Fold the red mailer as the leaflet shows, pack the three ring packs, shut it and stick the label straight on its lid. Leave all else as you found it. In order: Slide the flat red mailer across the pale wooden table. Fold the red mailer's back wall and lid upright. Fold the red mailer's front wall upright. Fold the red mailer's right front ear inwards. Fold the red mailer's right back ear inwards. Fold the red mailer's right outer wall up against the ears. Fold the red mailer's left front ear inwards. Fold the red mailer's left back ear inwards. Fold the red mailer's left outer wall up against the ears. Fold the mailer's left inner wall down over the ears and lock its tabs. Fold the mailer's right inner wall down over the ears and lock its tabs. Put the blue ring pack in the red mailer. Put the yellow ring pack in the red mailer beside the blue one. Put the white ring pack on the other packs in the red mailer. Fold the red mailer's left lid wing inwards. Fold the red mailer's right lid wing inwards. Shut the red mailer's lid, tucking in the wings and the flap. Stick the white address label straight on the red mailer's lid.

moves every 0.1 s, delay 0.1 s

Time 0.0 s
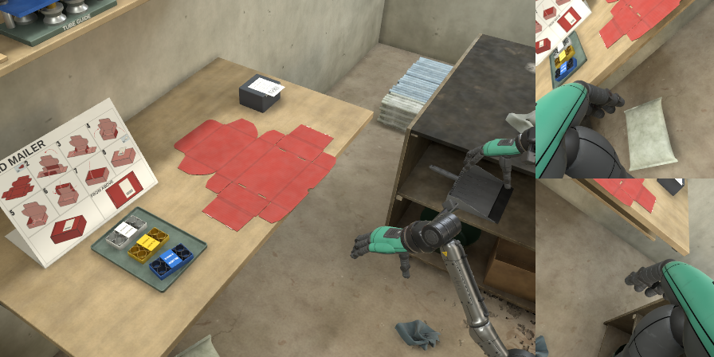C544 R647749507500600501422500562096t515488623i521606624m504606625r487607622l472604602e730753477 L562746430500600500578500438096t515512623i521394624m504394625r487393622l472396602e617750360

hold
B502501500
B506502502
B513504503
B519507505
B526509506
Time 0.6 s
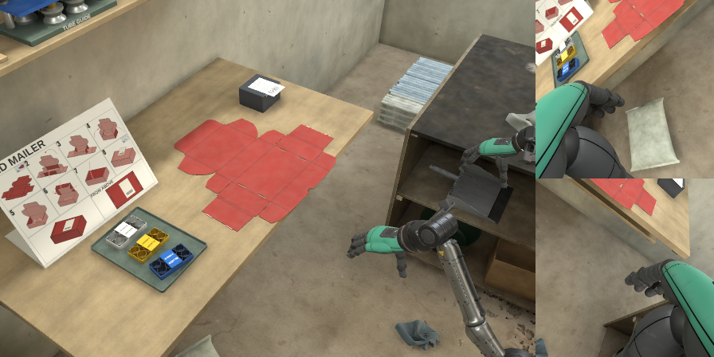C544 R643748507500600501422499562096t515488623i521606624m504606625r487607622l472604602e727753478 L559746430500600500578500438096t515512623i521394624m504394625r487393622l472396602e615750361

B531511507
R499500500 B535512508
B537513509
B540514510
B542515510
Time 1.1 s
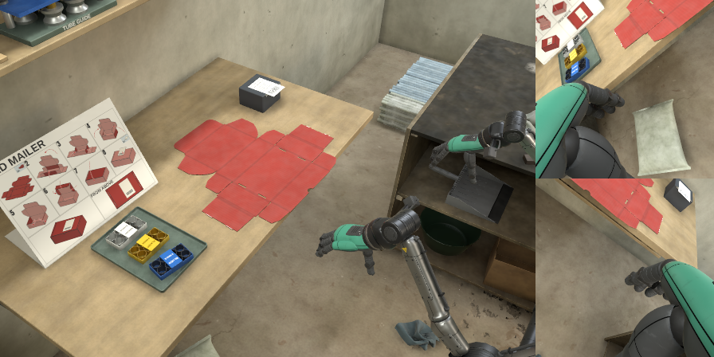C544 R622749512500600501420500560096t515488623i521606624m504606625r487607622l472604602e709753484 L540746432500600500580500440096t515512623i521394624m504394625r487393622l472396602e599750364

B542515510
B540514510
B538513509
B534512508
B530511507
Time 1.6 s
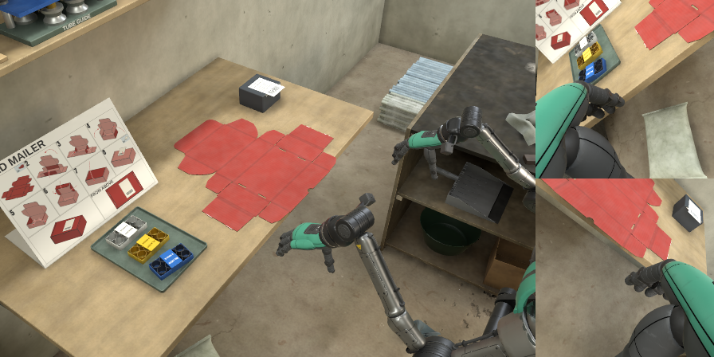C544 R597749516500600501418500557096t515488623i521606624m504606625r487607622l472604602e684753491 L518746434500600500582499443096t515512623i521394624m504394625r487393622l472396602e579750367

B525509506
B519506504
B512504503
hold
B504501500
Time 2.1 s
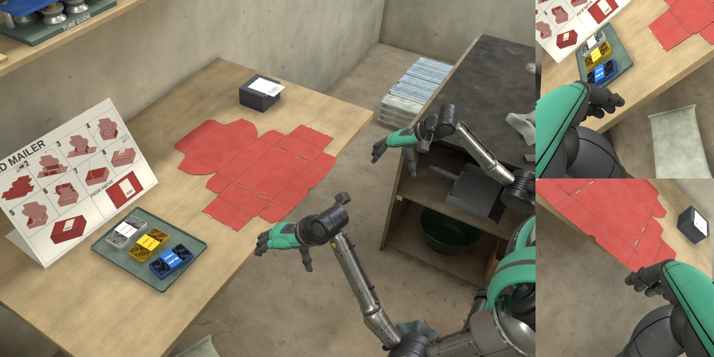C544 R584749517500600501417500555096t515488623i521606624m504606625r487607622l472604602e670753495 L506747434501600500583499445096t515512623i521394624m504394625r487393622l472396602e568750369

L502498499 B507500500
B513500500
B519499500
B525499500
B529499500
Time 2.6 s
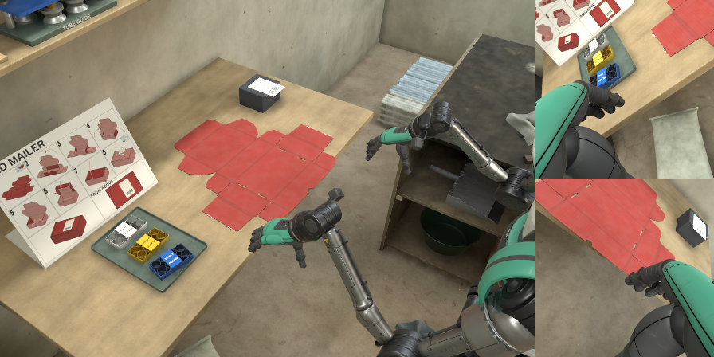C544 R580748521500600501417499555096t515488623i521606624m504606625r487607622l472604602e666753498 L502746437500600500583500445096t515512623i521394624m504394625r487393622l472396602e563750372

B532499500
B536499500
B539499500
B542499500
B543499500
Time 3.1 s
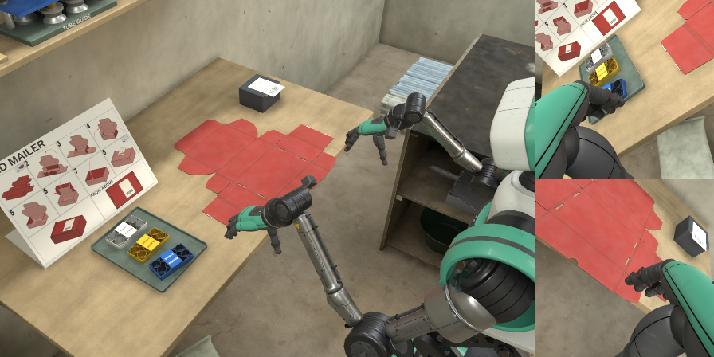C544 R565749531500600501417500555096t515488623i521606624m504606625r487607622l472604602e652753508 L487746448500600500583500445096t515512623i521394624m504394625r487393622l472396602e549750382

B543499500
B542499500
B540499500
B538499500
B535499500
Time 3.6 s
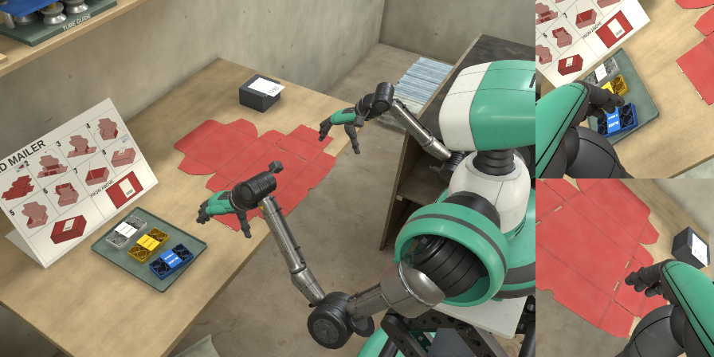C544 R547749544500600501417500555096t515488623i521606624m504606625r487607622l472604602e634753520 L469746460500600500583499445096t515512623i521394624m504394625r487393622l472396602e531750394

B531499500
B526500500
B522500500
B516500500
B510499500
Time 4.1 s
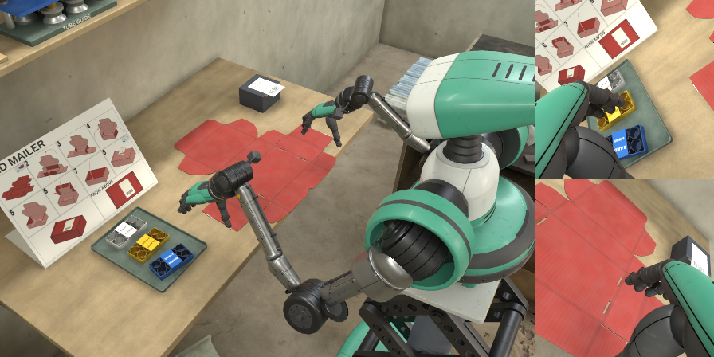C544 R535749552500600501417500555096t515488623i521606624m504606625r487607622l472604602e621753529 L457746468500600500583499445096t515512623i521394624m504394625r487393622l472396602e519750403

hold
hold
hold
hold
hold
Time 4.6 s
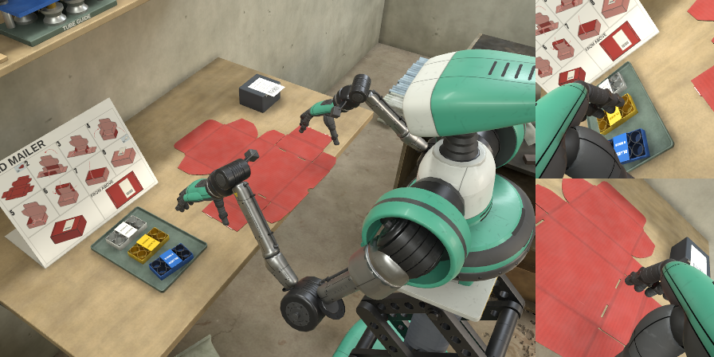C544 R534748553500600501417500555096t515488623i521606624m504606625r487607622l472604602e619753531 L456746469500600500583500445096t515512623i521394624m504394625r487393622l472396602e517750404

hold
hold
hold
Rt505503501i500503499
Rt534524502i501513494m500508499r500503499
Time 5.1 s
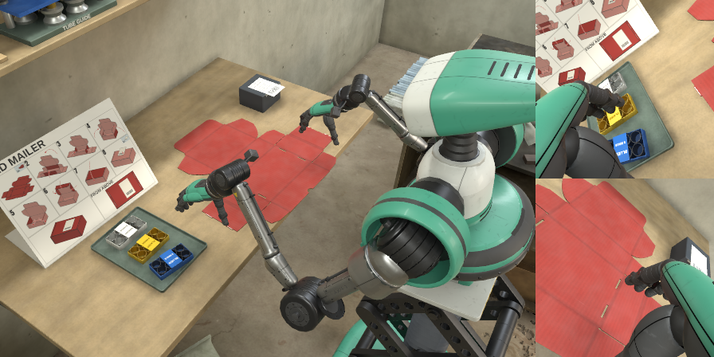C544 R534749553500600501417500555096t515488623i521606624m504606625r487607622l472604602e619753531 L456746469500600500583500445096t515512623i521394624m504394625r487393622l472396602e517750404

Rt556554489i503522488m500522494r499512496l498504497
Rt551579468i505531477m500535486r497524488l494507495
Rt513585454i504523482m500534481r496527484l491513489
Rt483563463m501518487l491515486
Ri501505494m501509491r498510492l494511490
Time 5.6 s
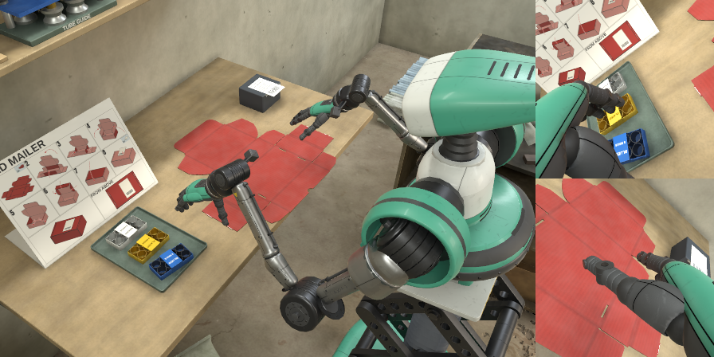C544 R534749553500600501417500556045t576583586i526639603m504647609r484635607l465612597e619753530 L456746469500600500583500445096t515512623i521394624m504394625r487393622l472396602e517750404

Rt489508497i501501499m500503497r499504496l497505494
Rt497496506i501493507m500482513r500492506
Rt493489513i502481516m500423519r503446519l502478513
Rt485484515i502479516m501395480r506405493l511435510
Rt476483512i501478513m501421444r506416451l516421476
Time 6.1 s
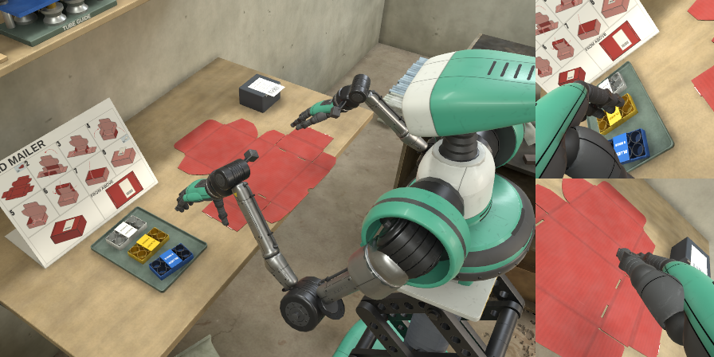C544 R534749553500600501417500555002t554594586i528628612m504594626r485602621l463604599e619753530 L456746469500600500583500445096t515512623i521394624m504394625r487393622l472396602e517750404

Rt482488505m501469449r502459440l512448452
Rt491494502i500492503m500496479r501494464l507485459
Rt498497500m500500493l502501484
Rt500498501m500501495l501501495
Rt500498500r500500499 Lt505497501i500497499m500499500
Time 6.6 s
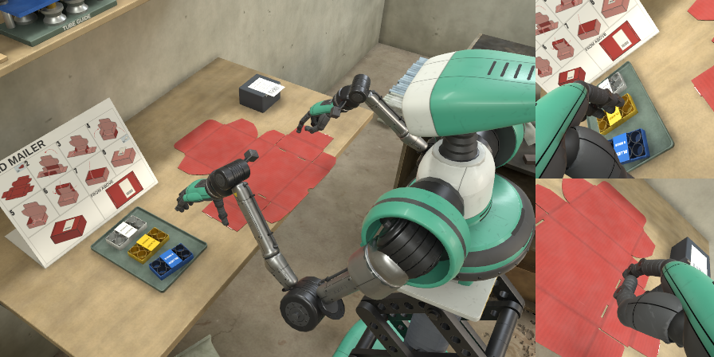C544 R534749553500600501417500555000t533579594i529610621m505539567r490538559l478537556e619753530 L456746469500600500583500445096t515512623i521394624m504394625r487393622l472396602e517750404

Rt500499500 Lt534476501i501487494m500492499r500497499
Lt556446489i503478488m500478495r499488496l498496497
Lt551421468i505469477m500466486r497476488l494493495
Lt512415454i504476480m500470484r496473484l491487489
Lt483437463i502487488m500482488l491485486
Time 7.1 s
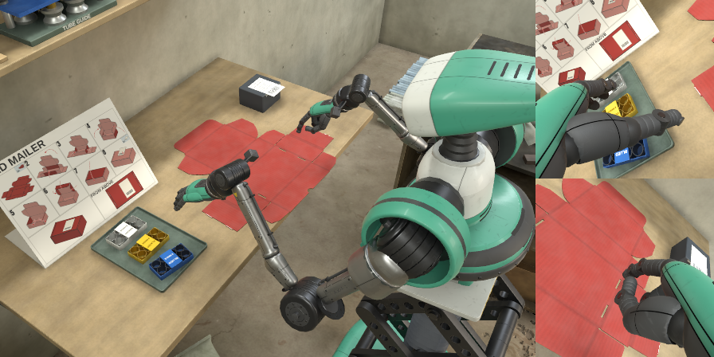C544 R534749553500600501417500555000t533578594i529610621m505540564r490538559l478537554e619753530 L456746469500600500583500445064t580444603i525367608m504363616r485374613l468393600e517750404

Li501494494m500491492r498490491l494489490
Lt488490495i501499498m501497497r499496496l497495494
Lt495503506i502506506m501523514r500508506l499499498
Lt493511513i502517514m501580514r503554520l502522513
Lt486517516i502522515m501603473r506595494l511565509
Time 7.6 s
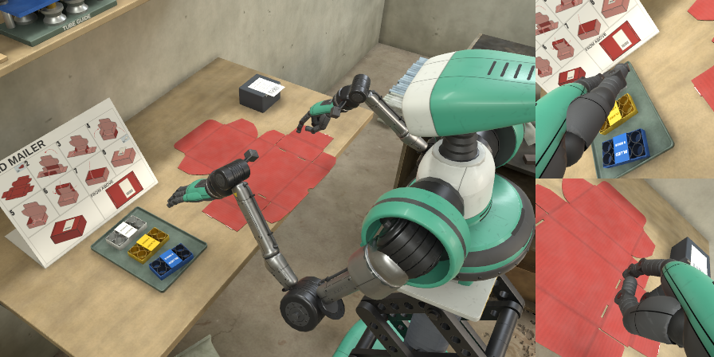C544 R534749553500600501417500555000t533578594i529610621m505540564r490538559l478537554e619753530 L456746469500600500583500445019t557400580i527365606m505368618r483367608l461382590e517750404

Lt477518512i502517510m501574445r506585451l516578476
Lt482513507i501508504m501526453r502541439l512552452
Lt491506502i501502500m500503481r501506464l507515460
Lt499502500i500500499m500500493l502499484
Lt500502500i500500499m500499494r500500497l501499495
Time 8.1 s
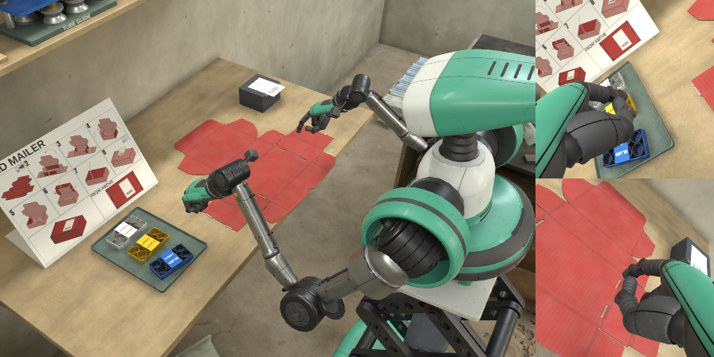C544 R534749553500600501417500555000t533578594i529610621m505540564r490538559l478537554e619753530 L456746469500600500583500445000t533420595i529391623m506461569r490462560l478463557e517750404

R499505510500499500500 L500505506500502500500t500502500i500498498
R498514527500497501500 L499515518501504501500
R497521541501496502500 L499524528501506502500
R497524546501495502500 L499527532502507502500
R497524546501495502500 L500526531502507502500i501496498
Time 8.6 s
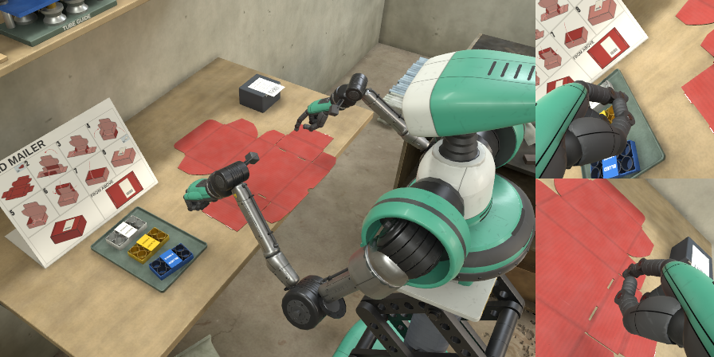C544 R533755565499600501414498552000t533578594i529610621m505540564r490538559l478537554e622753531 L456753477499600500580501439000t533422595i528394624m506460564r490462558l478463554e518751406

R497523546501495503500 L499526530502507502500
R497522546502496503500 L499526530502507502500e496497502
R497522546502496503500 L499526531502507502500e494495502
R496523545502495502500 L498526530502507502500i500496498e497496507
R496523546502495502500 L499525531502508502500e496495508
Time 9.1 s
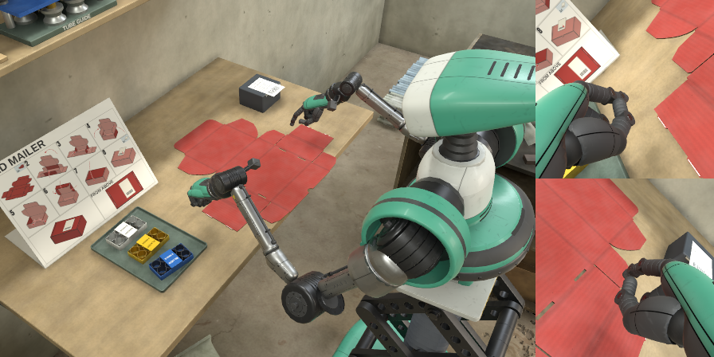C544 R531767588496600502410495544000t533578594i529610621m505540564r490538559l478537554e622750535 L455767493496600503571505430000t533422595i529394624m506460564r490462558l478463554e518751409

R497524546502495503500 L500525531502508502500e493493507
R497523546501495503500 L499525531503507502500e494493510
R498518536501497502500 L499520524503505501500e496494509
R499509518 L499510512e497497504
R500502504
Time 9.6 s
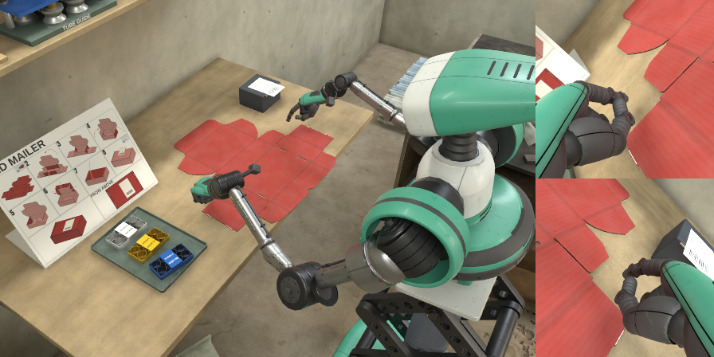C544 R529778609493600502407492537000t533578594i529610621m505540564r490538559l478537554e614744542 L454779508495600506562508422000t533422595i528394624m506460564r490462558l478463554e515747414

hold
hold
L500500500
R498501500 L500502500
R493507495 L498509498
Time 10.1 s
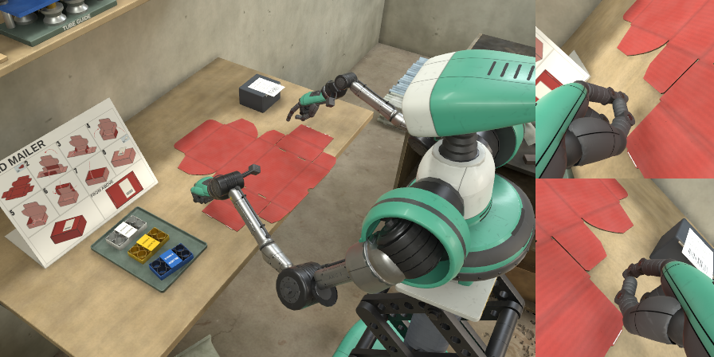C544 R529778609492600503408491537000t533578594i529610621m505540564r490538559l478537554e614744542 L454779508495600507562509422000t533422595i528394624m506460564r490462558l478463554e515747414

R488514491500499500500 L497516495
R491519491 L498519495
R496517493 L500517497
R501514492 L504513497
R503509490 L507509495
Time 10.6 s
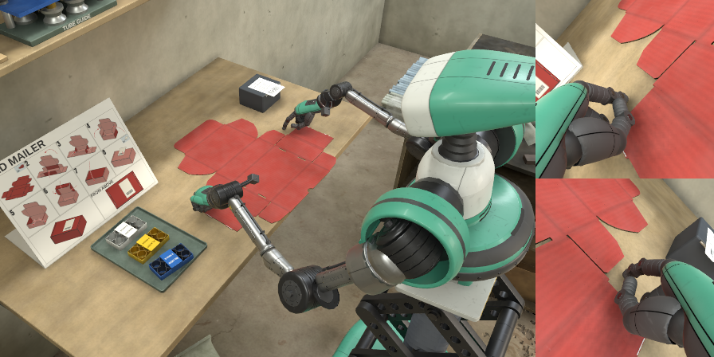C544 R525786606492600503407492536000t533578594i529610621m505540564r490538559l478537554e612745540 L453787506495600507562509422000t533422595i528393624m506460564r490462558l478463554e516749413

R504505487 L509507493
R503503484500499500500 L510505491i502499498
R504503483500495500500 L510504484498501499500i502500498
R506502483500490499500i501496502 L510504476
R507502482499487499500 L509503472499501499500i500505499
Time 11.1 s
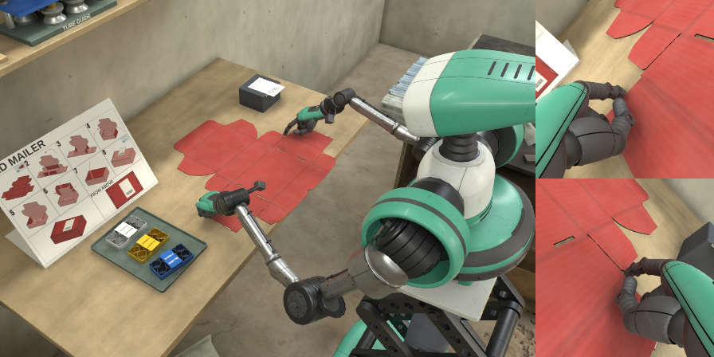C544 R527787599490599504406490533000t533578594i528613620m505540564r490538559l478537554e617749536 L458788501494600508562510422000t533422595i530385620m506460564r490462558l478463554e519752408

R506502481499486499500i502494502 L508502471499501499500i499505500
R505502481499486499500i502495502 L508502471i499502499
R505502482500485498500i502495502 L509501471499501499500i499504500
R505502482500485498500i501494502 L509501472i499504501
R505502481499486499500i501495502 L508501472499502499500i499505502
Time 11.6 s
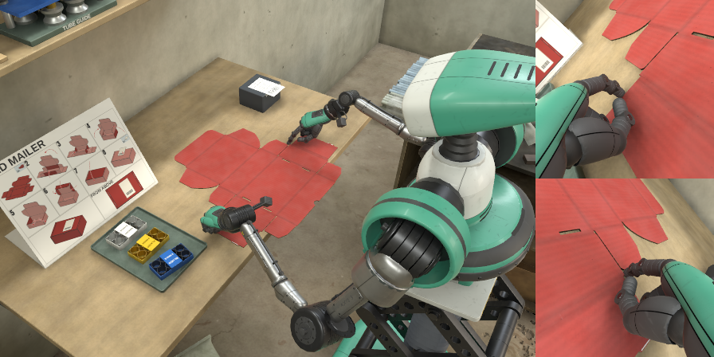C544 R530787590490600502401490509000t533578594i529612621m505540564r490538559l478537554e622750536 L462788486494600508561510421000t533422595i529388618m506460564r490462558l478463554e522755393

R504503481499486499500i501494502 L508501472i499505503
R504503481499486499500 L508501472
R504503481500486498500 L508502472i499505503
R504503482500486498500i502495501 L508502473499501500500i499505503
R502503488 L506502482
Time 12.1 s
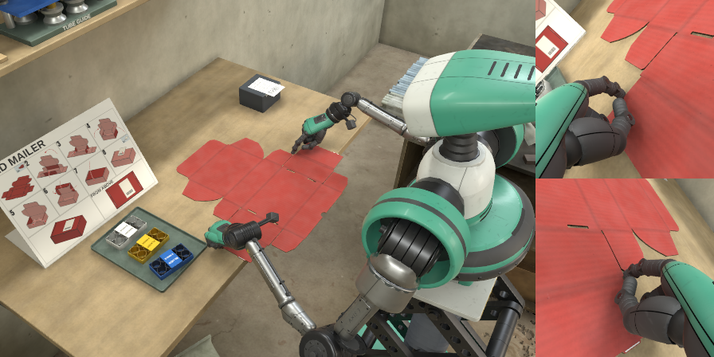C544 R532786581490599500401490486000t533578594i528610622m505540564r490538559l478537554e625750536 L467788473494599508560510420000t533422595i529388619m506460564r490462558l478463554e527755379

R501503494499496498500
Li500506503
hold
Li500507503
Le489491494
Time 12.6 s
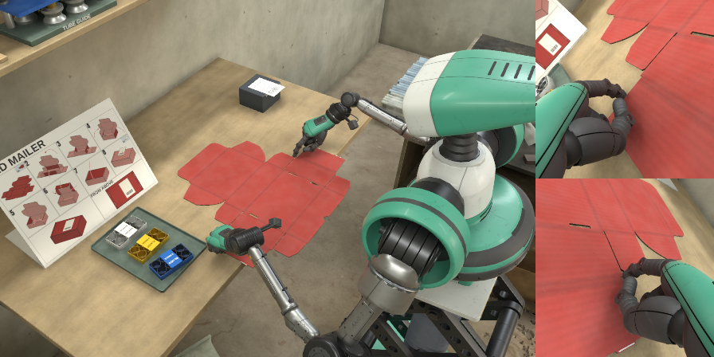C544 R532786579490599498402490481000t533578594i529609621m505540564r490538559l478537554e625749536 L468788470494599509559511420000t533422595i529389621m506460564r490462558l478463554e528754375

Li499507503e479482487
Le476477485
Ri502496502 Le477477488
Le480479491
Ri502497501 L500504498498500498500
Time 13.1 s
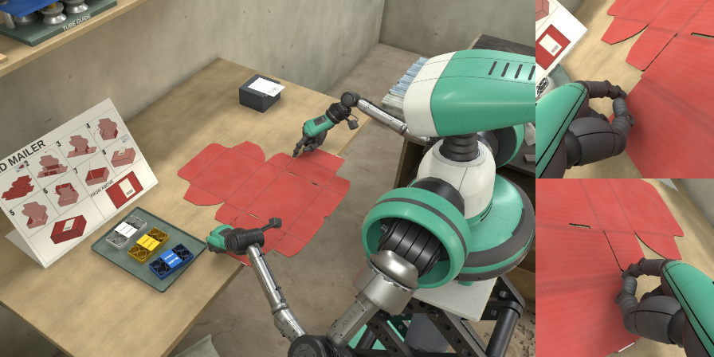C544 R532786579490600498402490481000t533578594i529609622m505540564r490538559l478537554e625749536 L467788470493599509559511420000t533422595i529390622m506460564r490462558l478463554e520746369

Li500506502
Ri501498501
hold
hold
R499495500 L507494505500500501500i499506502
R497488502500499499500 L515486511503500503500
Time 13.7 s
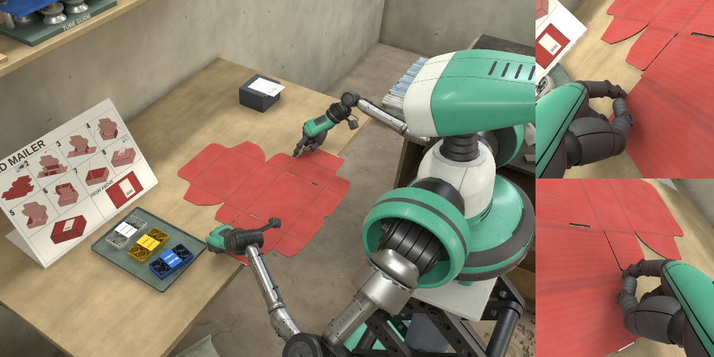C544 R532786579490600498402490481000t533578594i529609622m505540564r490538559l478537554e625749536 L468788470494599509559511420000t533422595i529390621m506460564r490462558l478463554e517743368

R492487508500499503500i501499500 L528486521507500505500
R487492514499499507500i499502499 L539493527510500507500i500497499
R486497516498500510500i499503499 L545498531511501508500i501495498
R487499516498500511500 L545500532511501508500
R488501515498500512500 L544502534509500506500
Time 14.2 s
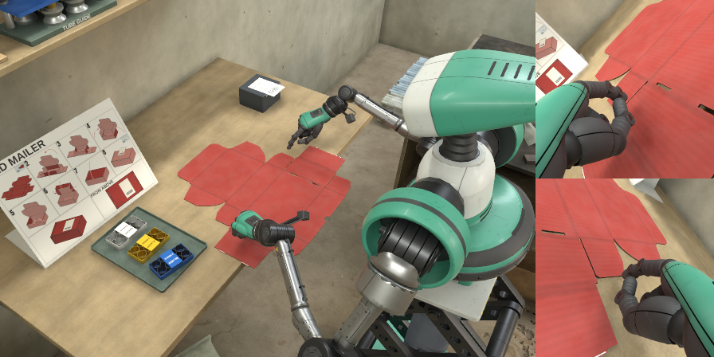C544 R527782584481598496404480481000t533578594i529609622m505540564r490538559l478537554e620748538 L484783483483596523556529423000t533422595i529391622m506460564r490462558l478463554e525750369

R488500515498500512500 L543503535506500504500
R489501514498500512500 L541504536505500504500
R489501514498500512500 L539508536504500503500e527517528
R489501514498500512500 L535514532503500502500
R489501514498500512500 L527518525502500502500
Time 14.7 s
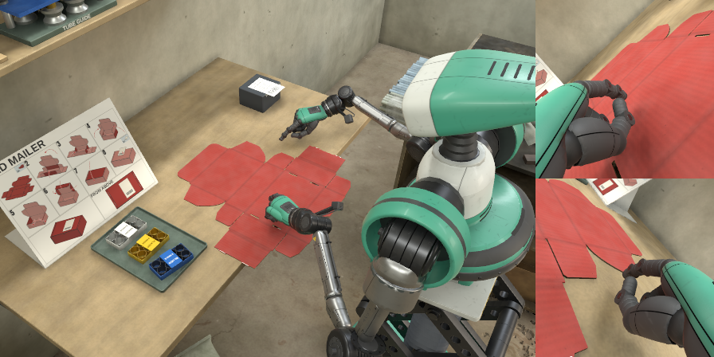C544 R520783591460591491411459481000t533578594i529610622m505540564r490538559l478537554e612747538 L505786502476591533554540426000t533422595i529390621m506460564r490462558l478463554e541761382

R489501514498500512500 L516520514
R489502512498500512500 L506518505502500501500
R490502507499502509500 L500512501504500505500
R490503502500505506500 L498509499506500510500
R491504500500507505500 L497508500508500513500
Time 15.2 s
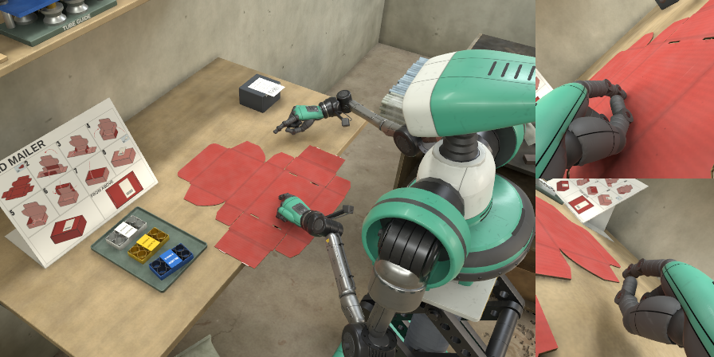C544 R514783597443582489420442484000t533578594i529610622m505540564r490538559l478537554e602741541 L511792507471588538551548429000t533419591i529389621m506460564r490462558l478463554e549764388

R491505500499507505500 L497508500508500513500t500504505e526502498
R490505499499507504500 L497508500508499513500t499505506e524501500
R490504500500507504500 L496508500508499513500i499501501e520501502
R490504500500507505500 L496508501507499513500t500506507e511501502
R489504498500506505500 L496508501506500512500t500507508i500502501e496500500
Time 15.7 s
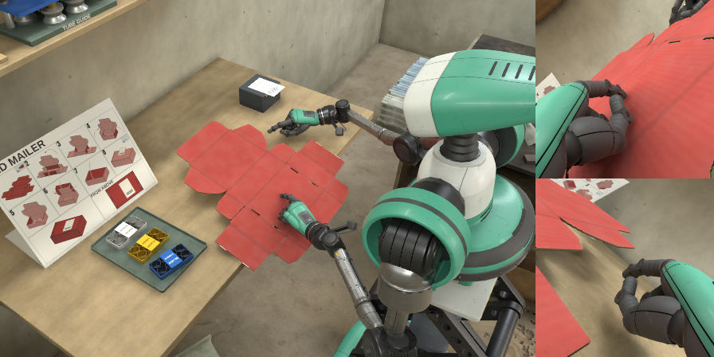C544 R509785597436577496424436494000t533578594i529610622m505540564r490538559l478537554e602746536 L510792508452572551538569438000t533419591i529389621m506460564r490462558l478463554e561765386

R483504490499502504500 L497507501504500508500i500501500e490500499
R476503482500498503500 Lt500508509e493500500
R473503477500496503500 L497506500t500509509i500502500
R474502475500496502500 Lt501510509i500503501
R476501473500496502500 Lt501510510
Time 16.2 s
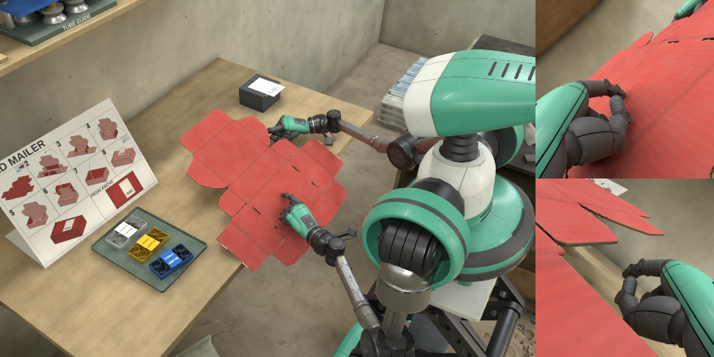C544 R498786589431572495428431495000t533578594i529610622m505540564r490538559l478537554e597747532 L509792508446564555531576443000t532419592i528389621m506460564r490462558l478463554e560765386

R476500472500496502500 Lt501510510i500503501
R477500472500496501500 Lt501510510i501503501
R476500472499497501500 L496507500t501510509
R480497482499499501500 L495508500495499495500t502511510i501500500e504500504
R484493495499501502500i500501499 L495508500491499489500i500498500e501500503
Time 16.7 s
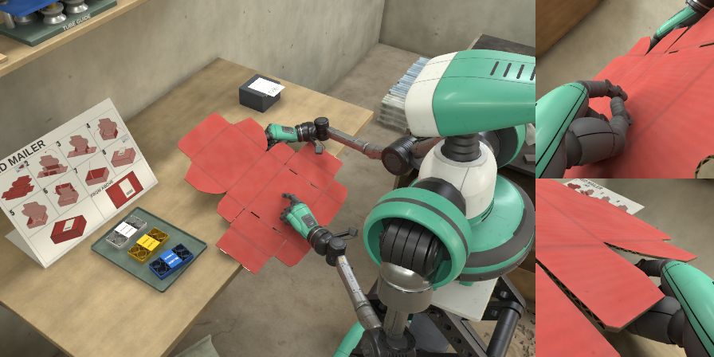C544 R488785576429570490431429490000t533578594i529609622m505540564r490538559l478537554e592748527 L510792508446564555531575442000t532420592i529392622m506460564r490462558l478463554e560765386

R491489501500500502500 L496507500488499485500
R497486501500498502500 L497507500488500485500e481500502
R501486501500496502500 L498508499488500485500t501511510i499501500
R504487501500494501500 L498509499487500484500i499502501
R505488500500493501500 L497510500485499484500i499505502
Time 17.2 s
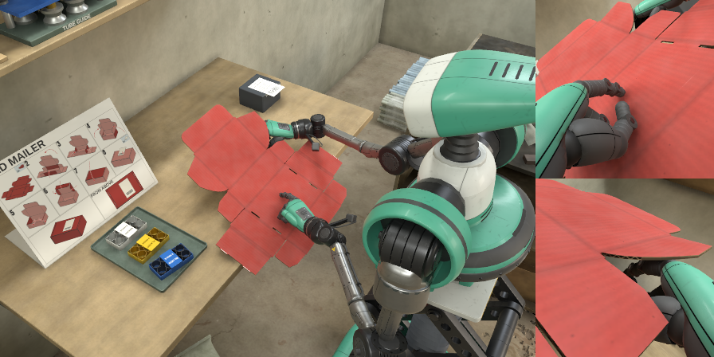C544 R485778574427567487434426488000t533578594i529610621m505540564r490538559l478537554e590747527 L511792507465582544547556432000t534427599i529385619m506460564r490462558l478463554e555765386

R506490500500492500500 L498511500485499484500t500504504
R509484498500488499500 L498512500488500488500t500502503i499507503
R512476497500483497500 Lt500502502
R517472495502480495500 Lt500501501i500508503
R519474493503480494500 Lt500502502i500509503
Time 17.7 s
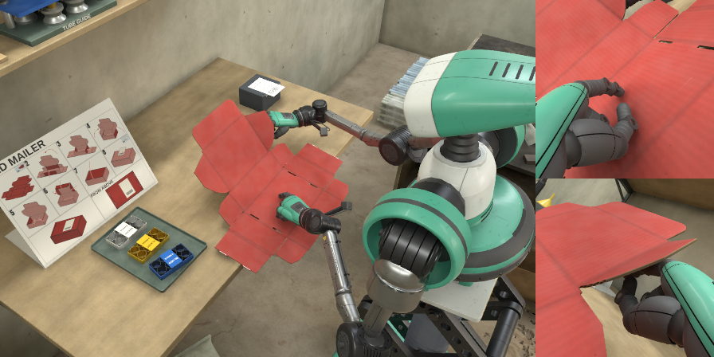C544 R491769572432568472437427474000t533578594i528610621m505540564r490538559l478537554e590743532 L512791507479591535555541427000t533427599i529384619m506460564r490462558l478463554e546764388

R520476492503480493500i501500500
R519480492503480493500 Lt499501501
R519484492504481493500 L498513500495499499500i500510504
R518490491505481493500i501501500 Lt499500500i500511505
R516495490506482494500 L497514500t499499500i500512505
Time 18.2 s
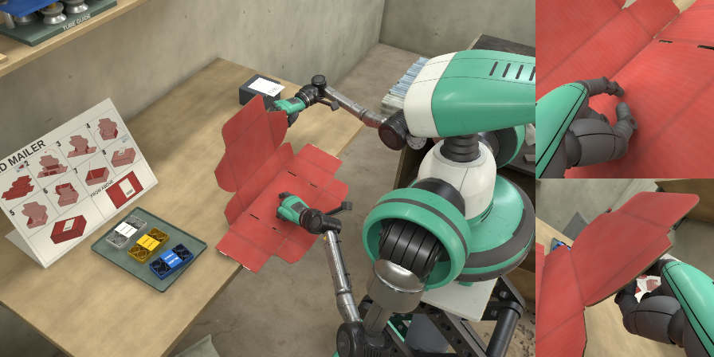C544 R502758567453578458443437448000t533578594i528609622m505540564r490538559l478537554e590735540 L512791507478591535555541427000t533426598i529384618m506460564r490462558l478463554e546764388

R515499488507484494500i501501500 L497514500496500500500t500499499
R515503487508485493500 Lt500499499i500514505
R515506485509487493500 L498513500496500500500t499499500i500514505
R516513479511492492500i501501499 Li500515505
R517522472513498491500 Li500515505
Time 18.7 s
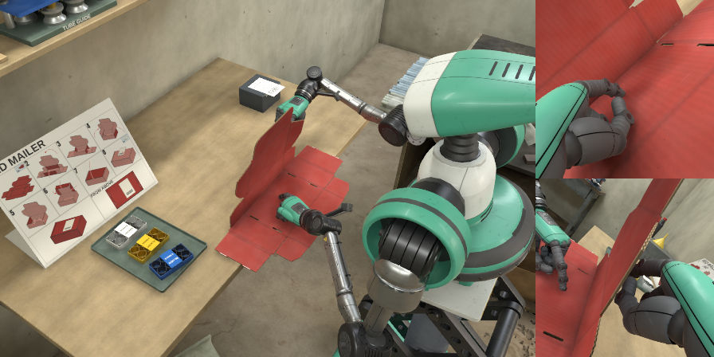C544 R511759560474588461453453426000t533578595i528610622m505540564r490538559l478537554e590732542 L511792507477590536554543427000t533420592i528387620m506460564r490462558l478463554e547764388

R511528471513500491500 Li500515505
R503530476512501491500i501500500 Lt500505505
R497526483512501491500i501499501 Lt500505506i501515505
R495521489513501491500i501498501 Lt500506506
R495514493515501491500i501497501 Lt500506507
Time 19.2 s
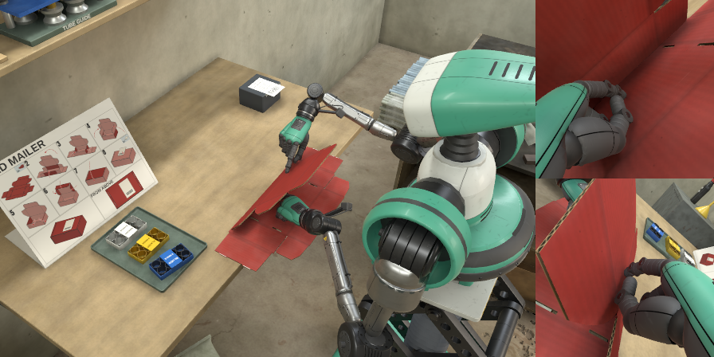C544 R515772548489598482446479418000t533578595i529612621m505540564r490538559l478537554e600744537 L511792507477591535554542427000t533420592i529389621m506460564r490462558l478463554e547764388

R495510496516501490500 Lt500506507i500513504
R496508497516500489500i501496502 Lt500507507
R497510497515500489500i499495502
R497512497511500492500i497494503
Ri497493503 Lt500508508i501512503
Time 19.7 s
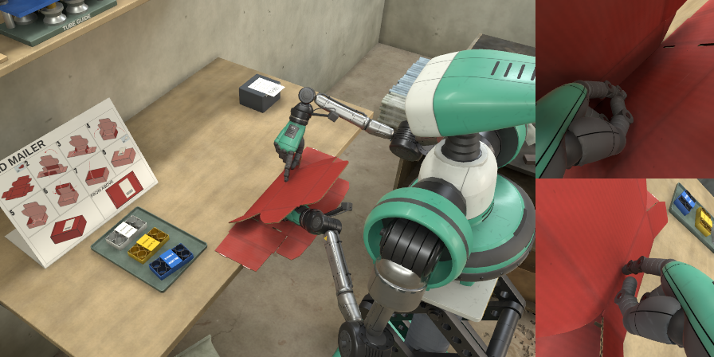C544 R515774547503600505445506417000t533578595i533613620m505540564r490538559l478537554e597742537 L511792507476591535554542427000t532420592i529390622m506460564r490462558l478463554e547764388

R498514500i496493503
Lt500509508i501513503
Ri495493503 Lt500509509
Ri495492503
Ri494492503 Lt500510509
Ri494491503 Lt500510510i500513503
Ri493491503
Lt500511510
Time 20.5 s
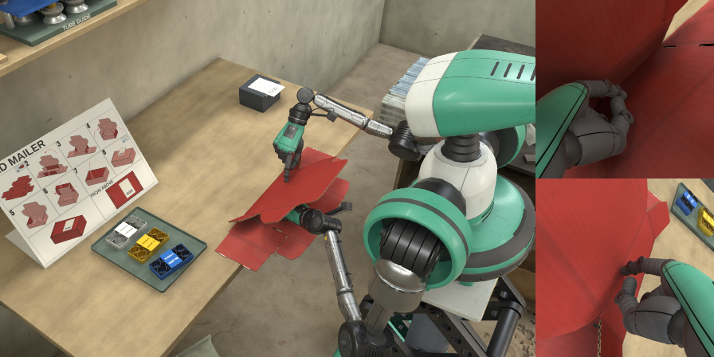C544 R514773547503600504445506417000t533578595i533611620m505540564r490538559l478537554e597742537 L511792507476591535555542428000t532421593i529391621m506460564r490462558l478463554e547764389

Ri493490504 Lt500511510
Ri492490504 Lt501511511
Lt501511511
Ri491490504
Ri491489504 Lr500499501
Ri490489504 Li500512504
Lt501512510
Ri490489503
Ri490489503 Li500511503
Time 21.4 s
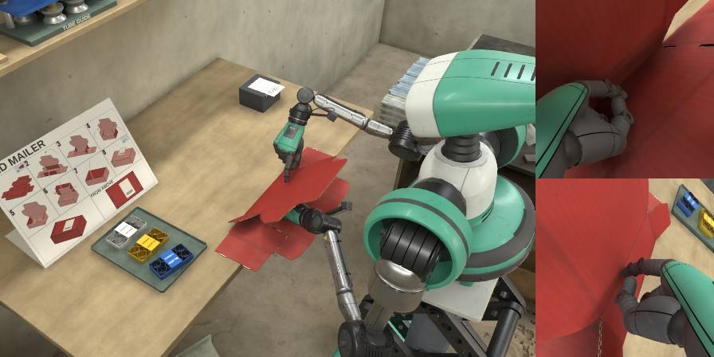C544 R514773546503600504446505416000t533578595i531611621m505540564r490538559l478537554e597742537 L511792507477591535555542428000t533421593i529391622m506460564r490462559l478463554e547764389

Ri489489503 Lr500501499
Ri489488503
R498515503505502498500 Lt500511510
R496515502500502501500 Li499510503
R495514503494501504500i490488504 Lt500510510
R494512504491501507500i490488504 Li499509503
R494504505488499508500i497493502
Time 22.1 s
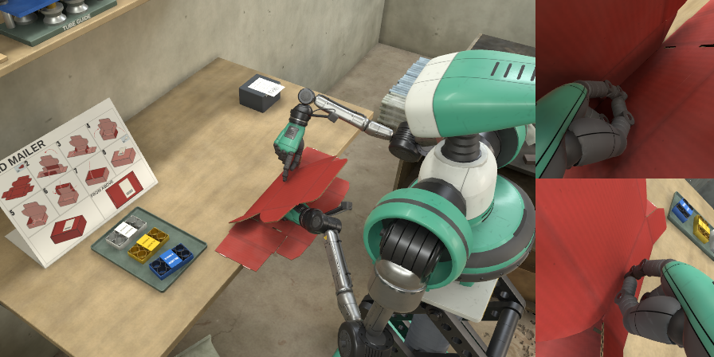C544 R514775546499600497447497416000t533578595i521605623m505540564r490538559l478537554e597743536 L511791507477591535555542427000t533422593i529392622m506460564r490463559l478463554e547764389

R495499509486499510500i499495501
R494496515484499511500i501497501 Lt500509509i500509502
R493494523483501511500i503500500 Li500508502
R493491529483504512500i506508498
R494493528485511511500i506510498 Lt500509508
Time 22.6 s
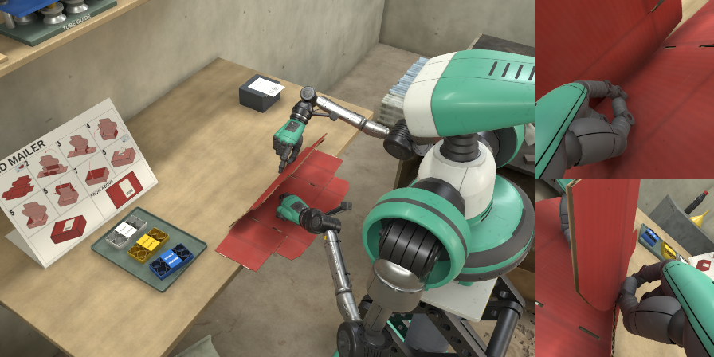C544 R510774551482594471451466420000t533578594i519598625m505540564r490538559l478537554e593740537 L511791507477591535554542427000t533422594i529391622m506460564r490463559l478463554e547764388

R496497523487517510500i507509497
R496502520489520509500i505505498 Lt500508508i500507502
R496504522491520509500
R499498531496518504500
R505492541501517500500 L499512497t500508508
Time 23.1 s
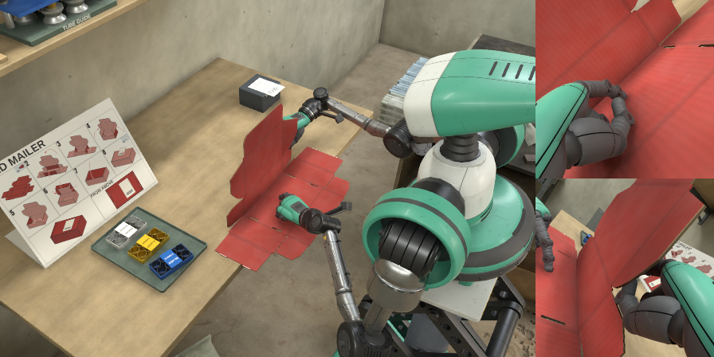C544 R507772563456580459441440446000t533578594i528610621m505540564r490538559l478537554e594741537 L511792507477591535554542427000t533422593i529391621m506460564r490463559l478463554e547764388

R515492546500517501500 L498504496498498501500
R525499544497516505500 L497495494498498502500t499508508
R534501539496514507500 L494487494497502502500i499506502
R540502531497512506500 L491482496495507501500
R547502515499509504500 L490483499493512500500t500496497i500495499
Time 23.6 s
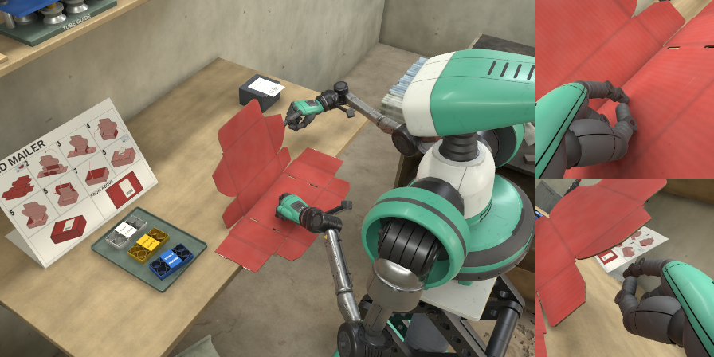C544 R516770585441576471432434467000t533578594i528610621m505540564r490538559l478537554e603742541 L510789506475591533554541427000t532428600i529397623m506460564r490463558l478463554e546764387

R551503499499505502500e545523485 L492488502491516500500t501494495i500493498
R553504487499503501500 L492492503491518500500t501494495
R551505480499502501500 L492494503491519499500
R547507472499502502500 L492495504491519499500t500498498
R542508465499502503500 L493495505491518500500
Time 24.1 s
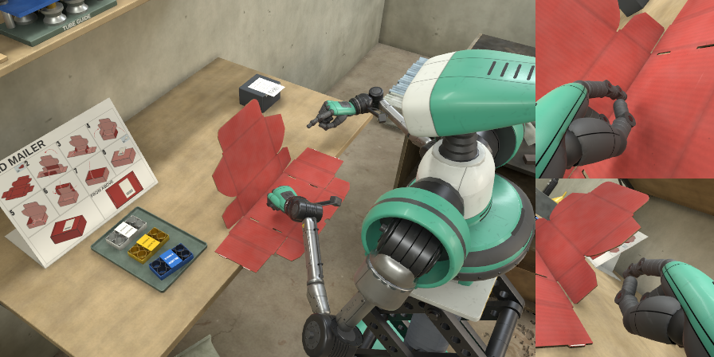C544 R541771585435573477432431475000t533578594i528610621m505540564r490538559l478537554e625753532 L506783506483595525531530410000t533423595i529391622m506460564r490463558l478463554e526756388

R537512459498503504500 L494496507491518502500
R534514457498503504500 L493497508492518503500
R530517455498502505500 L494498510492519503500
R526518454498501506500 L495498512493519502500
R522521452497501507500e526499455 L496498515493518503500
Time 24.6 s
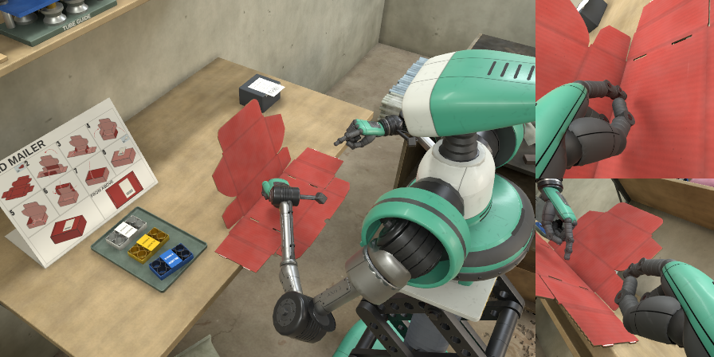C544 R560776565430568480435427480000t533578594i528610621m505540564r490538559l478537554e642761508 L502782510486598515499515401000t533422594i529391622m506460564r490463558l478463554e512747395

R518523451497501507500e534491462 L497499515493518503500
R512526451497500508500e533488470 L498499516493519503500
R506527452497500509500e526488477 L498500516494517503500
R499528452497500509500e519490483 L499507511496511502500
R493527452497499509500e513492489 L499513504498505501500
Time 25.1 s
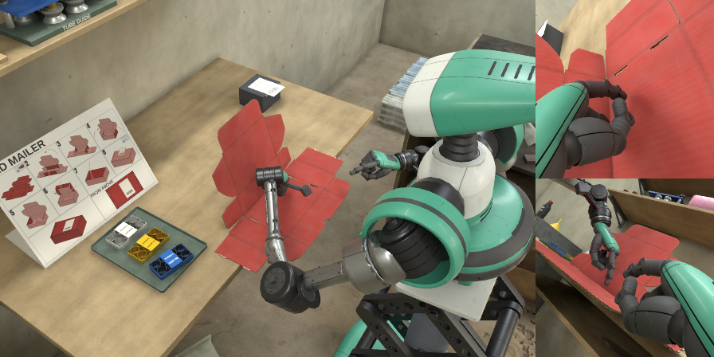C544 R568788541421557478445418484000t533578594i528610621m505540564r490538559l478537554e657757489 L501782517484599507466502406000t533422594i529391622m506460564r490463558l478463554e506739409

R486526454498499508500e505497495 L499519500
R482523458498500508500e498501497 L500517500
R478519467498500506500e493504499 L500518499
R476515476498500504500e488507498
R474512481499499503500e484509496
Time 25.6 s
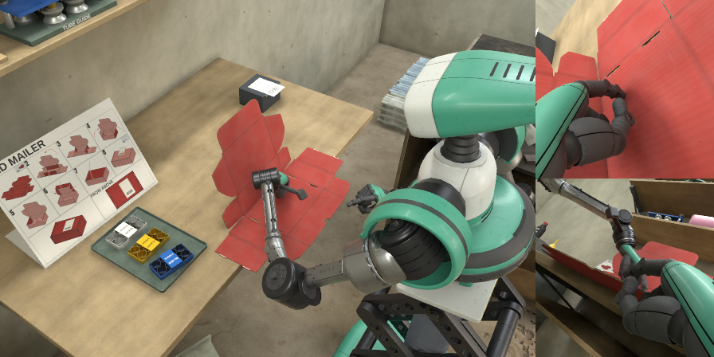C544 R561800518414544476458410488000t533578594i528610621m505540564r490538559l478537554e658756486 L500785518485598510462504408000t533422594i528388621m506460564r490463558l478463554e507740410

R472510484499500503500e482509497
R469503490e487506506 Li502505502
R470494498500500499500e493504511 Li502506502
R481481503501498496500e506498510 Li502507503
R491469505501498494500e515494503
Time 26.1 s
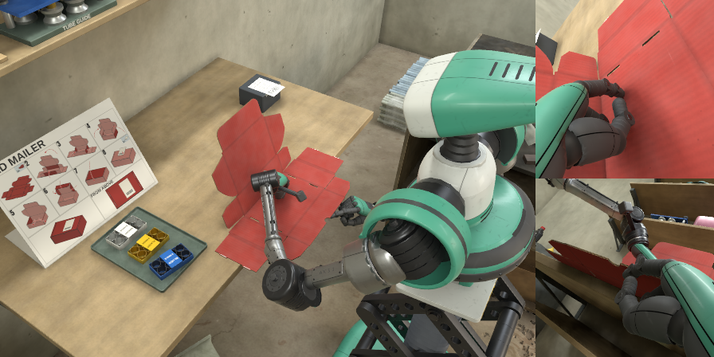C544 R547802511412541475461409488000t533578594i529609622m505540564r490538559l478537554e651760487 L500786519486598511462505408000t533422594i528386620m506460564r490463558l478463554e507740410

R493464508502498493500e516492507 Li502507503
R488466513502497492500i500505498 L501513499i502509503
R482470518503494490500i501506498
R478475522504491487500i500507498 Li502510503
R476481524505490486500i500508498 Li503510504
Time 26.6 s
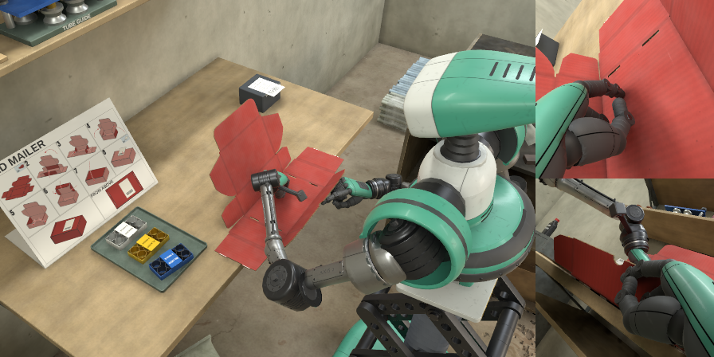C544 R541787515420554472450416482000t533578594i529603623m505540564r490538559l478537554e657757496 L500785519486598512462506408000t533422594i528387620m506460564r490463558l478463554e507740410

R475486524506490485500i500504499 Li504511504
R479491521508490483500i500500499 Li504512504
R484495519509491482500i500498500l499501502 Li505513504
R485498518509492482500 Li505514505
R485501517510492483500
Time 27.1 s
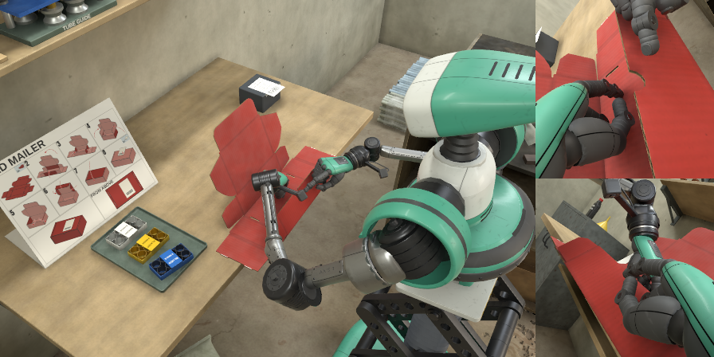C544 R531781525443576469434435462000t533578594i529610621m505540564r490538559l479537554e650751525 L500786519486598511463505407000t533422594i526386620m506460564r490463558l478463554e507740410

R487502514510494482500 Li505516505
R490500510511497482500 Li506516505
R493499507511498482500
R494499505511499482500i498499501l501500499 Li506517505
R494501502512501482500 Li506518505
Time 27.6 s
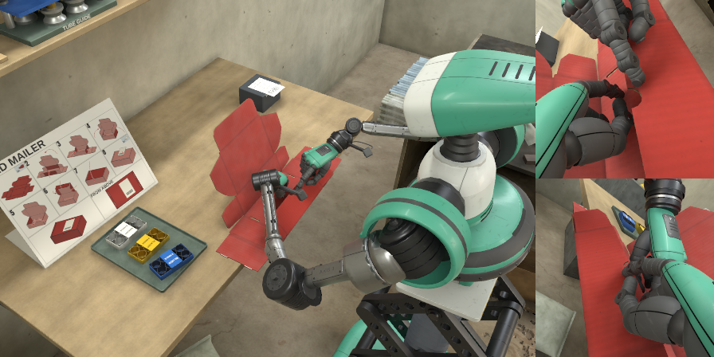C544 R527780531471594481423465447000t533578594i532612620m505540564r490538559l478538555e639742542 L500786519486598511463505407000t533422594i527387620m506460564r490463558l478463554e507740410

R494502501512502483500 Li507518505
R496505501508502487500i495495502 Li507518505
R497508501i492495503 Li507519505
Ri491494503
Ri490493503 Li507520505
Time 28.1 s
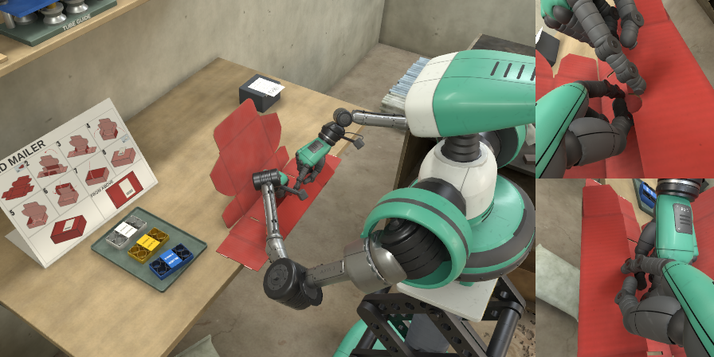C544 R526778532490599493418487444000t533578594i535614619m505540564r490538559l478538554e632738547 L500786520485598511464505407000t533422594i527388621m506460564r490463558l478463554e507740410

Ri490494503
Ri489492503 Li507521505
Ri489491503
Li506522505
Ri490490504
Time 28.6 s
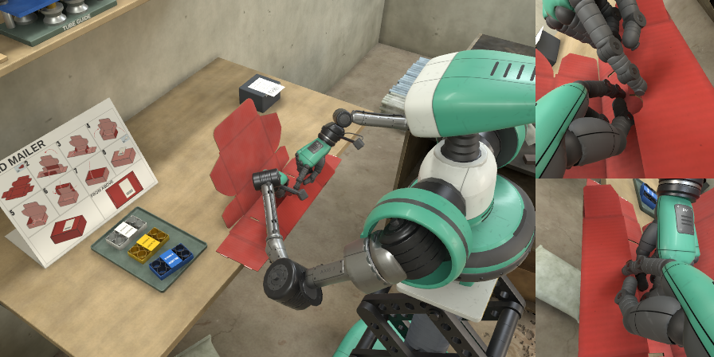C544 R526778532490599492418487444000t533578594i532613620m505540564r490538559l478538554e631738546 L500785520485598511464505407000t533422594i529388621m506460564r490463558l478463554e507740410

Ri489490504
Li506522505
Ri489488504 Li506523504
Ri488488504
Ri488487504 Li505523504
Li504523505
Ri488486504 Li503523505
hold
Ri489485504
Ri489485504
hold
Ri489484504
Li502522505
hold
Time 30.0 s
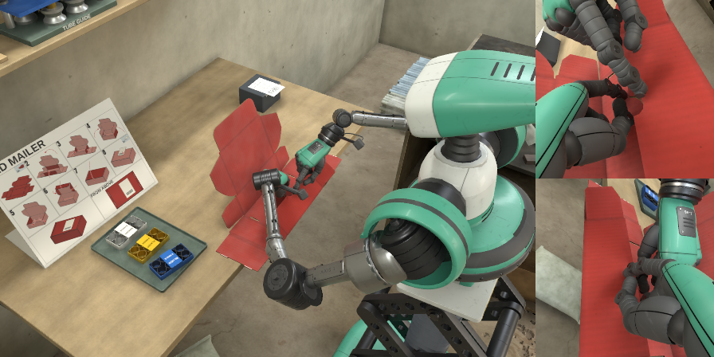C544 R526778531490599492419487443000t533578594i529611621m505540564r490538559l478538554e631738546 L500785520486598512464506407000t533422594i530390621m506460564r490463558l478463554e507740410

Ri489484504
hold
Ri489483505
R498510506502503497500 Li502522505
R500510507499502503500
R503509508494501509500
R506506509491502512500
R509501509491502513500i492486502
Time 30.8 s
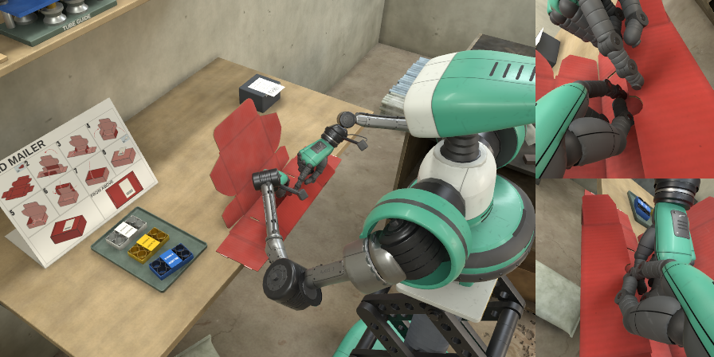C544 R527778532479597485422475443000t533578594i524604624m505540564r490538559l478538554e635739545 L500785520486598512463506407000t533422594i529390621m506460564r490463558l478463554e507740410

R515491510492502512500i496492501 Li502522505
R522482511492501511500i498497500
R532482517494501507500i501503499e534485497
R540487524497501504500i502502499 Li501521505
R544493530i505507499
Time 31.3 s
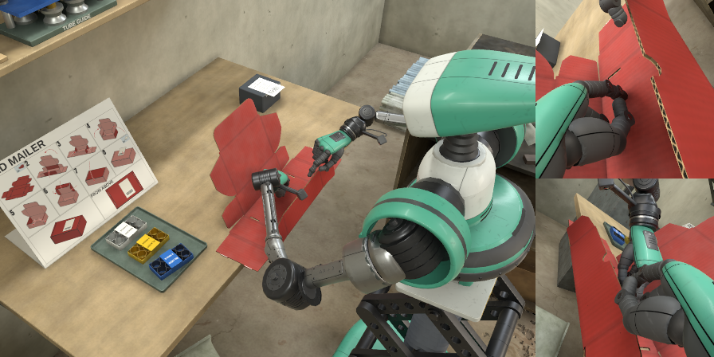C544 R538771538462589474427454449000t533578594i519597624m505540564r490538559l478538554e649737542 L500785520486598512463506407000t533422594i530391622m506460564r490463558l478463554e507740410

R545498532i506510498
R547508524499500500500i507510498
R546519513499501500500i505507498 Li501520505
R530534508500500499500 Li501520504
R510543510501498498500e493509499 Li501519504
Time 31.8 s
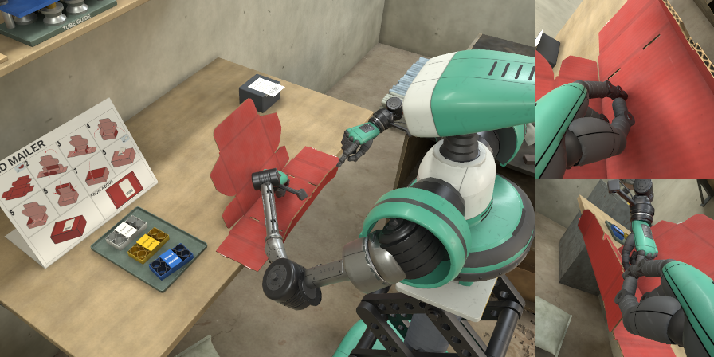C544 R560774549461588474427453450000t533578594i528609622m505540564r490538559l478538554e665731536 L500785520486598512463506407000t533422594i529391622m506460564r490463558l478463554e507740410

R490535516502497496500
R479520521503495495500
R471505523504491495500
R467497522504487495500
R462492517506484495500
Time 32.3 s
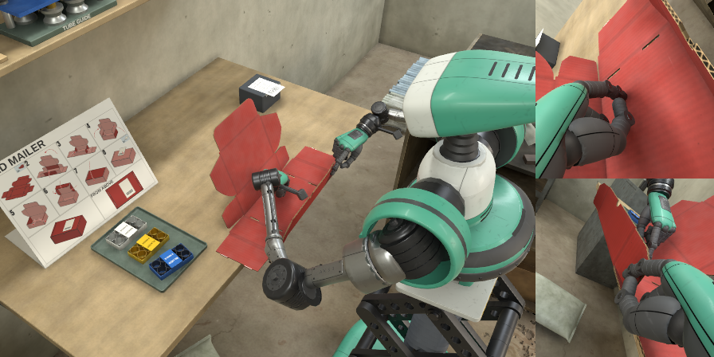C544 R553786558470592474430460440000t533578594i529610622m505540564r490538559l478538554e652736541 L501785520486598512463506407000t533422594i529391622m506460564r490463558l478463554e507741410

R459491510507482494500
R458491499509482493500 Li501518504
R459492490510484493500i498501499
R463494480511486493500
R469495473512487493500
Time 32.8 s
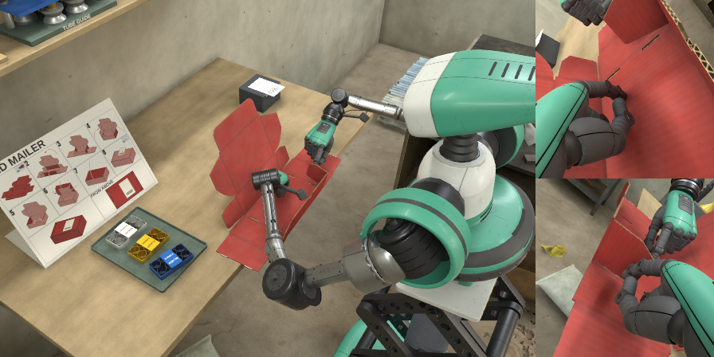C544 R534783558488597481448477417000t533578594i529609622m505540564r490538559l478538554e623736549 L501785520486598512463506407000t533422594i529391622m506460564r490463558l478463554e507741410

R480496468512487494500
R489497468510489495500i500501500 Li501518504
R498499473507493497500
R502501481503496499500
R503502490i501502499
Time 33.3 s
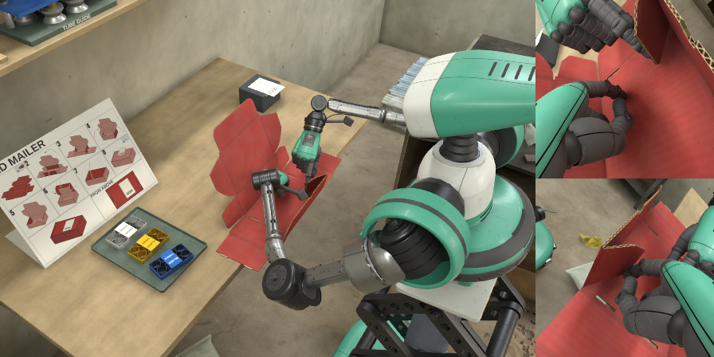C544 R528781544498600497464497407000t533578594i528609622m505540564r490538559l478538554e613736548 L500785520486598512463506407000t533422594i529390621m506460564r490463558l478463554e507741410

hold
R500501501i501502499
hold
Ri501501500
R499498503 Li501518504
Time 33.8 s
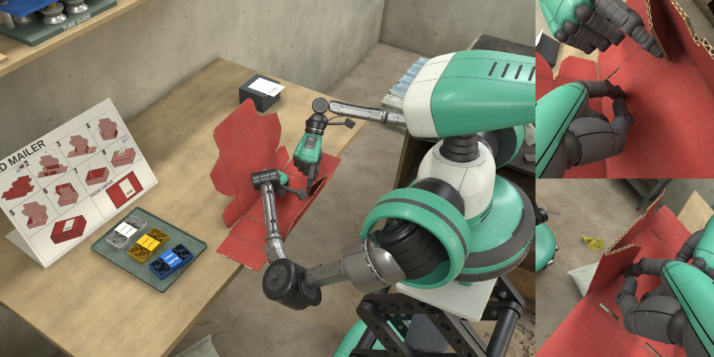C544 R529781542498600497464496407000t533578594i528610621m505540564r490538559l478538554e614737548 L501785520486598512463506407000t533422594i529391621m506460564r490463558l478463554e507741410

R495485511501503499500
R491469519502506499500
R492455518503506499500 Li502517504
R496452512502505499500e497481511
R498467505i500499500
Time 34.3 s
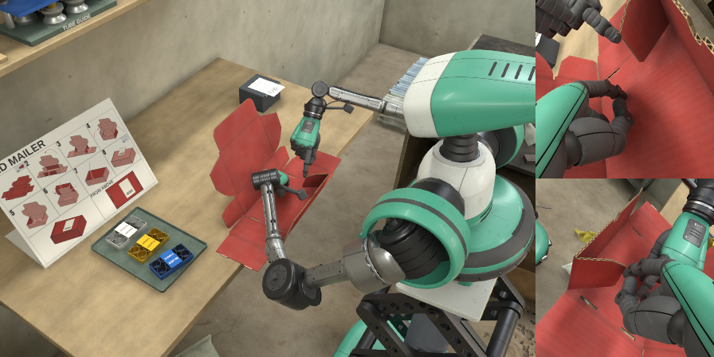C544 R526767548499600500458499409000t533578594i529611621m505540564r490538559l478538554e612733550 L501785520486598512463506407000t533422594i529390621m506460564r490463558l478463554e507741410

R499488502
hold
hold
hold
hold
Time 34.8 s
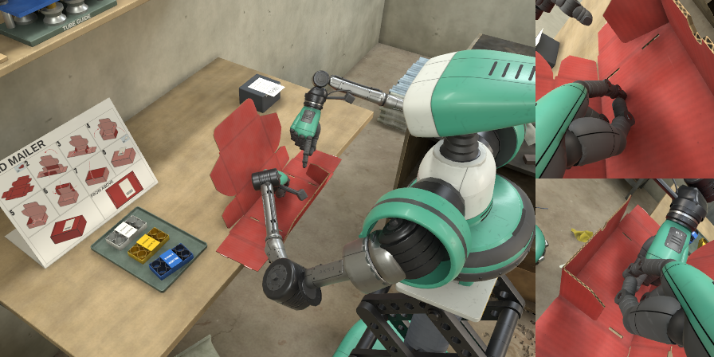C544 R526762549500600500456500410000t533578594i529609621m505540564r490538559l478538554e612729552 L500785520486598512463506407000t533422594i529390621m506460564r490463558l478463554e507740410

R498501502
hold
hold
hold
R511502522496504502500
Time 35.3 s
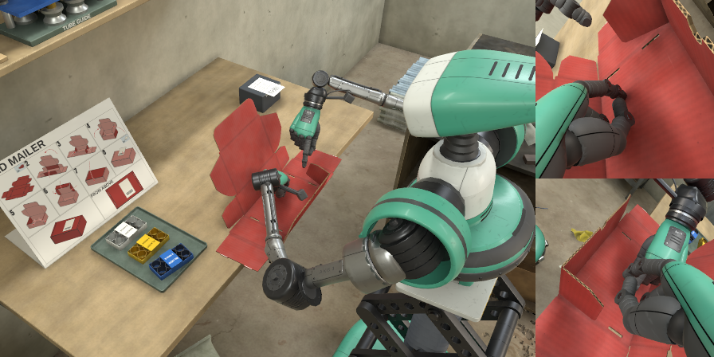C544 R526762549500600500456500410000t533578594i529609621m505540564r490538559l478538554e611729552 L500785520486598512463506407000t533422594i529390621m506460564r490463558l478463554e507740410

R522503544492508505500
R525505556489511507500 Li501518505
R519506554488512508500
R508508547489514507500
R497510538491516506500
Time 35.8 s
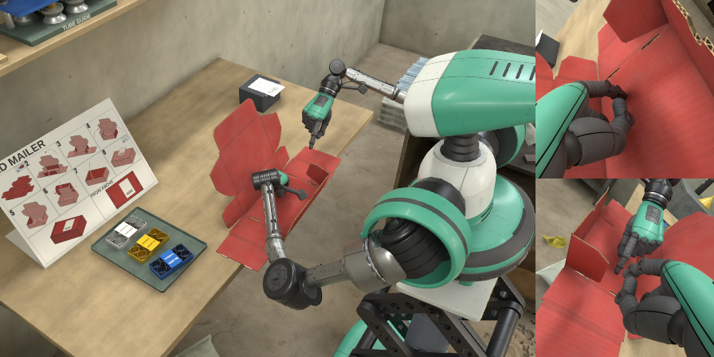C544 R535763571488598485444481420000t533578594i529610621m505540564r490538559l478538554e618728554 L501785520486598512463506407000t533422594i529390621m506460564r490463558l478463554e507740410

R486514530493518505500
R479518526495519504500
R475523523496519504500
R475527521497519504500
R479535514498515505500
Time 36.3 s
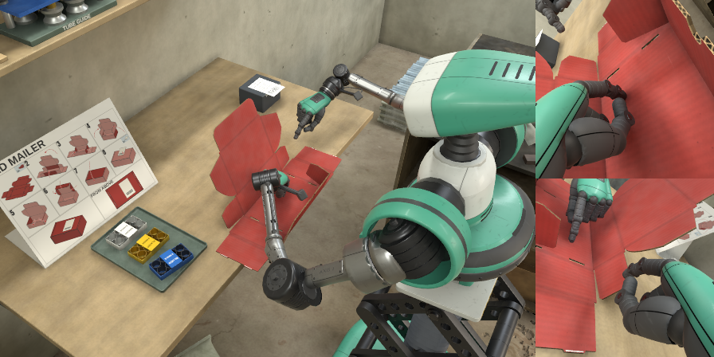C544 R526771585473594479424466444000t533578594i529610621m505540564r490538559l478538554e613730552 L500785520486598512463506407000t533422594i529390621m506460564r490463558l478463554e507740410

R482540504498510505500
R483537490498505504500
R484527480499501503500
R492513480500494502500
R503499484501488500500
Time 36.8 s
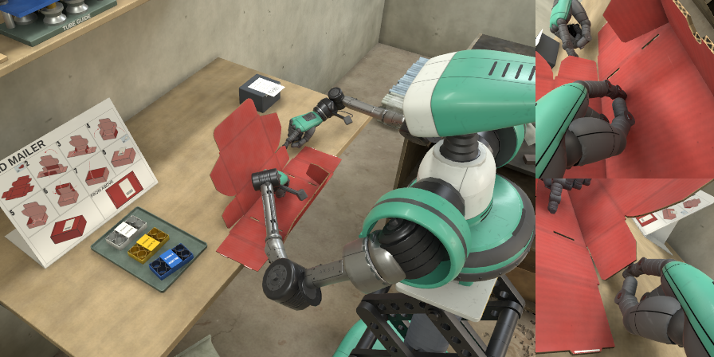C544 R518787582465591479421459455000t533578594i529609621m505540564r490538559l478538554e606736547 L500785520486598512463506407000t533422594i529390621m506460564r490463558l478463554e507740410

R513488485504487495500e516497506
R519483480506490491500e533499508
R518481473507497489500
R513482467508503488500
R504484462509509487500
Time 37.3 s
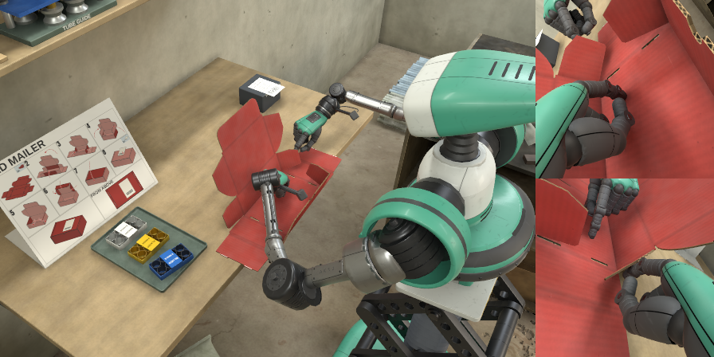C544 R526781571479597484424474441000t533578594i528609621m505540564r490538559l478538554e617736549 L500785520486598512463506407000t533422594i529390621m506460564r490463558l478463554e507740410

R496486461509512485500i501501500
R492488465508515484500
R491490471507518484500
R492493477506520484500i501502500
R492495481504521485500
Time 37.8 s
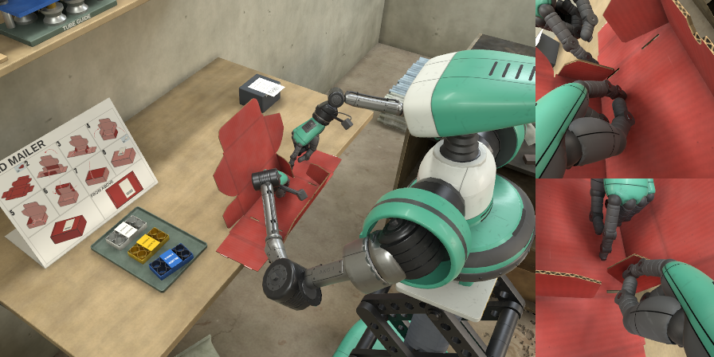C544 R525774554505600502408505461000t533578594i529609622m505540564r490538559l478538554e626732551 L500785520486598512463506407000t533422594i529390621m506460564r490463558l478463554e507740410

R490497483503522489500 Li502518504
R487500483502523493500
R484506485501520498500i500500499
R482511487500516501500
R488510492499509502500i500502499
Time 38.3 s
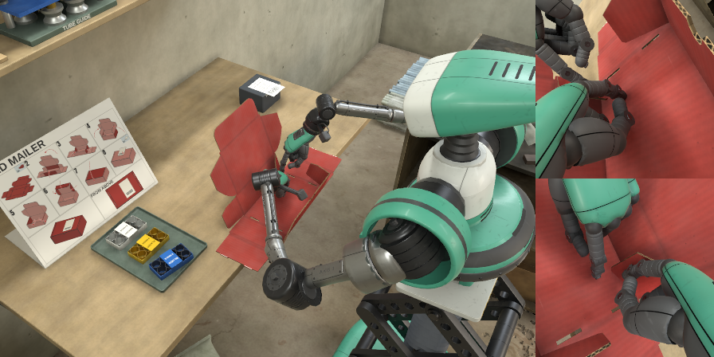C544 R520775545519598501402519498000t533578594i529608622m505540564r490538559l478538554e618734550 L501785520486598512463506407000t533422594i529390621m506460564r490463558l478463554e507740410

Ri500504499
hold
Ri500502499
Ri500502499
hold
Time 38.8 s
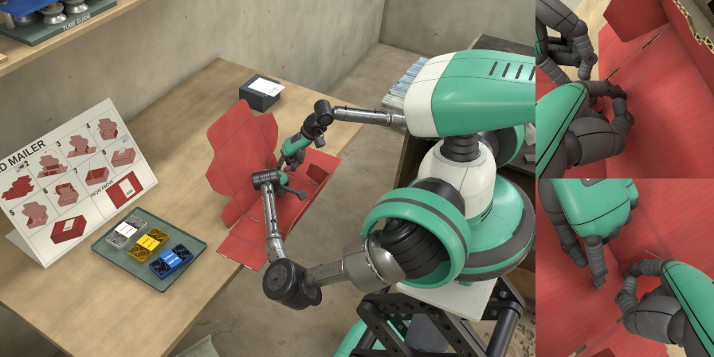C544 R518776544517599499402517503000t533578594i529611621m505540564r490538559l478538554e616736548 L501785520486598512463506407000t533422594i529390621m506460564r490463558l478463554e507740410

R502500504500497503500i500501499
R506499507500493506500
R510496509500489509500
R512494510499486511500i500501500
R511489511498484512500i500500501
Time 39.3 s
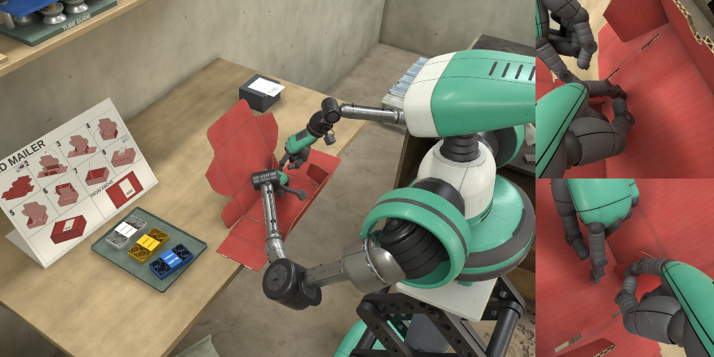C544 R521775546508600501401508491000t533578594i529611620m505540564r490538559l478538554e622735550 L500785520486598512463506407000t533422594i529390621m506460564r490463558l478463554e507740410

R509484512498483511500
R506473512497482509500i500499500
R504466511497483508500i500499500
R501475507498489505500
R500491503 Li501518505
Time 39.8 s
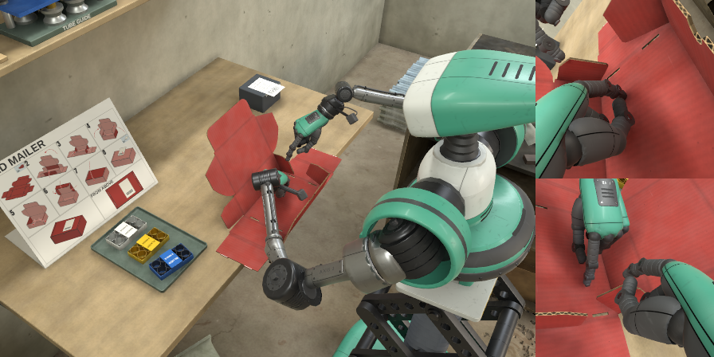C544 R524762551490599497408490462000t533578594i529610621m505540564r490538559l478538554e631729553 L500785520486598512463506407000t533422594i529390621m506460564r490463558l478463554e507740410

R499500501
hold
hold
Li501518504
hold
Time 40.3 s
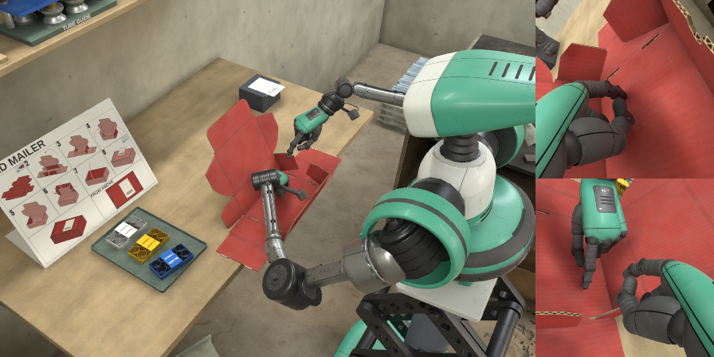C544 R524761551490599497409489461000t533578594i529610621m505540564r490538559l478538554e631729553 L500785520486598512463506407000t533422594i529390622m506460564r490463558l478463554e507740410

R503501504499499501500
R516503517496494505500
R531506530493489509500
R541508535491488513500
R544512533491490515500
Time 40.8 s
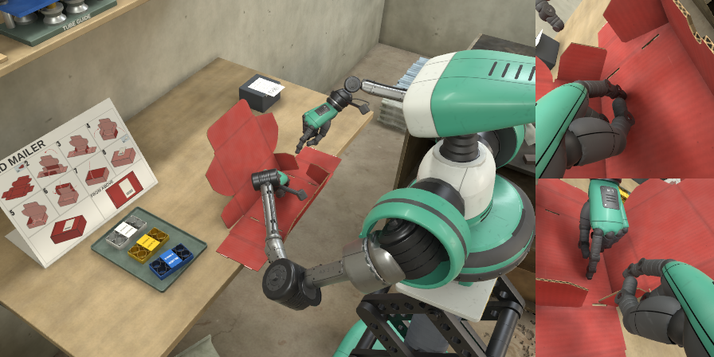C544 R532762559482598489414479453000t533578594i529610621m505540564r490538559l478538554e637728552 L500785520486598512463506407000t533422594i529390621m506460564r490463558l478463554e507740410

R544518526491492516500
R543523516491495516500
R541529500491501516500
R539534487491506515500
R537537479492511513500
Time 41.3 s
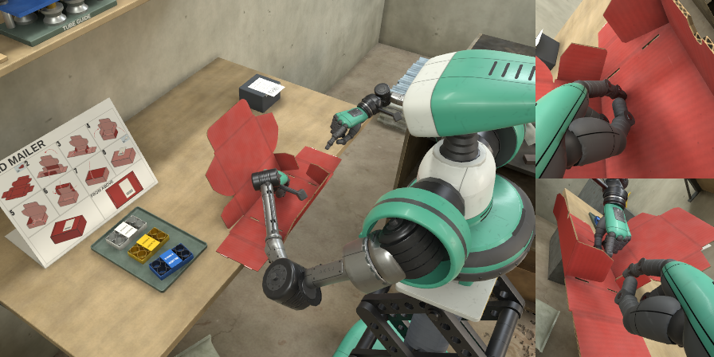C544 R553772565456586473428448453000t533578594i529610621m505540564r490538559l478538554e652731544 L501785520486598512463506407000t533422594i529390621m506460564r490463558l478463554e507740410

R533538478494515510500
R525540481495517508500
R514542485496517507500
R501542485497516506500
R489538484498514505500e492522466
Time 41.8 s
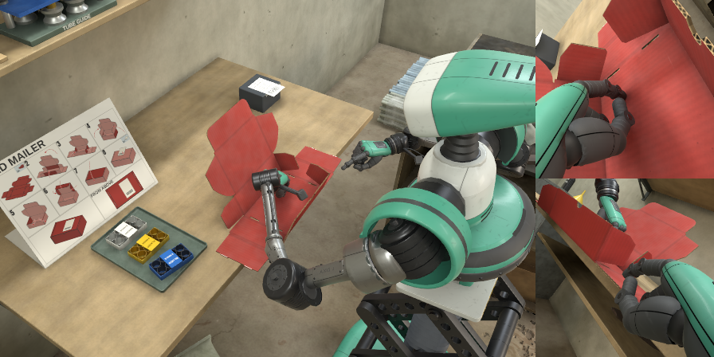C544 R566792556435574480430432478000t533578594i529610621m505540564r490538559l478538554e665744520 L501785520486598512463506407000t533422594i529390621m506460564r490463558l478463554e507740410

R481528488499511503500
R476518496500507501500
R474508506
R477500513500501499500 Li502517505
R487485511500500496500
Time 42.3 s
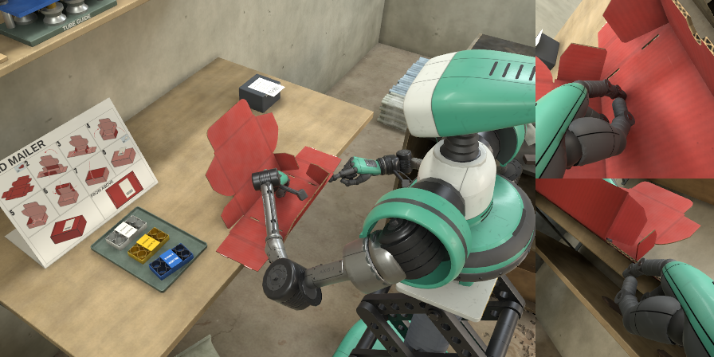C544 R555802554430571489430429488000t533578594i529610621m505540564r490538559l478538554e659753510 L501785520486598512463506407000t533422594i529390621m506460564r490463558l478463554e507740410

R495473507501498493500e515482520
R495471506502492492500e511478532
R490476508502486492500e496480541 Li501517504
R486480509501482492500i499502499e485483543
R484480508502481492500e480483541
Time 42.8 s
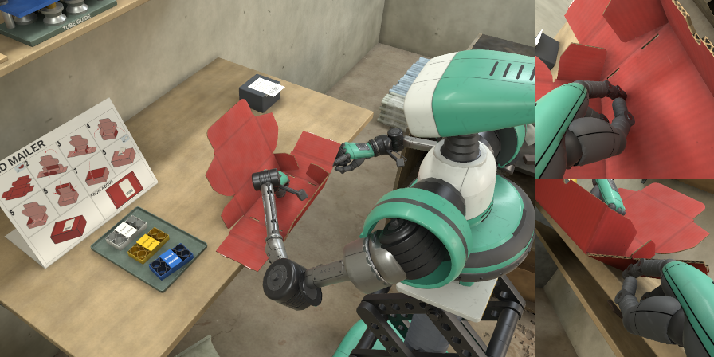C544 R551791558441579482425438476000t533578594i529609622m505540564r490538559l478538554e660746524 L501785520486598512463506407000t533422594i529390622m506460564r490463558l478463554e507740410

R485479504503482492500
R486478500504483491500
R485479494505484490500
R483481490506484490500i500503499
R482484487506485491500
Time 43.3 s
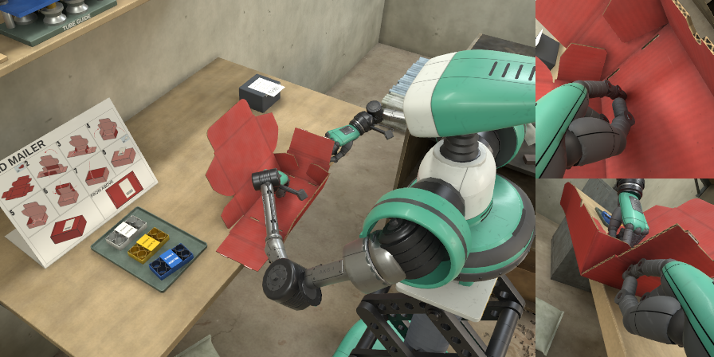C544 R544781557462588473428453449000t533578594i528608622m505540564r490538559l478538554e649738541 L501785520486598512463506407000t533422594i529390622m506460564r490463558l478463554e507741410

R484488488505488493500i501504498
R490494492503493497500i502505498
R497499498501499500500
R504505503498505503500i502507498
R509509508496509505500i502506498 Li502516504
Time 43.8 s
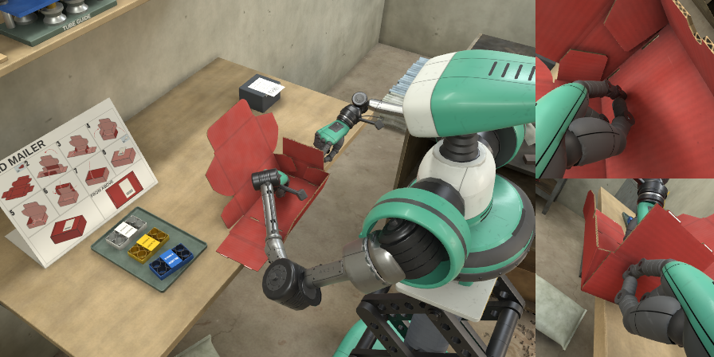C544 R540777553472593475432462437000t533578594i528608622m505540564r490538559l478538554e641735547 L501785520486598512463506407000t533422594i529390622m506460564r490463558l478463554e507740410

R518511518494512506500i501505498
R525509528495512506500
R529503538496510505500i501501499e517495495
R530497544497506504500i500499500e508492501
R525488549497504504500i499497501e497493507
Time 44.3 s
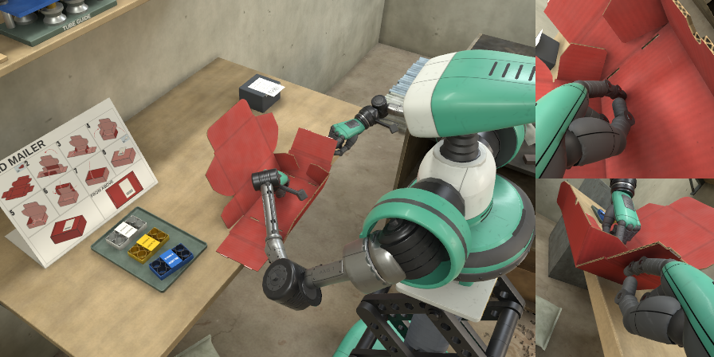C544 R551779566458587474426450454000t533578594i530613620m505540564r490538559l478538554e650735542 L500785520486598512463506407000t533422594i529390621m506460564r490463558l478463554e507740410

R516480546498502503500
R504467530502498496500i499498501
R494457514507495489500i500499501 Li502517504
R488457504510493485500
R483465499510493485500
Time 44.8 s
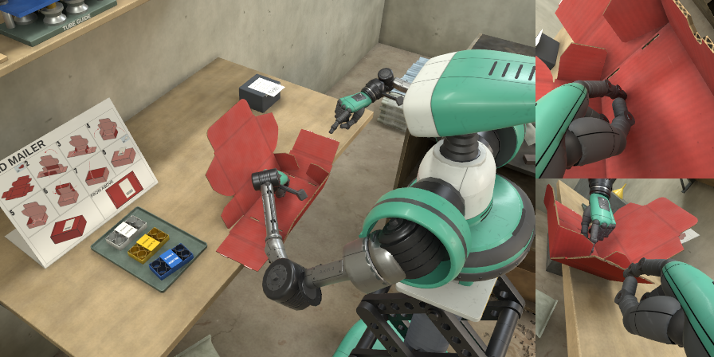C544 R556764581463590477424457451000t533578594i529610621m505540564r490538559l478538554e648728548 L500785520486598512463506407000t533422594i529390621m506460564r490463558l478463554e507740410

R474476489510494488500
R465485477510496490500
R460492468509497493500
R459496465508498495500e479504504 L499512495
R461504463508498495500e478505502 L498501493494500503500
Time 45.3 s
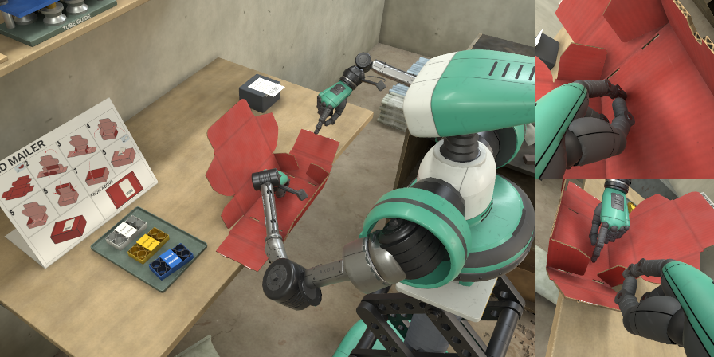C544 R541755571483598491423481439000t533578594i529610621m505540564r490538559l478538554e639723554 L500785520486598512463506407000t533422594i529390621m506460564r490463558l478463554e507740410

R463510461509499495500 L496488490494499503500
R464513459509498496500 L493478487
R467514460508498497500 L492471483498498501500i499501500
R470514463506497499500 L488469474502498498500i498491498
R474514466505496501500 L485472464505498495500i498488497
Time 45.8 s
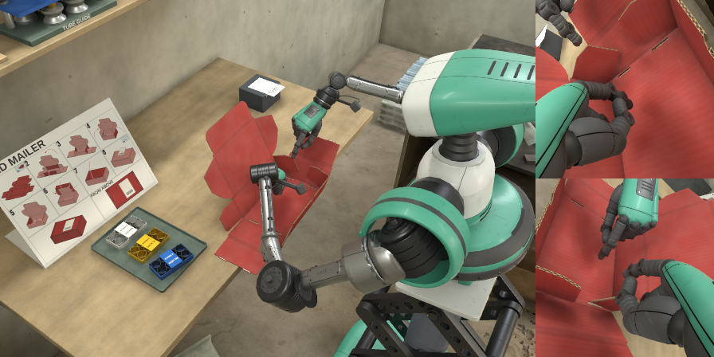C544 R523760552491599505424497435000t533578594i529610621m505540564r490538559l478538554e625727554 L498776513485599508465502406000t533422594i530404625m506460564r490463558l478463554e504738406

R476514468504495502500 L485478456508499492500i499489497
R478515469504495502500 L488484451510498490500i500493498
R479518471504494502500 L494492448512496490500
R481524475503494501500 L503499447513495490500
R484533482501495501500 L512504448513493491500
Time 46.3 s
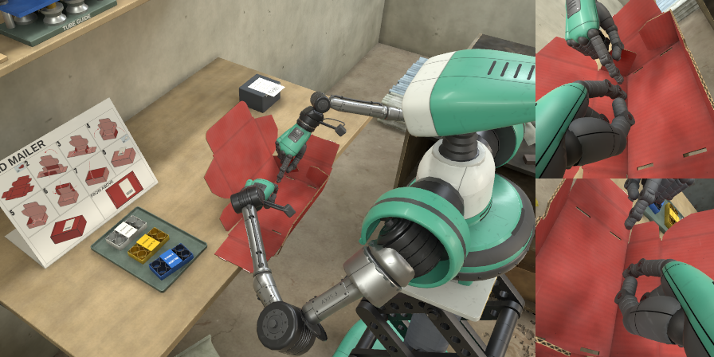C544 R511769536488599511431500428000t533578594i529610621m505540564r490538559l478538554e614733550 L493767490497597525471523407000t533422594i529391621m506460564r490463558l478463554e505736380

R489539489500496501500 L518507451513492491500e526479433
R495533495500497501500 L524510453513491491500e527470438
R499524498 L524510459512492492500e523465449
R500518500 L516507475507495496500e513475471
R500516500 Le503490491
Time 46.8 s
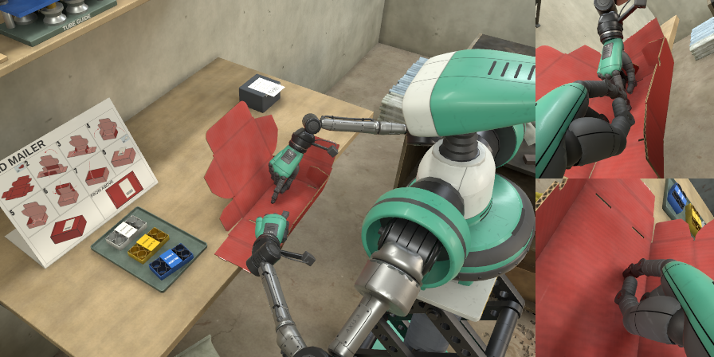C544 R507784532486598511435499424000t533578594i529611621m505540564r490538559l478538554e609739545 L503770468506589546488546412000t533422594i529390621m506460564r490463558l478463554e518724348

R500516500 L500502500
R500515500 L498502501500500499500
hold
Ri500495502
Ri500494502
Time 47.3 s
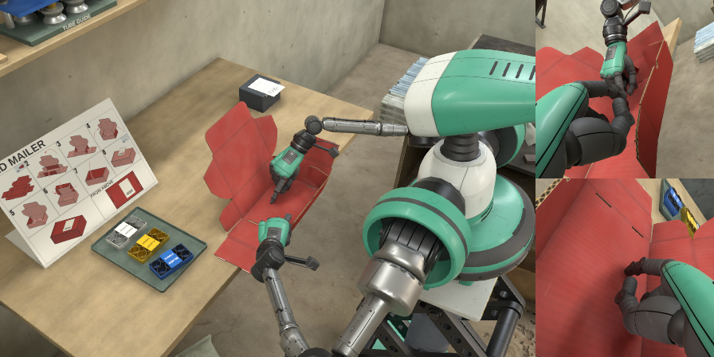C544 R507785533483598508435495424000t533578594i529616619m505540564r490538559l478538554e610740544 L504770467505588547489547412000t533422594i529390621m506460564r490463558l478463554e519722345

hold
Ri501492503 L498501501
L497501500
Ri501489504
Ri500488505
Ri500487505 L499501501
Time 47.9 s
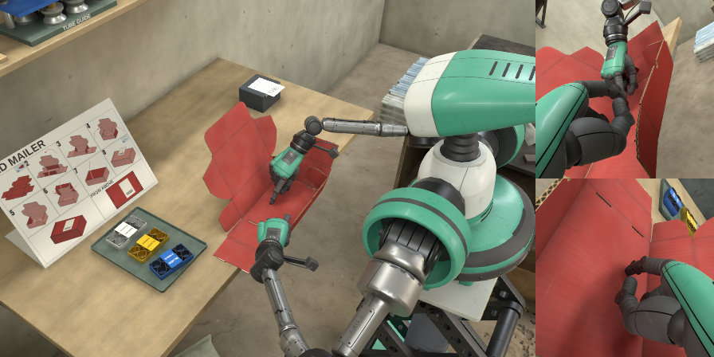C544 R506785532483598508435495424000t533578594i529615619m505540564r490538559l478538554e610740544 L504771467505588547489547412000t533422594i529390621m506460564r490463558l478463554e519722345

Ri501489504
Ri501487504 L502503493
Ri501486505 L507507480500499500500e505478485
Ri500487505 L511510470
Ri500486505 L508517470
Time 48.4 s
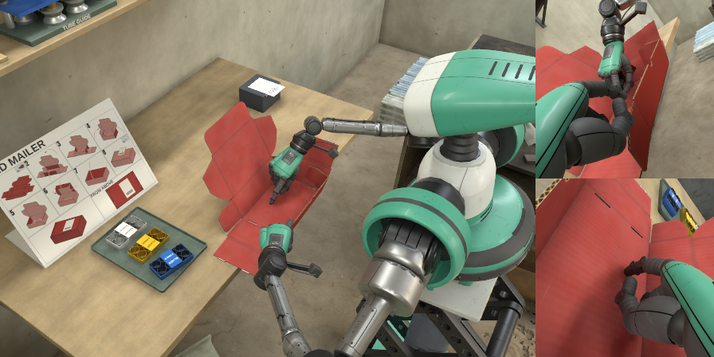C544 R506785532483598507435494424000t533578594i529614620m505540564r490538559l478538554e610740544 L506772461505588547490547412000t533422594i529390621m506460564r490463558l478463554e520718343

Ri500485505 L502531475499500499500
Ri500484505 L491539485498501500500
Ri500483505 L479535499496502500500
Ri500483505 L469521510495504500500
Ri500482505 L464504516494508501500
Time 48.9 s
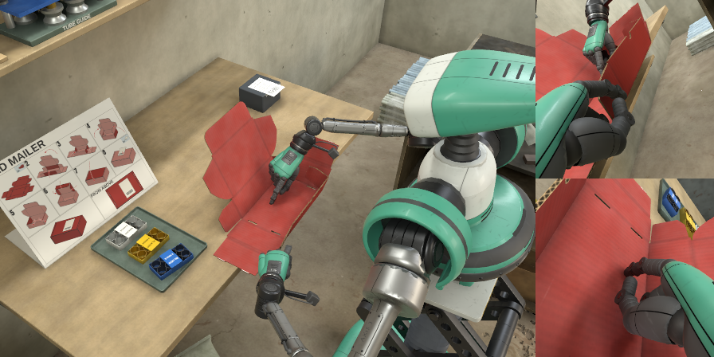C544 R506785532483598507435494425000t533578594i529613620m505540564r490538559l478538554e610740544 L503787454506590544488544411000t533422594i529390621m506460564r490463558l478463554e526722340

L465493520493513502500
Ri500482505 L467489526491517503500
L472490532490519503500e468517551
Ri500481505 L480490538490518504500i498499500
L490491541490516505500
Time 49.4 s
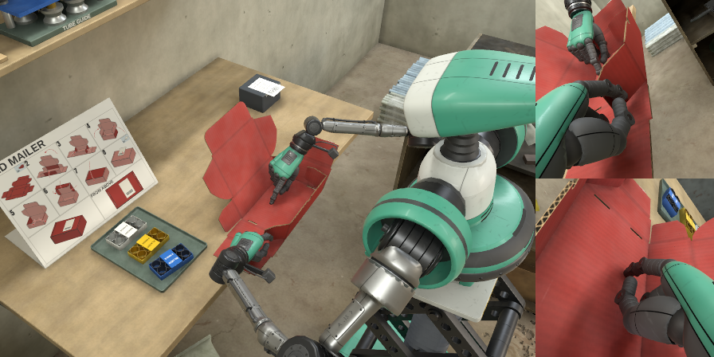C544 R506785532483598507435494425000t533578594i529612620m505540564r490538559l478538554e610740544 L487785465512595528462531413000t533422594i530391622m506460564r490463558l478463554e513733359

Ri500481505 L501493542489514506500
Ri500480505 L511494539489513507500i499498499
L520496535489513508500
L524498526490511508500
Ri499480506 L523501515494507505500
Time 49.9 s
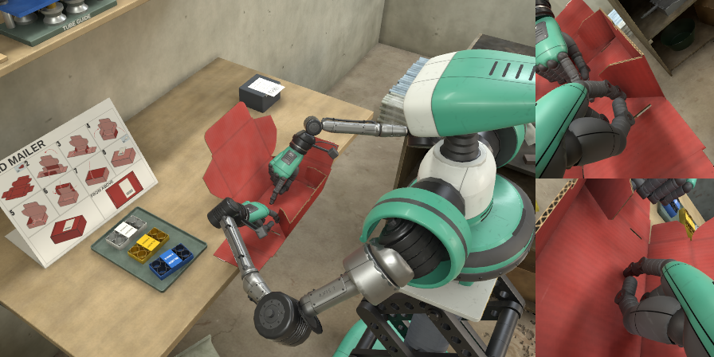C544 R506785532483598507435494425000t533578594i529611621m505540564r490538559l478538554e610740544 L491782484506600507438509422000t533422594i528391621m506460564r490463558l478463554e503735385

Ri499479506 L518502506497503502500i501498499
hold
L502501501500500500500
Li501499500
hold
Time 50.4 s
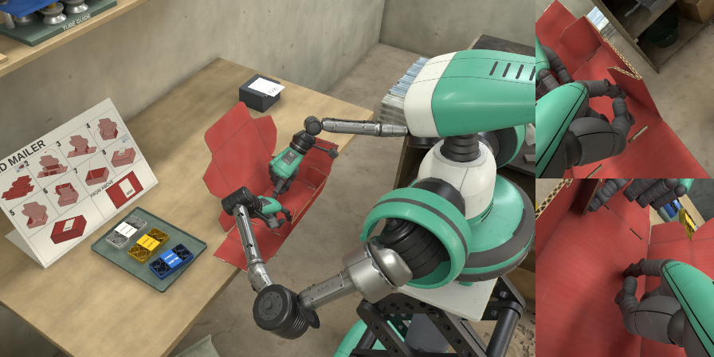C544 R506785532483598507435494425000t533578594i529611621m505540564r490538559l478538554e610740544 L498782486502600503435503424000t533422594i528389621m506460564r490463558l478463554e502735390

hold
L494494500500499500500i501500500
L484480499499496501500
L479464499498494501500
L484452499498494501500
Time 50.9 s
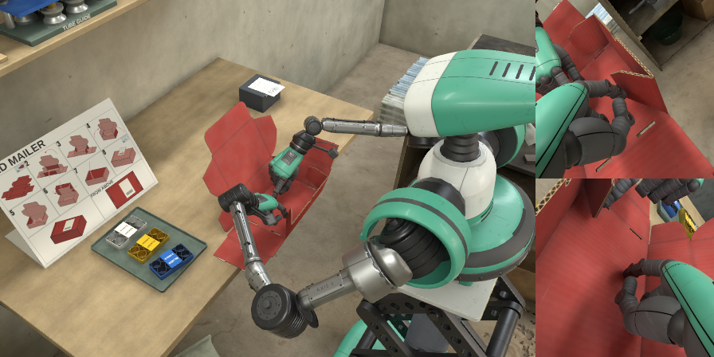C544 R506785532483598507435494425000t533578594i529611621m505540564r490538559l478538554e610740544 L494777485501600502438502422000t533422594i529390621m506460564r490463558l478463554e501734389

Ri500479505 L484457491500494500500
L474477475505491497500i500501500e498488469
L464496462510488494500
L458505458512487493500
Ri499479504 L457508464512487493500
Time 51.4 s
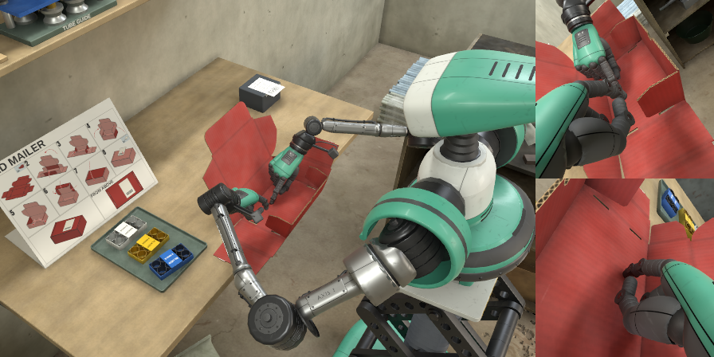C544 R506785532483598507435494425000t533578594i529611621m505540564r490538559l478538554e610740544 L481763474505599511451512414000t533422594i529391621m506460564r490463558l478463554e500727378

R503513503505500495500i499479504 L457513474511486493500
Ri499479504 L457518488510486494500
L456524503508488496500
Ri500478505 L457531514507491498500
L461537519506493499500
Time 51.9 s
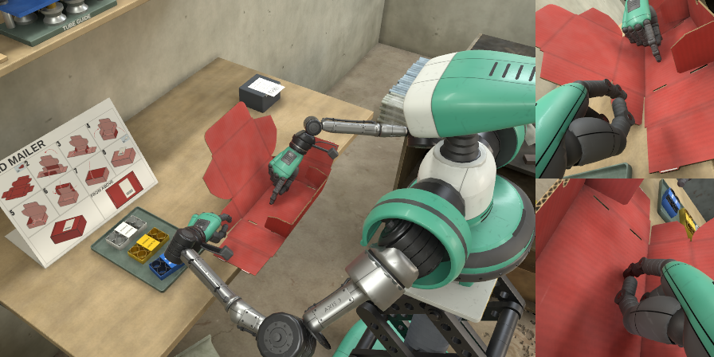C544 R506785531483598507435494425000t533578594i529610621m505540564r490538559l478538554e610740544 L459771467510595531474532409000t533422594i529391621m506460564r490463558l478463554e504730371

L473540520505495499500
Ri499478505 L492538520504498500500
L508531522503499500500
L517521524503500500500e506510509
L520507517501500500500e506506495
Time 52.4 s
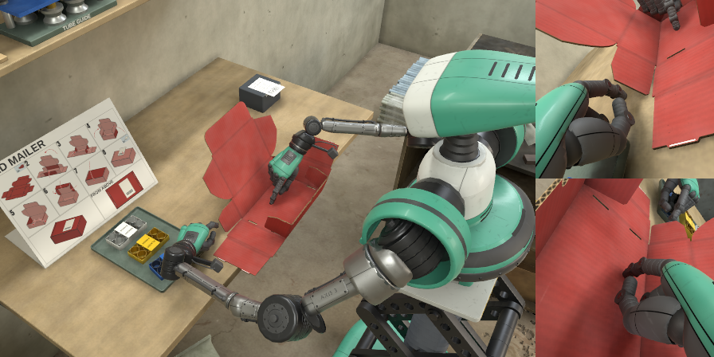C544 R506785531483598507435494425000t533578594i529610621m505540564r490538559l478538554e610740544 L453788477510591540480541411000t533422594i529391621m506460564r490463558l478463554e504738388

L522493499498499501500e506500474
L525484487493498502500
L530479489490498502500i500499500
L534479498488497502500
Ri499478506 L535481507486494502500
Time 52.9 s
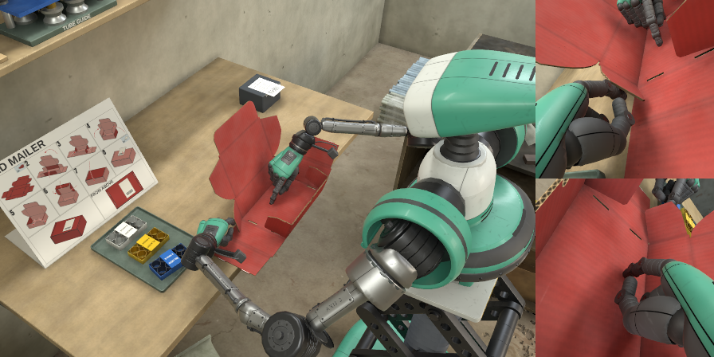C544 R506785531483598507435494425000t533578594i529610621m505540564r490538559l478538554e610740544 L466783475506595531481531407000t533422594i529391622m506460564r490463558l478463554e507737376

L535483515484491502500
L533485522483488501500
L527488524483484500500i501498499
Ri499479505 L521491522482482499500
L515493518483480498500
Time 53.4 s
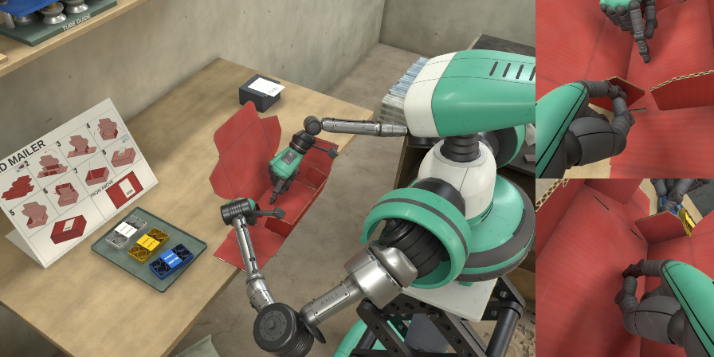C544 R506785531483598507435494425000t533578594i529610622m505540564r490538559l478538554e610740544 L482775483500600502502502400000t533422594i528391622m506460564r490463558l478463554e503731375

L512495516484479498500
L511498516487478498500
L511502519492478498500
Ri499480504 L509506520497480499500
L505510520500484500500
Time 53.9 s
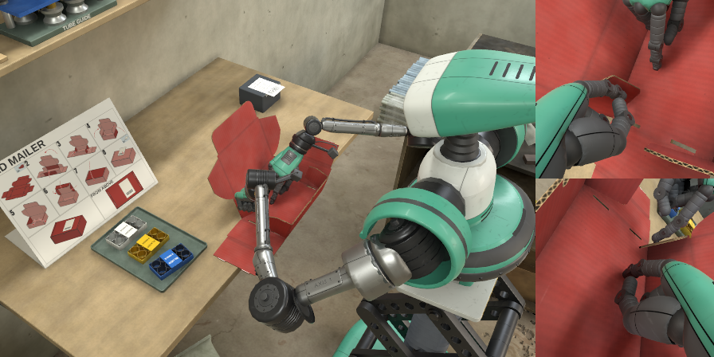C544 R506785532483598507435494425000t533578594i529610622m505540564r490538559l478538554e610740544 L489774490507598482538481409000t533422594i529390621m506460564r490463558l478463554e500732392

L501510515502489501500
Ri499479505 L499507509i501498500
L499503503
hold
Ri499478505 Li500498499
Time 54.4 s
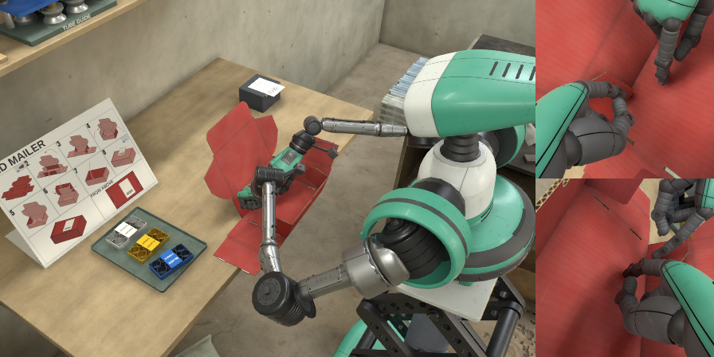C544 R506785531483598507435494425000t533578594i529610621m505540564r490538559l478538554e610740544 L490777495508599485549483415000t533422594i529389621m506460564r490463558l478463554e502735397

Li500497499
L498501499501502500500
L498500495504505501500
L497498490507509503500i500500499
L496496486509513504500
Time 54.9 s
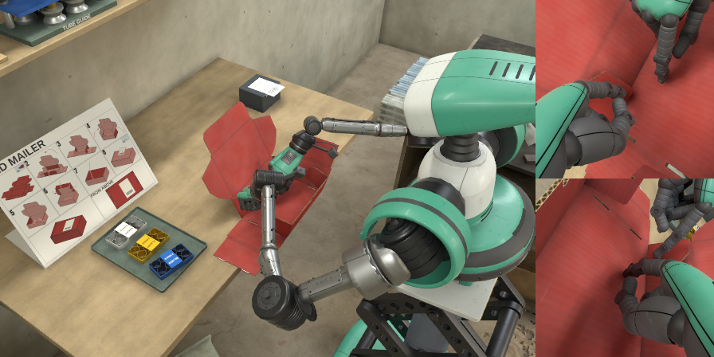C544 R506785532483598507435494424000t533578594i529610621m505540564r490538559l478538554e610740544 L490777494506599489545487412000t533422594i530387621m506460564r490463558l478463554e502735395

L495492486510516504500
L494488488511517504500i499502500
L493480490510517503500
L492469491509517501500i499502501
L494468494506514500500i500500501
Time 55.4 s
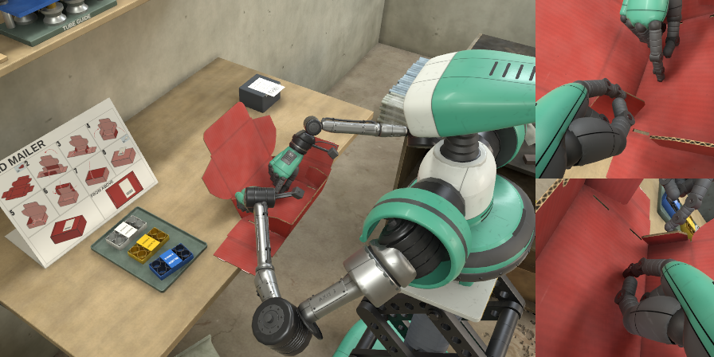C544 R506785531483598507435494425000t533578594i529610621m505540564r490538559l478538554e610740544 L487769488498600506518506402000t533422594i529390621m506460564r490463558l478463554e502731379

L496481498503508500500
Ri499477505
hold
L499501501
hold
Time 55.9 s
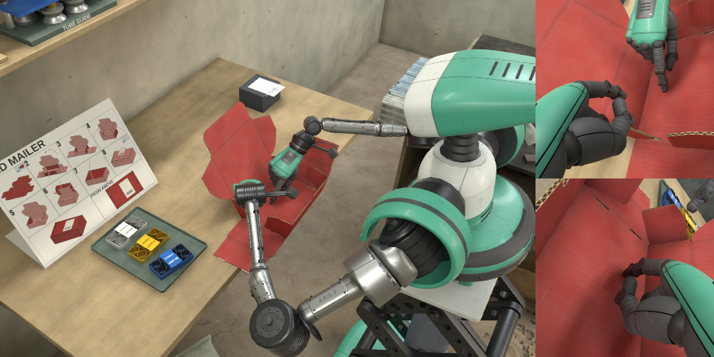C544 R506785531483598507435494425000t533578594i529610621m505540564r490538559l478538554e610740544 L486762486499599511508511401000t533422594i529390622m506460564r490463558l478463554e501727375

hold
L499502501
hold
hold
hold
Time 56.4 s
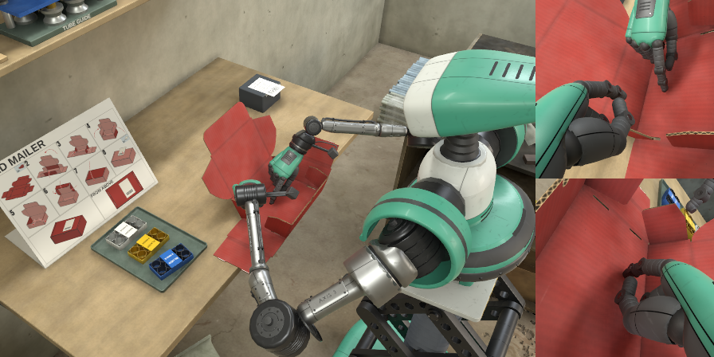C544 R506785531483598507435494425000t533578594i529610621m505540564r490538559l478538554e610740544 L486762486499599510509511401000t533422594i529390622m506460564r490463558l478463554e501728375

L500501502
Le508515504
Le515528508
Ri498477505 L499501501e520534512
Le521533514
Le523531517
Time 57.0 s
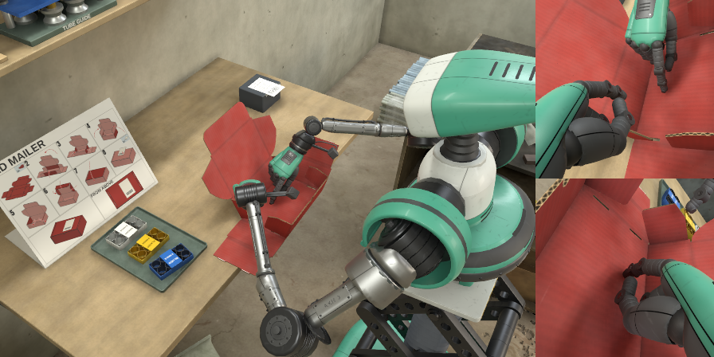C544 R506785531483598507435494425000t533578594i529610621m505540564r490538559l478538554e610740544 L486762486499599511509511401000t533422594i529390622m506460564r490463558l478463554e506737378

Le525531520
Le527529523
L499501501e529527526
Ri499476505 Le525520524
hold
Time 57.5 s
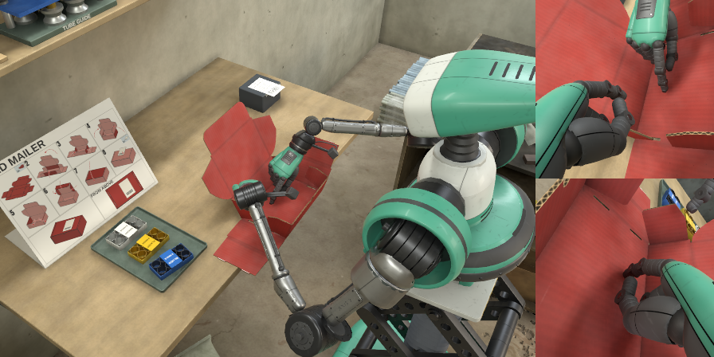C544 R506785531483598507435494424000t533578594i528610621m505540564r490538559l478538554e610740544 L486762486499599511509511401000t533422594i529390622m506460564r490463558l478463554e519752389

hold
hold
L493502480506505499500
L488505459512511499500e515503461
L486509446516513499500e524504453
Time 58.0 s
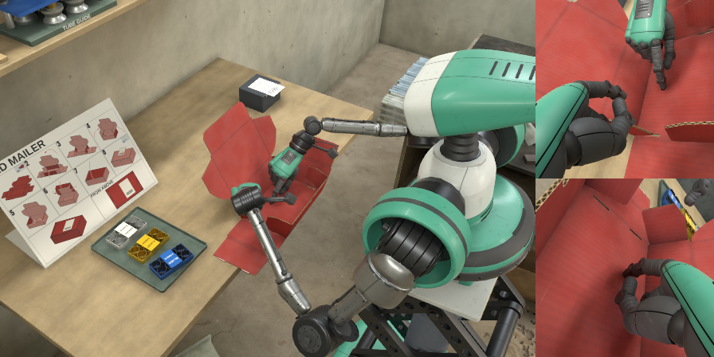C544 R506785531483598507435494424000t533578594i529610621m505540564r490538559l478538554e610740544 L485763481500599516504516401000t533422594i529390622m506460564r490463558l478463554e523754390

L490513445517511499500e530504457
L498518447518508499500e539505462
Ri499477505 L508524452519505499500e549507471
L522530461519500499500
L533535468518493499500
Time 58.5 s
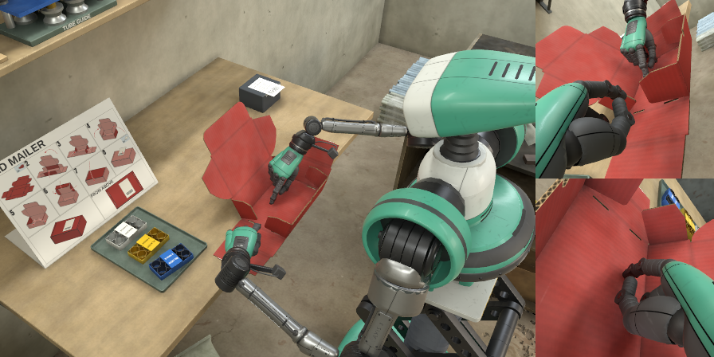C544 R506785531483598507435494424000t533578594i529610621m505540564r490538559l478538554e610740544 L485771456505588546490547412000t533422594i529390622m506460564r490463558l478463554e541757369

L536538475515487499500
L533540481512484499500e574495498
Ri499477505 L526541492510483500500e556489496
L520543502508483500500e539488495
L515543513506484500500e525492500
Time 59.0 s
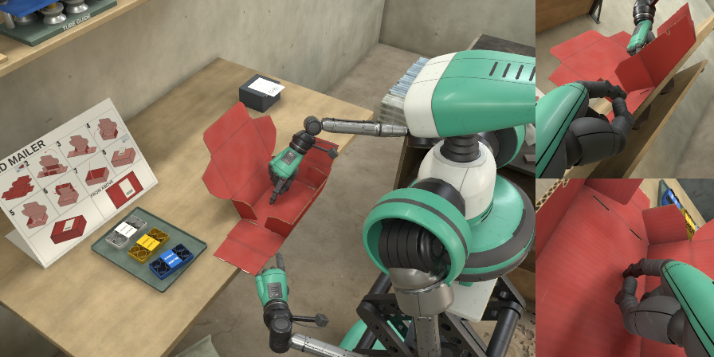C544 R506785531483598507435494425000t533578594i529610621m505540564r490538559l478538554e610740544 L501790447490574566510567426000t533422594i529390622m506460564r490463558l478463554e578757366

L511539520504485500500e514498505
L498526522502490501500e496503502
L486513520501495501500e482506501
L479499516499498500500
Ri499477505 L480490512497500499500
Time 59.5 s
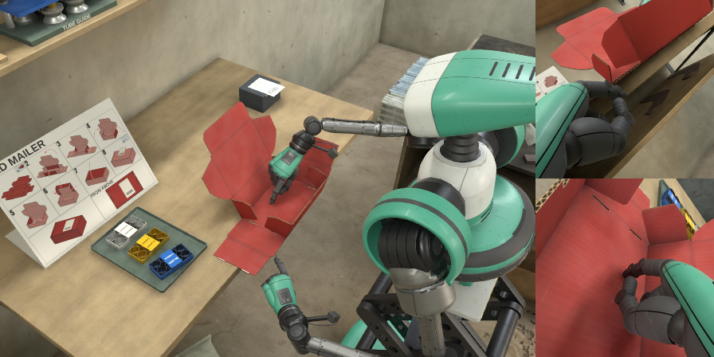C544 R506785531483598507435494425000t533578594i529610621m505540564r490538559l478538554e610740544 L501803456477570567523571433000t533422594i529390622m506460564r490463558l478463554e581756367

L485479507495503498500
L489472504493506498500
L490473505492511498500
L488477508492516498500i500498499
L487479511491519498500
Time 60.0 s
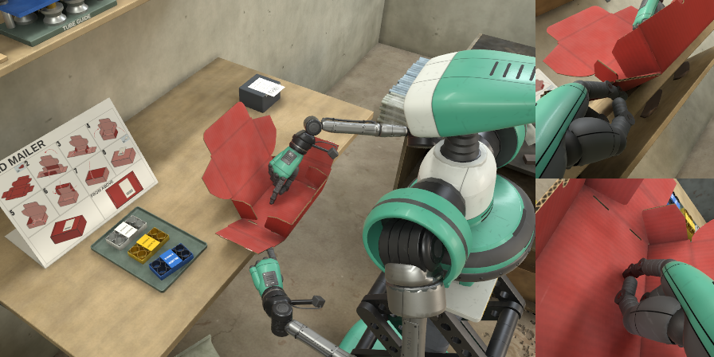C544 R506785531483598507435494425000t533578594i529610621m505540564r490538559l478538554e610740544 L494792459487578561516563424000t533422594i529391622m506460564r490463558l478463554e565754358

L487479512491519499500i500498498
L492478515490518499500
Ri499478505 L498477517488517500500
L502479521488516501500i500496499
L504483523489515502500i500496499
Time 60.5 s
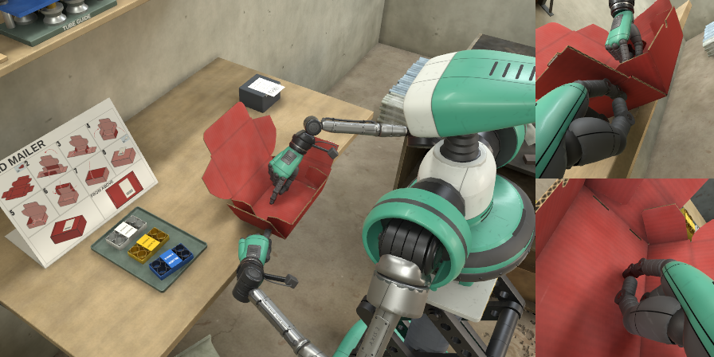C544 R506785531483598507435494425000t533578594i529610621m505540564r490538559l478538554e610740544 L491782465505588547489547412000t533422594i529392621m506460564r490463558l478463554e537749357

L503489519492511501500i500496499
L502494512495507501500i500497499
L501499504499501500500i501497499
L500504498503497499500i501496498
L497509488507491498500i502495498
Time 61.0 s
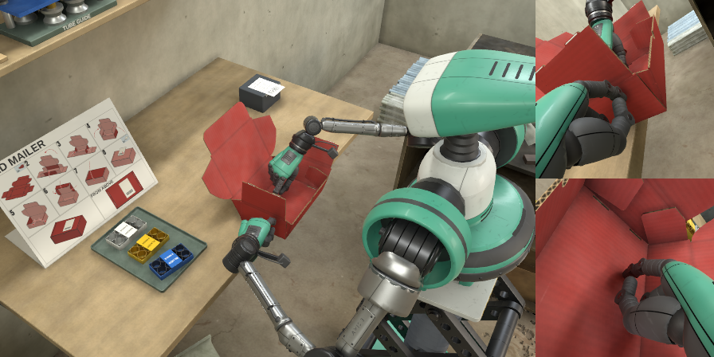C544 R506785531483598507435494424000t533578594i529610621m505540564r490538559l478538554e610740544 L493778471509592537477538410000t533422594i528392622m506460564r490463558l478463554e525746363

L493512477509487498500
L485508462508487499500
L478501453506491499500
L470494452505494499500i500500501
L466488457504497500500i500501501
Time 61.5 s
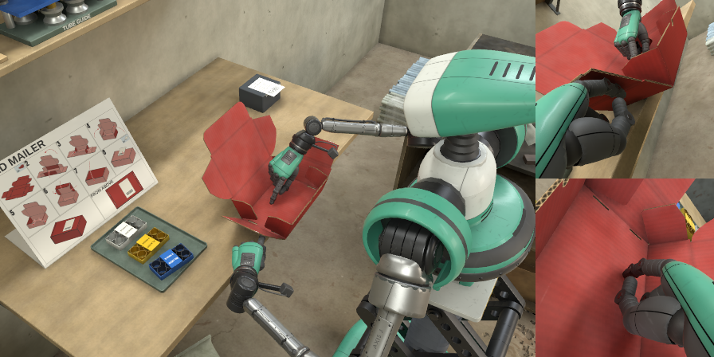C544 R506785531483598507435494425000t533578594i529610621m505540564r490538559l478538554e610740544 L486780454503586550494550414000t533422594i529388620m506460564r490463558l478463554e538745352

L470473473499500500500i500502501
L478459489493503500500e471474489
L485454502486505501500
L491460511482507502500
L497469526482507503500
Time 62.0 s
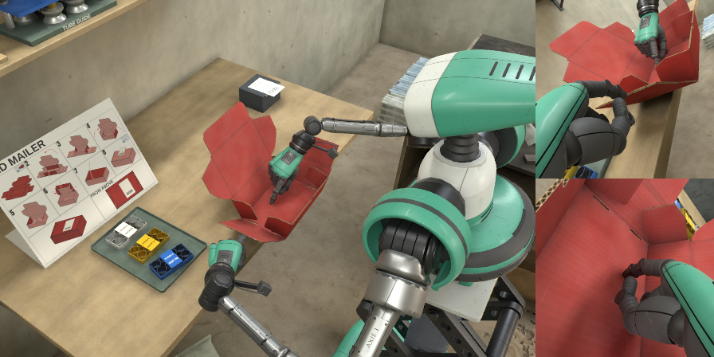C544 R506785531483598507435494425000t533578594i529610621m505540564r490538559l478538554e610740544 L475763445504591541491541409000t533422594i529390621m506460564r490463558l478463554e530736347

L502480540484505505500
L508488551487504506500
R504512503 L513494557491503506500
R504500503505501496500 L518503559491502505500
R504485502505502496500 L520511558490501506500
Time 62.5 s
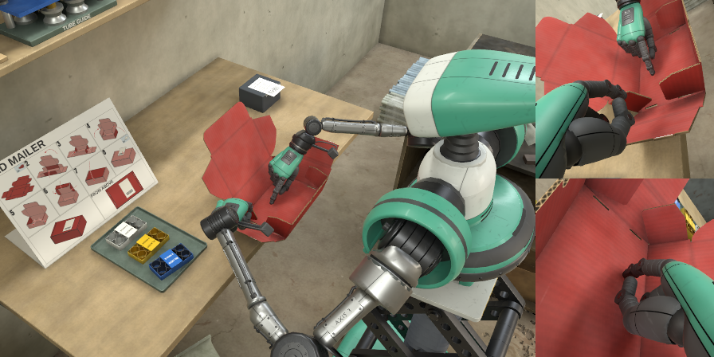C544 R506784531483598507435495425000t533578594i528609622m505540564r490538559l478538554e610740544 L478756466498599517481516403000t533422594i529390621m506460564r490463558l478463554e510730361

R506471502504505496500 L521515556492502506500
R510461500502509497500i500501500 L522516553494503506500
R519460499501516497500i500511498 L522516546497504506500
R526464500499522496500i500515497 L521516540499505506500
R526472501498525495500i500511497 L519519536500506505500
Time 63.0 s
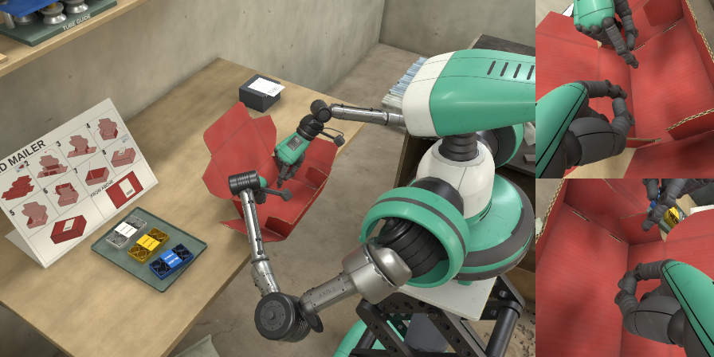C544 R512768532490599513422500438000t533578595i528597625m505540564r490538559l478538554e614736548 L487764492489599504476502403000t533422594i529390621m506460564r490463558l478463554e503736387

R520479501497526495500i501510497 L517523533501507505500
R511486501497526496500 L512534528501507503500
R503489501497526496500 L507542522500507501500
R500492501497526496500 L503539512
R498493501497526496500 L502530505
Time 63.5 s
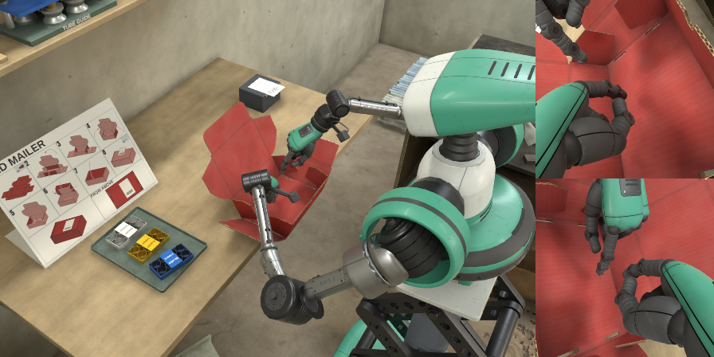C544 R520759533503600509402504479000t533578595i529610622m505540564r490538559l478538554e621733551 L493779506484599505465499407000t533422594i529390621m506460564r490463558l478463554e506741400

R498493501497526496500 L501523500
R498494501497525496500 L501519500
R498496502497525497500 L500518499
R497498504497526497500 L501516499498500501500i500503501
R496498506497526496500 L501515500
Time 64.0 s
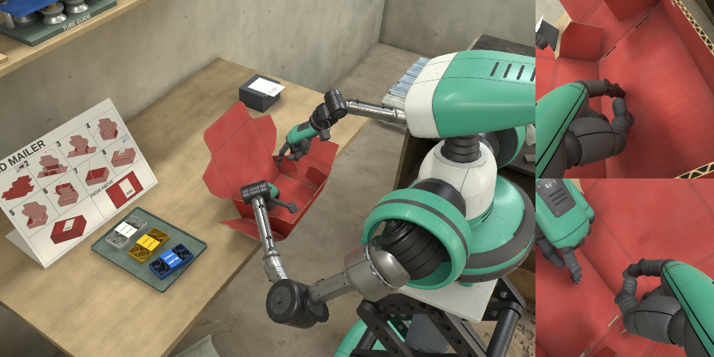C544 R519756532510599500404510524000t533578595i529610622m505540564r490538559l478538554e615735549 L493786506485598510464504407000t533422594i528386620m506460564r490463558l478463554e509744400

R495498506497525496500e481501497 Li501506502
R495498505497525497500
R495499505497526497500 Li502506503
R495499505497526497500 Li502507503
R494500506497524497500 Li502509504
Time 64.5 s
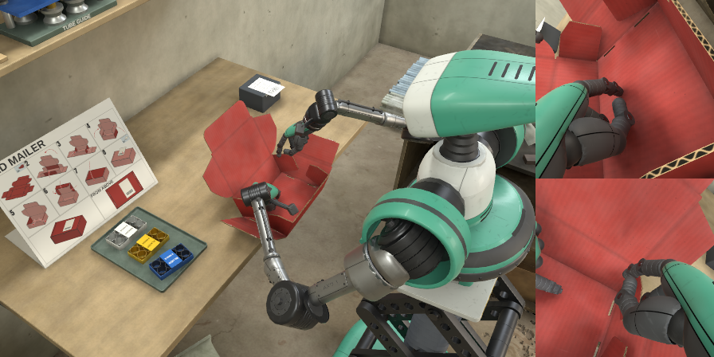C544 R518755534513598488426518564000t533578595i529610622m505540564r490538559l478538554e606736546 L493786507485598511464505407000t533422594i528383618m506460564r490463558l478463554e509744400

R496500504498515498500 Li503510504
Li503511505
Li503513505
Li503514505
Li503515505
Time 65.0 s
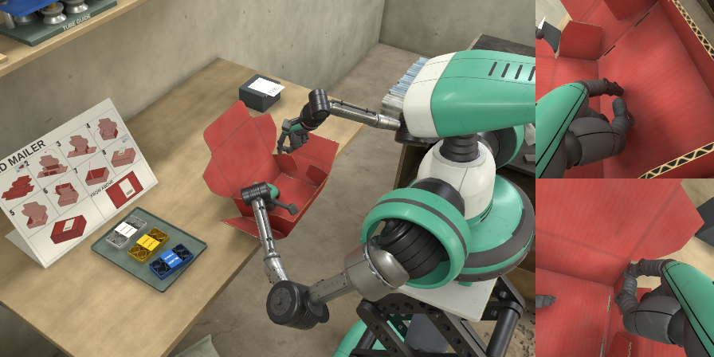C544 R517755535513598484439521576000t533578595i529610622m505540564r490538559l478538554e601737544 L493786507485598511464506407000t533422594i528383619m506460564r490463558l478463554e509744400

Rt500492510i499503498m500500505r500500501 Li503516506
Rt496459530i497510494m500508528r500499515l501497505 Li503516506
Rt491421528i494516489m499539548r498520546l499502530 Li502517506
Rt486404502i494516488m498574540r496566552l495536550 Li502519506
Rt488429485m499573514r497586528l490580529 L500512497i502519506
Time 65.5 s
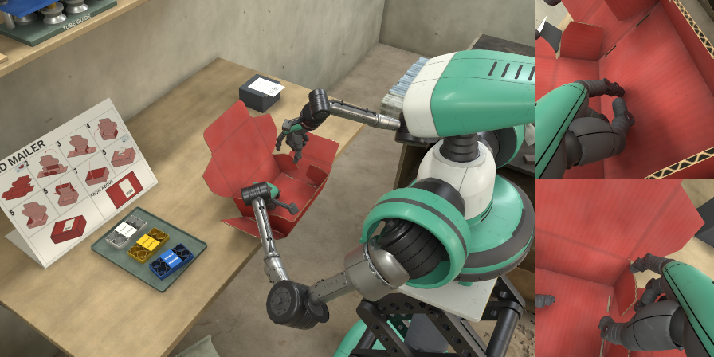C544 R517755535513598484439521576058t527520627i524623613m504562607r489545595l479535576e601737544 L493786507486598512465506407000t533422594i529384619m506460564r490463558l478463554e509744400

Rt495461481i498504496m500550494r500564500l491581496 Li502520506
Rt496486490m500523492l497545482 Li502521506
Rr501513493l501514489 Li502522506
Rt498499499l501504496 Li502523506
Rt499500499l500504495 Li502523506
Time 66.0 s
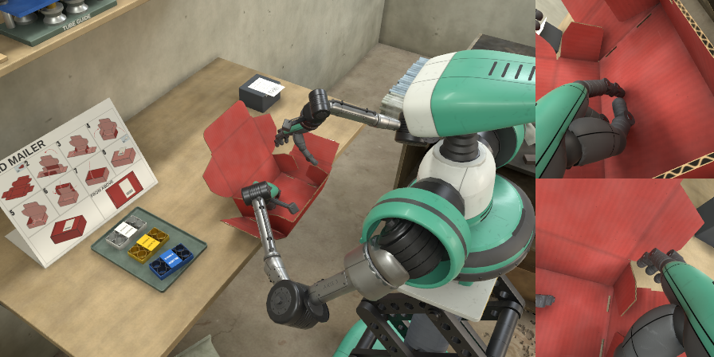C544 R517755535513598484439521576096t516463608i521630607m504630608r488628606l470622587e601737544 L493786508486598512465506407000t533422594i529386620m506460564r490463558l478463554e509744400

Li502524506
R499504502t499501499r500499501l500501500 Li501524506
R500516507t500504503i500498502m500498501 Li501525506
R501526510t500501500i499500500m501500500
R500528507t500505504i500497502m500498501 Li501526506
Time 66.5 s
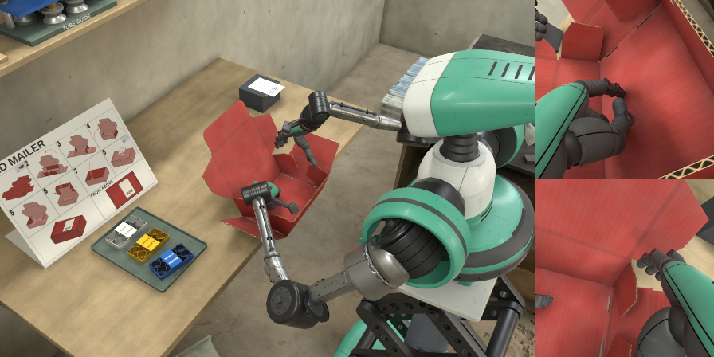C544 R517759537513598484439521576096t515466608i521629608m504629609r488629606l470623586e602738544 L494786508486598512465506407000t533422594i529387620m506460564r490463558l478463554e509744400

R500522502t500509506i500495503m500497501
R504513496t500512508i500493504m500496502 Li501527506
R508506491501500501500t500496497i500502500m500501501
R511507489501500500500i500501500 Li501527507
R511508490501500501500 Li500528507
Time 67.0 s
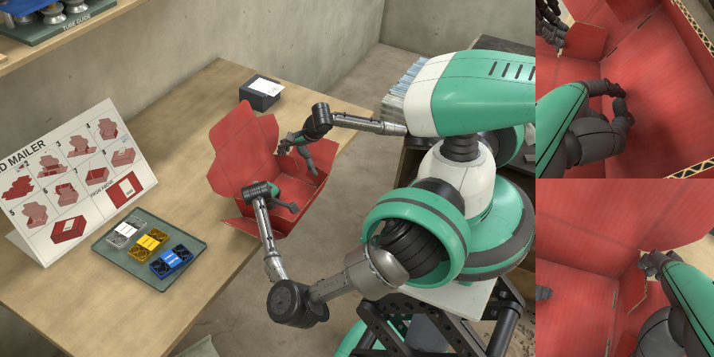C544 R519766536511598486438518576096t515471612i521630608m504628610r488629606l470623586e607740543 L494786508486598512465506407000t533422594i529387620m506460564r490463558l478463554e509744400

R510510491502500501500i500497502 Li500529507
R509512491504501502500i500495503m500499500
R508514492505502503500 Li501528506
R505515493506503504500i500493505 Li500529505
R501515494506506504500i501492506
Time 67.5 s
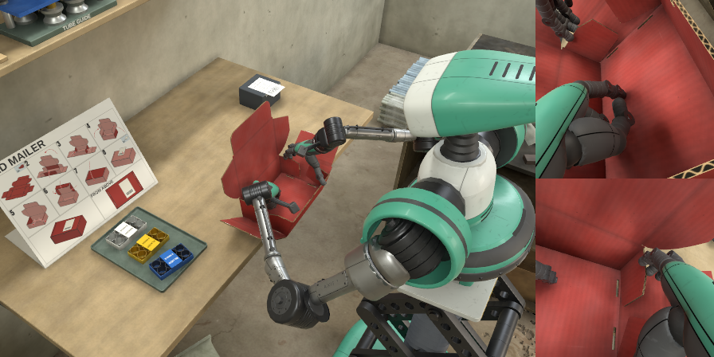C544 R524770532503600495439506579096t515466608i521632605m504629610r488629606l470623586e614743543 L494786508486598512465506407000t533422594i529389621m506460564r490463558l478463554e509744400

R497515495506508503500i501491506m501499500
R494515495506509503500i500491506e492506493
R493514496505509502500i500490506
R495513498502506500500
Rt508502502 Li501527505
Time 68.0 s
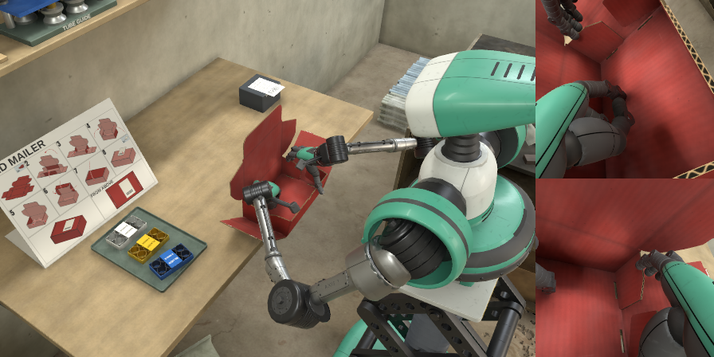C544 R522772531495600506450492586096t507465606i521626610m504628610r488629606l470623586e613745540 L494785508485598512465506407000t533422594i528391622m506460564r490463558l478463554e509745400

Rt511501502
Rt512502503m500501500
R497514500502502500500t514502503i501496503
R496516499505503502500t515502502
R495518498506504502500t516502502
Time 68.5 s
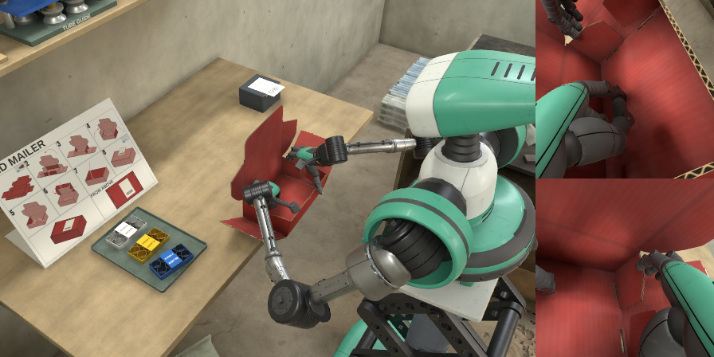C544 R522772531495600507450492586096t508465607i521626610m504629610r488629606l470623586e613746540 L494785508485598512465506406000t533422594i528391622m506460564r490463558l478463554e509745400

R495519498505503502500t517502502i501498502 Li502526504
R495519499504503501500t520503502
Rt521503502i501498501
Rt523504503
Rt520503503i501496503m500499501r500499501l500499501
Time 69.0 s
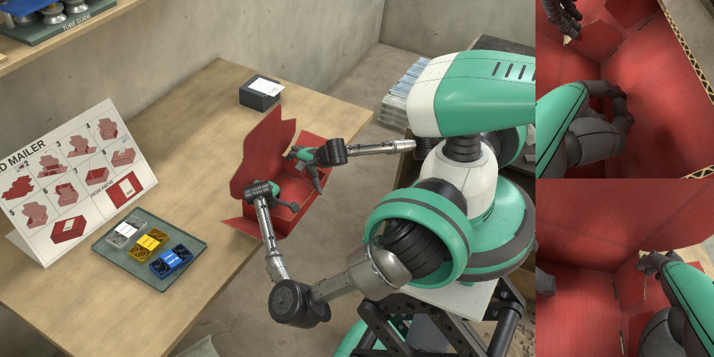C544 R522772531494599508451490587096t508464606i521627610m504629610r488629606l470623586e612746539 L494785508485598512465507406000t533422594i528391621m506460564r490463558l478463554e509745400

R495518499t510502502i500498501m500499500r500498502
R495516499502503500500t506505504i500497502m500498501r500494505l501496504
R495514500501504499500t506504503l501498502 Li502526505
R496511501501504499500 Li502526505
R496509502501504499500
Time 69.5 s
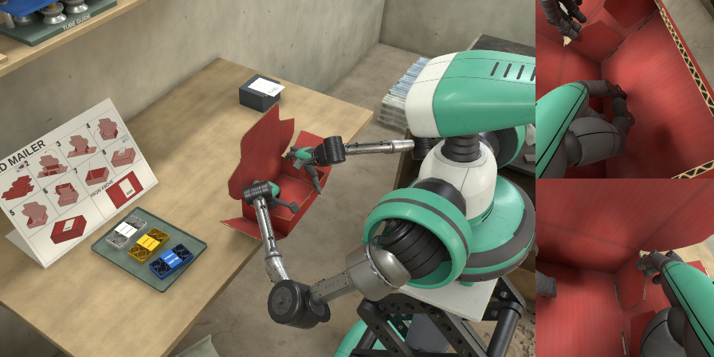C544 R521772531495600506452493587096t506465607i521627609m504628610r488623611l472617592e611746539 L494785508485598512465507406000t533422594i529390621m506460564r490463558l478463554e509745400

R496507502500503499500
R497507501500502499500t508503503
R498507500500502499500
R498508499
hold
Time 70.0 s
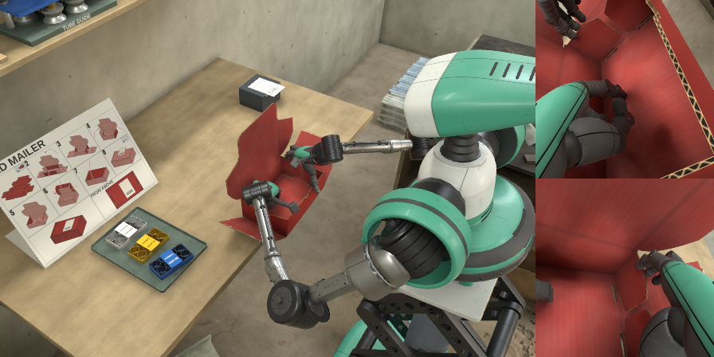C544 R521772531496600506454493589096t508467608i521627609m504628610r488623611l472617592e610746539 L494785508485598512465506406000t533422594i529390621m506460564r490463558l478463554e509745400

hold
R498508498500503499500t506501501
R498509498500504499500
R498509497500505499500t506502502i499495503m500497502r500499501l500500499
R498509497500505499500 L498513495i501526506
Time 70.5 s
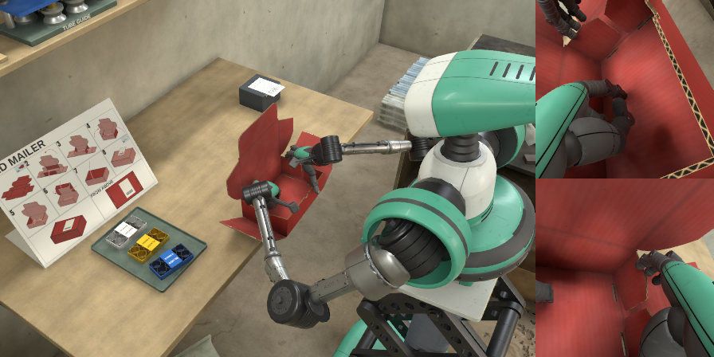C544 R520772531496600506456493590096t507467608i522627609m504628610r488623611l472618592e610746538 L494785508485598512465506406000t533422594i529390621m506460564r490463558l478463554e509745400

R498509497500504499500 L499501497
Rt507502502r500499501l500501499 L499486498
Rt508504503 L498472497494500502500i499524504
R499509499 L496461493497498500500i500505500
L492459480499494497500i499488498
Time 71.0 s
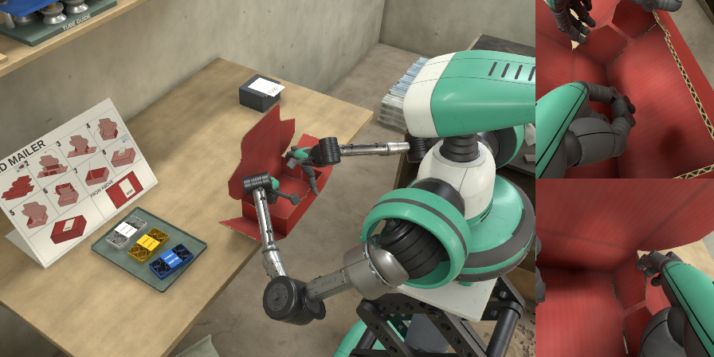C544 R520772530496600506459493591096t509467609i521627610m504627611r488621613l472615594e608747537 L494777507484598507465501406000t533423596i530413627m506460564r490463558l478463554e507743401

L489464465500491495500i500484497
L485469456501491494500i498486497
L483475451502492494500i498490497
L480480449505494494500i499492497
L478485448508496493500
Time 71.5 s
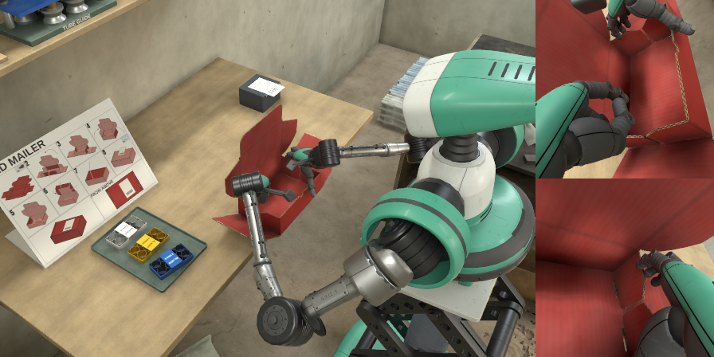C544 R520772530496600507459492591096t513469610i521628609m504627612r488621613l472615594e608747537 L487760487491599509479507402000t533422594i528394623m506460564r490463558l478463554e504737385

R500506500498501498500 L477490447511496493500
L478496445512496494500
L479503444513495494500
L481507446513494494500
L484512458515494495500
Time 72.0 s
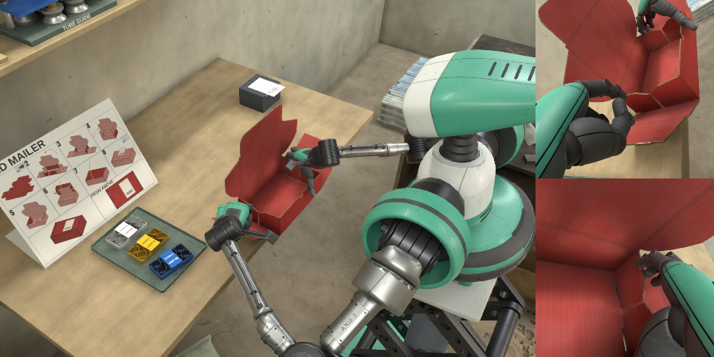C544 R520772530496600507460492591096t513469610i521628609m504627612r488621613l472616594e608747537 L477757459500596529489529405000t533422594i529390621m506460564r490463558l478463554e514730356

L487517473517494496500
L487524489519495497500
L487527500518496498500
L491519503512498499500
L496508502
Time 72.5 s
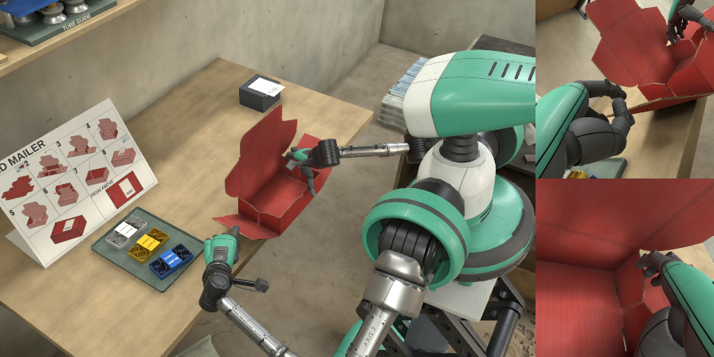C544 R520772530496600507460492591096t513469610i521628609m504627612r488621613l472616594e608747537 L471766451501582557499557418000t533422594i529390621m506460564r490463558l478463554e530739350

hold
hold
hold
Lt500507508i499501501m500501505r500500501
Lt497528524i496502502m500499526r500505511l500502504
Lt491555531i494505503m499474552r499491546l501502527
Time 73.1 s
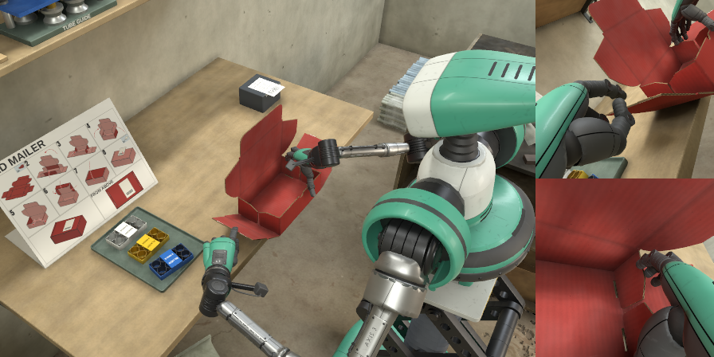C544 R520773530496600507460492591096t513469610i521628609m504627612r488621613l472616594e608747537 L471766451501581558499558419000t533423596i528390621m506460565r490463559l478463554e531741352

Lt487570520i494505502m498441552r497458560l498479550
Lt487554507i496502501m499445531r498430545l491441544
Lt490536497m500467507r498442515l493434518
Lt495518496m500483500l498460498
Lt498510497r500490498l500484494
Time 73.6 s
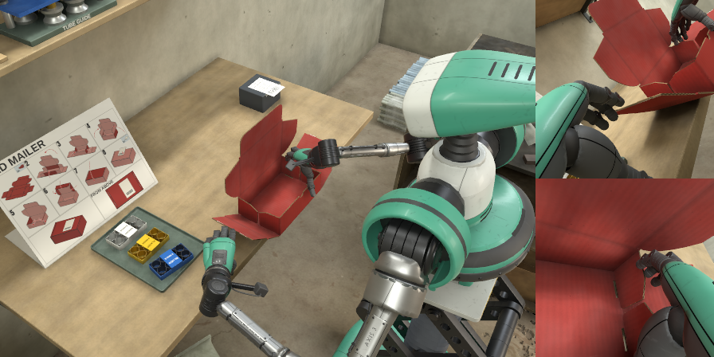C544 R520773530496600507460492591096t513469610i521628609m504627612r488621613l472616594e608747537 L471766451501581558499558419088t517503626i521394624m504404626r488404624l472412609e531741352

Ll500494497
hold
Lr500499500l500498499
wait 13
Rt502501501i499493505
hold
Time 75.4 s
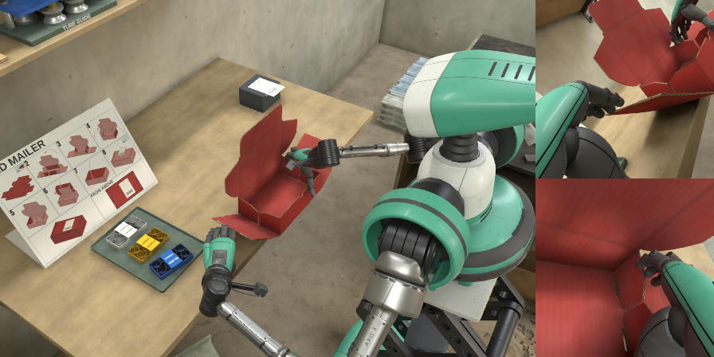C544 R520773530496600507460492591096t513469610i521628609m504627612r488621613l472616594e608747537 L471766451501581558499558419096t515512623i521394624m504394626r487393622l472396602e531741352

hold
Rt501502502i500494504m500498501r499499501
hold
Ri500493504
Rt501502501m501497502r500499500
hold
hold
hold
Rm500498501
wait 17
Rt501503502i499492505m501499500
hold
Lt500497501i500503501m500502500r500503500l500502501
L493508505500502500500
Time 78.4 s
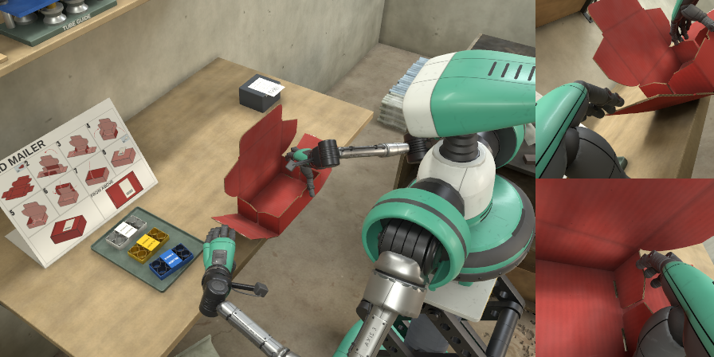C544 R520773530496600508460491591096t515471612i521628609m503626612r487619613l472616594e608747537 L471766451501581558499558419096t515512623i521394624m504394626r487393622l472396602e531741352

L485519511500504500500t500495501i500504501m500500499r500501500l501500500
L482521513500507500500t500496501m500499500r500503500l500502501
L486515512501508500500t500492502i500504501m500501500r500506500l500504502
L498505515503509500500t500497500i500503500m500504500r500502500l500501500
Rt500501500i500493504m501497501 L511498523506510499500t500498500i500503500m500505500r500503500l500500501
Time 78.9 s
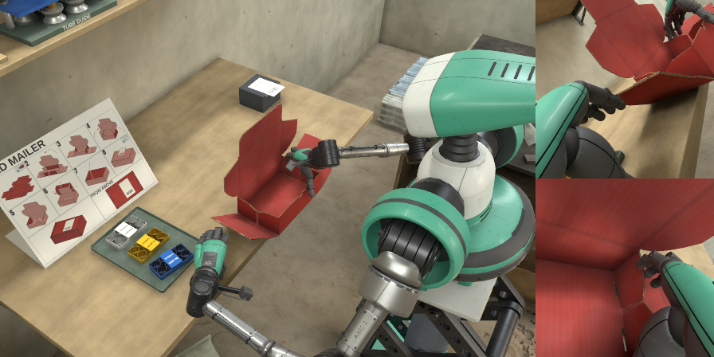C544 R520773530496600508460491591096t515471612i521628609m503626612r487619613l472616594e608747537 L465773456506581559492559420093t515506625i521400626m504395625r488399622l472399604e524745361

L518490528508511498500t500498499i500503499m500505500r500504500l500503502
L519484530509510498500t500497500i500503500m500505500l500505503
L520480530509509498500t499496500i500504500m500505500r500505500
L520479530509508497500t499499500i500501500m500501500r500503500l501503501
L521484531507508497500t500491500i500505500m500501500
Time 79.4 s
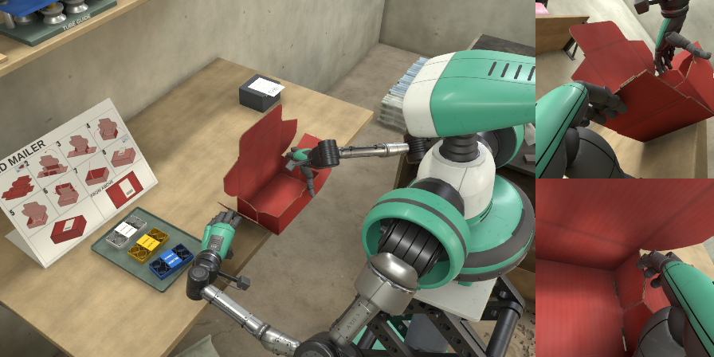C544 R520773530496600508460492591096t514470611i521628609m503626612r487619613l472616594e608747537 L474767469519572567480570431081t515501625i521406626m504404625r488405622l472404606e522749372

L521491533505508498500t501482500i500509501m500504500
L523497535503508499500t500502500i501498500m500502500e495503522
L523499536501508500500t500505500i501497500m501502500r500503500l500503501
Rt501501501i500498502m500499501r500503498l499503497 L519501530499509501500i500497499m501502500
Rt501502501i500498501m500499501 L516503524498509501500t500502499i500498499m500501500r500501500l500503502
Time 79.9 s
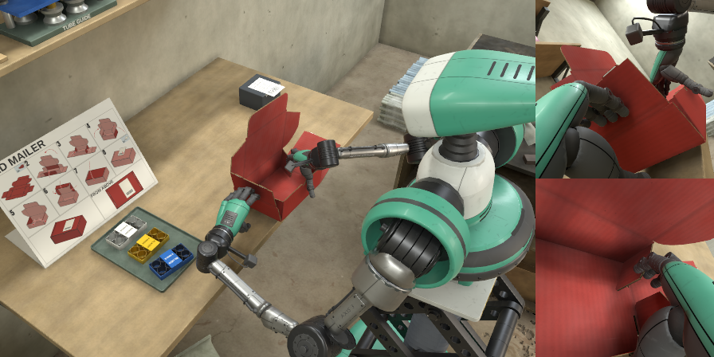C544 R520774530497600506460493591096t514472612i521622613m504624612r487619613l472616594e608747536 L485762486531565569473576441071t515495625i521410626m504408625r488407622l473406607e520751383

Rt501503502i500498501m500499501 L513505520496508502500t500501500i500499500r500503500
Rt500495497i500502499m500501500 L511506518494508504500t500488500i500506501m500504500r500504500l500502501
Rt500499501i500502499m500501500 L509506515490506507500t501477499i500513501m500507500r500503500
Rt500509505i500494503m500497501 L507505512486504509500t502467495i499518499m500510499r500502500
Rt501524511i500486506m500492503 L506504508484503511500t500507500i500500499m500501500r500502500l500502500
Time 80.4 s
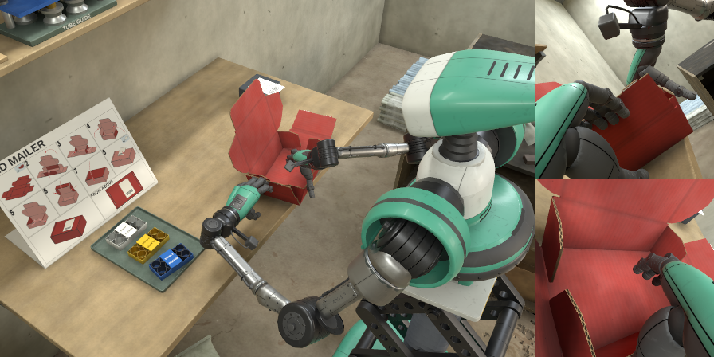C544 R520774530498600506460494592096t515471612i521622613m504624613r487622612l472617592e608747536 L492766497537573557460568439056t515485625i521415626m504414625r488412622l473410609e515749393

Rt500497498i500502499m500499501 L504505506483502512500t499511501i500499499m500504500r500508500l500504500
Rt500493497i500505498r500496503l500498502 L503507505483500512500t499518501i501493500m500498500r500503500l500502500
Rt500487494i500508497r500501500l500502498 L503509504483499512500t500504500i501500500m500501500r500503500l500503500
Rr500501499 L502507502489500508500t500502500
Li500501500
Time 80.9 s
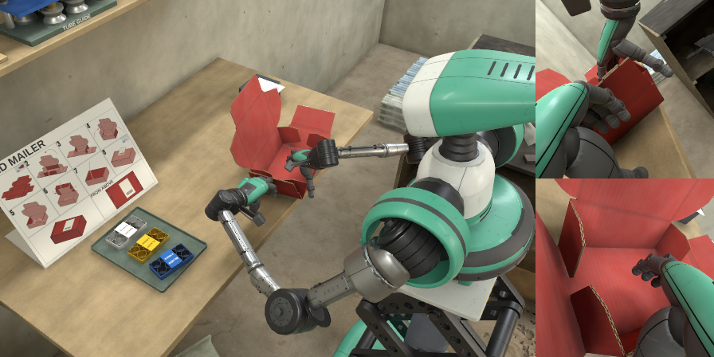C544 R520774530498600506460494592096t515475615i521620615m504622615r487621613l472617593e608747536 L493770499521593531448538423055t515488624i521418625m504418625r488417622l473414609e508743396

L500501500499500501500
L500500500
L500499500500500500500
hold
hold
hold
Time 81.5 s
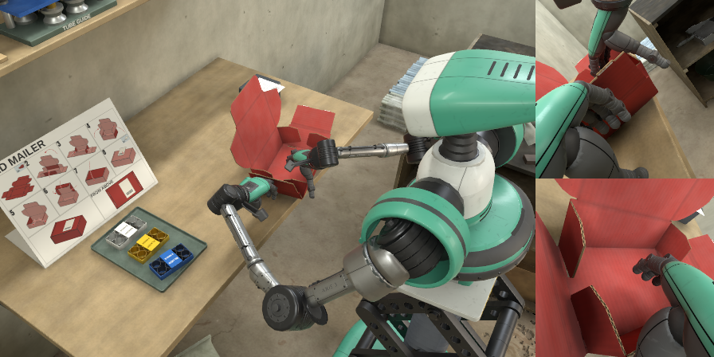C544 R520774530498600506460494592096t515472614i521622614m504622615r487622611l471619591e608747536 L493771499518594527446533422054t515488624i521419625m504419625r488418622l473416609e507742396

Re498490511
Re495479521
Re494473525
Re493472522
Re493471520
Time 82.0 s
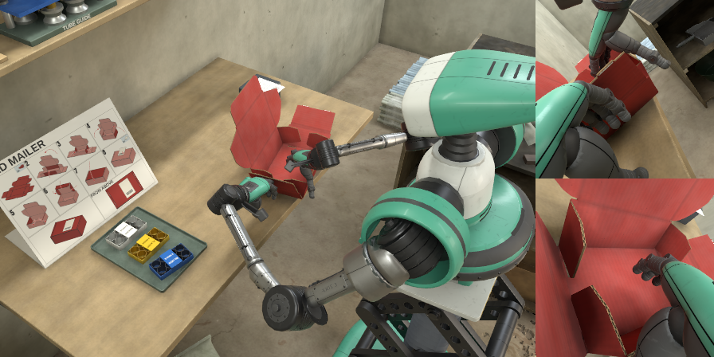C544 R520774530498600506460494592096t515472614i521622614m504622615r487622611l471619591e606741543 L493771499519594527446533422054t515488624i521419625m504419625r488418622l473416609e507742396

Re492471518
Re492471516
hold
Re497491505
hold
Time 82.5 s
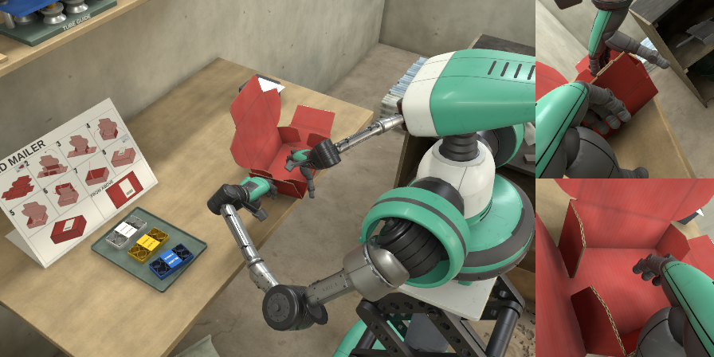C544 R520774530498600506460494592096t515472614i521622614m504622615r487622611l471619591e603727551 L493771499519594527446533422054t515488624i521419625m504419625r488418622l473416609e507742396

hold
R500499500
R500497500 L500498499
R500485500 L498488492498496501500
R501472502t500497498i500503498m500503499r500503498l499502497 L497475487495493503500
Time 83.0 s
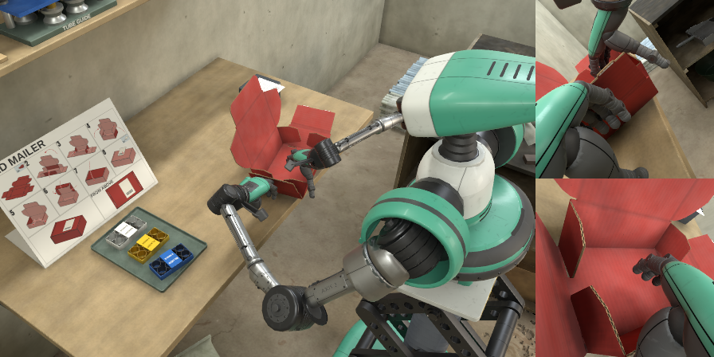C544 R520773530498600505460494592096t515472614i521622614m504622615r487622611l471619591e602726552 L493770499518595527447533422054t515488624i521419625m504419625r488418622l473416609e507742396

R506463509m500503498 L500461488491491505500
R510463518500499499500i500502498 L504453494488490506500
R511471532498495498500 L508454503487489507500
R510483543495491497500e533477515 L510462513488488506500
R506490550493488496500 L514475530491489504500
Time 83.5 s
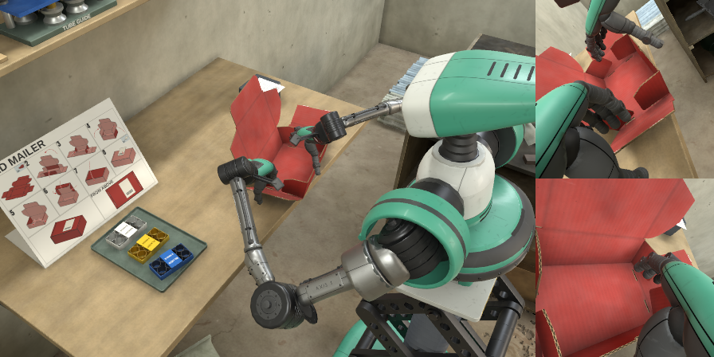C544 R523757540499600504456496590096t515469612i521624612m504625613r487625609l471618591e607720556 L494750495505599511460512409054t515488624i521419625m504419625r488418622l473416609e501735393

R502493551492486495500 L518487544493491502500
R499495552492485494500 L520497551495492501500
R497497552492484495500 L520503553497492501500
R497498552492483495500 L520511552498492501500
R497499548492484495500 L519516551499493501500
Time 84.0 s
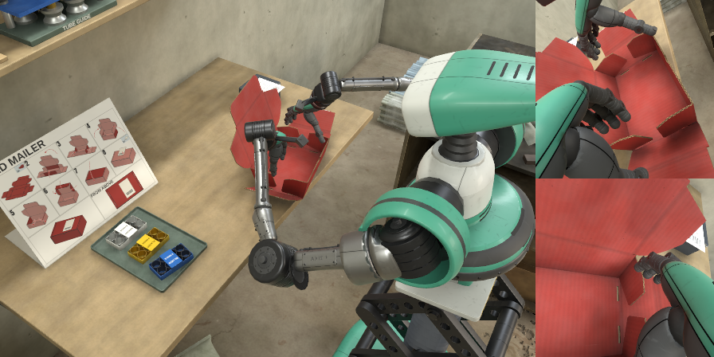C544 R524754566510599490434514574096t515469612i521624612m504625613r487625609l471618591e620711561 L503746518501600501475501403054t515488624i521419625m504419625r488418622l473416609e500729415

R497499530495490497500 L518521549500496501500
R498500511 L517524548
L516530544
L515534541e520493531
L514542534501500500500e515490525
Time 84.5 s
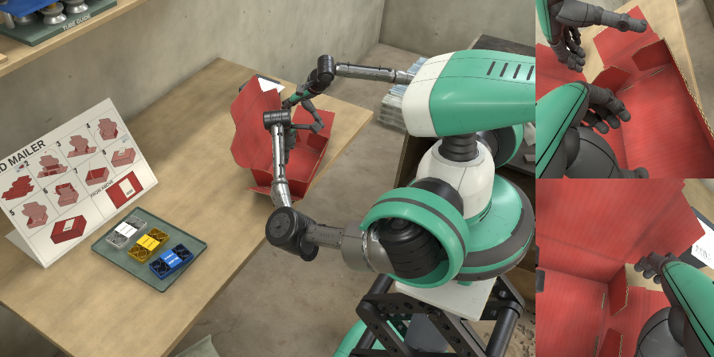C544 R523754576515598486427521565096t515469612i521624612m504625613r487625609l471618591e618710561 L511759543500600499480499402054t515488624i521419625m504419625r488418622l473416609e509727436

L510546526e512490520
L506548516e510495514
L502542509e508498510
L501533503e505500506
R500499498 L499524499e501500501
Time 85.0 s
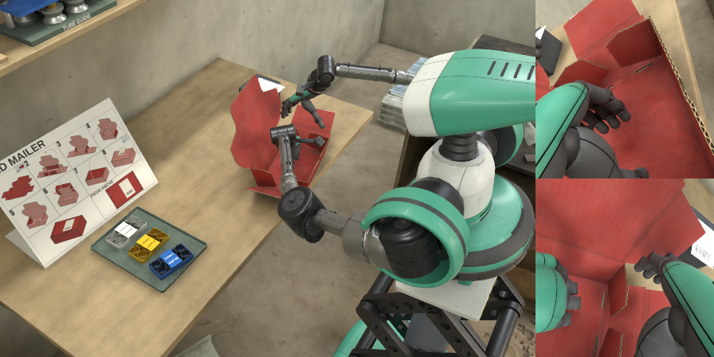C544 R523754576515598486427521565096t515469612i521624612m504625613r487625609l471618591e619710561 L515780553500600499480499402054t515488624i521419625m504419625r488418622l473416609e516722447

R495499490500502500500 L493512491501502500500e491499492
R490500480500504500500 L486506481500504500500e482499483
R486501474500505500500 L481506474500504500500e479502477
R485500474500505500500 L479506473500504500500t498505500e481504476
R485499474500504500500 L480506473500505500500t497506500
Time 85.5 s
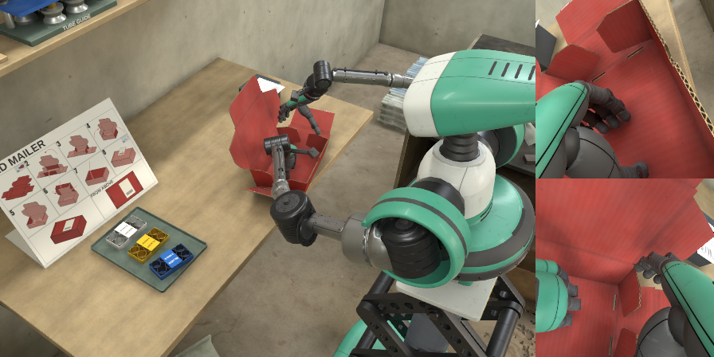C544 R519754568514598485431520569096t515469612i521624612m504625613r487625609l471618591e615711560 L510783546500600500475500403050t517483624i521418625m504418625r488418622l473416609e511721442

R487500475500504499500 L481506473500506500500t496507500i499501500
R486499475500505500500 L481506473499505500500t496508501
R486500475500505500500e482501496 L480506474499505500500t497508501
R486500474500505500500e481500496 L480506473499505500500t497508501
R486500474500505499500 L480506473500505500500t498508500
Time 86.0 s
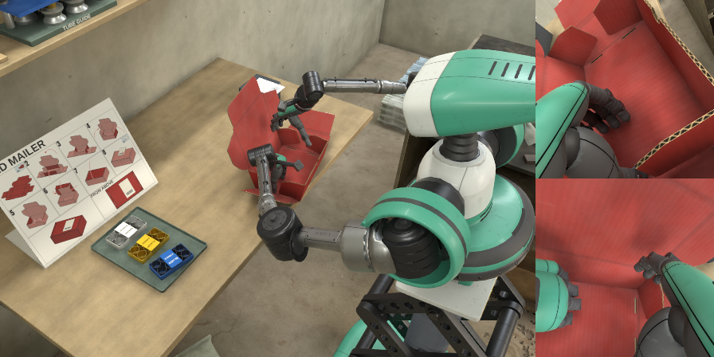C544 R513754555513598484437520575096t515469612i521624612m504625613r487625609l471618591e606713558 L502783534500600500467500406052t515485624i521418625m504418625r488418622l473416609e503723431

R486500474500504500500 L480506473500505499500t498508500
R487499477500504500500 L481506475500505499500t498509500
R492500485 L488506482
L495506491500502500500
Lt499508500
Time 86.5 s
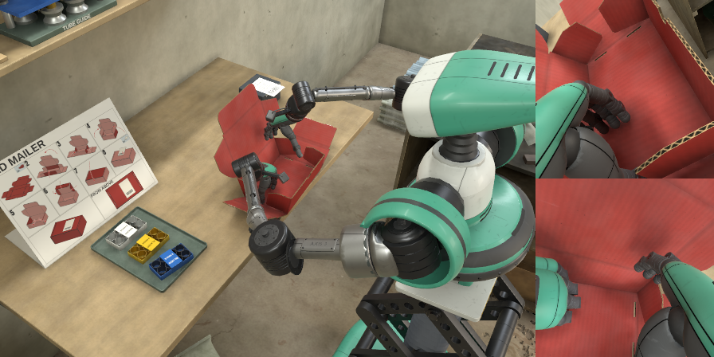C544 R507754544512598483442521579096t515469612i521624612m504625613r487625609l471618591e597714555 L495783524500600500460500408053t514487624i520419625m504418625r488418622l473416609e499724422

hold
Lt500507500i501499500
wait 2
R500499499 Lt501507500i500499500
Lt501506500
hold
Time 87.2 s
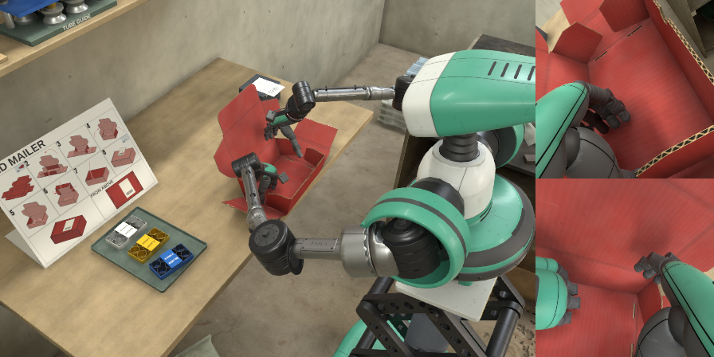C544 R507754544512598483442521578096t515469612i521624612m504625613r487625609l471618591e597714555 L495783524500600500460500408055t514489624i521419625m504419625r488418622l473416609e499724422

hold
L496501494t501506500
L493497491
L487496485t501505500
L484497480t500495500i500502500m500501500
L482499477t500485499i500507500m500503500
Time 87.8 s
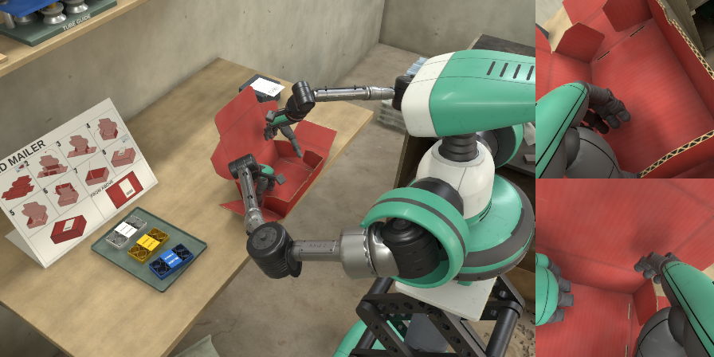C544 R507754544512598483442521578096t515469612i521624612m504625613r487625609l471618591e597714555 L492782521500600500460500408059t515492624i521418625m504419625r488418622l473416609e498724419

L482500478t501477497i500511499m500505499
L483500480t500502500i500497500m500499500
L487500482t499512501
L505499493499503500500t499518502
L524498505499506500500t499512500i500498500
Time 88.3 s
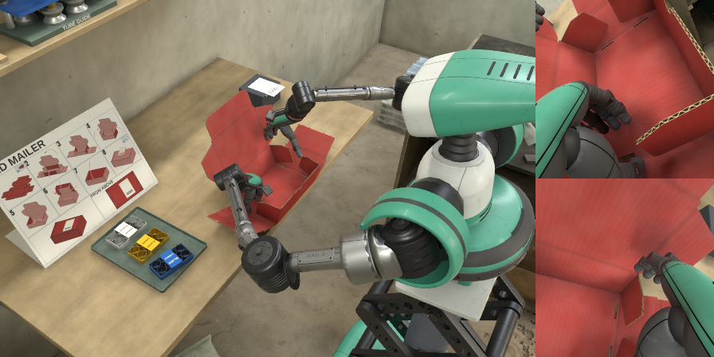C544 R507754544512598483442521578096t515469612i521624612m504625613r487625609l471618591e597714555 L483782510500600501460500408047t516482624i521420625m504420625r488418622l473416609e496724410

R500500500 L530499514500505500500t500506500
L525503516500503500500t500498500
L516510513t500495500
L508514508
L502511503
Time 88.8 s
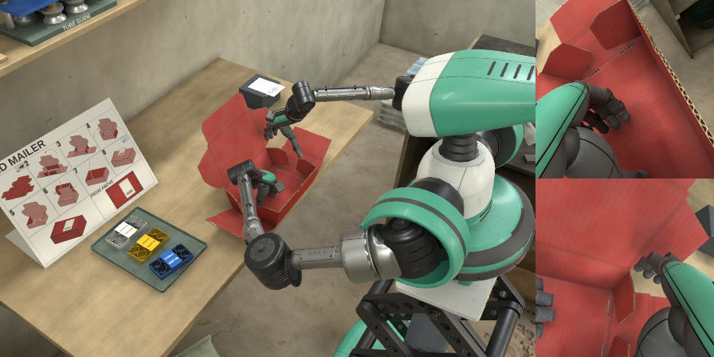C544 R507754544512598483442521578096t515469612i521624612m504625613r487625609l471618591e597714555 L495783515500600500454500411056t515490625i521419625m504419625r488418622l473416609e498725414

Lt500495500
Lt500493500
Lt501492500i500496501m500498501
R500503502 Lt501491500
R507512506500499500500 Lt501490500i500495501
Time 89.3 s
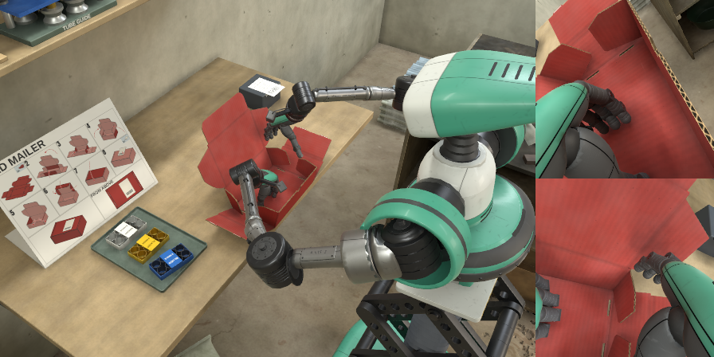C544 R507754543512598483442521578096t515469612i521624612m504625613r487625609l471618591e597714555 L495783516500600500454500411057t515493624i521421625m504420625r488418622l473416609e498726415

R513522509500498500500 Lt500489500i499494501m500497501
R511525508
R504523504 Lt501489500i499494501m500497501
R502517499 Lt501490500i500493501
R504511495 Lt501490500i500492500
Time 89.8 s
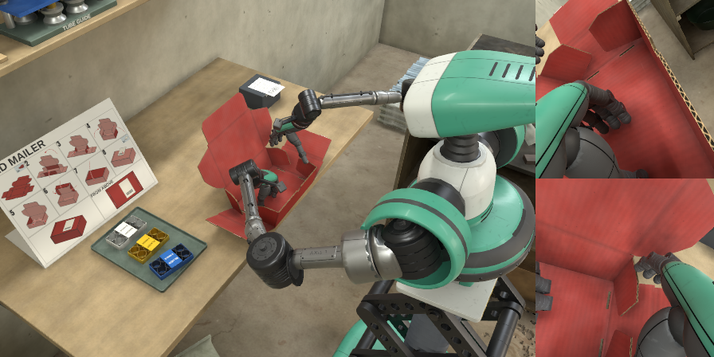C544 R511763546512598484440520577096t515469612i521624612m504625613r487625609l471618591e603717556 L495783516500600501454500411054t515490624i521421626m504419625r488418622l473416609e498726415

R507507493501500501500
R509509492502500501500 Li500492499
R509511492503501502500
R508512493504502502500i501496503 Lt501491499i500498500
R506514494505502503500i501495503 Li500503500
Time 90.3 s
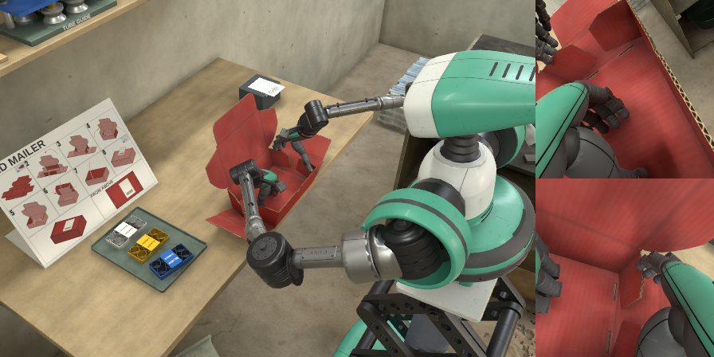C544 R515766542509599488440515578096t515469612i521628610m504625613r487625609l471618591e606719556 L495783516499600500454500411057t515489625i521413625m504419625r488418622l473416609e498726415

R503515495506503504500i501494504e503504499 Lt501490499i500505500m499497501
R500514496507505505500i501493504m501499501 Li500506500
R497513497506507504500i501492505 Li500505501
R495511497504509501500 Li500505501
R494509497501510499500i500492505 Li500505500m500496501
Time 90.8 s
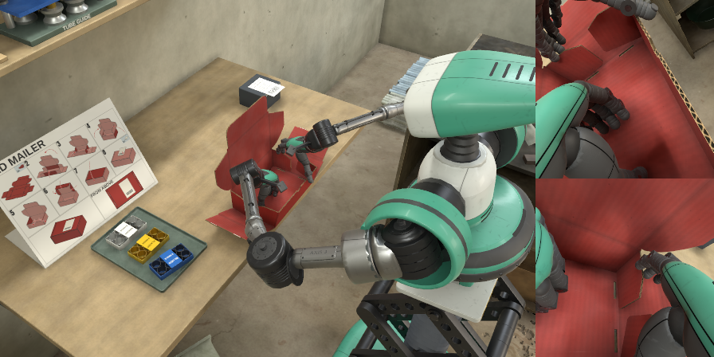C544 R516771540498600502445497584096t515469612i521627610m504625613r487625609l471618591e608722555 L495783516499600500454500411054t515487624i521416625m504419625r488418622l473416609e498726415

R493508498500510499500 Lt501494500i500505500
R493508498500509499500i499491505
R495510499501506500500i499491505 Lt501495501i500505500
R498512500502503500500t504500500i499491505 Lt501496501
R499512501t507500500 Lt502496500
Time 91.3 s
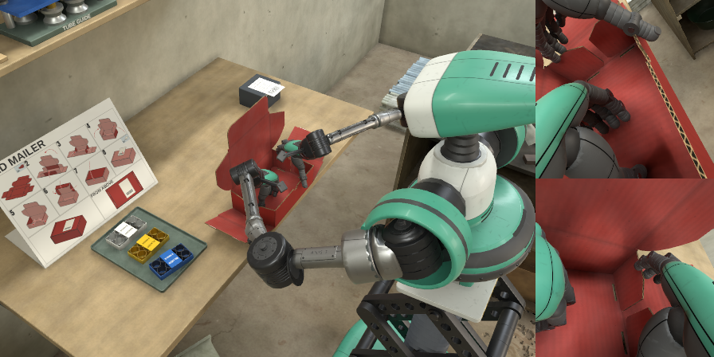C544 R513772539496600508458491590096t510469612i522625611m504625613r487625609l471618591e601725552 L495783516500600501454500411052t515485624i521418626m504418625r488418622l473416609e498726415

R499512501501501499500t508500500i499492504 Lt502497500
R498511502500501499500t508500500
Rt508501501 Lt502498499m500499500
Rt509502501m500500499 Li500502499
Lt502499500i501501499
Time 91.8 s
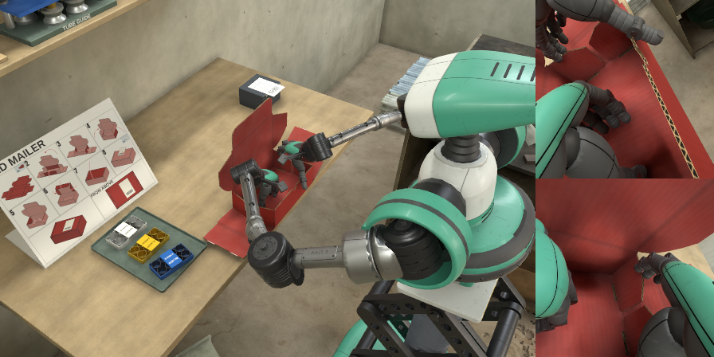C544 R513772538494599510458489590096t512467610i521624612m504625613r487625609l471619591e601725552 L495783516499600501454500411051t514485624i521420626m504417625r488418622l473416609e498726416

Ri500494503m500501499
Ri501495503 Lt503499501
Rt503505503i501498501m500499500r500494504l501498502 L497504499499499499500i500498501m501500501
Rt502507505m500499501 L493490500500497499500t503500501e495492496
L489472498500498499500
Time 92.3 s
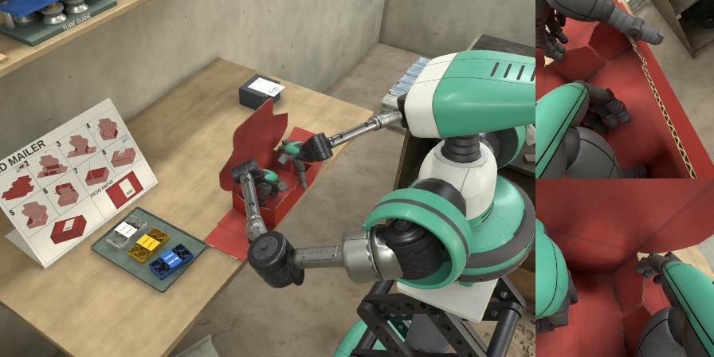C544 R513772538494599510458488590096t513466609i520624612m504625612r487624610l471618591e601725552 L495783516499600500454500411051t515485624i522421625m504417625r488418622l473416609e498726416

L487454492500502500500t499502500i499499500m500501500
L486457482500506500500
L482473473500508500500t498502500
Rm500498501 L482499471499507499500
L488524480499504499500m500501500
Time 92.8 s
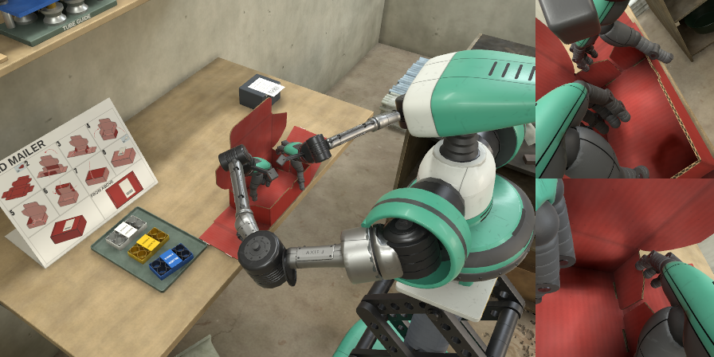C544 R513773539494599511459488590096t515470612i521627610m504626613r487620613l472616593e601726552 L489766509499600501450500413054t516487625i521419625m504418626r488418622l473416609e494719409

L495537493
Ri500494504 L501534503
Rt500502501m501498501 L504523509e504505509
Rr500500501l500499500 L507512512
L507504513
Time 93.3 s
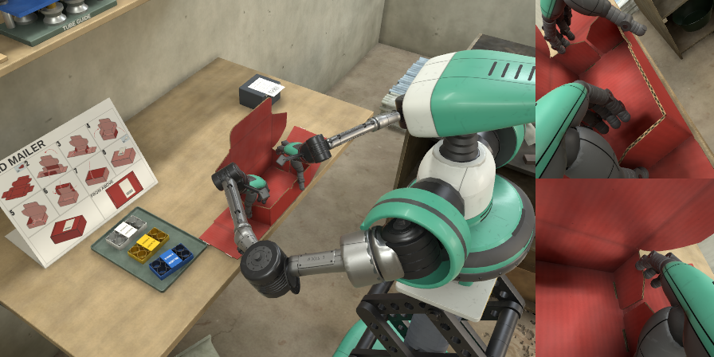C544 R513773539494599511459488590096t515471613i521627610m503625613r487620613l472616593e601726552 L487780505500600500447500415054t515488625i521419625m504418626r488418622l473416609e495723408

L508502512
L505501509t500499499
hold
L500495502
Rt501501501 L499482500
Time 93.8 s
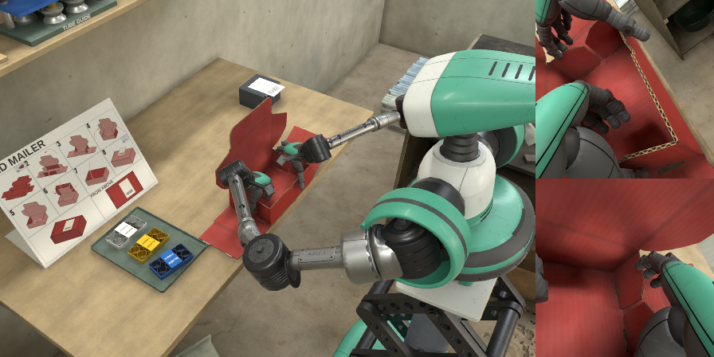C544 R512773539494599511459488590096t514471613i521627610m504625613r487620614l473613596e601726552 L490780510500600500447500415054t515488624i521418625m504418626r488418622l473416609e496723412

L497466497t500505500i500495500m500495499r500495500l500495500
L494454492t500510501i500490500m500490500r500489500l500493499
Rr500499500l499502498 L490453484501497499500t500515501i500485500m500485500r500485500l500491497
Rr500498501l499502499 L486461472503491498500t500517500i500487501m500484500r500484500l500487495e490486462
Rt500499500i500495504 L484474463506485496500t500514498i500487498m500486499r500486500l499487494e494491447
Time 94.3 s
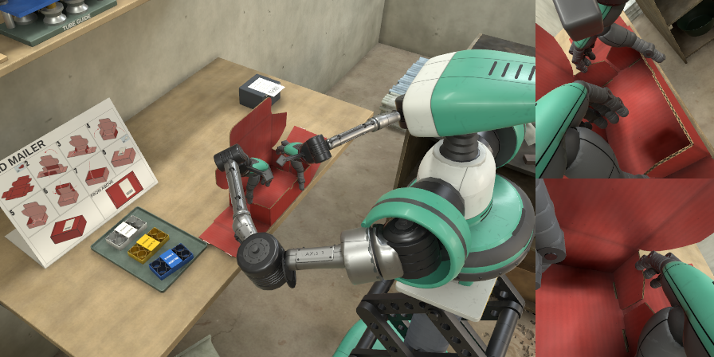C544 R512773539494599511459487590096t515472614i521627610m503625613r487619614l473613596e601726552 L488763507500600501448500415075t515498625i521408626m504408626r488407622l473409608e493718407

Rt500499499 L484484457507482496500i500492498
L484492453508482496500m500496500
Ri500495503 L484500448509484496500
Rt501500500 L483505446511486496500
L480508445513488497500
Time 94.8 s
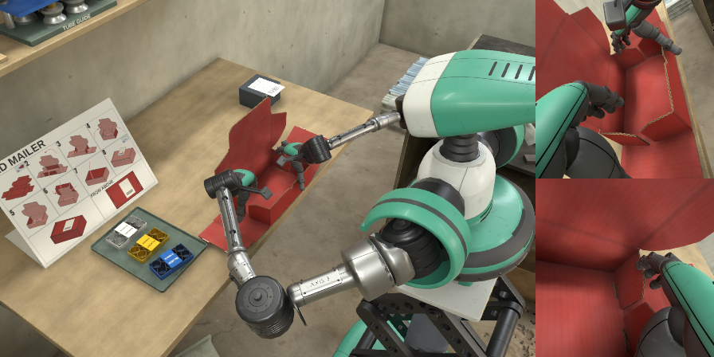C544 R512773539494599511459487590096t515469612i521627611m503626613r487618615l472615595e601726551 L480755484503599515475515404096t515512623i521394624m504394625r488393622l472396602e495715375

L476513449515490496500
L470521456518492496500
L465532466520493497500
L462541476521495498500
L468538485518496499500
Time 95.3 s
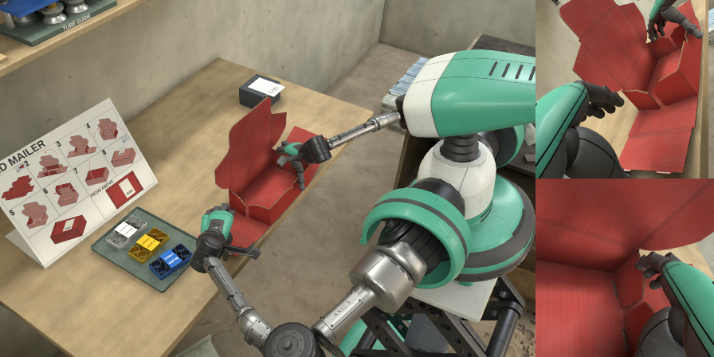C544 R513773539494599511459487590096t515469612i521627610m503626613r487618615l472615595e601726551 L468762461504590544493544410096t515512623i521394624m504394625r488393622l472396602e508713352

L482523493
L494508498503499500500
hold
hold
hold
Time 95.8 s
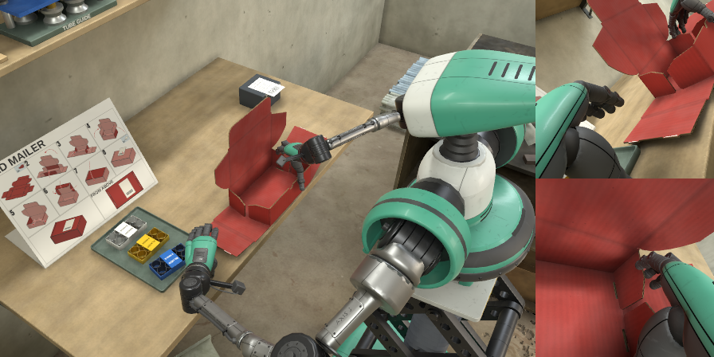C544 R512773539494599511459487590096t515469612i521627610m503626613r487618615l472615595e601726551 L459772457502581558497558419096t515512623i521394624m504394625r488393622l472396602e511723354

L500501501
hold
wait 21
R501507501 L504486508491504501500t500491502i500509502m500504500r500504500l501503502
R501508501498501498500 L508472516483507501500t500486502i500515502m500510500r500510500l501507504
R501509501499501499500 L510466521479509503500t500485501i500515501m500512500r500511500l501508504
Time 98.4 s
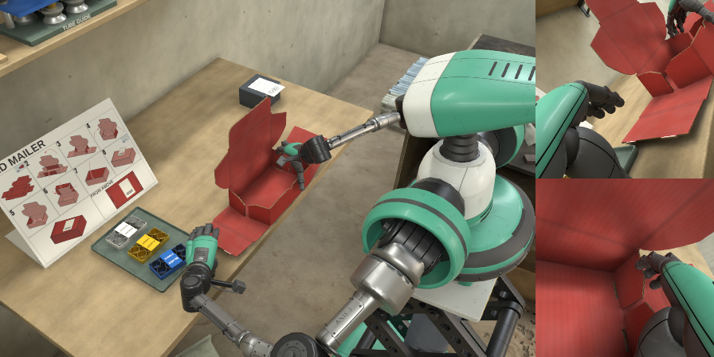C544 R512773539494599511459487590096t515469612i521628610m503626613r487618615l472615595e601726551 L460770458504584555495555416096t515510624i521397625m504395625r488395622l472396603e509721354

R501510502499500499500 L514472525479510503500t500490500i500511500m500512500r500511500l500508504
R500511501 L516480535481511503500t500491500i500510500m500512500r500511500l500509503
R500511501499500498500 L518489545484513503500t500497500i500504500m500511500r500511500l500508502
L519495552487514503500t500497500i500503500m500505500r500504500l500508501
L519497554489514504500t500498500m500504500r500504500
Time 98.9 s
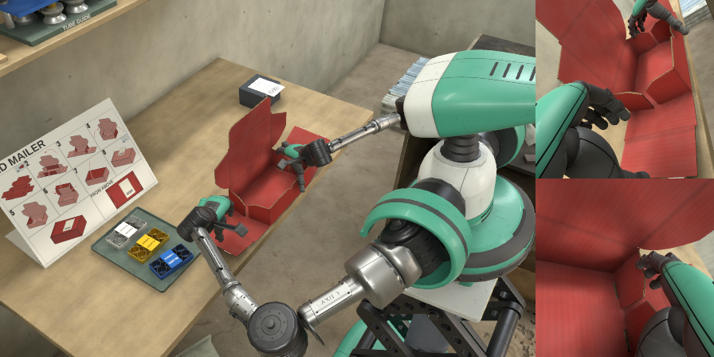C544 R512774538492599515459484590096t515469611i521629610m503626613r487618615l472615595e601726551 L468758472506597522475523406061t515492625i521417626m504415625r488413622l473411609e498716368

L518499550491514504500e486499556
L516501545493513504500t500498500e491496553
L513506540494512504500i500501500e496497549
L513510536495512503500t501489499i500507499m500503499
L511518531496511503500t500501500i500500499m499500500
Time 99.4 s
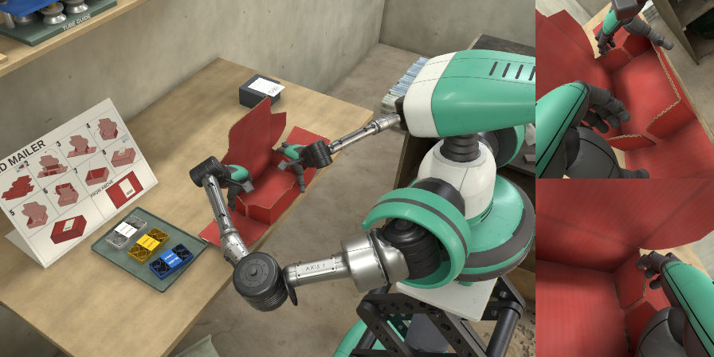C544 R512774538492599515459483590096t515469611i521629609m503626613r487618615l472615595e601726551 L477758495503600505452506412056t515489625i521418626m504418626r488417622l472416609e492716397

L508522525497509502500t500501500i500498500m500499500
L504527515498505502500
L501527506499502501500
L499519501
hold
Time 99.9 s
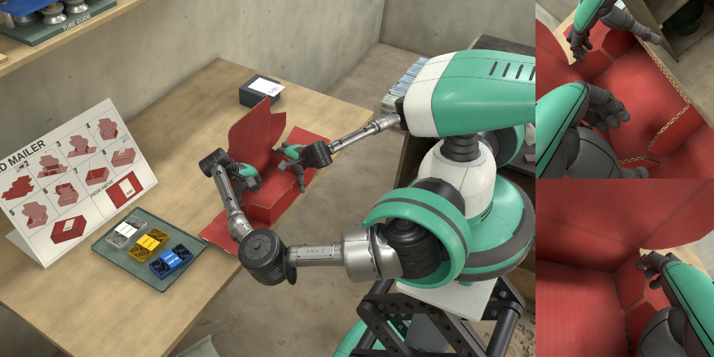C544 R512774538492599515459483590096t515469611i521629609m503626613r487618615l472615595e601727551 L480770505500600500441500419054t515488625i521418625m504418625r488417622l472416609e494719411

hold
hold
hold
L502513501500499500500
L505523502
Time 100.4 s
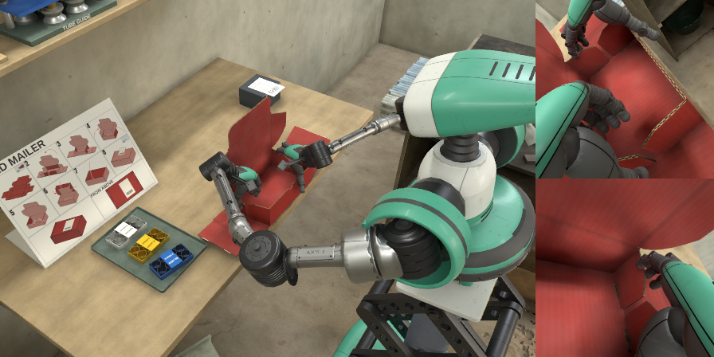C544 R512774538492599515459483590096t515469611i521629609m503626613r487618615l472615595e601727551 L480771505500600500441500419054t515488625i521418625m504418625r488417622l472416609e494719411

L507524505
L507516510500499500500
L507509512
L506505511
L505502510
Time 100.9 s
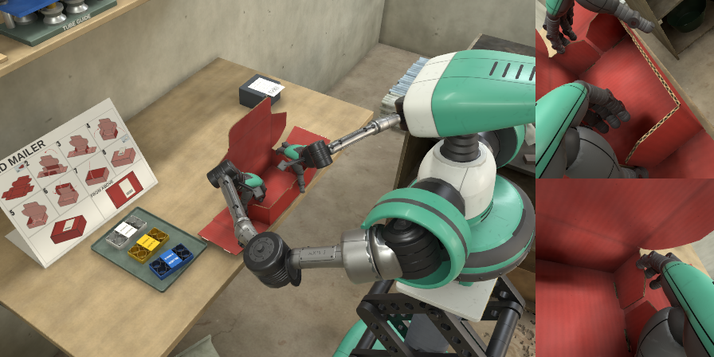C544 R512775538492599515459483590096t515469611i521629609m503626613r487618615l472615595e601727551 L484780509500600500442500418055t515488625i521418625m504418625r488417622l472416609e497723414

L504502508e500497505
L502501505
L500500502t500500499
L498496500
L497490499
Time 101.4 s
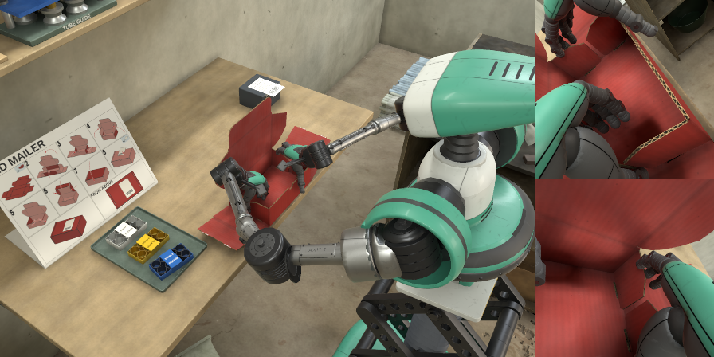C544 R512775538492598515459483590096t515469611i521629609m503626613r487618615l472615595e601727551 L486780511500600500442500418055t515488624i521418625m504418625r488417622l472416609e497723416

L496477496
L495465493t500503501i500498500m500497500r500498500l500498500
L492457487500498499500t500508501i500492500m500492500r500492500l501495500
L491457482501495498500t500513500i500487500m500487500r500487500l501491498
L490466476503489497500t500516500i500484500m500484500r500484499l500489496
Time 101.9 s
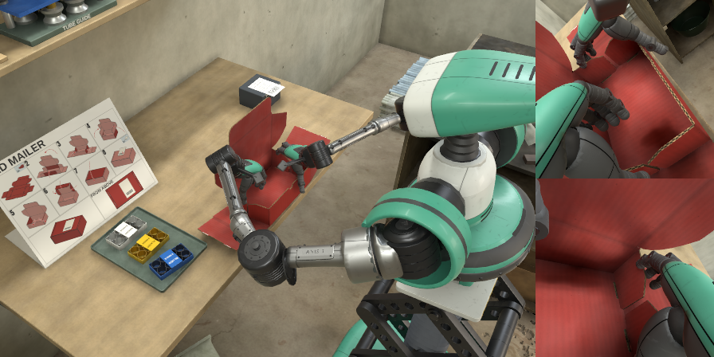C544 R512775538492599515459483590096t515469611i521629609m503626613r487618615l472615595e601727551 L483764506500600501444501417066t515494625i521413626m504413625r488412622l473411609e494718411

L488477472505485497500t500516498i500487499m500484500r500484499l499488495e494494454
L486488466506483496500i500492499l499491496e499497446
L485494461508483496500i500495499l500494497
L484500454509484496500r500499500
L482504449510486496500t500501500m500499500
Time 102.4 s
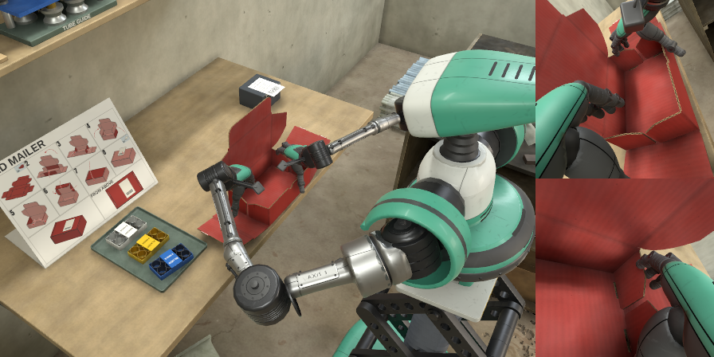C544 R512775538492599515459483590096t515469611i521629609m503626613r487618615l472615595e601727551 L478755489503599513469514406096t515512623i521395624m504394625r488393621l472396603e492716386

L479507448511488496500
L476510451513490496500
L471519458516492496500
L466528466519493496500e518509478
L463538476520495497500e513523496
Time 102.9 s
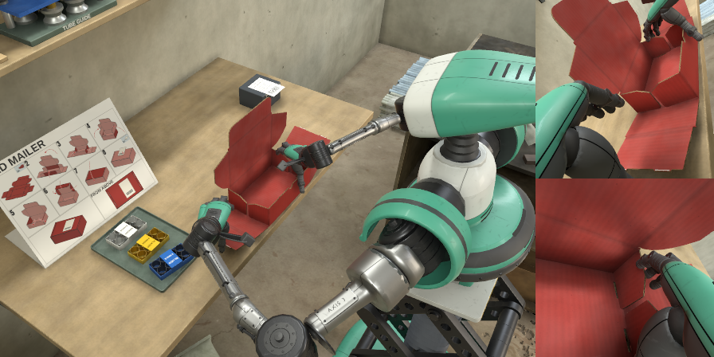C544 R512775538492599515459483590096t515469611i521629609m503626613r487618615l472615595e601727551 L466760465505592538488538408096t515512623i521395624m504394625r488393621l472396602e503715358

L464540484520496498500
L477529493513498499500
L491513499
hold
hold
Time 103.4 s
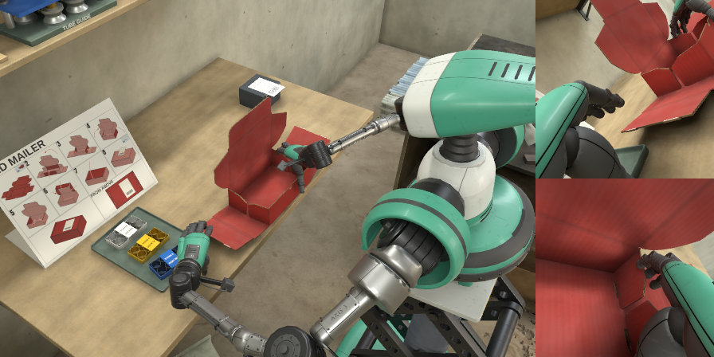C544 R512775538492599515459483590096t515469611i521629609m503626613r487618615l472615595e601727551 L455772459505581558493558419096t515512623i521395624m504394625r488393621l472396602e508726360

L499501501
hold
Le502504501
Le507513503
Le511521505
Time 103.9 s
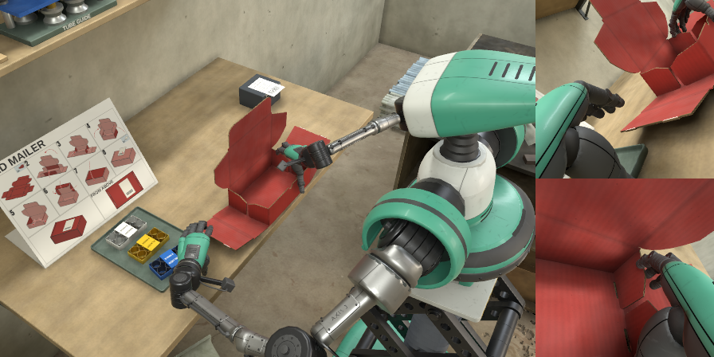C544 R512775538492599515459483590096t515469611i521629609m503626613r487618615l472615595e601727551 L455772459504582558493558419096t515512623i521395624m504394625r488393621l472396602e508726360

Le512524507
Le513525510
Le514525513
Le515525516
Le515526519
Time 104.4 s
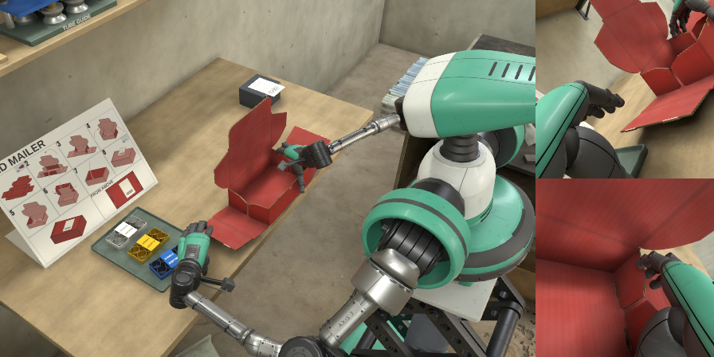C544 R512775538492599515459483590096t515469611i521629609m503626613r487618615l472615595e601727551 L455772459504581558493558419096t515512623i521395624m504394625r488393621l472396602e514738364

Le515525522
Le515524525
Le514522528
L499501501e511516523
hold
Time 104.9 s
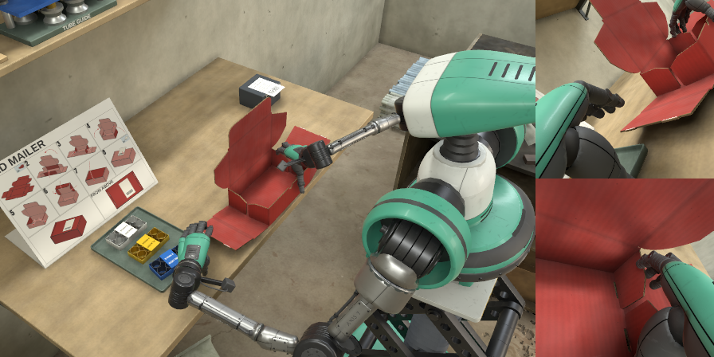C544 R512775538492598515459483590096t515469611i521629609m503626613r487618615l472615595e600727551 L455772459505581558493558419096t515512623i521395624m504394625r488393621l472396602e522751376

hold
hold
L520502490502494500500
L541504478504488500500
L552509470506486500500
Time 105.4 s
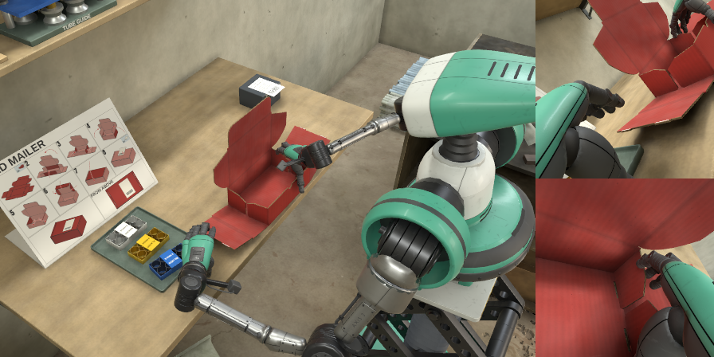C544 R512775539492599515459483590096t515469612i521630609m503626613r487618615l472615595e601727551 L460772457501581559498559419096t515512623i521395624m504394625r488393621l472396602e526754377

L550513472506488500500
L542526478506490500500
L532536485505492500500
L519540495503494499500
L508537504501496499500
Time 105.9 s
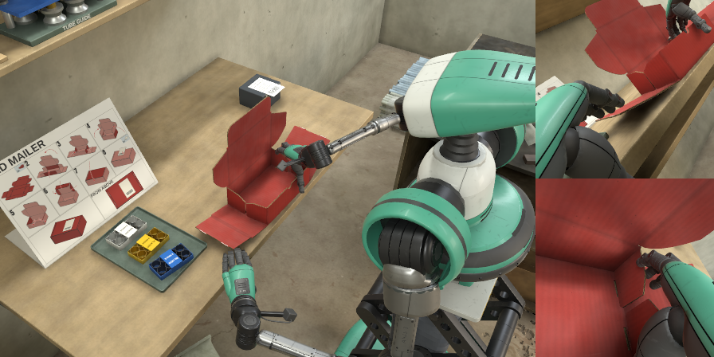C544 R512775539493599515459483590096t515469612i522631608m503626613r487618615l472615595e601727551 L481784445488574566512567427096t515512623i521395624m504394625r488393621l472396602e561759367

L500525514
L496512520499499500500
L493504524
L492500522
L492492518500502500500
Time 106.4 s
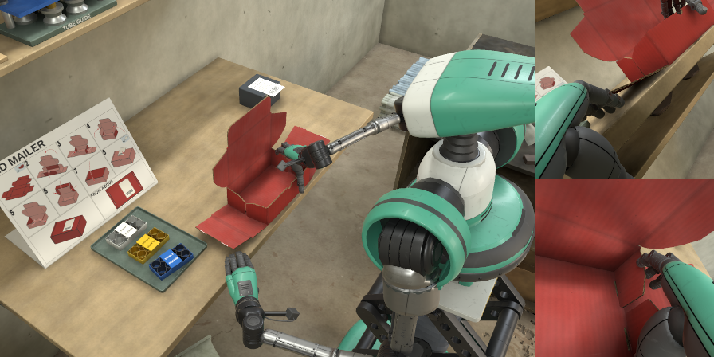C544 R512775539492599515459483590096t515469612i522631608m503625613r487618615l472615595e600727551 L480793454487574566515567427096t515512623i521395624m504394625r488393621l472396602e563762373

L493484513500503500500
L495477510500504500500
L498474510499505500500m500501500
L501472512499506500500
L501471514498506500500t500498501i500502501m500503500r500503500l500502501
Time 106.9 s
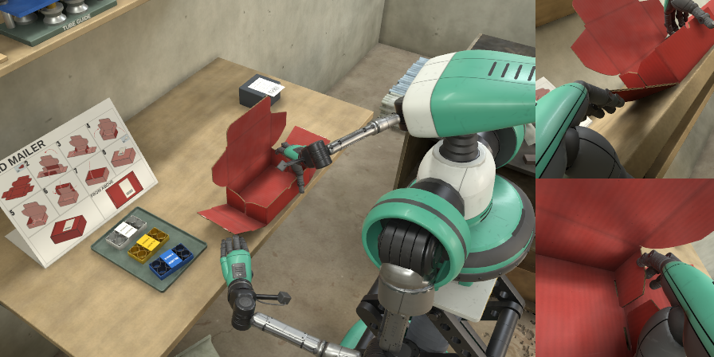C544 R512775539493599515459483590096t515469612i522631608m503625613r487618615l472615595e600727551 L478783460491575566510566426096t515512623i521395624m504394626r488393621l472396602e556762374

L500472517498506500500t500495501i500503501m500501500
L499474520499507500500t500484503i500508502m500503500r500505500l500503502
L497478522499508500500t500470504i500516503m500509500
L496481523500509499500t501469503i500517503m500510500r500505500l500504502
L494485522501510499500t502466498i500519501m500511500
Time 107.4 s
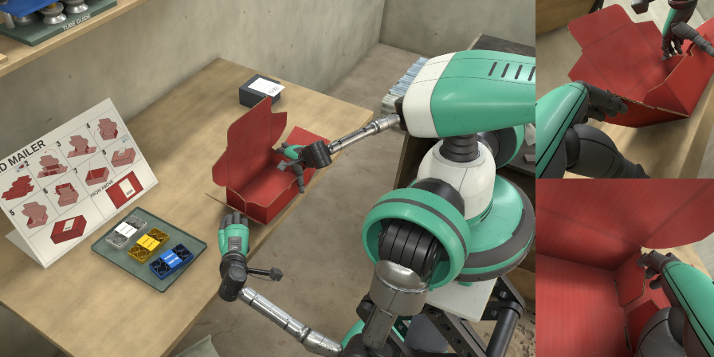C544 R512775539493599515459483590096t515469612i522631608m503625613r487618615l472615595e600727551 L478770469500577564500564423068t515488628i521408628m504403626r488399621l472399604e545761375

L492489521502511499500t501479496i500512499r500505500l500504502
L490492521504512499500t499516498i500506497m500515500r500519500l500511504
L488494521506513499500t499509498i500509497m500522499r500527500l501526503
L487496521507514499500t499511499i500502499r500516500l500517502
L487497521507514499500t500507499i500494500m499505499r499500500l500502499
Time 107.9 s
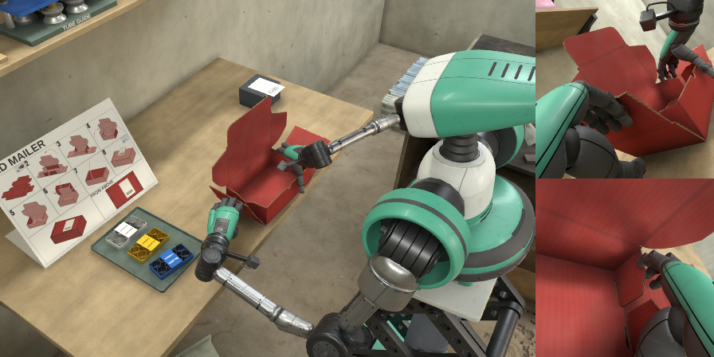C544 R512775539493599515459483590096t515469612i522631608m503625613r487618615l472615595e600727551 L474764480515572568485570430035t515478625i521428625m504428625r488424622l473422610e530758386

L491498514504510499500t500514500i500485500m499489500r500489500l500489500
Lt500517500i500479499m500479501r500485500l501488500
L499500501500500500500t500514500i500480499m500481501r500487500l501491499
R501506501 Li501484498m500489500
Li501489498l499496499
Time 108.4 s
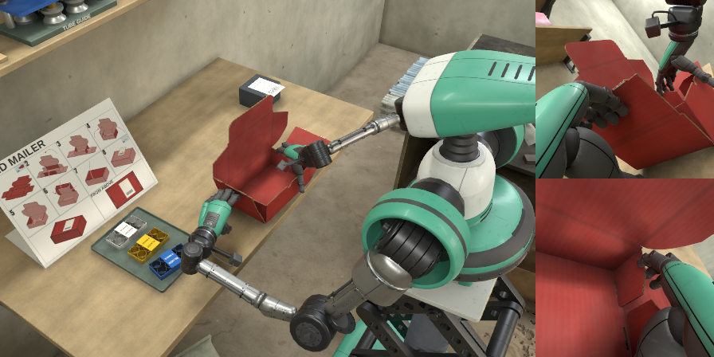C544 R512775539493599515460483590096t515469612i521631608m503625613r487618615l472615595e601727551 L471763484524568570478574436073t515497625i521407625m504410626r487408622l473409609e521754395

R500507500497500498500 L500501502t500499500i500494499m500501500r500501500l499499500
L502503506499505500500i500502501m500501500r500503500
L504505512498511501500t500488500i500509501m500503499
L507504519497514501500t501476499i500515501m500506499
L509500525497514502500t500502500i501500500m501500500
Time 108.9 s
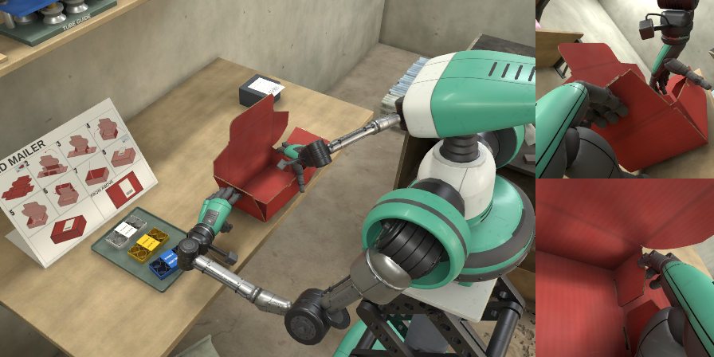C544 R512775539493599514460484590096t514469611i521631608m503625613r487618615l472615595e601727551 L472764487530568566472573438064t515491625i521411626m503412625r487410622l472408608e519752398

L510497527497512501500t500510500i500497500
L510498526498509501500m501494501
L511501524498507501500m500493500
R499503500 L511503523499505501500l500501500
Ri500501499m501500500r500508494l499506494 L513504521497504502500m500496500
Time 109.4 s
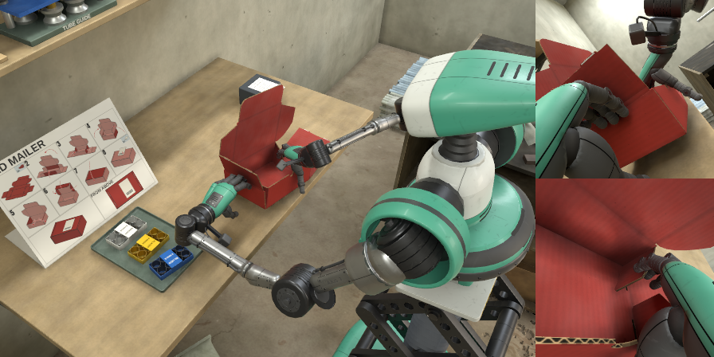C544 R513776539494599513459486590096t514469612i521623613m503624613r487618615l472615595e601727551 L477764499540571559460571442069t515496625i521411626m504412625r487410622l472408608e512746410

Rt501500500 L516508520495504504500m500497501r500501500
L515509519490502508500t500498500m500501500
L512509516487501510500t500491500i500503500m500503500
Ri499497502m501499501r500493505l501494506 L510506511489500509500t500499500i501498500m501498500l501502501
Rt502499500i499500500m500501500r501500500l500501500 L506503505494500505500m501497500
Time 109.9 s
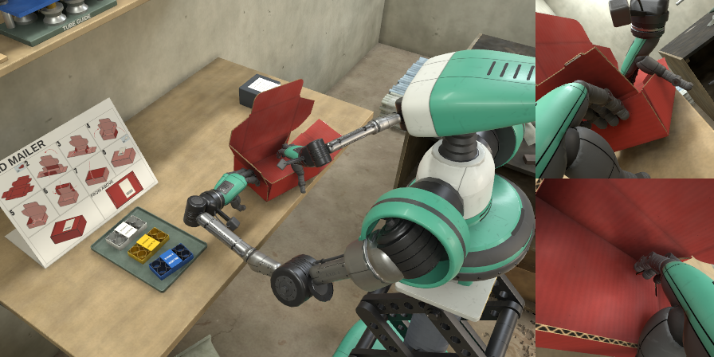C544 R513777539494599511459487590096t513469612i521624612m504624613r487625610l471620589e602727551 L482768507535581546452558434061t515491625i520415626m503414625r487411622l472409608e512744415

Rr500502498 Li501495500m501496500l500500501
Rt501499500i500501499
Rr500501499 Li500500499
Lm500500499
Lm500501500
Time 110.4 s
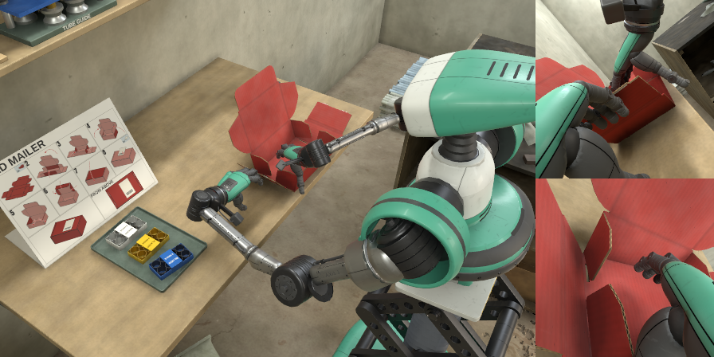C544 R513777539495599512459487590096t515468612i521624612m504625613r487625609l471620590e601727551 L483769507533584544450555433069t515495625i521411625m504410625r487411622l473411609e512744415

L501499499
hold
hold
hold
R500484500
R501467501e499487506
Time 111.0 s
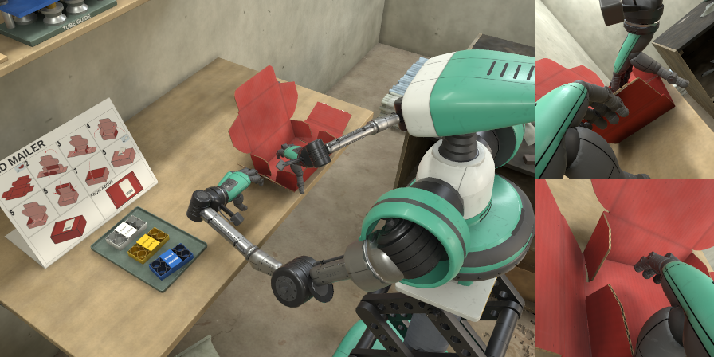C544 R513777539495599512459487590096t516468612i521624612m504625613r488625609l471620590e601727551 L483768507532584544450554432068t515495625i521411625m504412625r487411622l473411609e512744415

R505459509501500501500e505482510
R510463519502499501500e514482512
R516474533504498501500e528483515
R522484545505497502500e539483515
R525492551505497503500e547484513
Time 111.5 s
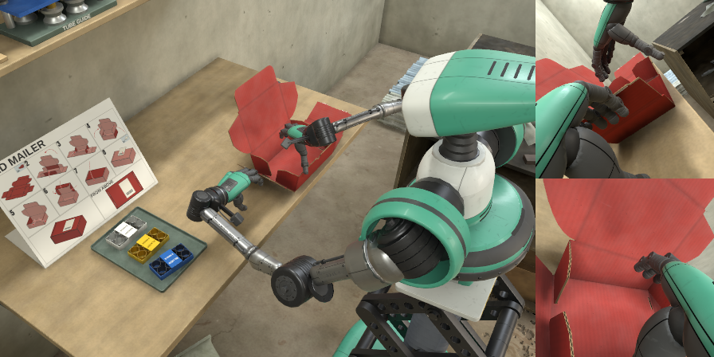C544 R516760546493599515458483589096t516468612i521624612m504625613r488625609l471620589e606719556 L483768507533584544450555433068t515495625i521411625m504412625r487411622l473411609e512744415

R526495552506497503500e547483509
R526497552506497503500
R524499548506498503500
R516500531
R506500512
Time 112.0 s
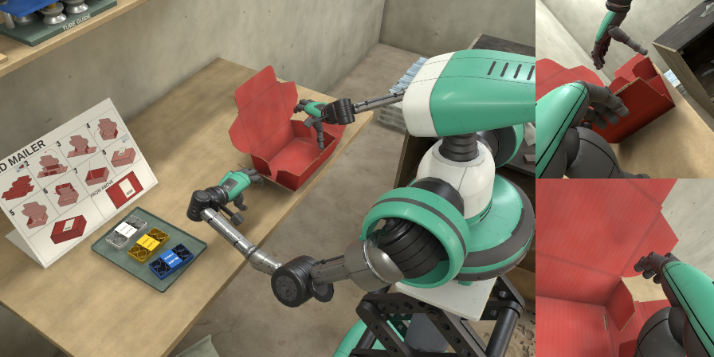C544 R528757573487596525455472585096t516468612i521624612m504625613r488625609l471620589e629711560 L483768507533584544450555433068t515495625i521411625m504412625r487411622l473411609e512744415

hold
hold
Rt500501500
R500500500500499500500t517512506i501503498m500502500
Rt546538506i503510494m500506500r499504499l499501499
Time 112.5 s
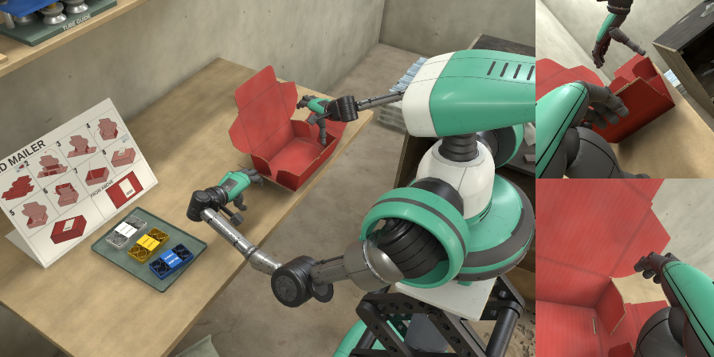C544 R530757576486596526455471584096t516468612i521624612m504625613r488625609l471620589e632710560 L483768507533584544450555433068t515495625i521411625m504412625r487411622l473411609e512744415

R501500500500500500500t562569493i504511492m500519495r498509496l496502498
Rt545590471i504511491m500523491r496516491l493500500
R500499499t502592459i503509492m501518490r496514490l491502497
Rt477565468
Rt475533485i501504496r499503497
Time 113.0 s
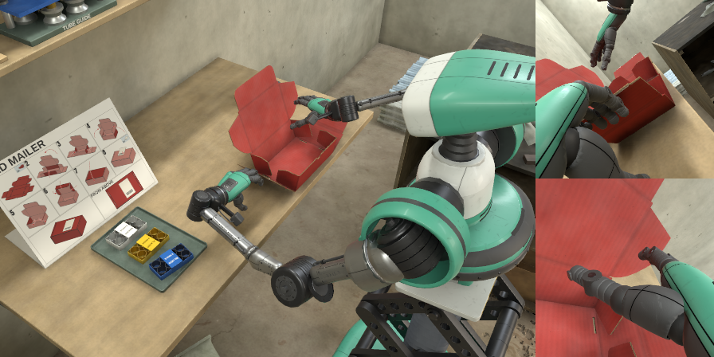C544 R530757576486596526454471584061t585570590i526640601m504651604r484642600l464621588e632710560 L483768507533584544450554433068t515495625i521411625m504412625r487411622l473411609e512744415

Rt486510497
R500502500t491504500l499500499
R501513498496500498500
R501525496492500496500
R501531495491500495500
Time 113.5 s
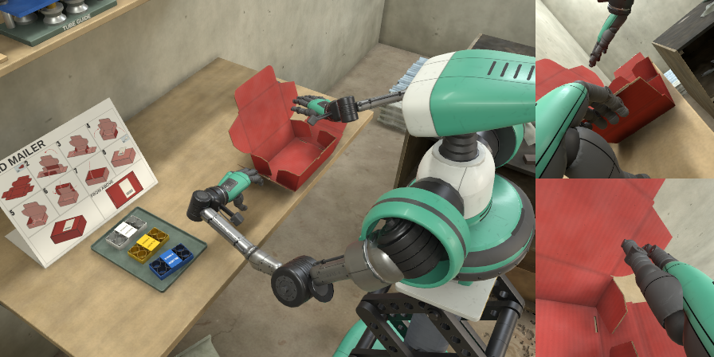C544 R530759576487596524454473585030t557603575i527643597m505653602r483645597l460622585e631710560 L483768507532584544450554433068t515495625i521411625m504412625r487411622l473411609e512744415

R502530495491500495500
R501519497494500497500
R501506499
hold
hold
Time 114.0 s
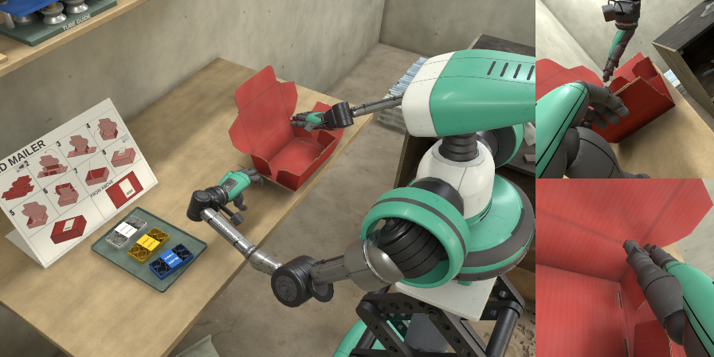C544 R531771574493599512453486587030t555604575i527643597m505653602r483645597l460623585e630713560 L483768507533584544450554433068t515495625i521411625m504412625r487411622l473411609e512744415

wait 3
R501499500
hold
hold
R500500500
hold
R500503500
R500508499
R502512498501500500500
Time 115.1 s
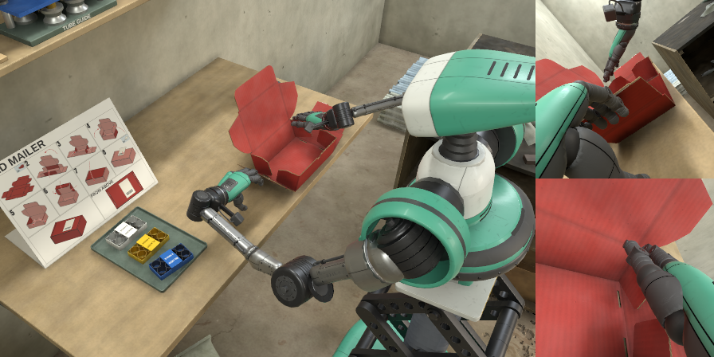C544 R531771574493599512453486587030t555604575i527643597m505653602r483645597l460623585e630713560 L483768507533584544450554433068t515495625i521411625m504412625r487411622l473411609e512744415

R504511496502500501500
R506510495504500502500e504500500
R507510494505500503500
R507510494505500503500m499498502
R507511494505500503500
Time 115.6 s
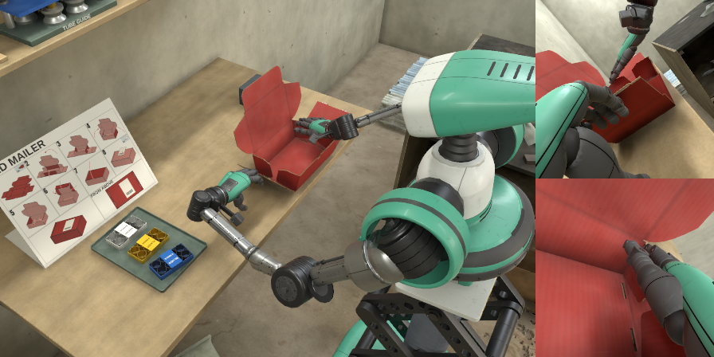C544 R533777572490598518453479586031t555604575i527643597m505655600r483645597l460623585e631715559 L483768507533584544450555433068t515495625i521411625m504412625r487411622l473411609e512744415

R506512495506500503500m499497503
R505513496507500504500m500496504
R504510497505499503500
R502506498m501497504
R501502499500500500500
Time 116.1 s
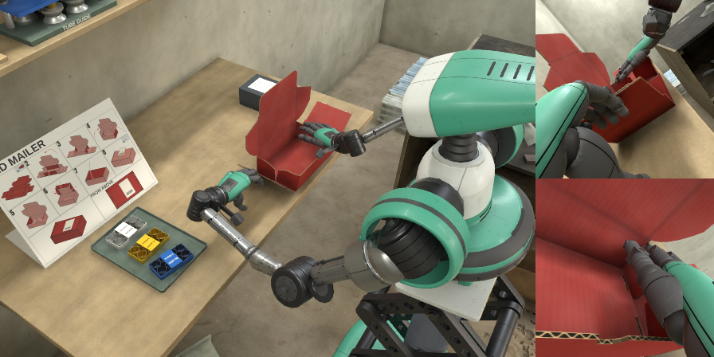C544 R536781570484594529454467583030t555604575i527643597m504655599r483645597l460623585e633717558 L483768507533584544450554433068t515495625i521411625m504412625r487411622l473411609e512744415

R500502499
Rm500495506
R500503501501500500500m500495506
R499505502503500502500m500494507
R499507502505500503500
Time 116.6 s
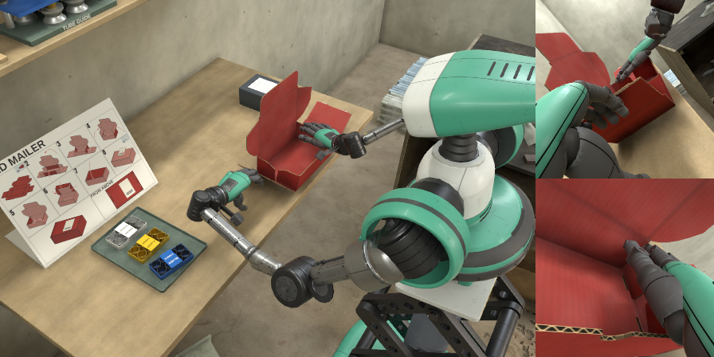C544 R535782571483594531455465582030t555604575i527643597m504655600r483645597l460623585e633718558 L483768507532584544450554433068t515495625i521411625m504412625r487411622l473411609e512744415

R499508502506500503500m500494507
R499507502505500502500m501494507
hold
hold
Rt500500499m501495505
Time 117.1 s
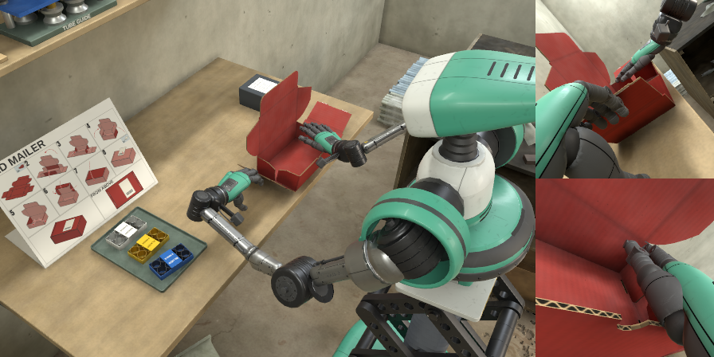C544 R535784572479590539457456579030t555604575i527643597m504654602r483645597l460623585e632721557 L483768507532584544450555433068t515495625i521411625m504412625r487411622l473411609e512744415

hold
R500505501
R499507501t500501500 Lm500499500
R498508502t501500500
R496508503t499500500m501494506
R495508504t500500501m501494507 L499500501
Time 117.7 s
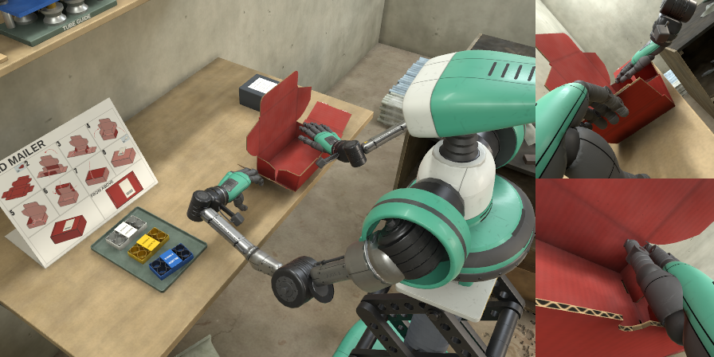C544 R534784572479590539457456579030t556604574i527643597m504654601r483645597l460623585e632721557 L484768507532584544450555433068t515495625i521411625m504411625r487411622l473411609e512744415

R494509505
R495509505500500499500t499500500m502493508
Rt500501500
hold
Rt501500500m502491510
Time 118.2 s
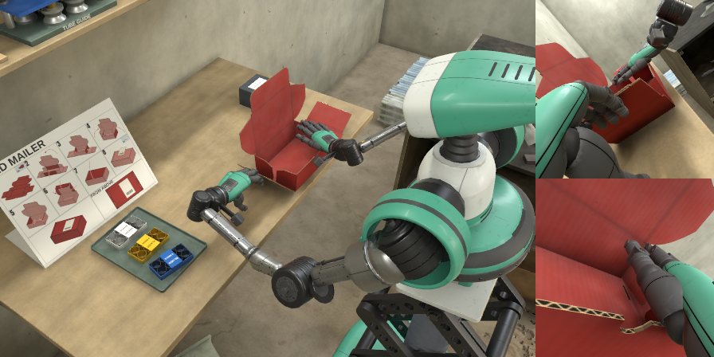C544 R532784573478589539458455579030t555604574i527643597m504656599r483645597l460623585e630721557 L484768507532584544450555433068t515495625i521411625m504411625r487411622l473411609e512744415

Rt496501500
Rt495502500m502490510
Rm502490511 L499501502501500499500t500503500i500497501m500497500r500497500l500496499
R501510501498500498500t501500500m502489511 L500500506503498498500e501500498
L501499509504497497500t500504500i500497500m500496500r500497500l500496498e502502498
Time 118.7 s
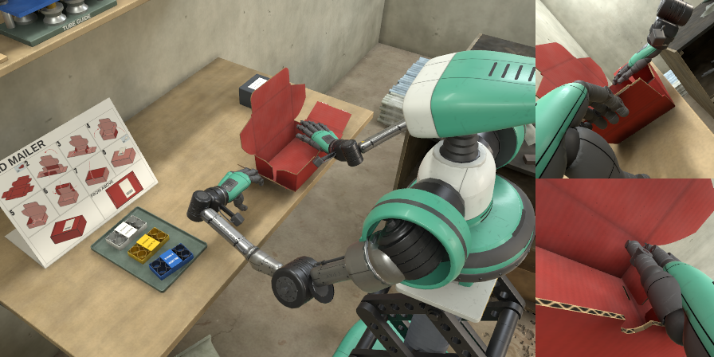C544 R532784573478589540458455578029t553605574i527643597m504655600r483645597l460623585e630722557 L483768507533583544450555433070t515495625i521410625m504411625r487410622l472409609e512744415

Rt502499500 L502498510505496496500t500504500i500498500m500496500r500497500l500497499e504503499
Rt502499500m502489512 L504498511506497495500m500496500
R501510500 L507496515507498495500i500499500
Rm502488512 L510495519508499494500i500499500m500499500r500501500l500501500
L515491523509500494500t500492501i500503501m500503500
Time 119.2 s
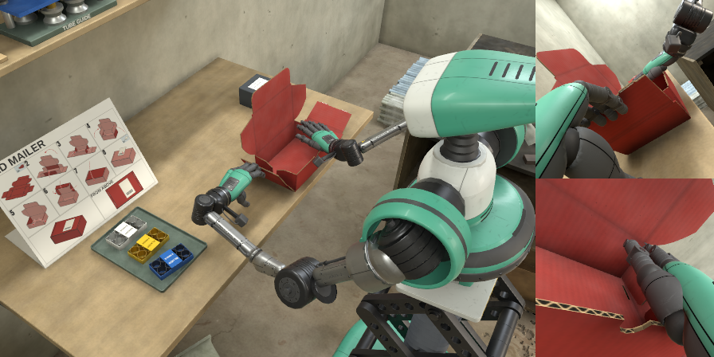C544 R532784573478589539458455579030t556604574i527643597m504655600r483645597l460623585e630721557 L486766512536576554458565437080t515501625i521406626m504405626r487406622l472405607e514746416

R500511500497500497500 L515491523508500495500t501481501i499509501m500506500
Rt500500501m501488512 L509494515t501471498i499515500m500508499
Lt500507499i500497499m500498500l500502501
R500510500498499498500m502487513
Rt501500500m502486514 Lm500494500
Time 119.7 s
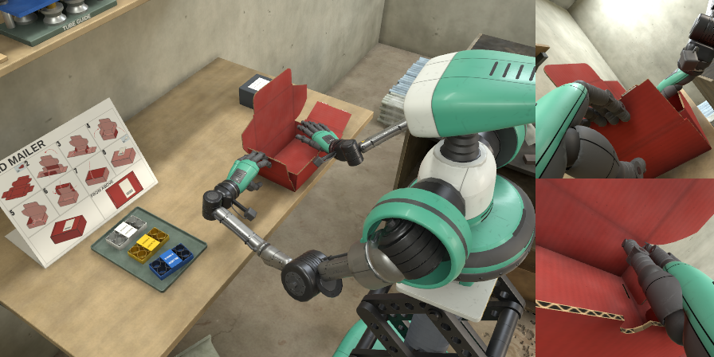C544 R533784573478590539458456579031t557603575i527643597m504655600r483645597l460623585e630721557 L491762520540567562463574444052t516481625i520416626m504412625r487407622l472406607e517747421

Rt501500500 Lm500496500l500499500
Rm502486514 L500501502
Ll500498499
Rt499500500m502486514 L499502503l500499500
Rt498501500 L499502503
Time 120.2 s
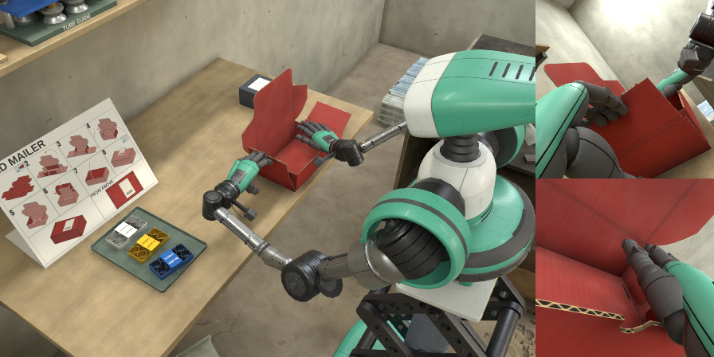C544 R533784573478589539458455579031t557603575i527643597m504654601r483645597l460623585e630721557 L491762520540568562463574444077t515499625i521407626m504406625r487407622l472406608e518747421

Rt498501500m503485514
Lm499500500
L499501502
R500511501t501500500 Lm500501500
L500501504500500499500
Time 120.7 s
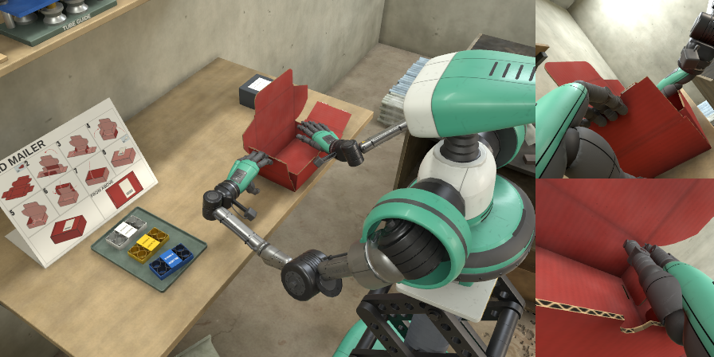C544 R533783573478589540458455579029t555604575i527643597m504653602r483645597l460623585e630721557 L491763521540567562463574444077t515499625i521407626m504406625r487407622l472405607e517746421

Rt498500500 L507500514501500499500
Rt496501500 L515499524502500499500t500501500i500499500r500499500
Rt495502500 L520499531502500499500
Rt493502499 L521500531t500498500i500502500m500503500r500502500
Rt502499499 L518502527499500500500t500496500i500502500m500501500l500502501
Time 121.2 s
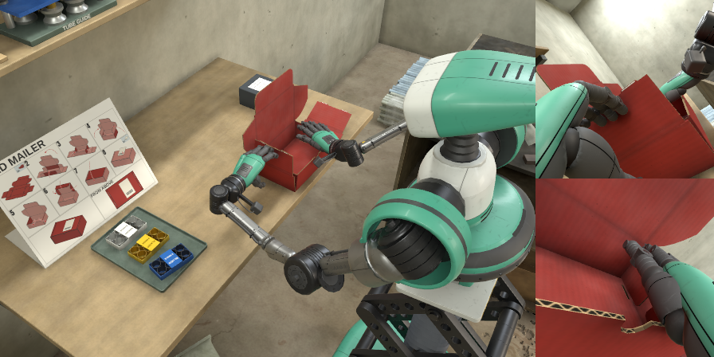C544 R533783573478589540458454578029t554604575i527643597m504653602r483645597l460623585e630721557 L497762528541565563464576446078t515500625i521407626m504406625r487406622l472405607e520746426

Rt503498499 L515504523497500501500t500484501i500507501m500504500r500505500l500504502e501496509
Rt505498500 L513506521496499502500t501470498i500514500m500509499e497494506
Rt506498500 L511508519495499503500t503458491i500521498m500513498e496493505
Rt501500500 L507507513t500512499i500496499m500499500e497495503
L503505506498500501500t499526501i500488499m500495501e499499501
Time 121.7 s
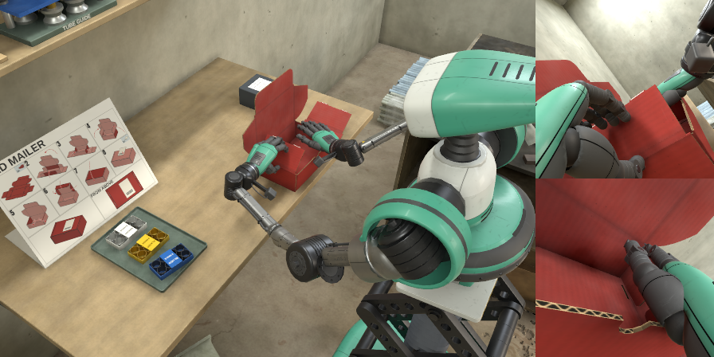C544 R533783573478589540458455579030t556603574i527643597m505653602r483645597l460623585e631721557 L504763540540569560462572442036t516471623i521423626m504417624r487411622l472409609e520743431

Lt499531501i500483500
Rt499501500 Lt500512499i500490499
Rt503499500 L499501502t500501500i500499500
Rt502499500m501487513 Lt500498500
L501502506496501503500t500496501i500503501m500500501r500501500
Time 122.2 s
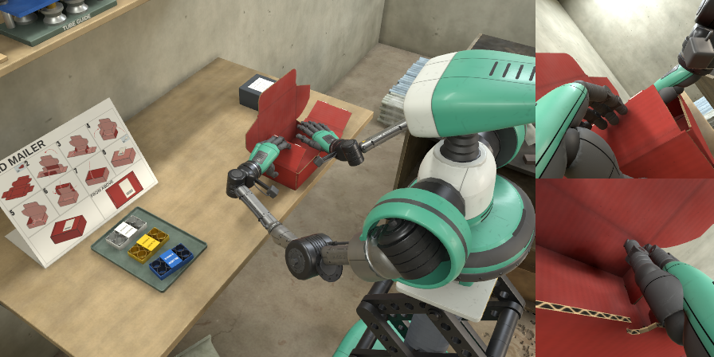C544 R533784573478589539458455579029t556604574i527643597m505653602r483645597l460623585e631721557 L505764541539570559462571441072t515498624i521408625m504413625r487411622l472409609e520743431

Rt498501501 L505503512490503507500t500490501i500506501m500503500l500501500e490486507
Rt497501501m500486513 L506504515486503510500t501484500i500509500m500504500r500501500e486480510
Rm500487513 L504506512484502511500t501477498i500512500m500506500r500503500l500502500
L503508509484501511500t501486499i500506500m500503500r500506500l500506500
Rm501487513 L504510508484500511500t500495500i500499500m500501500e492482510
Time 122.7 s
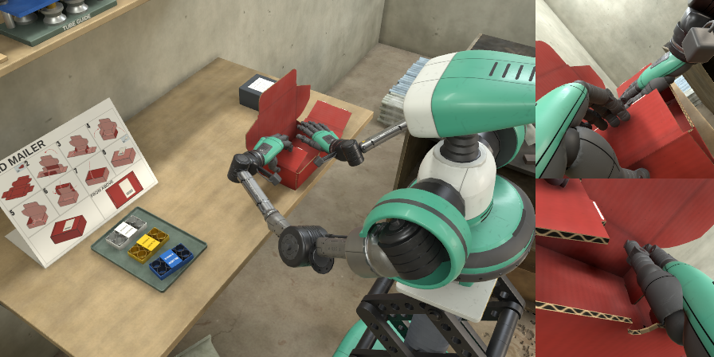C544 R532784573478589539457455579029t554604575i527643597m505653602r483645597l460623585e631721557 L507766544531584545452555432055t516488625i521419626m504417625r487413622l472411609e515736435

Rm501488512 L505512507485500511500t500501500i500495500m500498500e493482510
Rt500501500 L504515506485500510500m500498500e496482512
L502515505487500509500t500496499i500503499m500502500r500501500e498483512
Rt501500499 L500512503489500508500t500493499m500505500r500506500l500506500e497484510
Rm501488511 L499508501492500505500i500504500e498489506
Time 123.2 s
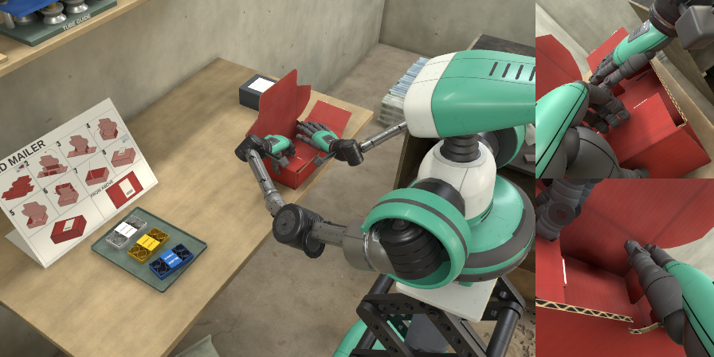C544 R532784573478589539457455579029t554604575i527643597m504654602r483645597l460623585e630721557 L508772545515597521444526421056t515488624i521417625m504417625r487418622l472417609e512727440

Rt502500500 L499506501t500494500m500504500r500505500e499495503
Rm501488511 Lt500494500i500503500m500505500r500503500l500502500e500499500
Rm501487512 L500503501500500500500m500505500l500502500
Rt501499500 Lt500494500r500502500
hold
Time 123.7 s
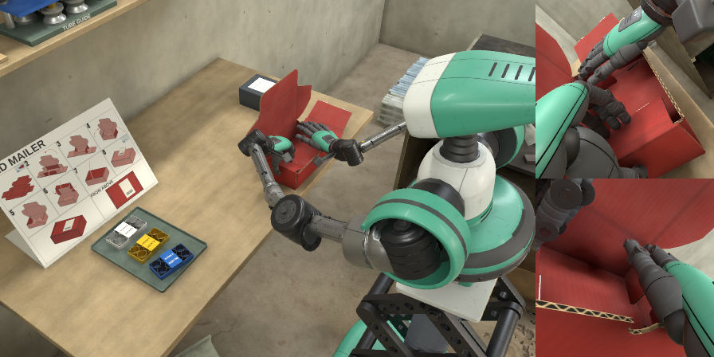C544 R532784573478590539458455579029t556604574i527643597m504653602r483645597l460623585e630722557 L507773545510599514443517420049t515485624i521422625m504421625r487425622l472423609e512723442

Rt501500500 L499502502
Rt500500501 L499504502498500501500
L499506502495500503500
L499508502493500504500
Rt501500500 L499508502493501504500t500493499i500503500m500504499r500502500l500502500e505487511
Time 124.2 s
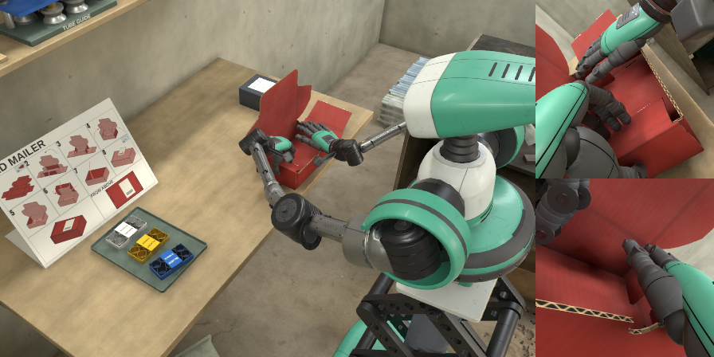C544 R532784573478589539458455579030t557603575i527643597m504653602r483645597l460623585e630722557 L507774545507599511443513419046t515484624i521423625m504422625r487426622l472424609e512722443

L499508501494501504500m500504500l500503500e503487510
Rt499501500 L498507500495501504500t500493499i500503500m500504500r500503500
Rt497501500 L498507500495501503500t500493500i500503500m500504500l501502500
Rt498501500 L498506500496502503500t500492500i500504500m500504500r500502500l501502500
L499505500496502503500t501491499i500505500m500504500r500503500l500503500e503493506
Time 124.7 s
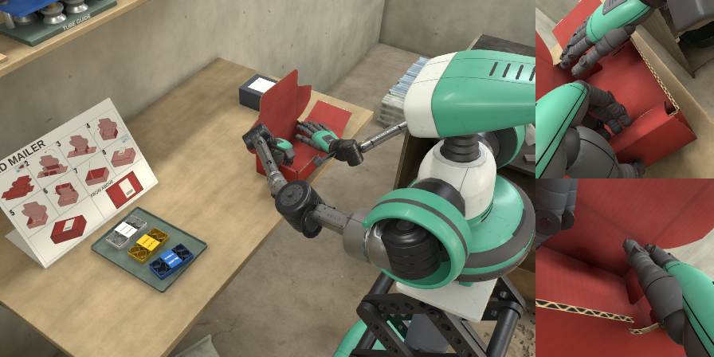C544 R532784573478589539458455579029t555604575i527643597m504653602r483645597l460623585e630721557 L506777544500600501441501419037t515479624i521426625m504427625r487429622l472427609e514717448

L498505499496501502500t500490498i500506499m500505499r500503500l500503500e502493505
Rt501500499m501488512 L498505499498501501500t500489498i500506499m500505499r500504500l500504500e501495503
Rt502500499 L499503500t500490498i500506499m500506499e498498499
Rt501500500 L498502499501500499500t501489498i500506499r500503500l500503500e495500496
L498502499502500497500t501488497i500507499m500505499e494501494
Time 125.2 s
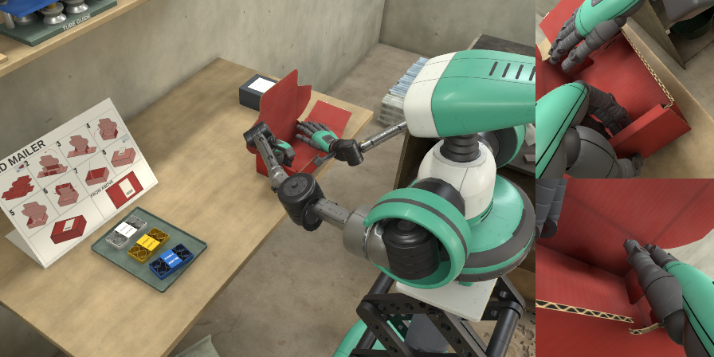C544 R532784573478589539458455579029t556604574i527643597m504653602r483645597l460623585e630721557 L505778543497600497439495421025t516472623i521432625m504433624r487434622l472432609e515714450

Rt501499500 L498501499504500496500t501488497i500507499m500505499r500503500l500502500
Rt501499500 L498501499505501495500t501488497i500507498m500506499l500503500
Rt499500500 L498501499507501494500t501487497i500507498m500505499r500503500
Rt499500500 L499501500507501494500t501486496i500507498m500505499l500503500e493505490
Rt502499500 L499501500507501494500t501485495i499507498m500505498r500503500
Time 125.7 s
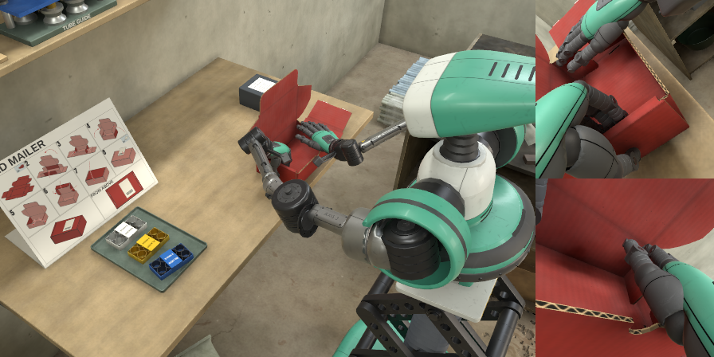C544 R532784573478590539458455579030t556603574i527643597m504653602r483645597l460623585e630721557 L504778542503600504439505421014t516467623i521438624m504438624r488438622l472436609e511717445

L499501500507501494500t501484495i499508498m500506498l500502500
Rt503499500 L499501501507501494500t502484495i499509498m500506498r500502500l500502500
Rt503499501 L500501501507500494500t502483494i500509497m500506498r500502499
L500501502506500495500t502482493i500509497m500506498r500502500l500502500
Rt499501500m502487512 L501501502506500495500t502481493i500508497m501505499r500503500l500502500
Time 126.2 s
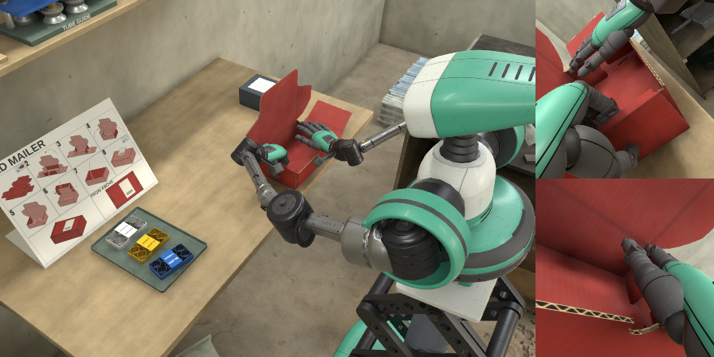C544 R532784573478590539457455579031t559602574i527643597m504653602r483645597l460623585e631721557 L504778541513598516439521423005t516463622i520443623m504443623r487441622l472439609e509720441

Rt494502500 L501500502506500495500i500509497m501506498
Rt495502500 L500500502506500494500t502479492i500510497l500502500
Rt495502500 L500501502506500494500t502478491i499511496m500507497r501505498l501502500
Rt493502500m501488512 L501501502506500495500t502477490r501506498
Rt498501500 L501501502506500495500t503476489i499512495l501503499
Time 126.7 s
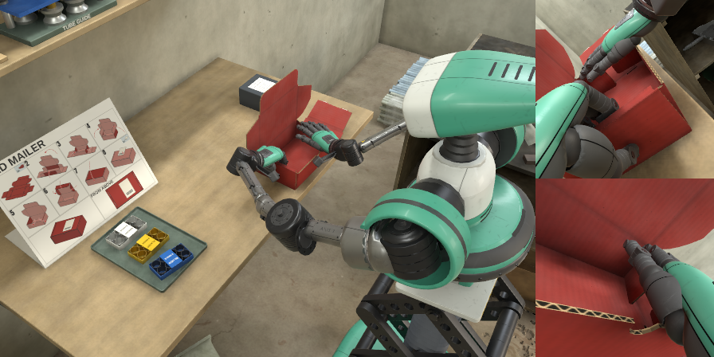C544 R532784573478589539457455579029t555604574i527643597m505653602r483645597l460623585e630721557 L504778541521594526441534426004t516462622i521443624m504443624r488443622l472440609e509724438

Rt501500500 L501501502507500495500t503475489l501504499
Rt503499500 L501500503505500495500t503474488i500513494m500508496r500504498
Rt501500500 L500500503503499497500t503473487
Rt501499500
Rt501499500 Lt503471486i500514494m501508496r501505498
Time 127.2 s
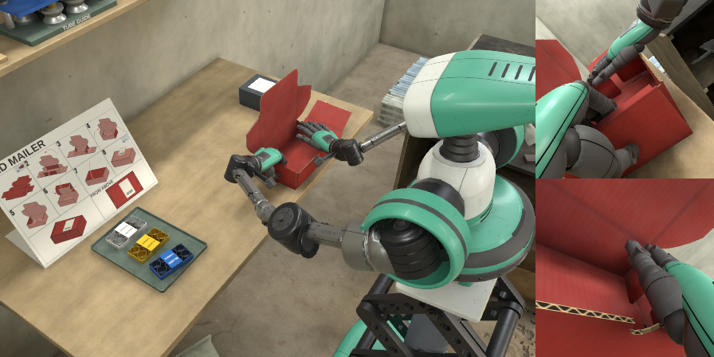C544 R532784573478590539457456579029t554605574i527643597m505654602r483645597l460623585e631721557 L504778541527591533443542430004t516463622i520443624m504444624r487444622l472439610e510726438

Rt502499500
Rt498501500e500505497 Lt504470485i499515493
Rt501500500e505514493
Re508521489 Lt504469484i500516493m501509495r500506497
Rt501499500e509524486 Lt504468483i501517492l502505499
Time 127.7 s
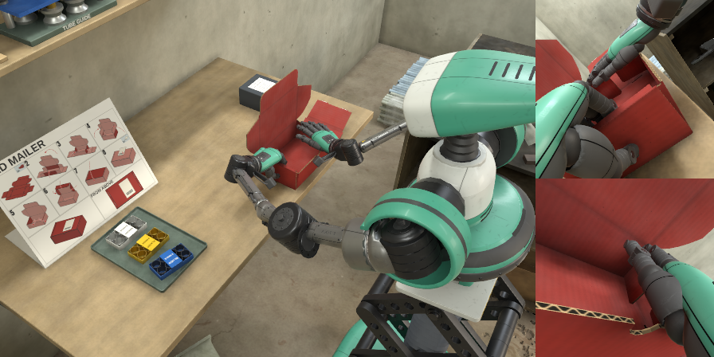C544 R532784573478590539457455579029t555604575i527643597m505653602r483645597l460623585e632723556 L504778541527591533443542430004t516462622i519443624m504443624r488444622l472439610e510726438

Rt499500500m500487513e509524484
R501510499e508526482
Rt499500500e508527480
R500510499m501487512e507529477 L501500502
Rt501500500m501488512e506529474
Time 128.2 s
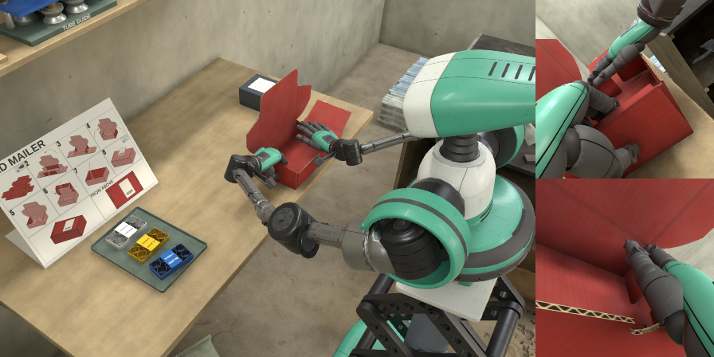C544 R532784573478590539457456579030t555604574i527643597m504654602r483645597l460623585e637735548 L504778541527591533443542430004t516462622i523443624m505444624r487444622l473439610e510726438

Rt503500500m501487512e504530470
Rt502500499e502531467
Rt499500499m502487513e500531464
Rt498501500e497530461
Rt499500500e494528458
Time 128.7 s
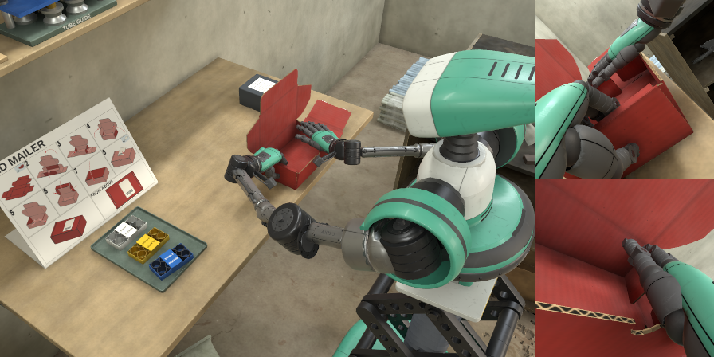C544 R532784573478590539457456579030t557603574i527643597m504654602r483645597l460623585e639749533 L504778541527591533443542429004t516462622i523443624m505444624r487444622l473439610e510726438

Rt499500500e491526456
Rm501487512e488524455
R501510500t499500500e489516466 Lt503469484r501507497
Rt502499500e493508483
hold
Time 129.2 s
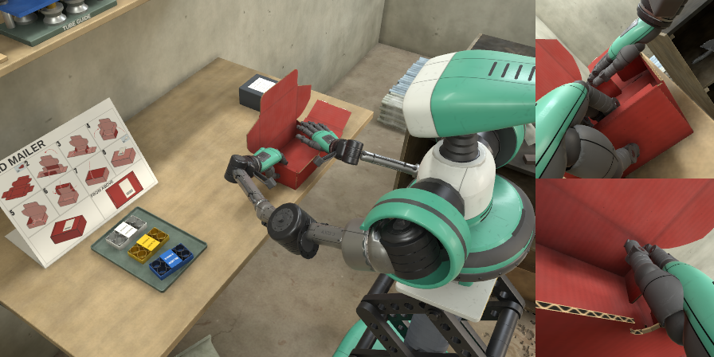C544 R533784573478590539457456578029t555604574i527643597m505653602r483645597l460623585e636761513 L504778541527591533443542429004t516462622i523443624m505444624r487444622l473439610e510726438

Rt503499500
Rt503499500
R500508500 L501500502501499499500
R501499499 L501500503499499500500
R501488498t500500501 L502500503498499502500
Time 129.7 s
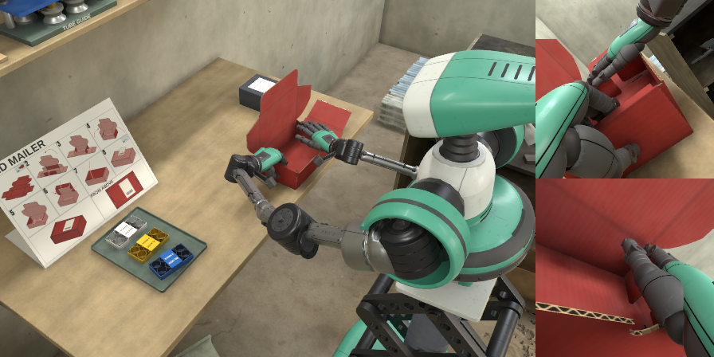C544 R533783573478590539457456579031t558603574i527643597m505653602r483645597l460623585e636761512 L504778541526591532443542429004t517462622i523443624m505444624r487444622l473439610e510726438

R504475496t496502501 L501500503497499503500
R508464492t496502500m499501499 L500500502496499504500t501470485i497519491m500510495l500504499
R511458486497497498500m499508493e506494510 L501500501495499504500m500510495r501505497l500501500
R513456484496493496500m499510491 L501500501495499504500
R513459485494488492500t501500500m500507493 L501500501495500504500i493519490r501505497l500501500
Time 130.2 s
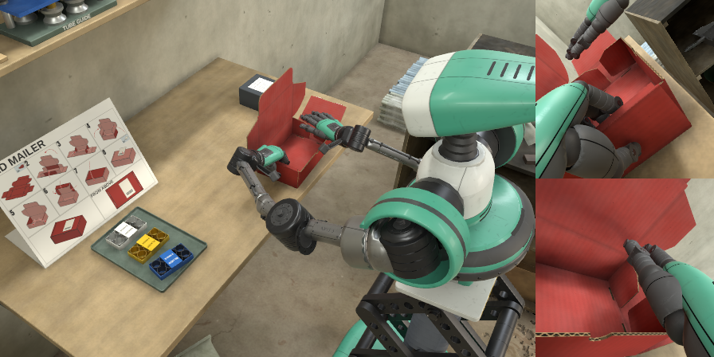C544 R536768569480591535454459579026t555604574i527643597m505648608r483645597l460623585e637760514 L504778542520595525441532426003t519462622i527443624m505445624r487446621l474443609e509724439

R512466485491484490500 L501500501495500504500
R511471486490481489500t501499500 L501501501495500504500
R510476486491481490500t499500500 L501501501496500504500t499468484i492519491l501501500
R506485491494488493500t499500500
Rt498501500 L500501500499500501500
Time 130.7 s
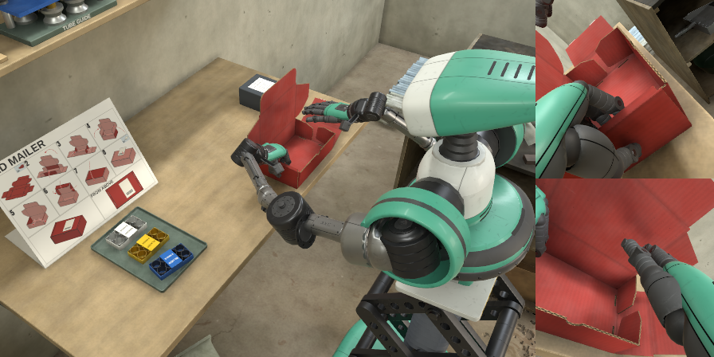C544 R542753560488598518428479566030t557603574i527644597m505653602r483645597l460623585e639755525 L505778542513598517439521423003t518463623i526444624m505445623r488446620l474444609e509721441

L499501500
R499500500500500500500
R500500500
Rt511492504i499495505m500498502
Rt523467521i497488513m499487511r501495506l501499502
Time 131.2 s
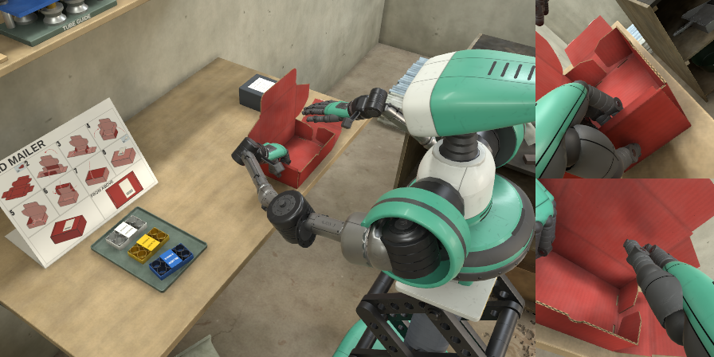C544 R543752560489598517426481565029t556604574i527643597m505653602r483645597l460623585e638754527 L505778542513598516439520423003t518463623i525444624m505445623r488446620l474444609e509720441

Rt513438538i495473522m499471519r502487512l503496506
Rt478416544i496473519m500468517r504473519l507489512 Lt499469484i495519489l501501499
Rt441417528i498481511m500469510r504471517l509488512
Rt448447510i499487506m500482504r502479510l508487510 Li497518491
Rt469473498i499493503m500491501r501489504 Li500517493m500509495r501505498l498499500
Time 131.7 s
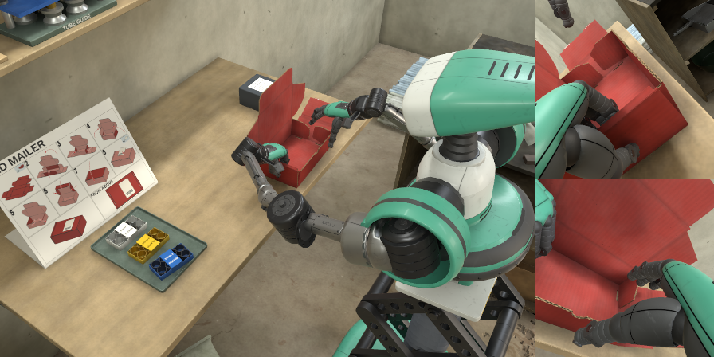C544 R543752560489598517426481565093t535504626i522612622m504611624r487614619l469611598e638754527 L504778542513598516439520423003t516462623i519443623m505445623r488446620l475445608e509720441

Rm500497501
Rt496496499l501498502
Rl501498502
R492501492500497500500t499511501i500490501m500494500r500493500l501496503 L497501495
R479502478501492500500i500484502m500488500r500488500l501492504 L491501485e487501483
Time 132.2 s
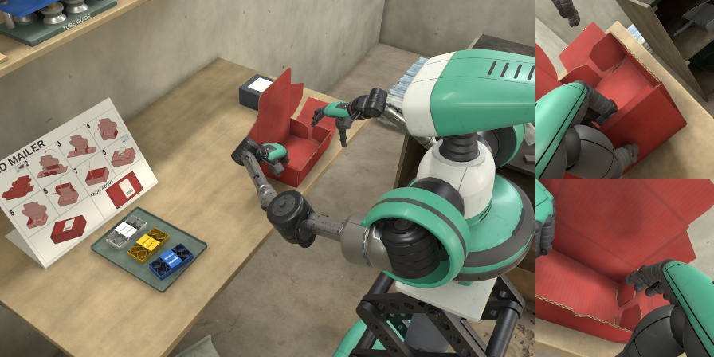C544 R542752560489598517426481565096t515488623i521605624m504606625r488607621l472604603e638754527 L504778542513598516439521423003t516462622i519443624m504445623r488446620l473444608e509720441

R470502467501489501500t500512501i500486501m500488500r500487500l501491504 L485501477t501467484i500521490m501512494
R467503462501488501500t500511500i500489500m500488500r500487500l500493503 L482500474
R468504461501489500500t500505500i500497500m500489500r500494500l500494503 L484501474t500468484i499523489
R469504461501490500500t500504500i500496500m500495500r500494500l500493502 L484501474500499500500
R471504460501492500500t500501500i501500500m500501500r500496500 L484501474
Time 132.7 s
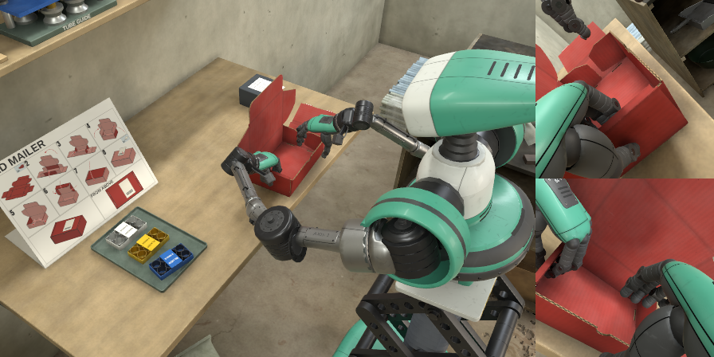C544 R527754542486598516415480549066t515505624i521587626m504587625r488589621l472592608e629756527 L497778530513598516440521423003t517462623i522443624m505445624r488447620l473444608e502721430

R473505459501492500500t500512500i500494500m500499500 L484501474
R474506458501493500500t500501500i500499500m500497500 L484501474
R476506457501494500500t500507500i500496500 L484501474e491499477
R477506456500496500500t500497500i500501500 L484501474500499499500e492498477
R476506456t500498500 L484501474
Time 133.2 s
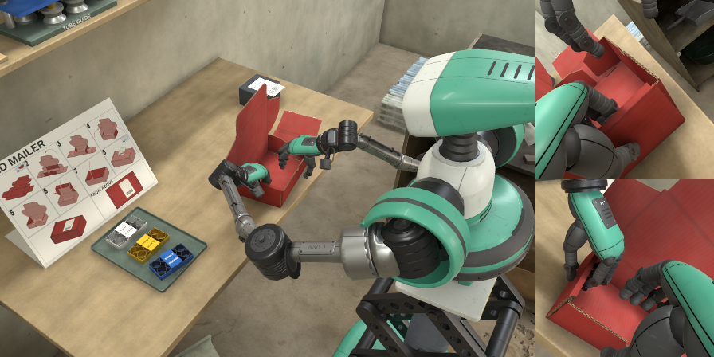C544 R514757521485597516410479538056t515512625i521582626m504584625r488585621l472587609e615758522 L489778517512598516440521422003t517461623i521442624m505445624r488448620l473444608e497722418

R475506457500499501500i500502500 L484501474
R475506456e471498488 L484501474500500500500
R475505456501500500500e466490501 L483501474
R475505457501502499500e464488500 L484501474t499467483r500502499
R481504467501502500500e472492492 L487501479500499500500
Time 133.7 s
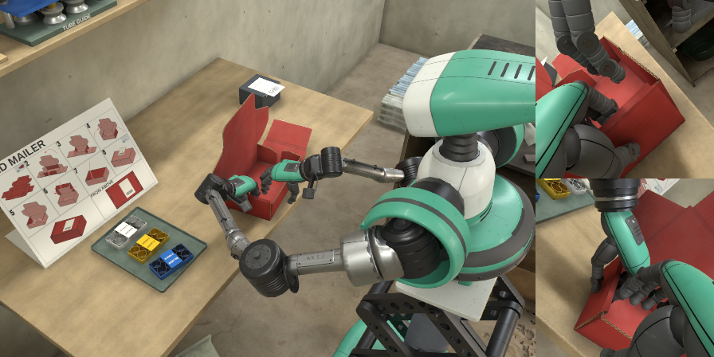C544 R501760498485597517410479538060t515509625i521584626m504584625r488585621l472587609e600758515 L481778504513598517441521422002t517461623i521442624m505445624r488448620l473444608e495722407

R491501483
R498500496 L499501497500500500500
hold
hold
R502503507500494500500 Lt497474488i499519492m499510495
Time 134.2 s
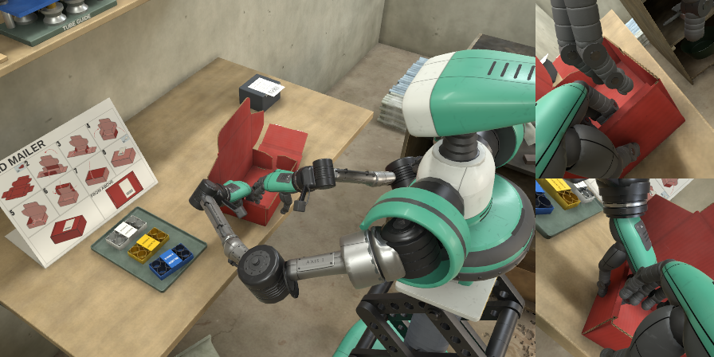C544 R497761492485597518410479539060t515509625i521584626m504584625r488585621l472587609e593756513 L479778500512598516442521421002t517461623i521442624m505445624r488447620l473444608e494722403

R504505512500488500500 Lt496480492i499515494m499508496r501501500
R505508514500487500500 Lt496484494i501512496m500507497r501500500l500499501
R504510511499490500500 Lt497486495i502510497m501506498r500499501
R502513507 Lt497487495m501505498r500498501
R501513502500498500500 Lt499488496r499500500l500501500
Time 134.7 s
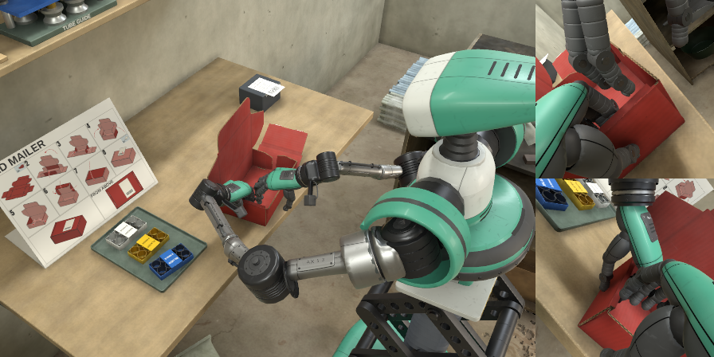C544 R499765497482597515405479523060t515509625i521584626m504584625r488585621l472587609e600756519 L479778500512598516442521421004t516463624i520442625m504445624r488446621l473443609e494722403

R501513500 L500502501498498502500t498489496i500510496
R501515500500500499500 L501502502495496503500i500509497m500504498
R500514501 L502502503491494505500t498490497l500501500
L502502505488492507500
L503502506487491508500t498490497i499507497m501504498
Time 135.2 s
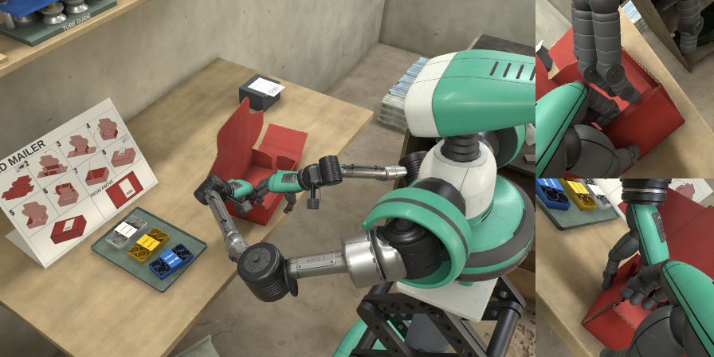C544 R499767496479597515406476522060t515509625i520586625m504584625r488585621l472587609e603757520 L479778500506600508446510416004t516464624i521443625m504445624r487446621l473444609e494720403

L502503506488491508500t499489496l500501500
Ri503498501 L501503505492494505500
Li500503499
Ri503497501 L500502502m500502499l500501500
hold
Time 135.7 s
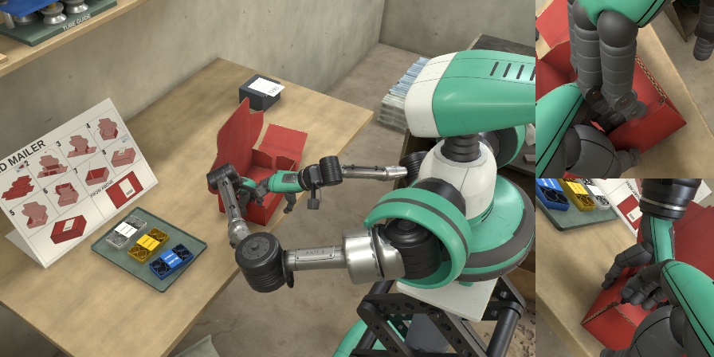C544 R499767496478596515406475522061t515509625i520586625m504584625r488585621l472587609e603757520 L480778501497600494456493411005t515466624i520445624m504446624r487446621l473445609e492716406

hold
Ri503497500 L500501502502500499500
L499500501504500498500t500490497i500502499e499499495
L499499501504500497500t500497499i500501500m500501500
Ri503496501 L499499501503500498500t500501500i500499500m500499500r500499500l500499500
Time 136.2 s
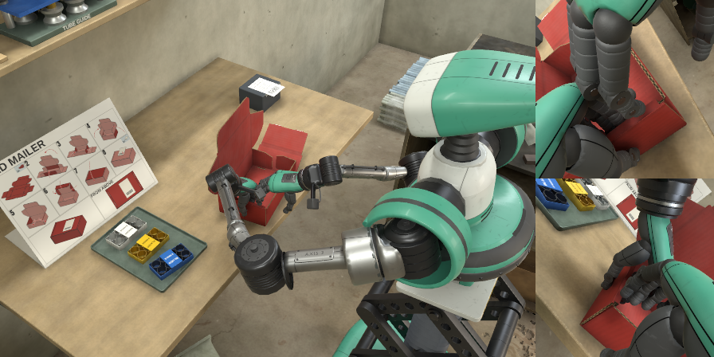C544 R499767497478596515406475523060t515509625i521585625m504584625r488585621l472587609e603757520 L480778501498600497456496411005t515466624i520445624m504445624r487446621l472446609e492716404

Ri502496501 L499499501503500498500t500501500i500499500m500499500l500498500
Lt500501500i500498500m500498500r500497500l500497500
Lt500501500i500498500m500497500r500497500l500497500
R500511500 L499499501i500499500
R500503500 L499494501t500506500i500494501m500492501r500490500l500493500
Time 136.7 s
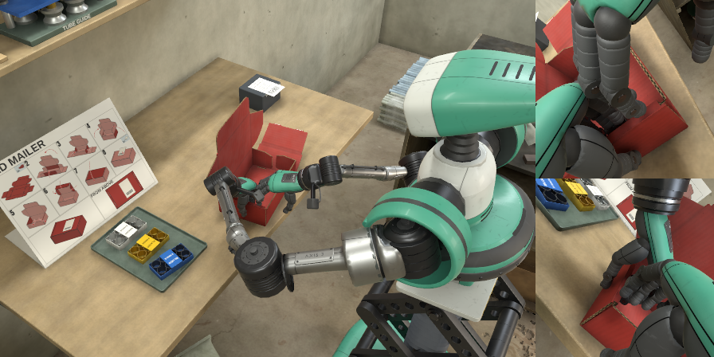C544 R499767497478596515406475523060t515509625i522585625m504584625r488585621l472587609e603757520 L480777501500600500455500410012t514469625i520443624m504443624r487443621l472443609e492716403

R500492502i501495501 L498487501t501506499i501492501m500492501r500490501l500490500
R503480510 L498476500t501504500i501493501m500493501
R507470521i499499500 L500467498t500501500i501496501l500494500
R513473535i499503500 L501465494500497500500t500499500r500499500
R516482545499499500500e519489527 L501471494500494500500i500499500l500498500
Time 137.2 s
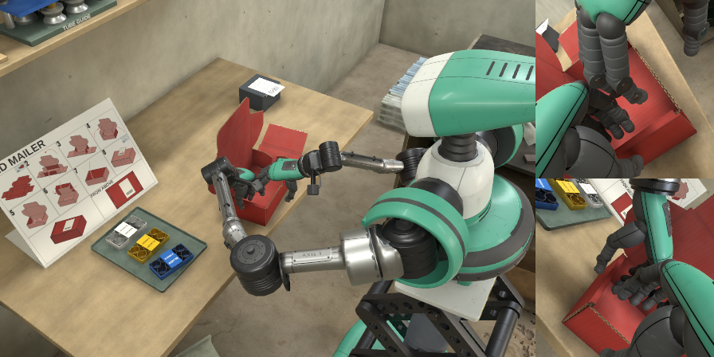C544 R501758502482597515405479523058t515509625i522581626m504584625r488585621l472587609e601755522 L479766501500600500456500410026t515475624i521434625m504433625r487433622l472432609e491713402

R518490552498496500500i499502500 L503483514500495500500
R519494554496493500500 L507495538500497500500i500499500
R519496555495491500500 L512512549499498500500e506502547
R518496555495491501500 L513526545500498500500e510506544
R515497555495492501500 L510540532
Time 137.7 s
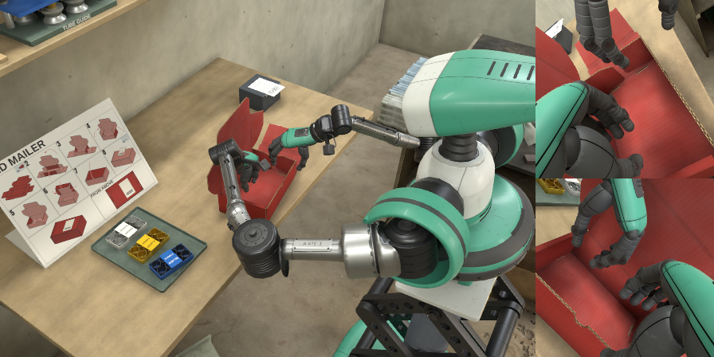C544 R510754529480598508403479513060t515509625i521584626m504584625r488585621l472587609e616749537 L482763514500600499462500407025t515474624i521433625m504433625r487432622l472430609e491710410

R511497555496493501500 L507547518
R505500554 L503544507
R498501554499500500500 L501534503
R490504553499504500500 L500525501
R483505550500506500500 L501520500
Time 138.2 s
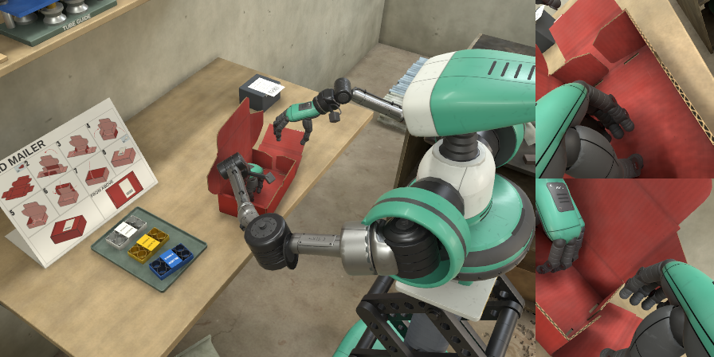C544 R512753557479598502402479508060t515509625i521584626m504584625r488585621l472587609e625740545 L485783521501600500463500407026t515474624i521433625m504433625r487432622l472430609e497718422

R475505536501506501500 L500514498
R468505522 L500515498499500500500
R464505514501503502500
R464504512 Lt500497500i500501500
R471504509501502502500 Lt500492498i500504499m500502499
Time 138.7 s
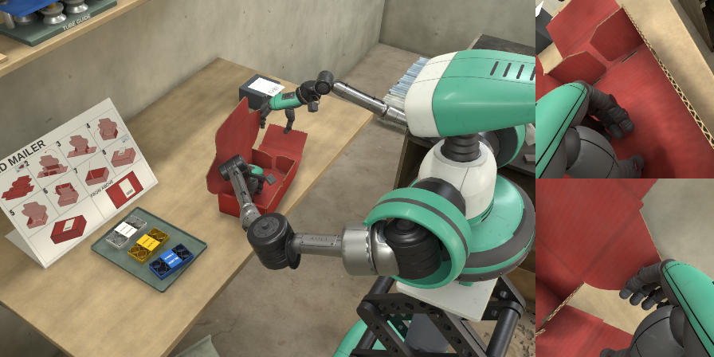C544 R499755572477597503404477515060t515509625i521584626m504584625r488585621l472587609e611738546 L485783522500600500463500407027t516475624i521433625m504433625r487432622l472430609e498719423

R481503506 Lt501487497i500506499m500503499
R501501499501499501500i500502499 Lt501486497i500507499
R521499495500497501500i500503499
R539498497500492502500 Li500503500
R546498502500486503500i500501500 Lt498511503i500494502m500495502
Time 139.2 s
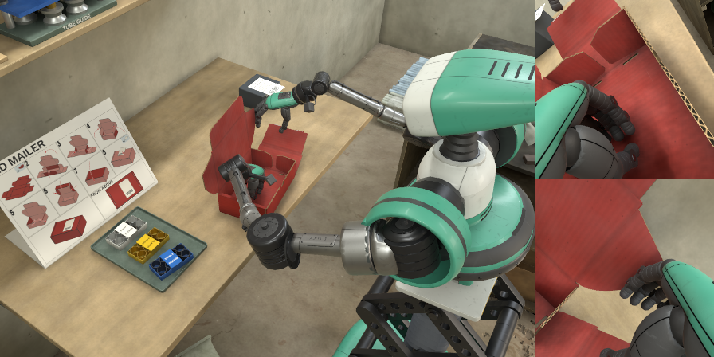C544 R499755573475597503404475513060t515509625i521585625m504584625r488585621l472587609e609738545 L485784523501600502463502407010t517462621i521438624m504437624r487432622l472430609e498720423

R539499510499480505500i500499501 Li500493502
R527501518498476506500 Li500493502m499494502
R519503524497475508500i500499500 Lt499510503i500493502
R517504526497476510500t500497500i500503500m500503500r500503500l500503500 Lt499511503
R520511531497482513500t500491500i500509500m500509500r500509500l500505499 Lt499513503i501493502m500495502
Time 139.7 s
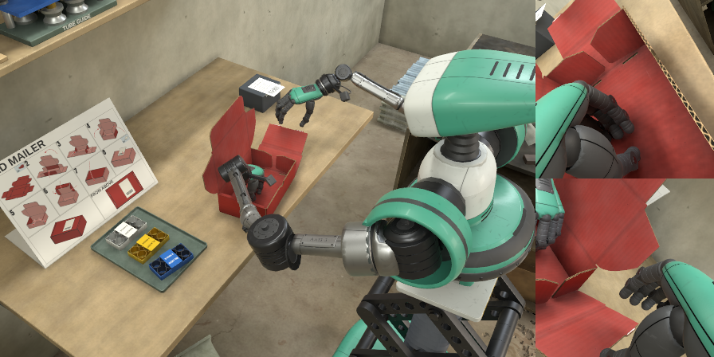C544 R515755580465593491410464478060t515509625i521584626m504584625r488585621l472587609e622736548 L485784522501600502463502407016t516466623i521435625m504434625r487432622l472430609e498720422

R521519539497490515500t500486500i500514500m500514500r500514500l500509497 Lt499515503i501492502
R515531543496499514500t500484499i500513500m500516500r500516500l501509496 Lt499516503
R507537539496505511500t500487498i500509499m500513499r500510500l500508496 Lt498517502m500496501
R501528524497505506500i500506498r500507500l499508496 Lt498518502i500491501
Rm500503500l499506497 L499514496t498518502
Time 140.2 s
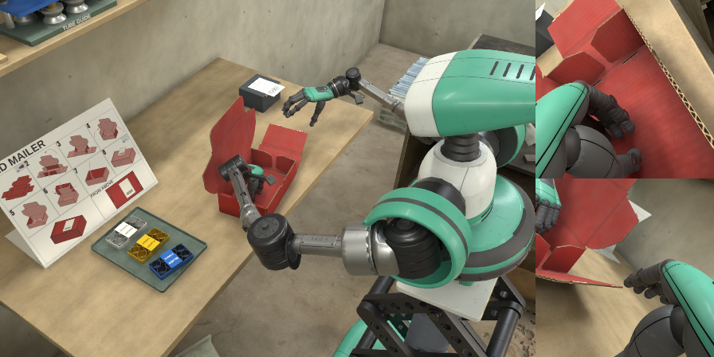C544 R523767598445581481423442474096t515489623i521601626m504605625r488604622l473599605e613735548 L485783522500600501463501407020t516469623i521435625m504432625r487432622l472430609e498720423

Lt498518502i500490502
Lt498518502
Lt498518502
Lt498516502
R497502501 Lm500499501
R497503501
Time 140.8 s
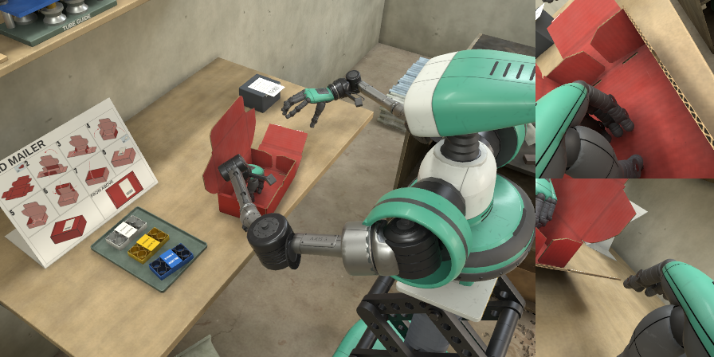C544 R523768599445581482423442474096t515488623i521601626m504606625r488607622l472604602e611735548 L485783522500600501463501407028t515475624i521432626m504431626r487432622l472430609e498719423

R497502501 Lt499513502
Lt499512502i501494501m499500500
R498501501 Lt499511502
Li500497501m500501500
Lt499510501i500498500m501502499
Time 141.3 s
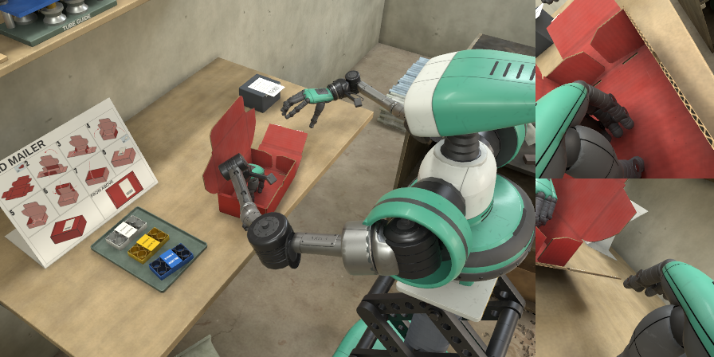C544 R522768599445581482423442474096t515487623i521601626m504606625r488607622l472604602e610734548 L485783523500600500463500407031t515476625i521429626m503431626r487432622l472430609e498719423

R500501499 L500516494i500499500 B502500500
R503501498 L503516492t499509501i500500499 B505500500
R506502497 L506515491t499509501i500501500 B509500500
R507502495 L508515489t500508501i500502500 B511500500
R509501494 L509515488i500503499e496504485 B513500500
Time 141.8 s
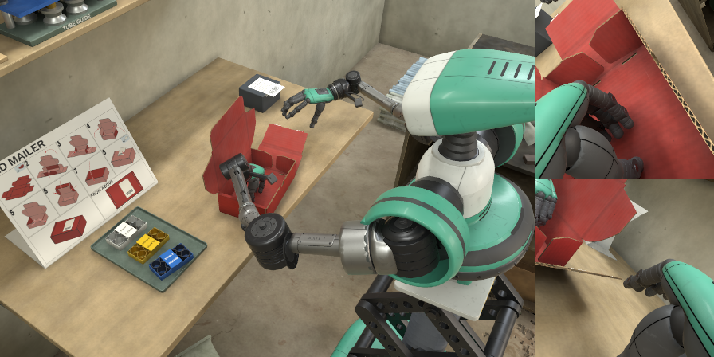C544 R522768599445581482423442474096t515487623i521601626m504606625r488607622l472604602e611736549 L486783522499600500463500407030t514476625i521429626m504433625r487432622l472430609e496719422

R511501493 L510515487t501507500i500503499e496504485 B514500500
R511501492 L510515487t501506500i500503499e497505486 B515500500
R510501493 L510515488i500501500 B514500500
R509501494 L510515489t501506501 B513500500
R508501495 L508514490t500505501 B511500500
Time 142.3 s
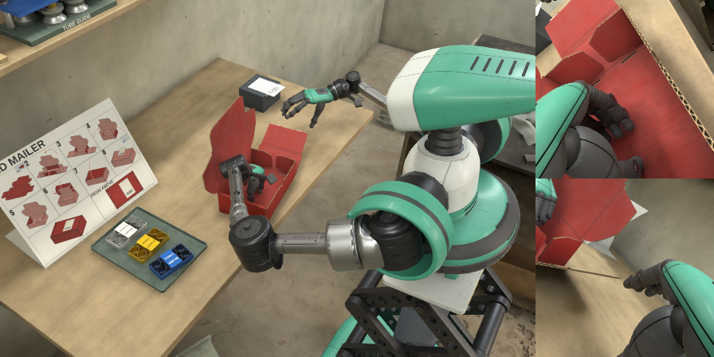C544 R522768599445582482423442474096t515487623i521601626m504606625r488607622l472604602e614741550 L485783522499600500463500407029t515476624i521432625m504433625r487432622l472430609e487719420

R505501496 L506514491t500504501 B508500500
R503501498 L503514493 B505500500
Lt500503501
hold
Lt500502501
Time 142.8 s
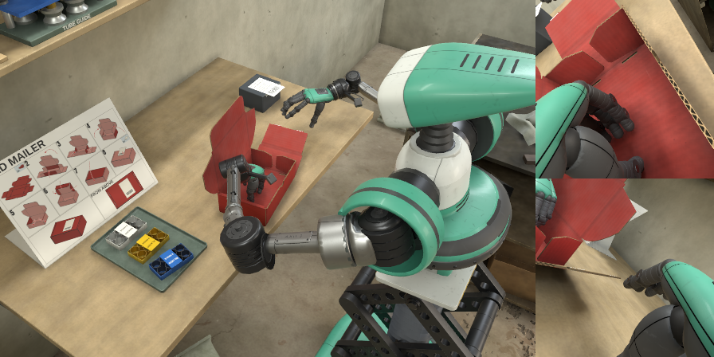C544 R522768599445582482423442474096t515487623i521601626m504606625r488607622l472604602e615742551 L485783522500600500463500407029t515476624i521432625m504433625r487432622l472430609e484719420

hold
Lt501501502i499501501
hold
L499515496t501501501
hold
Lt501501500
Li500501499
L499501501t501500500
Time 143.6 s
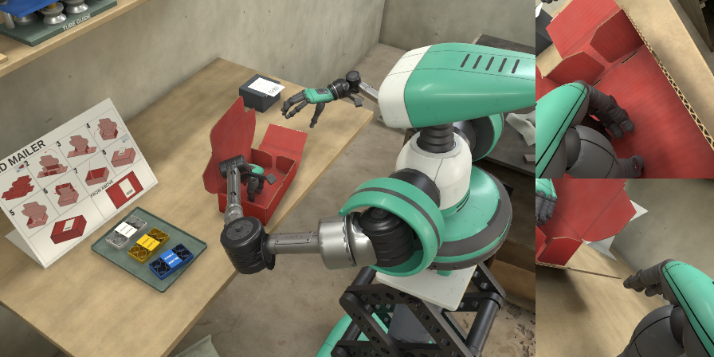C544 R522768599445581482423442474096t515487623i521601626m504606625r488607622l472604602e615742551 L485783522500600500463500407028t515475625i521433626m504433625r487432622l472430609e484719420

R499500501 L499500501
R499499501e502505501 L499499502501500500500e497503498
Re504510502 Lt500499499e494506496
Re505515504 Li500499500e492510496
Re506516504 Le491512496
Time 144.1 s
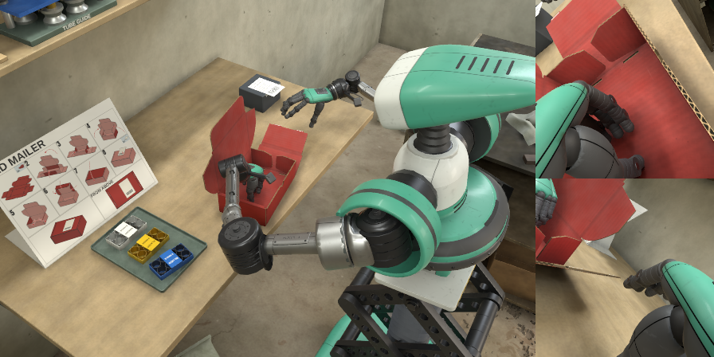C544 R522768600445582482423442474096t515487623i521601626m504606625r488607622l472604602e615744552 L485783523500600500463500407027t515475625i521434625m504433625r487432622l472430609e483720419

Re505518505 Le490513496
Re504518505 Le490513497
Re504517505 L500499500e491513498
R500500500e503514504 L500500499e493511498
Re502511503 Le495509499
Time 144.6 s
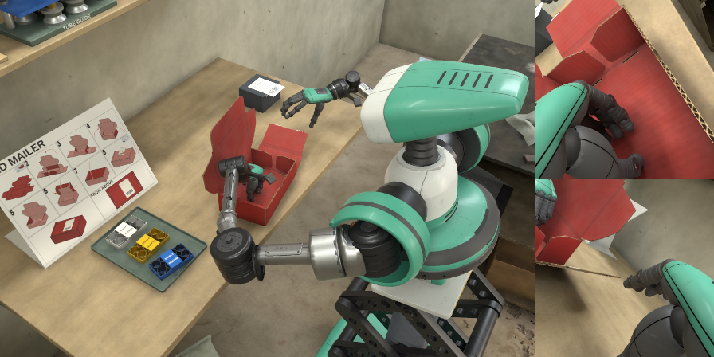C544 R522768600445582482423442474096t515487623i521601626m504606625r488607622l472604602e618753554 L485783523500600500463500407026t515474624i521433625m504433625r487432622l472430609e478726418

R500501500 L500501500
R501501499
hold
L501501499
R500501500
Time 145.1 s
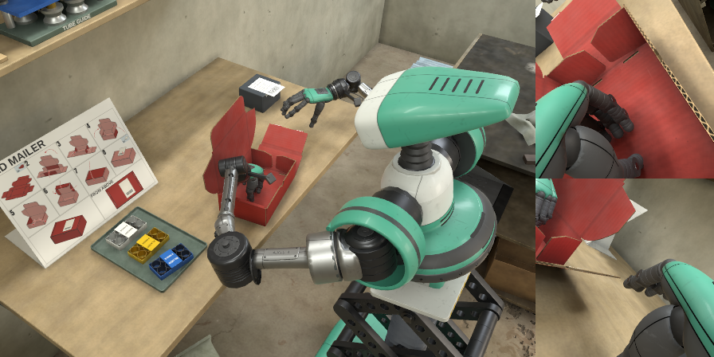C544 R522768600445582482423442474096t515487623i521601626m504606625r488607622l472604602e619755555 L485783523500600500463500407026t515474624i521433625m504433625r487432622l472430609e477729418

hold
R499502500501497499500t500502501i500503499m500498500r500498500l500499501
R498507500502491496500
R498510501503485493500t500501500m500501500r500497500l500498501
R498512502503482493500t500506502i500499500m500498500
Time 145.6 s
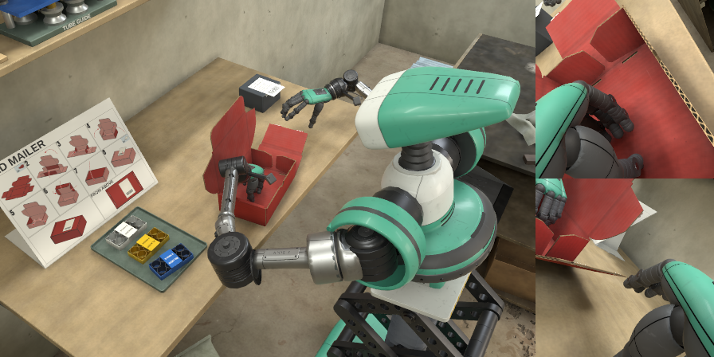C544 R522770599450584479423445467096t515489623i521601626m504605625r488605622l472603603e616754556 L485783522500600500463500407026t515474624i521433625m504433625r487432622l472430609e477729417

R498511500503482494500t500503501i500502500m500499500l500501499
R497508497501484497500t500503501i500501500m500499500r500497500l500499501
R495503492499487500500t500512502i500498500m500498500r500496500l500497502
R492499483496490505500t500499500i500500499m500499500r500499500l500501500
R490494476493493509500t500501499i500497499m500495500r500496500l500498501
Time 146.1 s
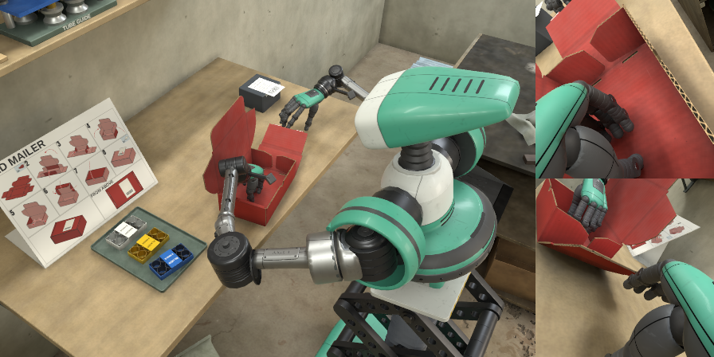C544 R520774597461586468433450445087t515499626i521599626m504603625r488601622l472601604e601747562 L485783522500600500463500407026t515474624i521433625m504433625r487432622l472430609e477729418

R490487475490494511500m500495500l500497502
R489482475490493510500i500496500m500495500r500495500l500496502
R488481473491492509500m500499500l500497501
R487482472492492507500t500512501i500492501m500497500r500497500l500497501
R486485470494492505500t501528500i500485501m500493500
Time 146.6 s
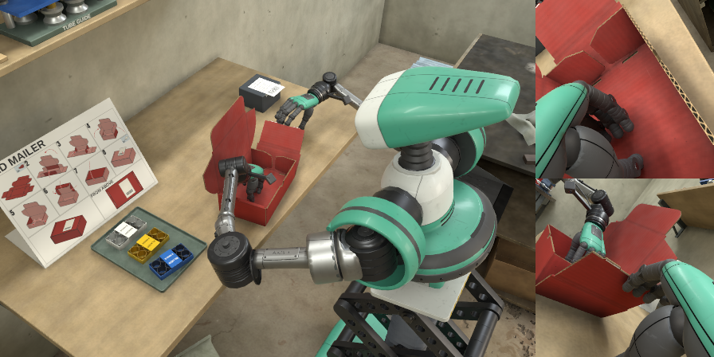C544 R514766583453572450450431447083t515498624i521595625m504597625r488595622l472596606e597751558 L485783522500600500463500407026t515474624i521433625m504433625r487432622l472430609e477729418

R485488469495492504500t501525500m500492500
R485493467496492503500t500490499i500506499m500499500e493509493
R485496466497492502500
R484498466498492501500t499483499m500503500 Lt499500501i501500501
R485499469499492501500t499497499i501501500m500498500r500497500l501498501
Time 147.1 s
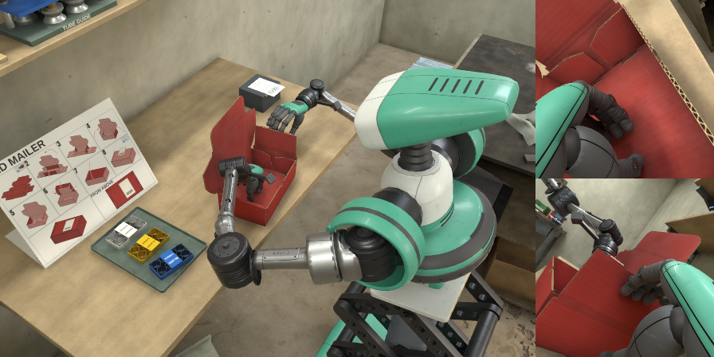C544 R507761566457566438462425446073t515503625i521591625m504593625r488594622l472595607e593756554 L485783522500600500463500407026t515474624i521433625m504433625r487432622l472430609e476729418

R487501474501492500500t500501500
R489503478503492499500t500503500i500497500m500496500r500496500l500496502 L500501500
R490506479504492498500t500507500i500497500m500499500l500497501 Lt500499500
R492507483504493497500t501519499i500491500m500496499
R495504490503496498500t501529497i500485499m500492499 Li500499499
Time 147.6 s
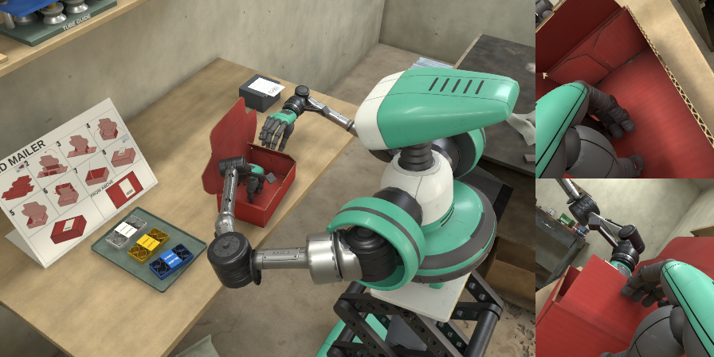C544 R501763553467569435469427439066t515508624i521588625m504589625r488589622l473590609e586756552 L485783523500600500463500407026t515475625i522433626m504433625r487432622l472430609e476729418

Rt500494500i500502500m500500501 Lt500498499i499499499
Ri500507500m500503501
Ri501510500
Ri500503500
hold
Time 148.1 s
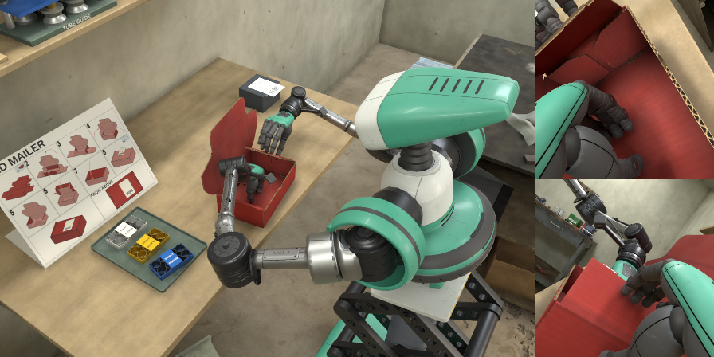C544 R501764552469570436470429437067t515506625i521589625m504587625r488589622l473587610e585756551 L485783523500600500463500407026t515474624i521432625m504433625r487432622l472430609e476729418

R499501497503500499500t499500500i500498500r500499500l499503499
R497502491509499496500t500501500
R496503486514499493500i500501500m500501500r500498500l499502499
R496504486517499492500t500505500i500498500m500498500
R497506489517500492500t501512500i500495500m500496500r500497500l499501499
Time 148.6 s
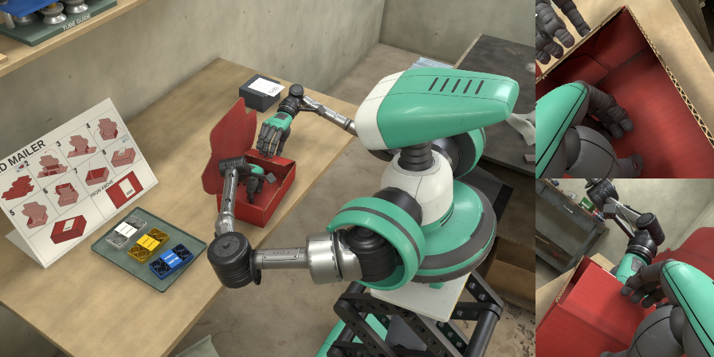C544 R500765549475580446466440427066t515506624i521589625m504587625r488588622l473586610e586756552 L485783522500600500463500407026t515474624i521432625m504433625r487432622l472430609e476729418

R497508493517500492500t501521498i500489500m500493500 Lt501499500
R498510496517500492500t501520497i500489499m500493499r500494500l499497499
R498511497517500492500t501513498m500492499r500494500
R499511497515500493500t500507499m500493500r500494500l500497499
R499512498513500494500t500502500i500497500m500496500r500497500l500499499 Li500501500
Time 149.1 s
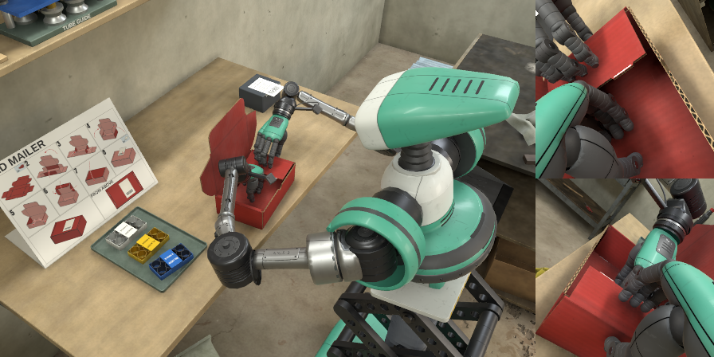C544 R499769547487595473460470414043t516522623i521579625m504581625r488581622l472582610e586753554 L485783522500600500463500407024t515472624i521432625m504434625r487432622l472430609e476729418

R499512499510500495500t499495501i500501501m500498501r499500500l500500499 Lm500498501
R500507500505500497500t499492501i500503501m500501501r500502500l500501500 Lt500501501m500498501
R500503500t500492501l500502500 Lt500501500
Rt500496500i500502500m501501500r500501500
hold
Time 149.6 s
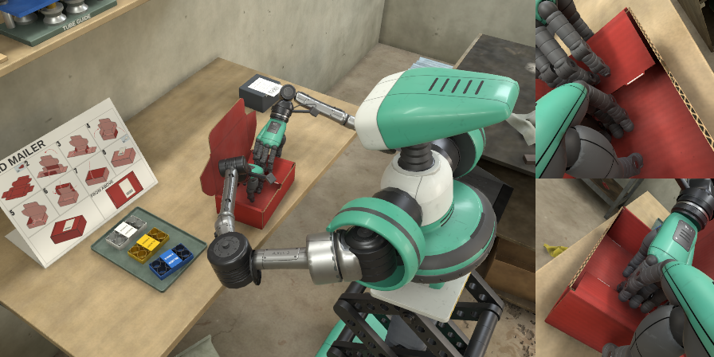C544 R499773547493598484458482411051t515514624i521580626m504580625r488581622l472583609e585752555 L485783523500600500463500407025t515473624i521433625m504433626r487432622l472430609e476729418

R500502499501500499500t500502500i500499500m500499500r500496500l500496500e501497503 Lt500501500
R499503497504500498500t500509499i500495499m500497499r500494500l500493500 Lt500501501
R498505495507500497500m500497500
R499506496508500496500i500496500m500497500r500496500 Lt500502501
R499506498507500496500t500505500i500497500m500497500r500497500l500498500 Lt500502500
R500507499506499497500t501506500l500498500
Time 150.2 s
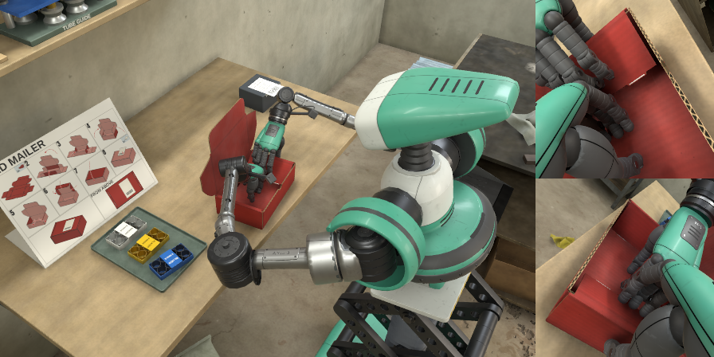C544 R499774546496600492458491410043t515519624i521576625m504578625r488575622l472576609e585750556 L485783523500600500463500407025t515473625i521433625m504432626r487432622l472430609e476729418

R500506500505498497500i500498500m500498500r500498500l500498500
R501506501505498498500t501508499i500497500m500498500r500498500l500498500
R501505501505498498500t501508499i500496500m500497500r500498500l500498500
R501505502504499498500t500509499i500496500m500497500r500498500l500498500 Lm500500499
R501504502502499498500t500509499i500495500m500497500r500497500l500497500 Lt500502500
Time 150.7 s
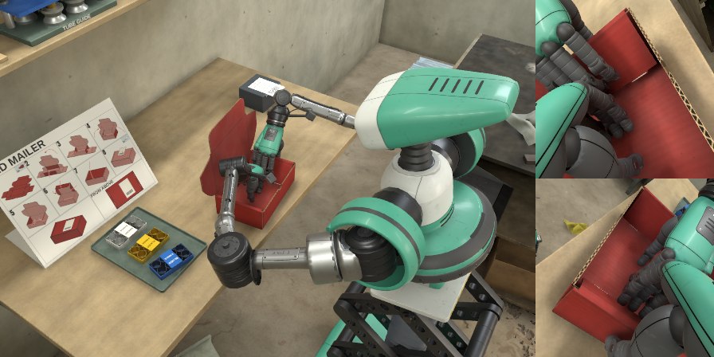C544 R499777547501600502460502409035t515524624i521572625m504574625r488571622l472573609e584749556 L485783523500600500463500407026t515473624i521433625m504432626r487432622l472430609e476729418

R501503502t500510498i500495500m500497500
R501502502t501511497i500493499m500496499r500497500l500497500
R501501502498500501500t501511497i500493499m500496499r500497500l500497500
R501501502496500502500t501511497i500492498m500496499
R501500503494499503500t500511498r500498500l500498500
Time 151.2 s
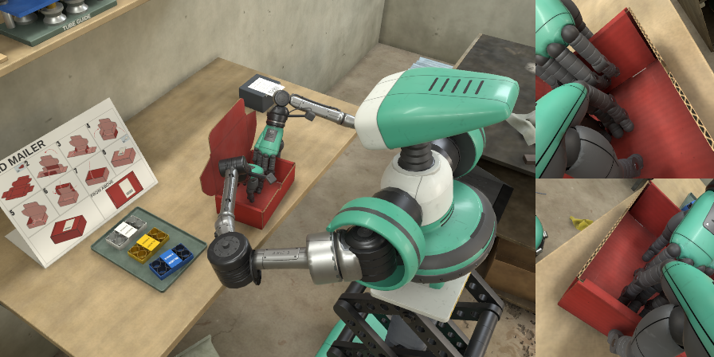C544 R500778548502600503460504408023t516530623i521568625m504569624r488567622l472569609e584749556 L485783523500600500463500407026t515474624i521433625m504432625r487432622l472430609e476729418

R502500503492499504500t500511497i500491498m500497500r500498500
R502500503492499504500t500512497i500490498m500496500l500498500
R501500503492499504500t501513496i499489497m500495499r500496499
R501500502491499503500t501514496i499488497m500494498l501498500 Lm500500501
R501500502491500503500t501514496i499486496m500493498r500496499 Lt499500501
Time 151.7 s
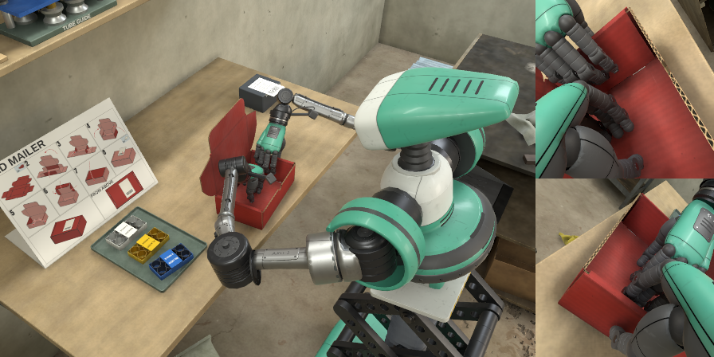C544 R500777549496599490462490408018t515534622i521567625m504567625r487565622l472566609e585751556 L485783522500600500463500407027t515474624i521433625m504432625r487432622l472430609e476729418

R501500502492500503500t501515495i500486496
R500500501493500503500t501517495i500485496m500493498r501495499l500499500
R500500501493500503500t501518494i500484495m501492497l500498500
R500500501493500503500
R501500501492500503500t502520493i499484495r500494498
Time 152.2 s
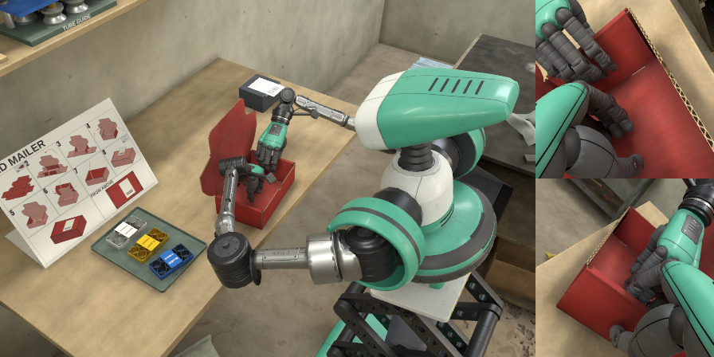C544 R500777549491597477463475410016t515535623i521566625m504566625r488565622l473564609e586752555 L485783522500600500463500407026t515474625i521433625m504432626r487432622l472430609e476729418

R501500501492500503500
R500500501493500503500t502521492i499484495m500493497r500495498l500498500
R500499500493500503500t502522491i500483494m500492497 Lt500499499
R500499500493500503500t502522491i500483494m500492497r500496499l500497499
R500499501493500503500t502522490i499484494l501497499
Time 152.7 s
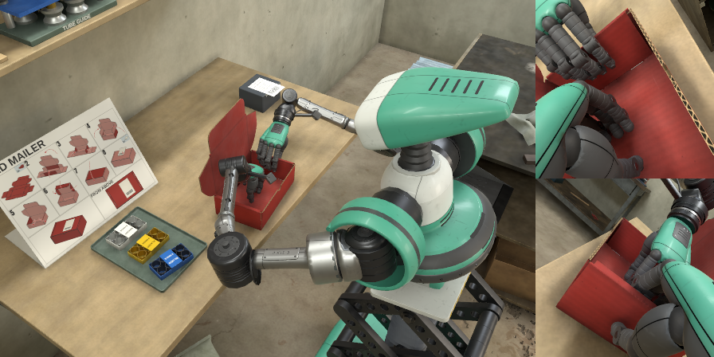C544 R501777550486593465465462414007t515539622i521561625m505561624r488561621l473563609e586754554 L485783523500600500463500407028t514476625i521433625m504432626r487432622l472430609e476729418

Rt502523490i499484494l501496499
Rt502524489m500494499r501498499l501497500 Lt501498500
Rt502525488i499483493m500494498r501497499
Rt502527487
Ri498483492m500494497l500496499
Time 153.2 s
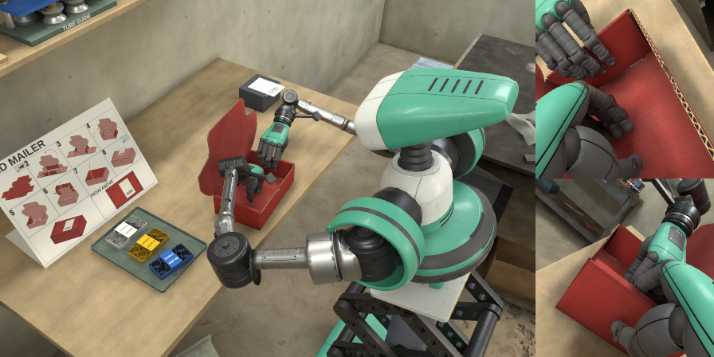C544 R500777550485590460466457416004t516539622i522559624m504559624r488559621l473562609e585754553 L485783523500600500463500407026t514474624i521433625m504432626r487432622l472430609e476729418

Rt503528486i499482492 Lm499500499
R500498499t503529485m500493497l501496499 Lt502499500
R501497499
R501496499t503531483i499481491
Lt502499500m501500501
hold
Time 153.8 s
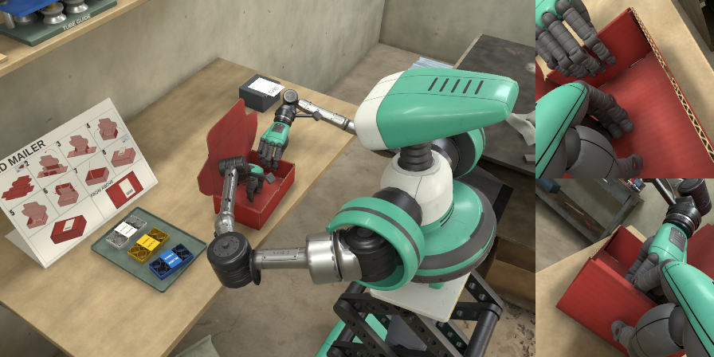C544 R501777549485591461466458416004t516539622i522559624m504558624r488558621l473561609e586754553 L485783523500600500463500407026t514474624i521433625m503432625r487432622l472430609e476729418

hold
R500498497504502499500 L498487492501499499500t502506500i501493501m500494500r500494500l500494500
R499498494510503496500 L496473485503497499500t502513500i501485501m500486500r500488500l500489500
R499498493514503494500t502530485i497480491m501492496r500497499 L500462483505492499500t501520499i500483500m500483499r500487500l501487500
R500499493514503494500 L507461487505487499500t499512500i500490500m500489500r500489500l501492500
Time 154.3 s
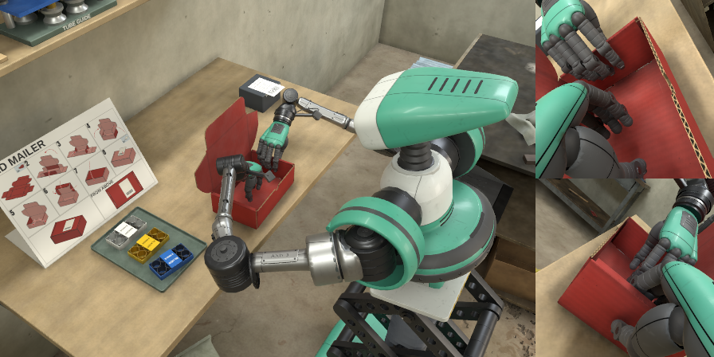C544 R501777548488595470462468413003t516540622i523559624m504558624r488558621l473560609e587754554 L484776519500600503466503406045t517483625i522422626m504422626r487424622l472422609e475727413

R500500496509502497500 L512467492505480500500t498505500m500496500l500495500e496484479
Rt502532483i498477490m500489496r500497499 L515476497505475500500l500497500e497486486
R500500501500500500500 L518482500505472500500
L519486502504471501500l500499500
L521489504504471502500
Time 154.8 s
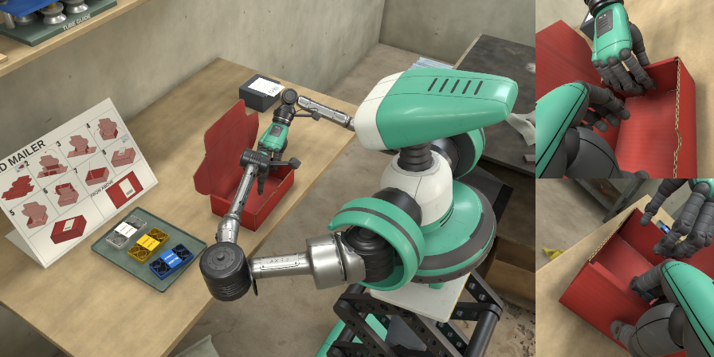C544 R500777547491598481459479411003t516540623i523558625m504557624r488557620l473559608e588753555 L491762516497599511506511401061t515491624i521416626m504415625r487415622l473414609e474721404

L524492506503471502500
L530494511503471503500
L535495517502471504500
L539496524502471504500
L540498530501471504500e530501581
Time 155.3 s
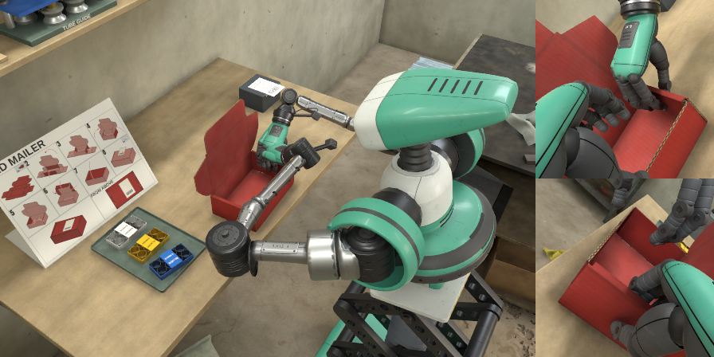C544 R500777547491598481459479411003t516539623i523558625m504557624r488557620l473559608e588753555 L504758522485598512553518417061t515491624i521416626m504415625r487415622l472413609e475724421

L537502536499474504500e540499578
L532505536498479503500e542494566
L520504523498487502500e528494540
L508502508499495501500
R500499499i497478489m500490494 L500500500
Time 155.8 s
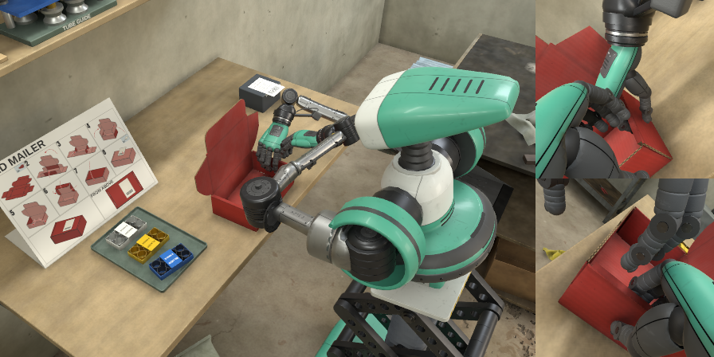C544 R501777548491598481459479411003t516539623i523558625m504557624r488557620l473559608e588753555 L519759537477597505578521441061t515491624i521416626m504415625r487415622l473413609e492722455

hold
hold
hold
L501499499
R501500500 L501499498
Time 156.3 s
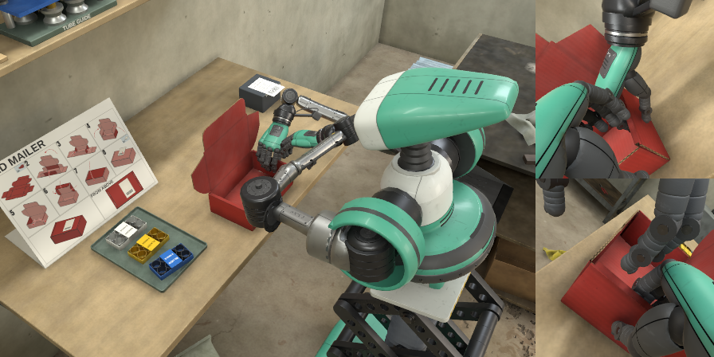C544 R501777547491598481459479411003t515540623i519558624m503557623r488557620l473558608e588753555 L519759537477597505578521441061t515491624i521416626m504415625r487415622l473413609e492722455

hold
R500500500
R500500500
hold
Rt501528486i501481492m501490495r500499500l499501500 L498505497500502500500
Rt500521491i501485494m501492496 L493517489500506500500
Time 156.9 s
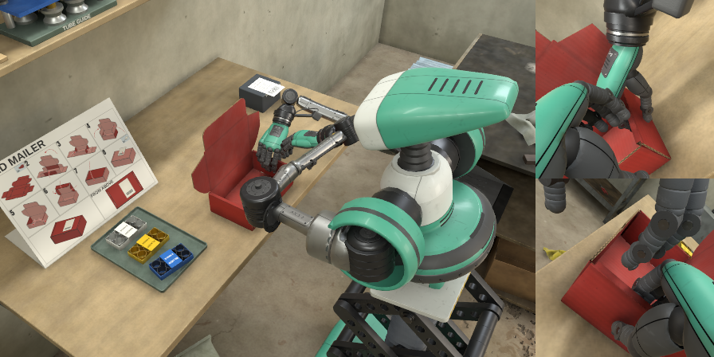C544 R501777547491598481459479411003t515540623i519558624m503557623r488557620l473558608e588753555 L519759536477597505578521441061t515491624i521416626m504415625r487415622l473413609e492722455

Rt499516494i501487496m501494497r500500501 L490526485500508500500
Rt498514495i500489496l500501501 L493524489
R500499499501500499500t499513495m501495498 L498517496
R500499499502500499500t499512496i500491497m500496498r500499500 L500515499
R499499498505501497500t499511496i500492497m500497498l500499500 L499517500i500502500e501503500
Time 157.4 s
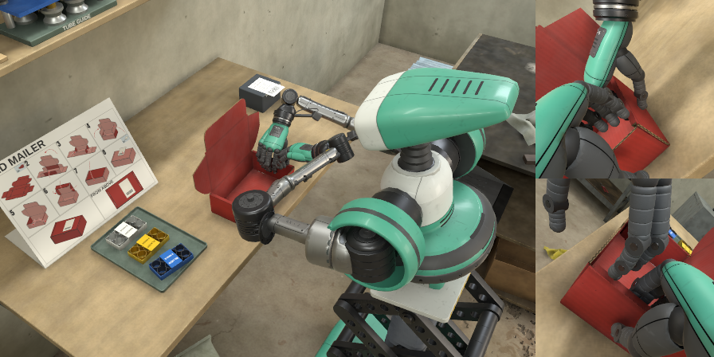C544 R501777547492598482459480411005t514538623i520558625m504557624r488557621l472560609e588753555 L516767532477597509572523435062t515491624i521413625m504415625r487415622l473413609e488726448

R498500496510503495500t500511496 Li501504500
R498500495513504493500i500493498r500499500
R497501495515505492500t501512496i500495498m500498499l500499500 Li502506501
R497501495513504493500 Li502507501
Rt502512496m500499500r500499500
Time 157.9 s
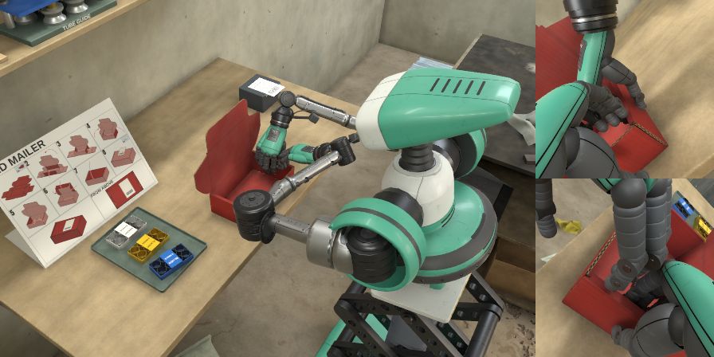C544 R501777546502600502452503412005t513536624i520556624m504556623r488556621l472559609e587751556 L517768532475596511572526435062t515491624i520412624m504415625r487415622l473413609e488726448

Ri500497499l500499500 L497514500i503508501
R499501498500500500500t503514496 Li503509502
Rt503513496r500499499 Li503509502
Rl500499500 Li503510502
R499500499499499500500r500499500
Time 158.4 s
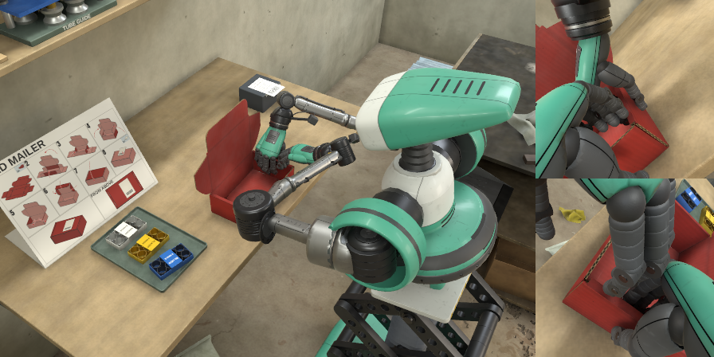C544 R501777546503600507451507413006t513535624i520556624m504556623r488555621l472557609e586750556 L517768532475596511572526436062t515491624i520413625m504415625r487415622l473413609e488726448

R499499500497499501500 Li503510501
R499499500496499502500t502508498i500499500r501500500 Li502511500
R499499500496499502500t500501500r500500499 Li502511500
R499498500496499501500t500499500i500501500m500501500r500501499l500501500
R499498500497499501500t500499500m500502500r499502500l500502500 Li502512500
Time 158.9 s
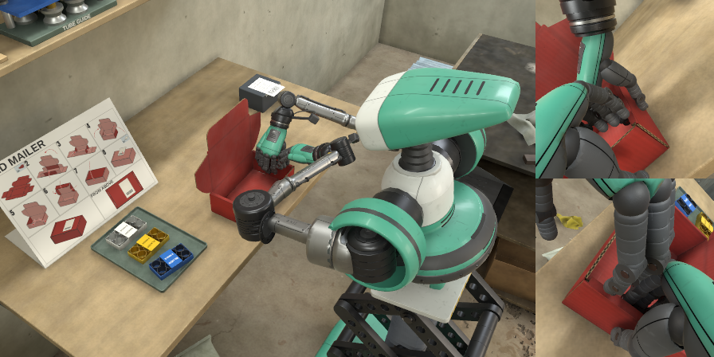C544 R501777546501600502452502412007t512533625i520556624m504556623r488555621l472557609e587751556 L516768532475596511572526436062t515491624i521414625m504415625r487415622l473413609e488726448

Rt501499499i500503500m500503500r500503500l500503500
Ri500501500m500501500l500503500
R498499502t500499499i500502500m500502500r500503500l500504500 L498513500i501513500
R498496502t501495500i500507501m500507502r500509501l500508500 L499508500
R499489501t502494500i500508501m500508502r500509501l500509500 L499499500494499497500i500514500
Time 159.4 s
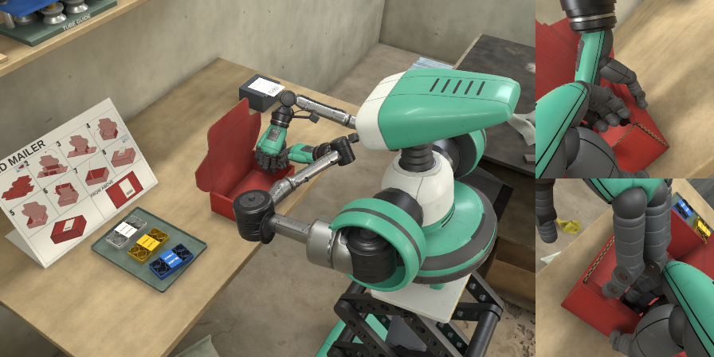C544 R501776546500600500453500412014t513530624i520559624m504559623r488559621l472562609e587751556 L516768532475596511572526436061t515491624i522414625m504415625r487415622l473413609e488726448

R499476501t502497501 L499487499
R503467503500501500500t501500500i501503500 L496477492496499498500
R510464509500504500500m500502500r500501500 L487472478i499498500
R519469517498507501500 L476478466500499499500t500502500i499489500m500498500r500498500l500498500e478489466
R524477527495510503500 L465487464502499498500t500506500i499484500m500494500r500494500l500497499e475493454
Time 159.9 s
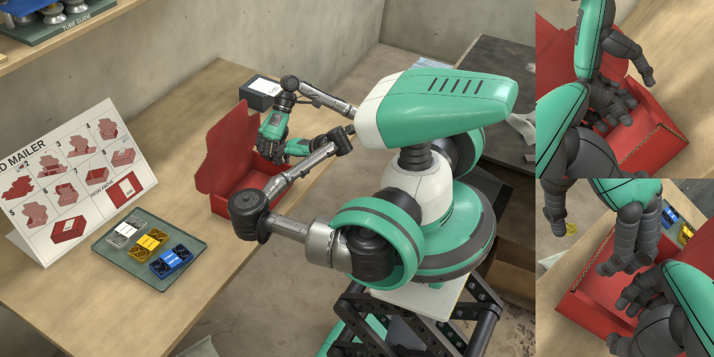C544 R503762549500600500449500414025t515527624i521567625m504567625r488568622l472570609e586747559 L513759526477597506574521436056t515491624i522424626m504415625r487415622l472413609e485723446

R528485534492511505500 L458493466502498497500t500505500l500496499e477496447
R529488537490512506500 L456495468502498497500m500497500l500497499e481499444
R525488531491510506500 L456494468503498497500e486497443
R514494517495506503500e519498503 L457495466503498498500e491497442
R504499505 L457495466502497498500e496496443
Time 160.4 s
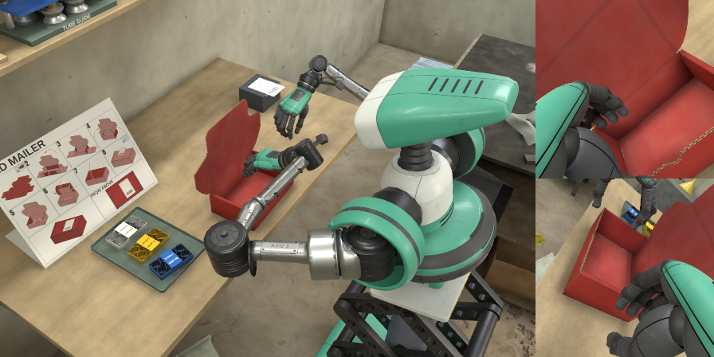C544 R516754564489599487436483426025t515527624i521567625m504568625r488568622l472570609e602747563 L491755509482598510576521439071t515496624i521410625m504410625r487410622l472408608e475721419

L457495465502498498500e501494444
L458495465501498499500e504493446
L459494465500498499500e508493449
L459493466500498499500e511492452
L460494465500498499500e514491455
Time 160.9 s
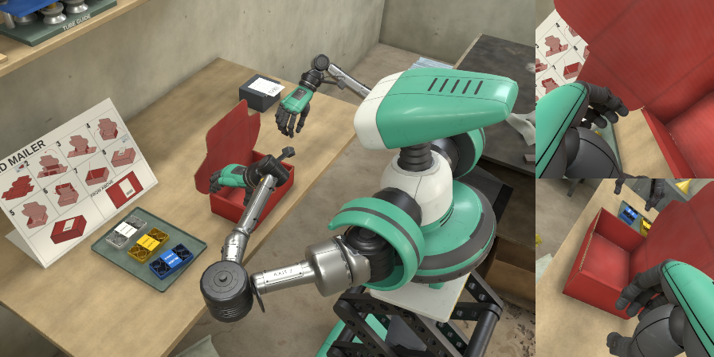C544 R516754565489598487435483426025t515527624i521567625m504568625r488568622l472570609e604746563 L470752491484598512579520442071t515496624i521410625m504410625r487410622l472408608e476718390

L460494464500498499500
R500499500 L459493464499498499500
L460494464498498498500
L460493464
L460493464499499498500
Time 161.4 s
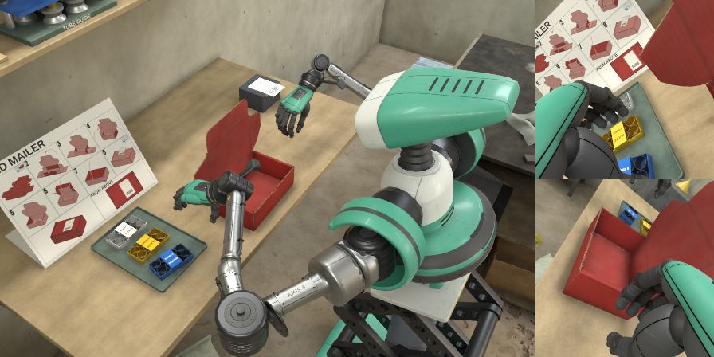C544 R516754564489598487435483426025t515527624i521567625m504568625r488568622l472570609e604746563 L449749472486598510581517445071t515496624i521410625m504410625r487410622l472408608e484714370

L461493463498499498500
L468494468498499498500
L482496482
hold
L500500500
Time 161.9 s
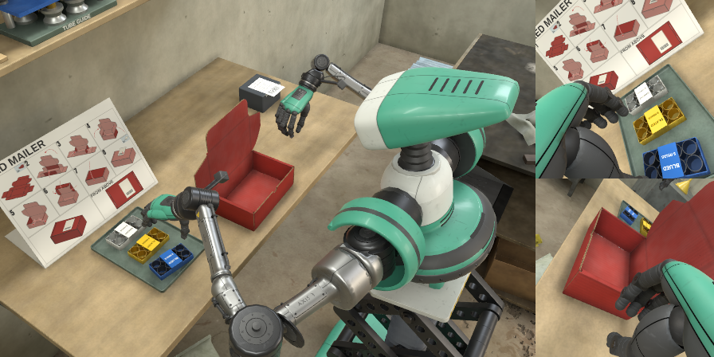C544 R516754564489599487435483426025t515527624i521567625m504568625r488568622l472570609e604746563 L434746458489599508582514445071t515496624i521410625m504410625r487410622l472408608e490711361

hold
L499507501499503499500
L495524503496511497500
L491541505494516496500
L491550506495515496500e493509510
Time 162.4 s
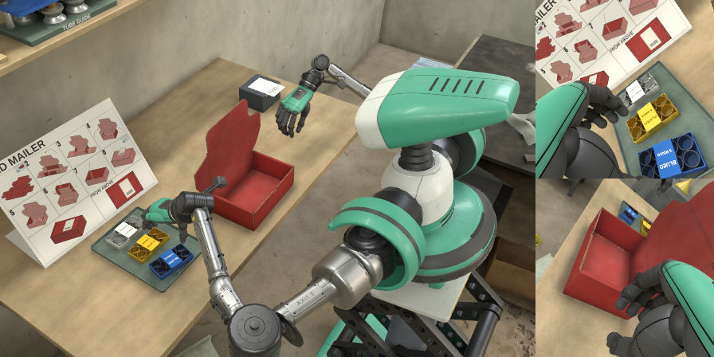C544 R516754564489599487435483426025t515527624i521567625m504568625r488568622l472570609e604746563 L433753458492600505577509437071t515496624i521410625m504410625r487410622l472408608e489712361

L494551504496511497500e494508509
L497548502498506498500e496508506
L500543500t500498500r500502500l500502501
L500533500t501492500i500503500m500502500
L500521500t500496500m500504500r500503500l500503501
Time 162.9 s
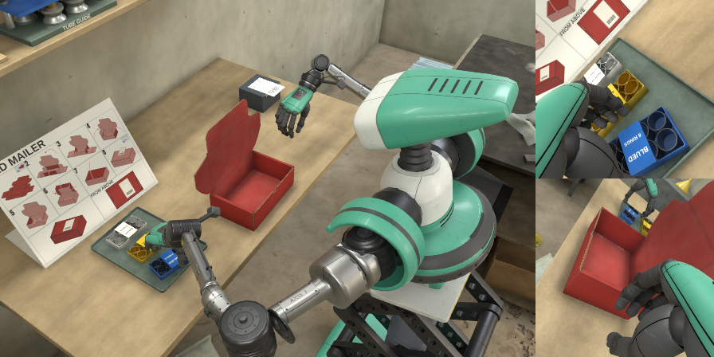C544 R516754564489599487435483426025t515527624i521567625m504568625r488568622l472570609e604746563 L431777460497600501568503427070t515495624i521410625m504410625r487411622l472409609e486717366

L500510500t500491500i500505500r500503500
L501503500t500501500i500501500m500501500r500501500
Li500501500m500501500r500501500l500501500
Lt500498500i500503500m500504500r500503500l500503500
Lt501493500m500502500l500503500
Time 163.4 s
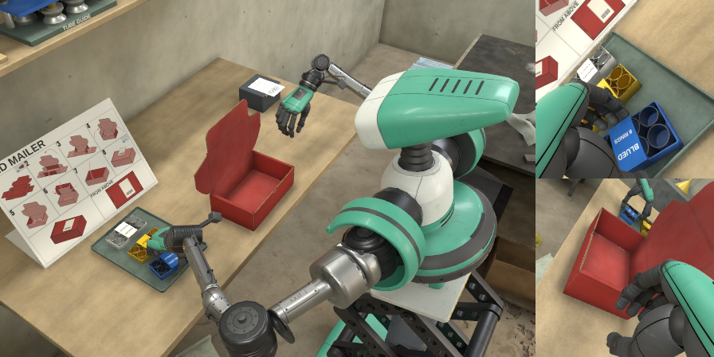C544 R516754564489599487435483426025t515527624i521567625m504568625r488568622l472570609e604746563 L431780460497600501568503427062t514491624i521414625m504414625r487413622l472412609e486718366

L500504499t501481498i500509499m500504499
Lt502471496i500514499m500506499r500505500l500504500
Lt502474495m500506499
Lt502479496
Lt503472493i499517498m500507499r500504499
L499503500t503468492i499519497m500508499r500505499
L499498500t503465490i499522496m500512498l500502500
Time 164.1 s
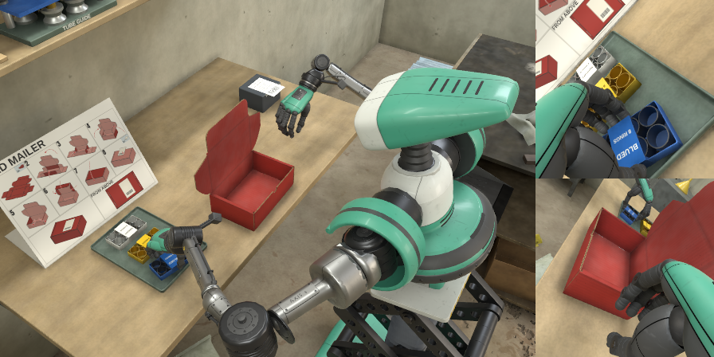C544 R516754564489599487435483426025t515527624i521567625m504568625r488568622l472570609e604746563 L431781460497600501568503427050t515484624i521418625m504418625r487418622l472418609e486718366

L500484500500500500500t503467491i500521496m500511498l500504500
L500470500t502470492i500519497m500510498
L500462500t501474494i500516498m500508499r501503500
L501466500t500478496i500513499m500507500
L500481500t500482497i500511499m501506499r500502500
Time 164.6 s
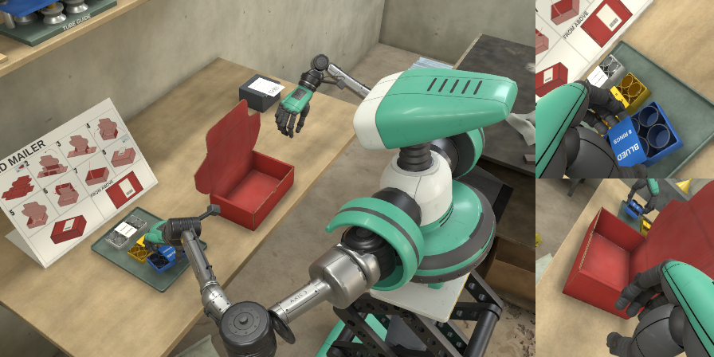C544 R516754564489599487435483426025t515527624i521567625m504568625r488568622l472570609e603746563 L431771460497600502568503427050t515484624i521419625m504419625r487419621l472422609e487716365

Lt500484497i500510499m501505499r500502500
L500500500t500485498r500501500
Lt500484497i500511499m500505499
L505496501500504500500t500478496i500514498m500507499r500502500
L516491504500514500500t501476495i500515498
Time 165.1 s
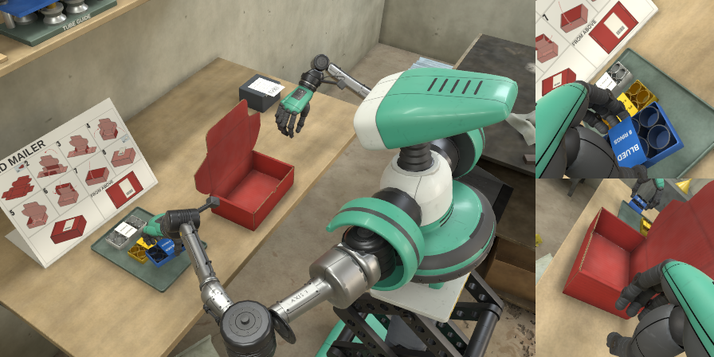C544 R516754564489599487435483426025t515527624i521567625m504568625r488568622l472570609e604746563 L431767460497600501568503427051t515485624i521419625m504419625r487418622l472422609e487715365

L526486508500523500500t501475495r500503500
L530485510500527500500
L531485513501527499500t501476495
L532485515501527499500
L534485520500527499500
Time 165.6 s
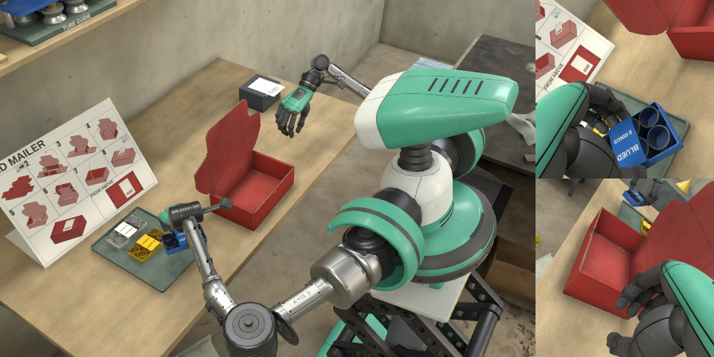C544 R516754564489599487435483426025t515527624i521567625m504568625r488568622l472570609e604746563 L443761464498600503537503407050t515485624i521419625m504419625r487418622l472422609e488714364

L535488525500527499500e489498516
L536491532500526499500
L535495540500523500500t501477496i499514499
L534498546500520500500
L532499549501517500500
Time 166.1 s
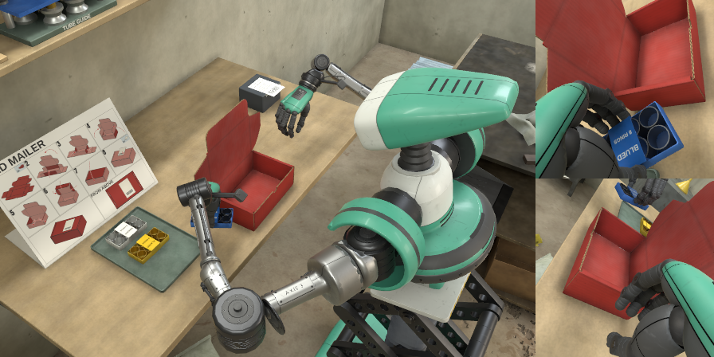C544 R516754564489599487435483426025t515527624i521567625m504568625r488568622l472570609e604746563 L461756479500600503492503400050t515485624i521419625m504419625r487418622l472422609e481715374

L529499550501515500500t501479496i500513498
L528500551500513501500e488503550
L528500551500512501500e491501552
L527499551501512501500m500506499e495501553
L526500551501511500500t501479496i499512498e499502554
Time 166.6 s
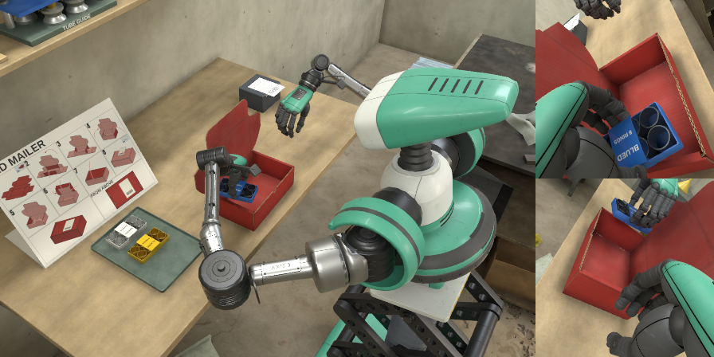C544 R516754564489599487435483426025t515527624i521567625m504568625r488568622l472570609e604746563 L476756505500600503465503406051t515485624i521419625m504419625r487418622l472422609e474717399

L525499552501510500500e504501555
L523506547501509501500e508503551
L518518536501506501500e509507537
L511532522501503500500e507514522
L504544509501501500500e505520508
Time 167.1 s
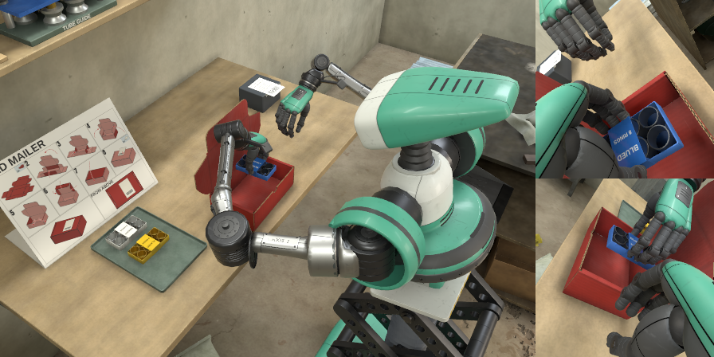C544 R516754565489599487435483426025t515527624i521567625m504568625r488568622l472570609e604745563 L488759529501600503449503414051t515485624i520419625m504419625r487418622l472422609e476719425

L500548502e505522501
L498542499e504519499
L500530499t500487498i500508499m500504499r500501500e503513500
L500516499t500498500i500501500m500501500r500501500
L500505500t500501500i500499500m500499500r500499500l500499500
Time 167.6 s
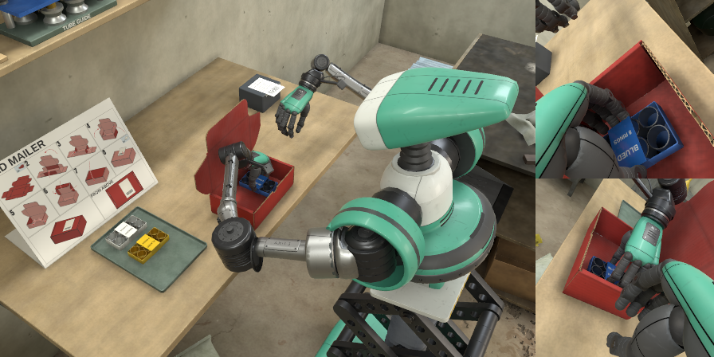C544 R516754564489599487435483426025t515527624i521567625m504568625r488568622l472570609e604746563 L489780532501600504449504414051t515485624i521419625m504419625r487418622l472422609e478728428

Lt500501500i500498500m500498500r500498500l500498500
Lt500501500i500498500m500498500r500497500l500497500
Lt500502500i500498500m500498500r500497500l500497500
Lt500505500i500496500m500496500r500496500l500494500
Lt500505500i500497500m500497500r500498500l500494500
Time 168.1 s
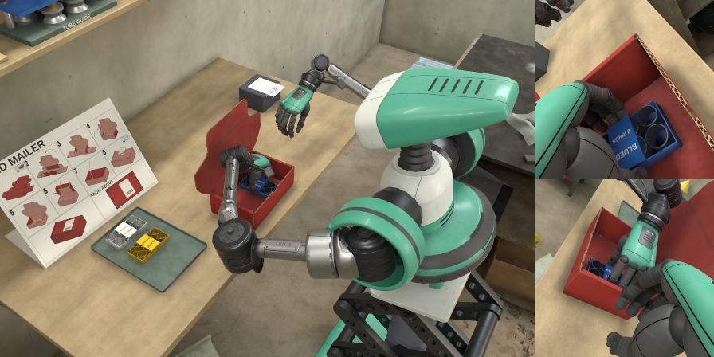C544 R516754565489599487435483426025t515527624i521567625m504568625r488568622l472570609e604746563 L489782532501600504449504414056t515488624i521416625m504416625r487415622l472419610e478729427

L500500500i500499500m500499500
Li500501500m500501500l500498500
Lt500502500i500499500m500499500r500499500l501498500
Ll500498500
L501492499l500498500
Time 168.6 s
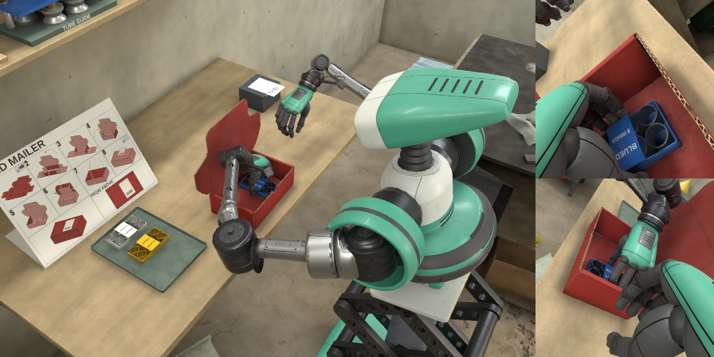C544 R516754564489599487435483426025t515527624i521567625m504568625r488568622l472570609e604746563 L489782532501600504449504414064t515493624i521414625m504414625r487413622l472412609e479729427

L501473499
L500455500
L500447500
L497452493e494477495
L490466478499497500500
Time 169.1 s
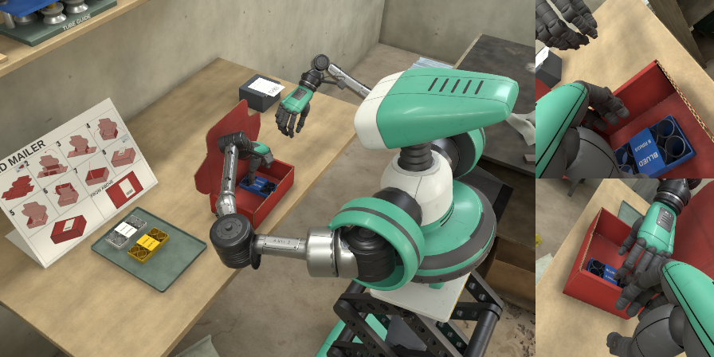C544 R516754564489599487435483426025t515527624i521567625m504568625r488568622l472570609e604746563 L489767532500600505449504414066t514494624i521413625m504413625r487412622l472412610e477723427

L482481463499493500500
L477492453500491499500
L475496449500490499500
L474498448499490499500e500497446
L474498449499489499500e504494447
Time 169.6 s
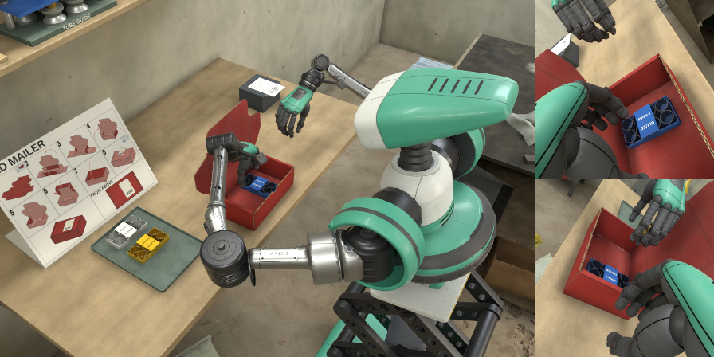C544 R516754564489598487435483426025t515527624i521567625m504568625r488568622l472570609e604746563 L480756513500600505459504409066t514494624i521413625m504413625r487412622l473412610e473719408

L474500449499488499500e508495448
L473500449499487499500e511496450
L471500450499486499500e514495453
L470499452499484499500t501503500i500497500m500497500r500497500l500496499
L468499456500480499500
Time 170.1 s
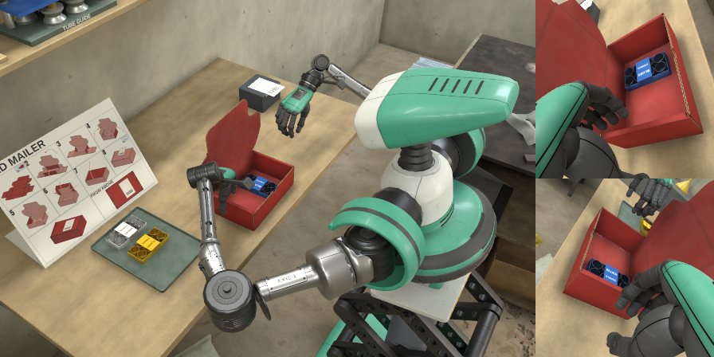C544 R516754564489598487435483426025t515527624i521567625m504568625r488568622l472570609e604746563 L466756487500600504480504402066t514494624i521413625m504413625r487412622l473412610e478716381

L467501462500477500500
L465501472500475500500t500501500
L464501482501475501500l500499500
L464501490501474501500
L465501494501474502500
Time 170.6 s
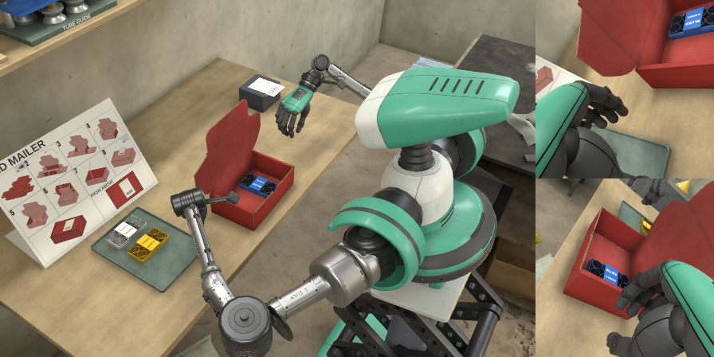C544 R516754564489599487435483426025t515527624i521567625m504568625r488568622l472570609e604746563 L449756470499600505521505402072t515497624i521410625m504410625r487410622l472408608e486714366

L466501498501474502500
L466502500501474502500
L467502503501474502500e492500513
L467502504501473502500e490501517
L467501506502473502500e489502520
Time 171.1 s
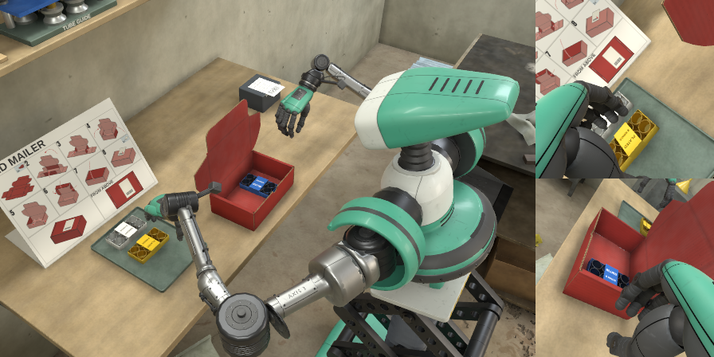C544 R516754564489599487435483426025t515527624i521567625m504568625r488568622l472570609e604746563 L431757468495600505563507423072t515497624i521410625m504410625r487410622l473409608e484714369

L473502506501478502500e490504520
L485500505501488502500e494501512
L496500502500496501500
hold
hold
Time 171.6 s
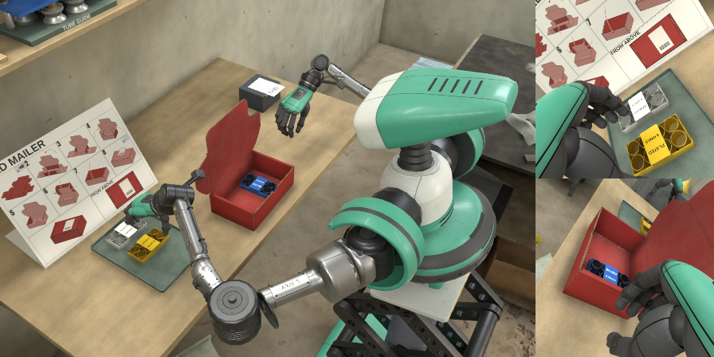C544 R516754565489599487435483426025t515527624i521567625m504568625r488568622l472570609e604746563 L420758470491599505583510445072t515497624i521410625m504410625r487410622l473409608e480715376

L489517508498500498500
L480534514496500495500
L482546513496500495500
L491545507t500498500i500502500m500502500r500502500l500501500
L498537502500500500500t500494500i500504500
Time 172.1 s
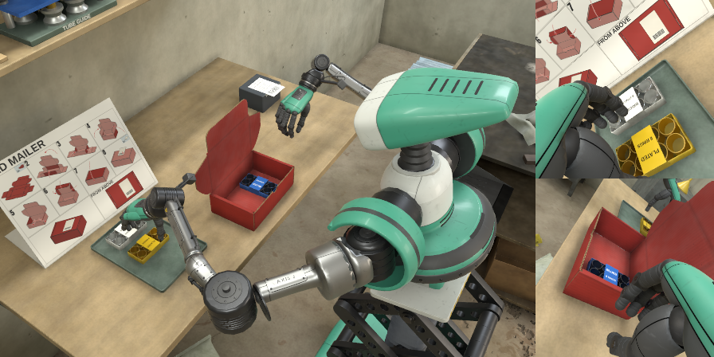C544 R516754565489599487435483426025t515527624i521567625m504568625r488568622l472570609e604746563 L414769474496600501583504445072t515497624i521410625m504410625r487410622l473409608e477719384

L501525500t500498500i500502500
L501513500
Li500499500
hold
Lt500498500i500502500m500503500r500502500l499499499
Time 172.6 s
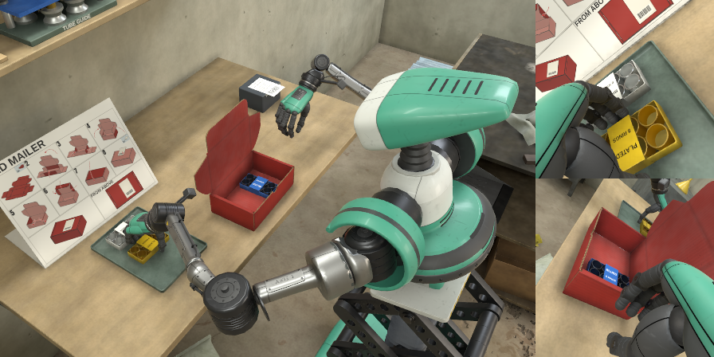C544 R516754564489599487435483426025t515527624i521567625m504568625r488568622l472570609e604746563 L414781474496600501583503445067t515494624i521412625m504412625r487411622l473413610e477723386

Lt500494500i500504500m500502500
L500500499t500498500i500502500m500502500l499498499
Ll500499500
Lt500499500i500502500m500503500r500502500l499497499
L500500500t500496500i500503500m500501500r500503500l499499499
Lt500487499i500507500m500503500l499500499
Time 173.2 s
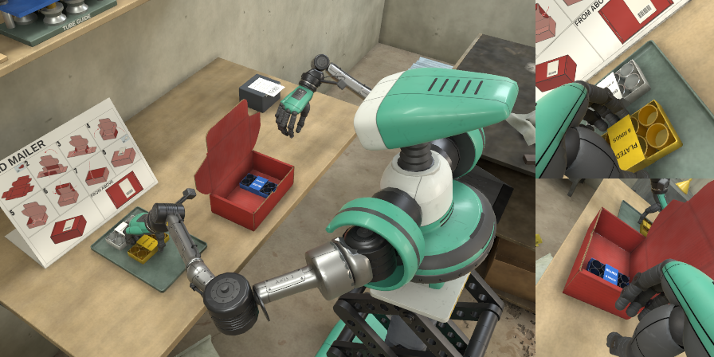C544 R516754564489599487435483426025t515527624i521567625m504568625r488568622l472570609e604746563 L414781474496600501583504445060t515490624i521416625m504415625r487414622l473415610e477723386

Lt500497500i500502500m500501500r500504500l499498499
L500500500t500501500m500502500l499494498
Lt500495500i500503500r500506500l499500498
L500501500t501483498i500509500m500504500r500501500l499503498
Lt502473495i500513499m500506499r500502499
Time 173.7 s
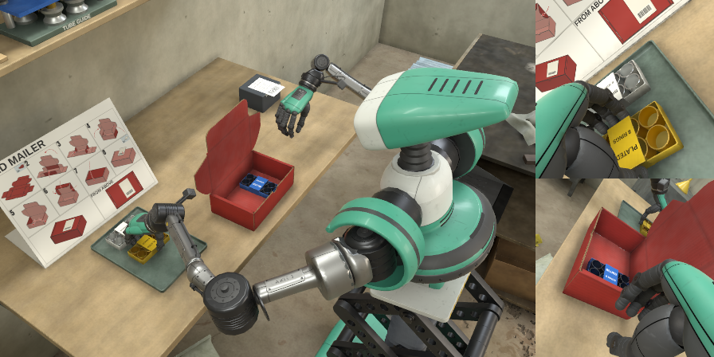C544 R516754564489599487435483426025t515527624i521567625m504568625r488568622l472570609e604746563 L413781474496600501583504445053t515486624i521418625m504417625r487418622l473418610e477723386

Lt502469493i500515498m500507499r501503499
Lt503465490i500519497m500509498r501505499
L500499500t502466491
L500487500t502467491m500510498l500502500
L500472500t502470492i499518497m500509498r500504500e499488498
L500462500t501475494i499515498m500508499r500503500e499485497
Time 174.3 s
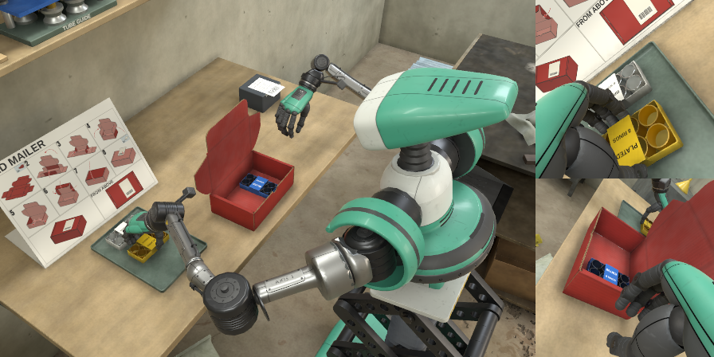C544 R516754564489599487435483426025t515527624i521567625m504568625r488568622l472570609e604746563 L413779474496600501583503445050t516484624i521419625m504418625r488418621l472421609e477723386

L501463500t500479496i500513499m500506499e499487498
L501477500t500481497i500511499
Lt500483497i500510499m501505499r500502500
Lt500484497
L500499500t500483497
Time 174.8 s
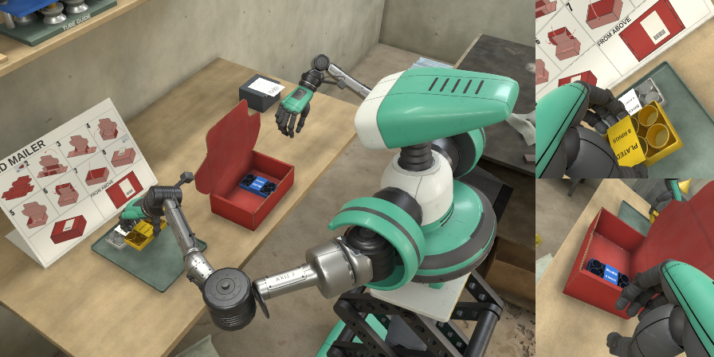C544 R516754564489599487435483426025t515527624i521567625m504568625r488568622l472570609e604746563 L413767474496600501583503445051t516484624i521419625m504418625r487418622l472422609e477718385

Lt500479496i500512499m500506499
Lt500476495i500514498m500507499r500503500
Lt500475495
L500499500
Lt501476495
L500498500
hold
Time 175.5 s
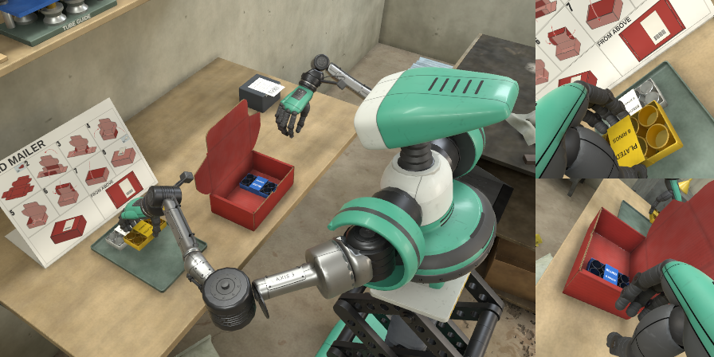C544 R516754564489599487435483426025t515527624i521567625m504568625r488568622l472570609e604746563 L413767474496600501583503445050t515484624i521419625m504418625r487418622l472422609e477718385

hold
L517491490500510500500t501477496i500513499m500506499
L534483482501521499500
L542480480501526499500t501478496
L542483485501526499500
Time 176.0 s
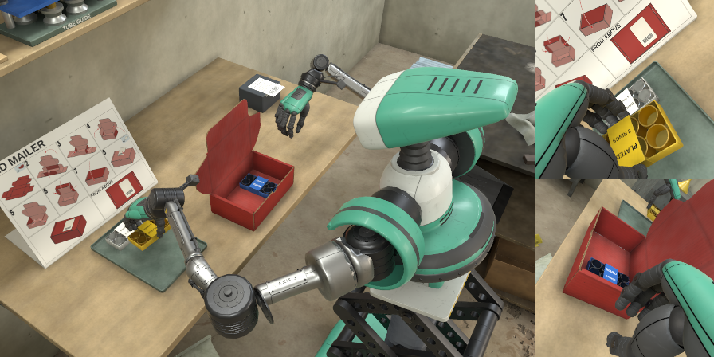C544 R516754565489599487435483426025t515527624i521567625m504568625r488568622l472570609e604746563 L420763471497600502575503434051t515484624i521419626m504418625r487418622l472422609e479716378

L539487492500527499500
L538491496500527499500
L539493501500527499500
L540494505500526499500
L541495512500526500500
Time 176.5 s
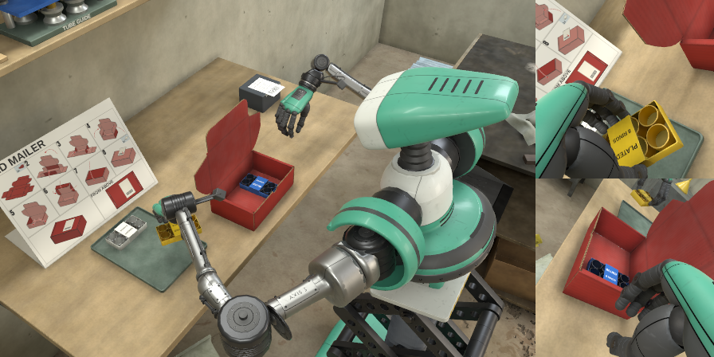C544 R516754565489599487435483426025t515527624i521567625m504568625r488568622l472570609e604746563 L440757467499600503537504407051t515484625i521419626m504418625r487418622l472422609e485714367

L541496517500526500500e495499508
L540497526500527500500e489501518
L537498535500526500500e484504529
L533500543500523500500e481506540
L529499547500521500500
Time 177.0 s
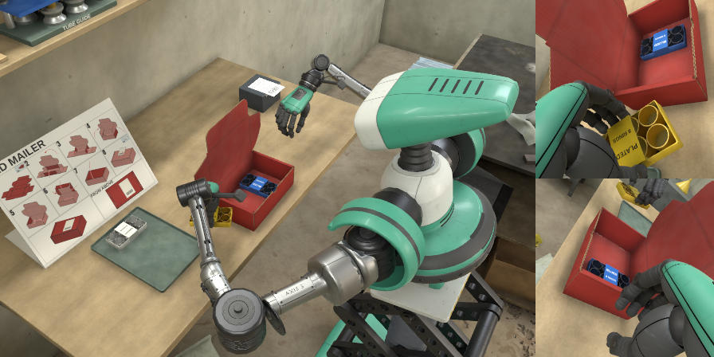C544 R516754564489599487435483426025t515527624i521567625m504568625r488568622l472570609e604746563 L460756478500600504491504400051t515484625i521419626m504418625r487418622l472422609e482715373

L527499549500519500500
L525499550500517501500
L524500551501516501500
L523503549501515501500e496503552
L517516536501511500500
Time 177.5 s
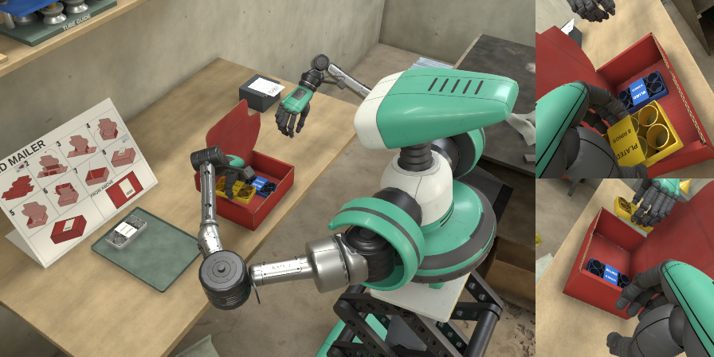C544 R516754564489599487435483426025t515527624i521567625m504568625r488568622l472570609e604746563 L474756504500600503459503409051t515484625i521419626m504418625r487418622l472422609e474719400

L510529522501507500500
L504543509
L501546503
L500542500e503515499
L500533499t500484497i499509499m500505499r501502500
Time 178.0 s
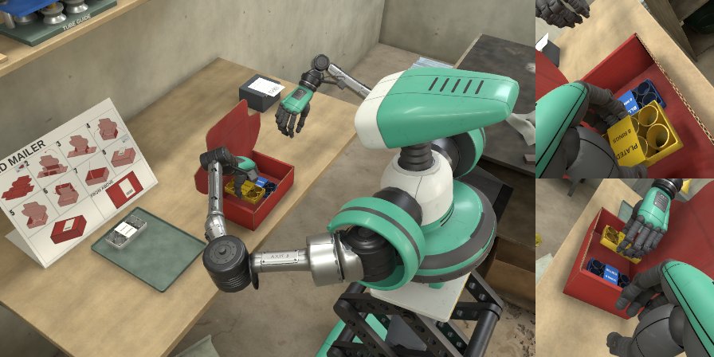C544 R516754564489599487435483426025t515527624i521567625m504568625r488568622l472570609e604746563 L479772515501600504448504415051t515484625i521419626m504418625r487418622l472422609e475726412

L500519499t500494500i500503500m500502500r500501500
Lt500501500i500499500m500499500r500499500l500499500
L500500500t500501500i500499500m500498500r500498500l500498500
Lt500501500i500498500m500498500r500498500l500497500
L500500500t500502500i500498500m500498500r500497500l500497500
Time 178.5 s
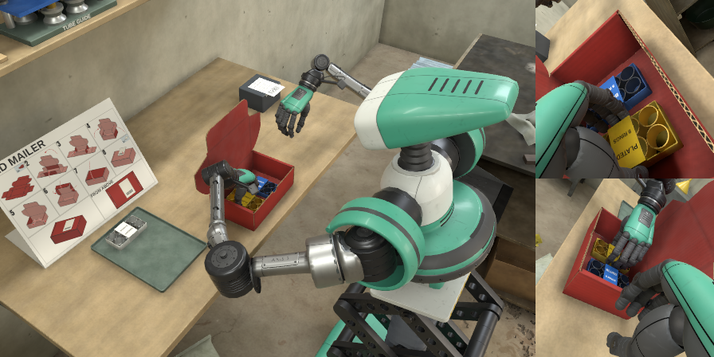C544 R516754564489599487435483426025t515527624i521567625m504568625r488568622l472570609e604746563 L479781515501600504448504414055t515487625i521417626m504416626r487416622l472420609e476729411

Lt500503500i500497500m500497500r500497500l500497500
Lt500506500i500497500l501495500
Lt500504500i500499500m500499500
Ll501498501
L500500500t500502500i500499500m500498500r500499500l500498501
hold
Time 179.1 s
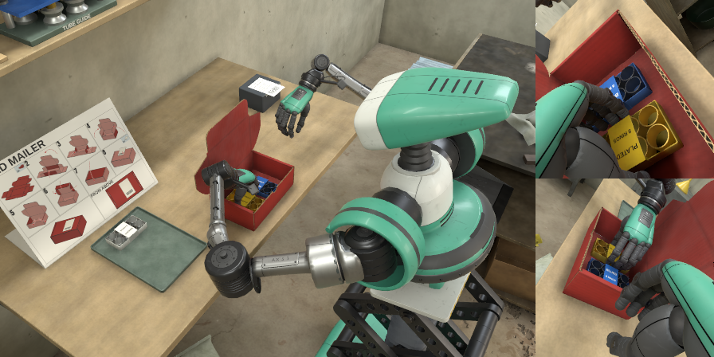C544 R516754564489599487435483426025t515527624i521567625m504568625r488568622l472570609e604746563 L479781515501600504448504414063t515492625i521414626m504414625r487413622l473414610e476729411

L501497500l500497499
L501480500
L500461500
L500450500
L499451497500499500500e496478498
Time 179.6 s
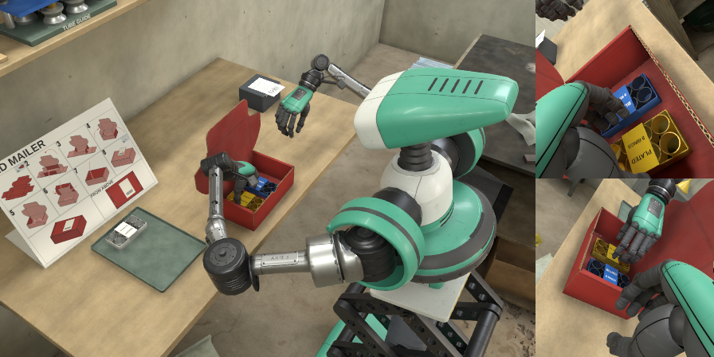C544 R516754565489599487435483426025t515527624i521567625m504568625r488568622l472570609e604746563 L479771515500600504448504414066t515494625i521413626m504412625r487412622l473413610e475726411

L494461485499496500500l499497499
L487474471499492500500
L481487458500488499500
L478494452500485499500
L477497450500483499500
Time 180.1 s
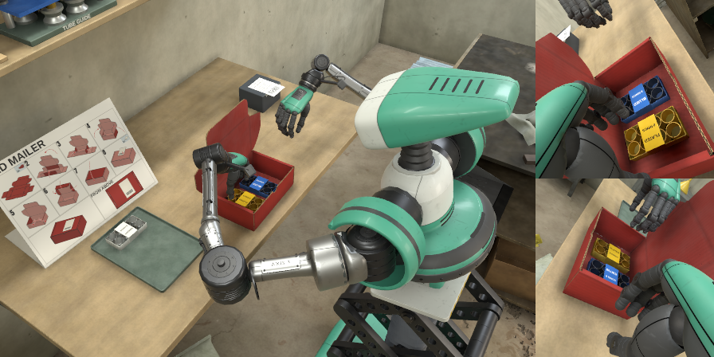C544 R516754565489598487435483426025t515527624i521567625m504568625r488568622l472570609e604746563 L473756502500600504460504408066t515494625i521413626m504412625r487412622l473413610e474719400

L476498451499483499500e512491450
L474498452499482499500
L472499455499480499500
L467501461499477499500
L462502469500476499500
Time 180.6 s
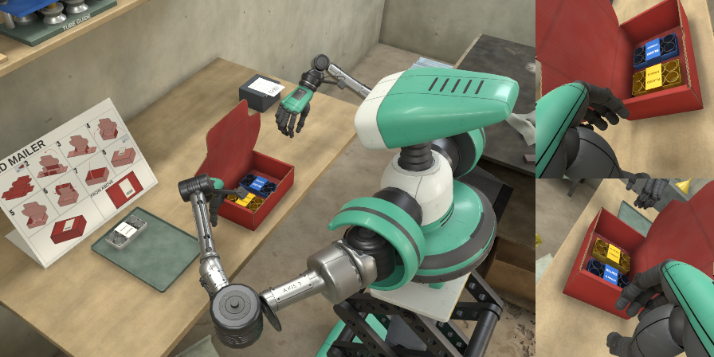C544 R516754564489598487435483426025t515527624i521567625m504568625r488568622l472570609e604746563 L460756477500600504493504400066t515494625i521413626m504412625r487412622l473413610e481715374

L457503479500475500500
L454504487500475500500
L452505494500475500500
L452504500500475500500t500503500i500497500m500497500r500497500l499494498
L453502506500475501500e489499520
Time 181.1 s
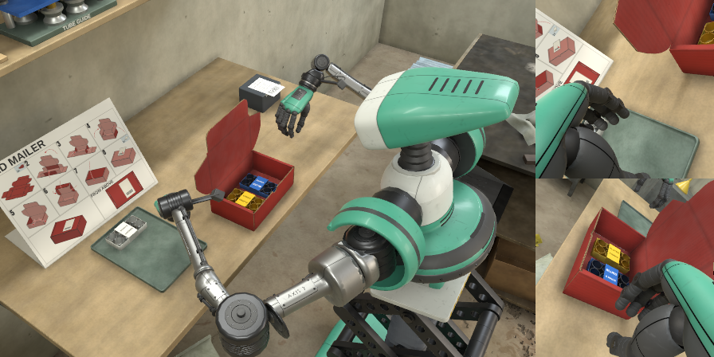C544 R516754564489599487435483426025t515527624i521567625m504568625r488568622l472570609e604746563 L436758469500600504537504407066t515494625i521413626m504412625r487412622l473413610e484715369

L453500511500475502500
L452499516501475503500
L452500520501476504500
L452499525502477505500
L457498527502479505500
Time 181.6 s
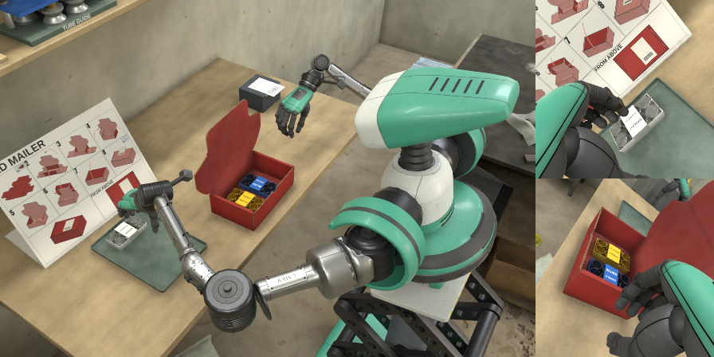C544 R516754564489599487435483426025t515527624i521567625m504568625r488568622l472570609e604746563 L411758475495600504573506432071t515496625i521410626m504409625r487410622l473409609e478715383

L473498519501487504500e493498530
hold
L499499501
hold
L498502502500500500500
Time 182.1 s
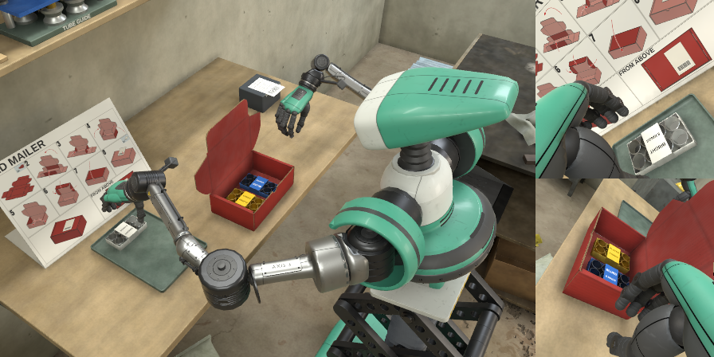C544 R516754564489599487435483426025t515527624i521567625m504568625r488568622l472570609e604746563 L402758481491599504583510444071t515496625i521410626m504409625r487410622l473409609e474715395

L489517509498500497500
L480532515497500495500
L483543513497500496500
L491545507498500498500t500499500i500501500m500502500r500502500l500501500
L498537501t500497500m500501500l500501500
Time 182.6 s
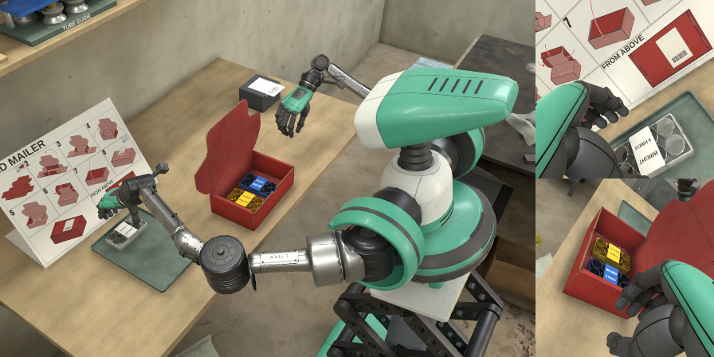C544 R516754565489599487435483426025t515527624i521567625m504568625r488568622l472570609e604746563 L396771486496600500583503444071t515496625i521410626m504409625r487410622l473409609e474719407

L500526499t500485500i500507500m500504500r500501500l500499500
L500513499t500499500i500500499m500501500
Lt500490500i500506500m500504500
Lt500507499i500497500m500499500
Lt500503499i500501500m500502500r500502500l500501500
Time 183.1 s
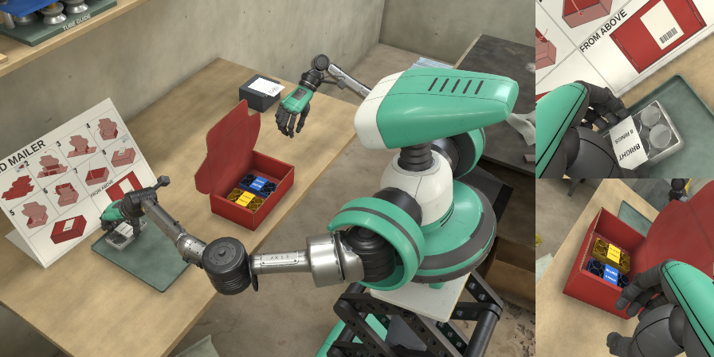C544 R516754564489599487435483426025t515527624i521567625m504568625r488568622l472570609e604746563 L395781486496600500583503444057t515487625i521415625m504414626r487411622l473410609e474724410

L500500500i500499500m500501500r500503500l499499500
L500501500t500498500i500502500m500503500r500502500l499501500
Lt500496500i500502500m500501500r500504500l499502499
Lt500487500i500507500m500503500
L501500500t500498500i500501500m500501500
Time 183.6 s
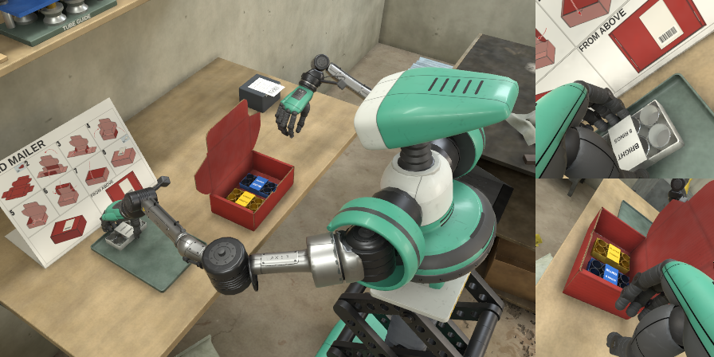C544 R516754564489599487435483426025t515527624i521567625m504568625r488568622l472570609e604746563 L395781486496600500583503444058t515489624i521416625m504415626r487415622l473415610e474724410

Lt500491499i500505499m500504499r500506500l500505500
Lt501483497i500510499m500506499
L500501500t502473494i500515498m500508498
Lt503461488i499521497m500511498r501506499
L500499500t503463489
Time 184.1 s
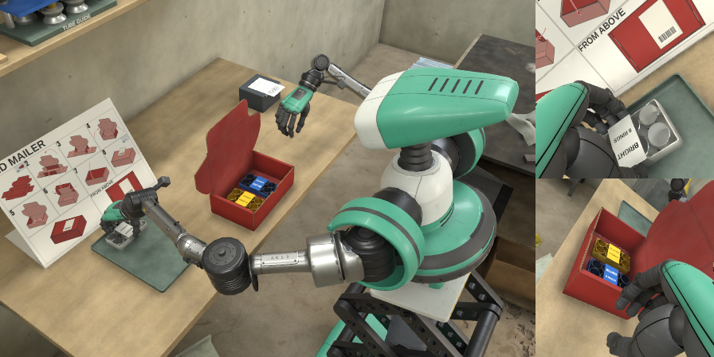C544 R516754564489599487435483426025t515527624i521567625m504568625r488568622l472570609e604746563 L395781486496600500583503444050t516484624i521418625m504418625r487418622l472420609e474724410

L500486500i500523496m500513498l500503500
L500472500t502467491i500521497m501512498r500505499e497486495
L500462500t500472493i500517498m501509499e497482495
L501463499t499478496i500513499m500507499r500503500
L501476500t499484497i500510499m500505499r500502500
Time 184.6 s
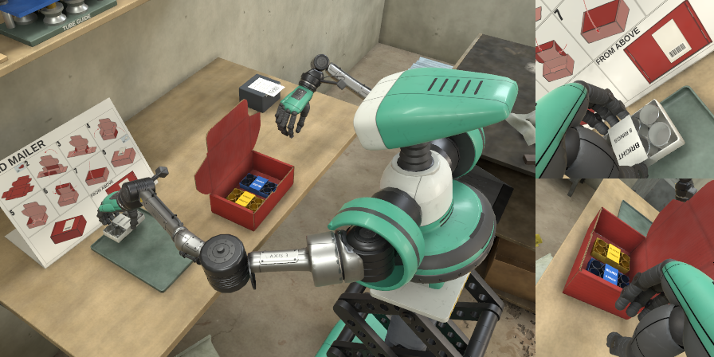C544 R516754564489599487435483426025t515527624i521567625m504568625r488568622l472570609e604746563 L395771486496600500583503444050t516484624i521419625m504419625r487419621l472423609e474720408

L500491500t499488498i500508499
Lt499489499i500507500m500504500r500501500
Lt499486498i500508499r500502500
L503498497500501500500t500478496i500511499m500506499
L518493487501507500500t501475495i499513499m500507499r500503500
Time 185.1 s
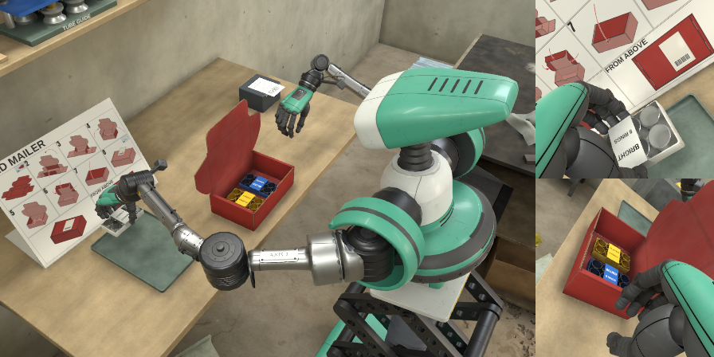C544 R516754565489599487435483426025t515527624i521567625m504568625r488568622l472570609e604746563 L395767486496600500583503444051t515486624i521419625m504419626r487419622l472423609e473718408

L535487476501513500500t501475495m500508499l500501500
L545484472501518499500i500514498
L549485474500520499500t501477495e511494448
L551487479500522499500e513493455
L553489482500524498500t501478496i500512499m501507499e514493461
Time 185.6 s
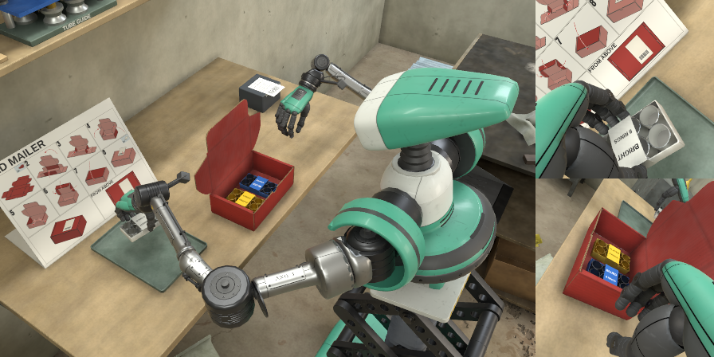C544 R516754564489599487435483426025t515527624i521567625m504568625r488568622l472570609e604746563 L415761475496600502565504424050t515485624i521420625m504419626r487419622l472424609e476717386

L553490486500525498500t501479497i499511499
L553493490500526499500t501480497m500506499
L553494496500526499500
L554495501500526499500t501481497i500510499
L553496509500527499500
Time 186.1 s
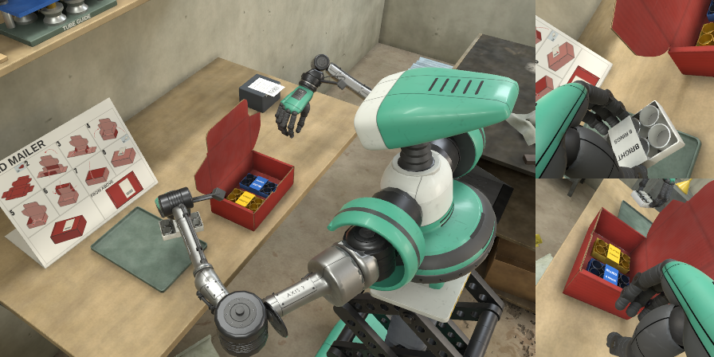C544 R516754564489599487435483426025t515527624i521567625m504568625r488568622l472570609e604746563 L442757470498600504526504404051t515485624i521419626m504419626r487419622l472424609e483714370

L550496517500527499500
L543497530500524499500
L537499540499522499500
L532500547500519500500e482505542
L528499549500517500500e484504545
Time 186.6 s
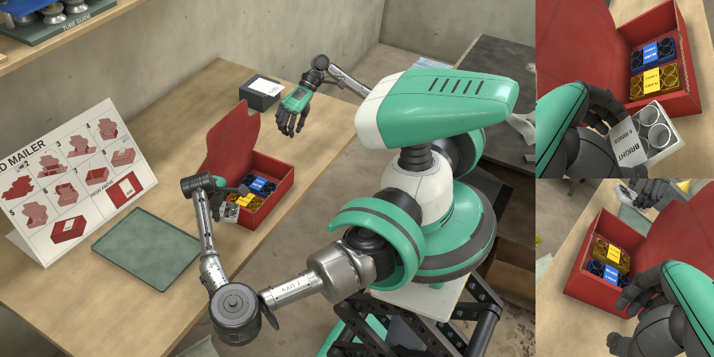C544 R516754564489599487435483426025t515527624i521567625m504568625r488568622l472570609e604746563 L464756484500600503483503401051t515485624i521419626m504419626r487419622l472424609e480717376

L527499549501515500500e486503549
L526500550501514500500
L525500550501513501500
L524500550501513501500
L522504546501511501500
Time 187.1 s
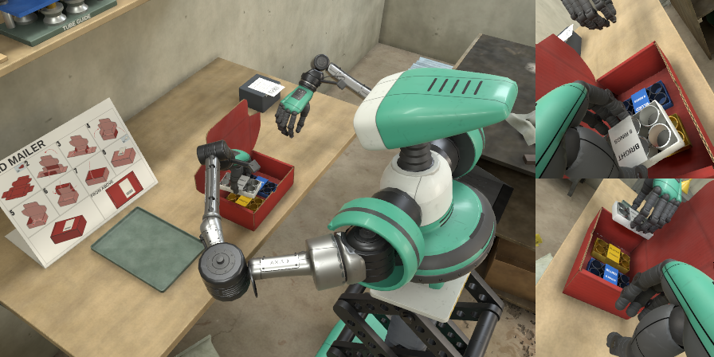C544 R516754564489599487435483426025t515527624i521567625m504568625r488568622l472570609e604746563 L477756510501600504458504409051t515485624i521419626m504419626r487419622l472424609e474719402

L519511540500509501500e505503543
L511527524500505500500e505509525
L504541509501502500500e504516507
L500543499
L499533498t500485498i500508499m500504499r501502500
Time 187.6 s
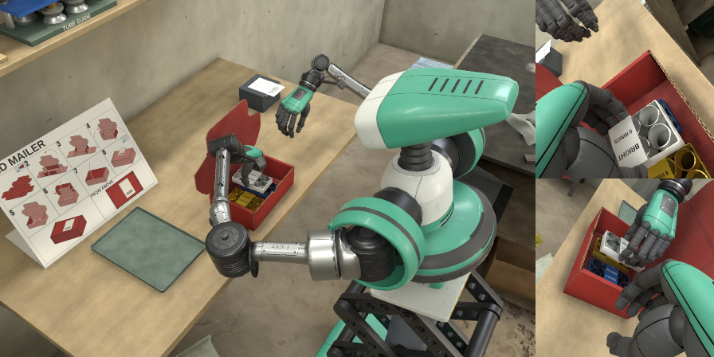C544 R516754565489599487435483426025t515527624i521567625m504568625r488568622l472570609e604746563 L484769524501600503448503415051t515485624i521419626m504419626r487419622l472424609e475723420

L499518499t500495500i500503500m500501500r500501500
L500507500t500501500i500499500m500499500r500499500l500499500
Lt500501500i500498500m500499500r500498500l500498500
L501501499t500501500i500498500m500498500r500498500l500497500
Lt500502500i500498500m500497500r500497500l500497500
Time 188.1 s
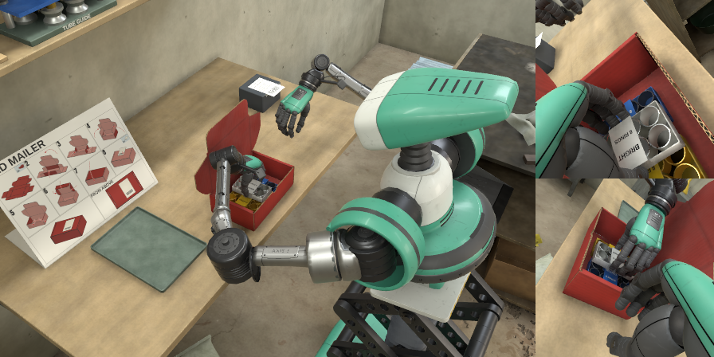C544 R516754564489599487435483426025t515527624i521567625m504568625r488568622l472570609e604746563 L483776524501600504448504414055t515488625i521418626m504418626r487418622l472422609e476727419

Lt500503500i500497500m500496500r500497500l500497500
Lt500505500i500497500r500497500l500492500
L500500500t500503500
hold
Lt500502500i500499500m500499500r500498500l501498500
Ll501498500
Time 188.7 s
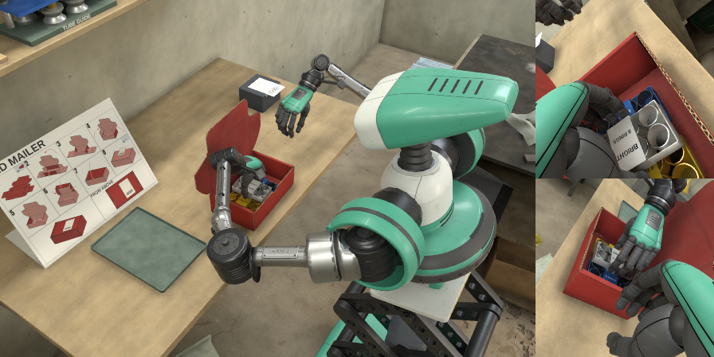C544 R516754564489599487435483426025t515527624i521567625m504568625r488568622l472570609e604746563 L484776523501600504449504414063t515492625i521414626m504414626r487414622l472413609e476728419

L500497500i500499500l500498500
L500482500
L500466500
L500456500
L500459499e497480502
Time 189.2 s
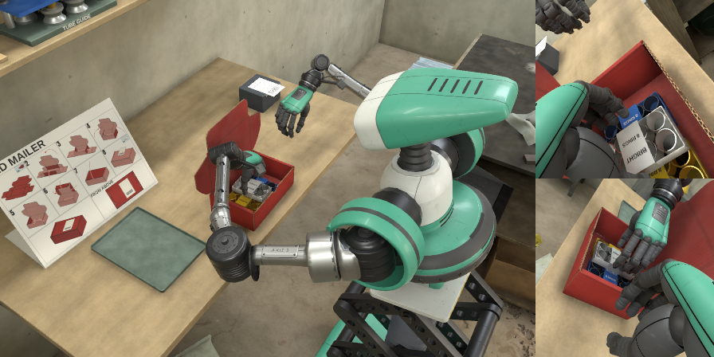C544 R516754564489599487435483426025t515527624i521567625m504568625r488568622l472570609e604746563 L483769524501600504448504414065t515494625i521413626m504413626r487412622l472410609e476725419

L501473499
hold
L500500500
hold
L499499497t500499500i500502500m500502500r500502500l500503500
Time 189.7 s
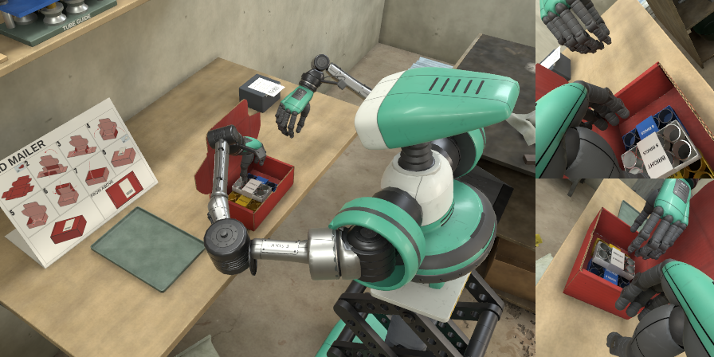C544 R516754564489599487435483426025t515527624i521567625m504568625r488568622l472570609e604746563 L484758523501600504449504414065t515494625i521413626m504413626r487412622l472410609e475720420

L492499479499500501500t500497500m500501499r500503500
L483500459t501482499i500509500m500505499
L477500448498500500500t500498500i500501500m500501500
L477500446t500489499i500506500m500504500e500498454
L477501448498500500500t499507500i500497500m500499500e502496456
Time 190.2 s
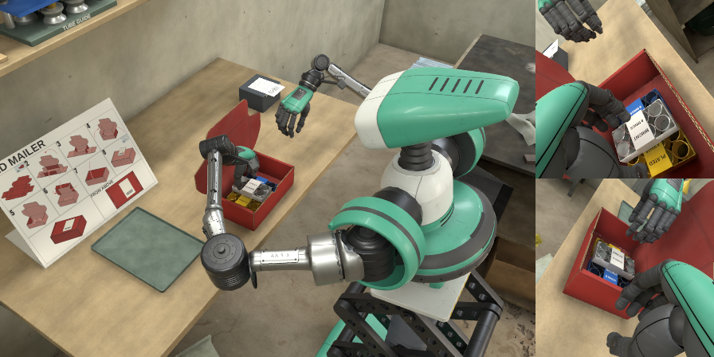C544 R516754564489598487435483426025t515527624i521567625m504568625r488568622l472570609e604746563 L478758510500600503449502414050t516483625i521419626m504417625r487415622l472413609e474721407

L478503450498500500500e505497459
L484512463
L490519478
L496522491
L498516498499500500500
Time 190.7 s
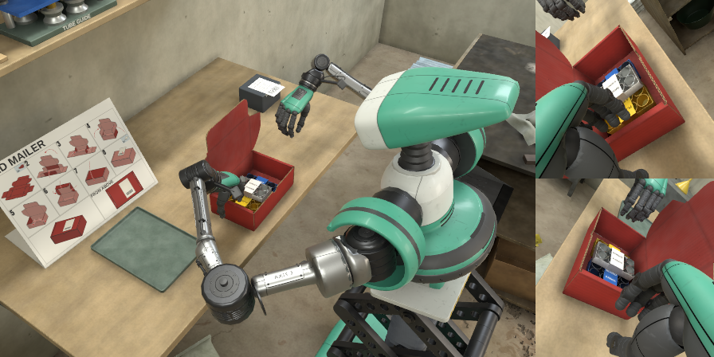C544 R516754564489599487435483426025t515527624i521567625m504568625r488568622l472570609e604746563 L469763489500600501448501414059t515490625i521416626m504416625r487415622l472413609e476721389

L500511500
L500512499
L499513499
hold
Li500498500
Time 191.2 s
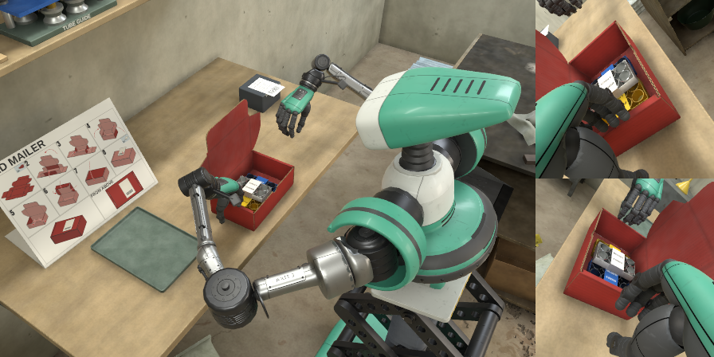C544 R516754564489599487435483426025t515527624i521567625m504568625r488568622l472570609e604746563 L469765488501600503448503414059t515490625i521417625m504416625r487415622l472413609e477722389

hold
hold
L500503501i500498501
L500495504m501500501
L501494506i500498501m501500501
L502497506
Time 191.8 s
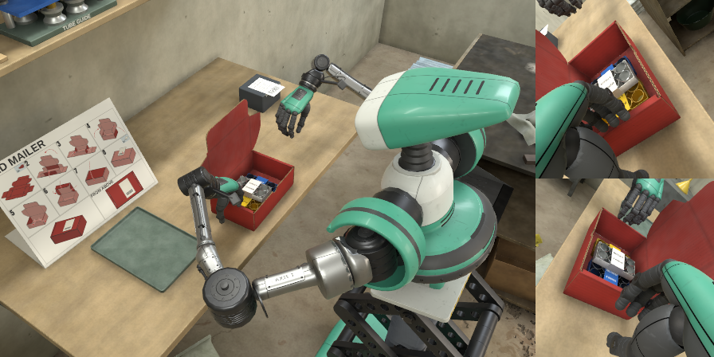C544 R516754564489599487435483426025t515527624i521567625m504568625r488568622l472570609e604746563 L469765489501600501448502414059t515490625i521416625m504416625r487415622l472413609e476722389

L503504503i500501500
L501510500m499500500
L500511499
L500509499
L500507499m500501500
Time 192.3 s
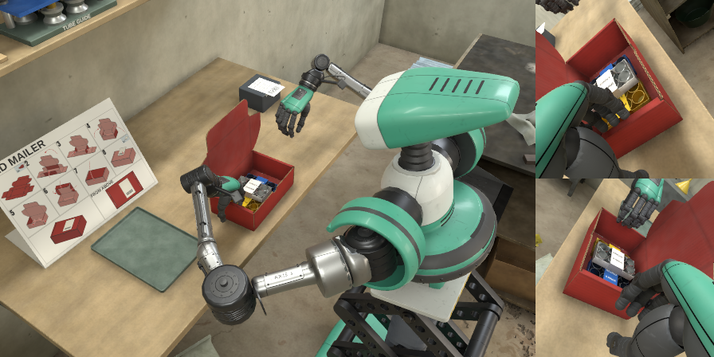C544 R516754564489599487435483426025t515527624i521567625m504568625r488568622l472570609e604746563 L469767490500600501448501414061t515490625i521415626m504415626r487415622l472413609e476723391

L499504499
Li500502500m500502500
Lr500501499
Lm500502499
hold
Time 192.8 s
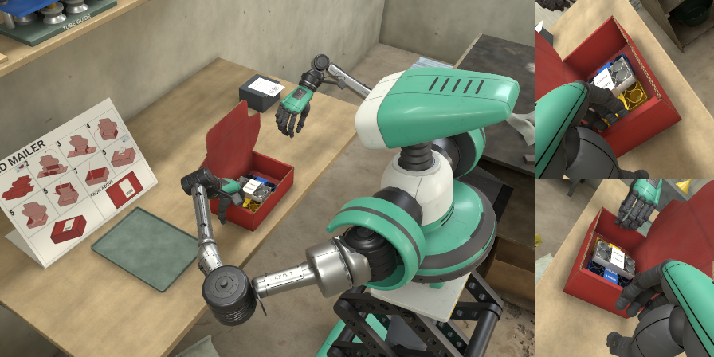C544 R516754564489599487435483426025t515527624i521567625m504568625r488568622l472570609e604746563 L469768490500600500448500414060t515490625i521415626m504415626r487415622l472413609e476723391

L500499499i500502499
L500492499r501500500
L499484499m501502500
L497485496i500501500r500500501e499492497
L496493493i500499501m500500501
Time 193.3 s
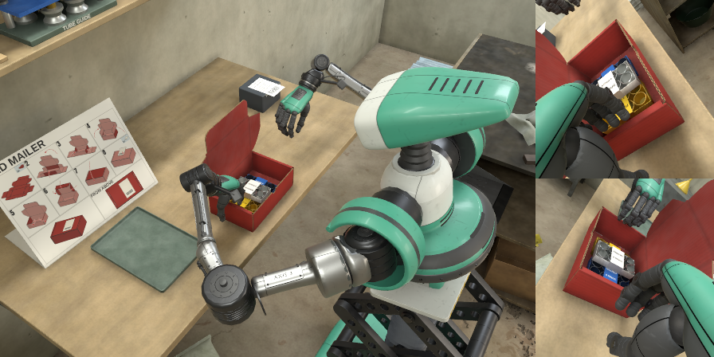C544 R516754564489599487435483426025t515527624i521567625m504568625r488568622l472570609e604746563 L469764490500600500449500414058t515490625i521417625m504417625r488415621l472413609e476722391

L497500494
L499503498m499499500
L500508500
L500512500
L500512499
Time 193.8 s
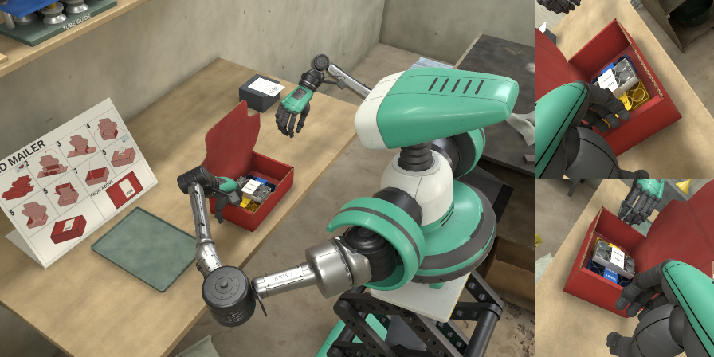C544 R516754564489599487435483426025t515527624i521567625m504568625r488568622l472570609e604746563 L468765488500600501449501414059t515490625i521416626m504417625r488415622l472413609e476721389

L500514499m500498501
L500514499
Li500499500
Lm501497502
hold
Li500498501m501496503
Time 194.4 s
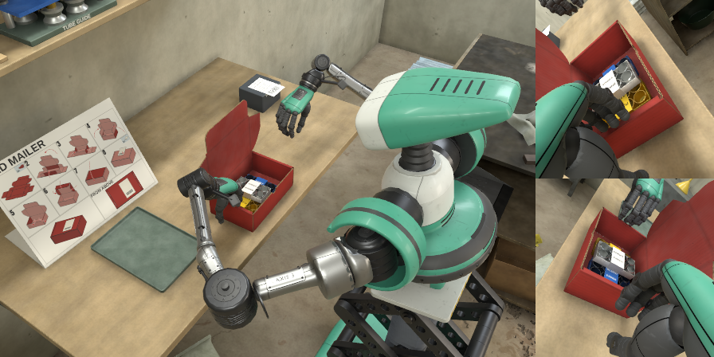C544 R516754564489599487435483426025t515527624i521567625m504568625r488568622l472570609e604746563 L468766489501600504449503414058t515490625i521417625m504417624r488415622l472413609e477722389

L499513498496501501500
Lm500495503
Li500498500
L500514499m500495503
L500517498
L500519498i499498500
Lm500494503
L500519498i499497500
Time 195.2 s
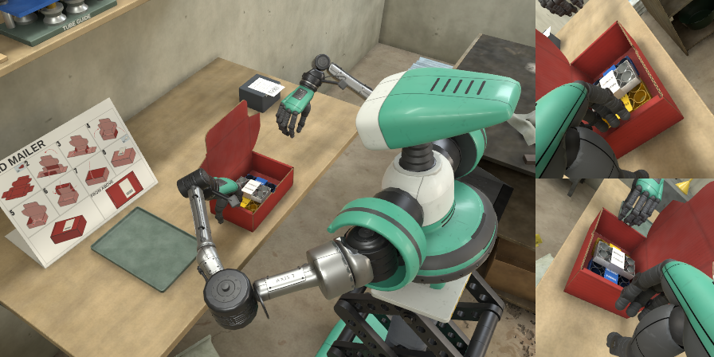C544 R516754564489599487435483426025t515527624i521567625m504568625r488568622l472570609e604746563 L468766489500600504448504415058t515490625i521416625m504417624r488415622l472413609e477723389

Lm500493504
hold
hold
R495503497501498499500t500496500i500504500m500503500r500504500l500504500 L499515498m500492505
R492506493503497498500t500491500i500509500m500509500r500509500l500509500 L499511498
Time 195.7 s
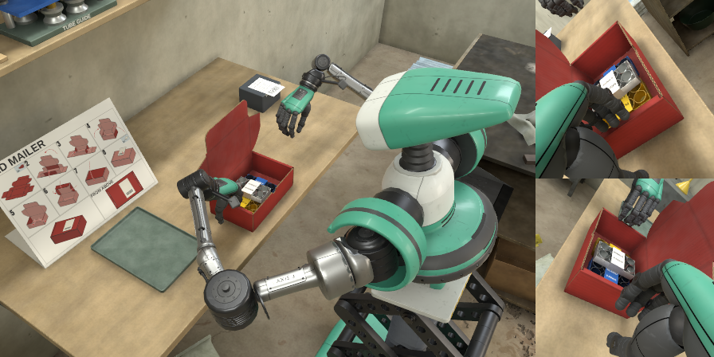C544 R516754564489599487435483426025t515527624i521567625m504568625r488568622l472570609e604746563 L468766489500600505448504415059t515490625i521416625m504417624r488415622l472413609e477723388

R490507490503496498500t500486500i500514500m500514500r500513500l500514500 L500508498
R490506490503496498500t500487500i500513500m500513500r500513500l500513500 L500506499i500501500m500492504
R490506490503496497500 L500506499i501502500
R491506490503496497500
R491507490503496498500 Lm499492501
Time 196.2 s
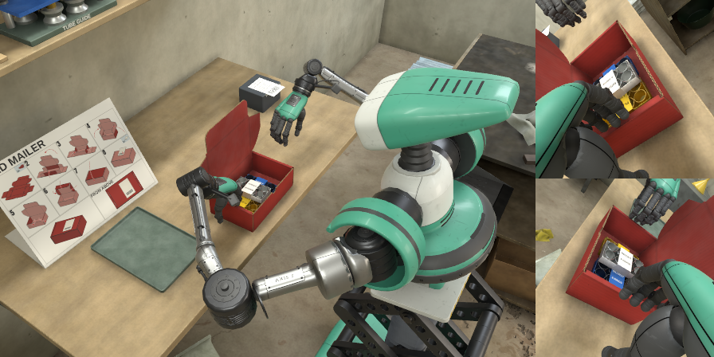C544 R512757560493599492439489421057t514511624i521583625m504583625r488584622l472587609e599746562 L468765488500600503448503415060t515490625i521415625m504416627r488415622l472413609e477722389

R492507490503496498500
R492507490503496498500
R492507490503496498500 Lm499493501
R491506490503497498500 Lm499493500
R492506491503497497500 L501507500
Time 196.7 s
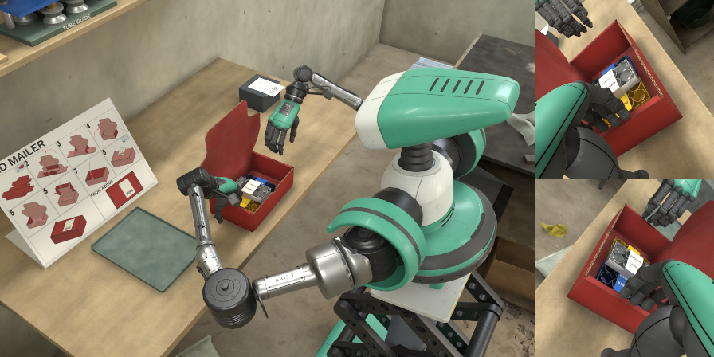C544 R509760554498600497445496417059t514510624i521584625m504584625r488585622l472587609e594746561 L468765488500600502448502415060t515490625i521415625m504415627r488415622l472413609e477722389

R495504495502498498500
R498502498 Lm500494501
hold
hold
hold
hold
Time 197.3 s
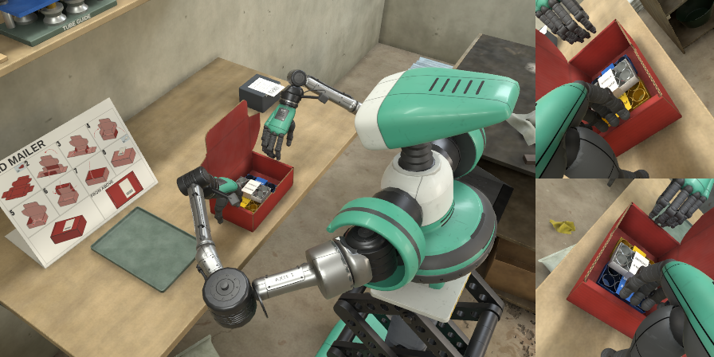C544 R507762552500600500447500415059t514510624i521584625m504584625r488585622l472587609e591746561 L468765488500600502448501415060t515490625i521415625m504415625r488415622l472413609e476722389

R498501501 Li499501500m500495501
hold
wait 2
R500503501
R501506502
R501509502
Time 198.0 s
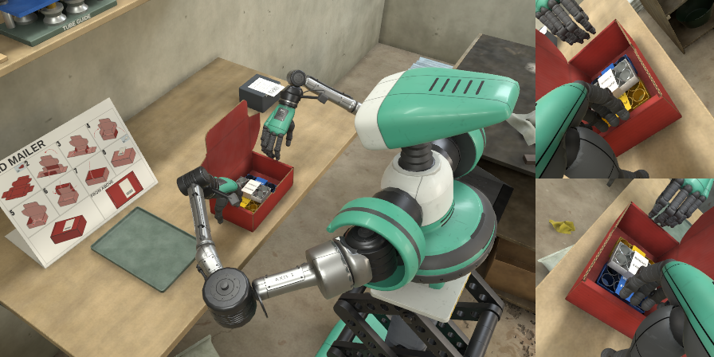C544 R506762552500600500447500415059t514510624i521584625m504584625r488585622l472587609e590746561 L468765488500600502448501415060t515490625i521416625m504415625r488415622l472413609e476722389

R500511501 Lm500496502
R499513501
R500515501
R500515501m500501502 Lm501496501
Li501499500
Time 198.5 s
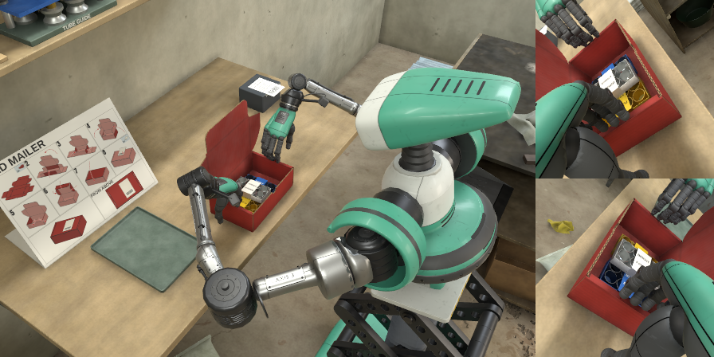C544 R506765552498600499447498415059t514510624i521584625m504583623r488585622l472587609e592747560 L468765488500600502448501414060t515490625i520416625m503415626r488415622l472413609e476722389

Ri500501501m500502504
Lm501497501
R501513502502500497500m499503504
Ri499502500m499503504
L500507500
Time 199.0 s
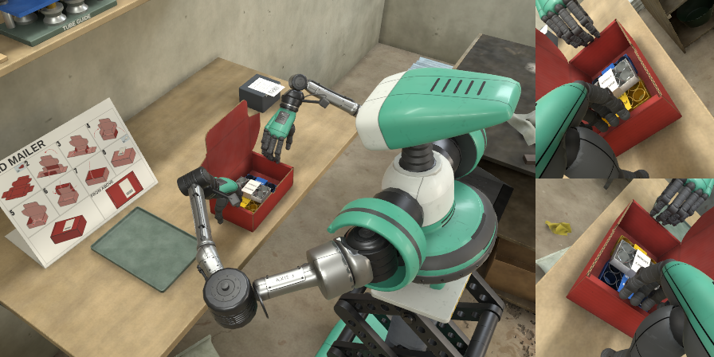C544 R506765552497600498448497415059t514509624i521583626m504583623r488585622l472587609e592748560 L468765488500600502448501414060t515490625i521416625m504415625r488415622l472413609e476722389

R500513502m500504504 L500512500m501498501
Rm500504505 L501517501
Ri500501500 L500520500i499500500
L500522500i499499501
Ri501499500m500505504 Lm502497502
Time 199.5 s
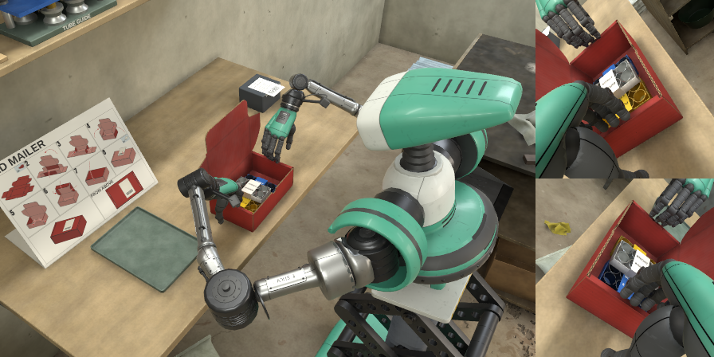C544 R506765552497600498448496415060t514509624i520585626m504583625r488585622l472587609e592748560 L468766488500600504448503414059t515490625i521417625m504416625r488415622l472413609e477723389

Li499498501
hold
Rm500506503 Li499497501m501496502
Li499496501
Rm500507503
R499513502 L499519500
R499506502 L499508500i500495501
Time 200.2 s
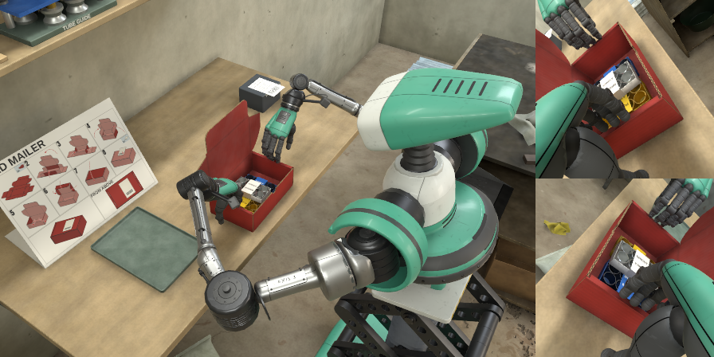C544 R507765552496600498447496415059t514509624i521584626m504583625r488585622l472587609e592748560 L468766488501600505448505415059t515490625i521418625m504416625r488415622l472413609e477723389

R499498502t501503500i500498500m500500502r500497500l500497500 L499495500495500501500t500498500i500502501m500501501r500502500l500504500e498491502
R499494501t501509500i500492500m500491500r500492500l500492500 L495480498500498499500t500492500i500509500m500509500r500508500l500509500
R500492500t500512500i500488500m500486499r500488500l500489500 L491467495506495497500t500488500i500509500m499512500r500512500l500512500
R501491498t500511500i500488500m500486498r500488500l500489500 L487469492510493494500i500505499m500508499r500507500l500505500
R499494497t500509500i500494500m500493499r500495500l500495500 L484479490512493493500t500497500i500505500m500506500r500505499l500504500
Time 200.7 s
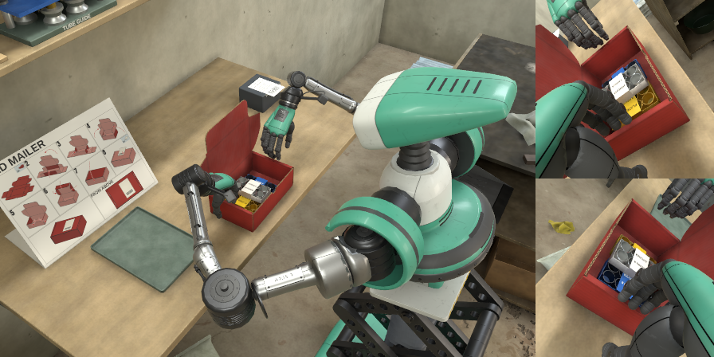C544 R506763553500600499447499415044t515517624i521577626m504576626r488577622l472579609e591747561 L466759488503600507451508413045t515483625i521424626m504423626r488423622l472423609e477720386

R491503488499499500500t500502500i500495500m500496499r500495500l500495500 L473490487511492494500t500501500i500502500m500501500
R484513480497498501500t500502500m500498500 L463498484509491496500t501492498i500506499m500503499r500502500
R484525482494497504500t500502499i500497499 L457501489508490497500t500498500i500502500m500501500
R489531491491496505500t501512497i499493498m500496499r500494500l501493500 L457502499507490497500t501493499i500505499m500503499
R494527498491497506500t500503500i500495500m500495500r500495500l501495500 L460502513505490498500t500502500i500499500m500500501e493503518
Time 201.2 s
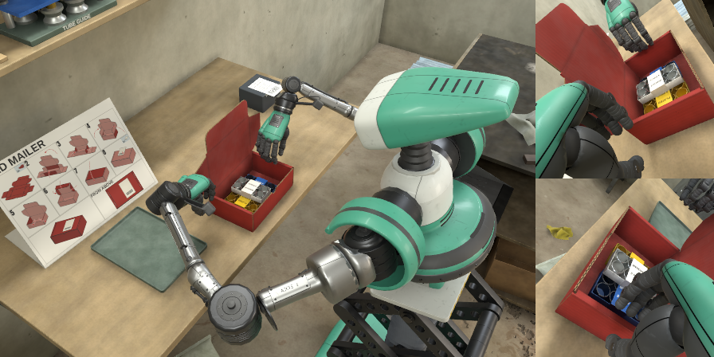C544 R501766546498600495450495414027t515525624i521567625m504567625r488568622l472571609e588749558 L451752482510596526466528410031t515475624i521430625m504429625r488428622l472426609e480722379

R497519501492499505500t500501501i500498501m500495500r500495500l500494500 L466502524504491499500t500502500e491502525
R500510501495500503500t499499502i500498501m500496501r500495500l500494500 L485501528502493500500m500499500
Rt500502501i500495500m500495500r500495500l500494500 L504500526501494500500
Rt500504500i500494500m500495500r500495500l500494500 L510500516
Rt500506500i500494500m500494500r500495500l500494500 L506500505
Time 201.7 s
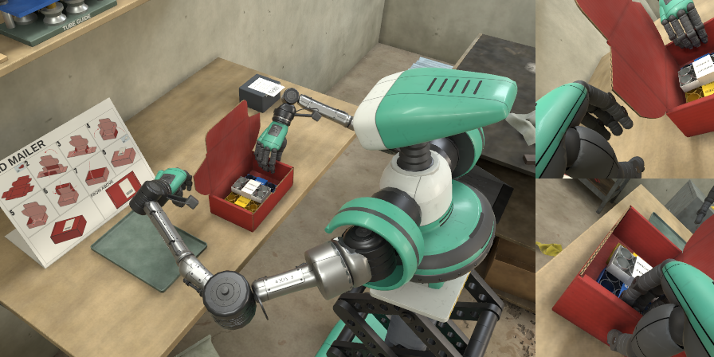C544 R499774546491598484453482414015t515530625i521561626m504560626r488560622l472560610e589753555 L439753493508594533480534408033t515477624i521429625m504429625r488428622l472426609e477723388

R500501499499500500500t500506500i500494500m500495500r500495500l500494500
Rt500500499i500494500m500494500r500494500
Rt501511497i500495498m500498499r500494500 L500501500
R500501500t503528488i499488494m501495496r500495498l501498499
R500501501499500501500t505543478i498482490m501492494r501494497l501497499
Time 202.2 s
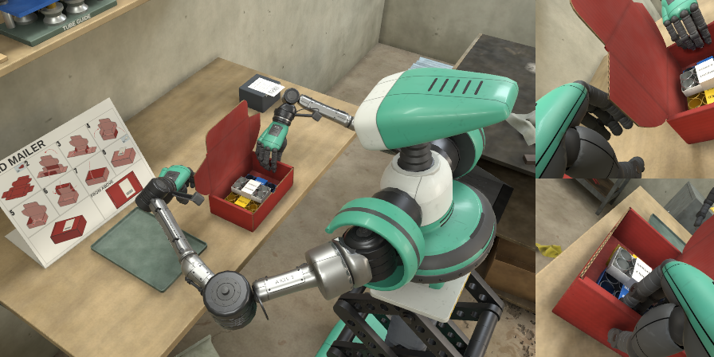C544 R500774545491598483453481414006t515531625i521553626m504553626r487552622l472553610e589753555 L440753494507594534481534408033t515477624i521429625m504429625r488428622l472426609e477723388

R500501500t506545475i498480489m501490494r501493497
Rt506543476m500490495
Rr502493497
R500501500499500500500i497479489r502492496l501496499
hold
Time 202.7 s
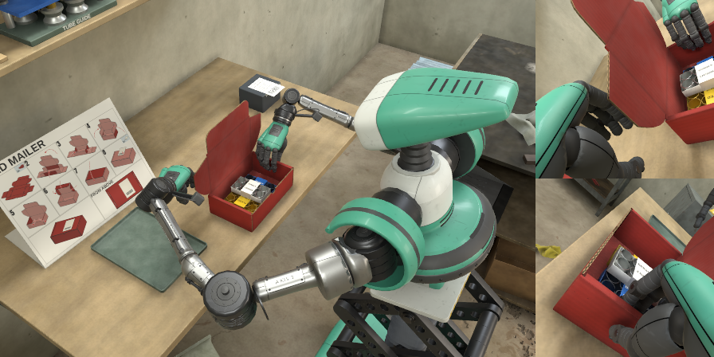C544 R500774545490598483454480414003t515535624i522553625m503553625r487552622l472553610e589754555 L441753494507594534481534408033t515477624i521429625m504429625r488428622l472426609e477723388

R500502500499501500500
R500504500
R500506500
R500508500 L501500499
L509500496
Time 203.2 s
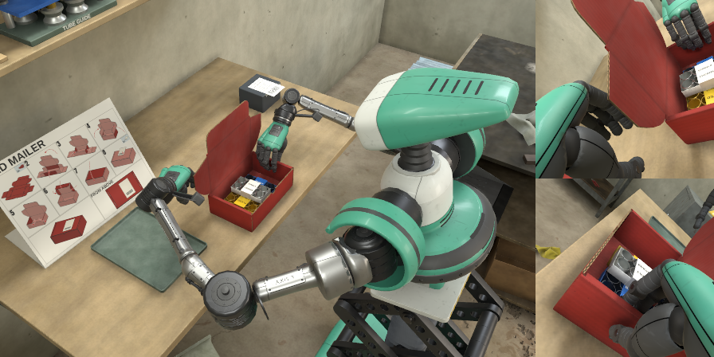C544 R500775545490598482454480414003t516535624i522553625m503553624r487552622l472553610e589754555 L441753494507594534481534408033t515477624i521429625m504429625r488428622l472426609e477723388

L517500492
Rt505542477l502496499 L522500493
L523499497
L524499503
L524499507500501500500
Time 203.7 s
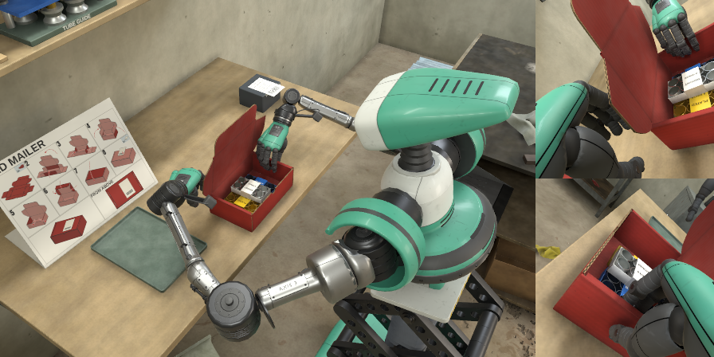C544 R500775545490598482454480413003t516535624i522553625m503553624r487552622l472553610e589754555 L449753491507594534481534408033t515477624i520430625m504429625r488428622l472426609e479723381

L523500512501504500500i501497501
L520501516502507499500i502496501e497501509
L516501517503512498500i502495501
L512501516505516498500
L512507513506518498500i500496500
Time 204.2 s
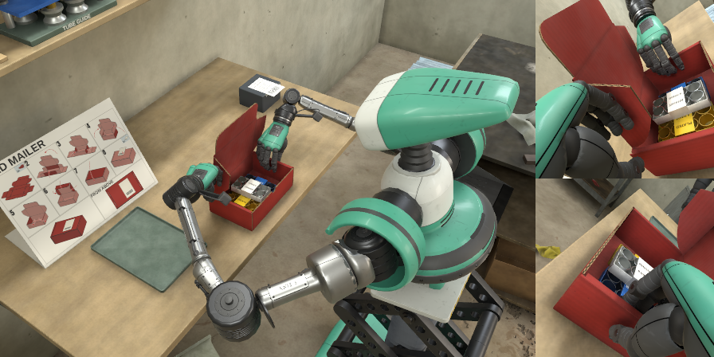C544 R500775546490598483454480414003t515535624i522553625m503553624r487552622l472552610e589754555 L459752496511593536474537411033t515477624i522429626m504429625r488428622l472426609e479723383

Rt504542477m502492496l502498499 L513513511505518498500i499500500
L515520505503514498500i499502499m501496501
L517525498503510498500i499502500m500497501
L514528494503506498500m500499500r500496500
Rl501496498 L510528495502505498500r500496500l500499500
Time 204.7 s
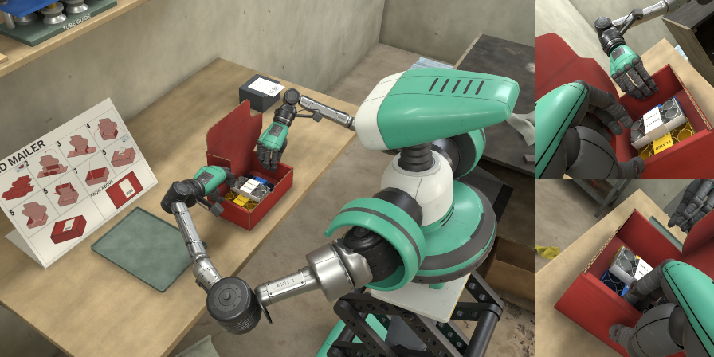C544 R499775545490598482454479414003t516535624i522554625m505553625r487551622l473552610e589754555 L467759499524589540454546424034t515477624i521428625m504428625r488431621l472427609e479731389

L506528496502504499500m500501500e504509500
L504526498502503499500
L502516499
L500507500
Lr500501500
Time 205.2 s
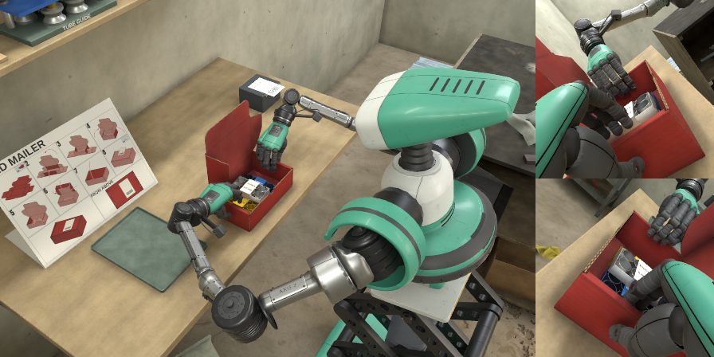C544 R499775545490598482454480414003t516535624i522554625m505553625r487551622l472552609e589753555 L471771497528586542451550429034t515477624i521428626m504429625r488427621l472426609e481736389

Lt500498500i500504500m500503500r500502500l500503500
L500500501t500496500i500506500m500505500r500504500l500505500
Li500506500m500505500r500504500l500505500
Rr502492496l503497499 Lt500497501i500506500m500505500r500504500l499505500
Lt500497501i500506500m500505500r500504500l499505500
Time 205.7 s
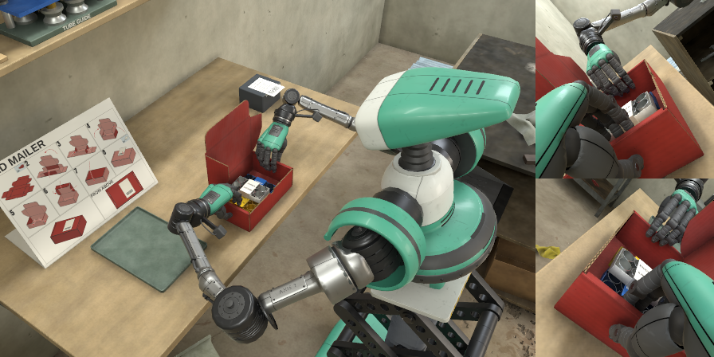C544 R499775545490598482454480414003t516535624i522554625m505553625r487551622l472552609e589753555 L470771497528586542451550429025t515474624i521434626m504433625r488431621l473431609e481736389

Lt500496500i500506500m500505500r500504500l499505500
Lt500494500i500507500m500505500r500504500l500505500
Lt500494500i500507500m500505500r500504500l500505500
Lt500499500i500507500m500505500r500504500l500505500
Lm500505500r500504500l500505500
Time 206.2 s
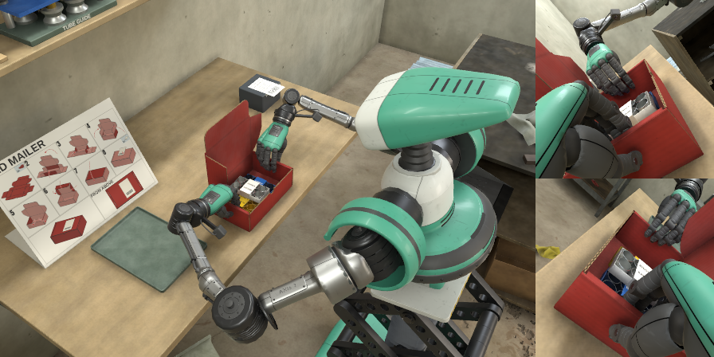C544 R499775545490598482454480414003t516535624i522554625m505553625r488552622l473553609e589753555 L470772497528586542451550429012t515470625i521444626m504441625r488437621l473439609e481736389

Lt500500499i500502499m500505500r500504500l500499500
Lt500496499i500503499r500505500l500499500
Lt502479494i499513496m500503498r499508501l500501500
Lt504464485i498521491m500507495r500510500
Lt506455476i498528486m501511493r501507497l500503499
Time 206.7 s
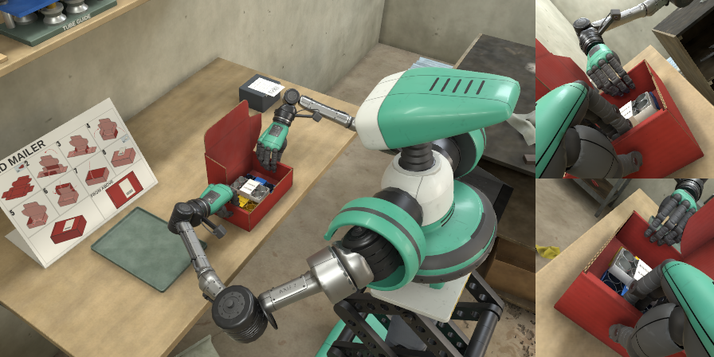C544 R499775545490598482454480414003t516535624i522554625m505553625r488552622l473553609e589753555 L471771497528586542451550429009t515470625i521445627m504446626r487444622l472441609e481736389

Lr502510495l500504499
L499501500501500499500t506456476i496526487
Rt504540478m499492497l501497498 L499501500502500498500r501508496
Ll501504499
L500501501502500498500
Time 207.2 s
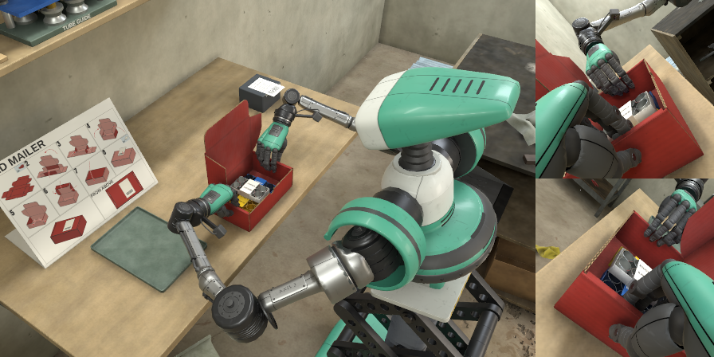C544 R499775545490598482454479414003t516535624i522554625m505553625r488552622l473553609e589753555 L470771497528587542450550429006t515468624i522447626m505447625r487446623l472442609e481736389

hold
L500501501502500497500
hold
L500501501503499498500
Lt506457477i497527486r502509496
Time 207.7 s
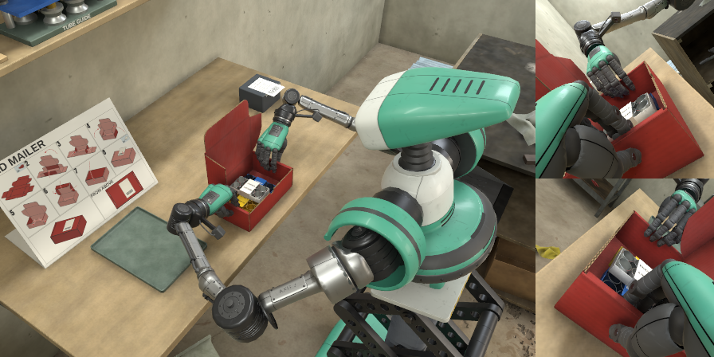C544 R500775545490598482454480414003t516535624i522554625m503553625r488552622l473553609e589753555 L470771497529586542451552430006t515468624i522447626m506447625r487446622l472443609e481737389

L501503503501499499500
L502505504498500500500
L502507504496500501500
L502508505495499502500
L502509504496499502500
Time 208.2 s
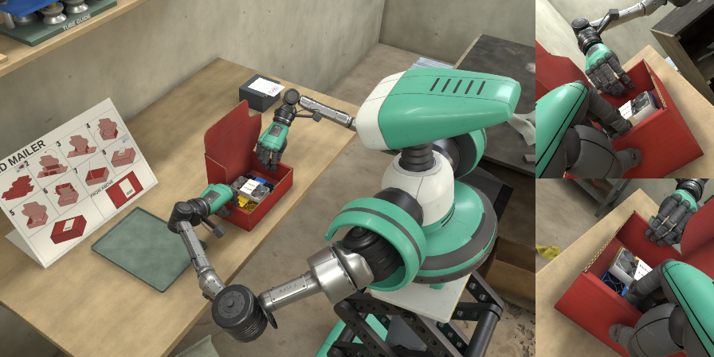C544 R500775545490598482454480414003t516535624i522554625m503553625r488552622l473553609e589753555 L470772497527587540450549428005t516468624i521448626m506447625r488446622l473443609e481736390

Li498524488m499509495r501509495
hold
Lt506456476i498525487m500510495r501506497
Rt502531486i498483492m501494497r500493496l501498499
R500507500500502499500t500511497i499494498m501498499r500498499l500499500
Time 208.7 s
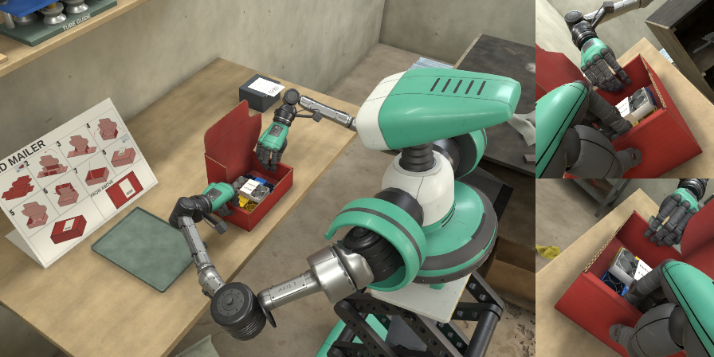C544 R500775545490598482454480414003t516535624i522554625m503553625r488552622l473553609e589753555 L471772497524590537449544427005t515468624i521448626m504447624r488446622l472443609e480735390

R500506499t500499500i500501500m500501500r500501500l500501500
R500505499500503499500t500499500i500501500l500501500
R500504499501503498500t500501500
R500500499t501501500i500501500m500501500r501501500l500501500
R499495499503501498500t501498499i500504500m500504500r500504500l500504500
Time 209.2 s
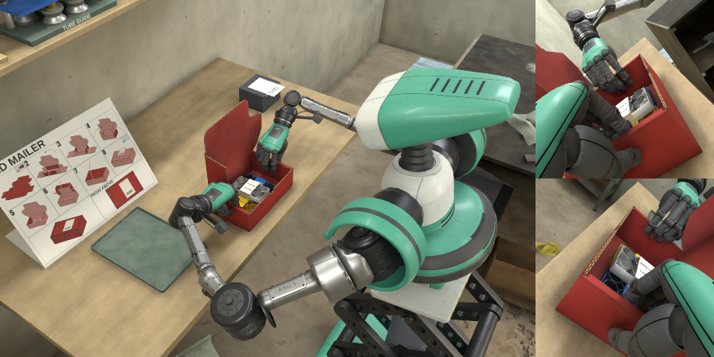C544 R500775545491598485450482415008t515532625i522555625m503554625r488553622l472554609e590754555 L471772497524590537449544427005t516468624i521448626m505447624r488446622l472443609e480735390

R498482499507501496500t501493499i500510500m500512500r500514500l500512500
R499468501511501493500t501499499i500503500m500505500r500507500l500507500
R509466511510503494500t500496500i499506500m500507500r500508500l500508500
R519472521506506495500t500493500i499509500m501509500r500509500l500511500
R523476526499512494500t499488500i499515500m501515500r500511500l500513501
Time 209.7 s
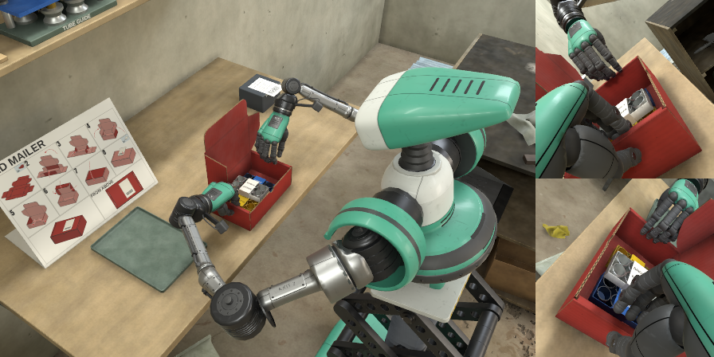C544 R503764547499600498446498416023t516526624i521564625m503564625r488565622l472566609e587748558 L471772498525589537449545427005t516467624i521448626m505447624r488447622l473444609e480735390

R519478524494518492500t499487500i500515500m500515500r500512500l500513500
R514482520490521490500t500492500i500510500r499510500l501509500
R510486516488522490500m500504500l500507499
R507489513487522490500l500503500
R506490512486521490500
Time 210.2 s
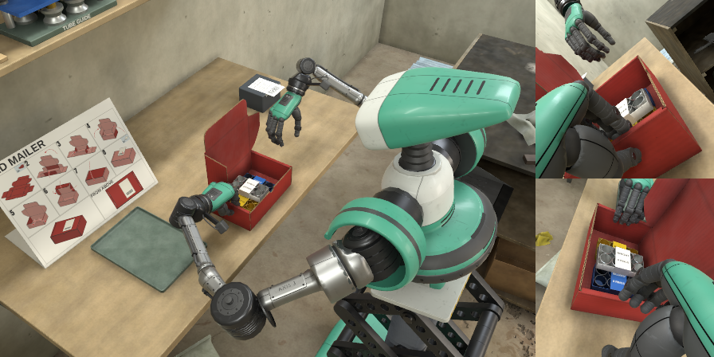C544 R511753557510598483421498439053t515513624i521581625m504581625r487581622l473583609e594744562 L471772498525590537449545427005t516467624i521448626m505447624r488447622l473444609e480735390

R505491511486521491500r500501500
R504493509486521491500
R503495508487520493500
R501496507487519494500
R497497508488518496500
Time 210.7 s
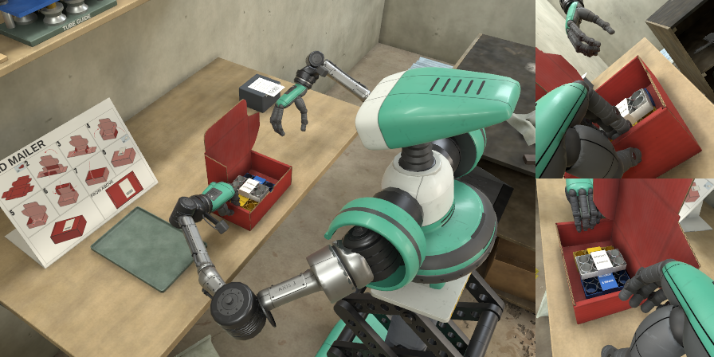C544 R514749560512588455404499472054t515512624i521581625m504581625r487582622l472584610e598744563 L471772498524590537449545427005t516467624i521448626m505447624r488447622l473444609e480735390

R494498509489518498500
R492499511489518500500
R491500512489517501500e510505499
R489501513489517501500
R487501514489517501500
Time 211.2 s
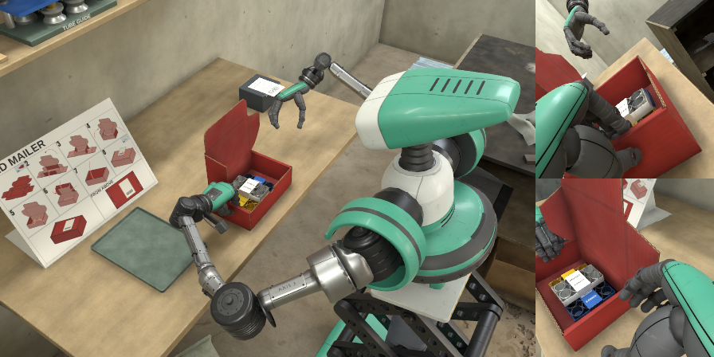C544 R510747565497577436400499504054t515512624i521581625m504581625r487582622l472584610e603747562 L471772498524590537449545427005t516467624i521448626m505447624r488447622l473444609e480735390

R485500515489517502500
R484500516489517503500
R483501517489518503500
R482501518489518503500
R479501519490517503500
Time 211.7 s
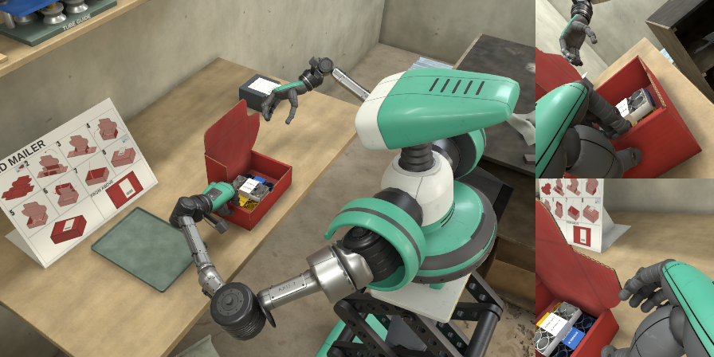C544 R502746572472562427406498535054t515512624i521581625m504581625r487582622l472584610e605750560 L471772498524590537449544426005t516467624i521448626m505447624r488447622l473444609e480735390

R474499521490517503500
R465496520492514503500
R459494514495510502500
R461494495498505501500
R472497478
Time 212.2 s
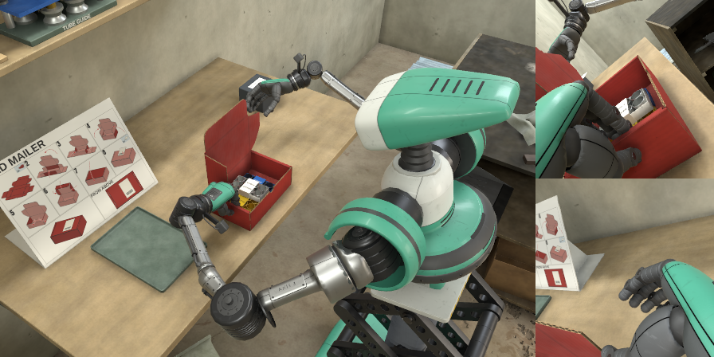C544 R485744580452550428417501555054t515512624i521581625m504581625r487582622l472584610e596751559 L471772498524590537449544426005t516467624i521448626m505447624r488447622l473444609e480735390

R494500473
R513501475
R519503473t502498501
R514503469
R506503467t503498501
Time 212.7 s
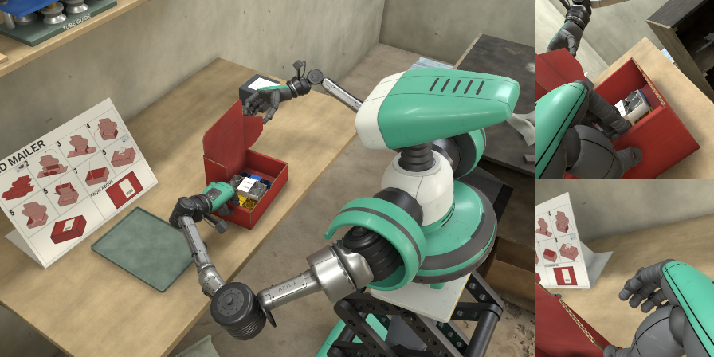C544 R487743568451550428417500556053t513513624i521581625m504581625r487582622l472584610e599754557 L471772498524589537449545426004t516467624i521447626m505448624r488448621l473445609e480735390

R500503466t503500501r500498500l500498500
R495503471t502506500i500497500m500499500
R491503477t501512499i500494500m500497500r500494500l500495500
R490502484t500509499i500495500
R491503486m500498500r500495500l500495500
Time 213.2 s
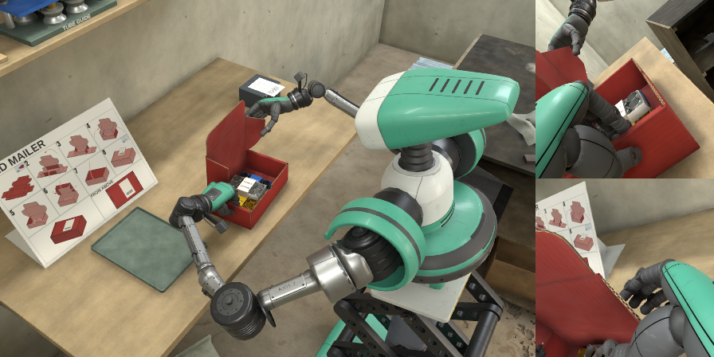C544 R485744554451550429417500557044t515521624i521579625m504579625r487578622l473579610e603758554 L471772498525590537449544426004t516467624i521447626m505448624r488448621l473445609e480735390

R492503489t500503500i500493500m500496500r500497500
R493502491t500504500l500496500
R493502492t500505499i500494499m500494499l500496500
R493503493t500507499i500494499m500494499l500496500
R492503494t500507498i500494499m500494499l500496500
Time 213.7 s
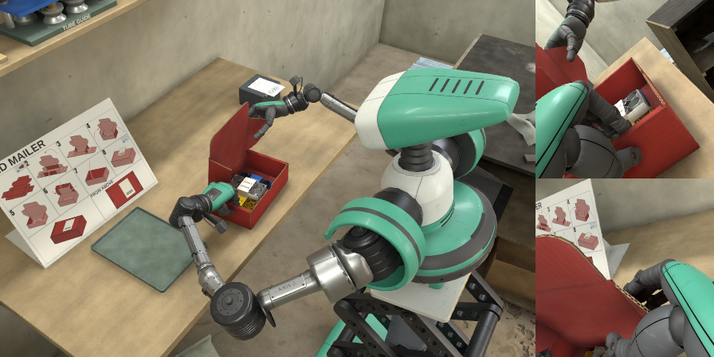C544 R482745550451550429417500556032t516527623i521572625m504575625r487576622l472573610e600759553 L471772498525590537449544426004t516467624i521447626m505448624r488448621l473445609e480735390

R493502497t500507499i500494500m500495500r501497499
R494501499t500506499i500494500m500495500r501497499l500499500
R494502500t501506499i500494499m500495500l500499500
R494502500t501507498i500494498m500495499
R495501501t501507498i500494499m500495499r500499500l500499500
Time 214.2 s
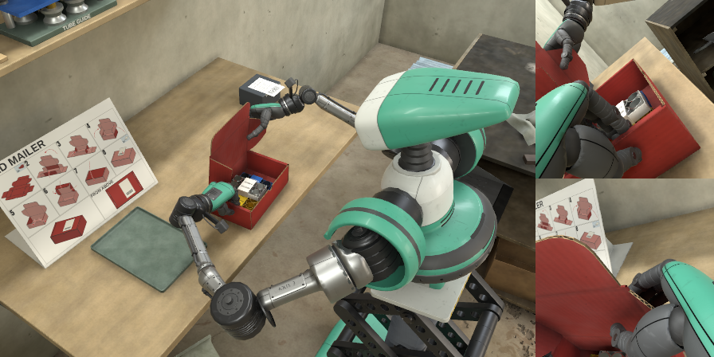C544 R479745548452550428417500556013t516537621i521564624m504567625r488572621l472570610e597759553 L471772498525590537449544426004t516467624i521447626m505448624r488448621l473445609e480735390

R496501501t500506498i500495499m500496499r500499500l500499500
R497501501t500506498i500495499m500496499r500498500l500499500
Rt500506499i500495499m500496500l500498500
Rt500505499i500495499r500498500
Rt501507497i499493498m500496499r500498500l501498499
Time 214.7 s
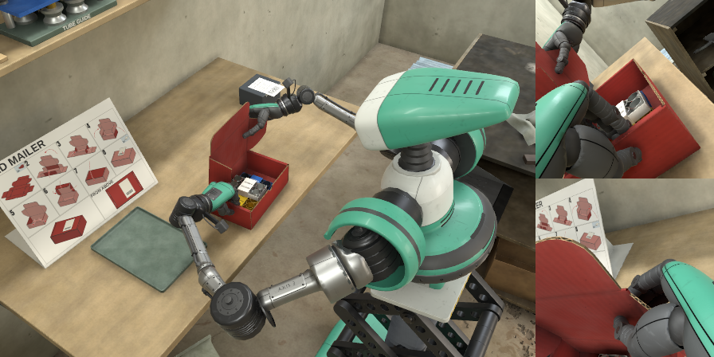C544 R478745549452550428417500556001t516545620i521559623m504562624r488570621l472568610e596759552 L471772498525590537449544426004t516467624i521447626m505448624r488448621l473445609e480735390

Rt501509497i499492498m501495499l501498499
R499501499t501510496i499491497m501495498r500498500
Rt501511495i500491497m500494498r500498500
Rt502513494i500489496m500493497r500498500
Rm500493498r500498500
Rt502514493i499488496r500498500
Rt502516492m500492497r500497500
Rt503517492i499487495
Rt503518491i500486495m501491497r500497499
Rt503519490i500485494r500497499
Rt503521489i500484494m501490496
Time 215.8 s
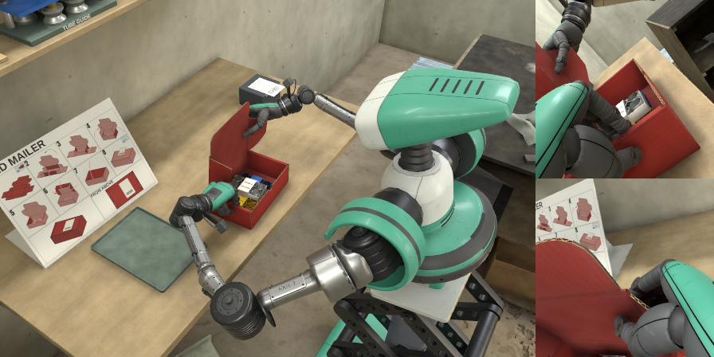C544 R478745549451550428417500556000t516546620i521558624m504561625r488564621l473566609e596759552 L471772498525590537449544426004t516467624i521447626m505448624r488448621l473445609e480735390

R500501498500500500500t503522488i499484493m500490496l500499500
R503502496503500504500t504523487i499483493m500489495
R507503493506500509500t504524486i498482492
R510504491507499511500
R511505490508499512500t504525485i499481491m501488495
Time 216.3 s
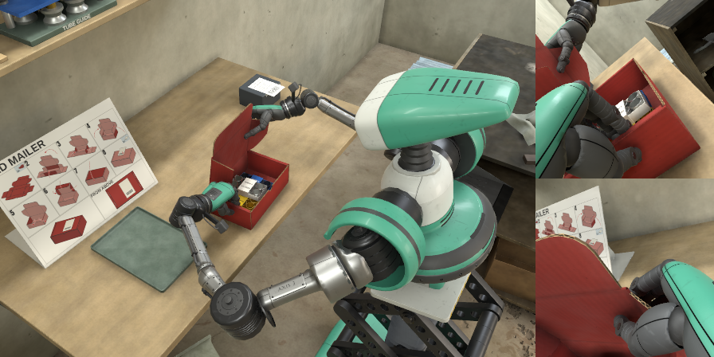C544 R480746548447550432418489556000t516546620i520558624m504560625r488563621l473565609e599761551 L471772498525590537449544426004t516467624i521447626m505448624r488448621l473445609e480735390

R511506490508500512500t505526484i501480491r500497500l500499500
R511507490508500512500
R511508489508499511500t504528483i497479490m500487494
R511509489508499511500t505528482r500496499l500499500
R511510488508499512500
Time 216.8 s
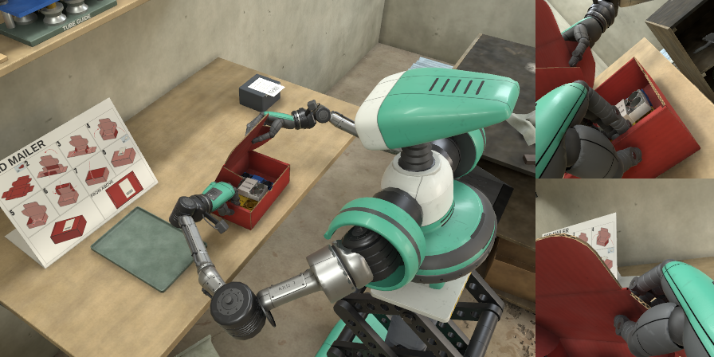C544 R485748544436547439423464553000t517547620i524557625m504560625r488563621l473564609e610766546 L471772498525590537449544427004t516467624i521447626m505448624r488447621l473445609e480735390

R510511487507499511500
R506510489504499506500
Rt503527483i494476489l500499500
R497507493500498499500i494478490m501488495r500496499
hold
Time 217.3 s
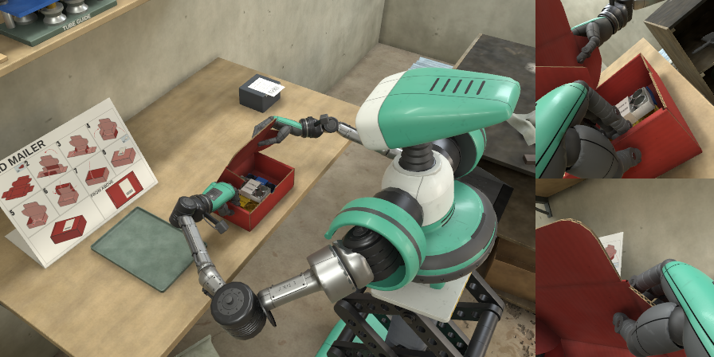C544 R489749543429542444430449550000t518548620i524559625m504559624r488560621l473563609e618769541 L471772498525590537448544427005t516467624i521448626m505447625r488446622l472443609e480735390

hold
R496502496498499495500t500521488i492483493m500492496
R495499499496499492500t499508497i496494498m500497499r500499500
R495497502495499491500t499500500i500501500m500501500r500501500l500501500
R496498504494500492500
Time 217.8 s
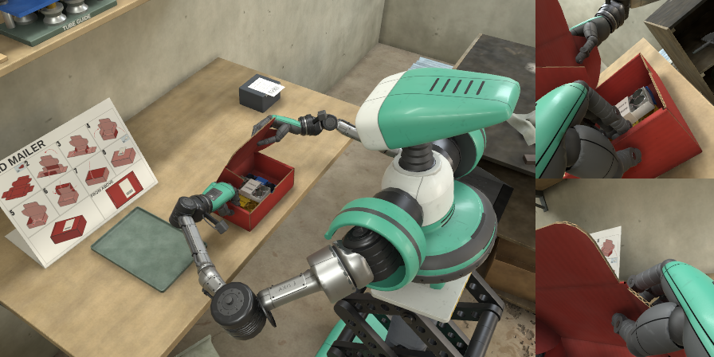C544 R489749543432545442427456552000t519546620i527559625m505560625r487560621l473563609e617768542 L471772497525590537448544427005t516467624i521448626m505447625r488446622l472443609e480735390

R498498504495500494500t500500499i501501500r500500499l500502500
R499499503497500496500l500501500
R499499503498500497500t500494501i499503500m500503500r500503500l500504500
R499499503498500497500t499491502r500504500
R500499504499500497500t498484503i496509500m500510500r501508500l500509500
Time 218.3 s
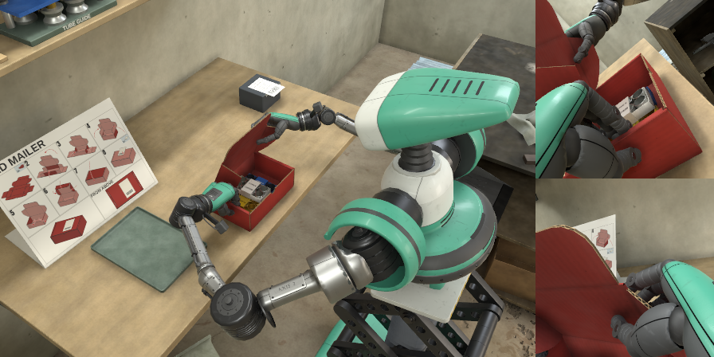C544 R488748544436546439423466554006t519542621i528563625m505564625r487564621l473566609e614766545 L471772498525590537448544427005t516467624i521448626m505447625r488446622l472442609e480735390

R500500504499500497500t497490502i495504499m499505499r500504500l500503500
R501500504498500498500t498488502i494508499m499508499r500507500l500507500
R501500505498500498500t498493501i495505499m500502500r500503500l500503500
R502500507498500497500t499490501i494510500m500506501r500507500l500507500
R503500509498500497500t499494500i498503500m500502500r500503500l500503500
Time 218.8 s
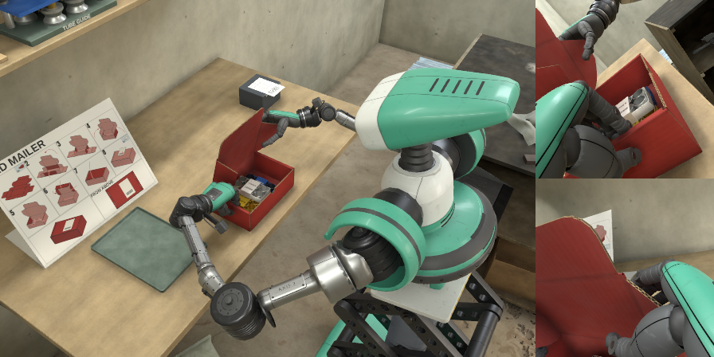C544 R489747546438547438422470555034t516525624i520574625m504573625r488573621l472575609e614765546 L471772498525590537448544427005t516467624i521448626m505447625r488446622l472442609e480735390

R505500510t500492500i501503500m500505500r500505500l500505500
R505500510499500498500t500496500i503499500m500502500r500502500l500502500
R505501510499500498500t500493500i502503500m500505500r500506500l500504500
R506500511498500498500i501503501l500503500
R509500517498500497500l500503500
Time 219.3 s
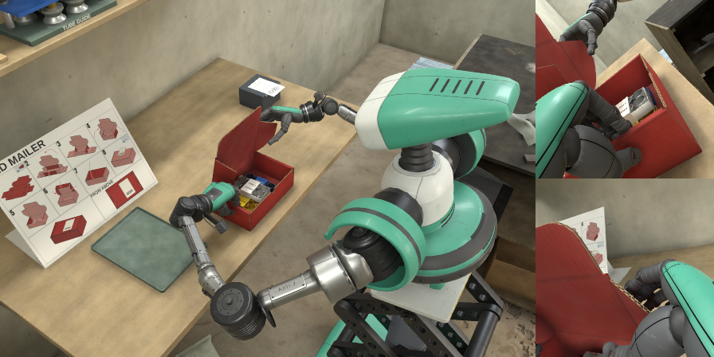C544 R492747551440548437421474556050t515515624i521579625m504580625r487580621l472581609e616763548 L471772498525590537448544427005t516467624i521448626m505447625r488446622l472442609e480735390

R512498523497500496500
R513497529497500495500
R514497532497500495500
R513497534497500496500
R512497532497500496500
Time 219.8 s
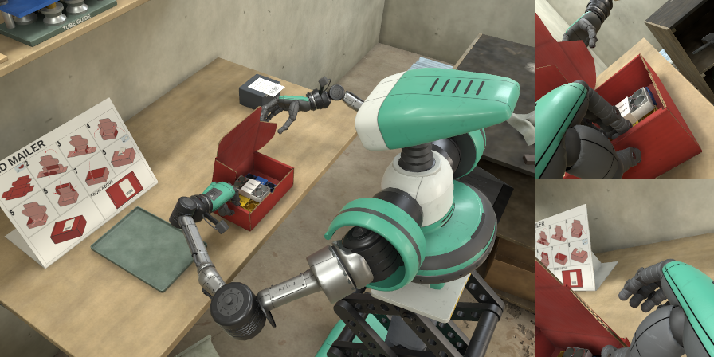C544 R499745564443549434420483557054t515512624i521581626m504581625r487582621l472583609e618759552 L471772498525590537448544427005t516467624i521448626m505447625r488446622l472442609e480735390

R507499521
R502500509
hold
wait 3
R498501501
hold
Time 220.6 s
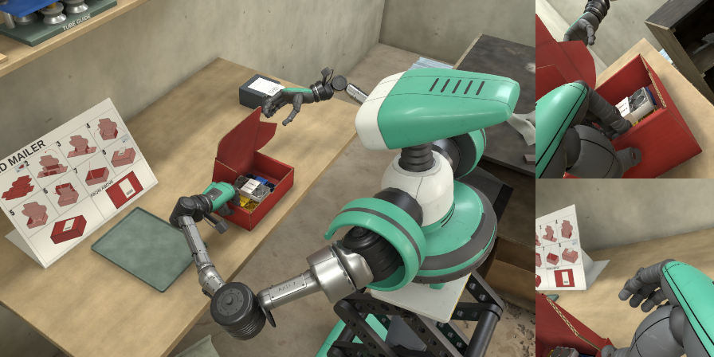C544 R502745571444550433419486557054t515512624i521581626m504581625r487582621l472583609e618757554 L471772498525590537449544427005t516467624i521448626m505447625r488446622l472442609e480735390

R498501501
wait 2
R486498505502499503500
R475495506504498506500
R472495497503498505500
R478498485502500502500
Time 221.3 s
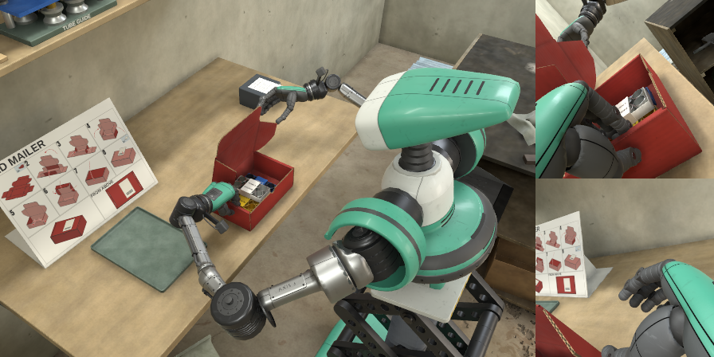C544 R495743572443549434419480555054t515512624i521581626m504581625r487582621l472583609e613757555 L471772498525590537449544427005t516467624i521448626m505447625r488446622l472442609e480735390

R488501478
R497504476
R501506476e512503495
R501506476e511503496
R497505476
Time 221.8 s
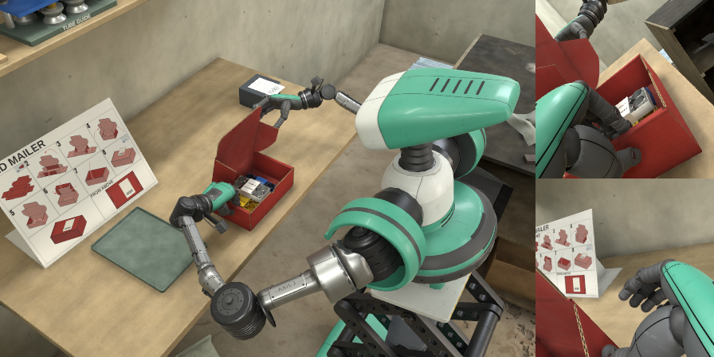C544 R492744560442549435419479555053t515513624i521581626m504581625r487582621l472583609e612759553 L471772498525590537448544427005t516467624i521448626m505447625r488446622l472442609e480735390

R492505477
R492502485t501498501
Rt501497501
hold
hold
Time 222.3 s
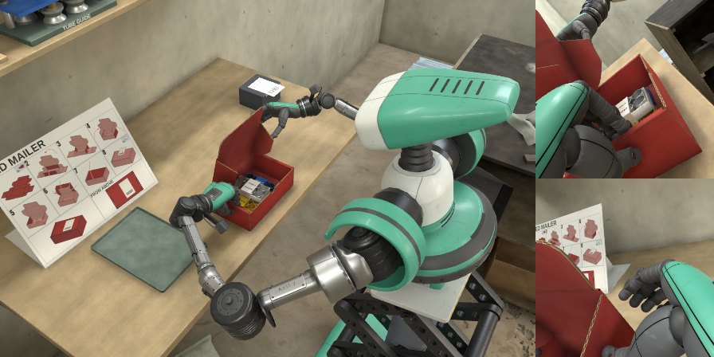C544 R490745553442549435419479555054t514512625i521581626m504581625r487582621l472583609e613761552 L471772498525590537448544427005t516467624i521448626m505447625r488446622l472442609e480735390

R499501500t502499500l500498500
R498502497500500501500t501503500i500498500m500499500r500497500
R497503493t502514498i500493499m500496500r500494500l500496500
R496503491501500501500t503528495i499485498m500492499
R495503492501500501500t503532492i499482497m500489498r500494500l500495500
R494502493t503531488i500480495m500488497r500494500l500493500
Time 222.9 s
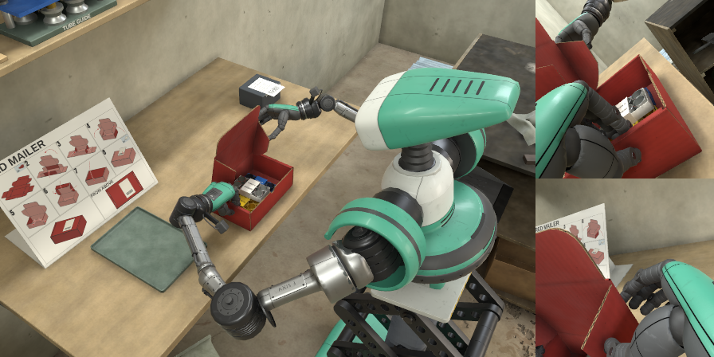C544 R490746550442549435419477555036t515525623i521574625m504577625r487577621l472579609e613761551 L471772498525590537449544427005t516467624i521448626m505447625r488446622l472443609e480735390

R494503493t502517494i500486497m500493499
R493503494t501507499i500488498m500493500r500494500l500494500
R493503494t500499502r500491500l500492500 L500508502
R492504494t500495503i500494499r500491500l500492500
R491504494i500494499m500497500r500493500l500493500
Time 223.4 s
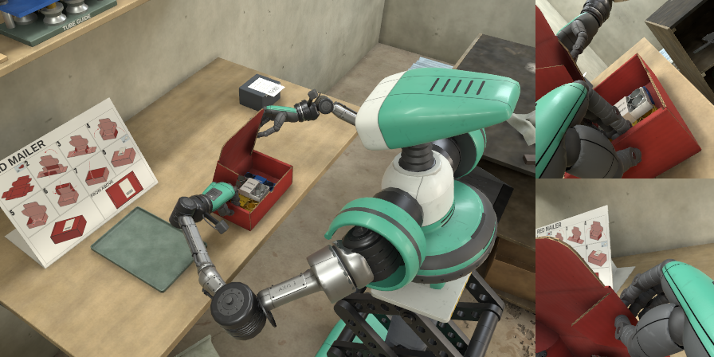C544 R488745548441548435420476555003t516545618i521562623m504564623r487567621l472569609e612762550 L471772498525590537449544427005t516467624i521448626m505447625r488447622l472443609e480735390

R491503495i500497500m500499501r500499500
R492502497t502504499i500497500
R493502498t503514494i500493498m501496499r500499500
R494502498500500500500t504518492i499490497m501494498r500496499
R495502498t504523488i499485494m500492497r501495498
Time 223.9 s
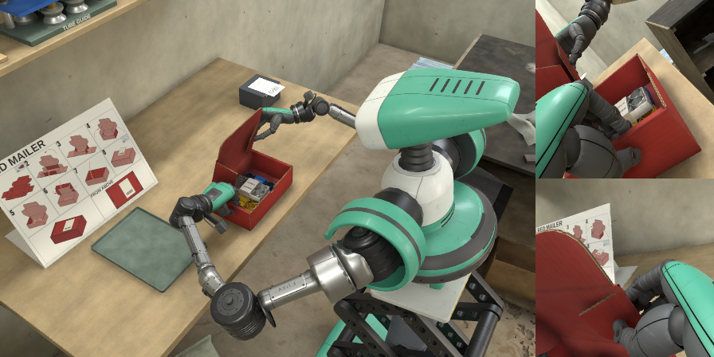C544 R485746547442549435420476555003t515543620i521560624m504562624r487563622l472562609e609763550 L471772498525590537449545427005t516467624i521448626m505447625r488447622l472443609e480735390

R496502498t504521489r501495498
Ri500483494m500492497r500496499l500497500
Rt504519491i500484495m501492498r500497499
Rt504522489i499483494m501491497
Rt504525486i498481492m500491496r501496499
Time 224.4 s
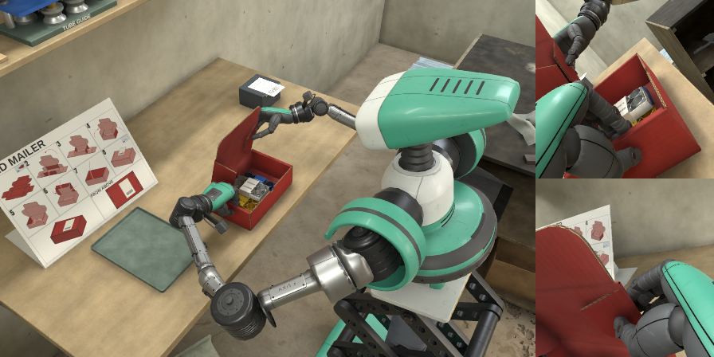C544 R484746547441548436420476555000t516544620i522559624m504560624r487561621l472560609e608763550 L471772498525590537449545427004t516467624i521448626m505447625r488447622l472443609e480735390

Rt504527485i498479491m500489496l501498500
R497503497
Rt506527484l500498500
Rt507528484m501489495r500496499
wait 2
R498504496500499500500
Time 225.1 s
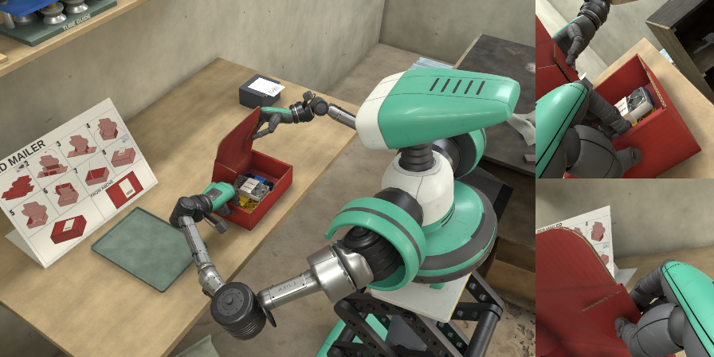C544 R484745547441548436420475555000t514544620i517559624m504560625r488560621l472557609e608763550 L471772498525590537449544427005t516467624i521448626m505447625r488447622l472443609e480735390

R502507494502499503500
R506510491505499507500
R509512489507500509500
R509512488507500509500
R508512488507499509500
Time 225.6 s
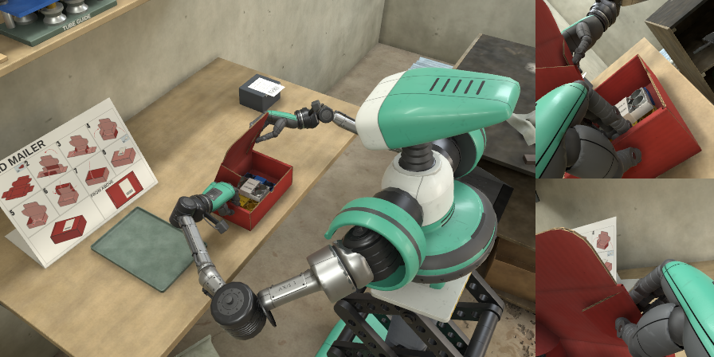C544 R487747545435546440424462553000t514545620i517559624m504560625r488561622l472557609e613765547 L471772498525590537449544427005t516467624i521448626m505447625r488447622l472443609e480735390

R507512488506499509500
R504510491504499505500t508527485i503478491m501488495r500494498
R500507493501499501500
hold
Rt506527484i497480491m500487494
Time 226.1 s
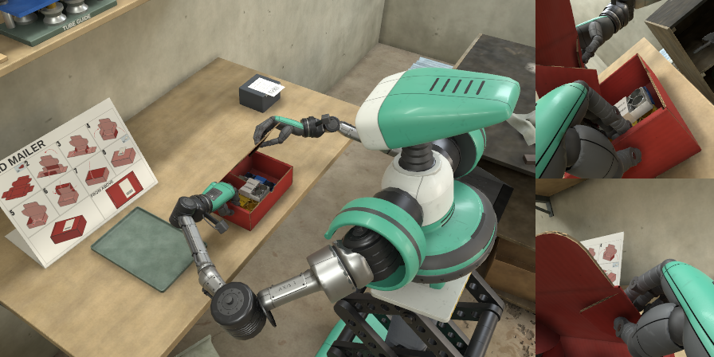C544 R490749543430543443429449549000t516544620i523558625m505560625r487562622l472557609e619767542 L471772498525590537449544427005t516467624i521448626m505447625r488447622l473443609e480735390

L500508502501500498500t503466485i498520491m500508496r500504498l500502500
R498505496 L499507502502500497500t501488497i500507498m500503499r500502499l500501500
R498505497499498499500 L498505501503501497500t500501500i499500500m500499500r500499500l501500500
R498504498t508527484i503478490 L497504501503501497500i499500500m500499500r500499500l500499500
L497502501504501497500i499502499l500500499
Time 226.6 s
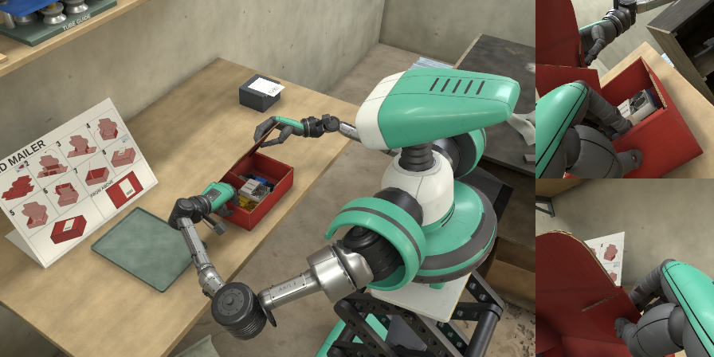C544 R491750543430542442429449549000t514544620i517559624m504560625r487561622l472557609e620768542 L471772498527588539449547428009t516470624i521445627m505446625r488446622l473442610e480736390

R498503499500499498500 L496500501504501497500i500501499l499500500
R499503499500498498500 L497497499504500497500t499502500i499497499m500496500r500496500l500497500
L497487491503497497500i499491499m500493500r500493500l500496500
R500504499500499499500 L497474480502494498500t499501500i500490498m500493500r500492499l500494499e503486472
R501504498500500500500 L498463471497490502500t499498500i500495499r500494499l499497500e504473460
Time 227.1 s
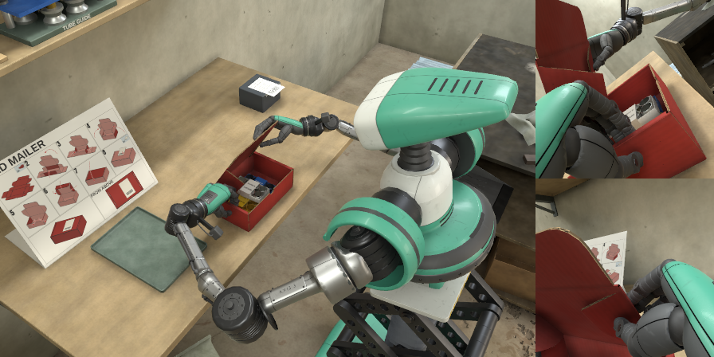C544 R490749543431543441428449547000t515544621i517559625m504559625r487560621l472557609e619767543 L469768496530584544453554430017t516472624i520439626m505440625r488440622l473438609e481737389

R502505498501500500500 L500457469491487505500t500496500i501500500m499498500r500498500e506465458
R505508496502500502500 L502455475486485507500t500496500i500502501r499501500
R507511495503500504500 L503455482483484508500m500501500
R506511496 L505455493482484507500i500502500m500501500
L507454503481484505500r500501500
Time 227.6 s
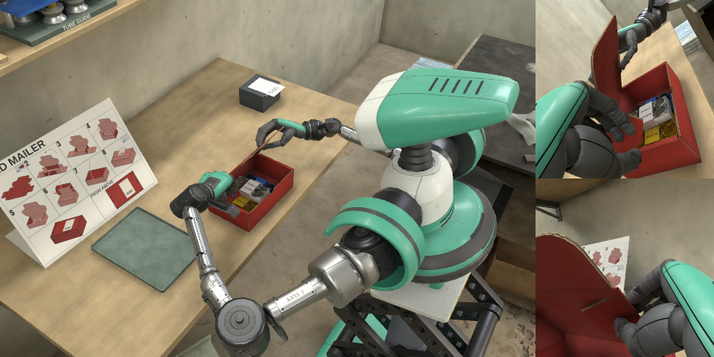C544 R492751542429541443431444546000t515544621i518558624m504560625r487561622l472557609e621769540 L469746482511594531468533411015t515468624i521438626m504438625r487437622l472436610e484721371

R500505500 L511454513481483504500
L515456519481483503500
L519465526481482502500e482471547
L522475533483481501500
L524484542486482501500
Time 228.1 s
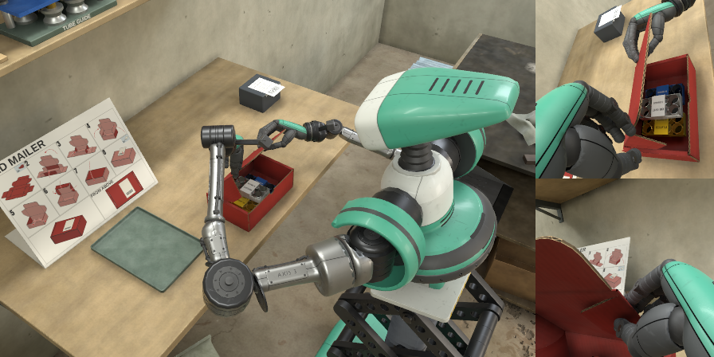C544 R493751542429541443431443545000t515544621i518558624m504560625r487561622l472557609e622769539 L476726490501600499496499400014t515468624i521439625m504438625r487438622l472436610e476708385

L525491548489485500500
L526497550492488499500
L526500549493490499500
L526505545495492499500e510486552
L525509541496494499500
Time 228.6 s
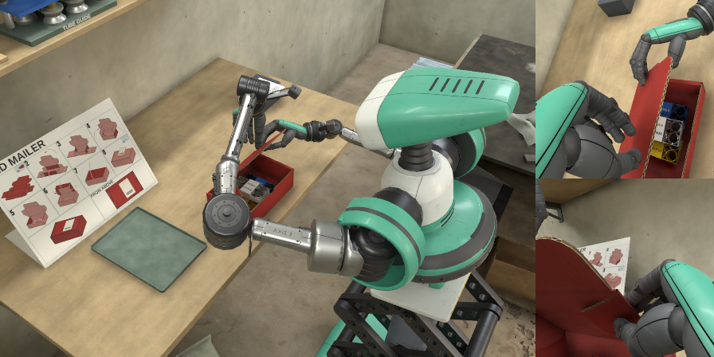C544 R493751542429541443431443545000t515544621i518558624m504560625r487561622l472557609e622769539 L489722513504598481519481404014t515468624i521439625m504438625r487438622l472436610e474698417

L524515537497495499500
L522517534497497499500
L514512522
hold
hold
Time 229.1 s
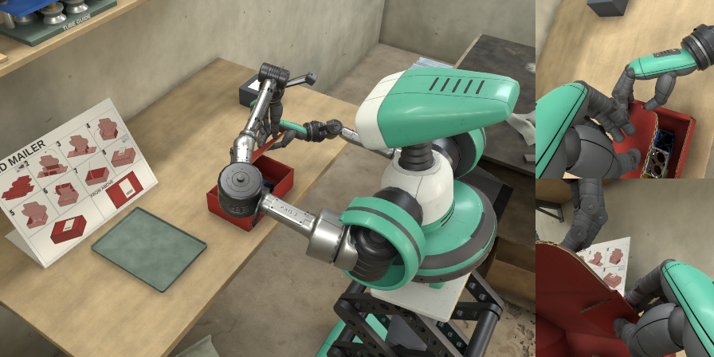C544 R493752542429541443431443545001t515543621i518558624m504560625r487561622l472557609e622769539 L499728529506597476525475406014t515468624i521439625m504438625r487438622l472436610e481696437

hold
hold
Lt500501500
L500501501
L499502501
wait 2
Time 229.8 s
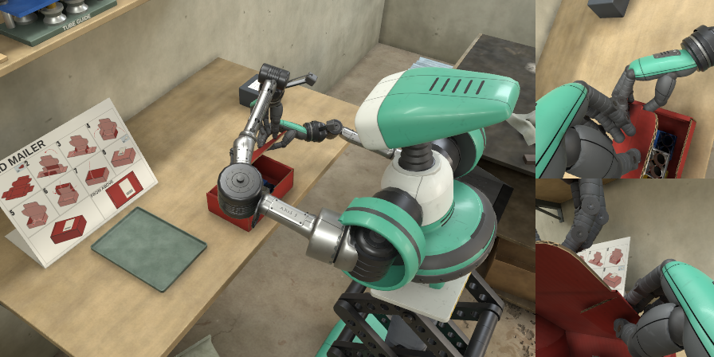C544 R493752542429541443431443545001t515543621i518558624m504560625r487561622l472557609e622769539 L499728529506597477524476406014t515468624i521439625m504438625r487438622l472436610e480696437

hold
R500504500499502498500 L505507491501501500500
R501504499498504497500 L510514483503503501500
L513517480509503502500t501502501
Rt508530483i502481492 L514518481515501503500t501504501e487512465
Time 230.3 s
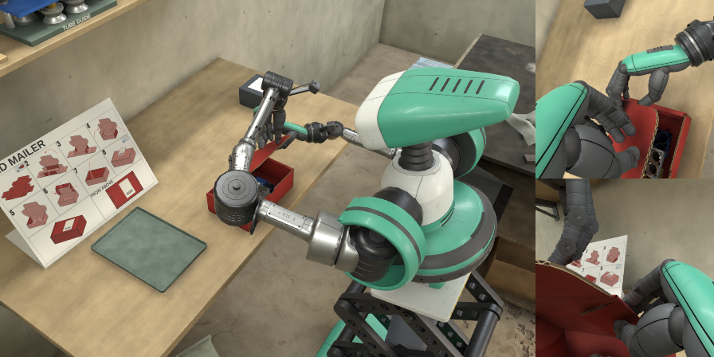C544 R493752541428541445432445548001t514541621i518556624m504559624r487561622l472557609e623769539 L502732525504598480522480405011t515464623i521439625m504438625r487438622l472436610e479698434

L514522482518500504500t501506502
Rt510533481i502484493m500490495 L515525484519500504500t501508502
R500497502 L514527488518501503500t501509502
Ri501487494 L513527492518501503500t501509502
Ri499490495 L508526497518500504500t501507502
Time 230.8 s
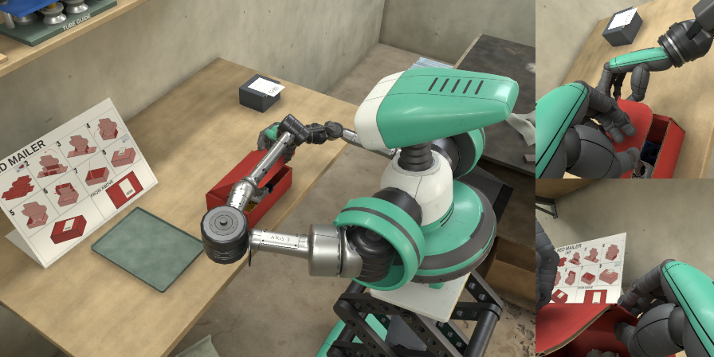C544 R493753541428542445431445548001t513540622i522554624m504559625r487562622l472557609e623769539 L508743519497599512522512403013t515467624i521439625m504439625r487438622l472436610e473706416

L504525500519500504500t500501500
L500524503519500503500t500497499m500499501
Rt511533481i499489495 L496522505519500503500t500496499
Ri499487494 L492519507519500503500r500497502
L491516507518500503500r500496502e508530483
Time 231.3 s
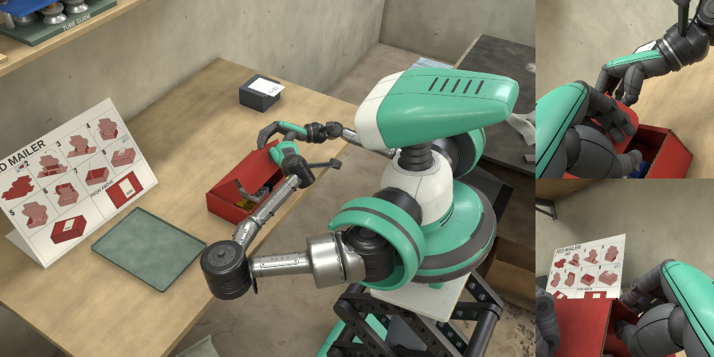C544 R493752541428542445432445548001t513542621i521556624m504560625r487563622l472557609e623769539 L509753521490589544519546413015t516469624i521439625m504438625r488440621l473436609e474721405

L492512505511500502500
Ri500485493 L495506503505500501500
hold
hold
Ri498487495 Ll498498500
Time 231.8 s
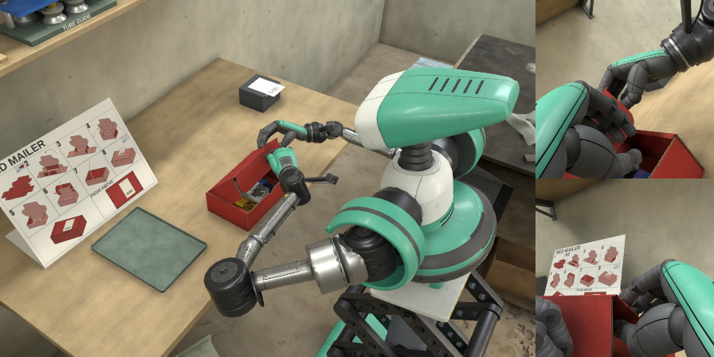C544 R493752542428541445432445548001t514542621i523556624m504560625r487562622l472557609e623769539 L507756523487582556518558420015t516468624i521439625m504438625r488438622l474437609e476730401

R502503498502500502500 L499504500
R504506497505500506500 L500509500501499500500
R505510496507500509500t510532481i498482493m501485493l500498500 L501513500l497499500
R506511495508500511500 L502515500
R506513495508499511500 L502515499
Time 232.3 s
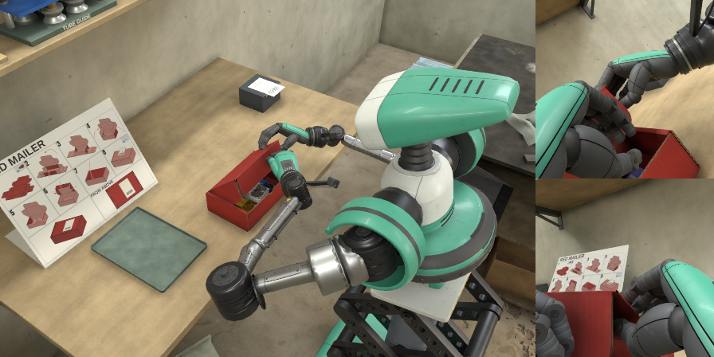C544 R494754541423538448438435544000t516543621i524558625m504560625r487562622l472556609e623772534 L508759523487581557518559421015t516468624i521439625m504438625r488437622l473437609e477732400

R506514495509500511500 L501515499r500501499l497498501
R506518494508500511500 L503513498
R507524493507500510500 L505510496l497497501
R506524494505500507500 L504505496l496496501
R503517496503500502500
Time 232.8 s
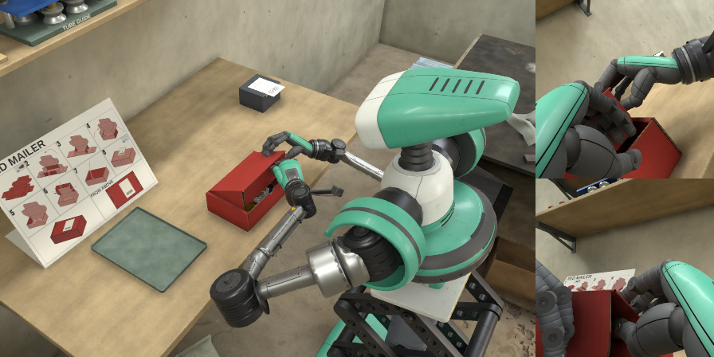C544 R497760539416527453454418533000t517544621i525558625m504561625r487563622l472555609e618780514 L511765521487581557518559421015t516468624i521439625m504438625r488438621l474438609e479737399

hold
Lr500499501l495494501
hold
L495497501l494493501
L493488495500502500500r499499500
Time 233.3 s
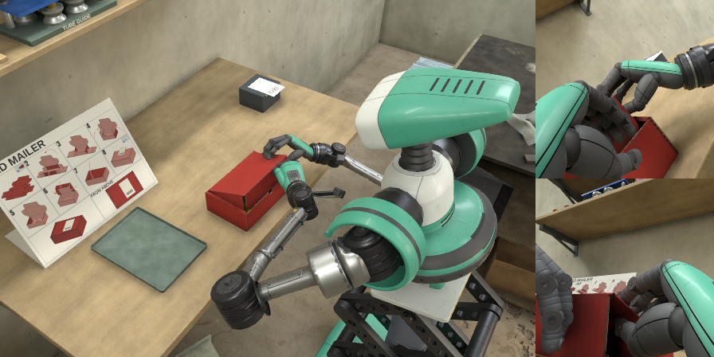C544 R497761539416527453456416532001t516544621i525558625m504561625r487564622l472555609e617781511 L512765520487581557519559421015t516468624i521439625m504438625r488439622l474438609e479738399

R500508499i495481492m501483492r501491497l500499500 L490478490500503501500l494493501e493478485
L483471491e492472485
L477471497498502500500l495495500e492469489
L472478505492504499500r501500500l500501500e492463497
L470487511487507498500l503504499e491457506
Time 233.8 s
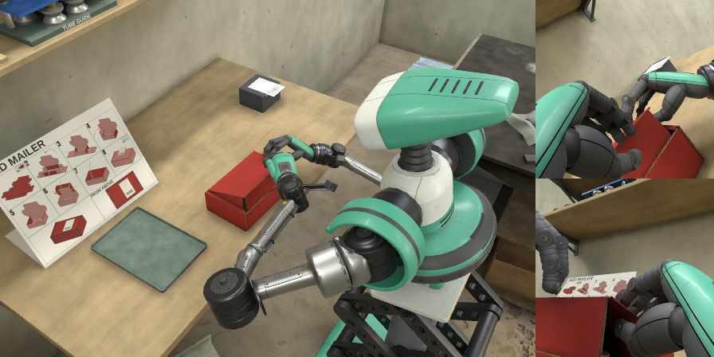C544 R498762538416527453456416531001t516543622i525556625m505560625r487563622l472554609e617781511 L505753517489582556516558420015t516468624i521439625m504438625r487438622l468431610e477728393

L471491513484508498500l504504500
Rt510533480r501492497 L474494512482507498500
L477496509481505498500l501501500
Ri495481491 L480500506481504498500t494495499
Rr500494498 L487507502481502498500t497497499
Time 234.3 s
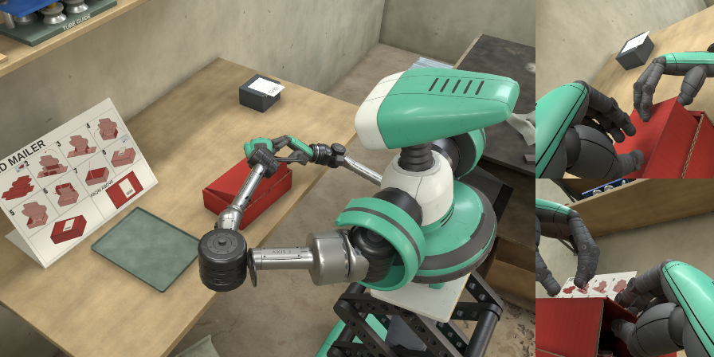C544 R497762538416527453456416531001t517542622i525556625m505560625r488563622l472554609e617781511 L491751521498595530507530405015t516469625i521439625m504438625r488438622l473436609e473706400

Rt507525487i494485493m500488494r500496499 L492511499482501499500t499499500
R501503499t502508497i495496499m500497499r500499500 L496509498488500499500
R501502500t500500499i499501500m500501500r500501500
R501501500t501500500i501502500m500501500l500501500 L500501500t501501500
R500499500i500501500
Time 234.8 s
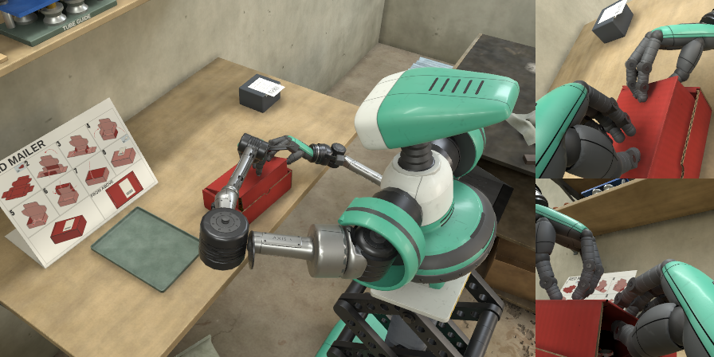C544 R497762538416528453455417532004t516540623i526557625m505562626r488564622l472554609e617781511 L488754520500599510506510401012t515466624i521439625m504438625r488438622l473436609e473700408

R500498500t501501500l500502500
R502497501t501499499i500504500m500504500r500504500l500505500 Lt501502501
R508496506t501493500i499508500m500507500r500507500l500508500
R514496512t501491500i497507500m500505500r500505500l501509500
R517496515t501492500m499500500r499500500l500508500
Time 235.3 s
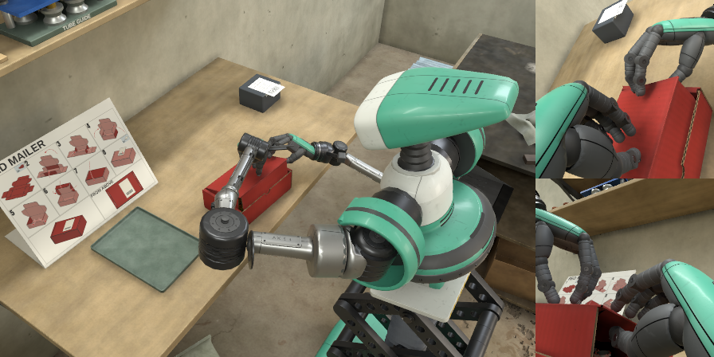C544 R499761540416528453454417532019t515531624i525563625m505567625r488570622l472561609e619780512 L488754520500599510506510401013t515467624i521439625m504438625r488438622l473436609e473700408

R517496516t500495500i497501500r499497500e511497508
R517495518t499500501r500496500 Lt501503500
R519493520
R522491522
R524487526 L501502498
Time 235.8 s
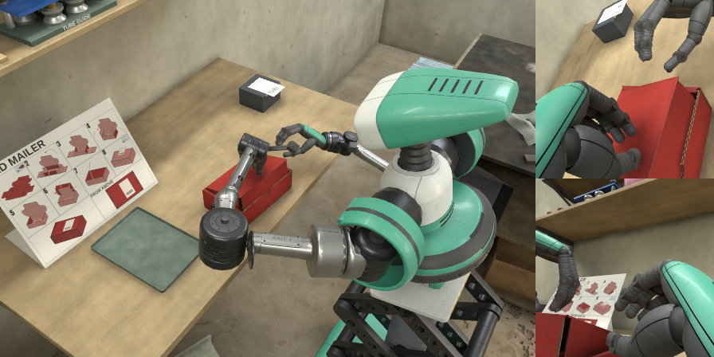C544 R509758550416528453454417532023t515527624i521566625m504566625r488566622l472567609e624779516 L488754520500599510506510401014t515468624i521439625m504438625r488438622l473436609e473700408

R525480532 L504508494496500500500
R526476538e509489524 L507516491493500500500
R525483543500501499500e507489525 L508519491
R523492548502503498500e504489523 L507520492498500500500t501503501
R519498550504506496500e503489523 L505518493
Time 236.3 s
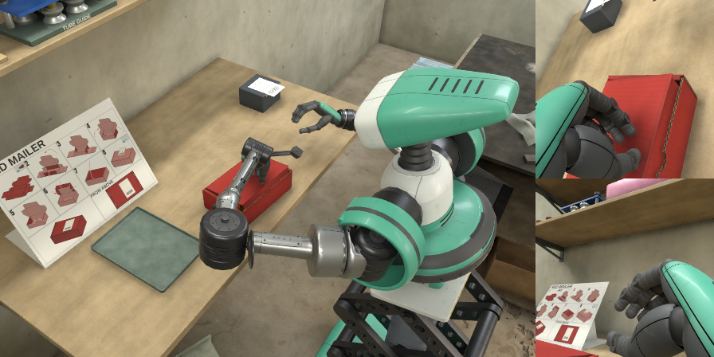C544 R522749569416529454453418532023t515528625i521566625m504566625r488566622l472567609e628774525 L491761516500600504506504400014t515468624i521439625m504438625r488438622l473436609e473700408

R515498552506510493500 L504515494
R509499552507514491500 L504513495
R505498552509516489500 L503509496
R500499550510518488500 L501504497t500501501
R496499549512520487500 L498498499499502500500e500496499
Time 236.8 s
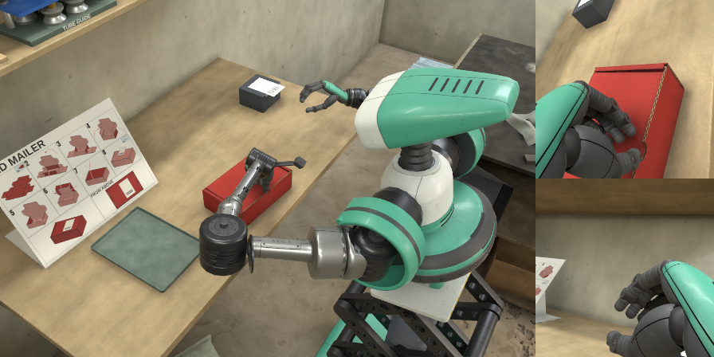C544 R527749597414546477449420532023t515528625i521566625m504566625r488566622l472567609e630768537 L493766514500600504506504400013t515467624i521439625m504438625r488438622l473436609e473703407

R492499545512520487500 L492486500499505500500m500501500e501490499
R490499542511520486500e512471526 L484473502500509500500t500501500r500501500l500501500
R488499539511520486500 L472469504501514500500i500501500m500501500
R487499536512520487500 L464473505501518499500m500501500
R487500532511518488500 L460481506502518499500
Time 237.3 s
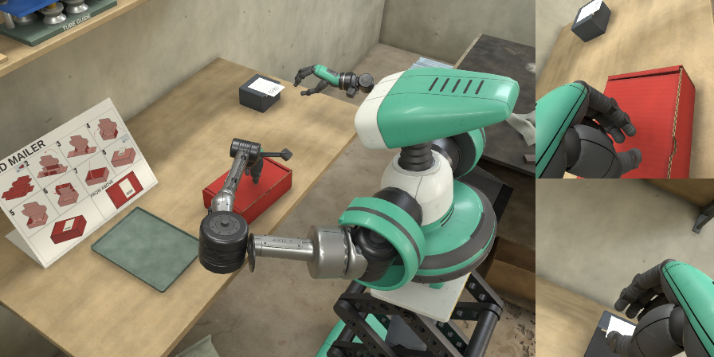C544 R523749621426566516442427536023t515528625i521566625m504566625r488566622l472567609e634755550 L485756515500600504491504401013t516467625i521440625m504439625r488439622l473437609e473700406

R487500527510516490500 L461486508502517500500
R490499521508512492500e477513502 L459491509502517500500
R494500510504507496500e481517496 L454494510503518500500
L459497508503516499500
L478497504502509500500
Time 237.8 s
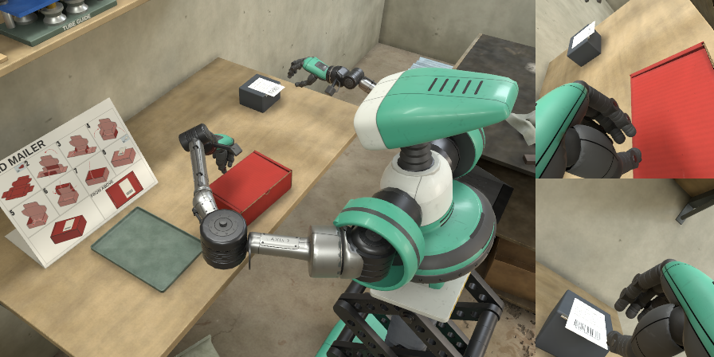C544 R519749632441571538441430539023t515528625i521566625m504566625r488566622l472567609e628750557 L463751519504600507460508409012t516467624i521440625m504440625r488439622l473437609e473707414

L494500501
L500499500
hold
R500500500
R500502501501500501500 L500500500500500500500
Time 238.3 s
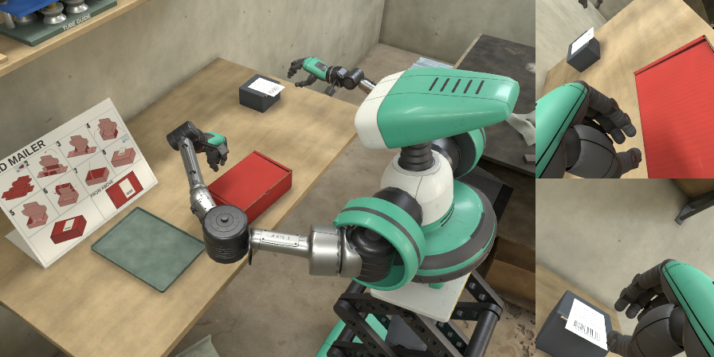C544 R519749632441571538441430539023t515528625i521566625m504566625r488566622l472567609e628750557 L459751520504600508456509411012t516467624i521440625m504440625r488439622l473437609e474708418

R498519502505500507500
R494539503509500514500
R490546508512501518500e498492507 L500500500
R488537514513502518500e483491513
R483524515511501515500e468499511
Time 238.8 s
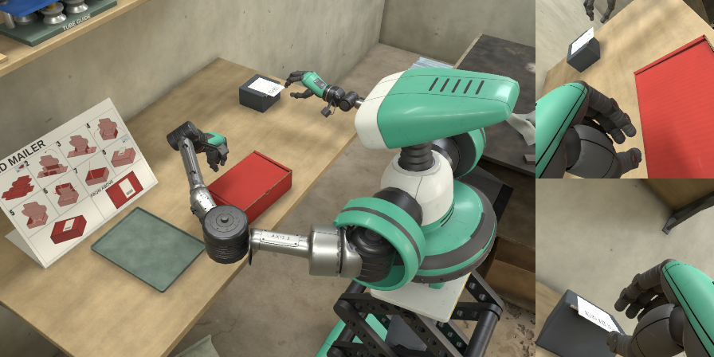C544 R515762635429552547456415529022t515528625i521565625m504566625r488566622l472567609e629750557 L459751520504600508456509411012t516467624i521440625m504440625r488439622l473437609e474708418

R479513514508500511500
R478504512504500506500
R481501510t500503500i500498500m500497500r500498500l501498500
R489499507t500505500i500495500m500495500r500495500l501495500
R496499503500500500500t500505500i500495500m500495500r500495500l500495500
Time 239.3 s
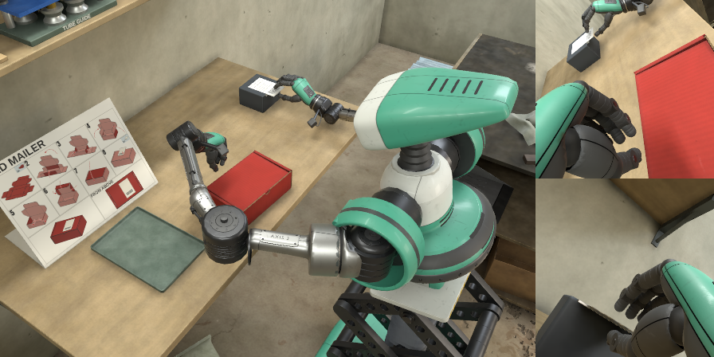C544 R505767642423538552469407521020t515530625i521564625m504564625r488565622l472566609e612750561 L459751520504600508456509411012t516467624i521440625m504440625r488439622l473437609e474708418

Rt500505500i500495500m500495500r500495500l500496500
Rt500505500i500495500m500495500r500495500l500496500
R500500499t500505500i500494500m500494500r500495500l500496500
Rt500505500i500494500m500494500r500495500l500496500
Rt500505500i500494500m500494500r500495500l500496500
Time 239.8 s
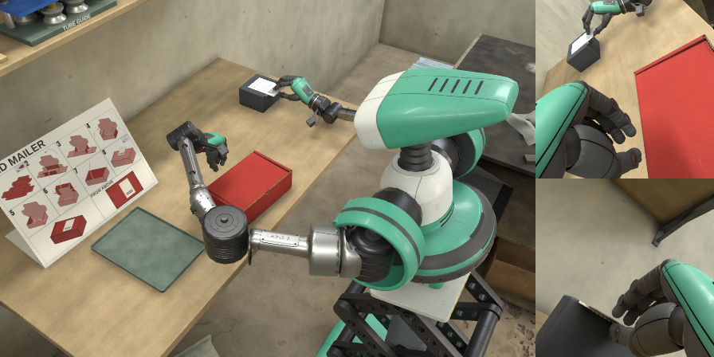C544 R505767642423538552469407521003t515537625i521556626m504555626r488556622l472559609e610750561 L459751520504600508456509411012t516467624i521440625m504440625r488439622l473437609e474708418

Rm500498500r500495500l500495500
Rt500505498i500497499m501499499r500494500l500493500
Rt501510496i499496498m501498498
Rt501512495i499495497m500497498r500497499
Rm500497498r500497498
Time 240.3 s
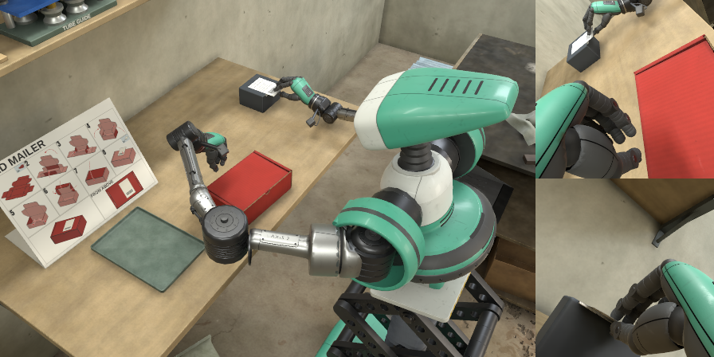C544 R505767642423538552469407521000t515539624i521553626m504553625r487551623l472550609e610750561 L459751520504600508456509411012t516467624i521440625m504440625r488439622l473437609e474708418

Rt501512496i500494498m500496499r501496498l500499500
Rr501497498
Rm500496498
R500499500
R499492501
R497483503
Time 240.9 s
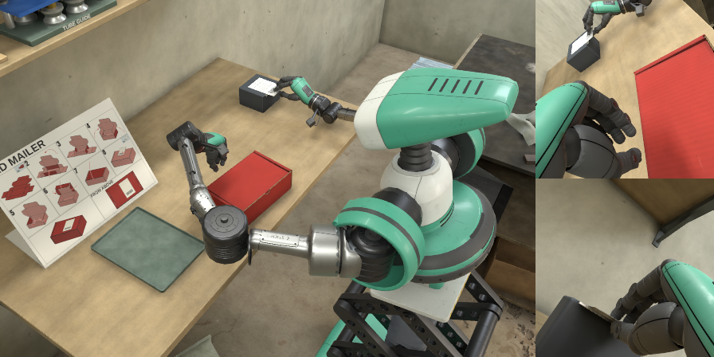C544 R505766642423538552469407521000t515540624i522552626m504552625r487551622l472549609e610750561 L459751520504600508456509411012t516467624i521440625m504440625r488439622l473437609e474708418

R497476503
R498473501
R501472499r500501500
R504469498
R508466495
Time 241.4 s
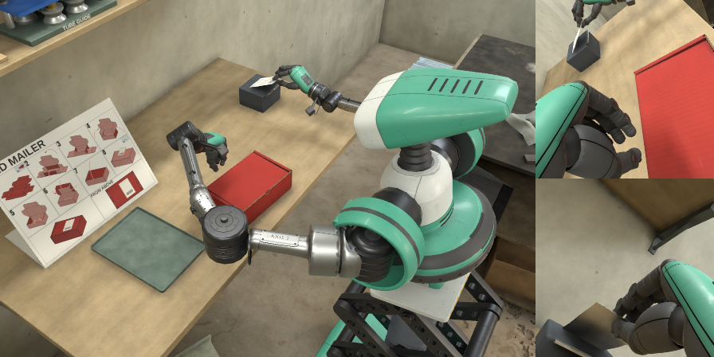C544 R504754643423538552469407521000t515541624i522552626m504552625r488549621l472549609e613747562 L459751520504600508456509411012t516467624i521440625m504440625r488439622l473437609e474708418

R512467492
R519470488
R524474485
R518483488i499493497
hold
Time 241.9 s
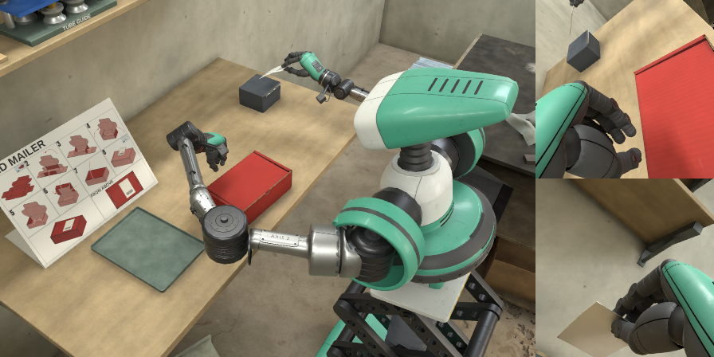C544 R513739637423538552469407521000t515541624i522552626m504552625r488550621l472549609e624747560 L459751520504600508456509411012t516467624i521440625m504440625r488439622l473437609e474708418

hold
hold
hold
hold
R501499499
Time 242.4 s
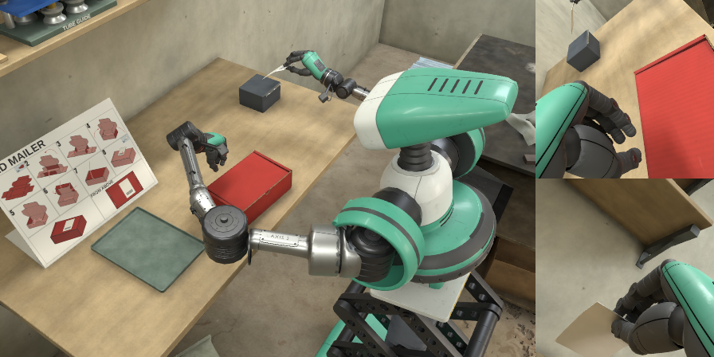C544 R513738637423538552469407521000t515541624i521552625m504552625r488550621l472549609e626748559 L459751520504600508456509411012t516467624i521440625m504440625r488439622l473437609e474708418

R502498499
hold
hold
hold
Re503494503
Re505488505
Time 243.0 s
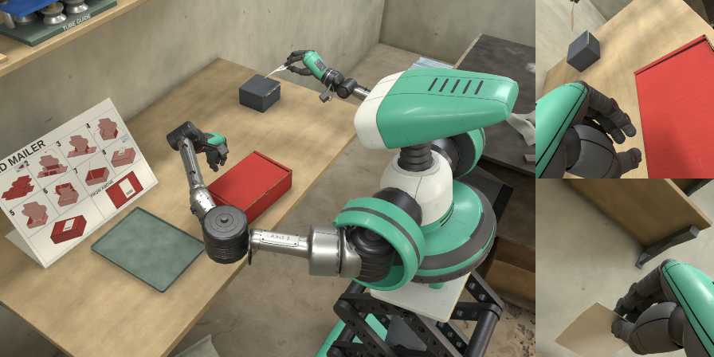C544 R513738637423538552469407521000t515541624i521552625m504552625r488550621l472549609e626748559 L459751520504600508456509411012t516467624i521440625m504440625r488439622l473437609e474708418

Re506484507
Re506482508
Re505481508
Re504483507
hold
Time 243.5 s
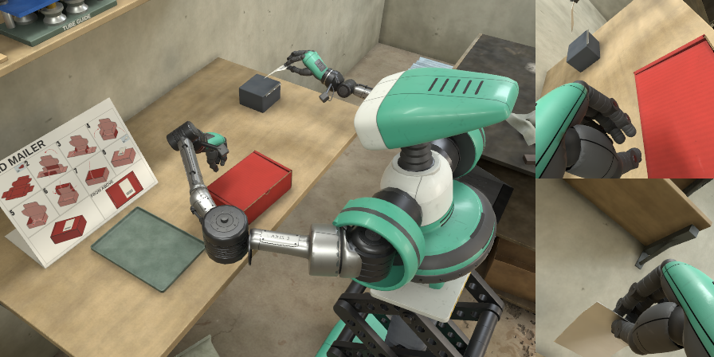C544 R513738637423538552469407521000t515541624i521552625m504552625r488550621l472549609e629740562 L459751520504600508456509411012t516467624i521440625m504440625r488439622l473437609e474708418

hold
hold
hold
R498500477500502501500e507509493 L497500503500503500500
R495499455500503501500e514512488 L495500506500506500500
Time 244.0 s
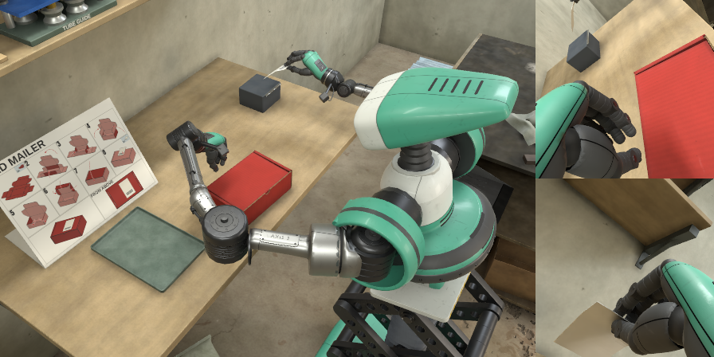C544 R513738637423538552469407521000t515541624i521552625m504552625r488550621l472549609e629738563 L459751520504600508456509411012t516467624i521440625m504440625r488439622l473437609e474708418

R493500443500504500500e516505491 L497500505500505500500
R492499442500504500500 L499500502
R491502441500504500500
R490501441501503500500
R488502441501502500500
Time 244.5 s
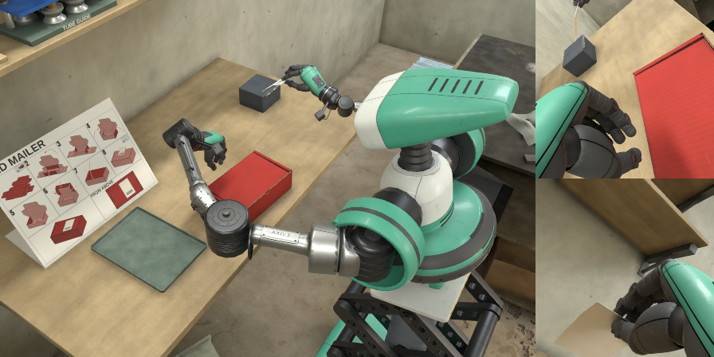C544 R510738610426537557471407523000t515541624i521552625m504552625r488550621l472549609e636739560 L458751522504600508451509413012t516467624i521440625m504440625r488439622l473437609e474709423

R487502442501502501500
R486501443
R486501443501501501500
R485501444
R483501444
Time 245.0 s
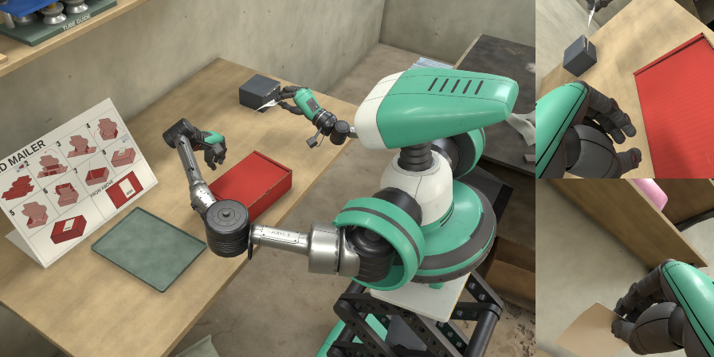C544 R504739581428535560473406523000t515541624i521552625m504552625r488550621l472549609e630750556 L458751522504600508451509413012t516467624i521440625m504440625r488439622l473437609e474709423

R479502446502499500500
R477503447503498500500
R475504448504497500500
R475504448504497499500
R476506448505497499500
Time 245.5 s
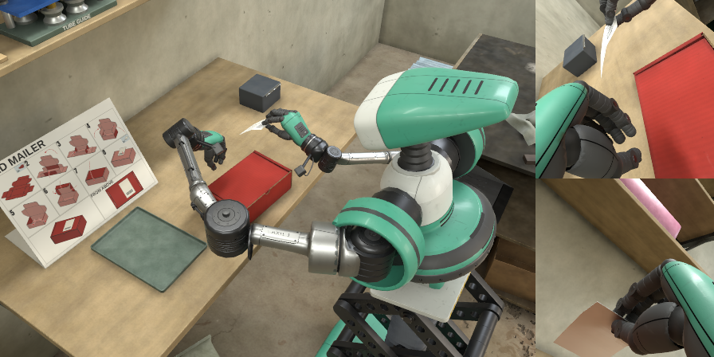C544 R494740553427533560473406519000t515541624i521552625m504552625r488550621l472549609e615765546 L458751522504600508451509413012t516467624i521440625m504440625r488439622l473437609e474709423

R479509447505497499500
R488515451504497499500
R500519457503498499500
R509523470
R513525482t502509497m501497499e511502496
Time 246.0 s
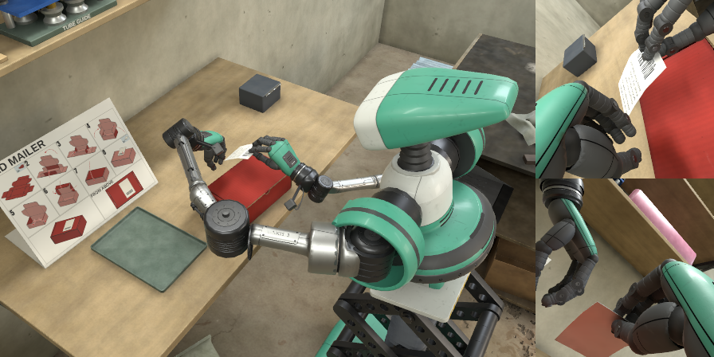C544 R486746527426529560471405510000t515541624i521552625m504552625r488550621l472549609e604774534 L458751522504600508451509413012t516467624i521440625m504440625r488439622l473437609e474709423

R512524491
R510521494
R507520495
R506519495
R504512497
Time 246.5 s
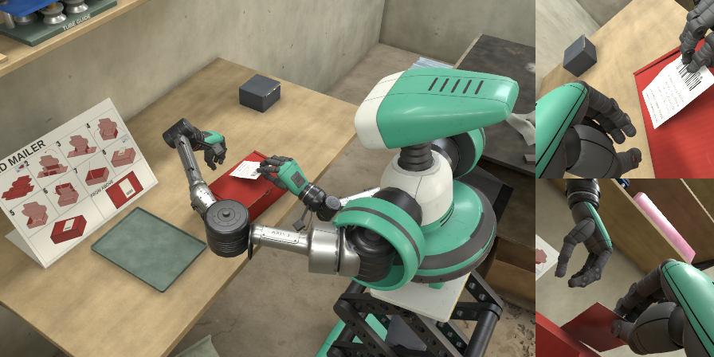C544 R491758521425529560471405510000t515541624i521552625m504553626r488550621l472549609e609775532 L458751522504600508451509413012t516467624i521440625m504440625r488439622l473437609e474709423

R502505499
hold
hold
hold
hold
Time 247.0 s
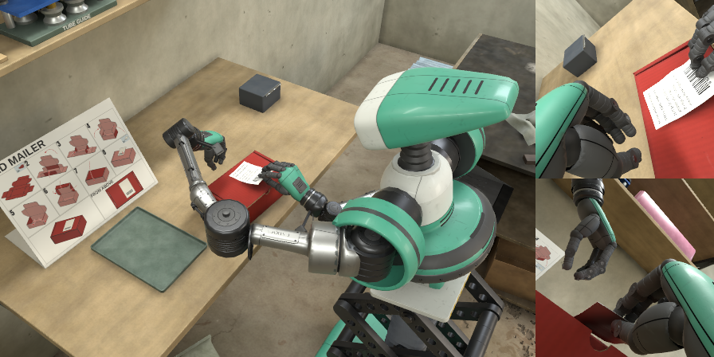C544 R492761520425529560470405510000t515541624i521552625m504553626r488550621l472549609e610775532 L458751522504600508451509413012t516467624i521440625m504440625r488439622l473437609e474709423

L501499500
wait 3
R499500497500503500500
R498500495500505500500
R497499493500506500500
R498499494500506500500
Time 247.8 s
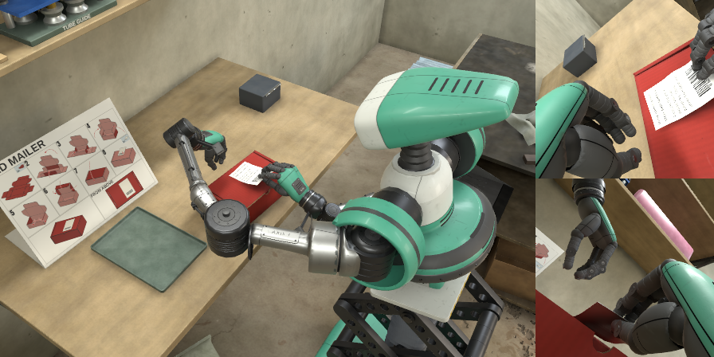C544 R492761520428529562471405511000t515541624i521552625m504553626r488550621l472549609e609776529 L458751522504600508451509413012t516467624i521440625m504440625r488439622l473437609e474709423

R499499496500504500500
hold
hold
hold
hold
L518503510500501500500
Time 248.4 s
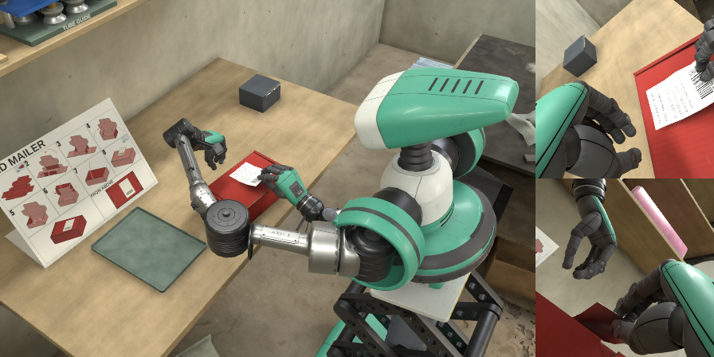C544 R492761518431529566472405513000t515541624i521552625m504553626r488550621l472549609e606778525 L458751522504600508451509413012t516467624i521440625m504440625r488439622l473437609e474709423

R500500500 L536509519
R500500500500501500500 L544519523e502503509
L538525520
L523526512
L509523504
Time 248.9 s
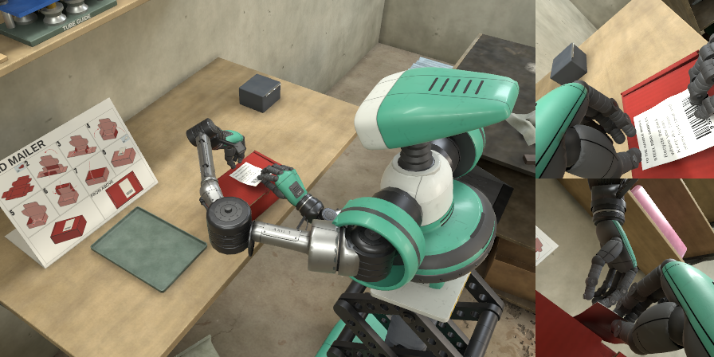C544 R492761518432529567472405513000t515541624i521552625m504553626r488550621l472549609e606778525 L473758530504600507450508414012t516467624i521440625m504440625r488439622l473437609e475710426

L500517500
L500513499
L500510500
L500512500t499500500
Rt502509497m500496498 L500512500
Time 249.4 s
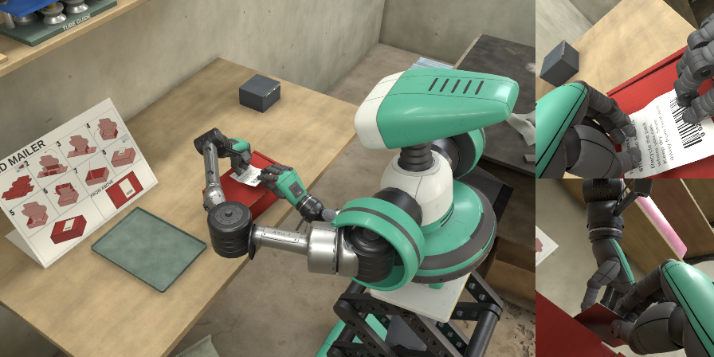C544 R491761518432529567472405513000t516541624i521552625m504553626r488550621l472549609e606778525 L475765531504600508450509414012t516467624i521440625m504440625r488439622l473437609e476714427

hold
hold
R500499500t502507498i499495498m500497499
R500498500t501502499i500498499m500499499 Lt498501501
Rt500499500i500501500m500501500
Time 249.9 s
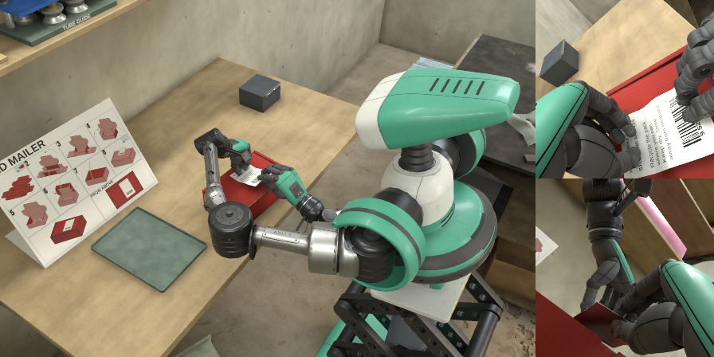C544 R492761518432529567472405513000t516541624i521552625m504552626r488550621l472549609e606778525 L475765531504600508450509414011t516466624i521440625m504440625r488439622l473437609e476714427

R500498500t500501500
R500497501t500500499r500502500l500502500 Lt498502501
Rt500500499i500502500m500502500r500503500l500503500
Rt500497499i500505500m500505500r500506500l500505500 Lt497503501
R500499500t499493500i500508500m500508500r500509500l500511500
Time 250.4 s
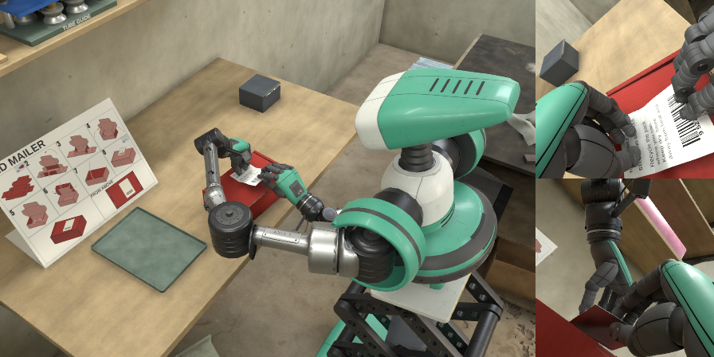C544 R492760518432529567472405513001t516537624i521553625m504554625r488552621l472551609e606778525 L475765531504600508450509414010t516465624i521440625m504440625r488439622l473437609e476714427

R502500498t499493500i500507500r500509501l500509500
R503500497t499495499l500507500 Lt497504501
R505500496t499498499l500504500
R506500495t499501499
R508500493t499503499 L500512500t496504501
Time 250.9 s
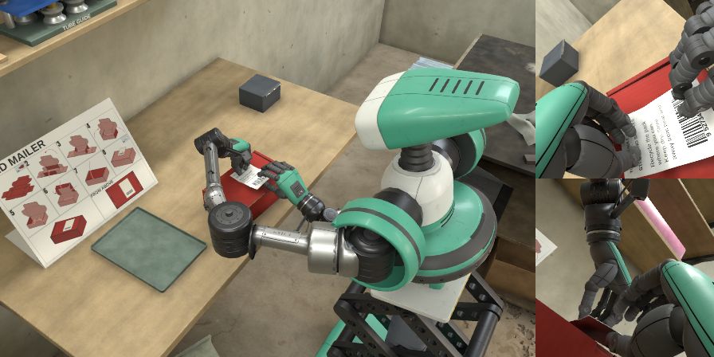C544 R493760517432529567472405513021t516526625i521562625m504562625r488562622l472563609e606778525 L475765531504600508450509414010t516466624i521440625m504440625r488439622l473437609e476714427

R510499491t498504499
R516498488t498505499 Lt494505501
R521497490t497506499e514498502 Lt492506501
R529493507t497506498e525492515 Lt493509502
R534489525t498506498e534485526 Lt494512502
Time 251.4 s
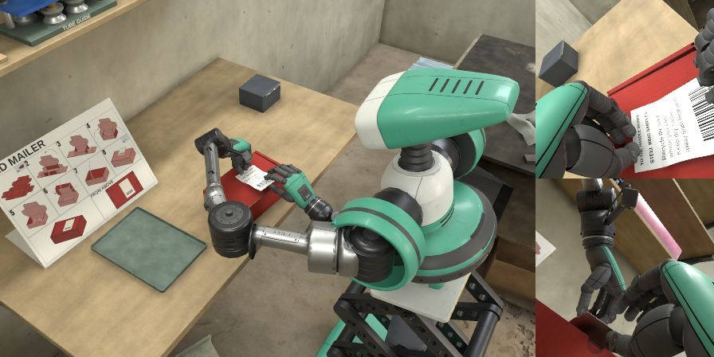C544 R498760514432529567472405513019t516528625i521562625m504562625r488562622l472564609e610778524 L476765531505600508450509414006t516461623i521440625m504440625r488439622l473437609e476715427

R525492523 Lt495513502
Lt496514503
R499500502t500500501 Lt496513503
Lt497513503
Rt501499501 Lt497515503
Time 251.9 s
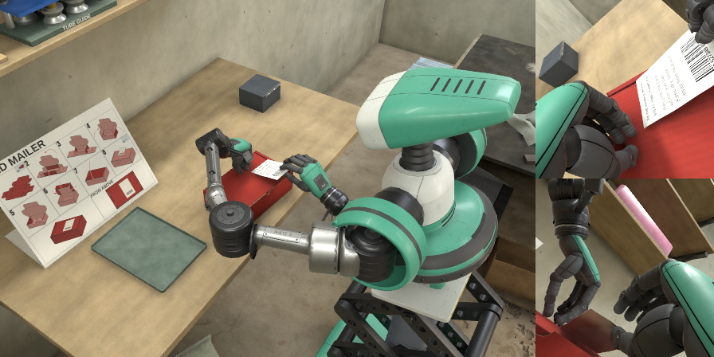C544 R508757521432529567472405513013t514533623i521562625m504562625r488562622l472564609e620774532 L476765532504600508450509414008t514463623i521440625m504440625r488439622l473437609e476715427

Rt501499501 Lt497516503
Rt501498501 Lt497517503
Lt497517503
Rt501499500 L497511498t497518503
hold
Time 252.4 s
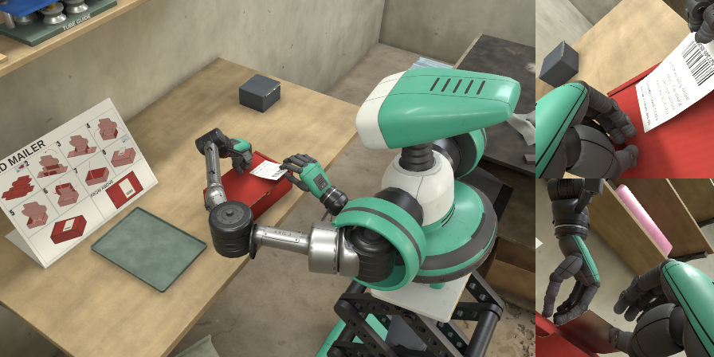C544 R508757521432529567472405513015t515531625i521562625m504562625r488562622l472564609e620774532 L476765532504600508450509414008t514463623i521440625m504440625r488439622l473437609e476715427

Rt500502500i500496500m500495500r500495500l500495500 L498505498t497519504
Rt500501500 L499493498499501500500t497520504
Ri500495500m500494500r500495500l501495500 L490482494t498519503e498490496
Ri500495500m500494500r500495500l501495500 L475474487t500505500e497488492
Ri500495500m500494500r500495500l500495500 L463471480t503489498e497489490
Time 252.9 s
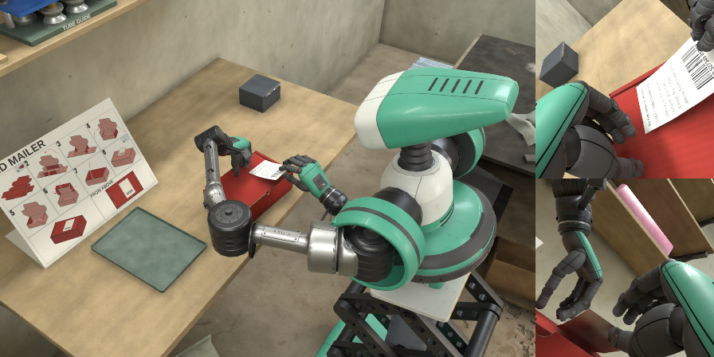C544 R508757521432529567472405513010t515532625i521558625m504556626r488557622l472559609e620774532 L475762531504600507449508414026t512481627i521440625m504440625r488439622l473437609e475713427

Ri500495500r500495500l500496500 L459471477t503486498e498490491
Rt500504499i500499499m500499499r500494500l500495500 L467478482t502489498e499492496
Rt500508498i499498499m500500499 L483489491
R498492500t501512496i499497498m500499498
R495477499
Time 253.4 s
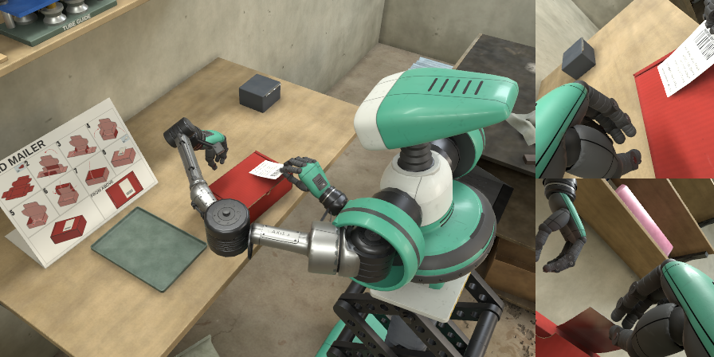C544 R508757521432529567472405513001t515536624i521552625m504551625r488549622l472551609e620774532 L459750522505600508449509414013t515468624i521440625m504440625r488439622l473437609e474709423

R485472500t501508498i500496498m500497499l500499500
R470481502t501506498
R459493504e463505493
R456498505t500506498r500499500e461502494
R468506502500500500500
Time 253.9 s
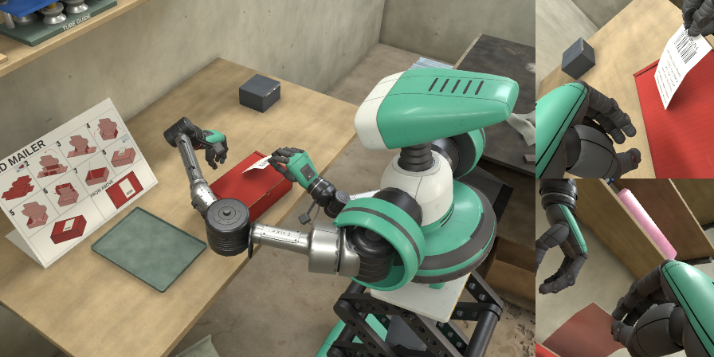C544 R497748522432529567472405513000t516539623i521552624m504551625r488548622l472550609e608776529 L459750522504600507449509414012t515467624i521440625m504440625r488439622l473437609e475708423

R489517495
R505523491 L501500499
R509522492
R508520494
R506520494
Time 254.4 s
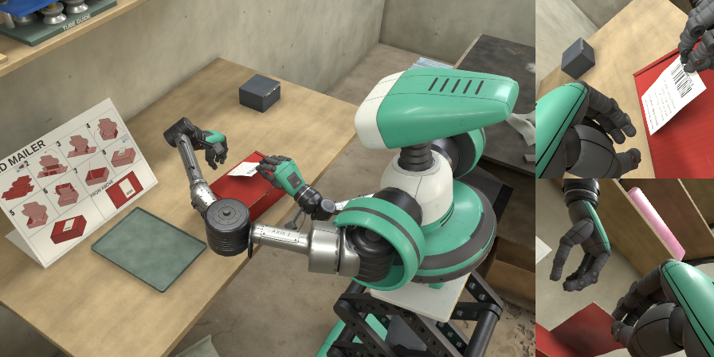C544 R491755520432529567472405513000t515539623i521552624m504550625r488547622l472550609e604777526 L459750522504600507449509414012t515467624i521440625m504440625r488439622l473437609e475708423

R505516495
hold
R501502499
Ri500496499
hold
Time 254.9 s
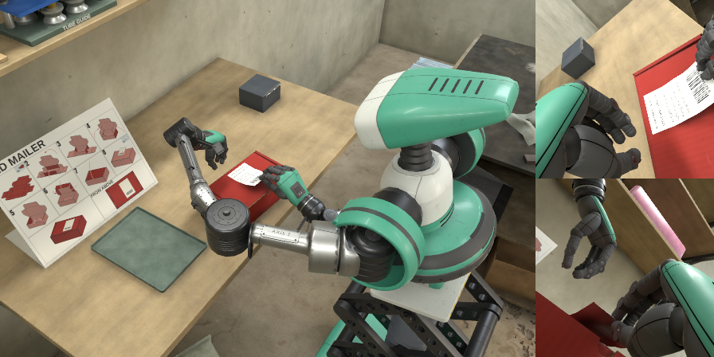C544 R493761518432529567472405513000t515539623i521552624m504550625r488547622l472550609e606778525 L459751522504600507449509414012t515467624i521440625m504440625r488439622l473437609e475708423

R502499499 L509503504
R505499498l500499500 L526508511
R506500498t500507498m500497499 L539514518
R505500499 L541519523
L531517519e503504511
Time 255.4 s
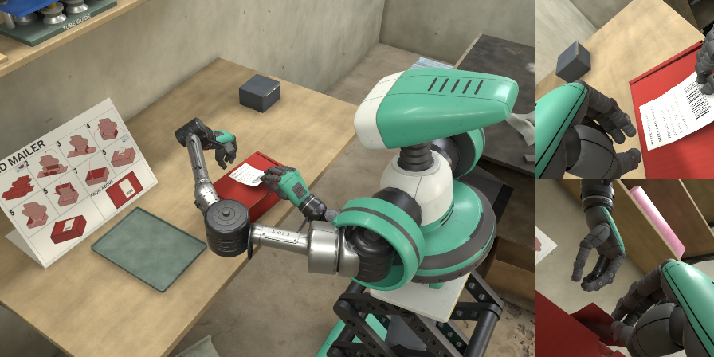C544 R494761517432529567472405513000t515539623i521551625m504550625r488547622l472549609e608778525 L468754526504600507449509414012t515467624i521440625m504440625r488439622l473437609e475710424

Ri499495498 L515508510
Rm501496498
L500499499
hold
L500504500
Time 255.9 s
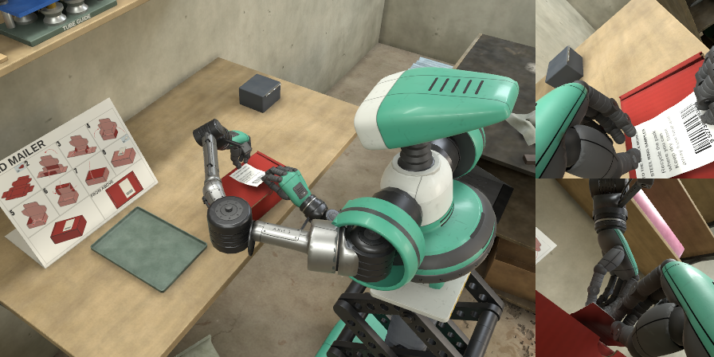C544 R494761517432529567472405513000t515539623i520551624m504550625r488547622l472549609e608778525 L475758531504600507449509414012t515467624i521440625m504440625r488439622l473437609e476711427

L499511500
L499516500
L500516500
L501513500
L500511500
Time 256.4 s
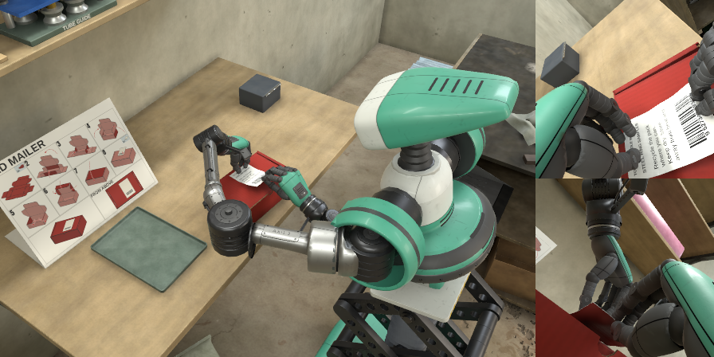C544 R494761517432529567472405513000t515539623i520551624m505550625r488547622l472549609e608778525 L475764531505600507449509414012t515467624i521440625m504440625r488439622l473437609e476714427

L500509500
hold
R500499500498500498500t500504499i500498499m500498499
R499498501495500495500t501500500i500501500m500499500
R498498501493500492500t500499500m500501500r500501500l500501500e498502497
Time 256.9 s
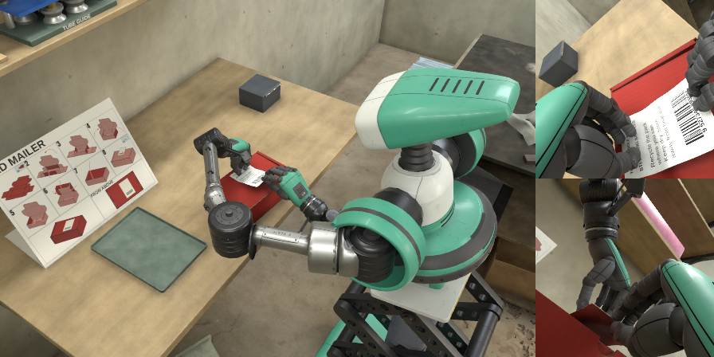C544 R494761517432531567471405514000t515539623i520551624m505550625r488547622l472549609e608778525 L475765531504600508450509414011t515466624i521440625m504440625r488439622l473437609e476714427

R497498502492500491500t500498500i500502500m500502500r500502500l500502500
R497498503492500490500t500498500i500502500m500503500r500503500l500503500 Lt500501501
R497498502492500490500t500497500i500503500m500503500r500504500l500504500
R499498501494500493500t500494500i500506500m500509500r500508500l500507500
R500499500t500492501i500506501r500508500l500509500
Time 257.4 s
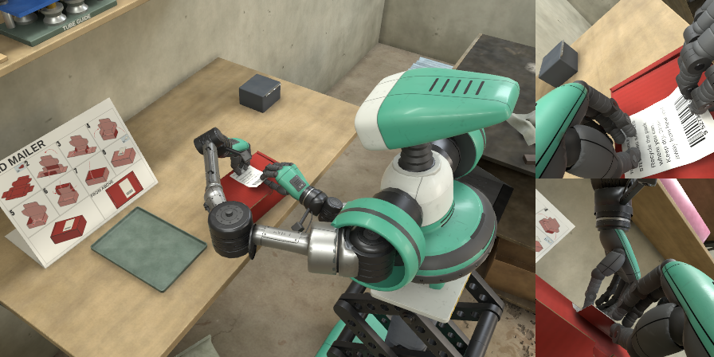C544 R494761518439549562456414526002t515536623i520554624m504553625r488550622l472552609e607779522 L475765531504600507449509414011t515466624i521440625m504440625r488439622l473437609e476715427

R502500499499500499500t500493501i500505501r500509500
R503501498t499495501l500507500 Lt499501501
R503500498l500504500
R503500498t499501500i501501500
R502500499t500504500
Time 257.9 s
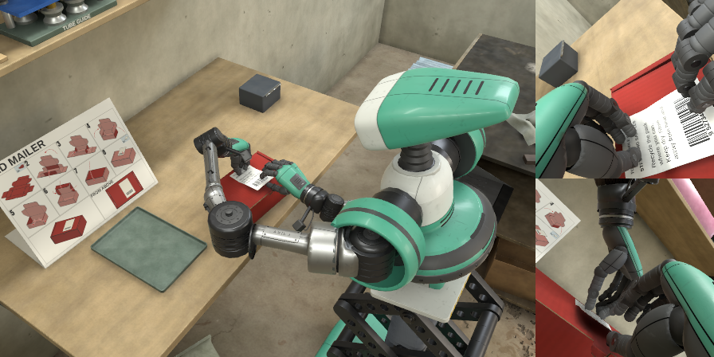C544 R495761517440553560454416528018t515527625i520560625m504561625r488561622l472563609e607779521 L475765531504600507449508414011t515466625i521440625m504440625r488439622l473437609e476714427

Rt500505500
L500509500t499502500
hold
hold
hold
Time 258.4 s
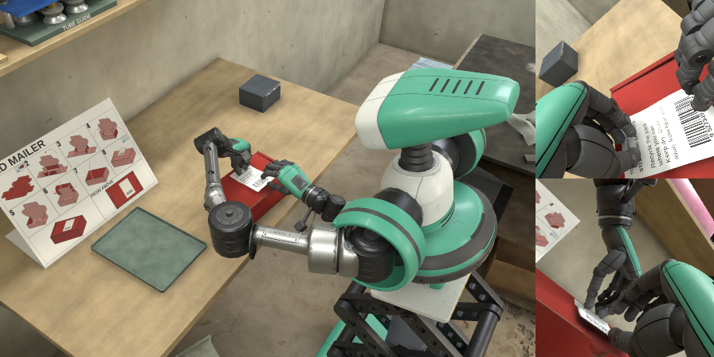C544 R495761516440553560454416528014t515532625i521561625m504561625r488561622l472564609e608779521 L475765531504600507449509414011t515466624i521440625m504440625r488439622l473437609e476715427

hold
R498501501
R498501502
hold
hold
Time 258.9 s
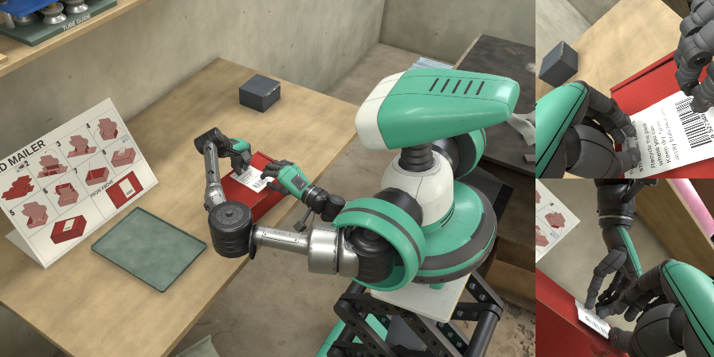C544 R495761516440553560454416528014t515532625i521561625m504561625r488561622l472564609e607779521 L475765531504600507449509414011t515466624i521440625m504440625r488439622l473437609e476715427

hold
R503498497
R508495497 Lt499503500
R515489508
R520485524499500501500 L500507500
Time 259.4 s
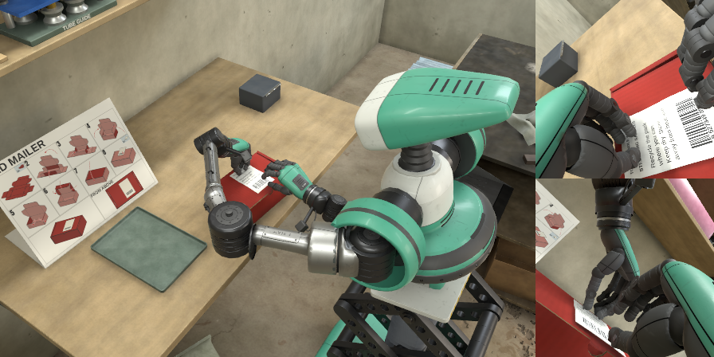C544 R497760515440553560454416528014t515532625i521561625m504561625r488561622l472564609e608779521 L475765531504600507449509414011t515466624i521440625m504440625r488439622l473437609e476715427

R520487540498500505500 L500499501
R518493549497499509500t500497500i500503500m500503500r500503500l500503500 L503492498e499493496
R516495553497499509500t500492500i500508500m500509500r500509500l500508500 L515491488t500502501e495490482
R516493553499499507500t500488500i500512500m500513500r500511500l500512500 L526495477t501499500e493492471
R515492552501500505500r500510500 L522508480t501498500
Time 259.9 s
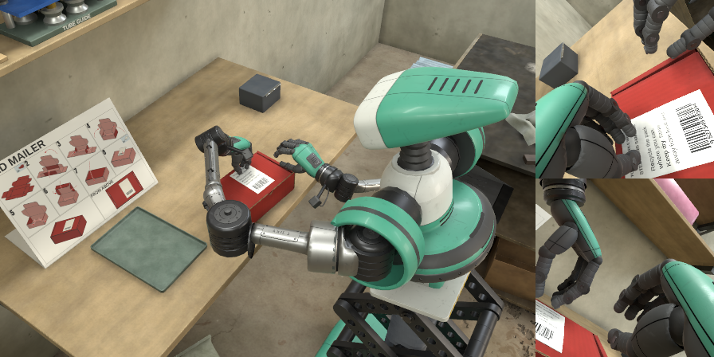C544 R506755535435549557461413531021t515529625i521565625m504565625r488565622l472567609e623771535 L478763530504600507449508414014t514469624i521440625m504440625r488439622l473437609e475712424

R512490553r500505500e524465531 L509514492
R510491554501501502500 L501514499
R508490551
R505494533
L500506501
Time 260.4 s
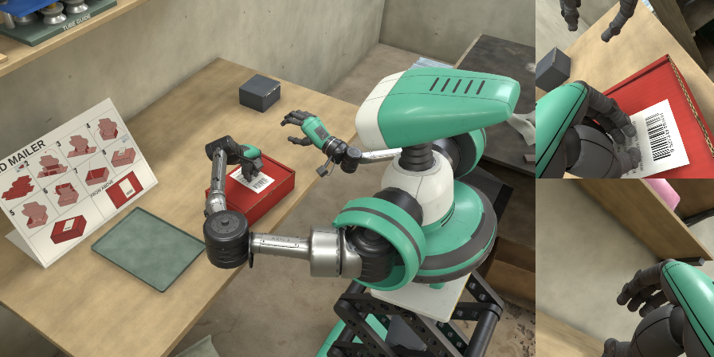C544 R511749562431544558466410529039t515520625i521574625m504575625r488575622l472576609e635754550 L483765524504600508450509414011t515467624i521440625m504440625r488439622l473437609e474713419

L500499500
L502492498
L513490489
L524495479
L521507482
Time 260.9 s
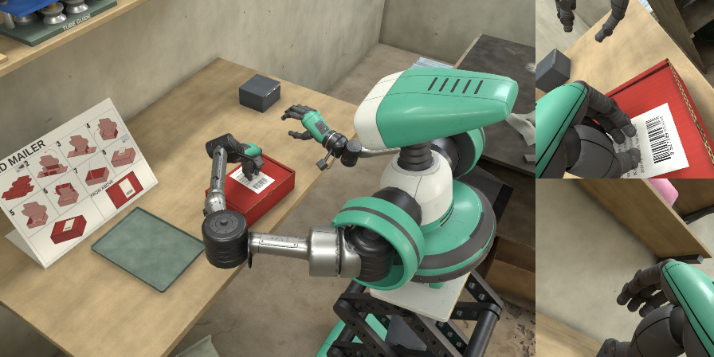C544 R512749566432545558466410529039t515520625i521574625m504575625r488575622l472576609e636752551 L485763523504600507449508414012t515467624i521440625m504440625r488439622l473437609e473712417

L508515492e499503494
L501513500
hold
hold
L500505500
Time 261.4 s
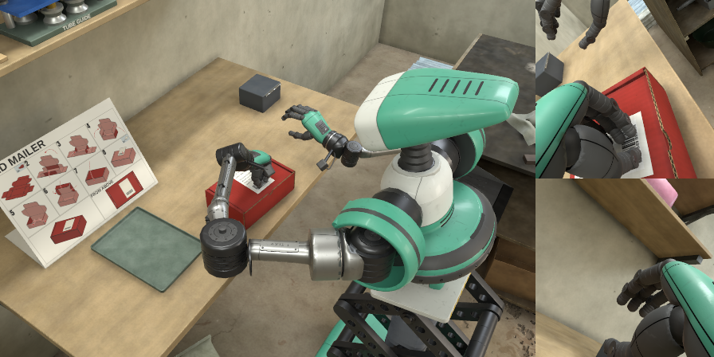C544 R512749565432544558466410529039t515520625i521574625m504575625r488575622l472576609e636753551 L490765518504600508450509414012t516467624i521440625m504440625r488439622l473437609e473711412

L500496500t499500500
L497486500t499500500
L482474495
L467469488
L458470482e500491486
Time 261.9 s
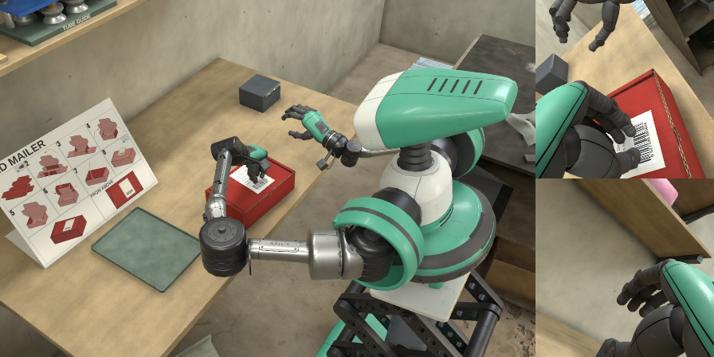C544 R512749566432544558466410529039t515520625i521574625m504575625r488575622l472576609e636753551 L486759517504600507449508414012t515467624i521440625m504440625r488439622l473437609e473710411

L456473479t500503500i500497500m500497500r500497500l500497500e500491487
L455478476t500509500i500491500m500491500r500492500l500492500e501494485
L456482473r500492500l500492500e501497486
L455485470e501498487
L459489470e501499488
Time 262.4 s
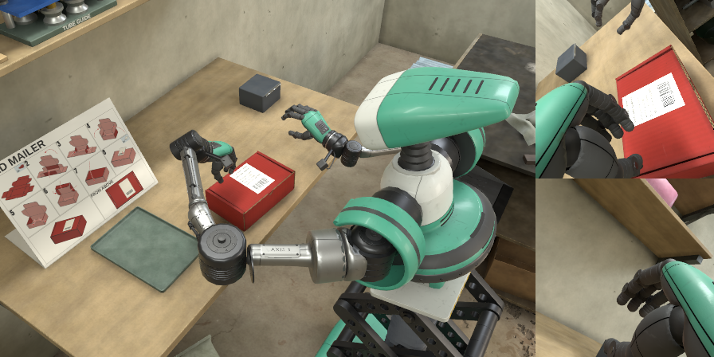C544 R512749565432544558466410529039t515520625i521574625m504575625r488575622l472576609e636752551 L463747504505600508449509414028t515475624i521432625m504432625r488431622l473429609e473707404

L474494480
hold
L500499500
hold
L500500500
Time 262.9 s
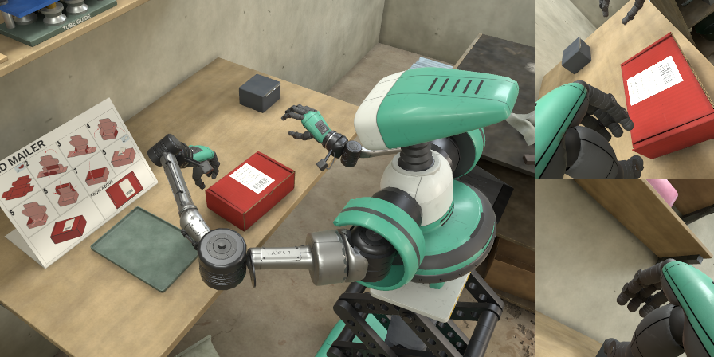C544 R512749565432544558466410529039t515520625i521574625m504575625r488575622l472576609e636753551 L454744498505600508449509414029t515475624i521431625m504431625r488430622l473428609e473706401

hold
hold
R501500499
hold
hold
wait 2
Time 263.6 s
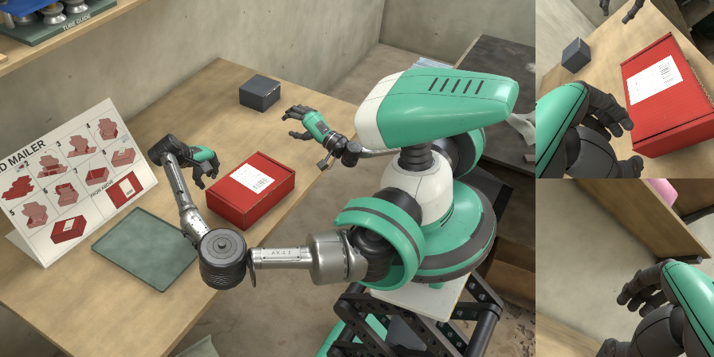C544 R512749565432544558466410529039t515520625i521574625m504575625r488575622l472576609e636753551 L454744498505600507449509414029t515475624i521431625m504431625r488430622l473428609e473706401

hold
hold
hold
hold
hold
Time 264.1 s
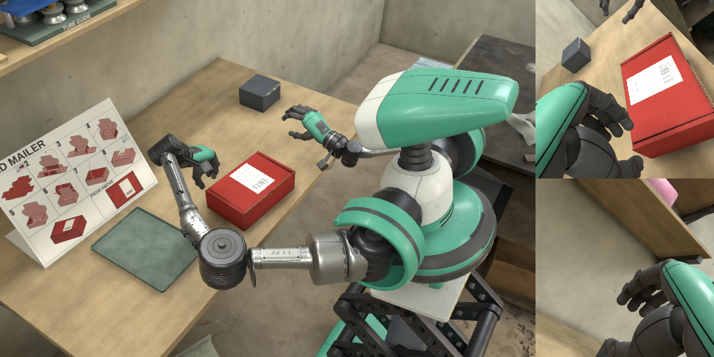C544 R512749565432544558466410529039t515520625i521574625m504575625r488575622l472576609e636753551 L454744498505600507449509414029t515475624i521431625m504431625r488430622l473428609e473706401

hold
hold
hold
hold
hold
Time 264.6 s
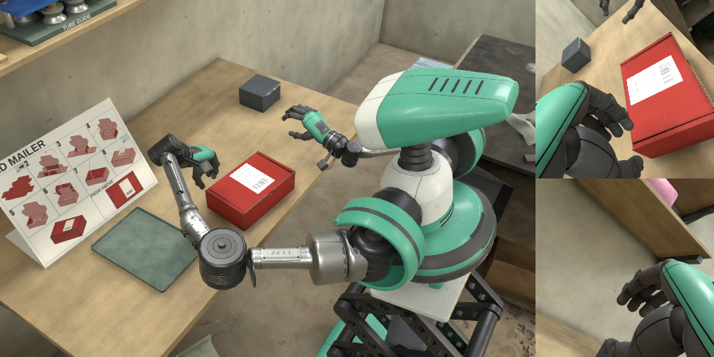C544 R512749565432544558466410529039t515520625i521574625m504575625r488575622l472576609e636753551 L454744498505600507449509414029t515475624i521431625m504431625r488430622l473428609e473706401

done
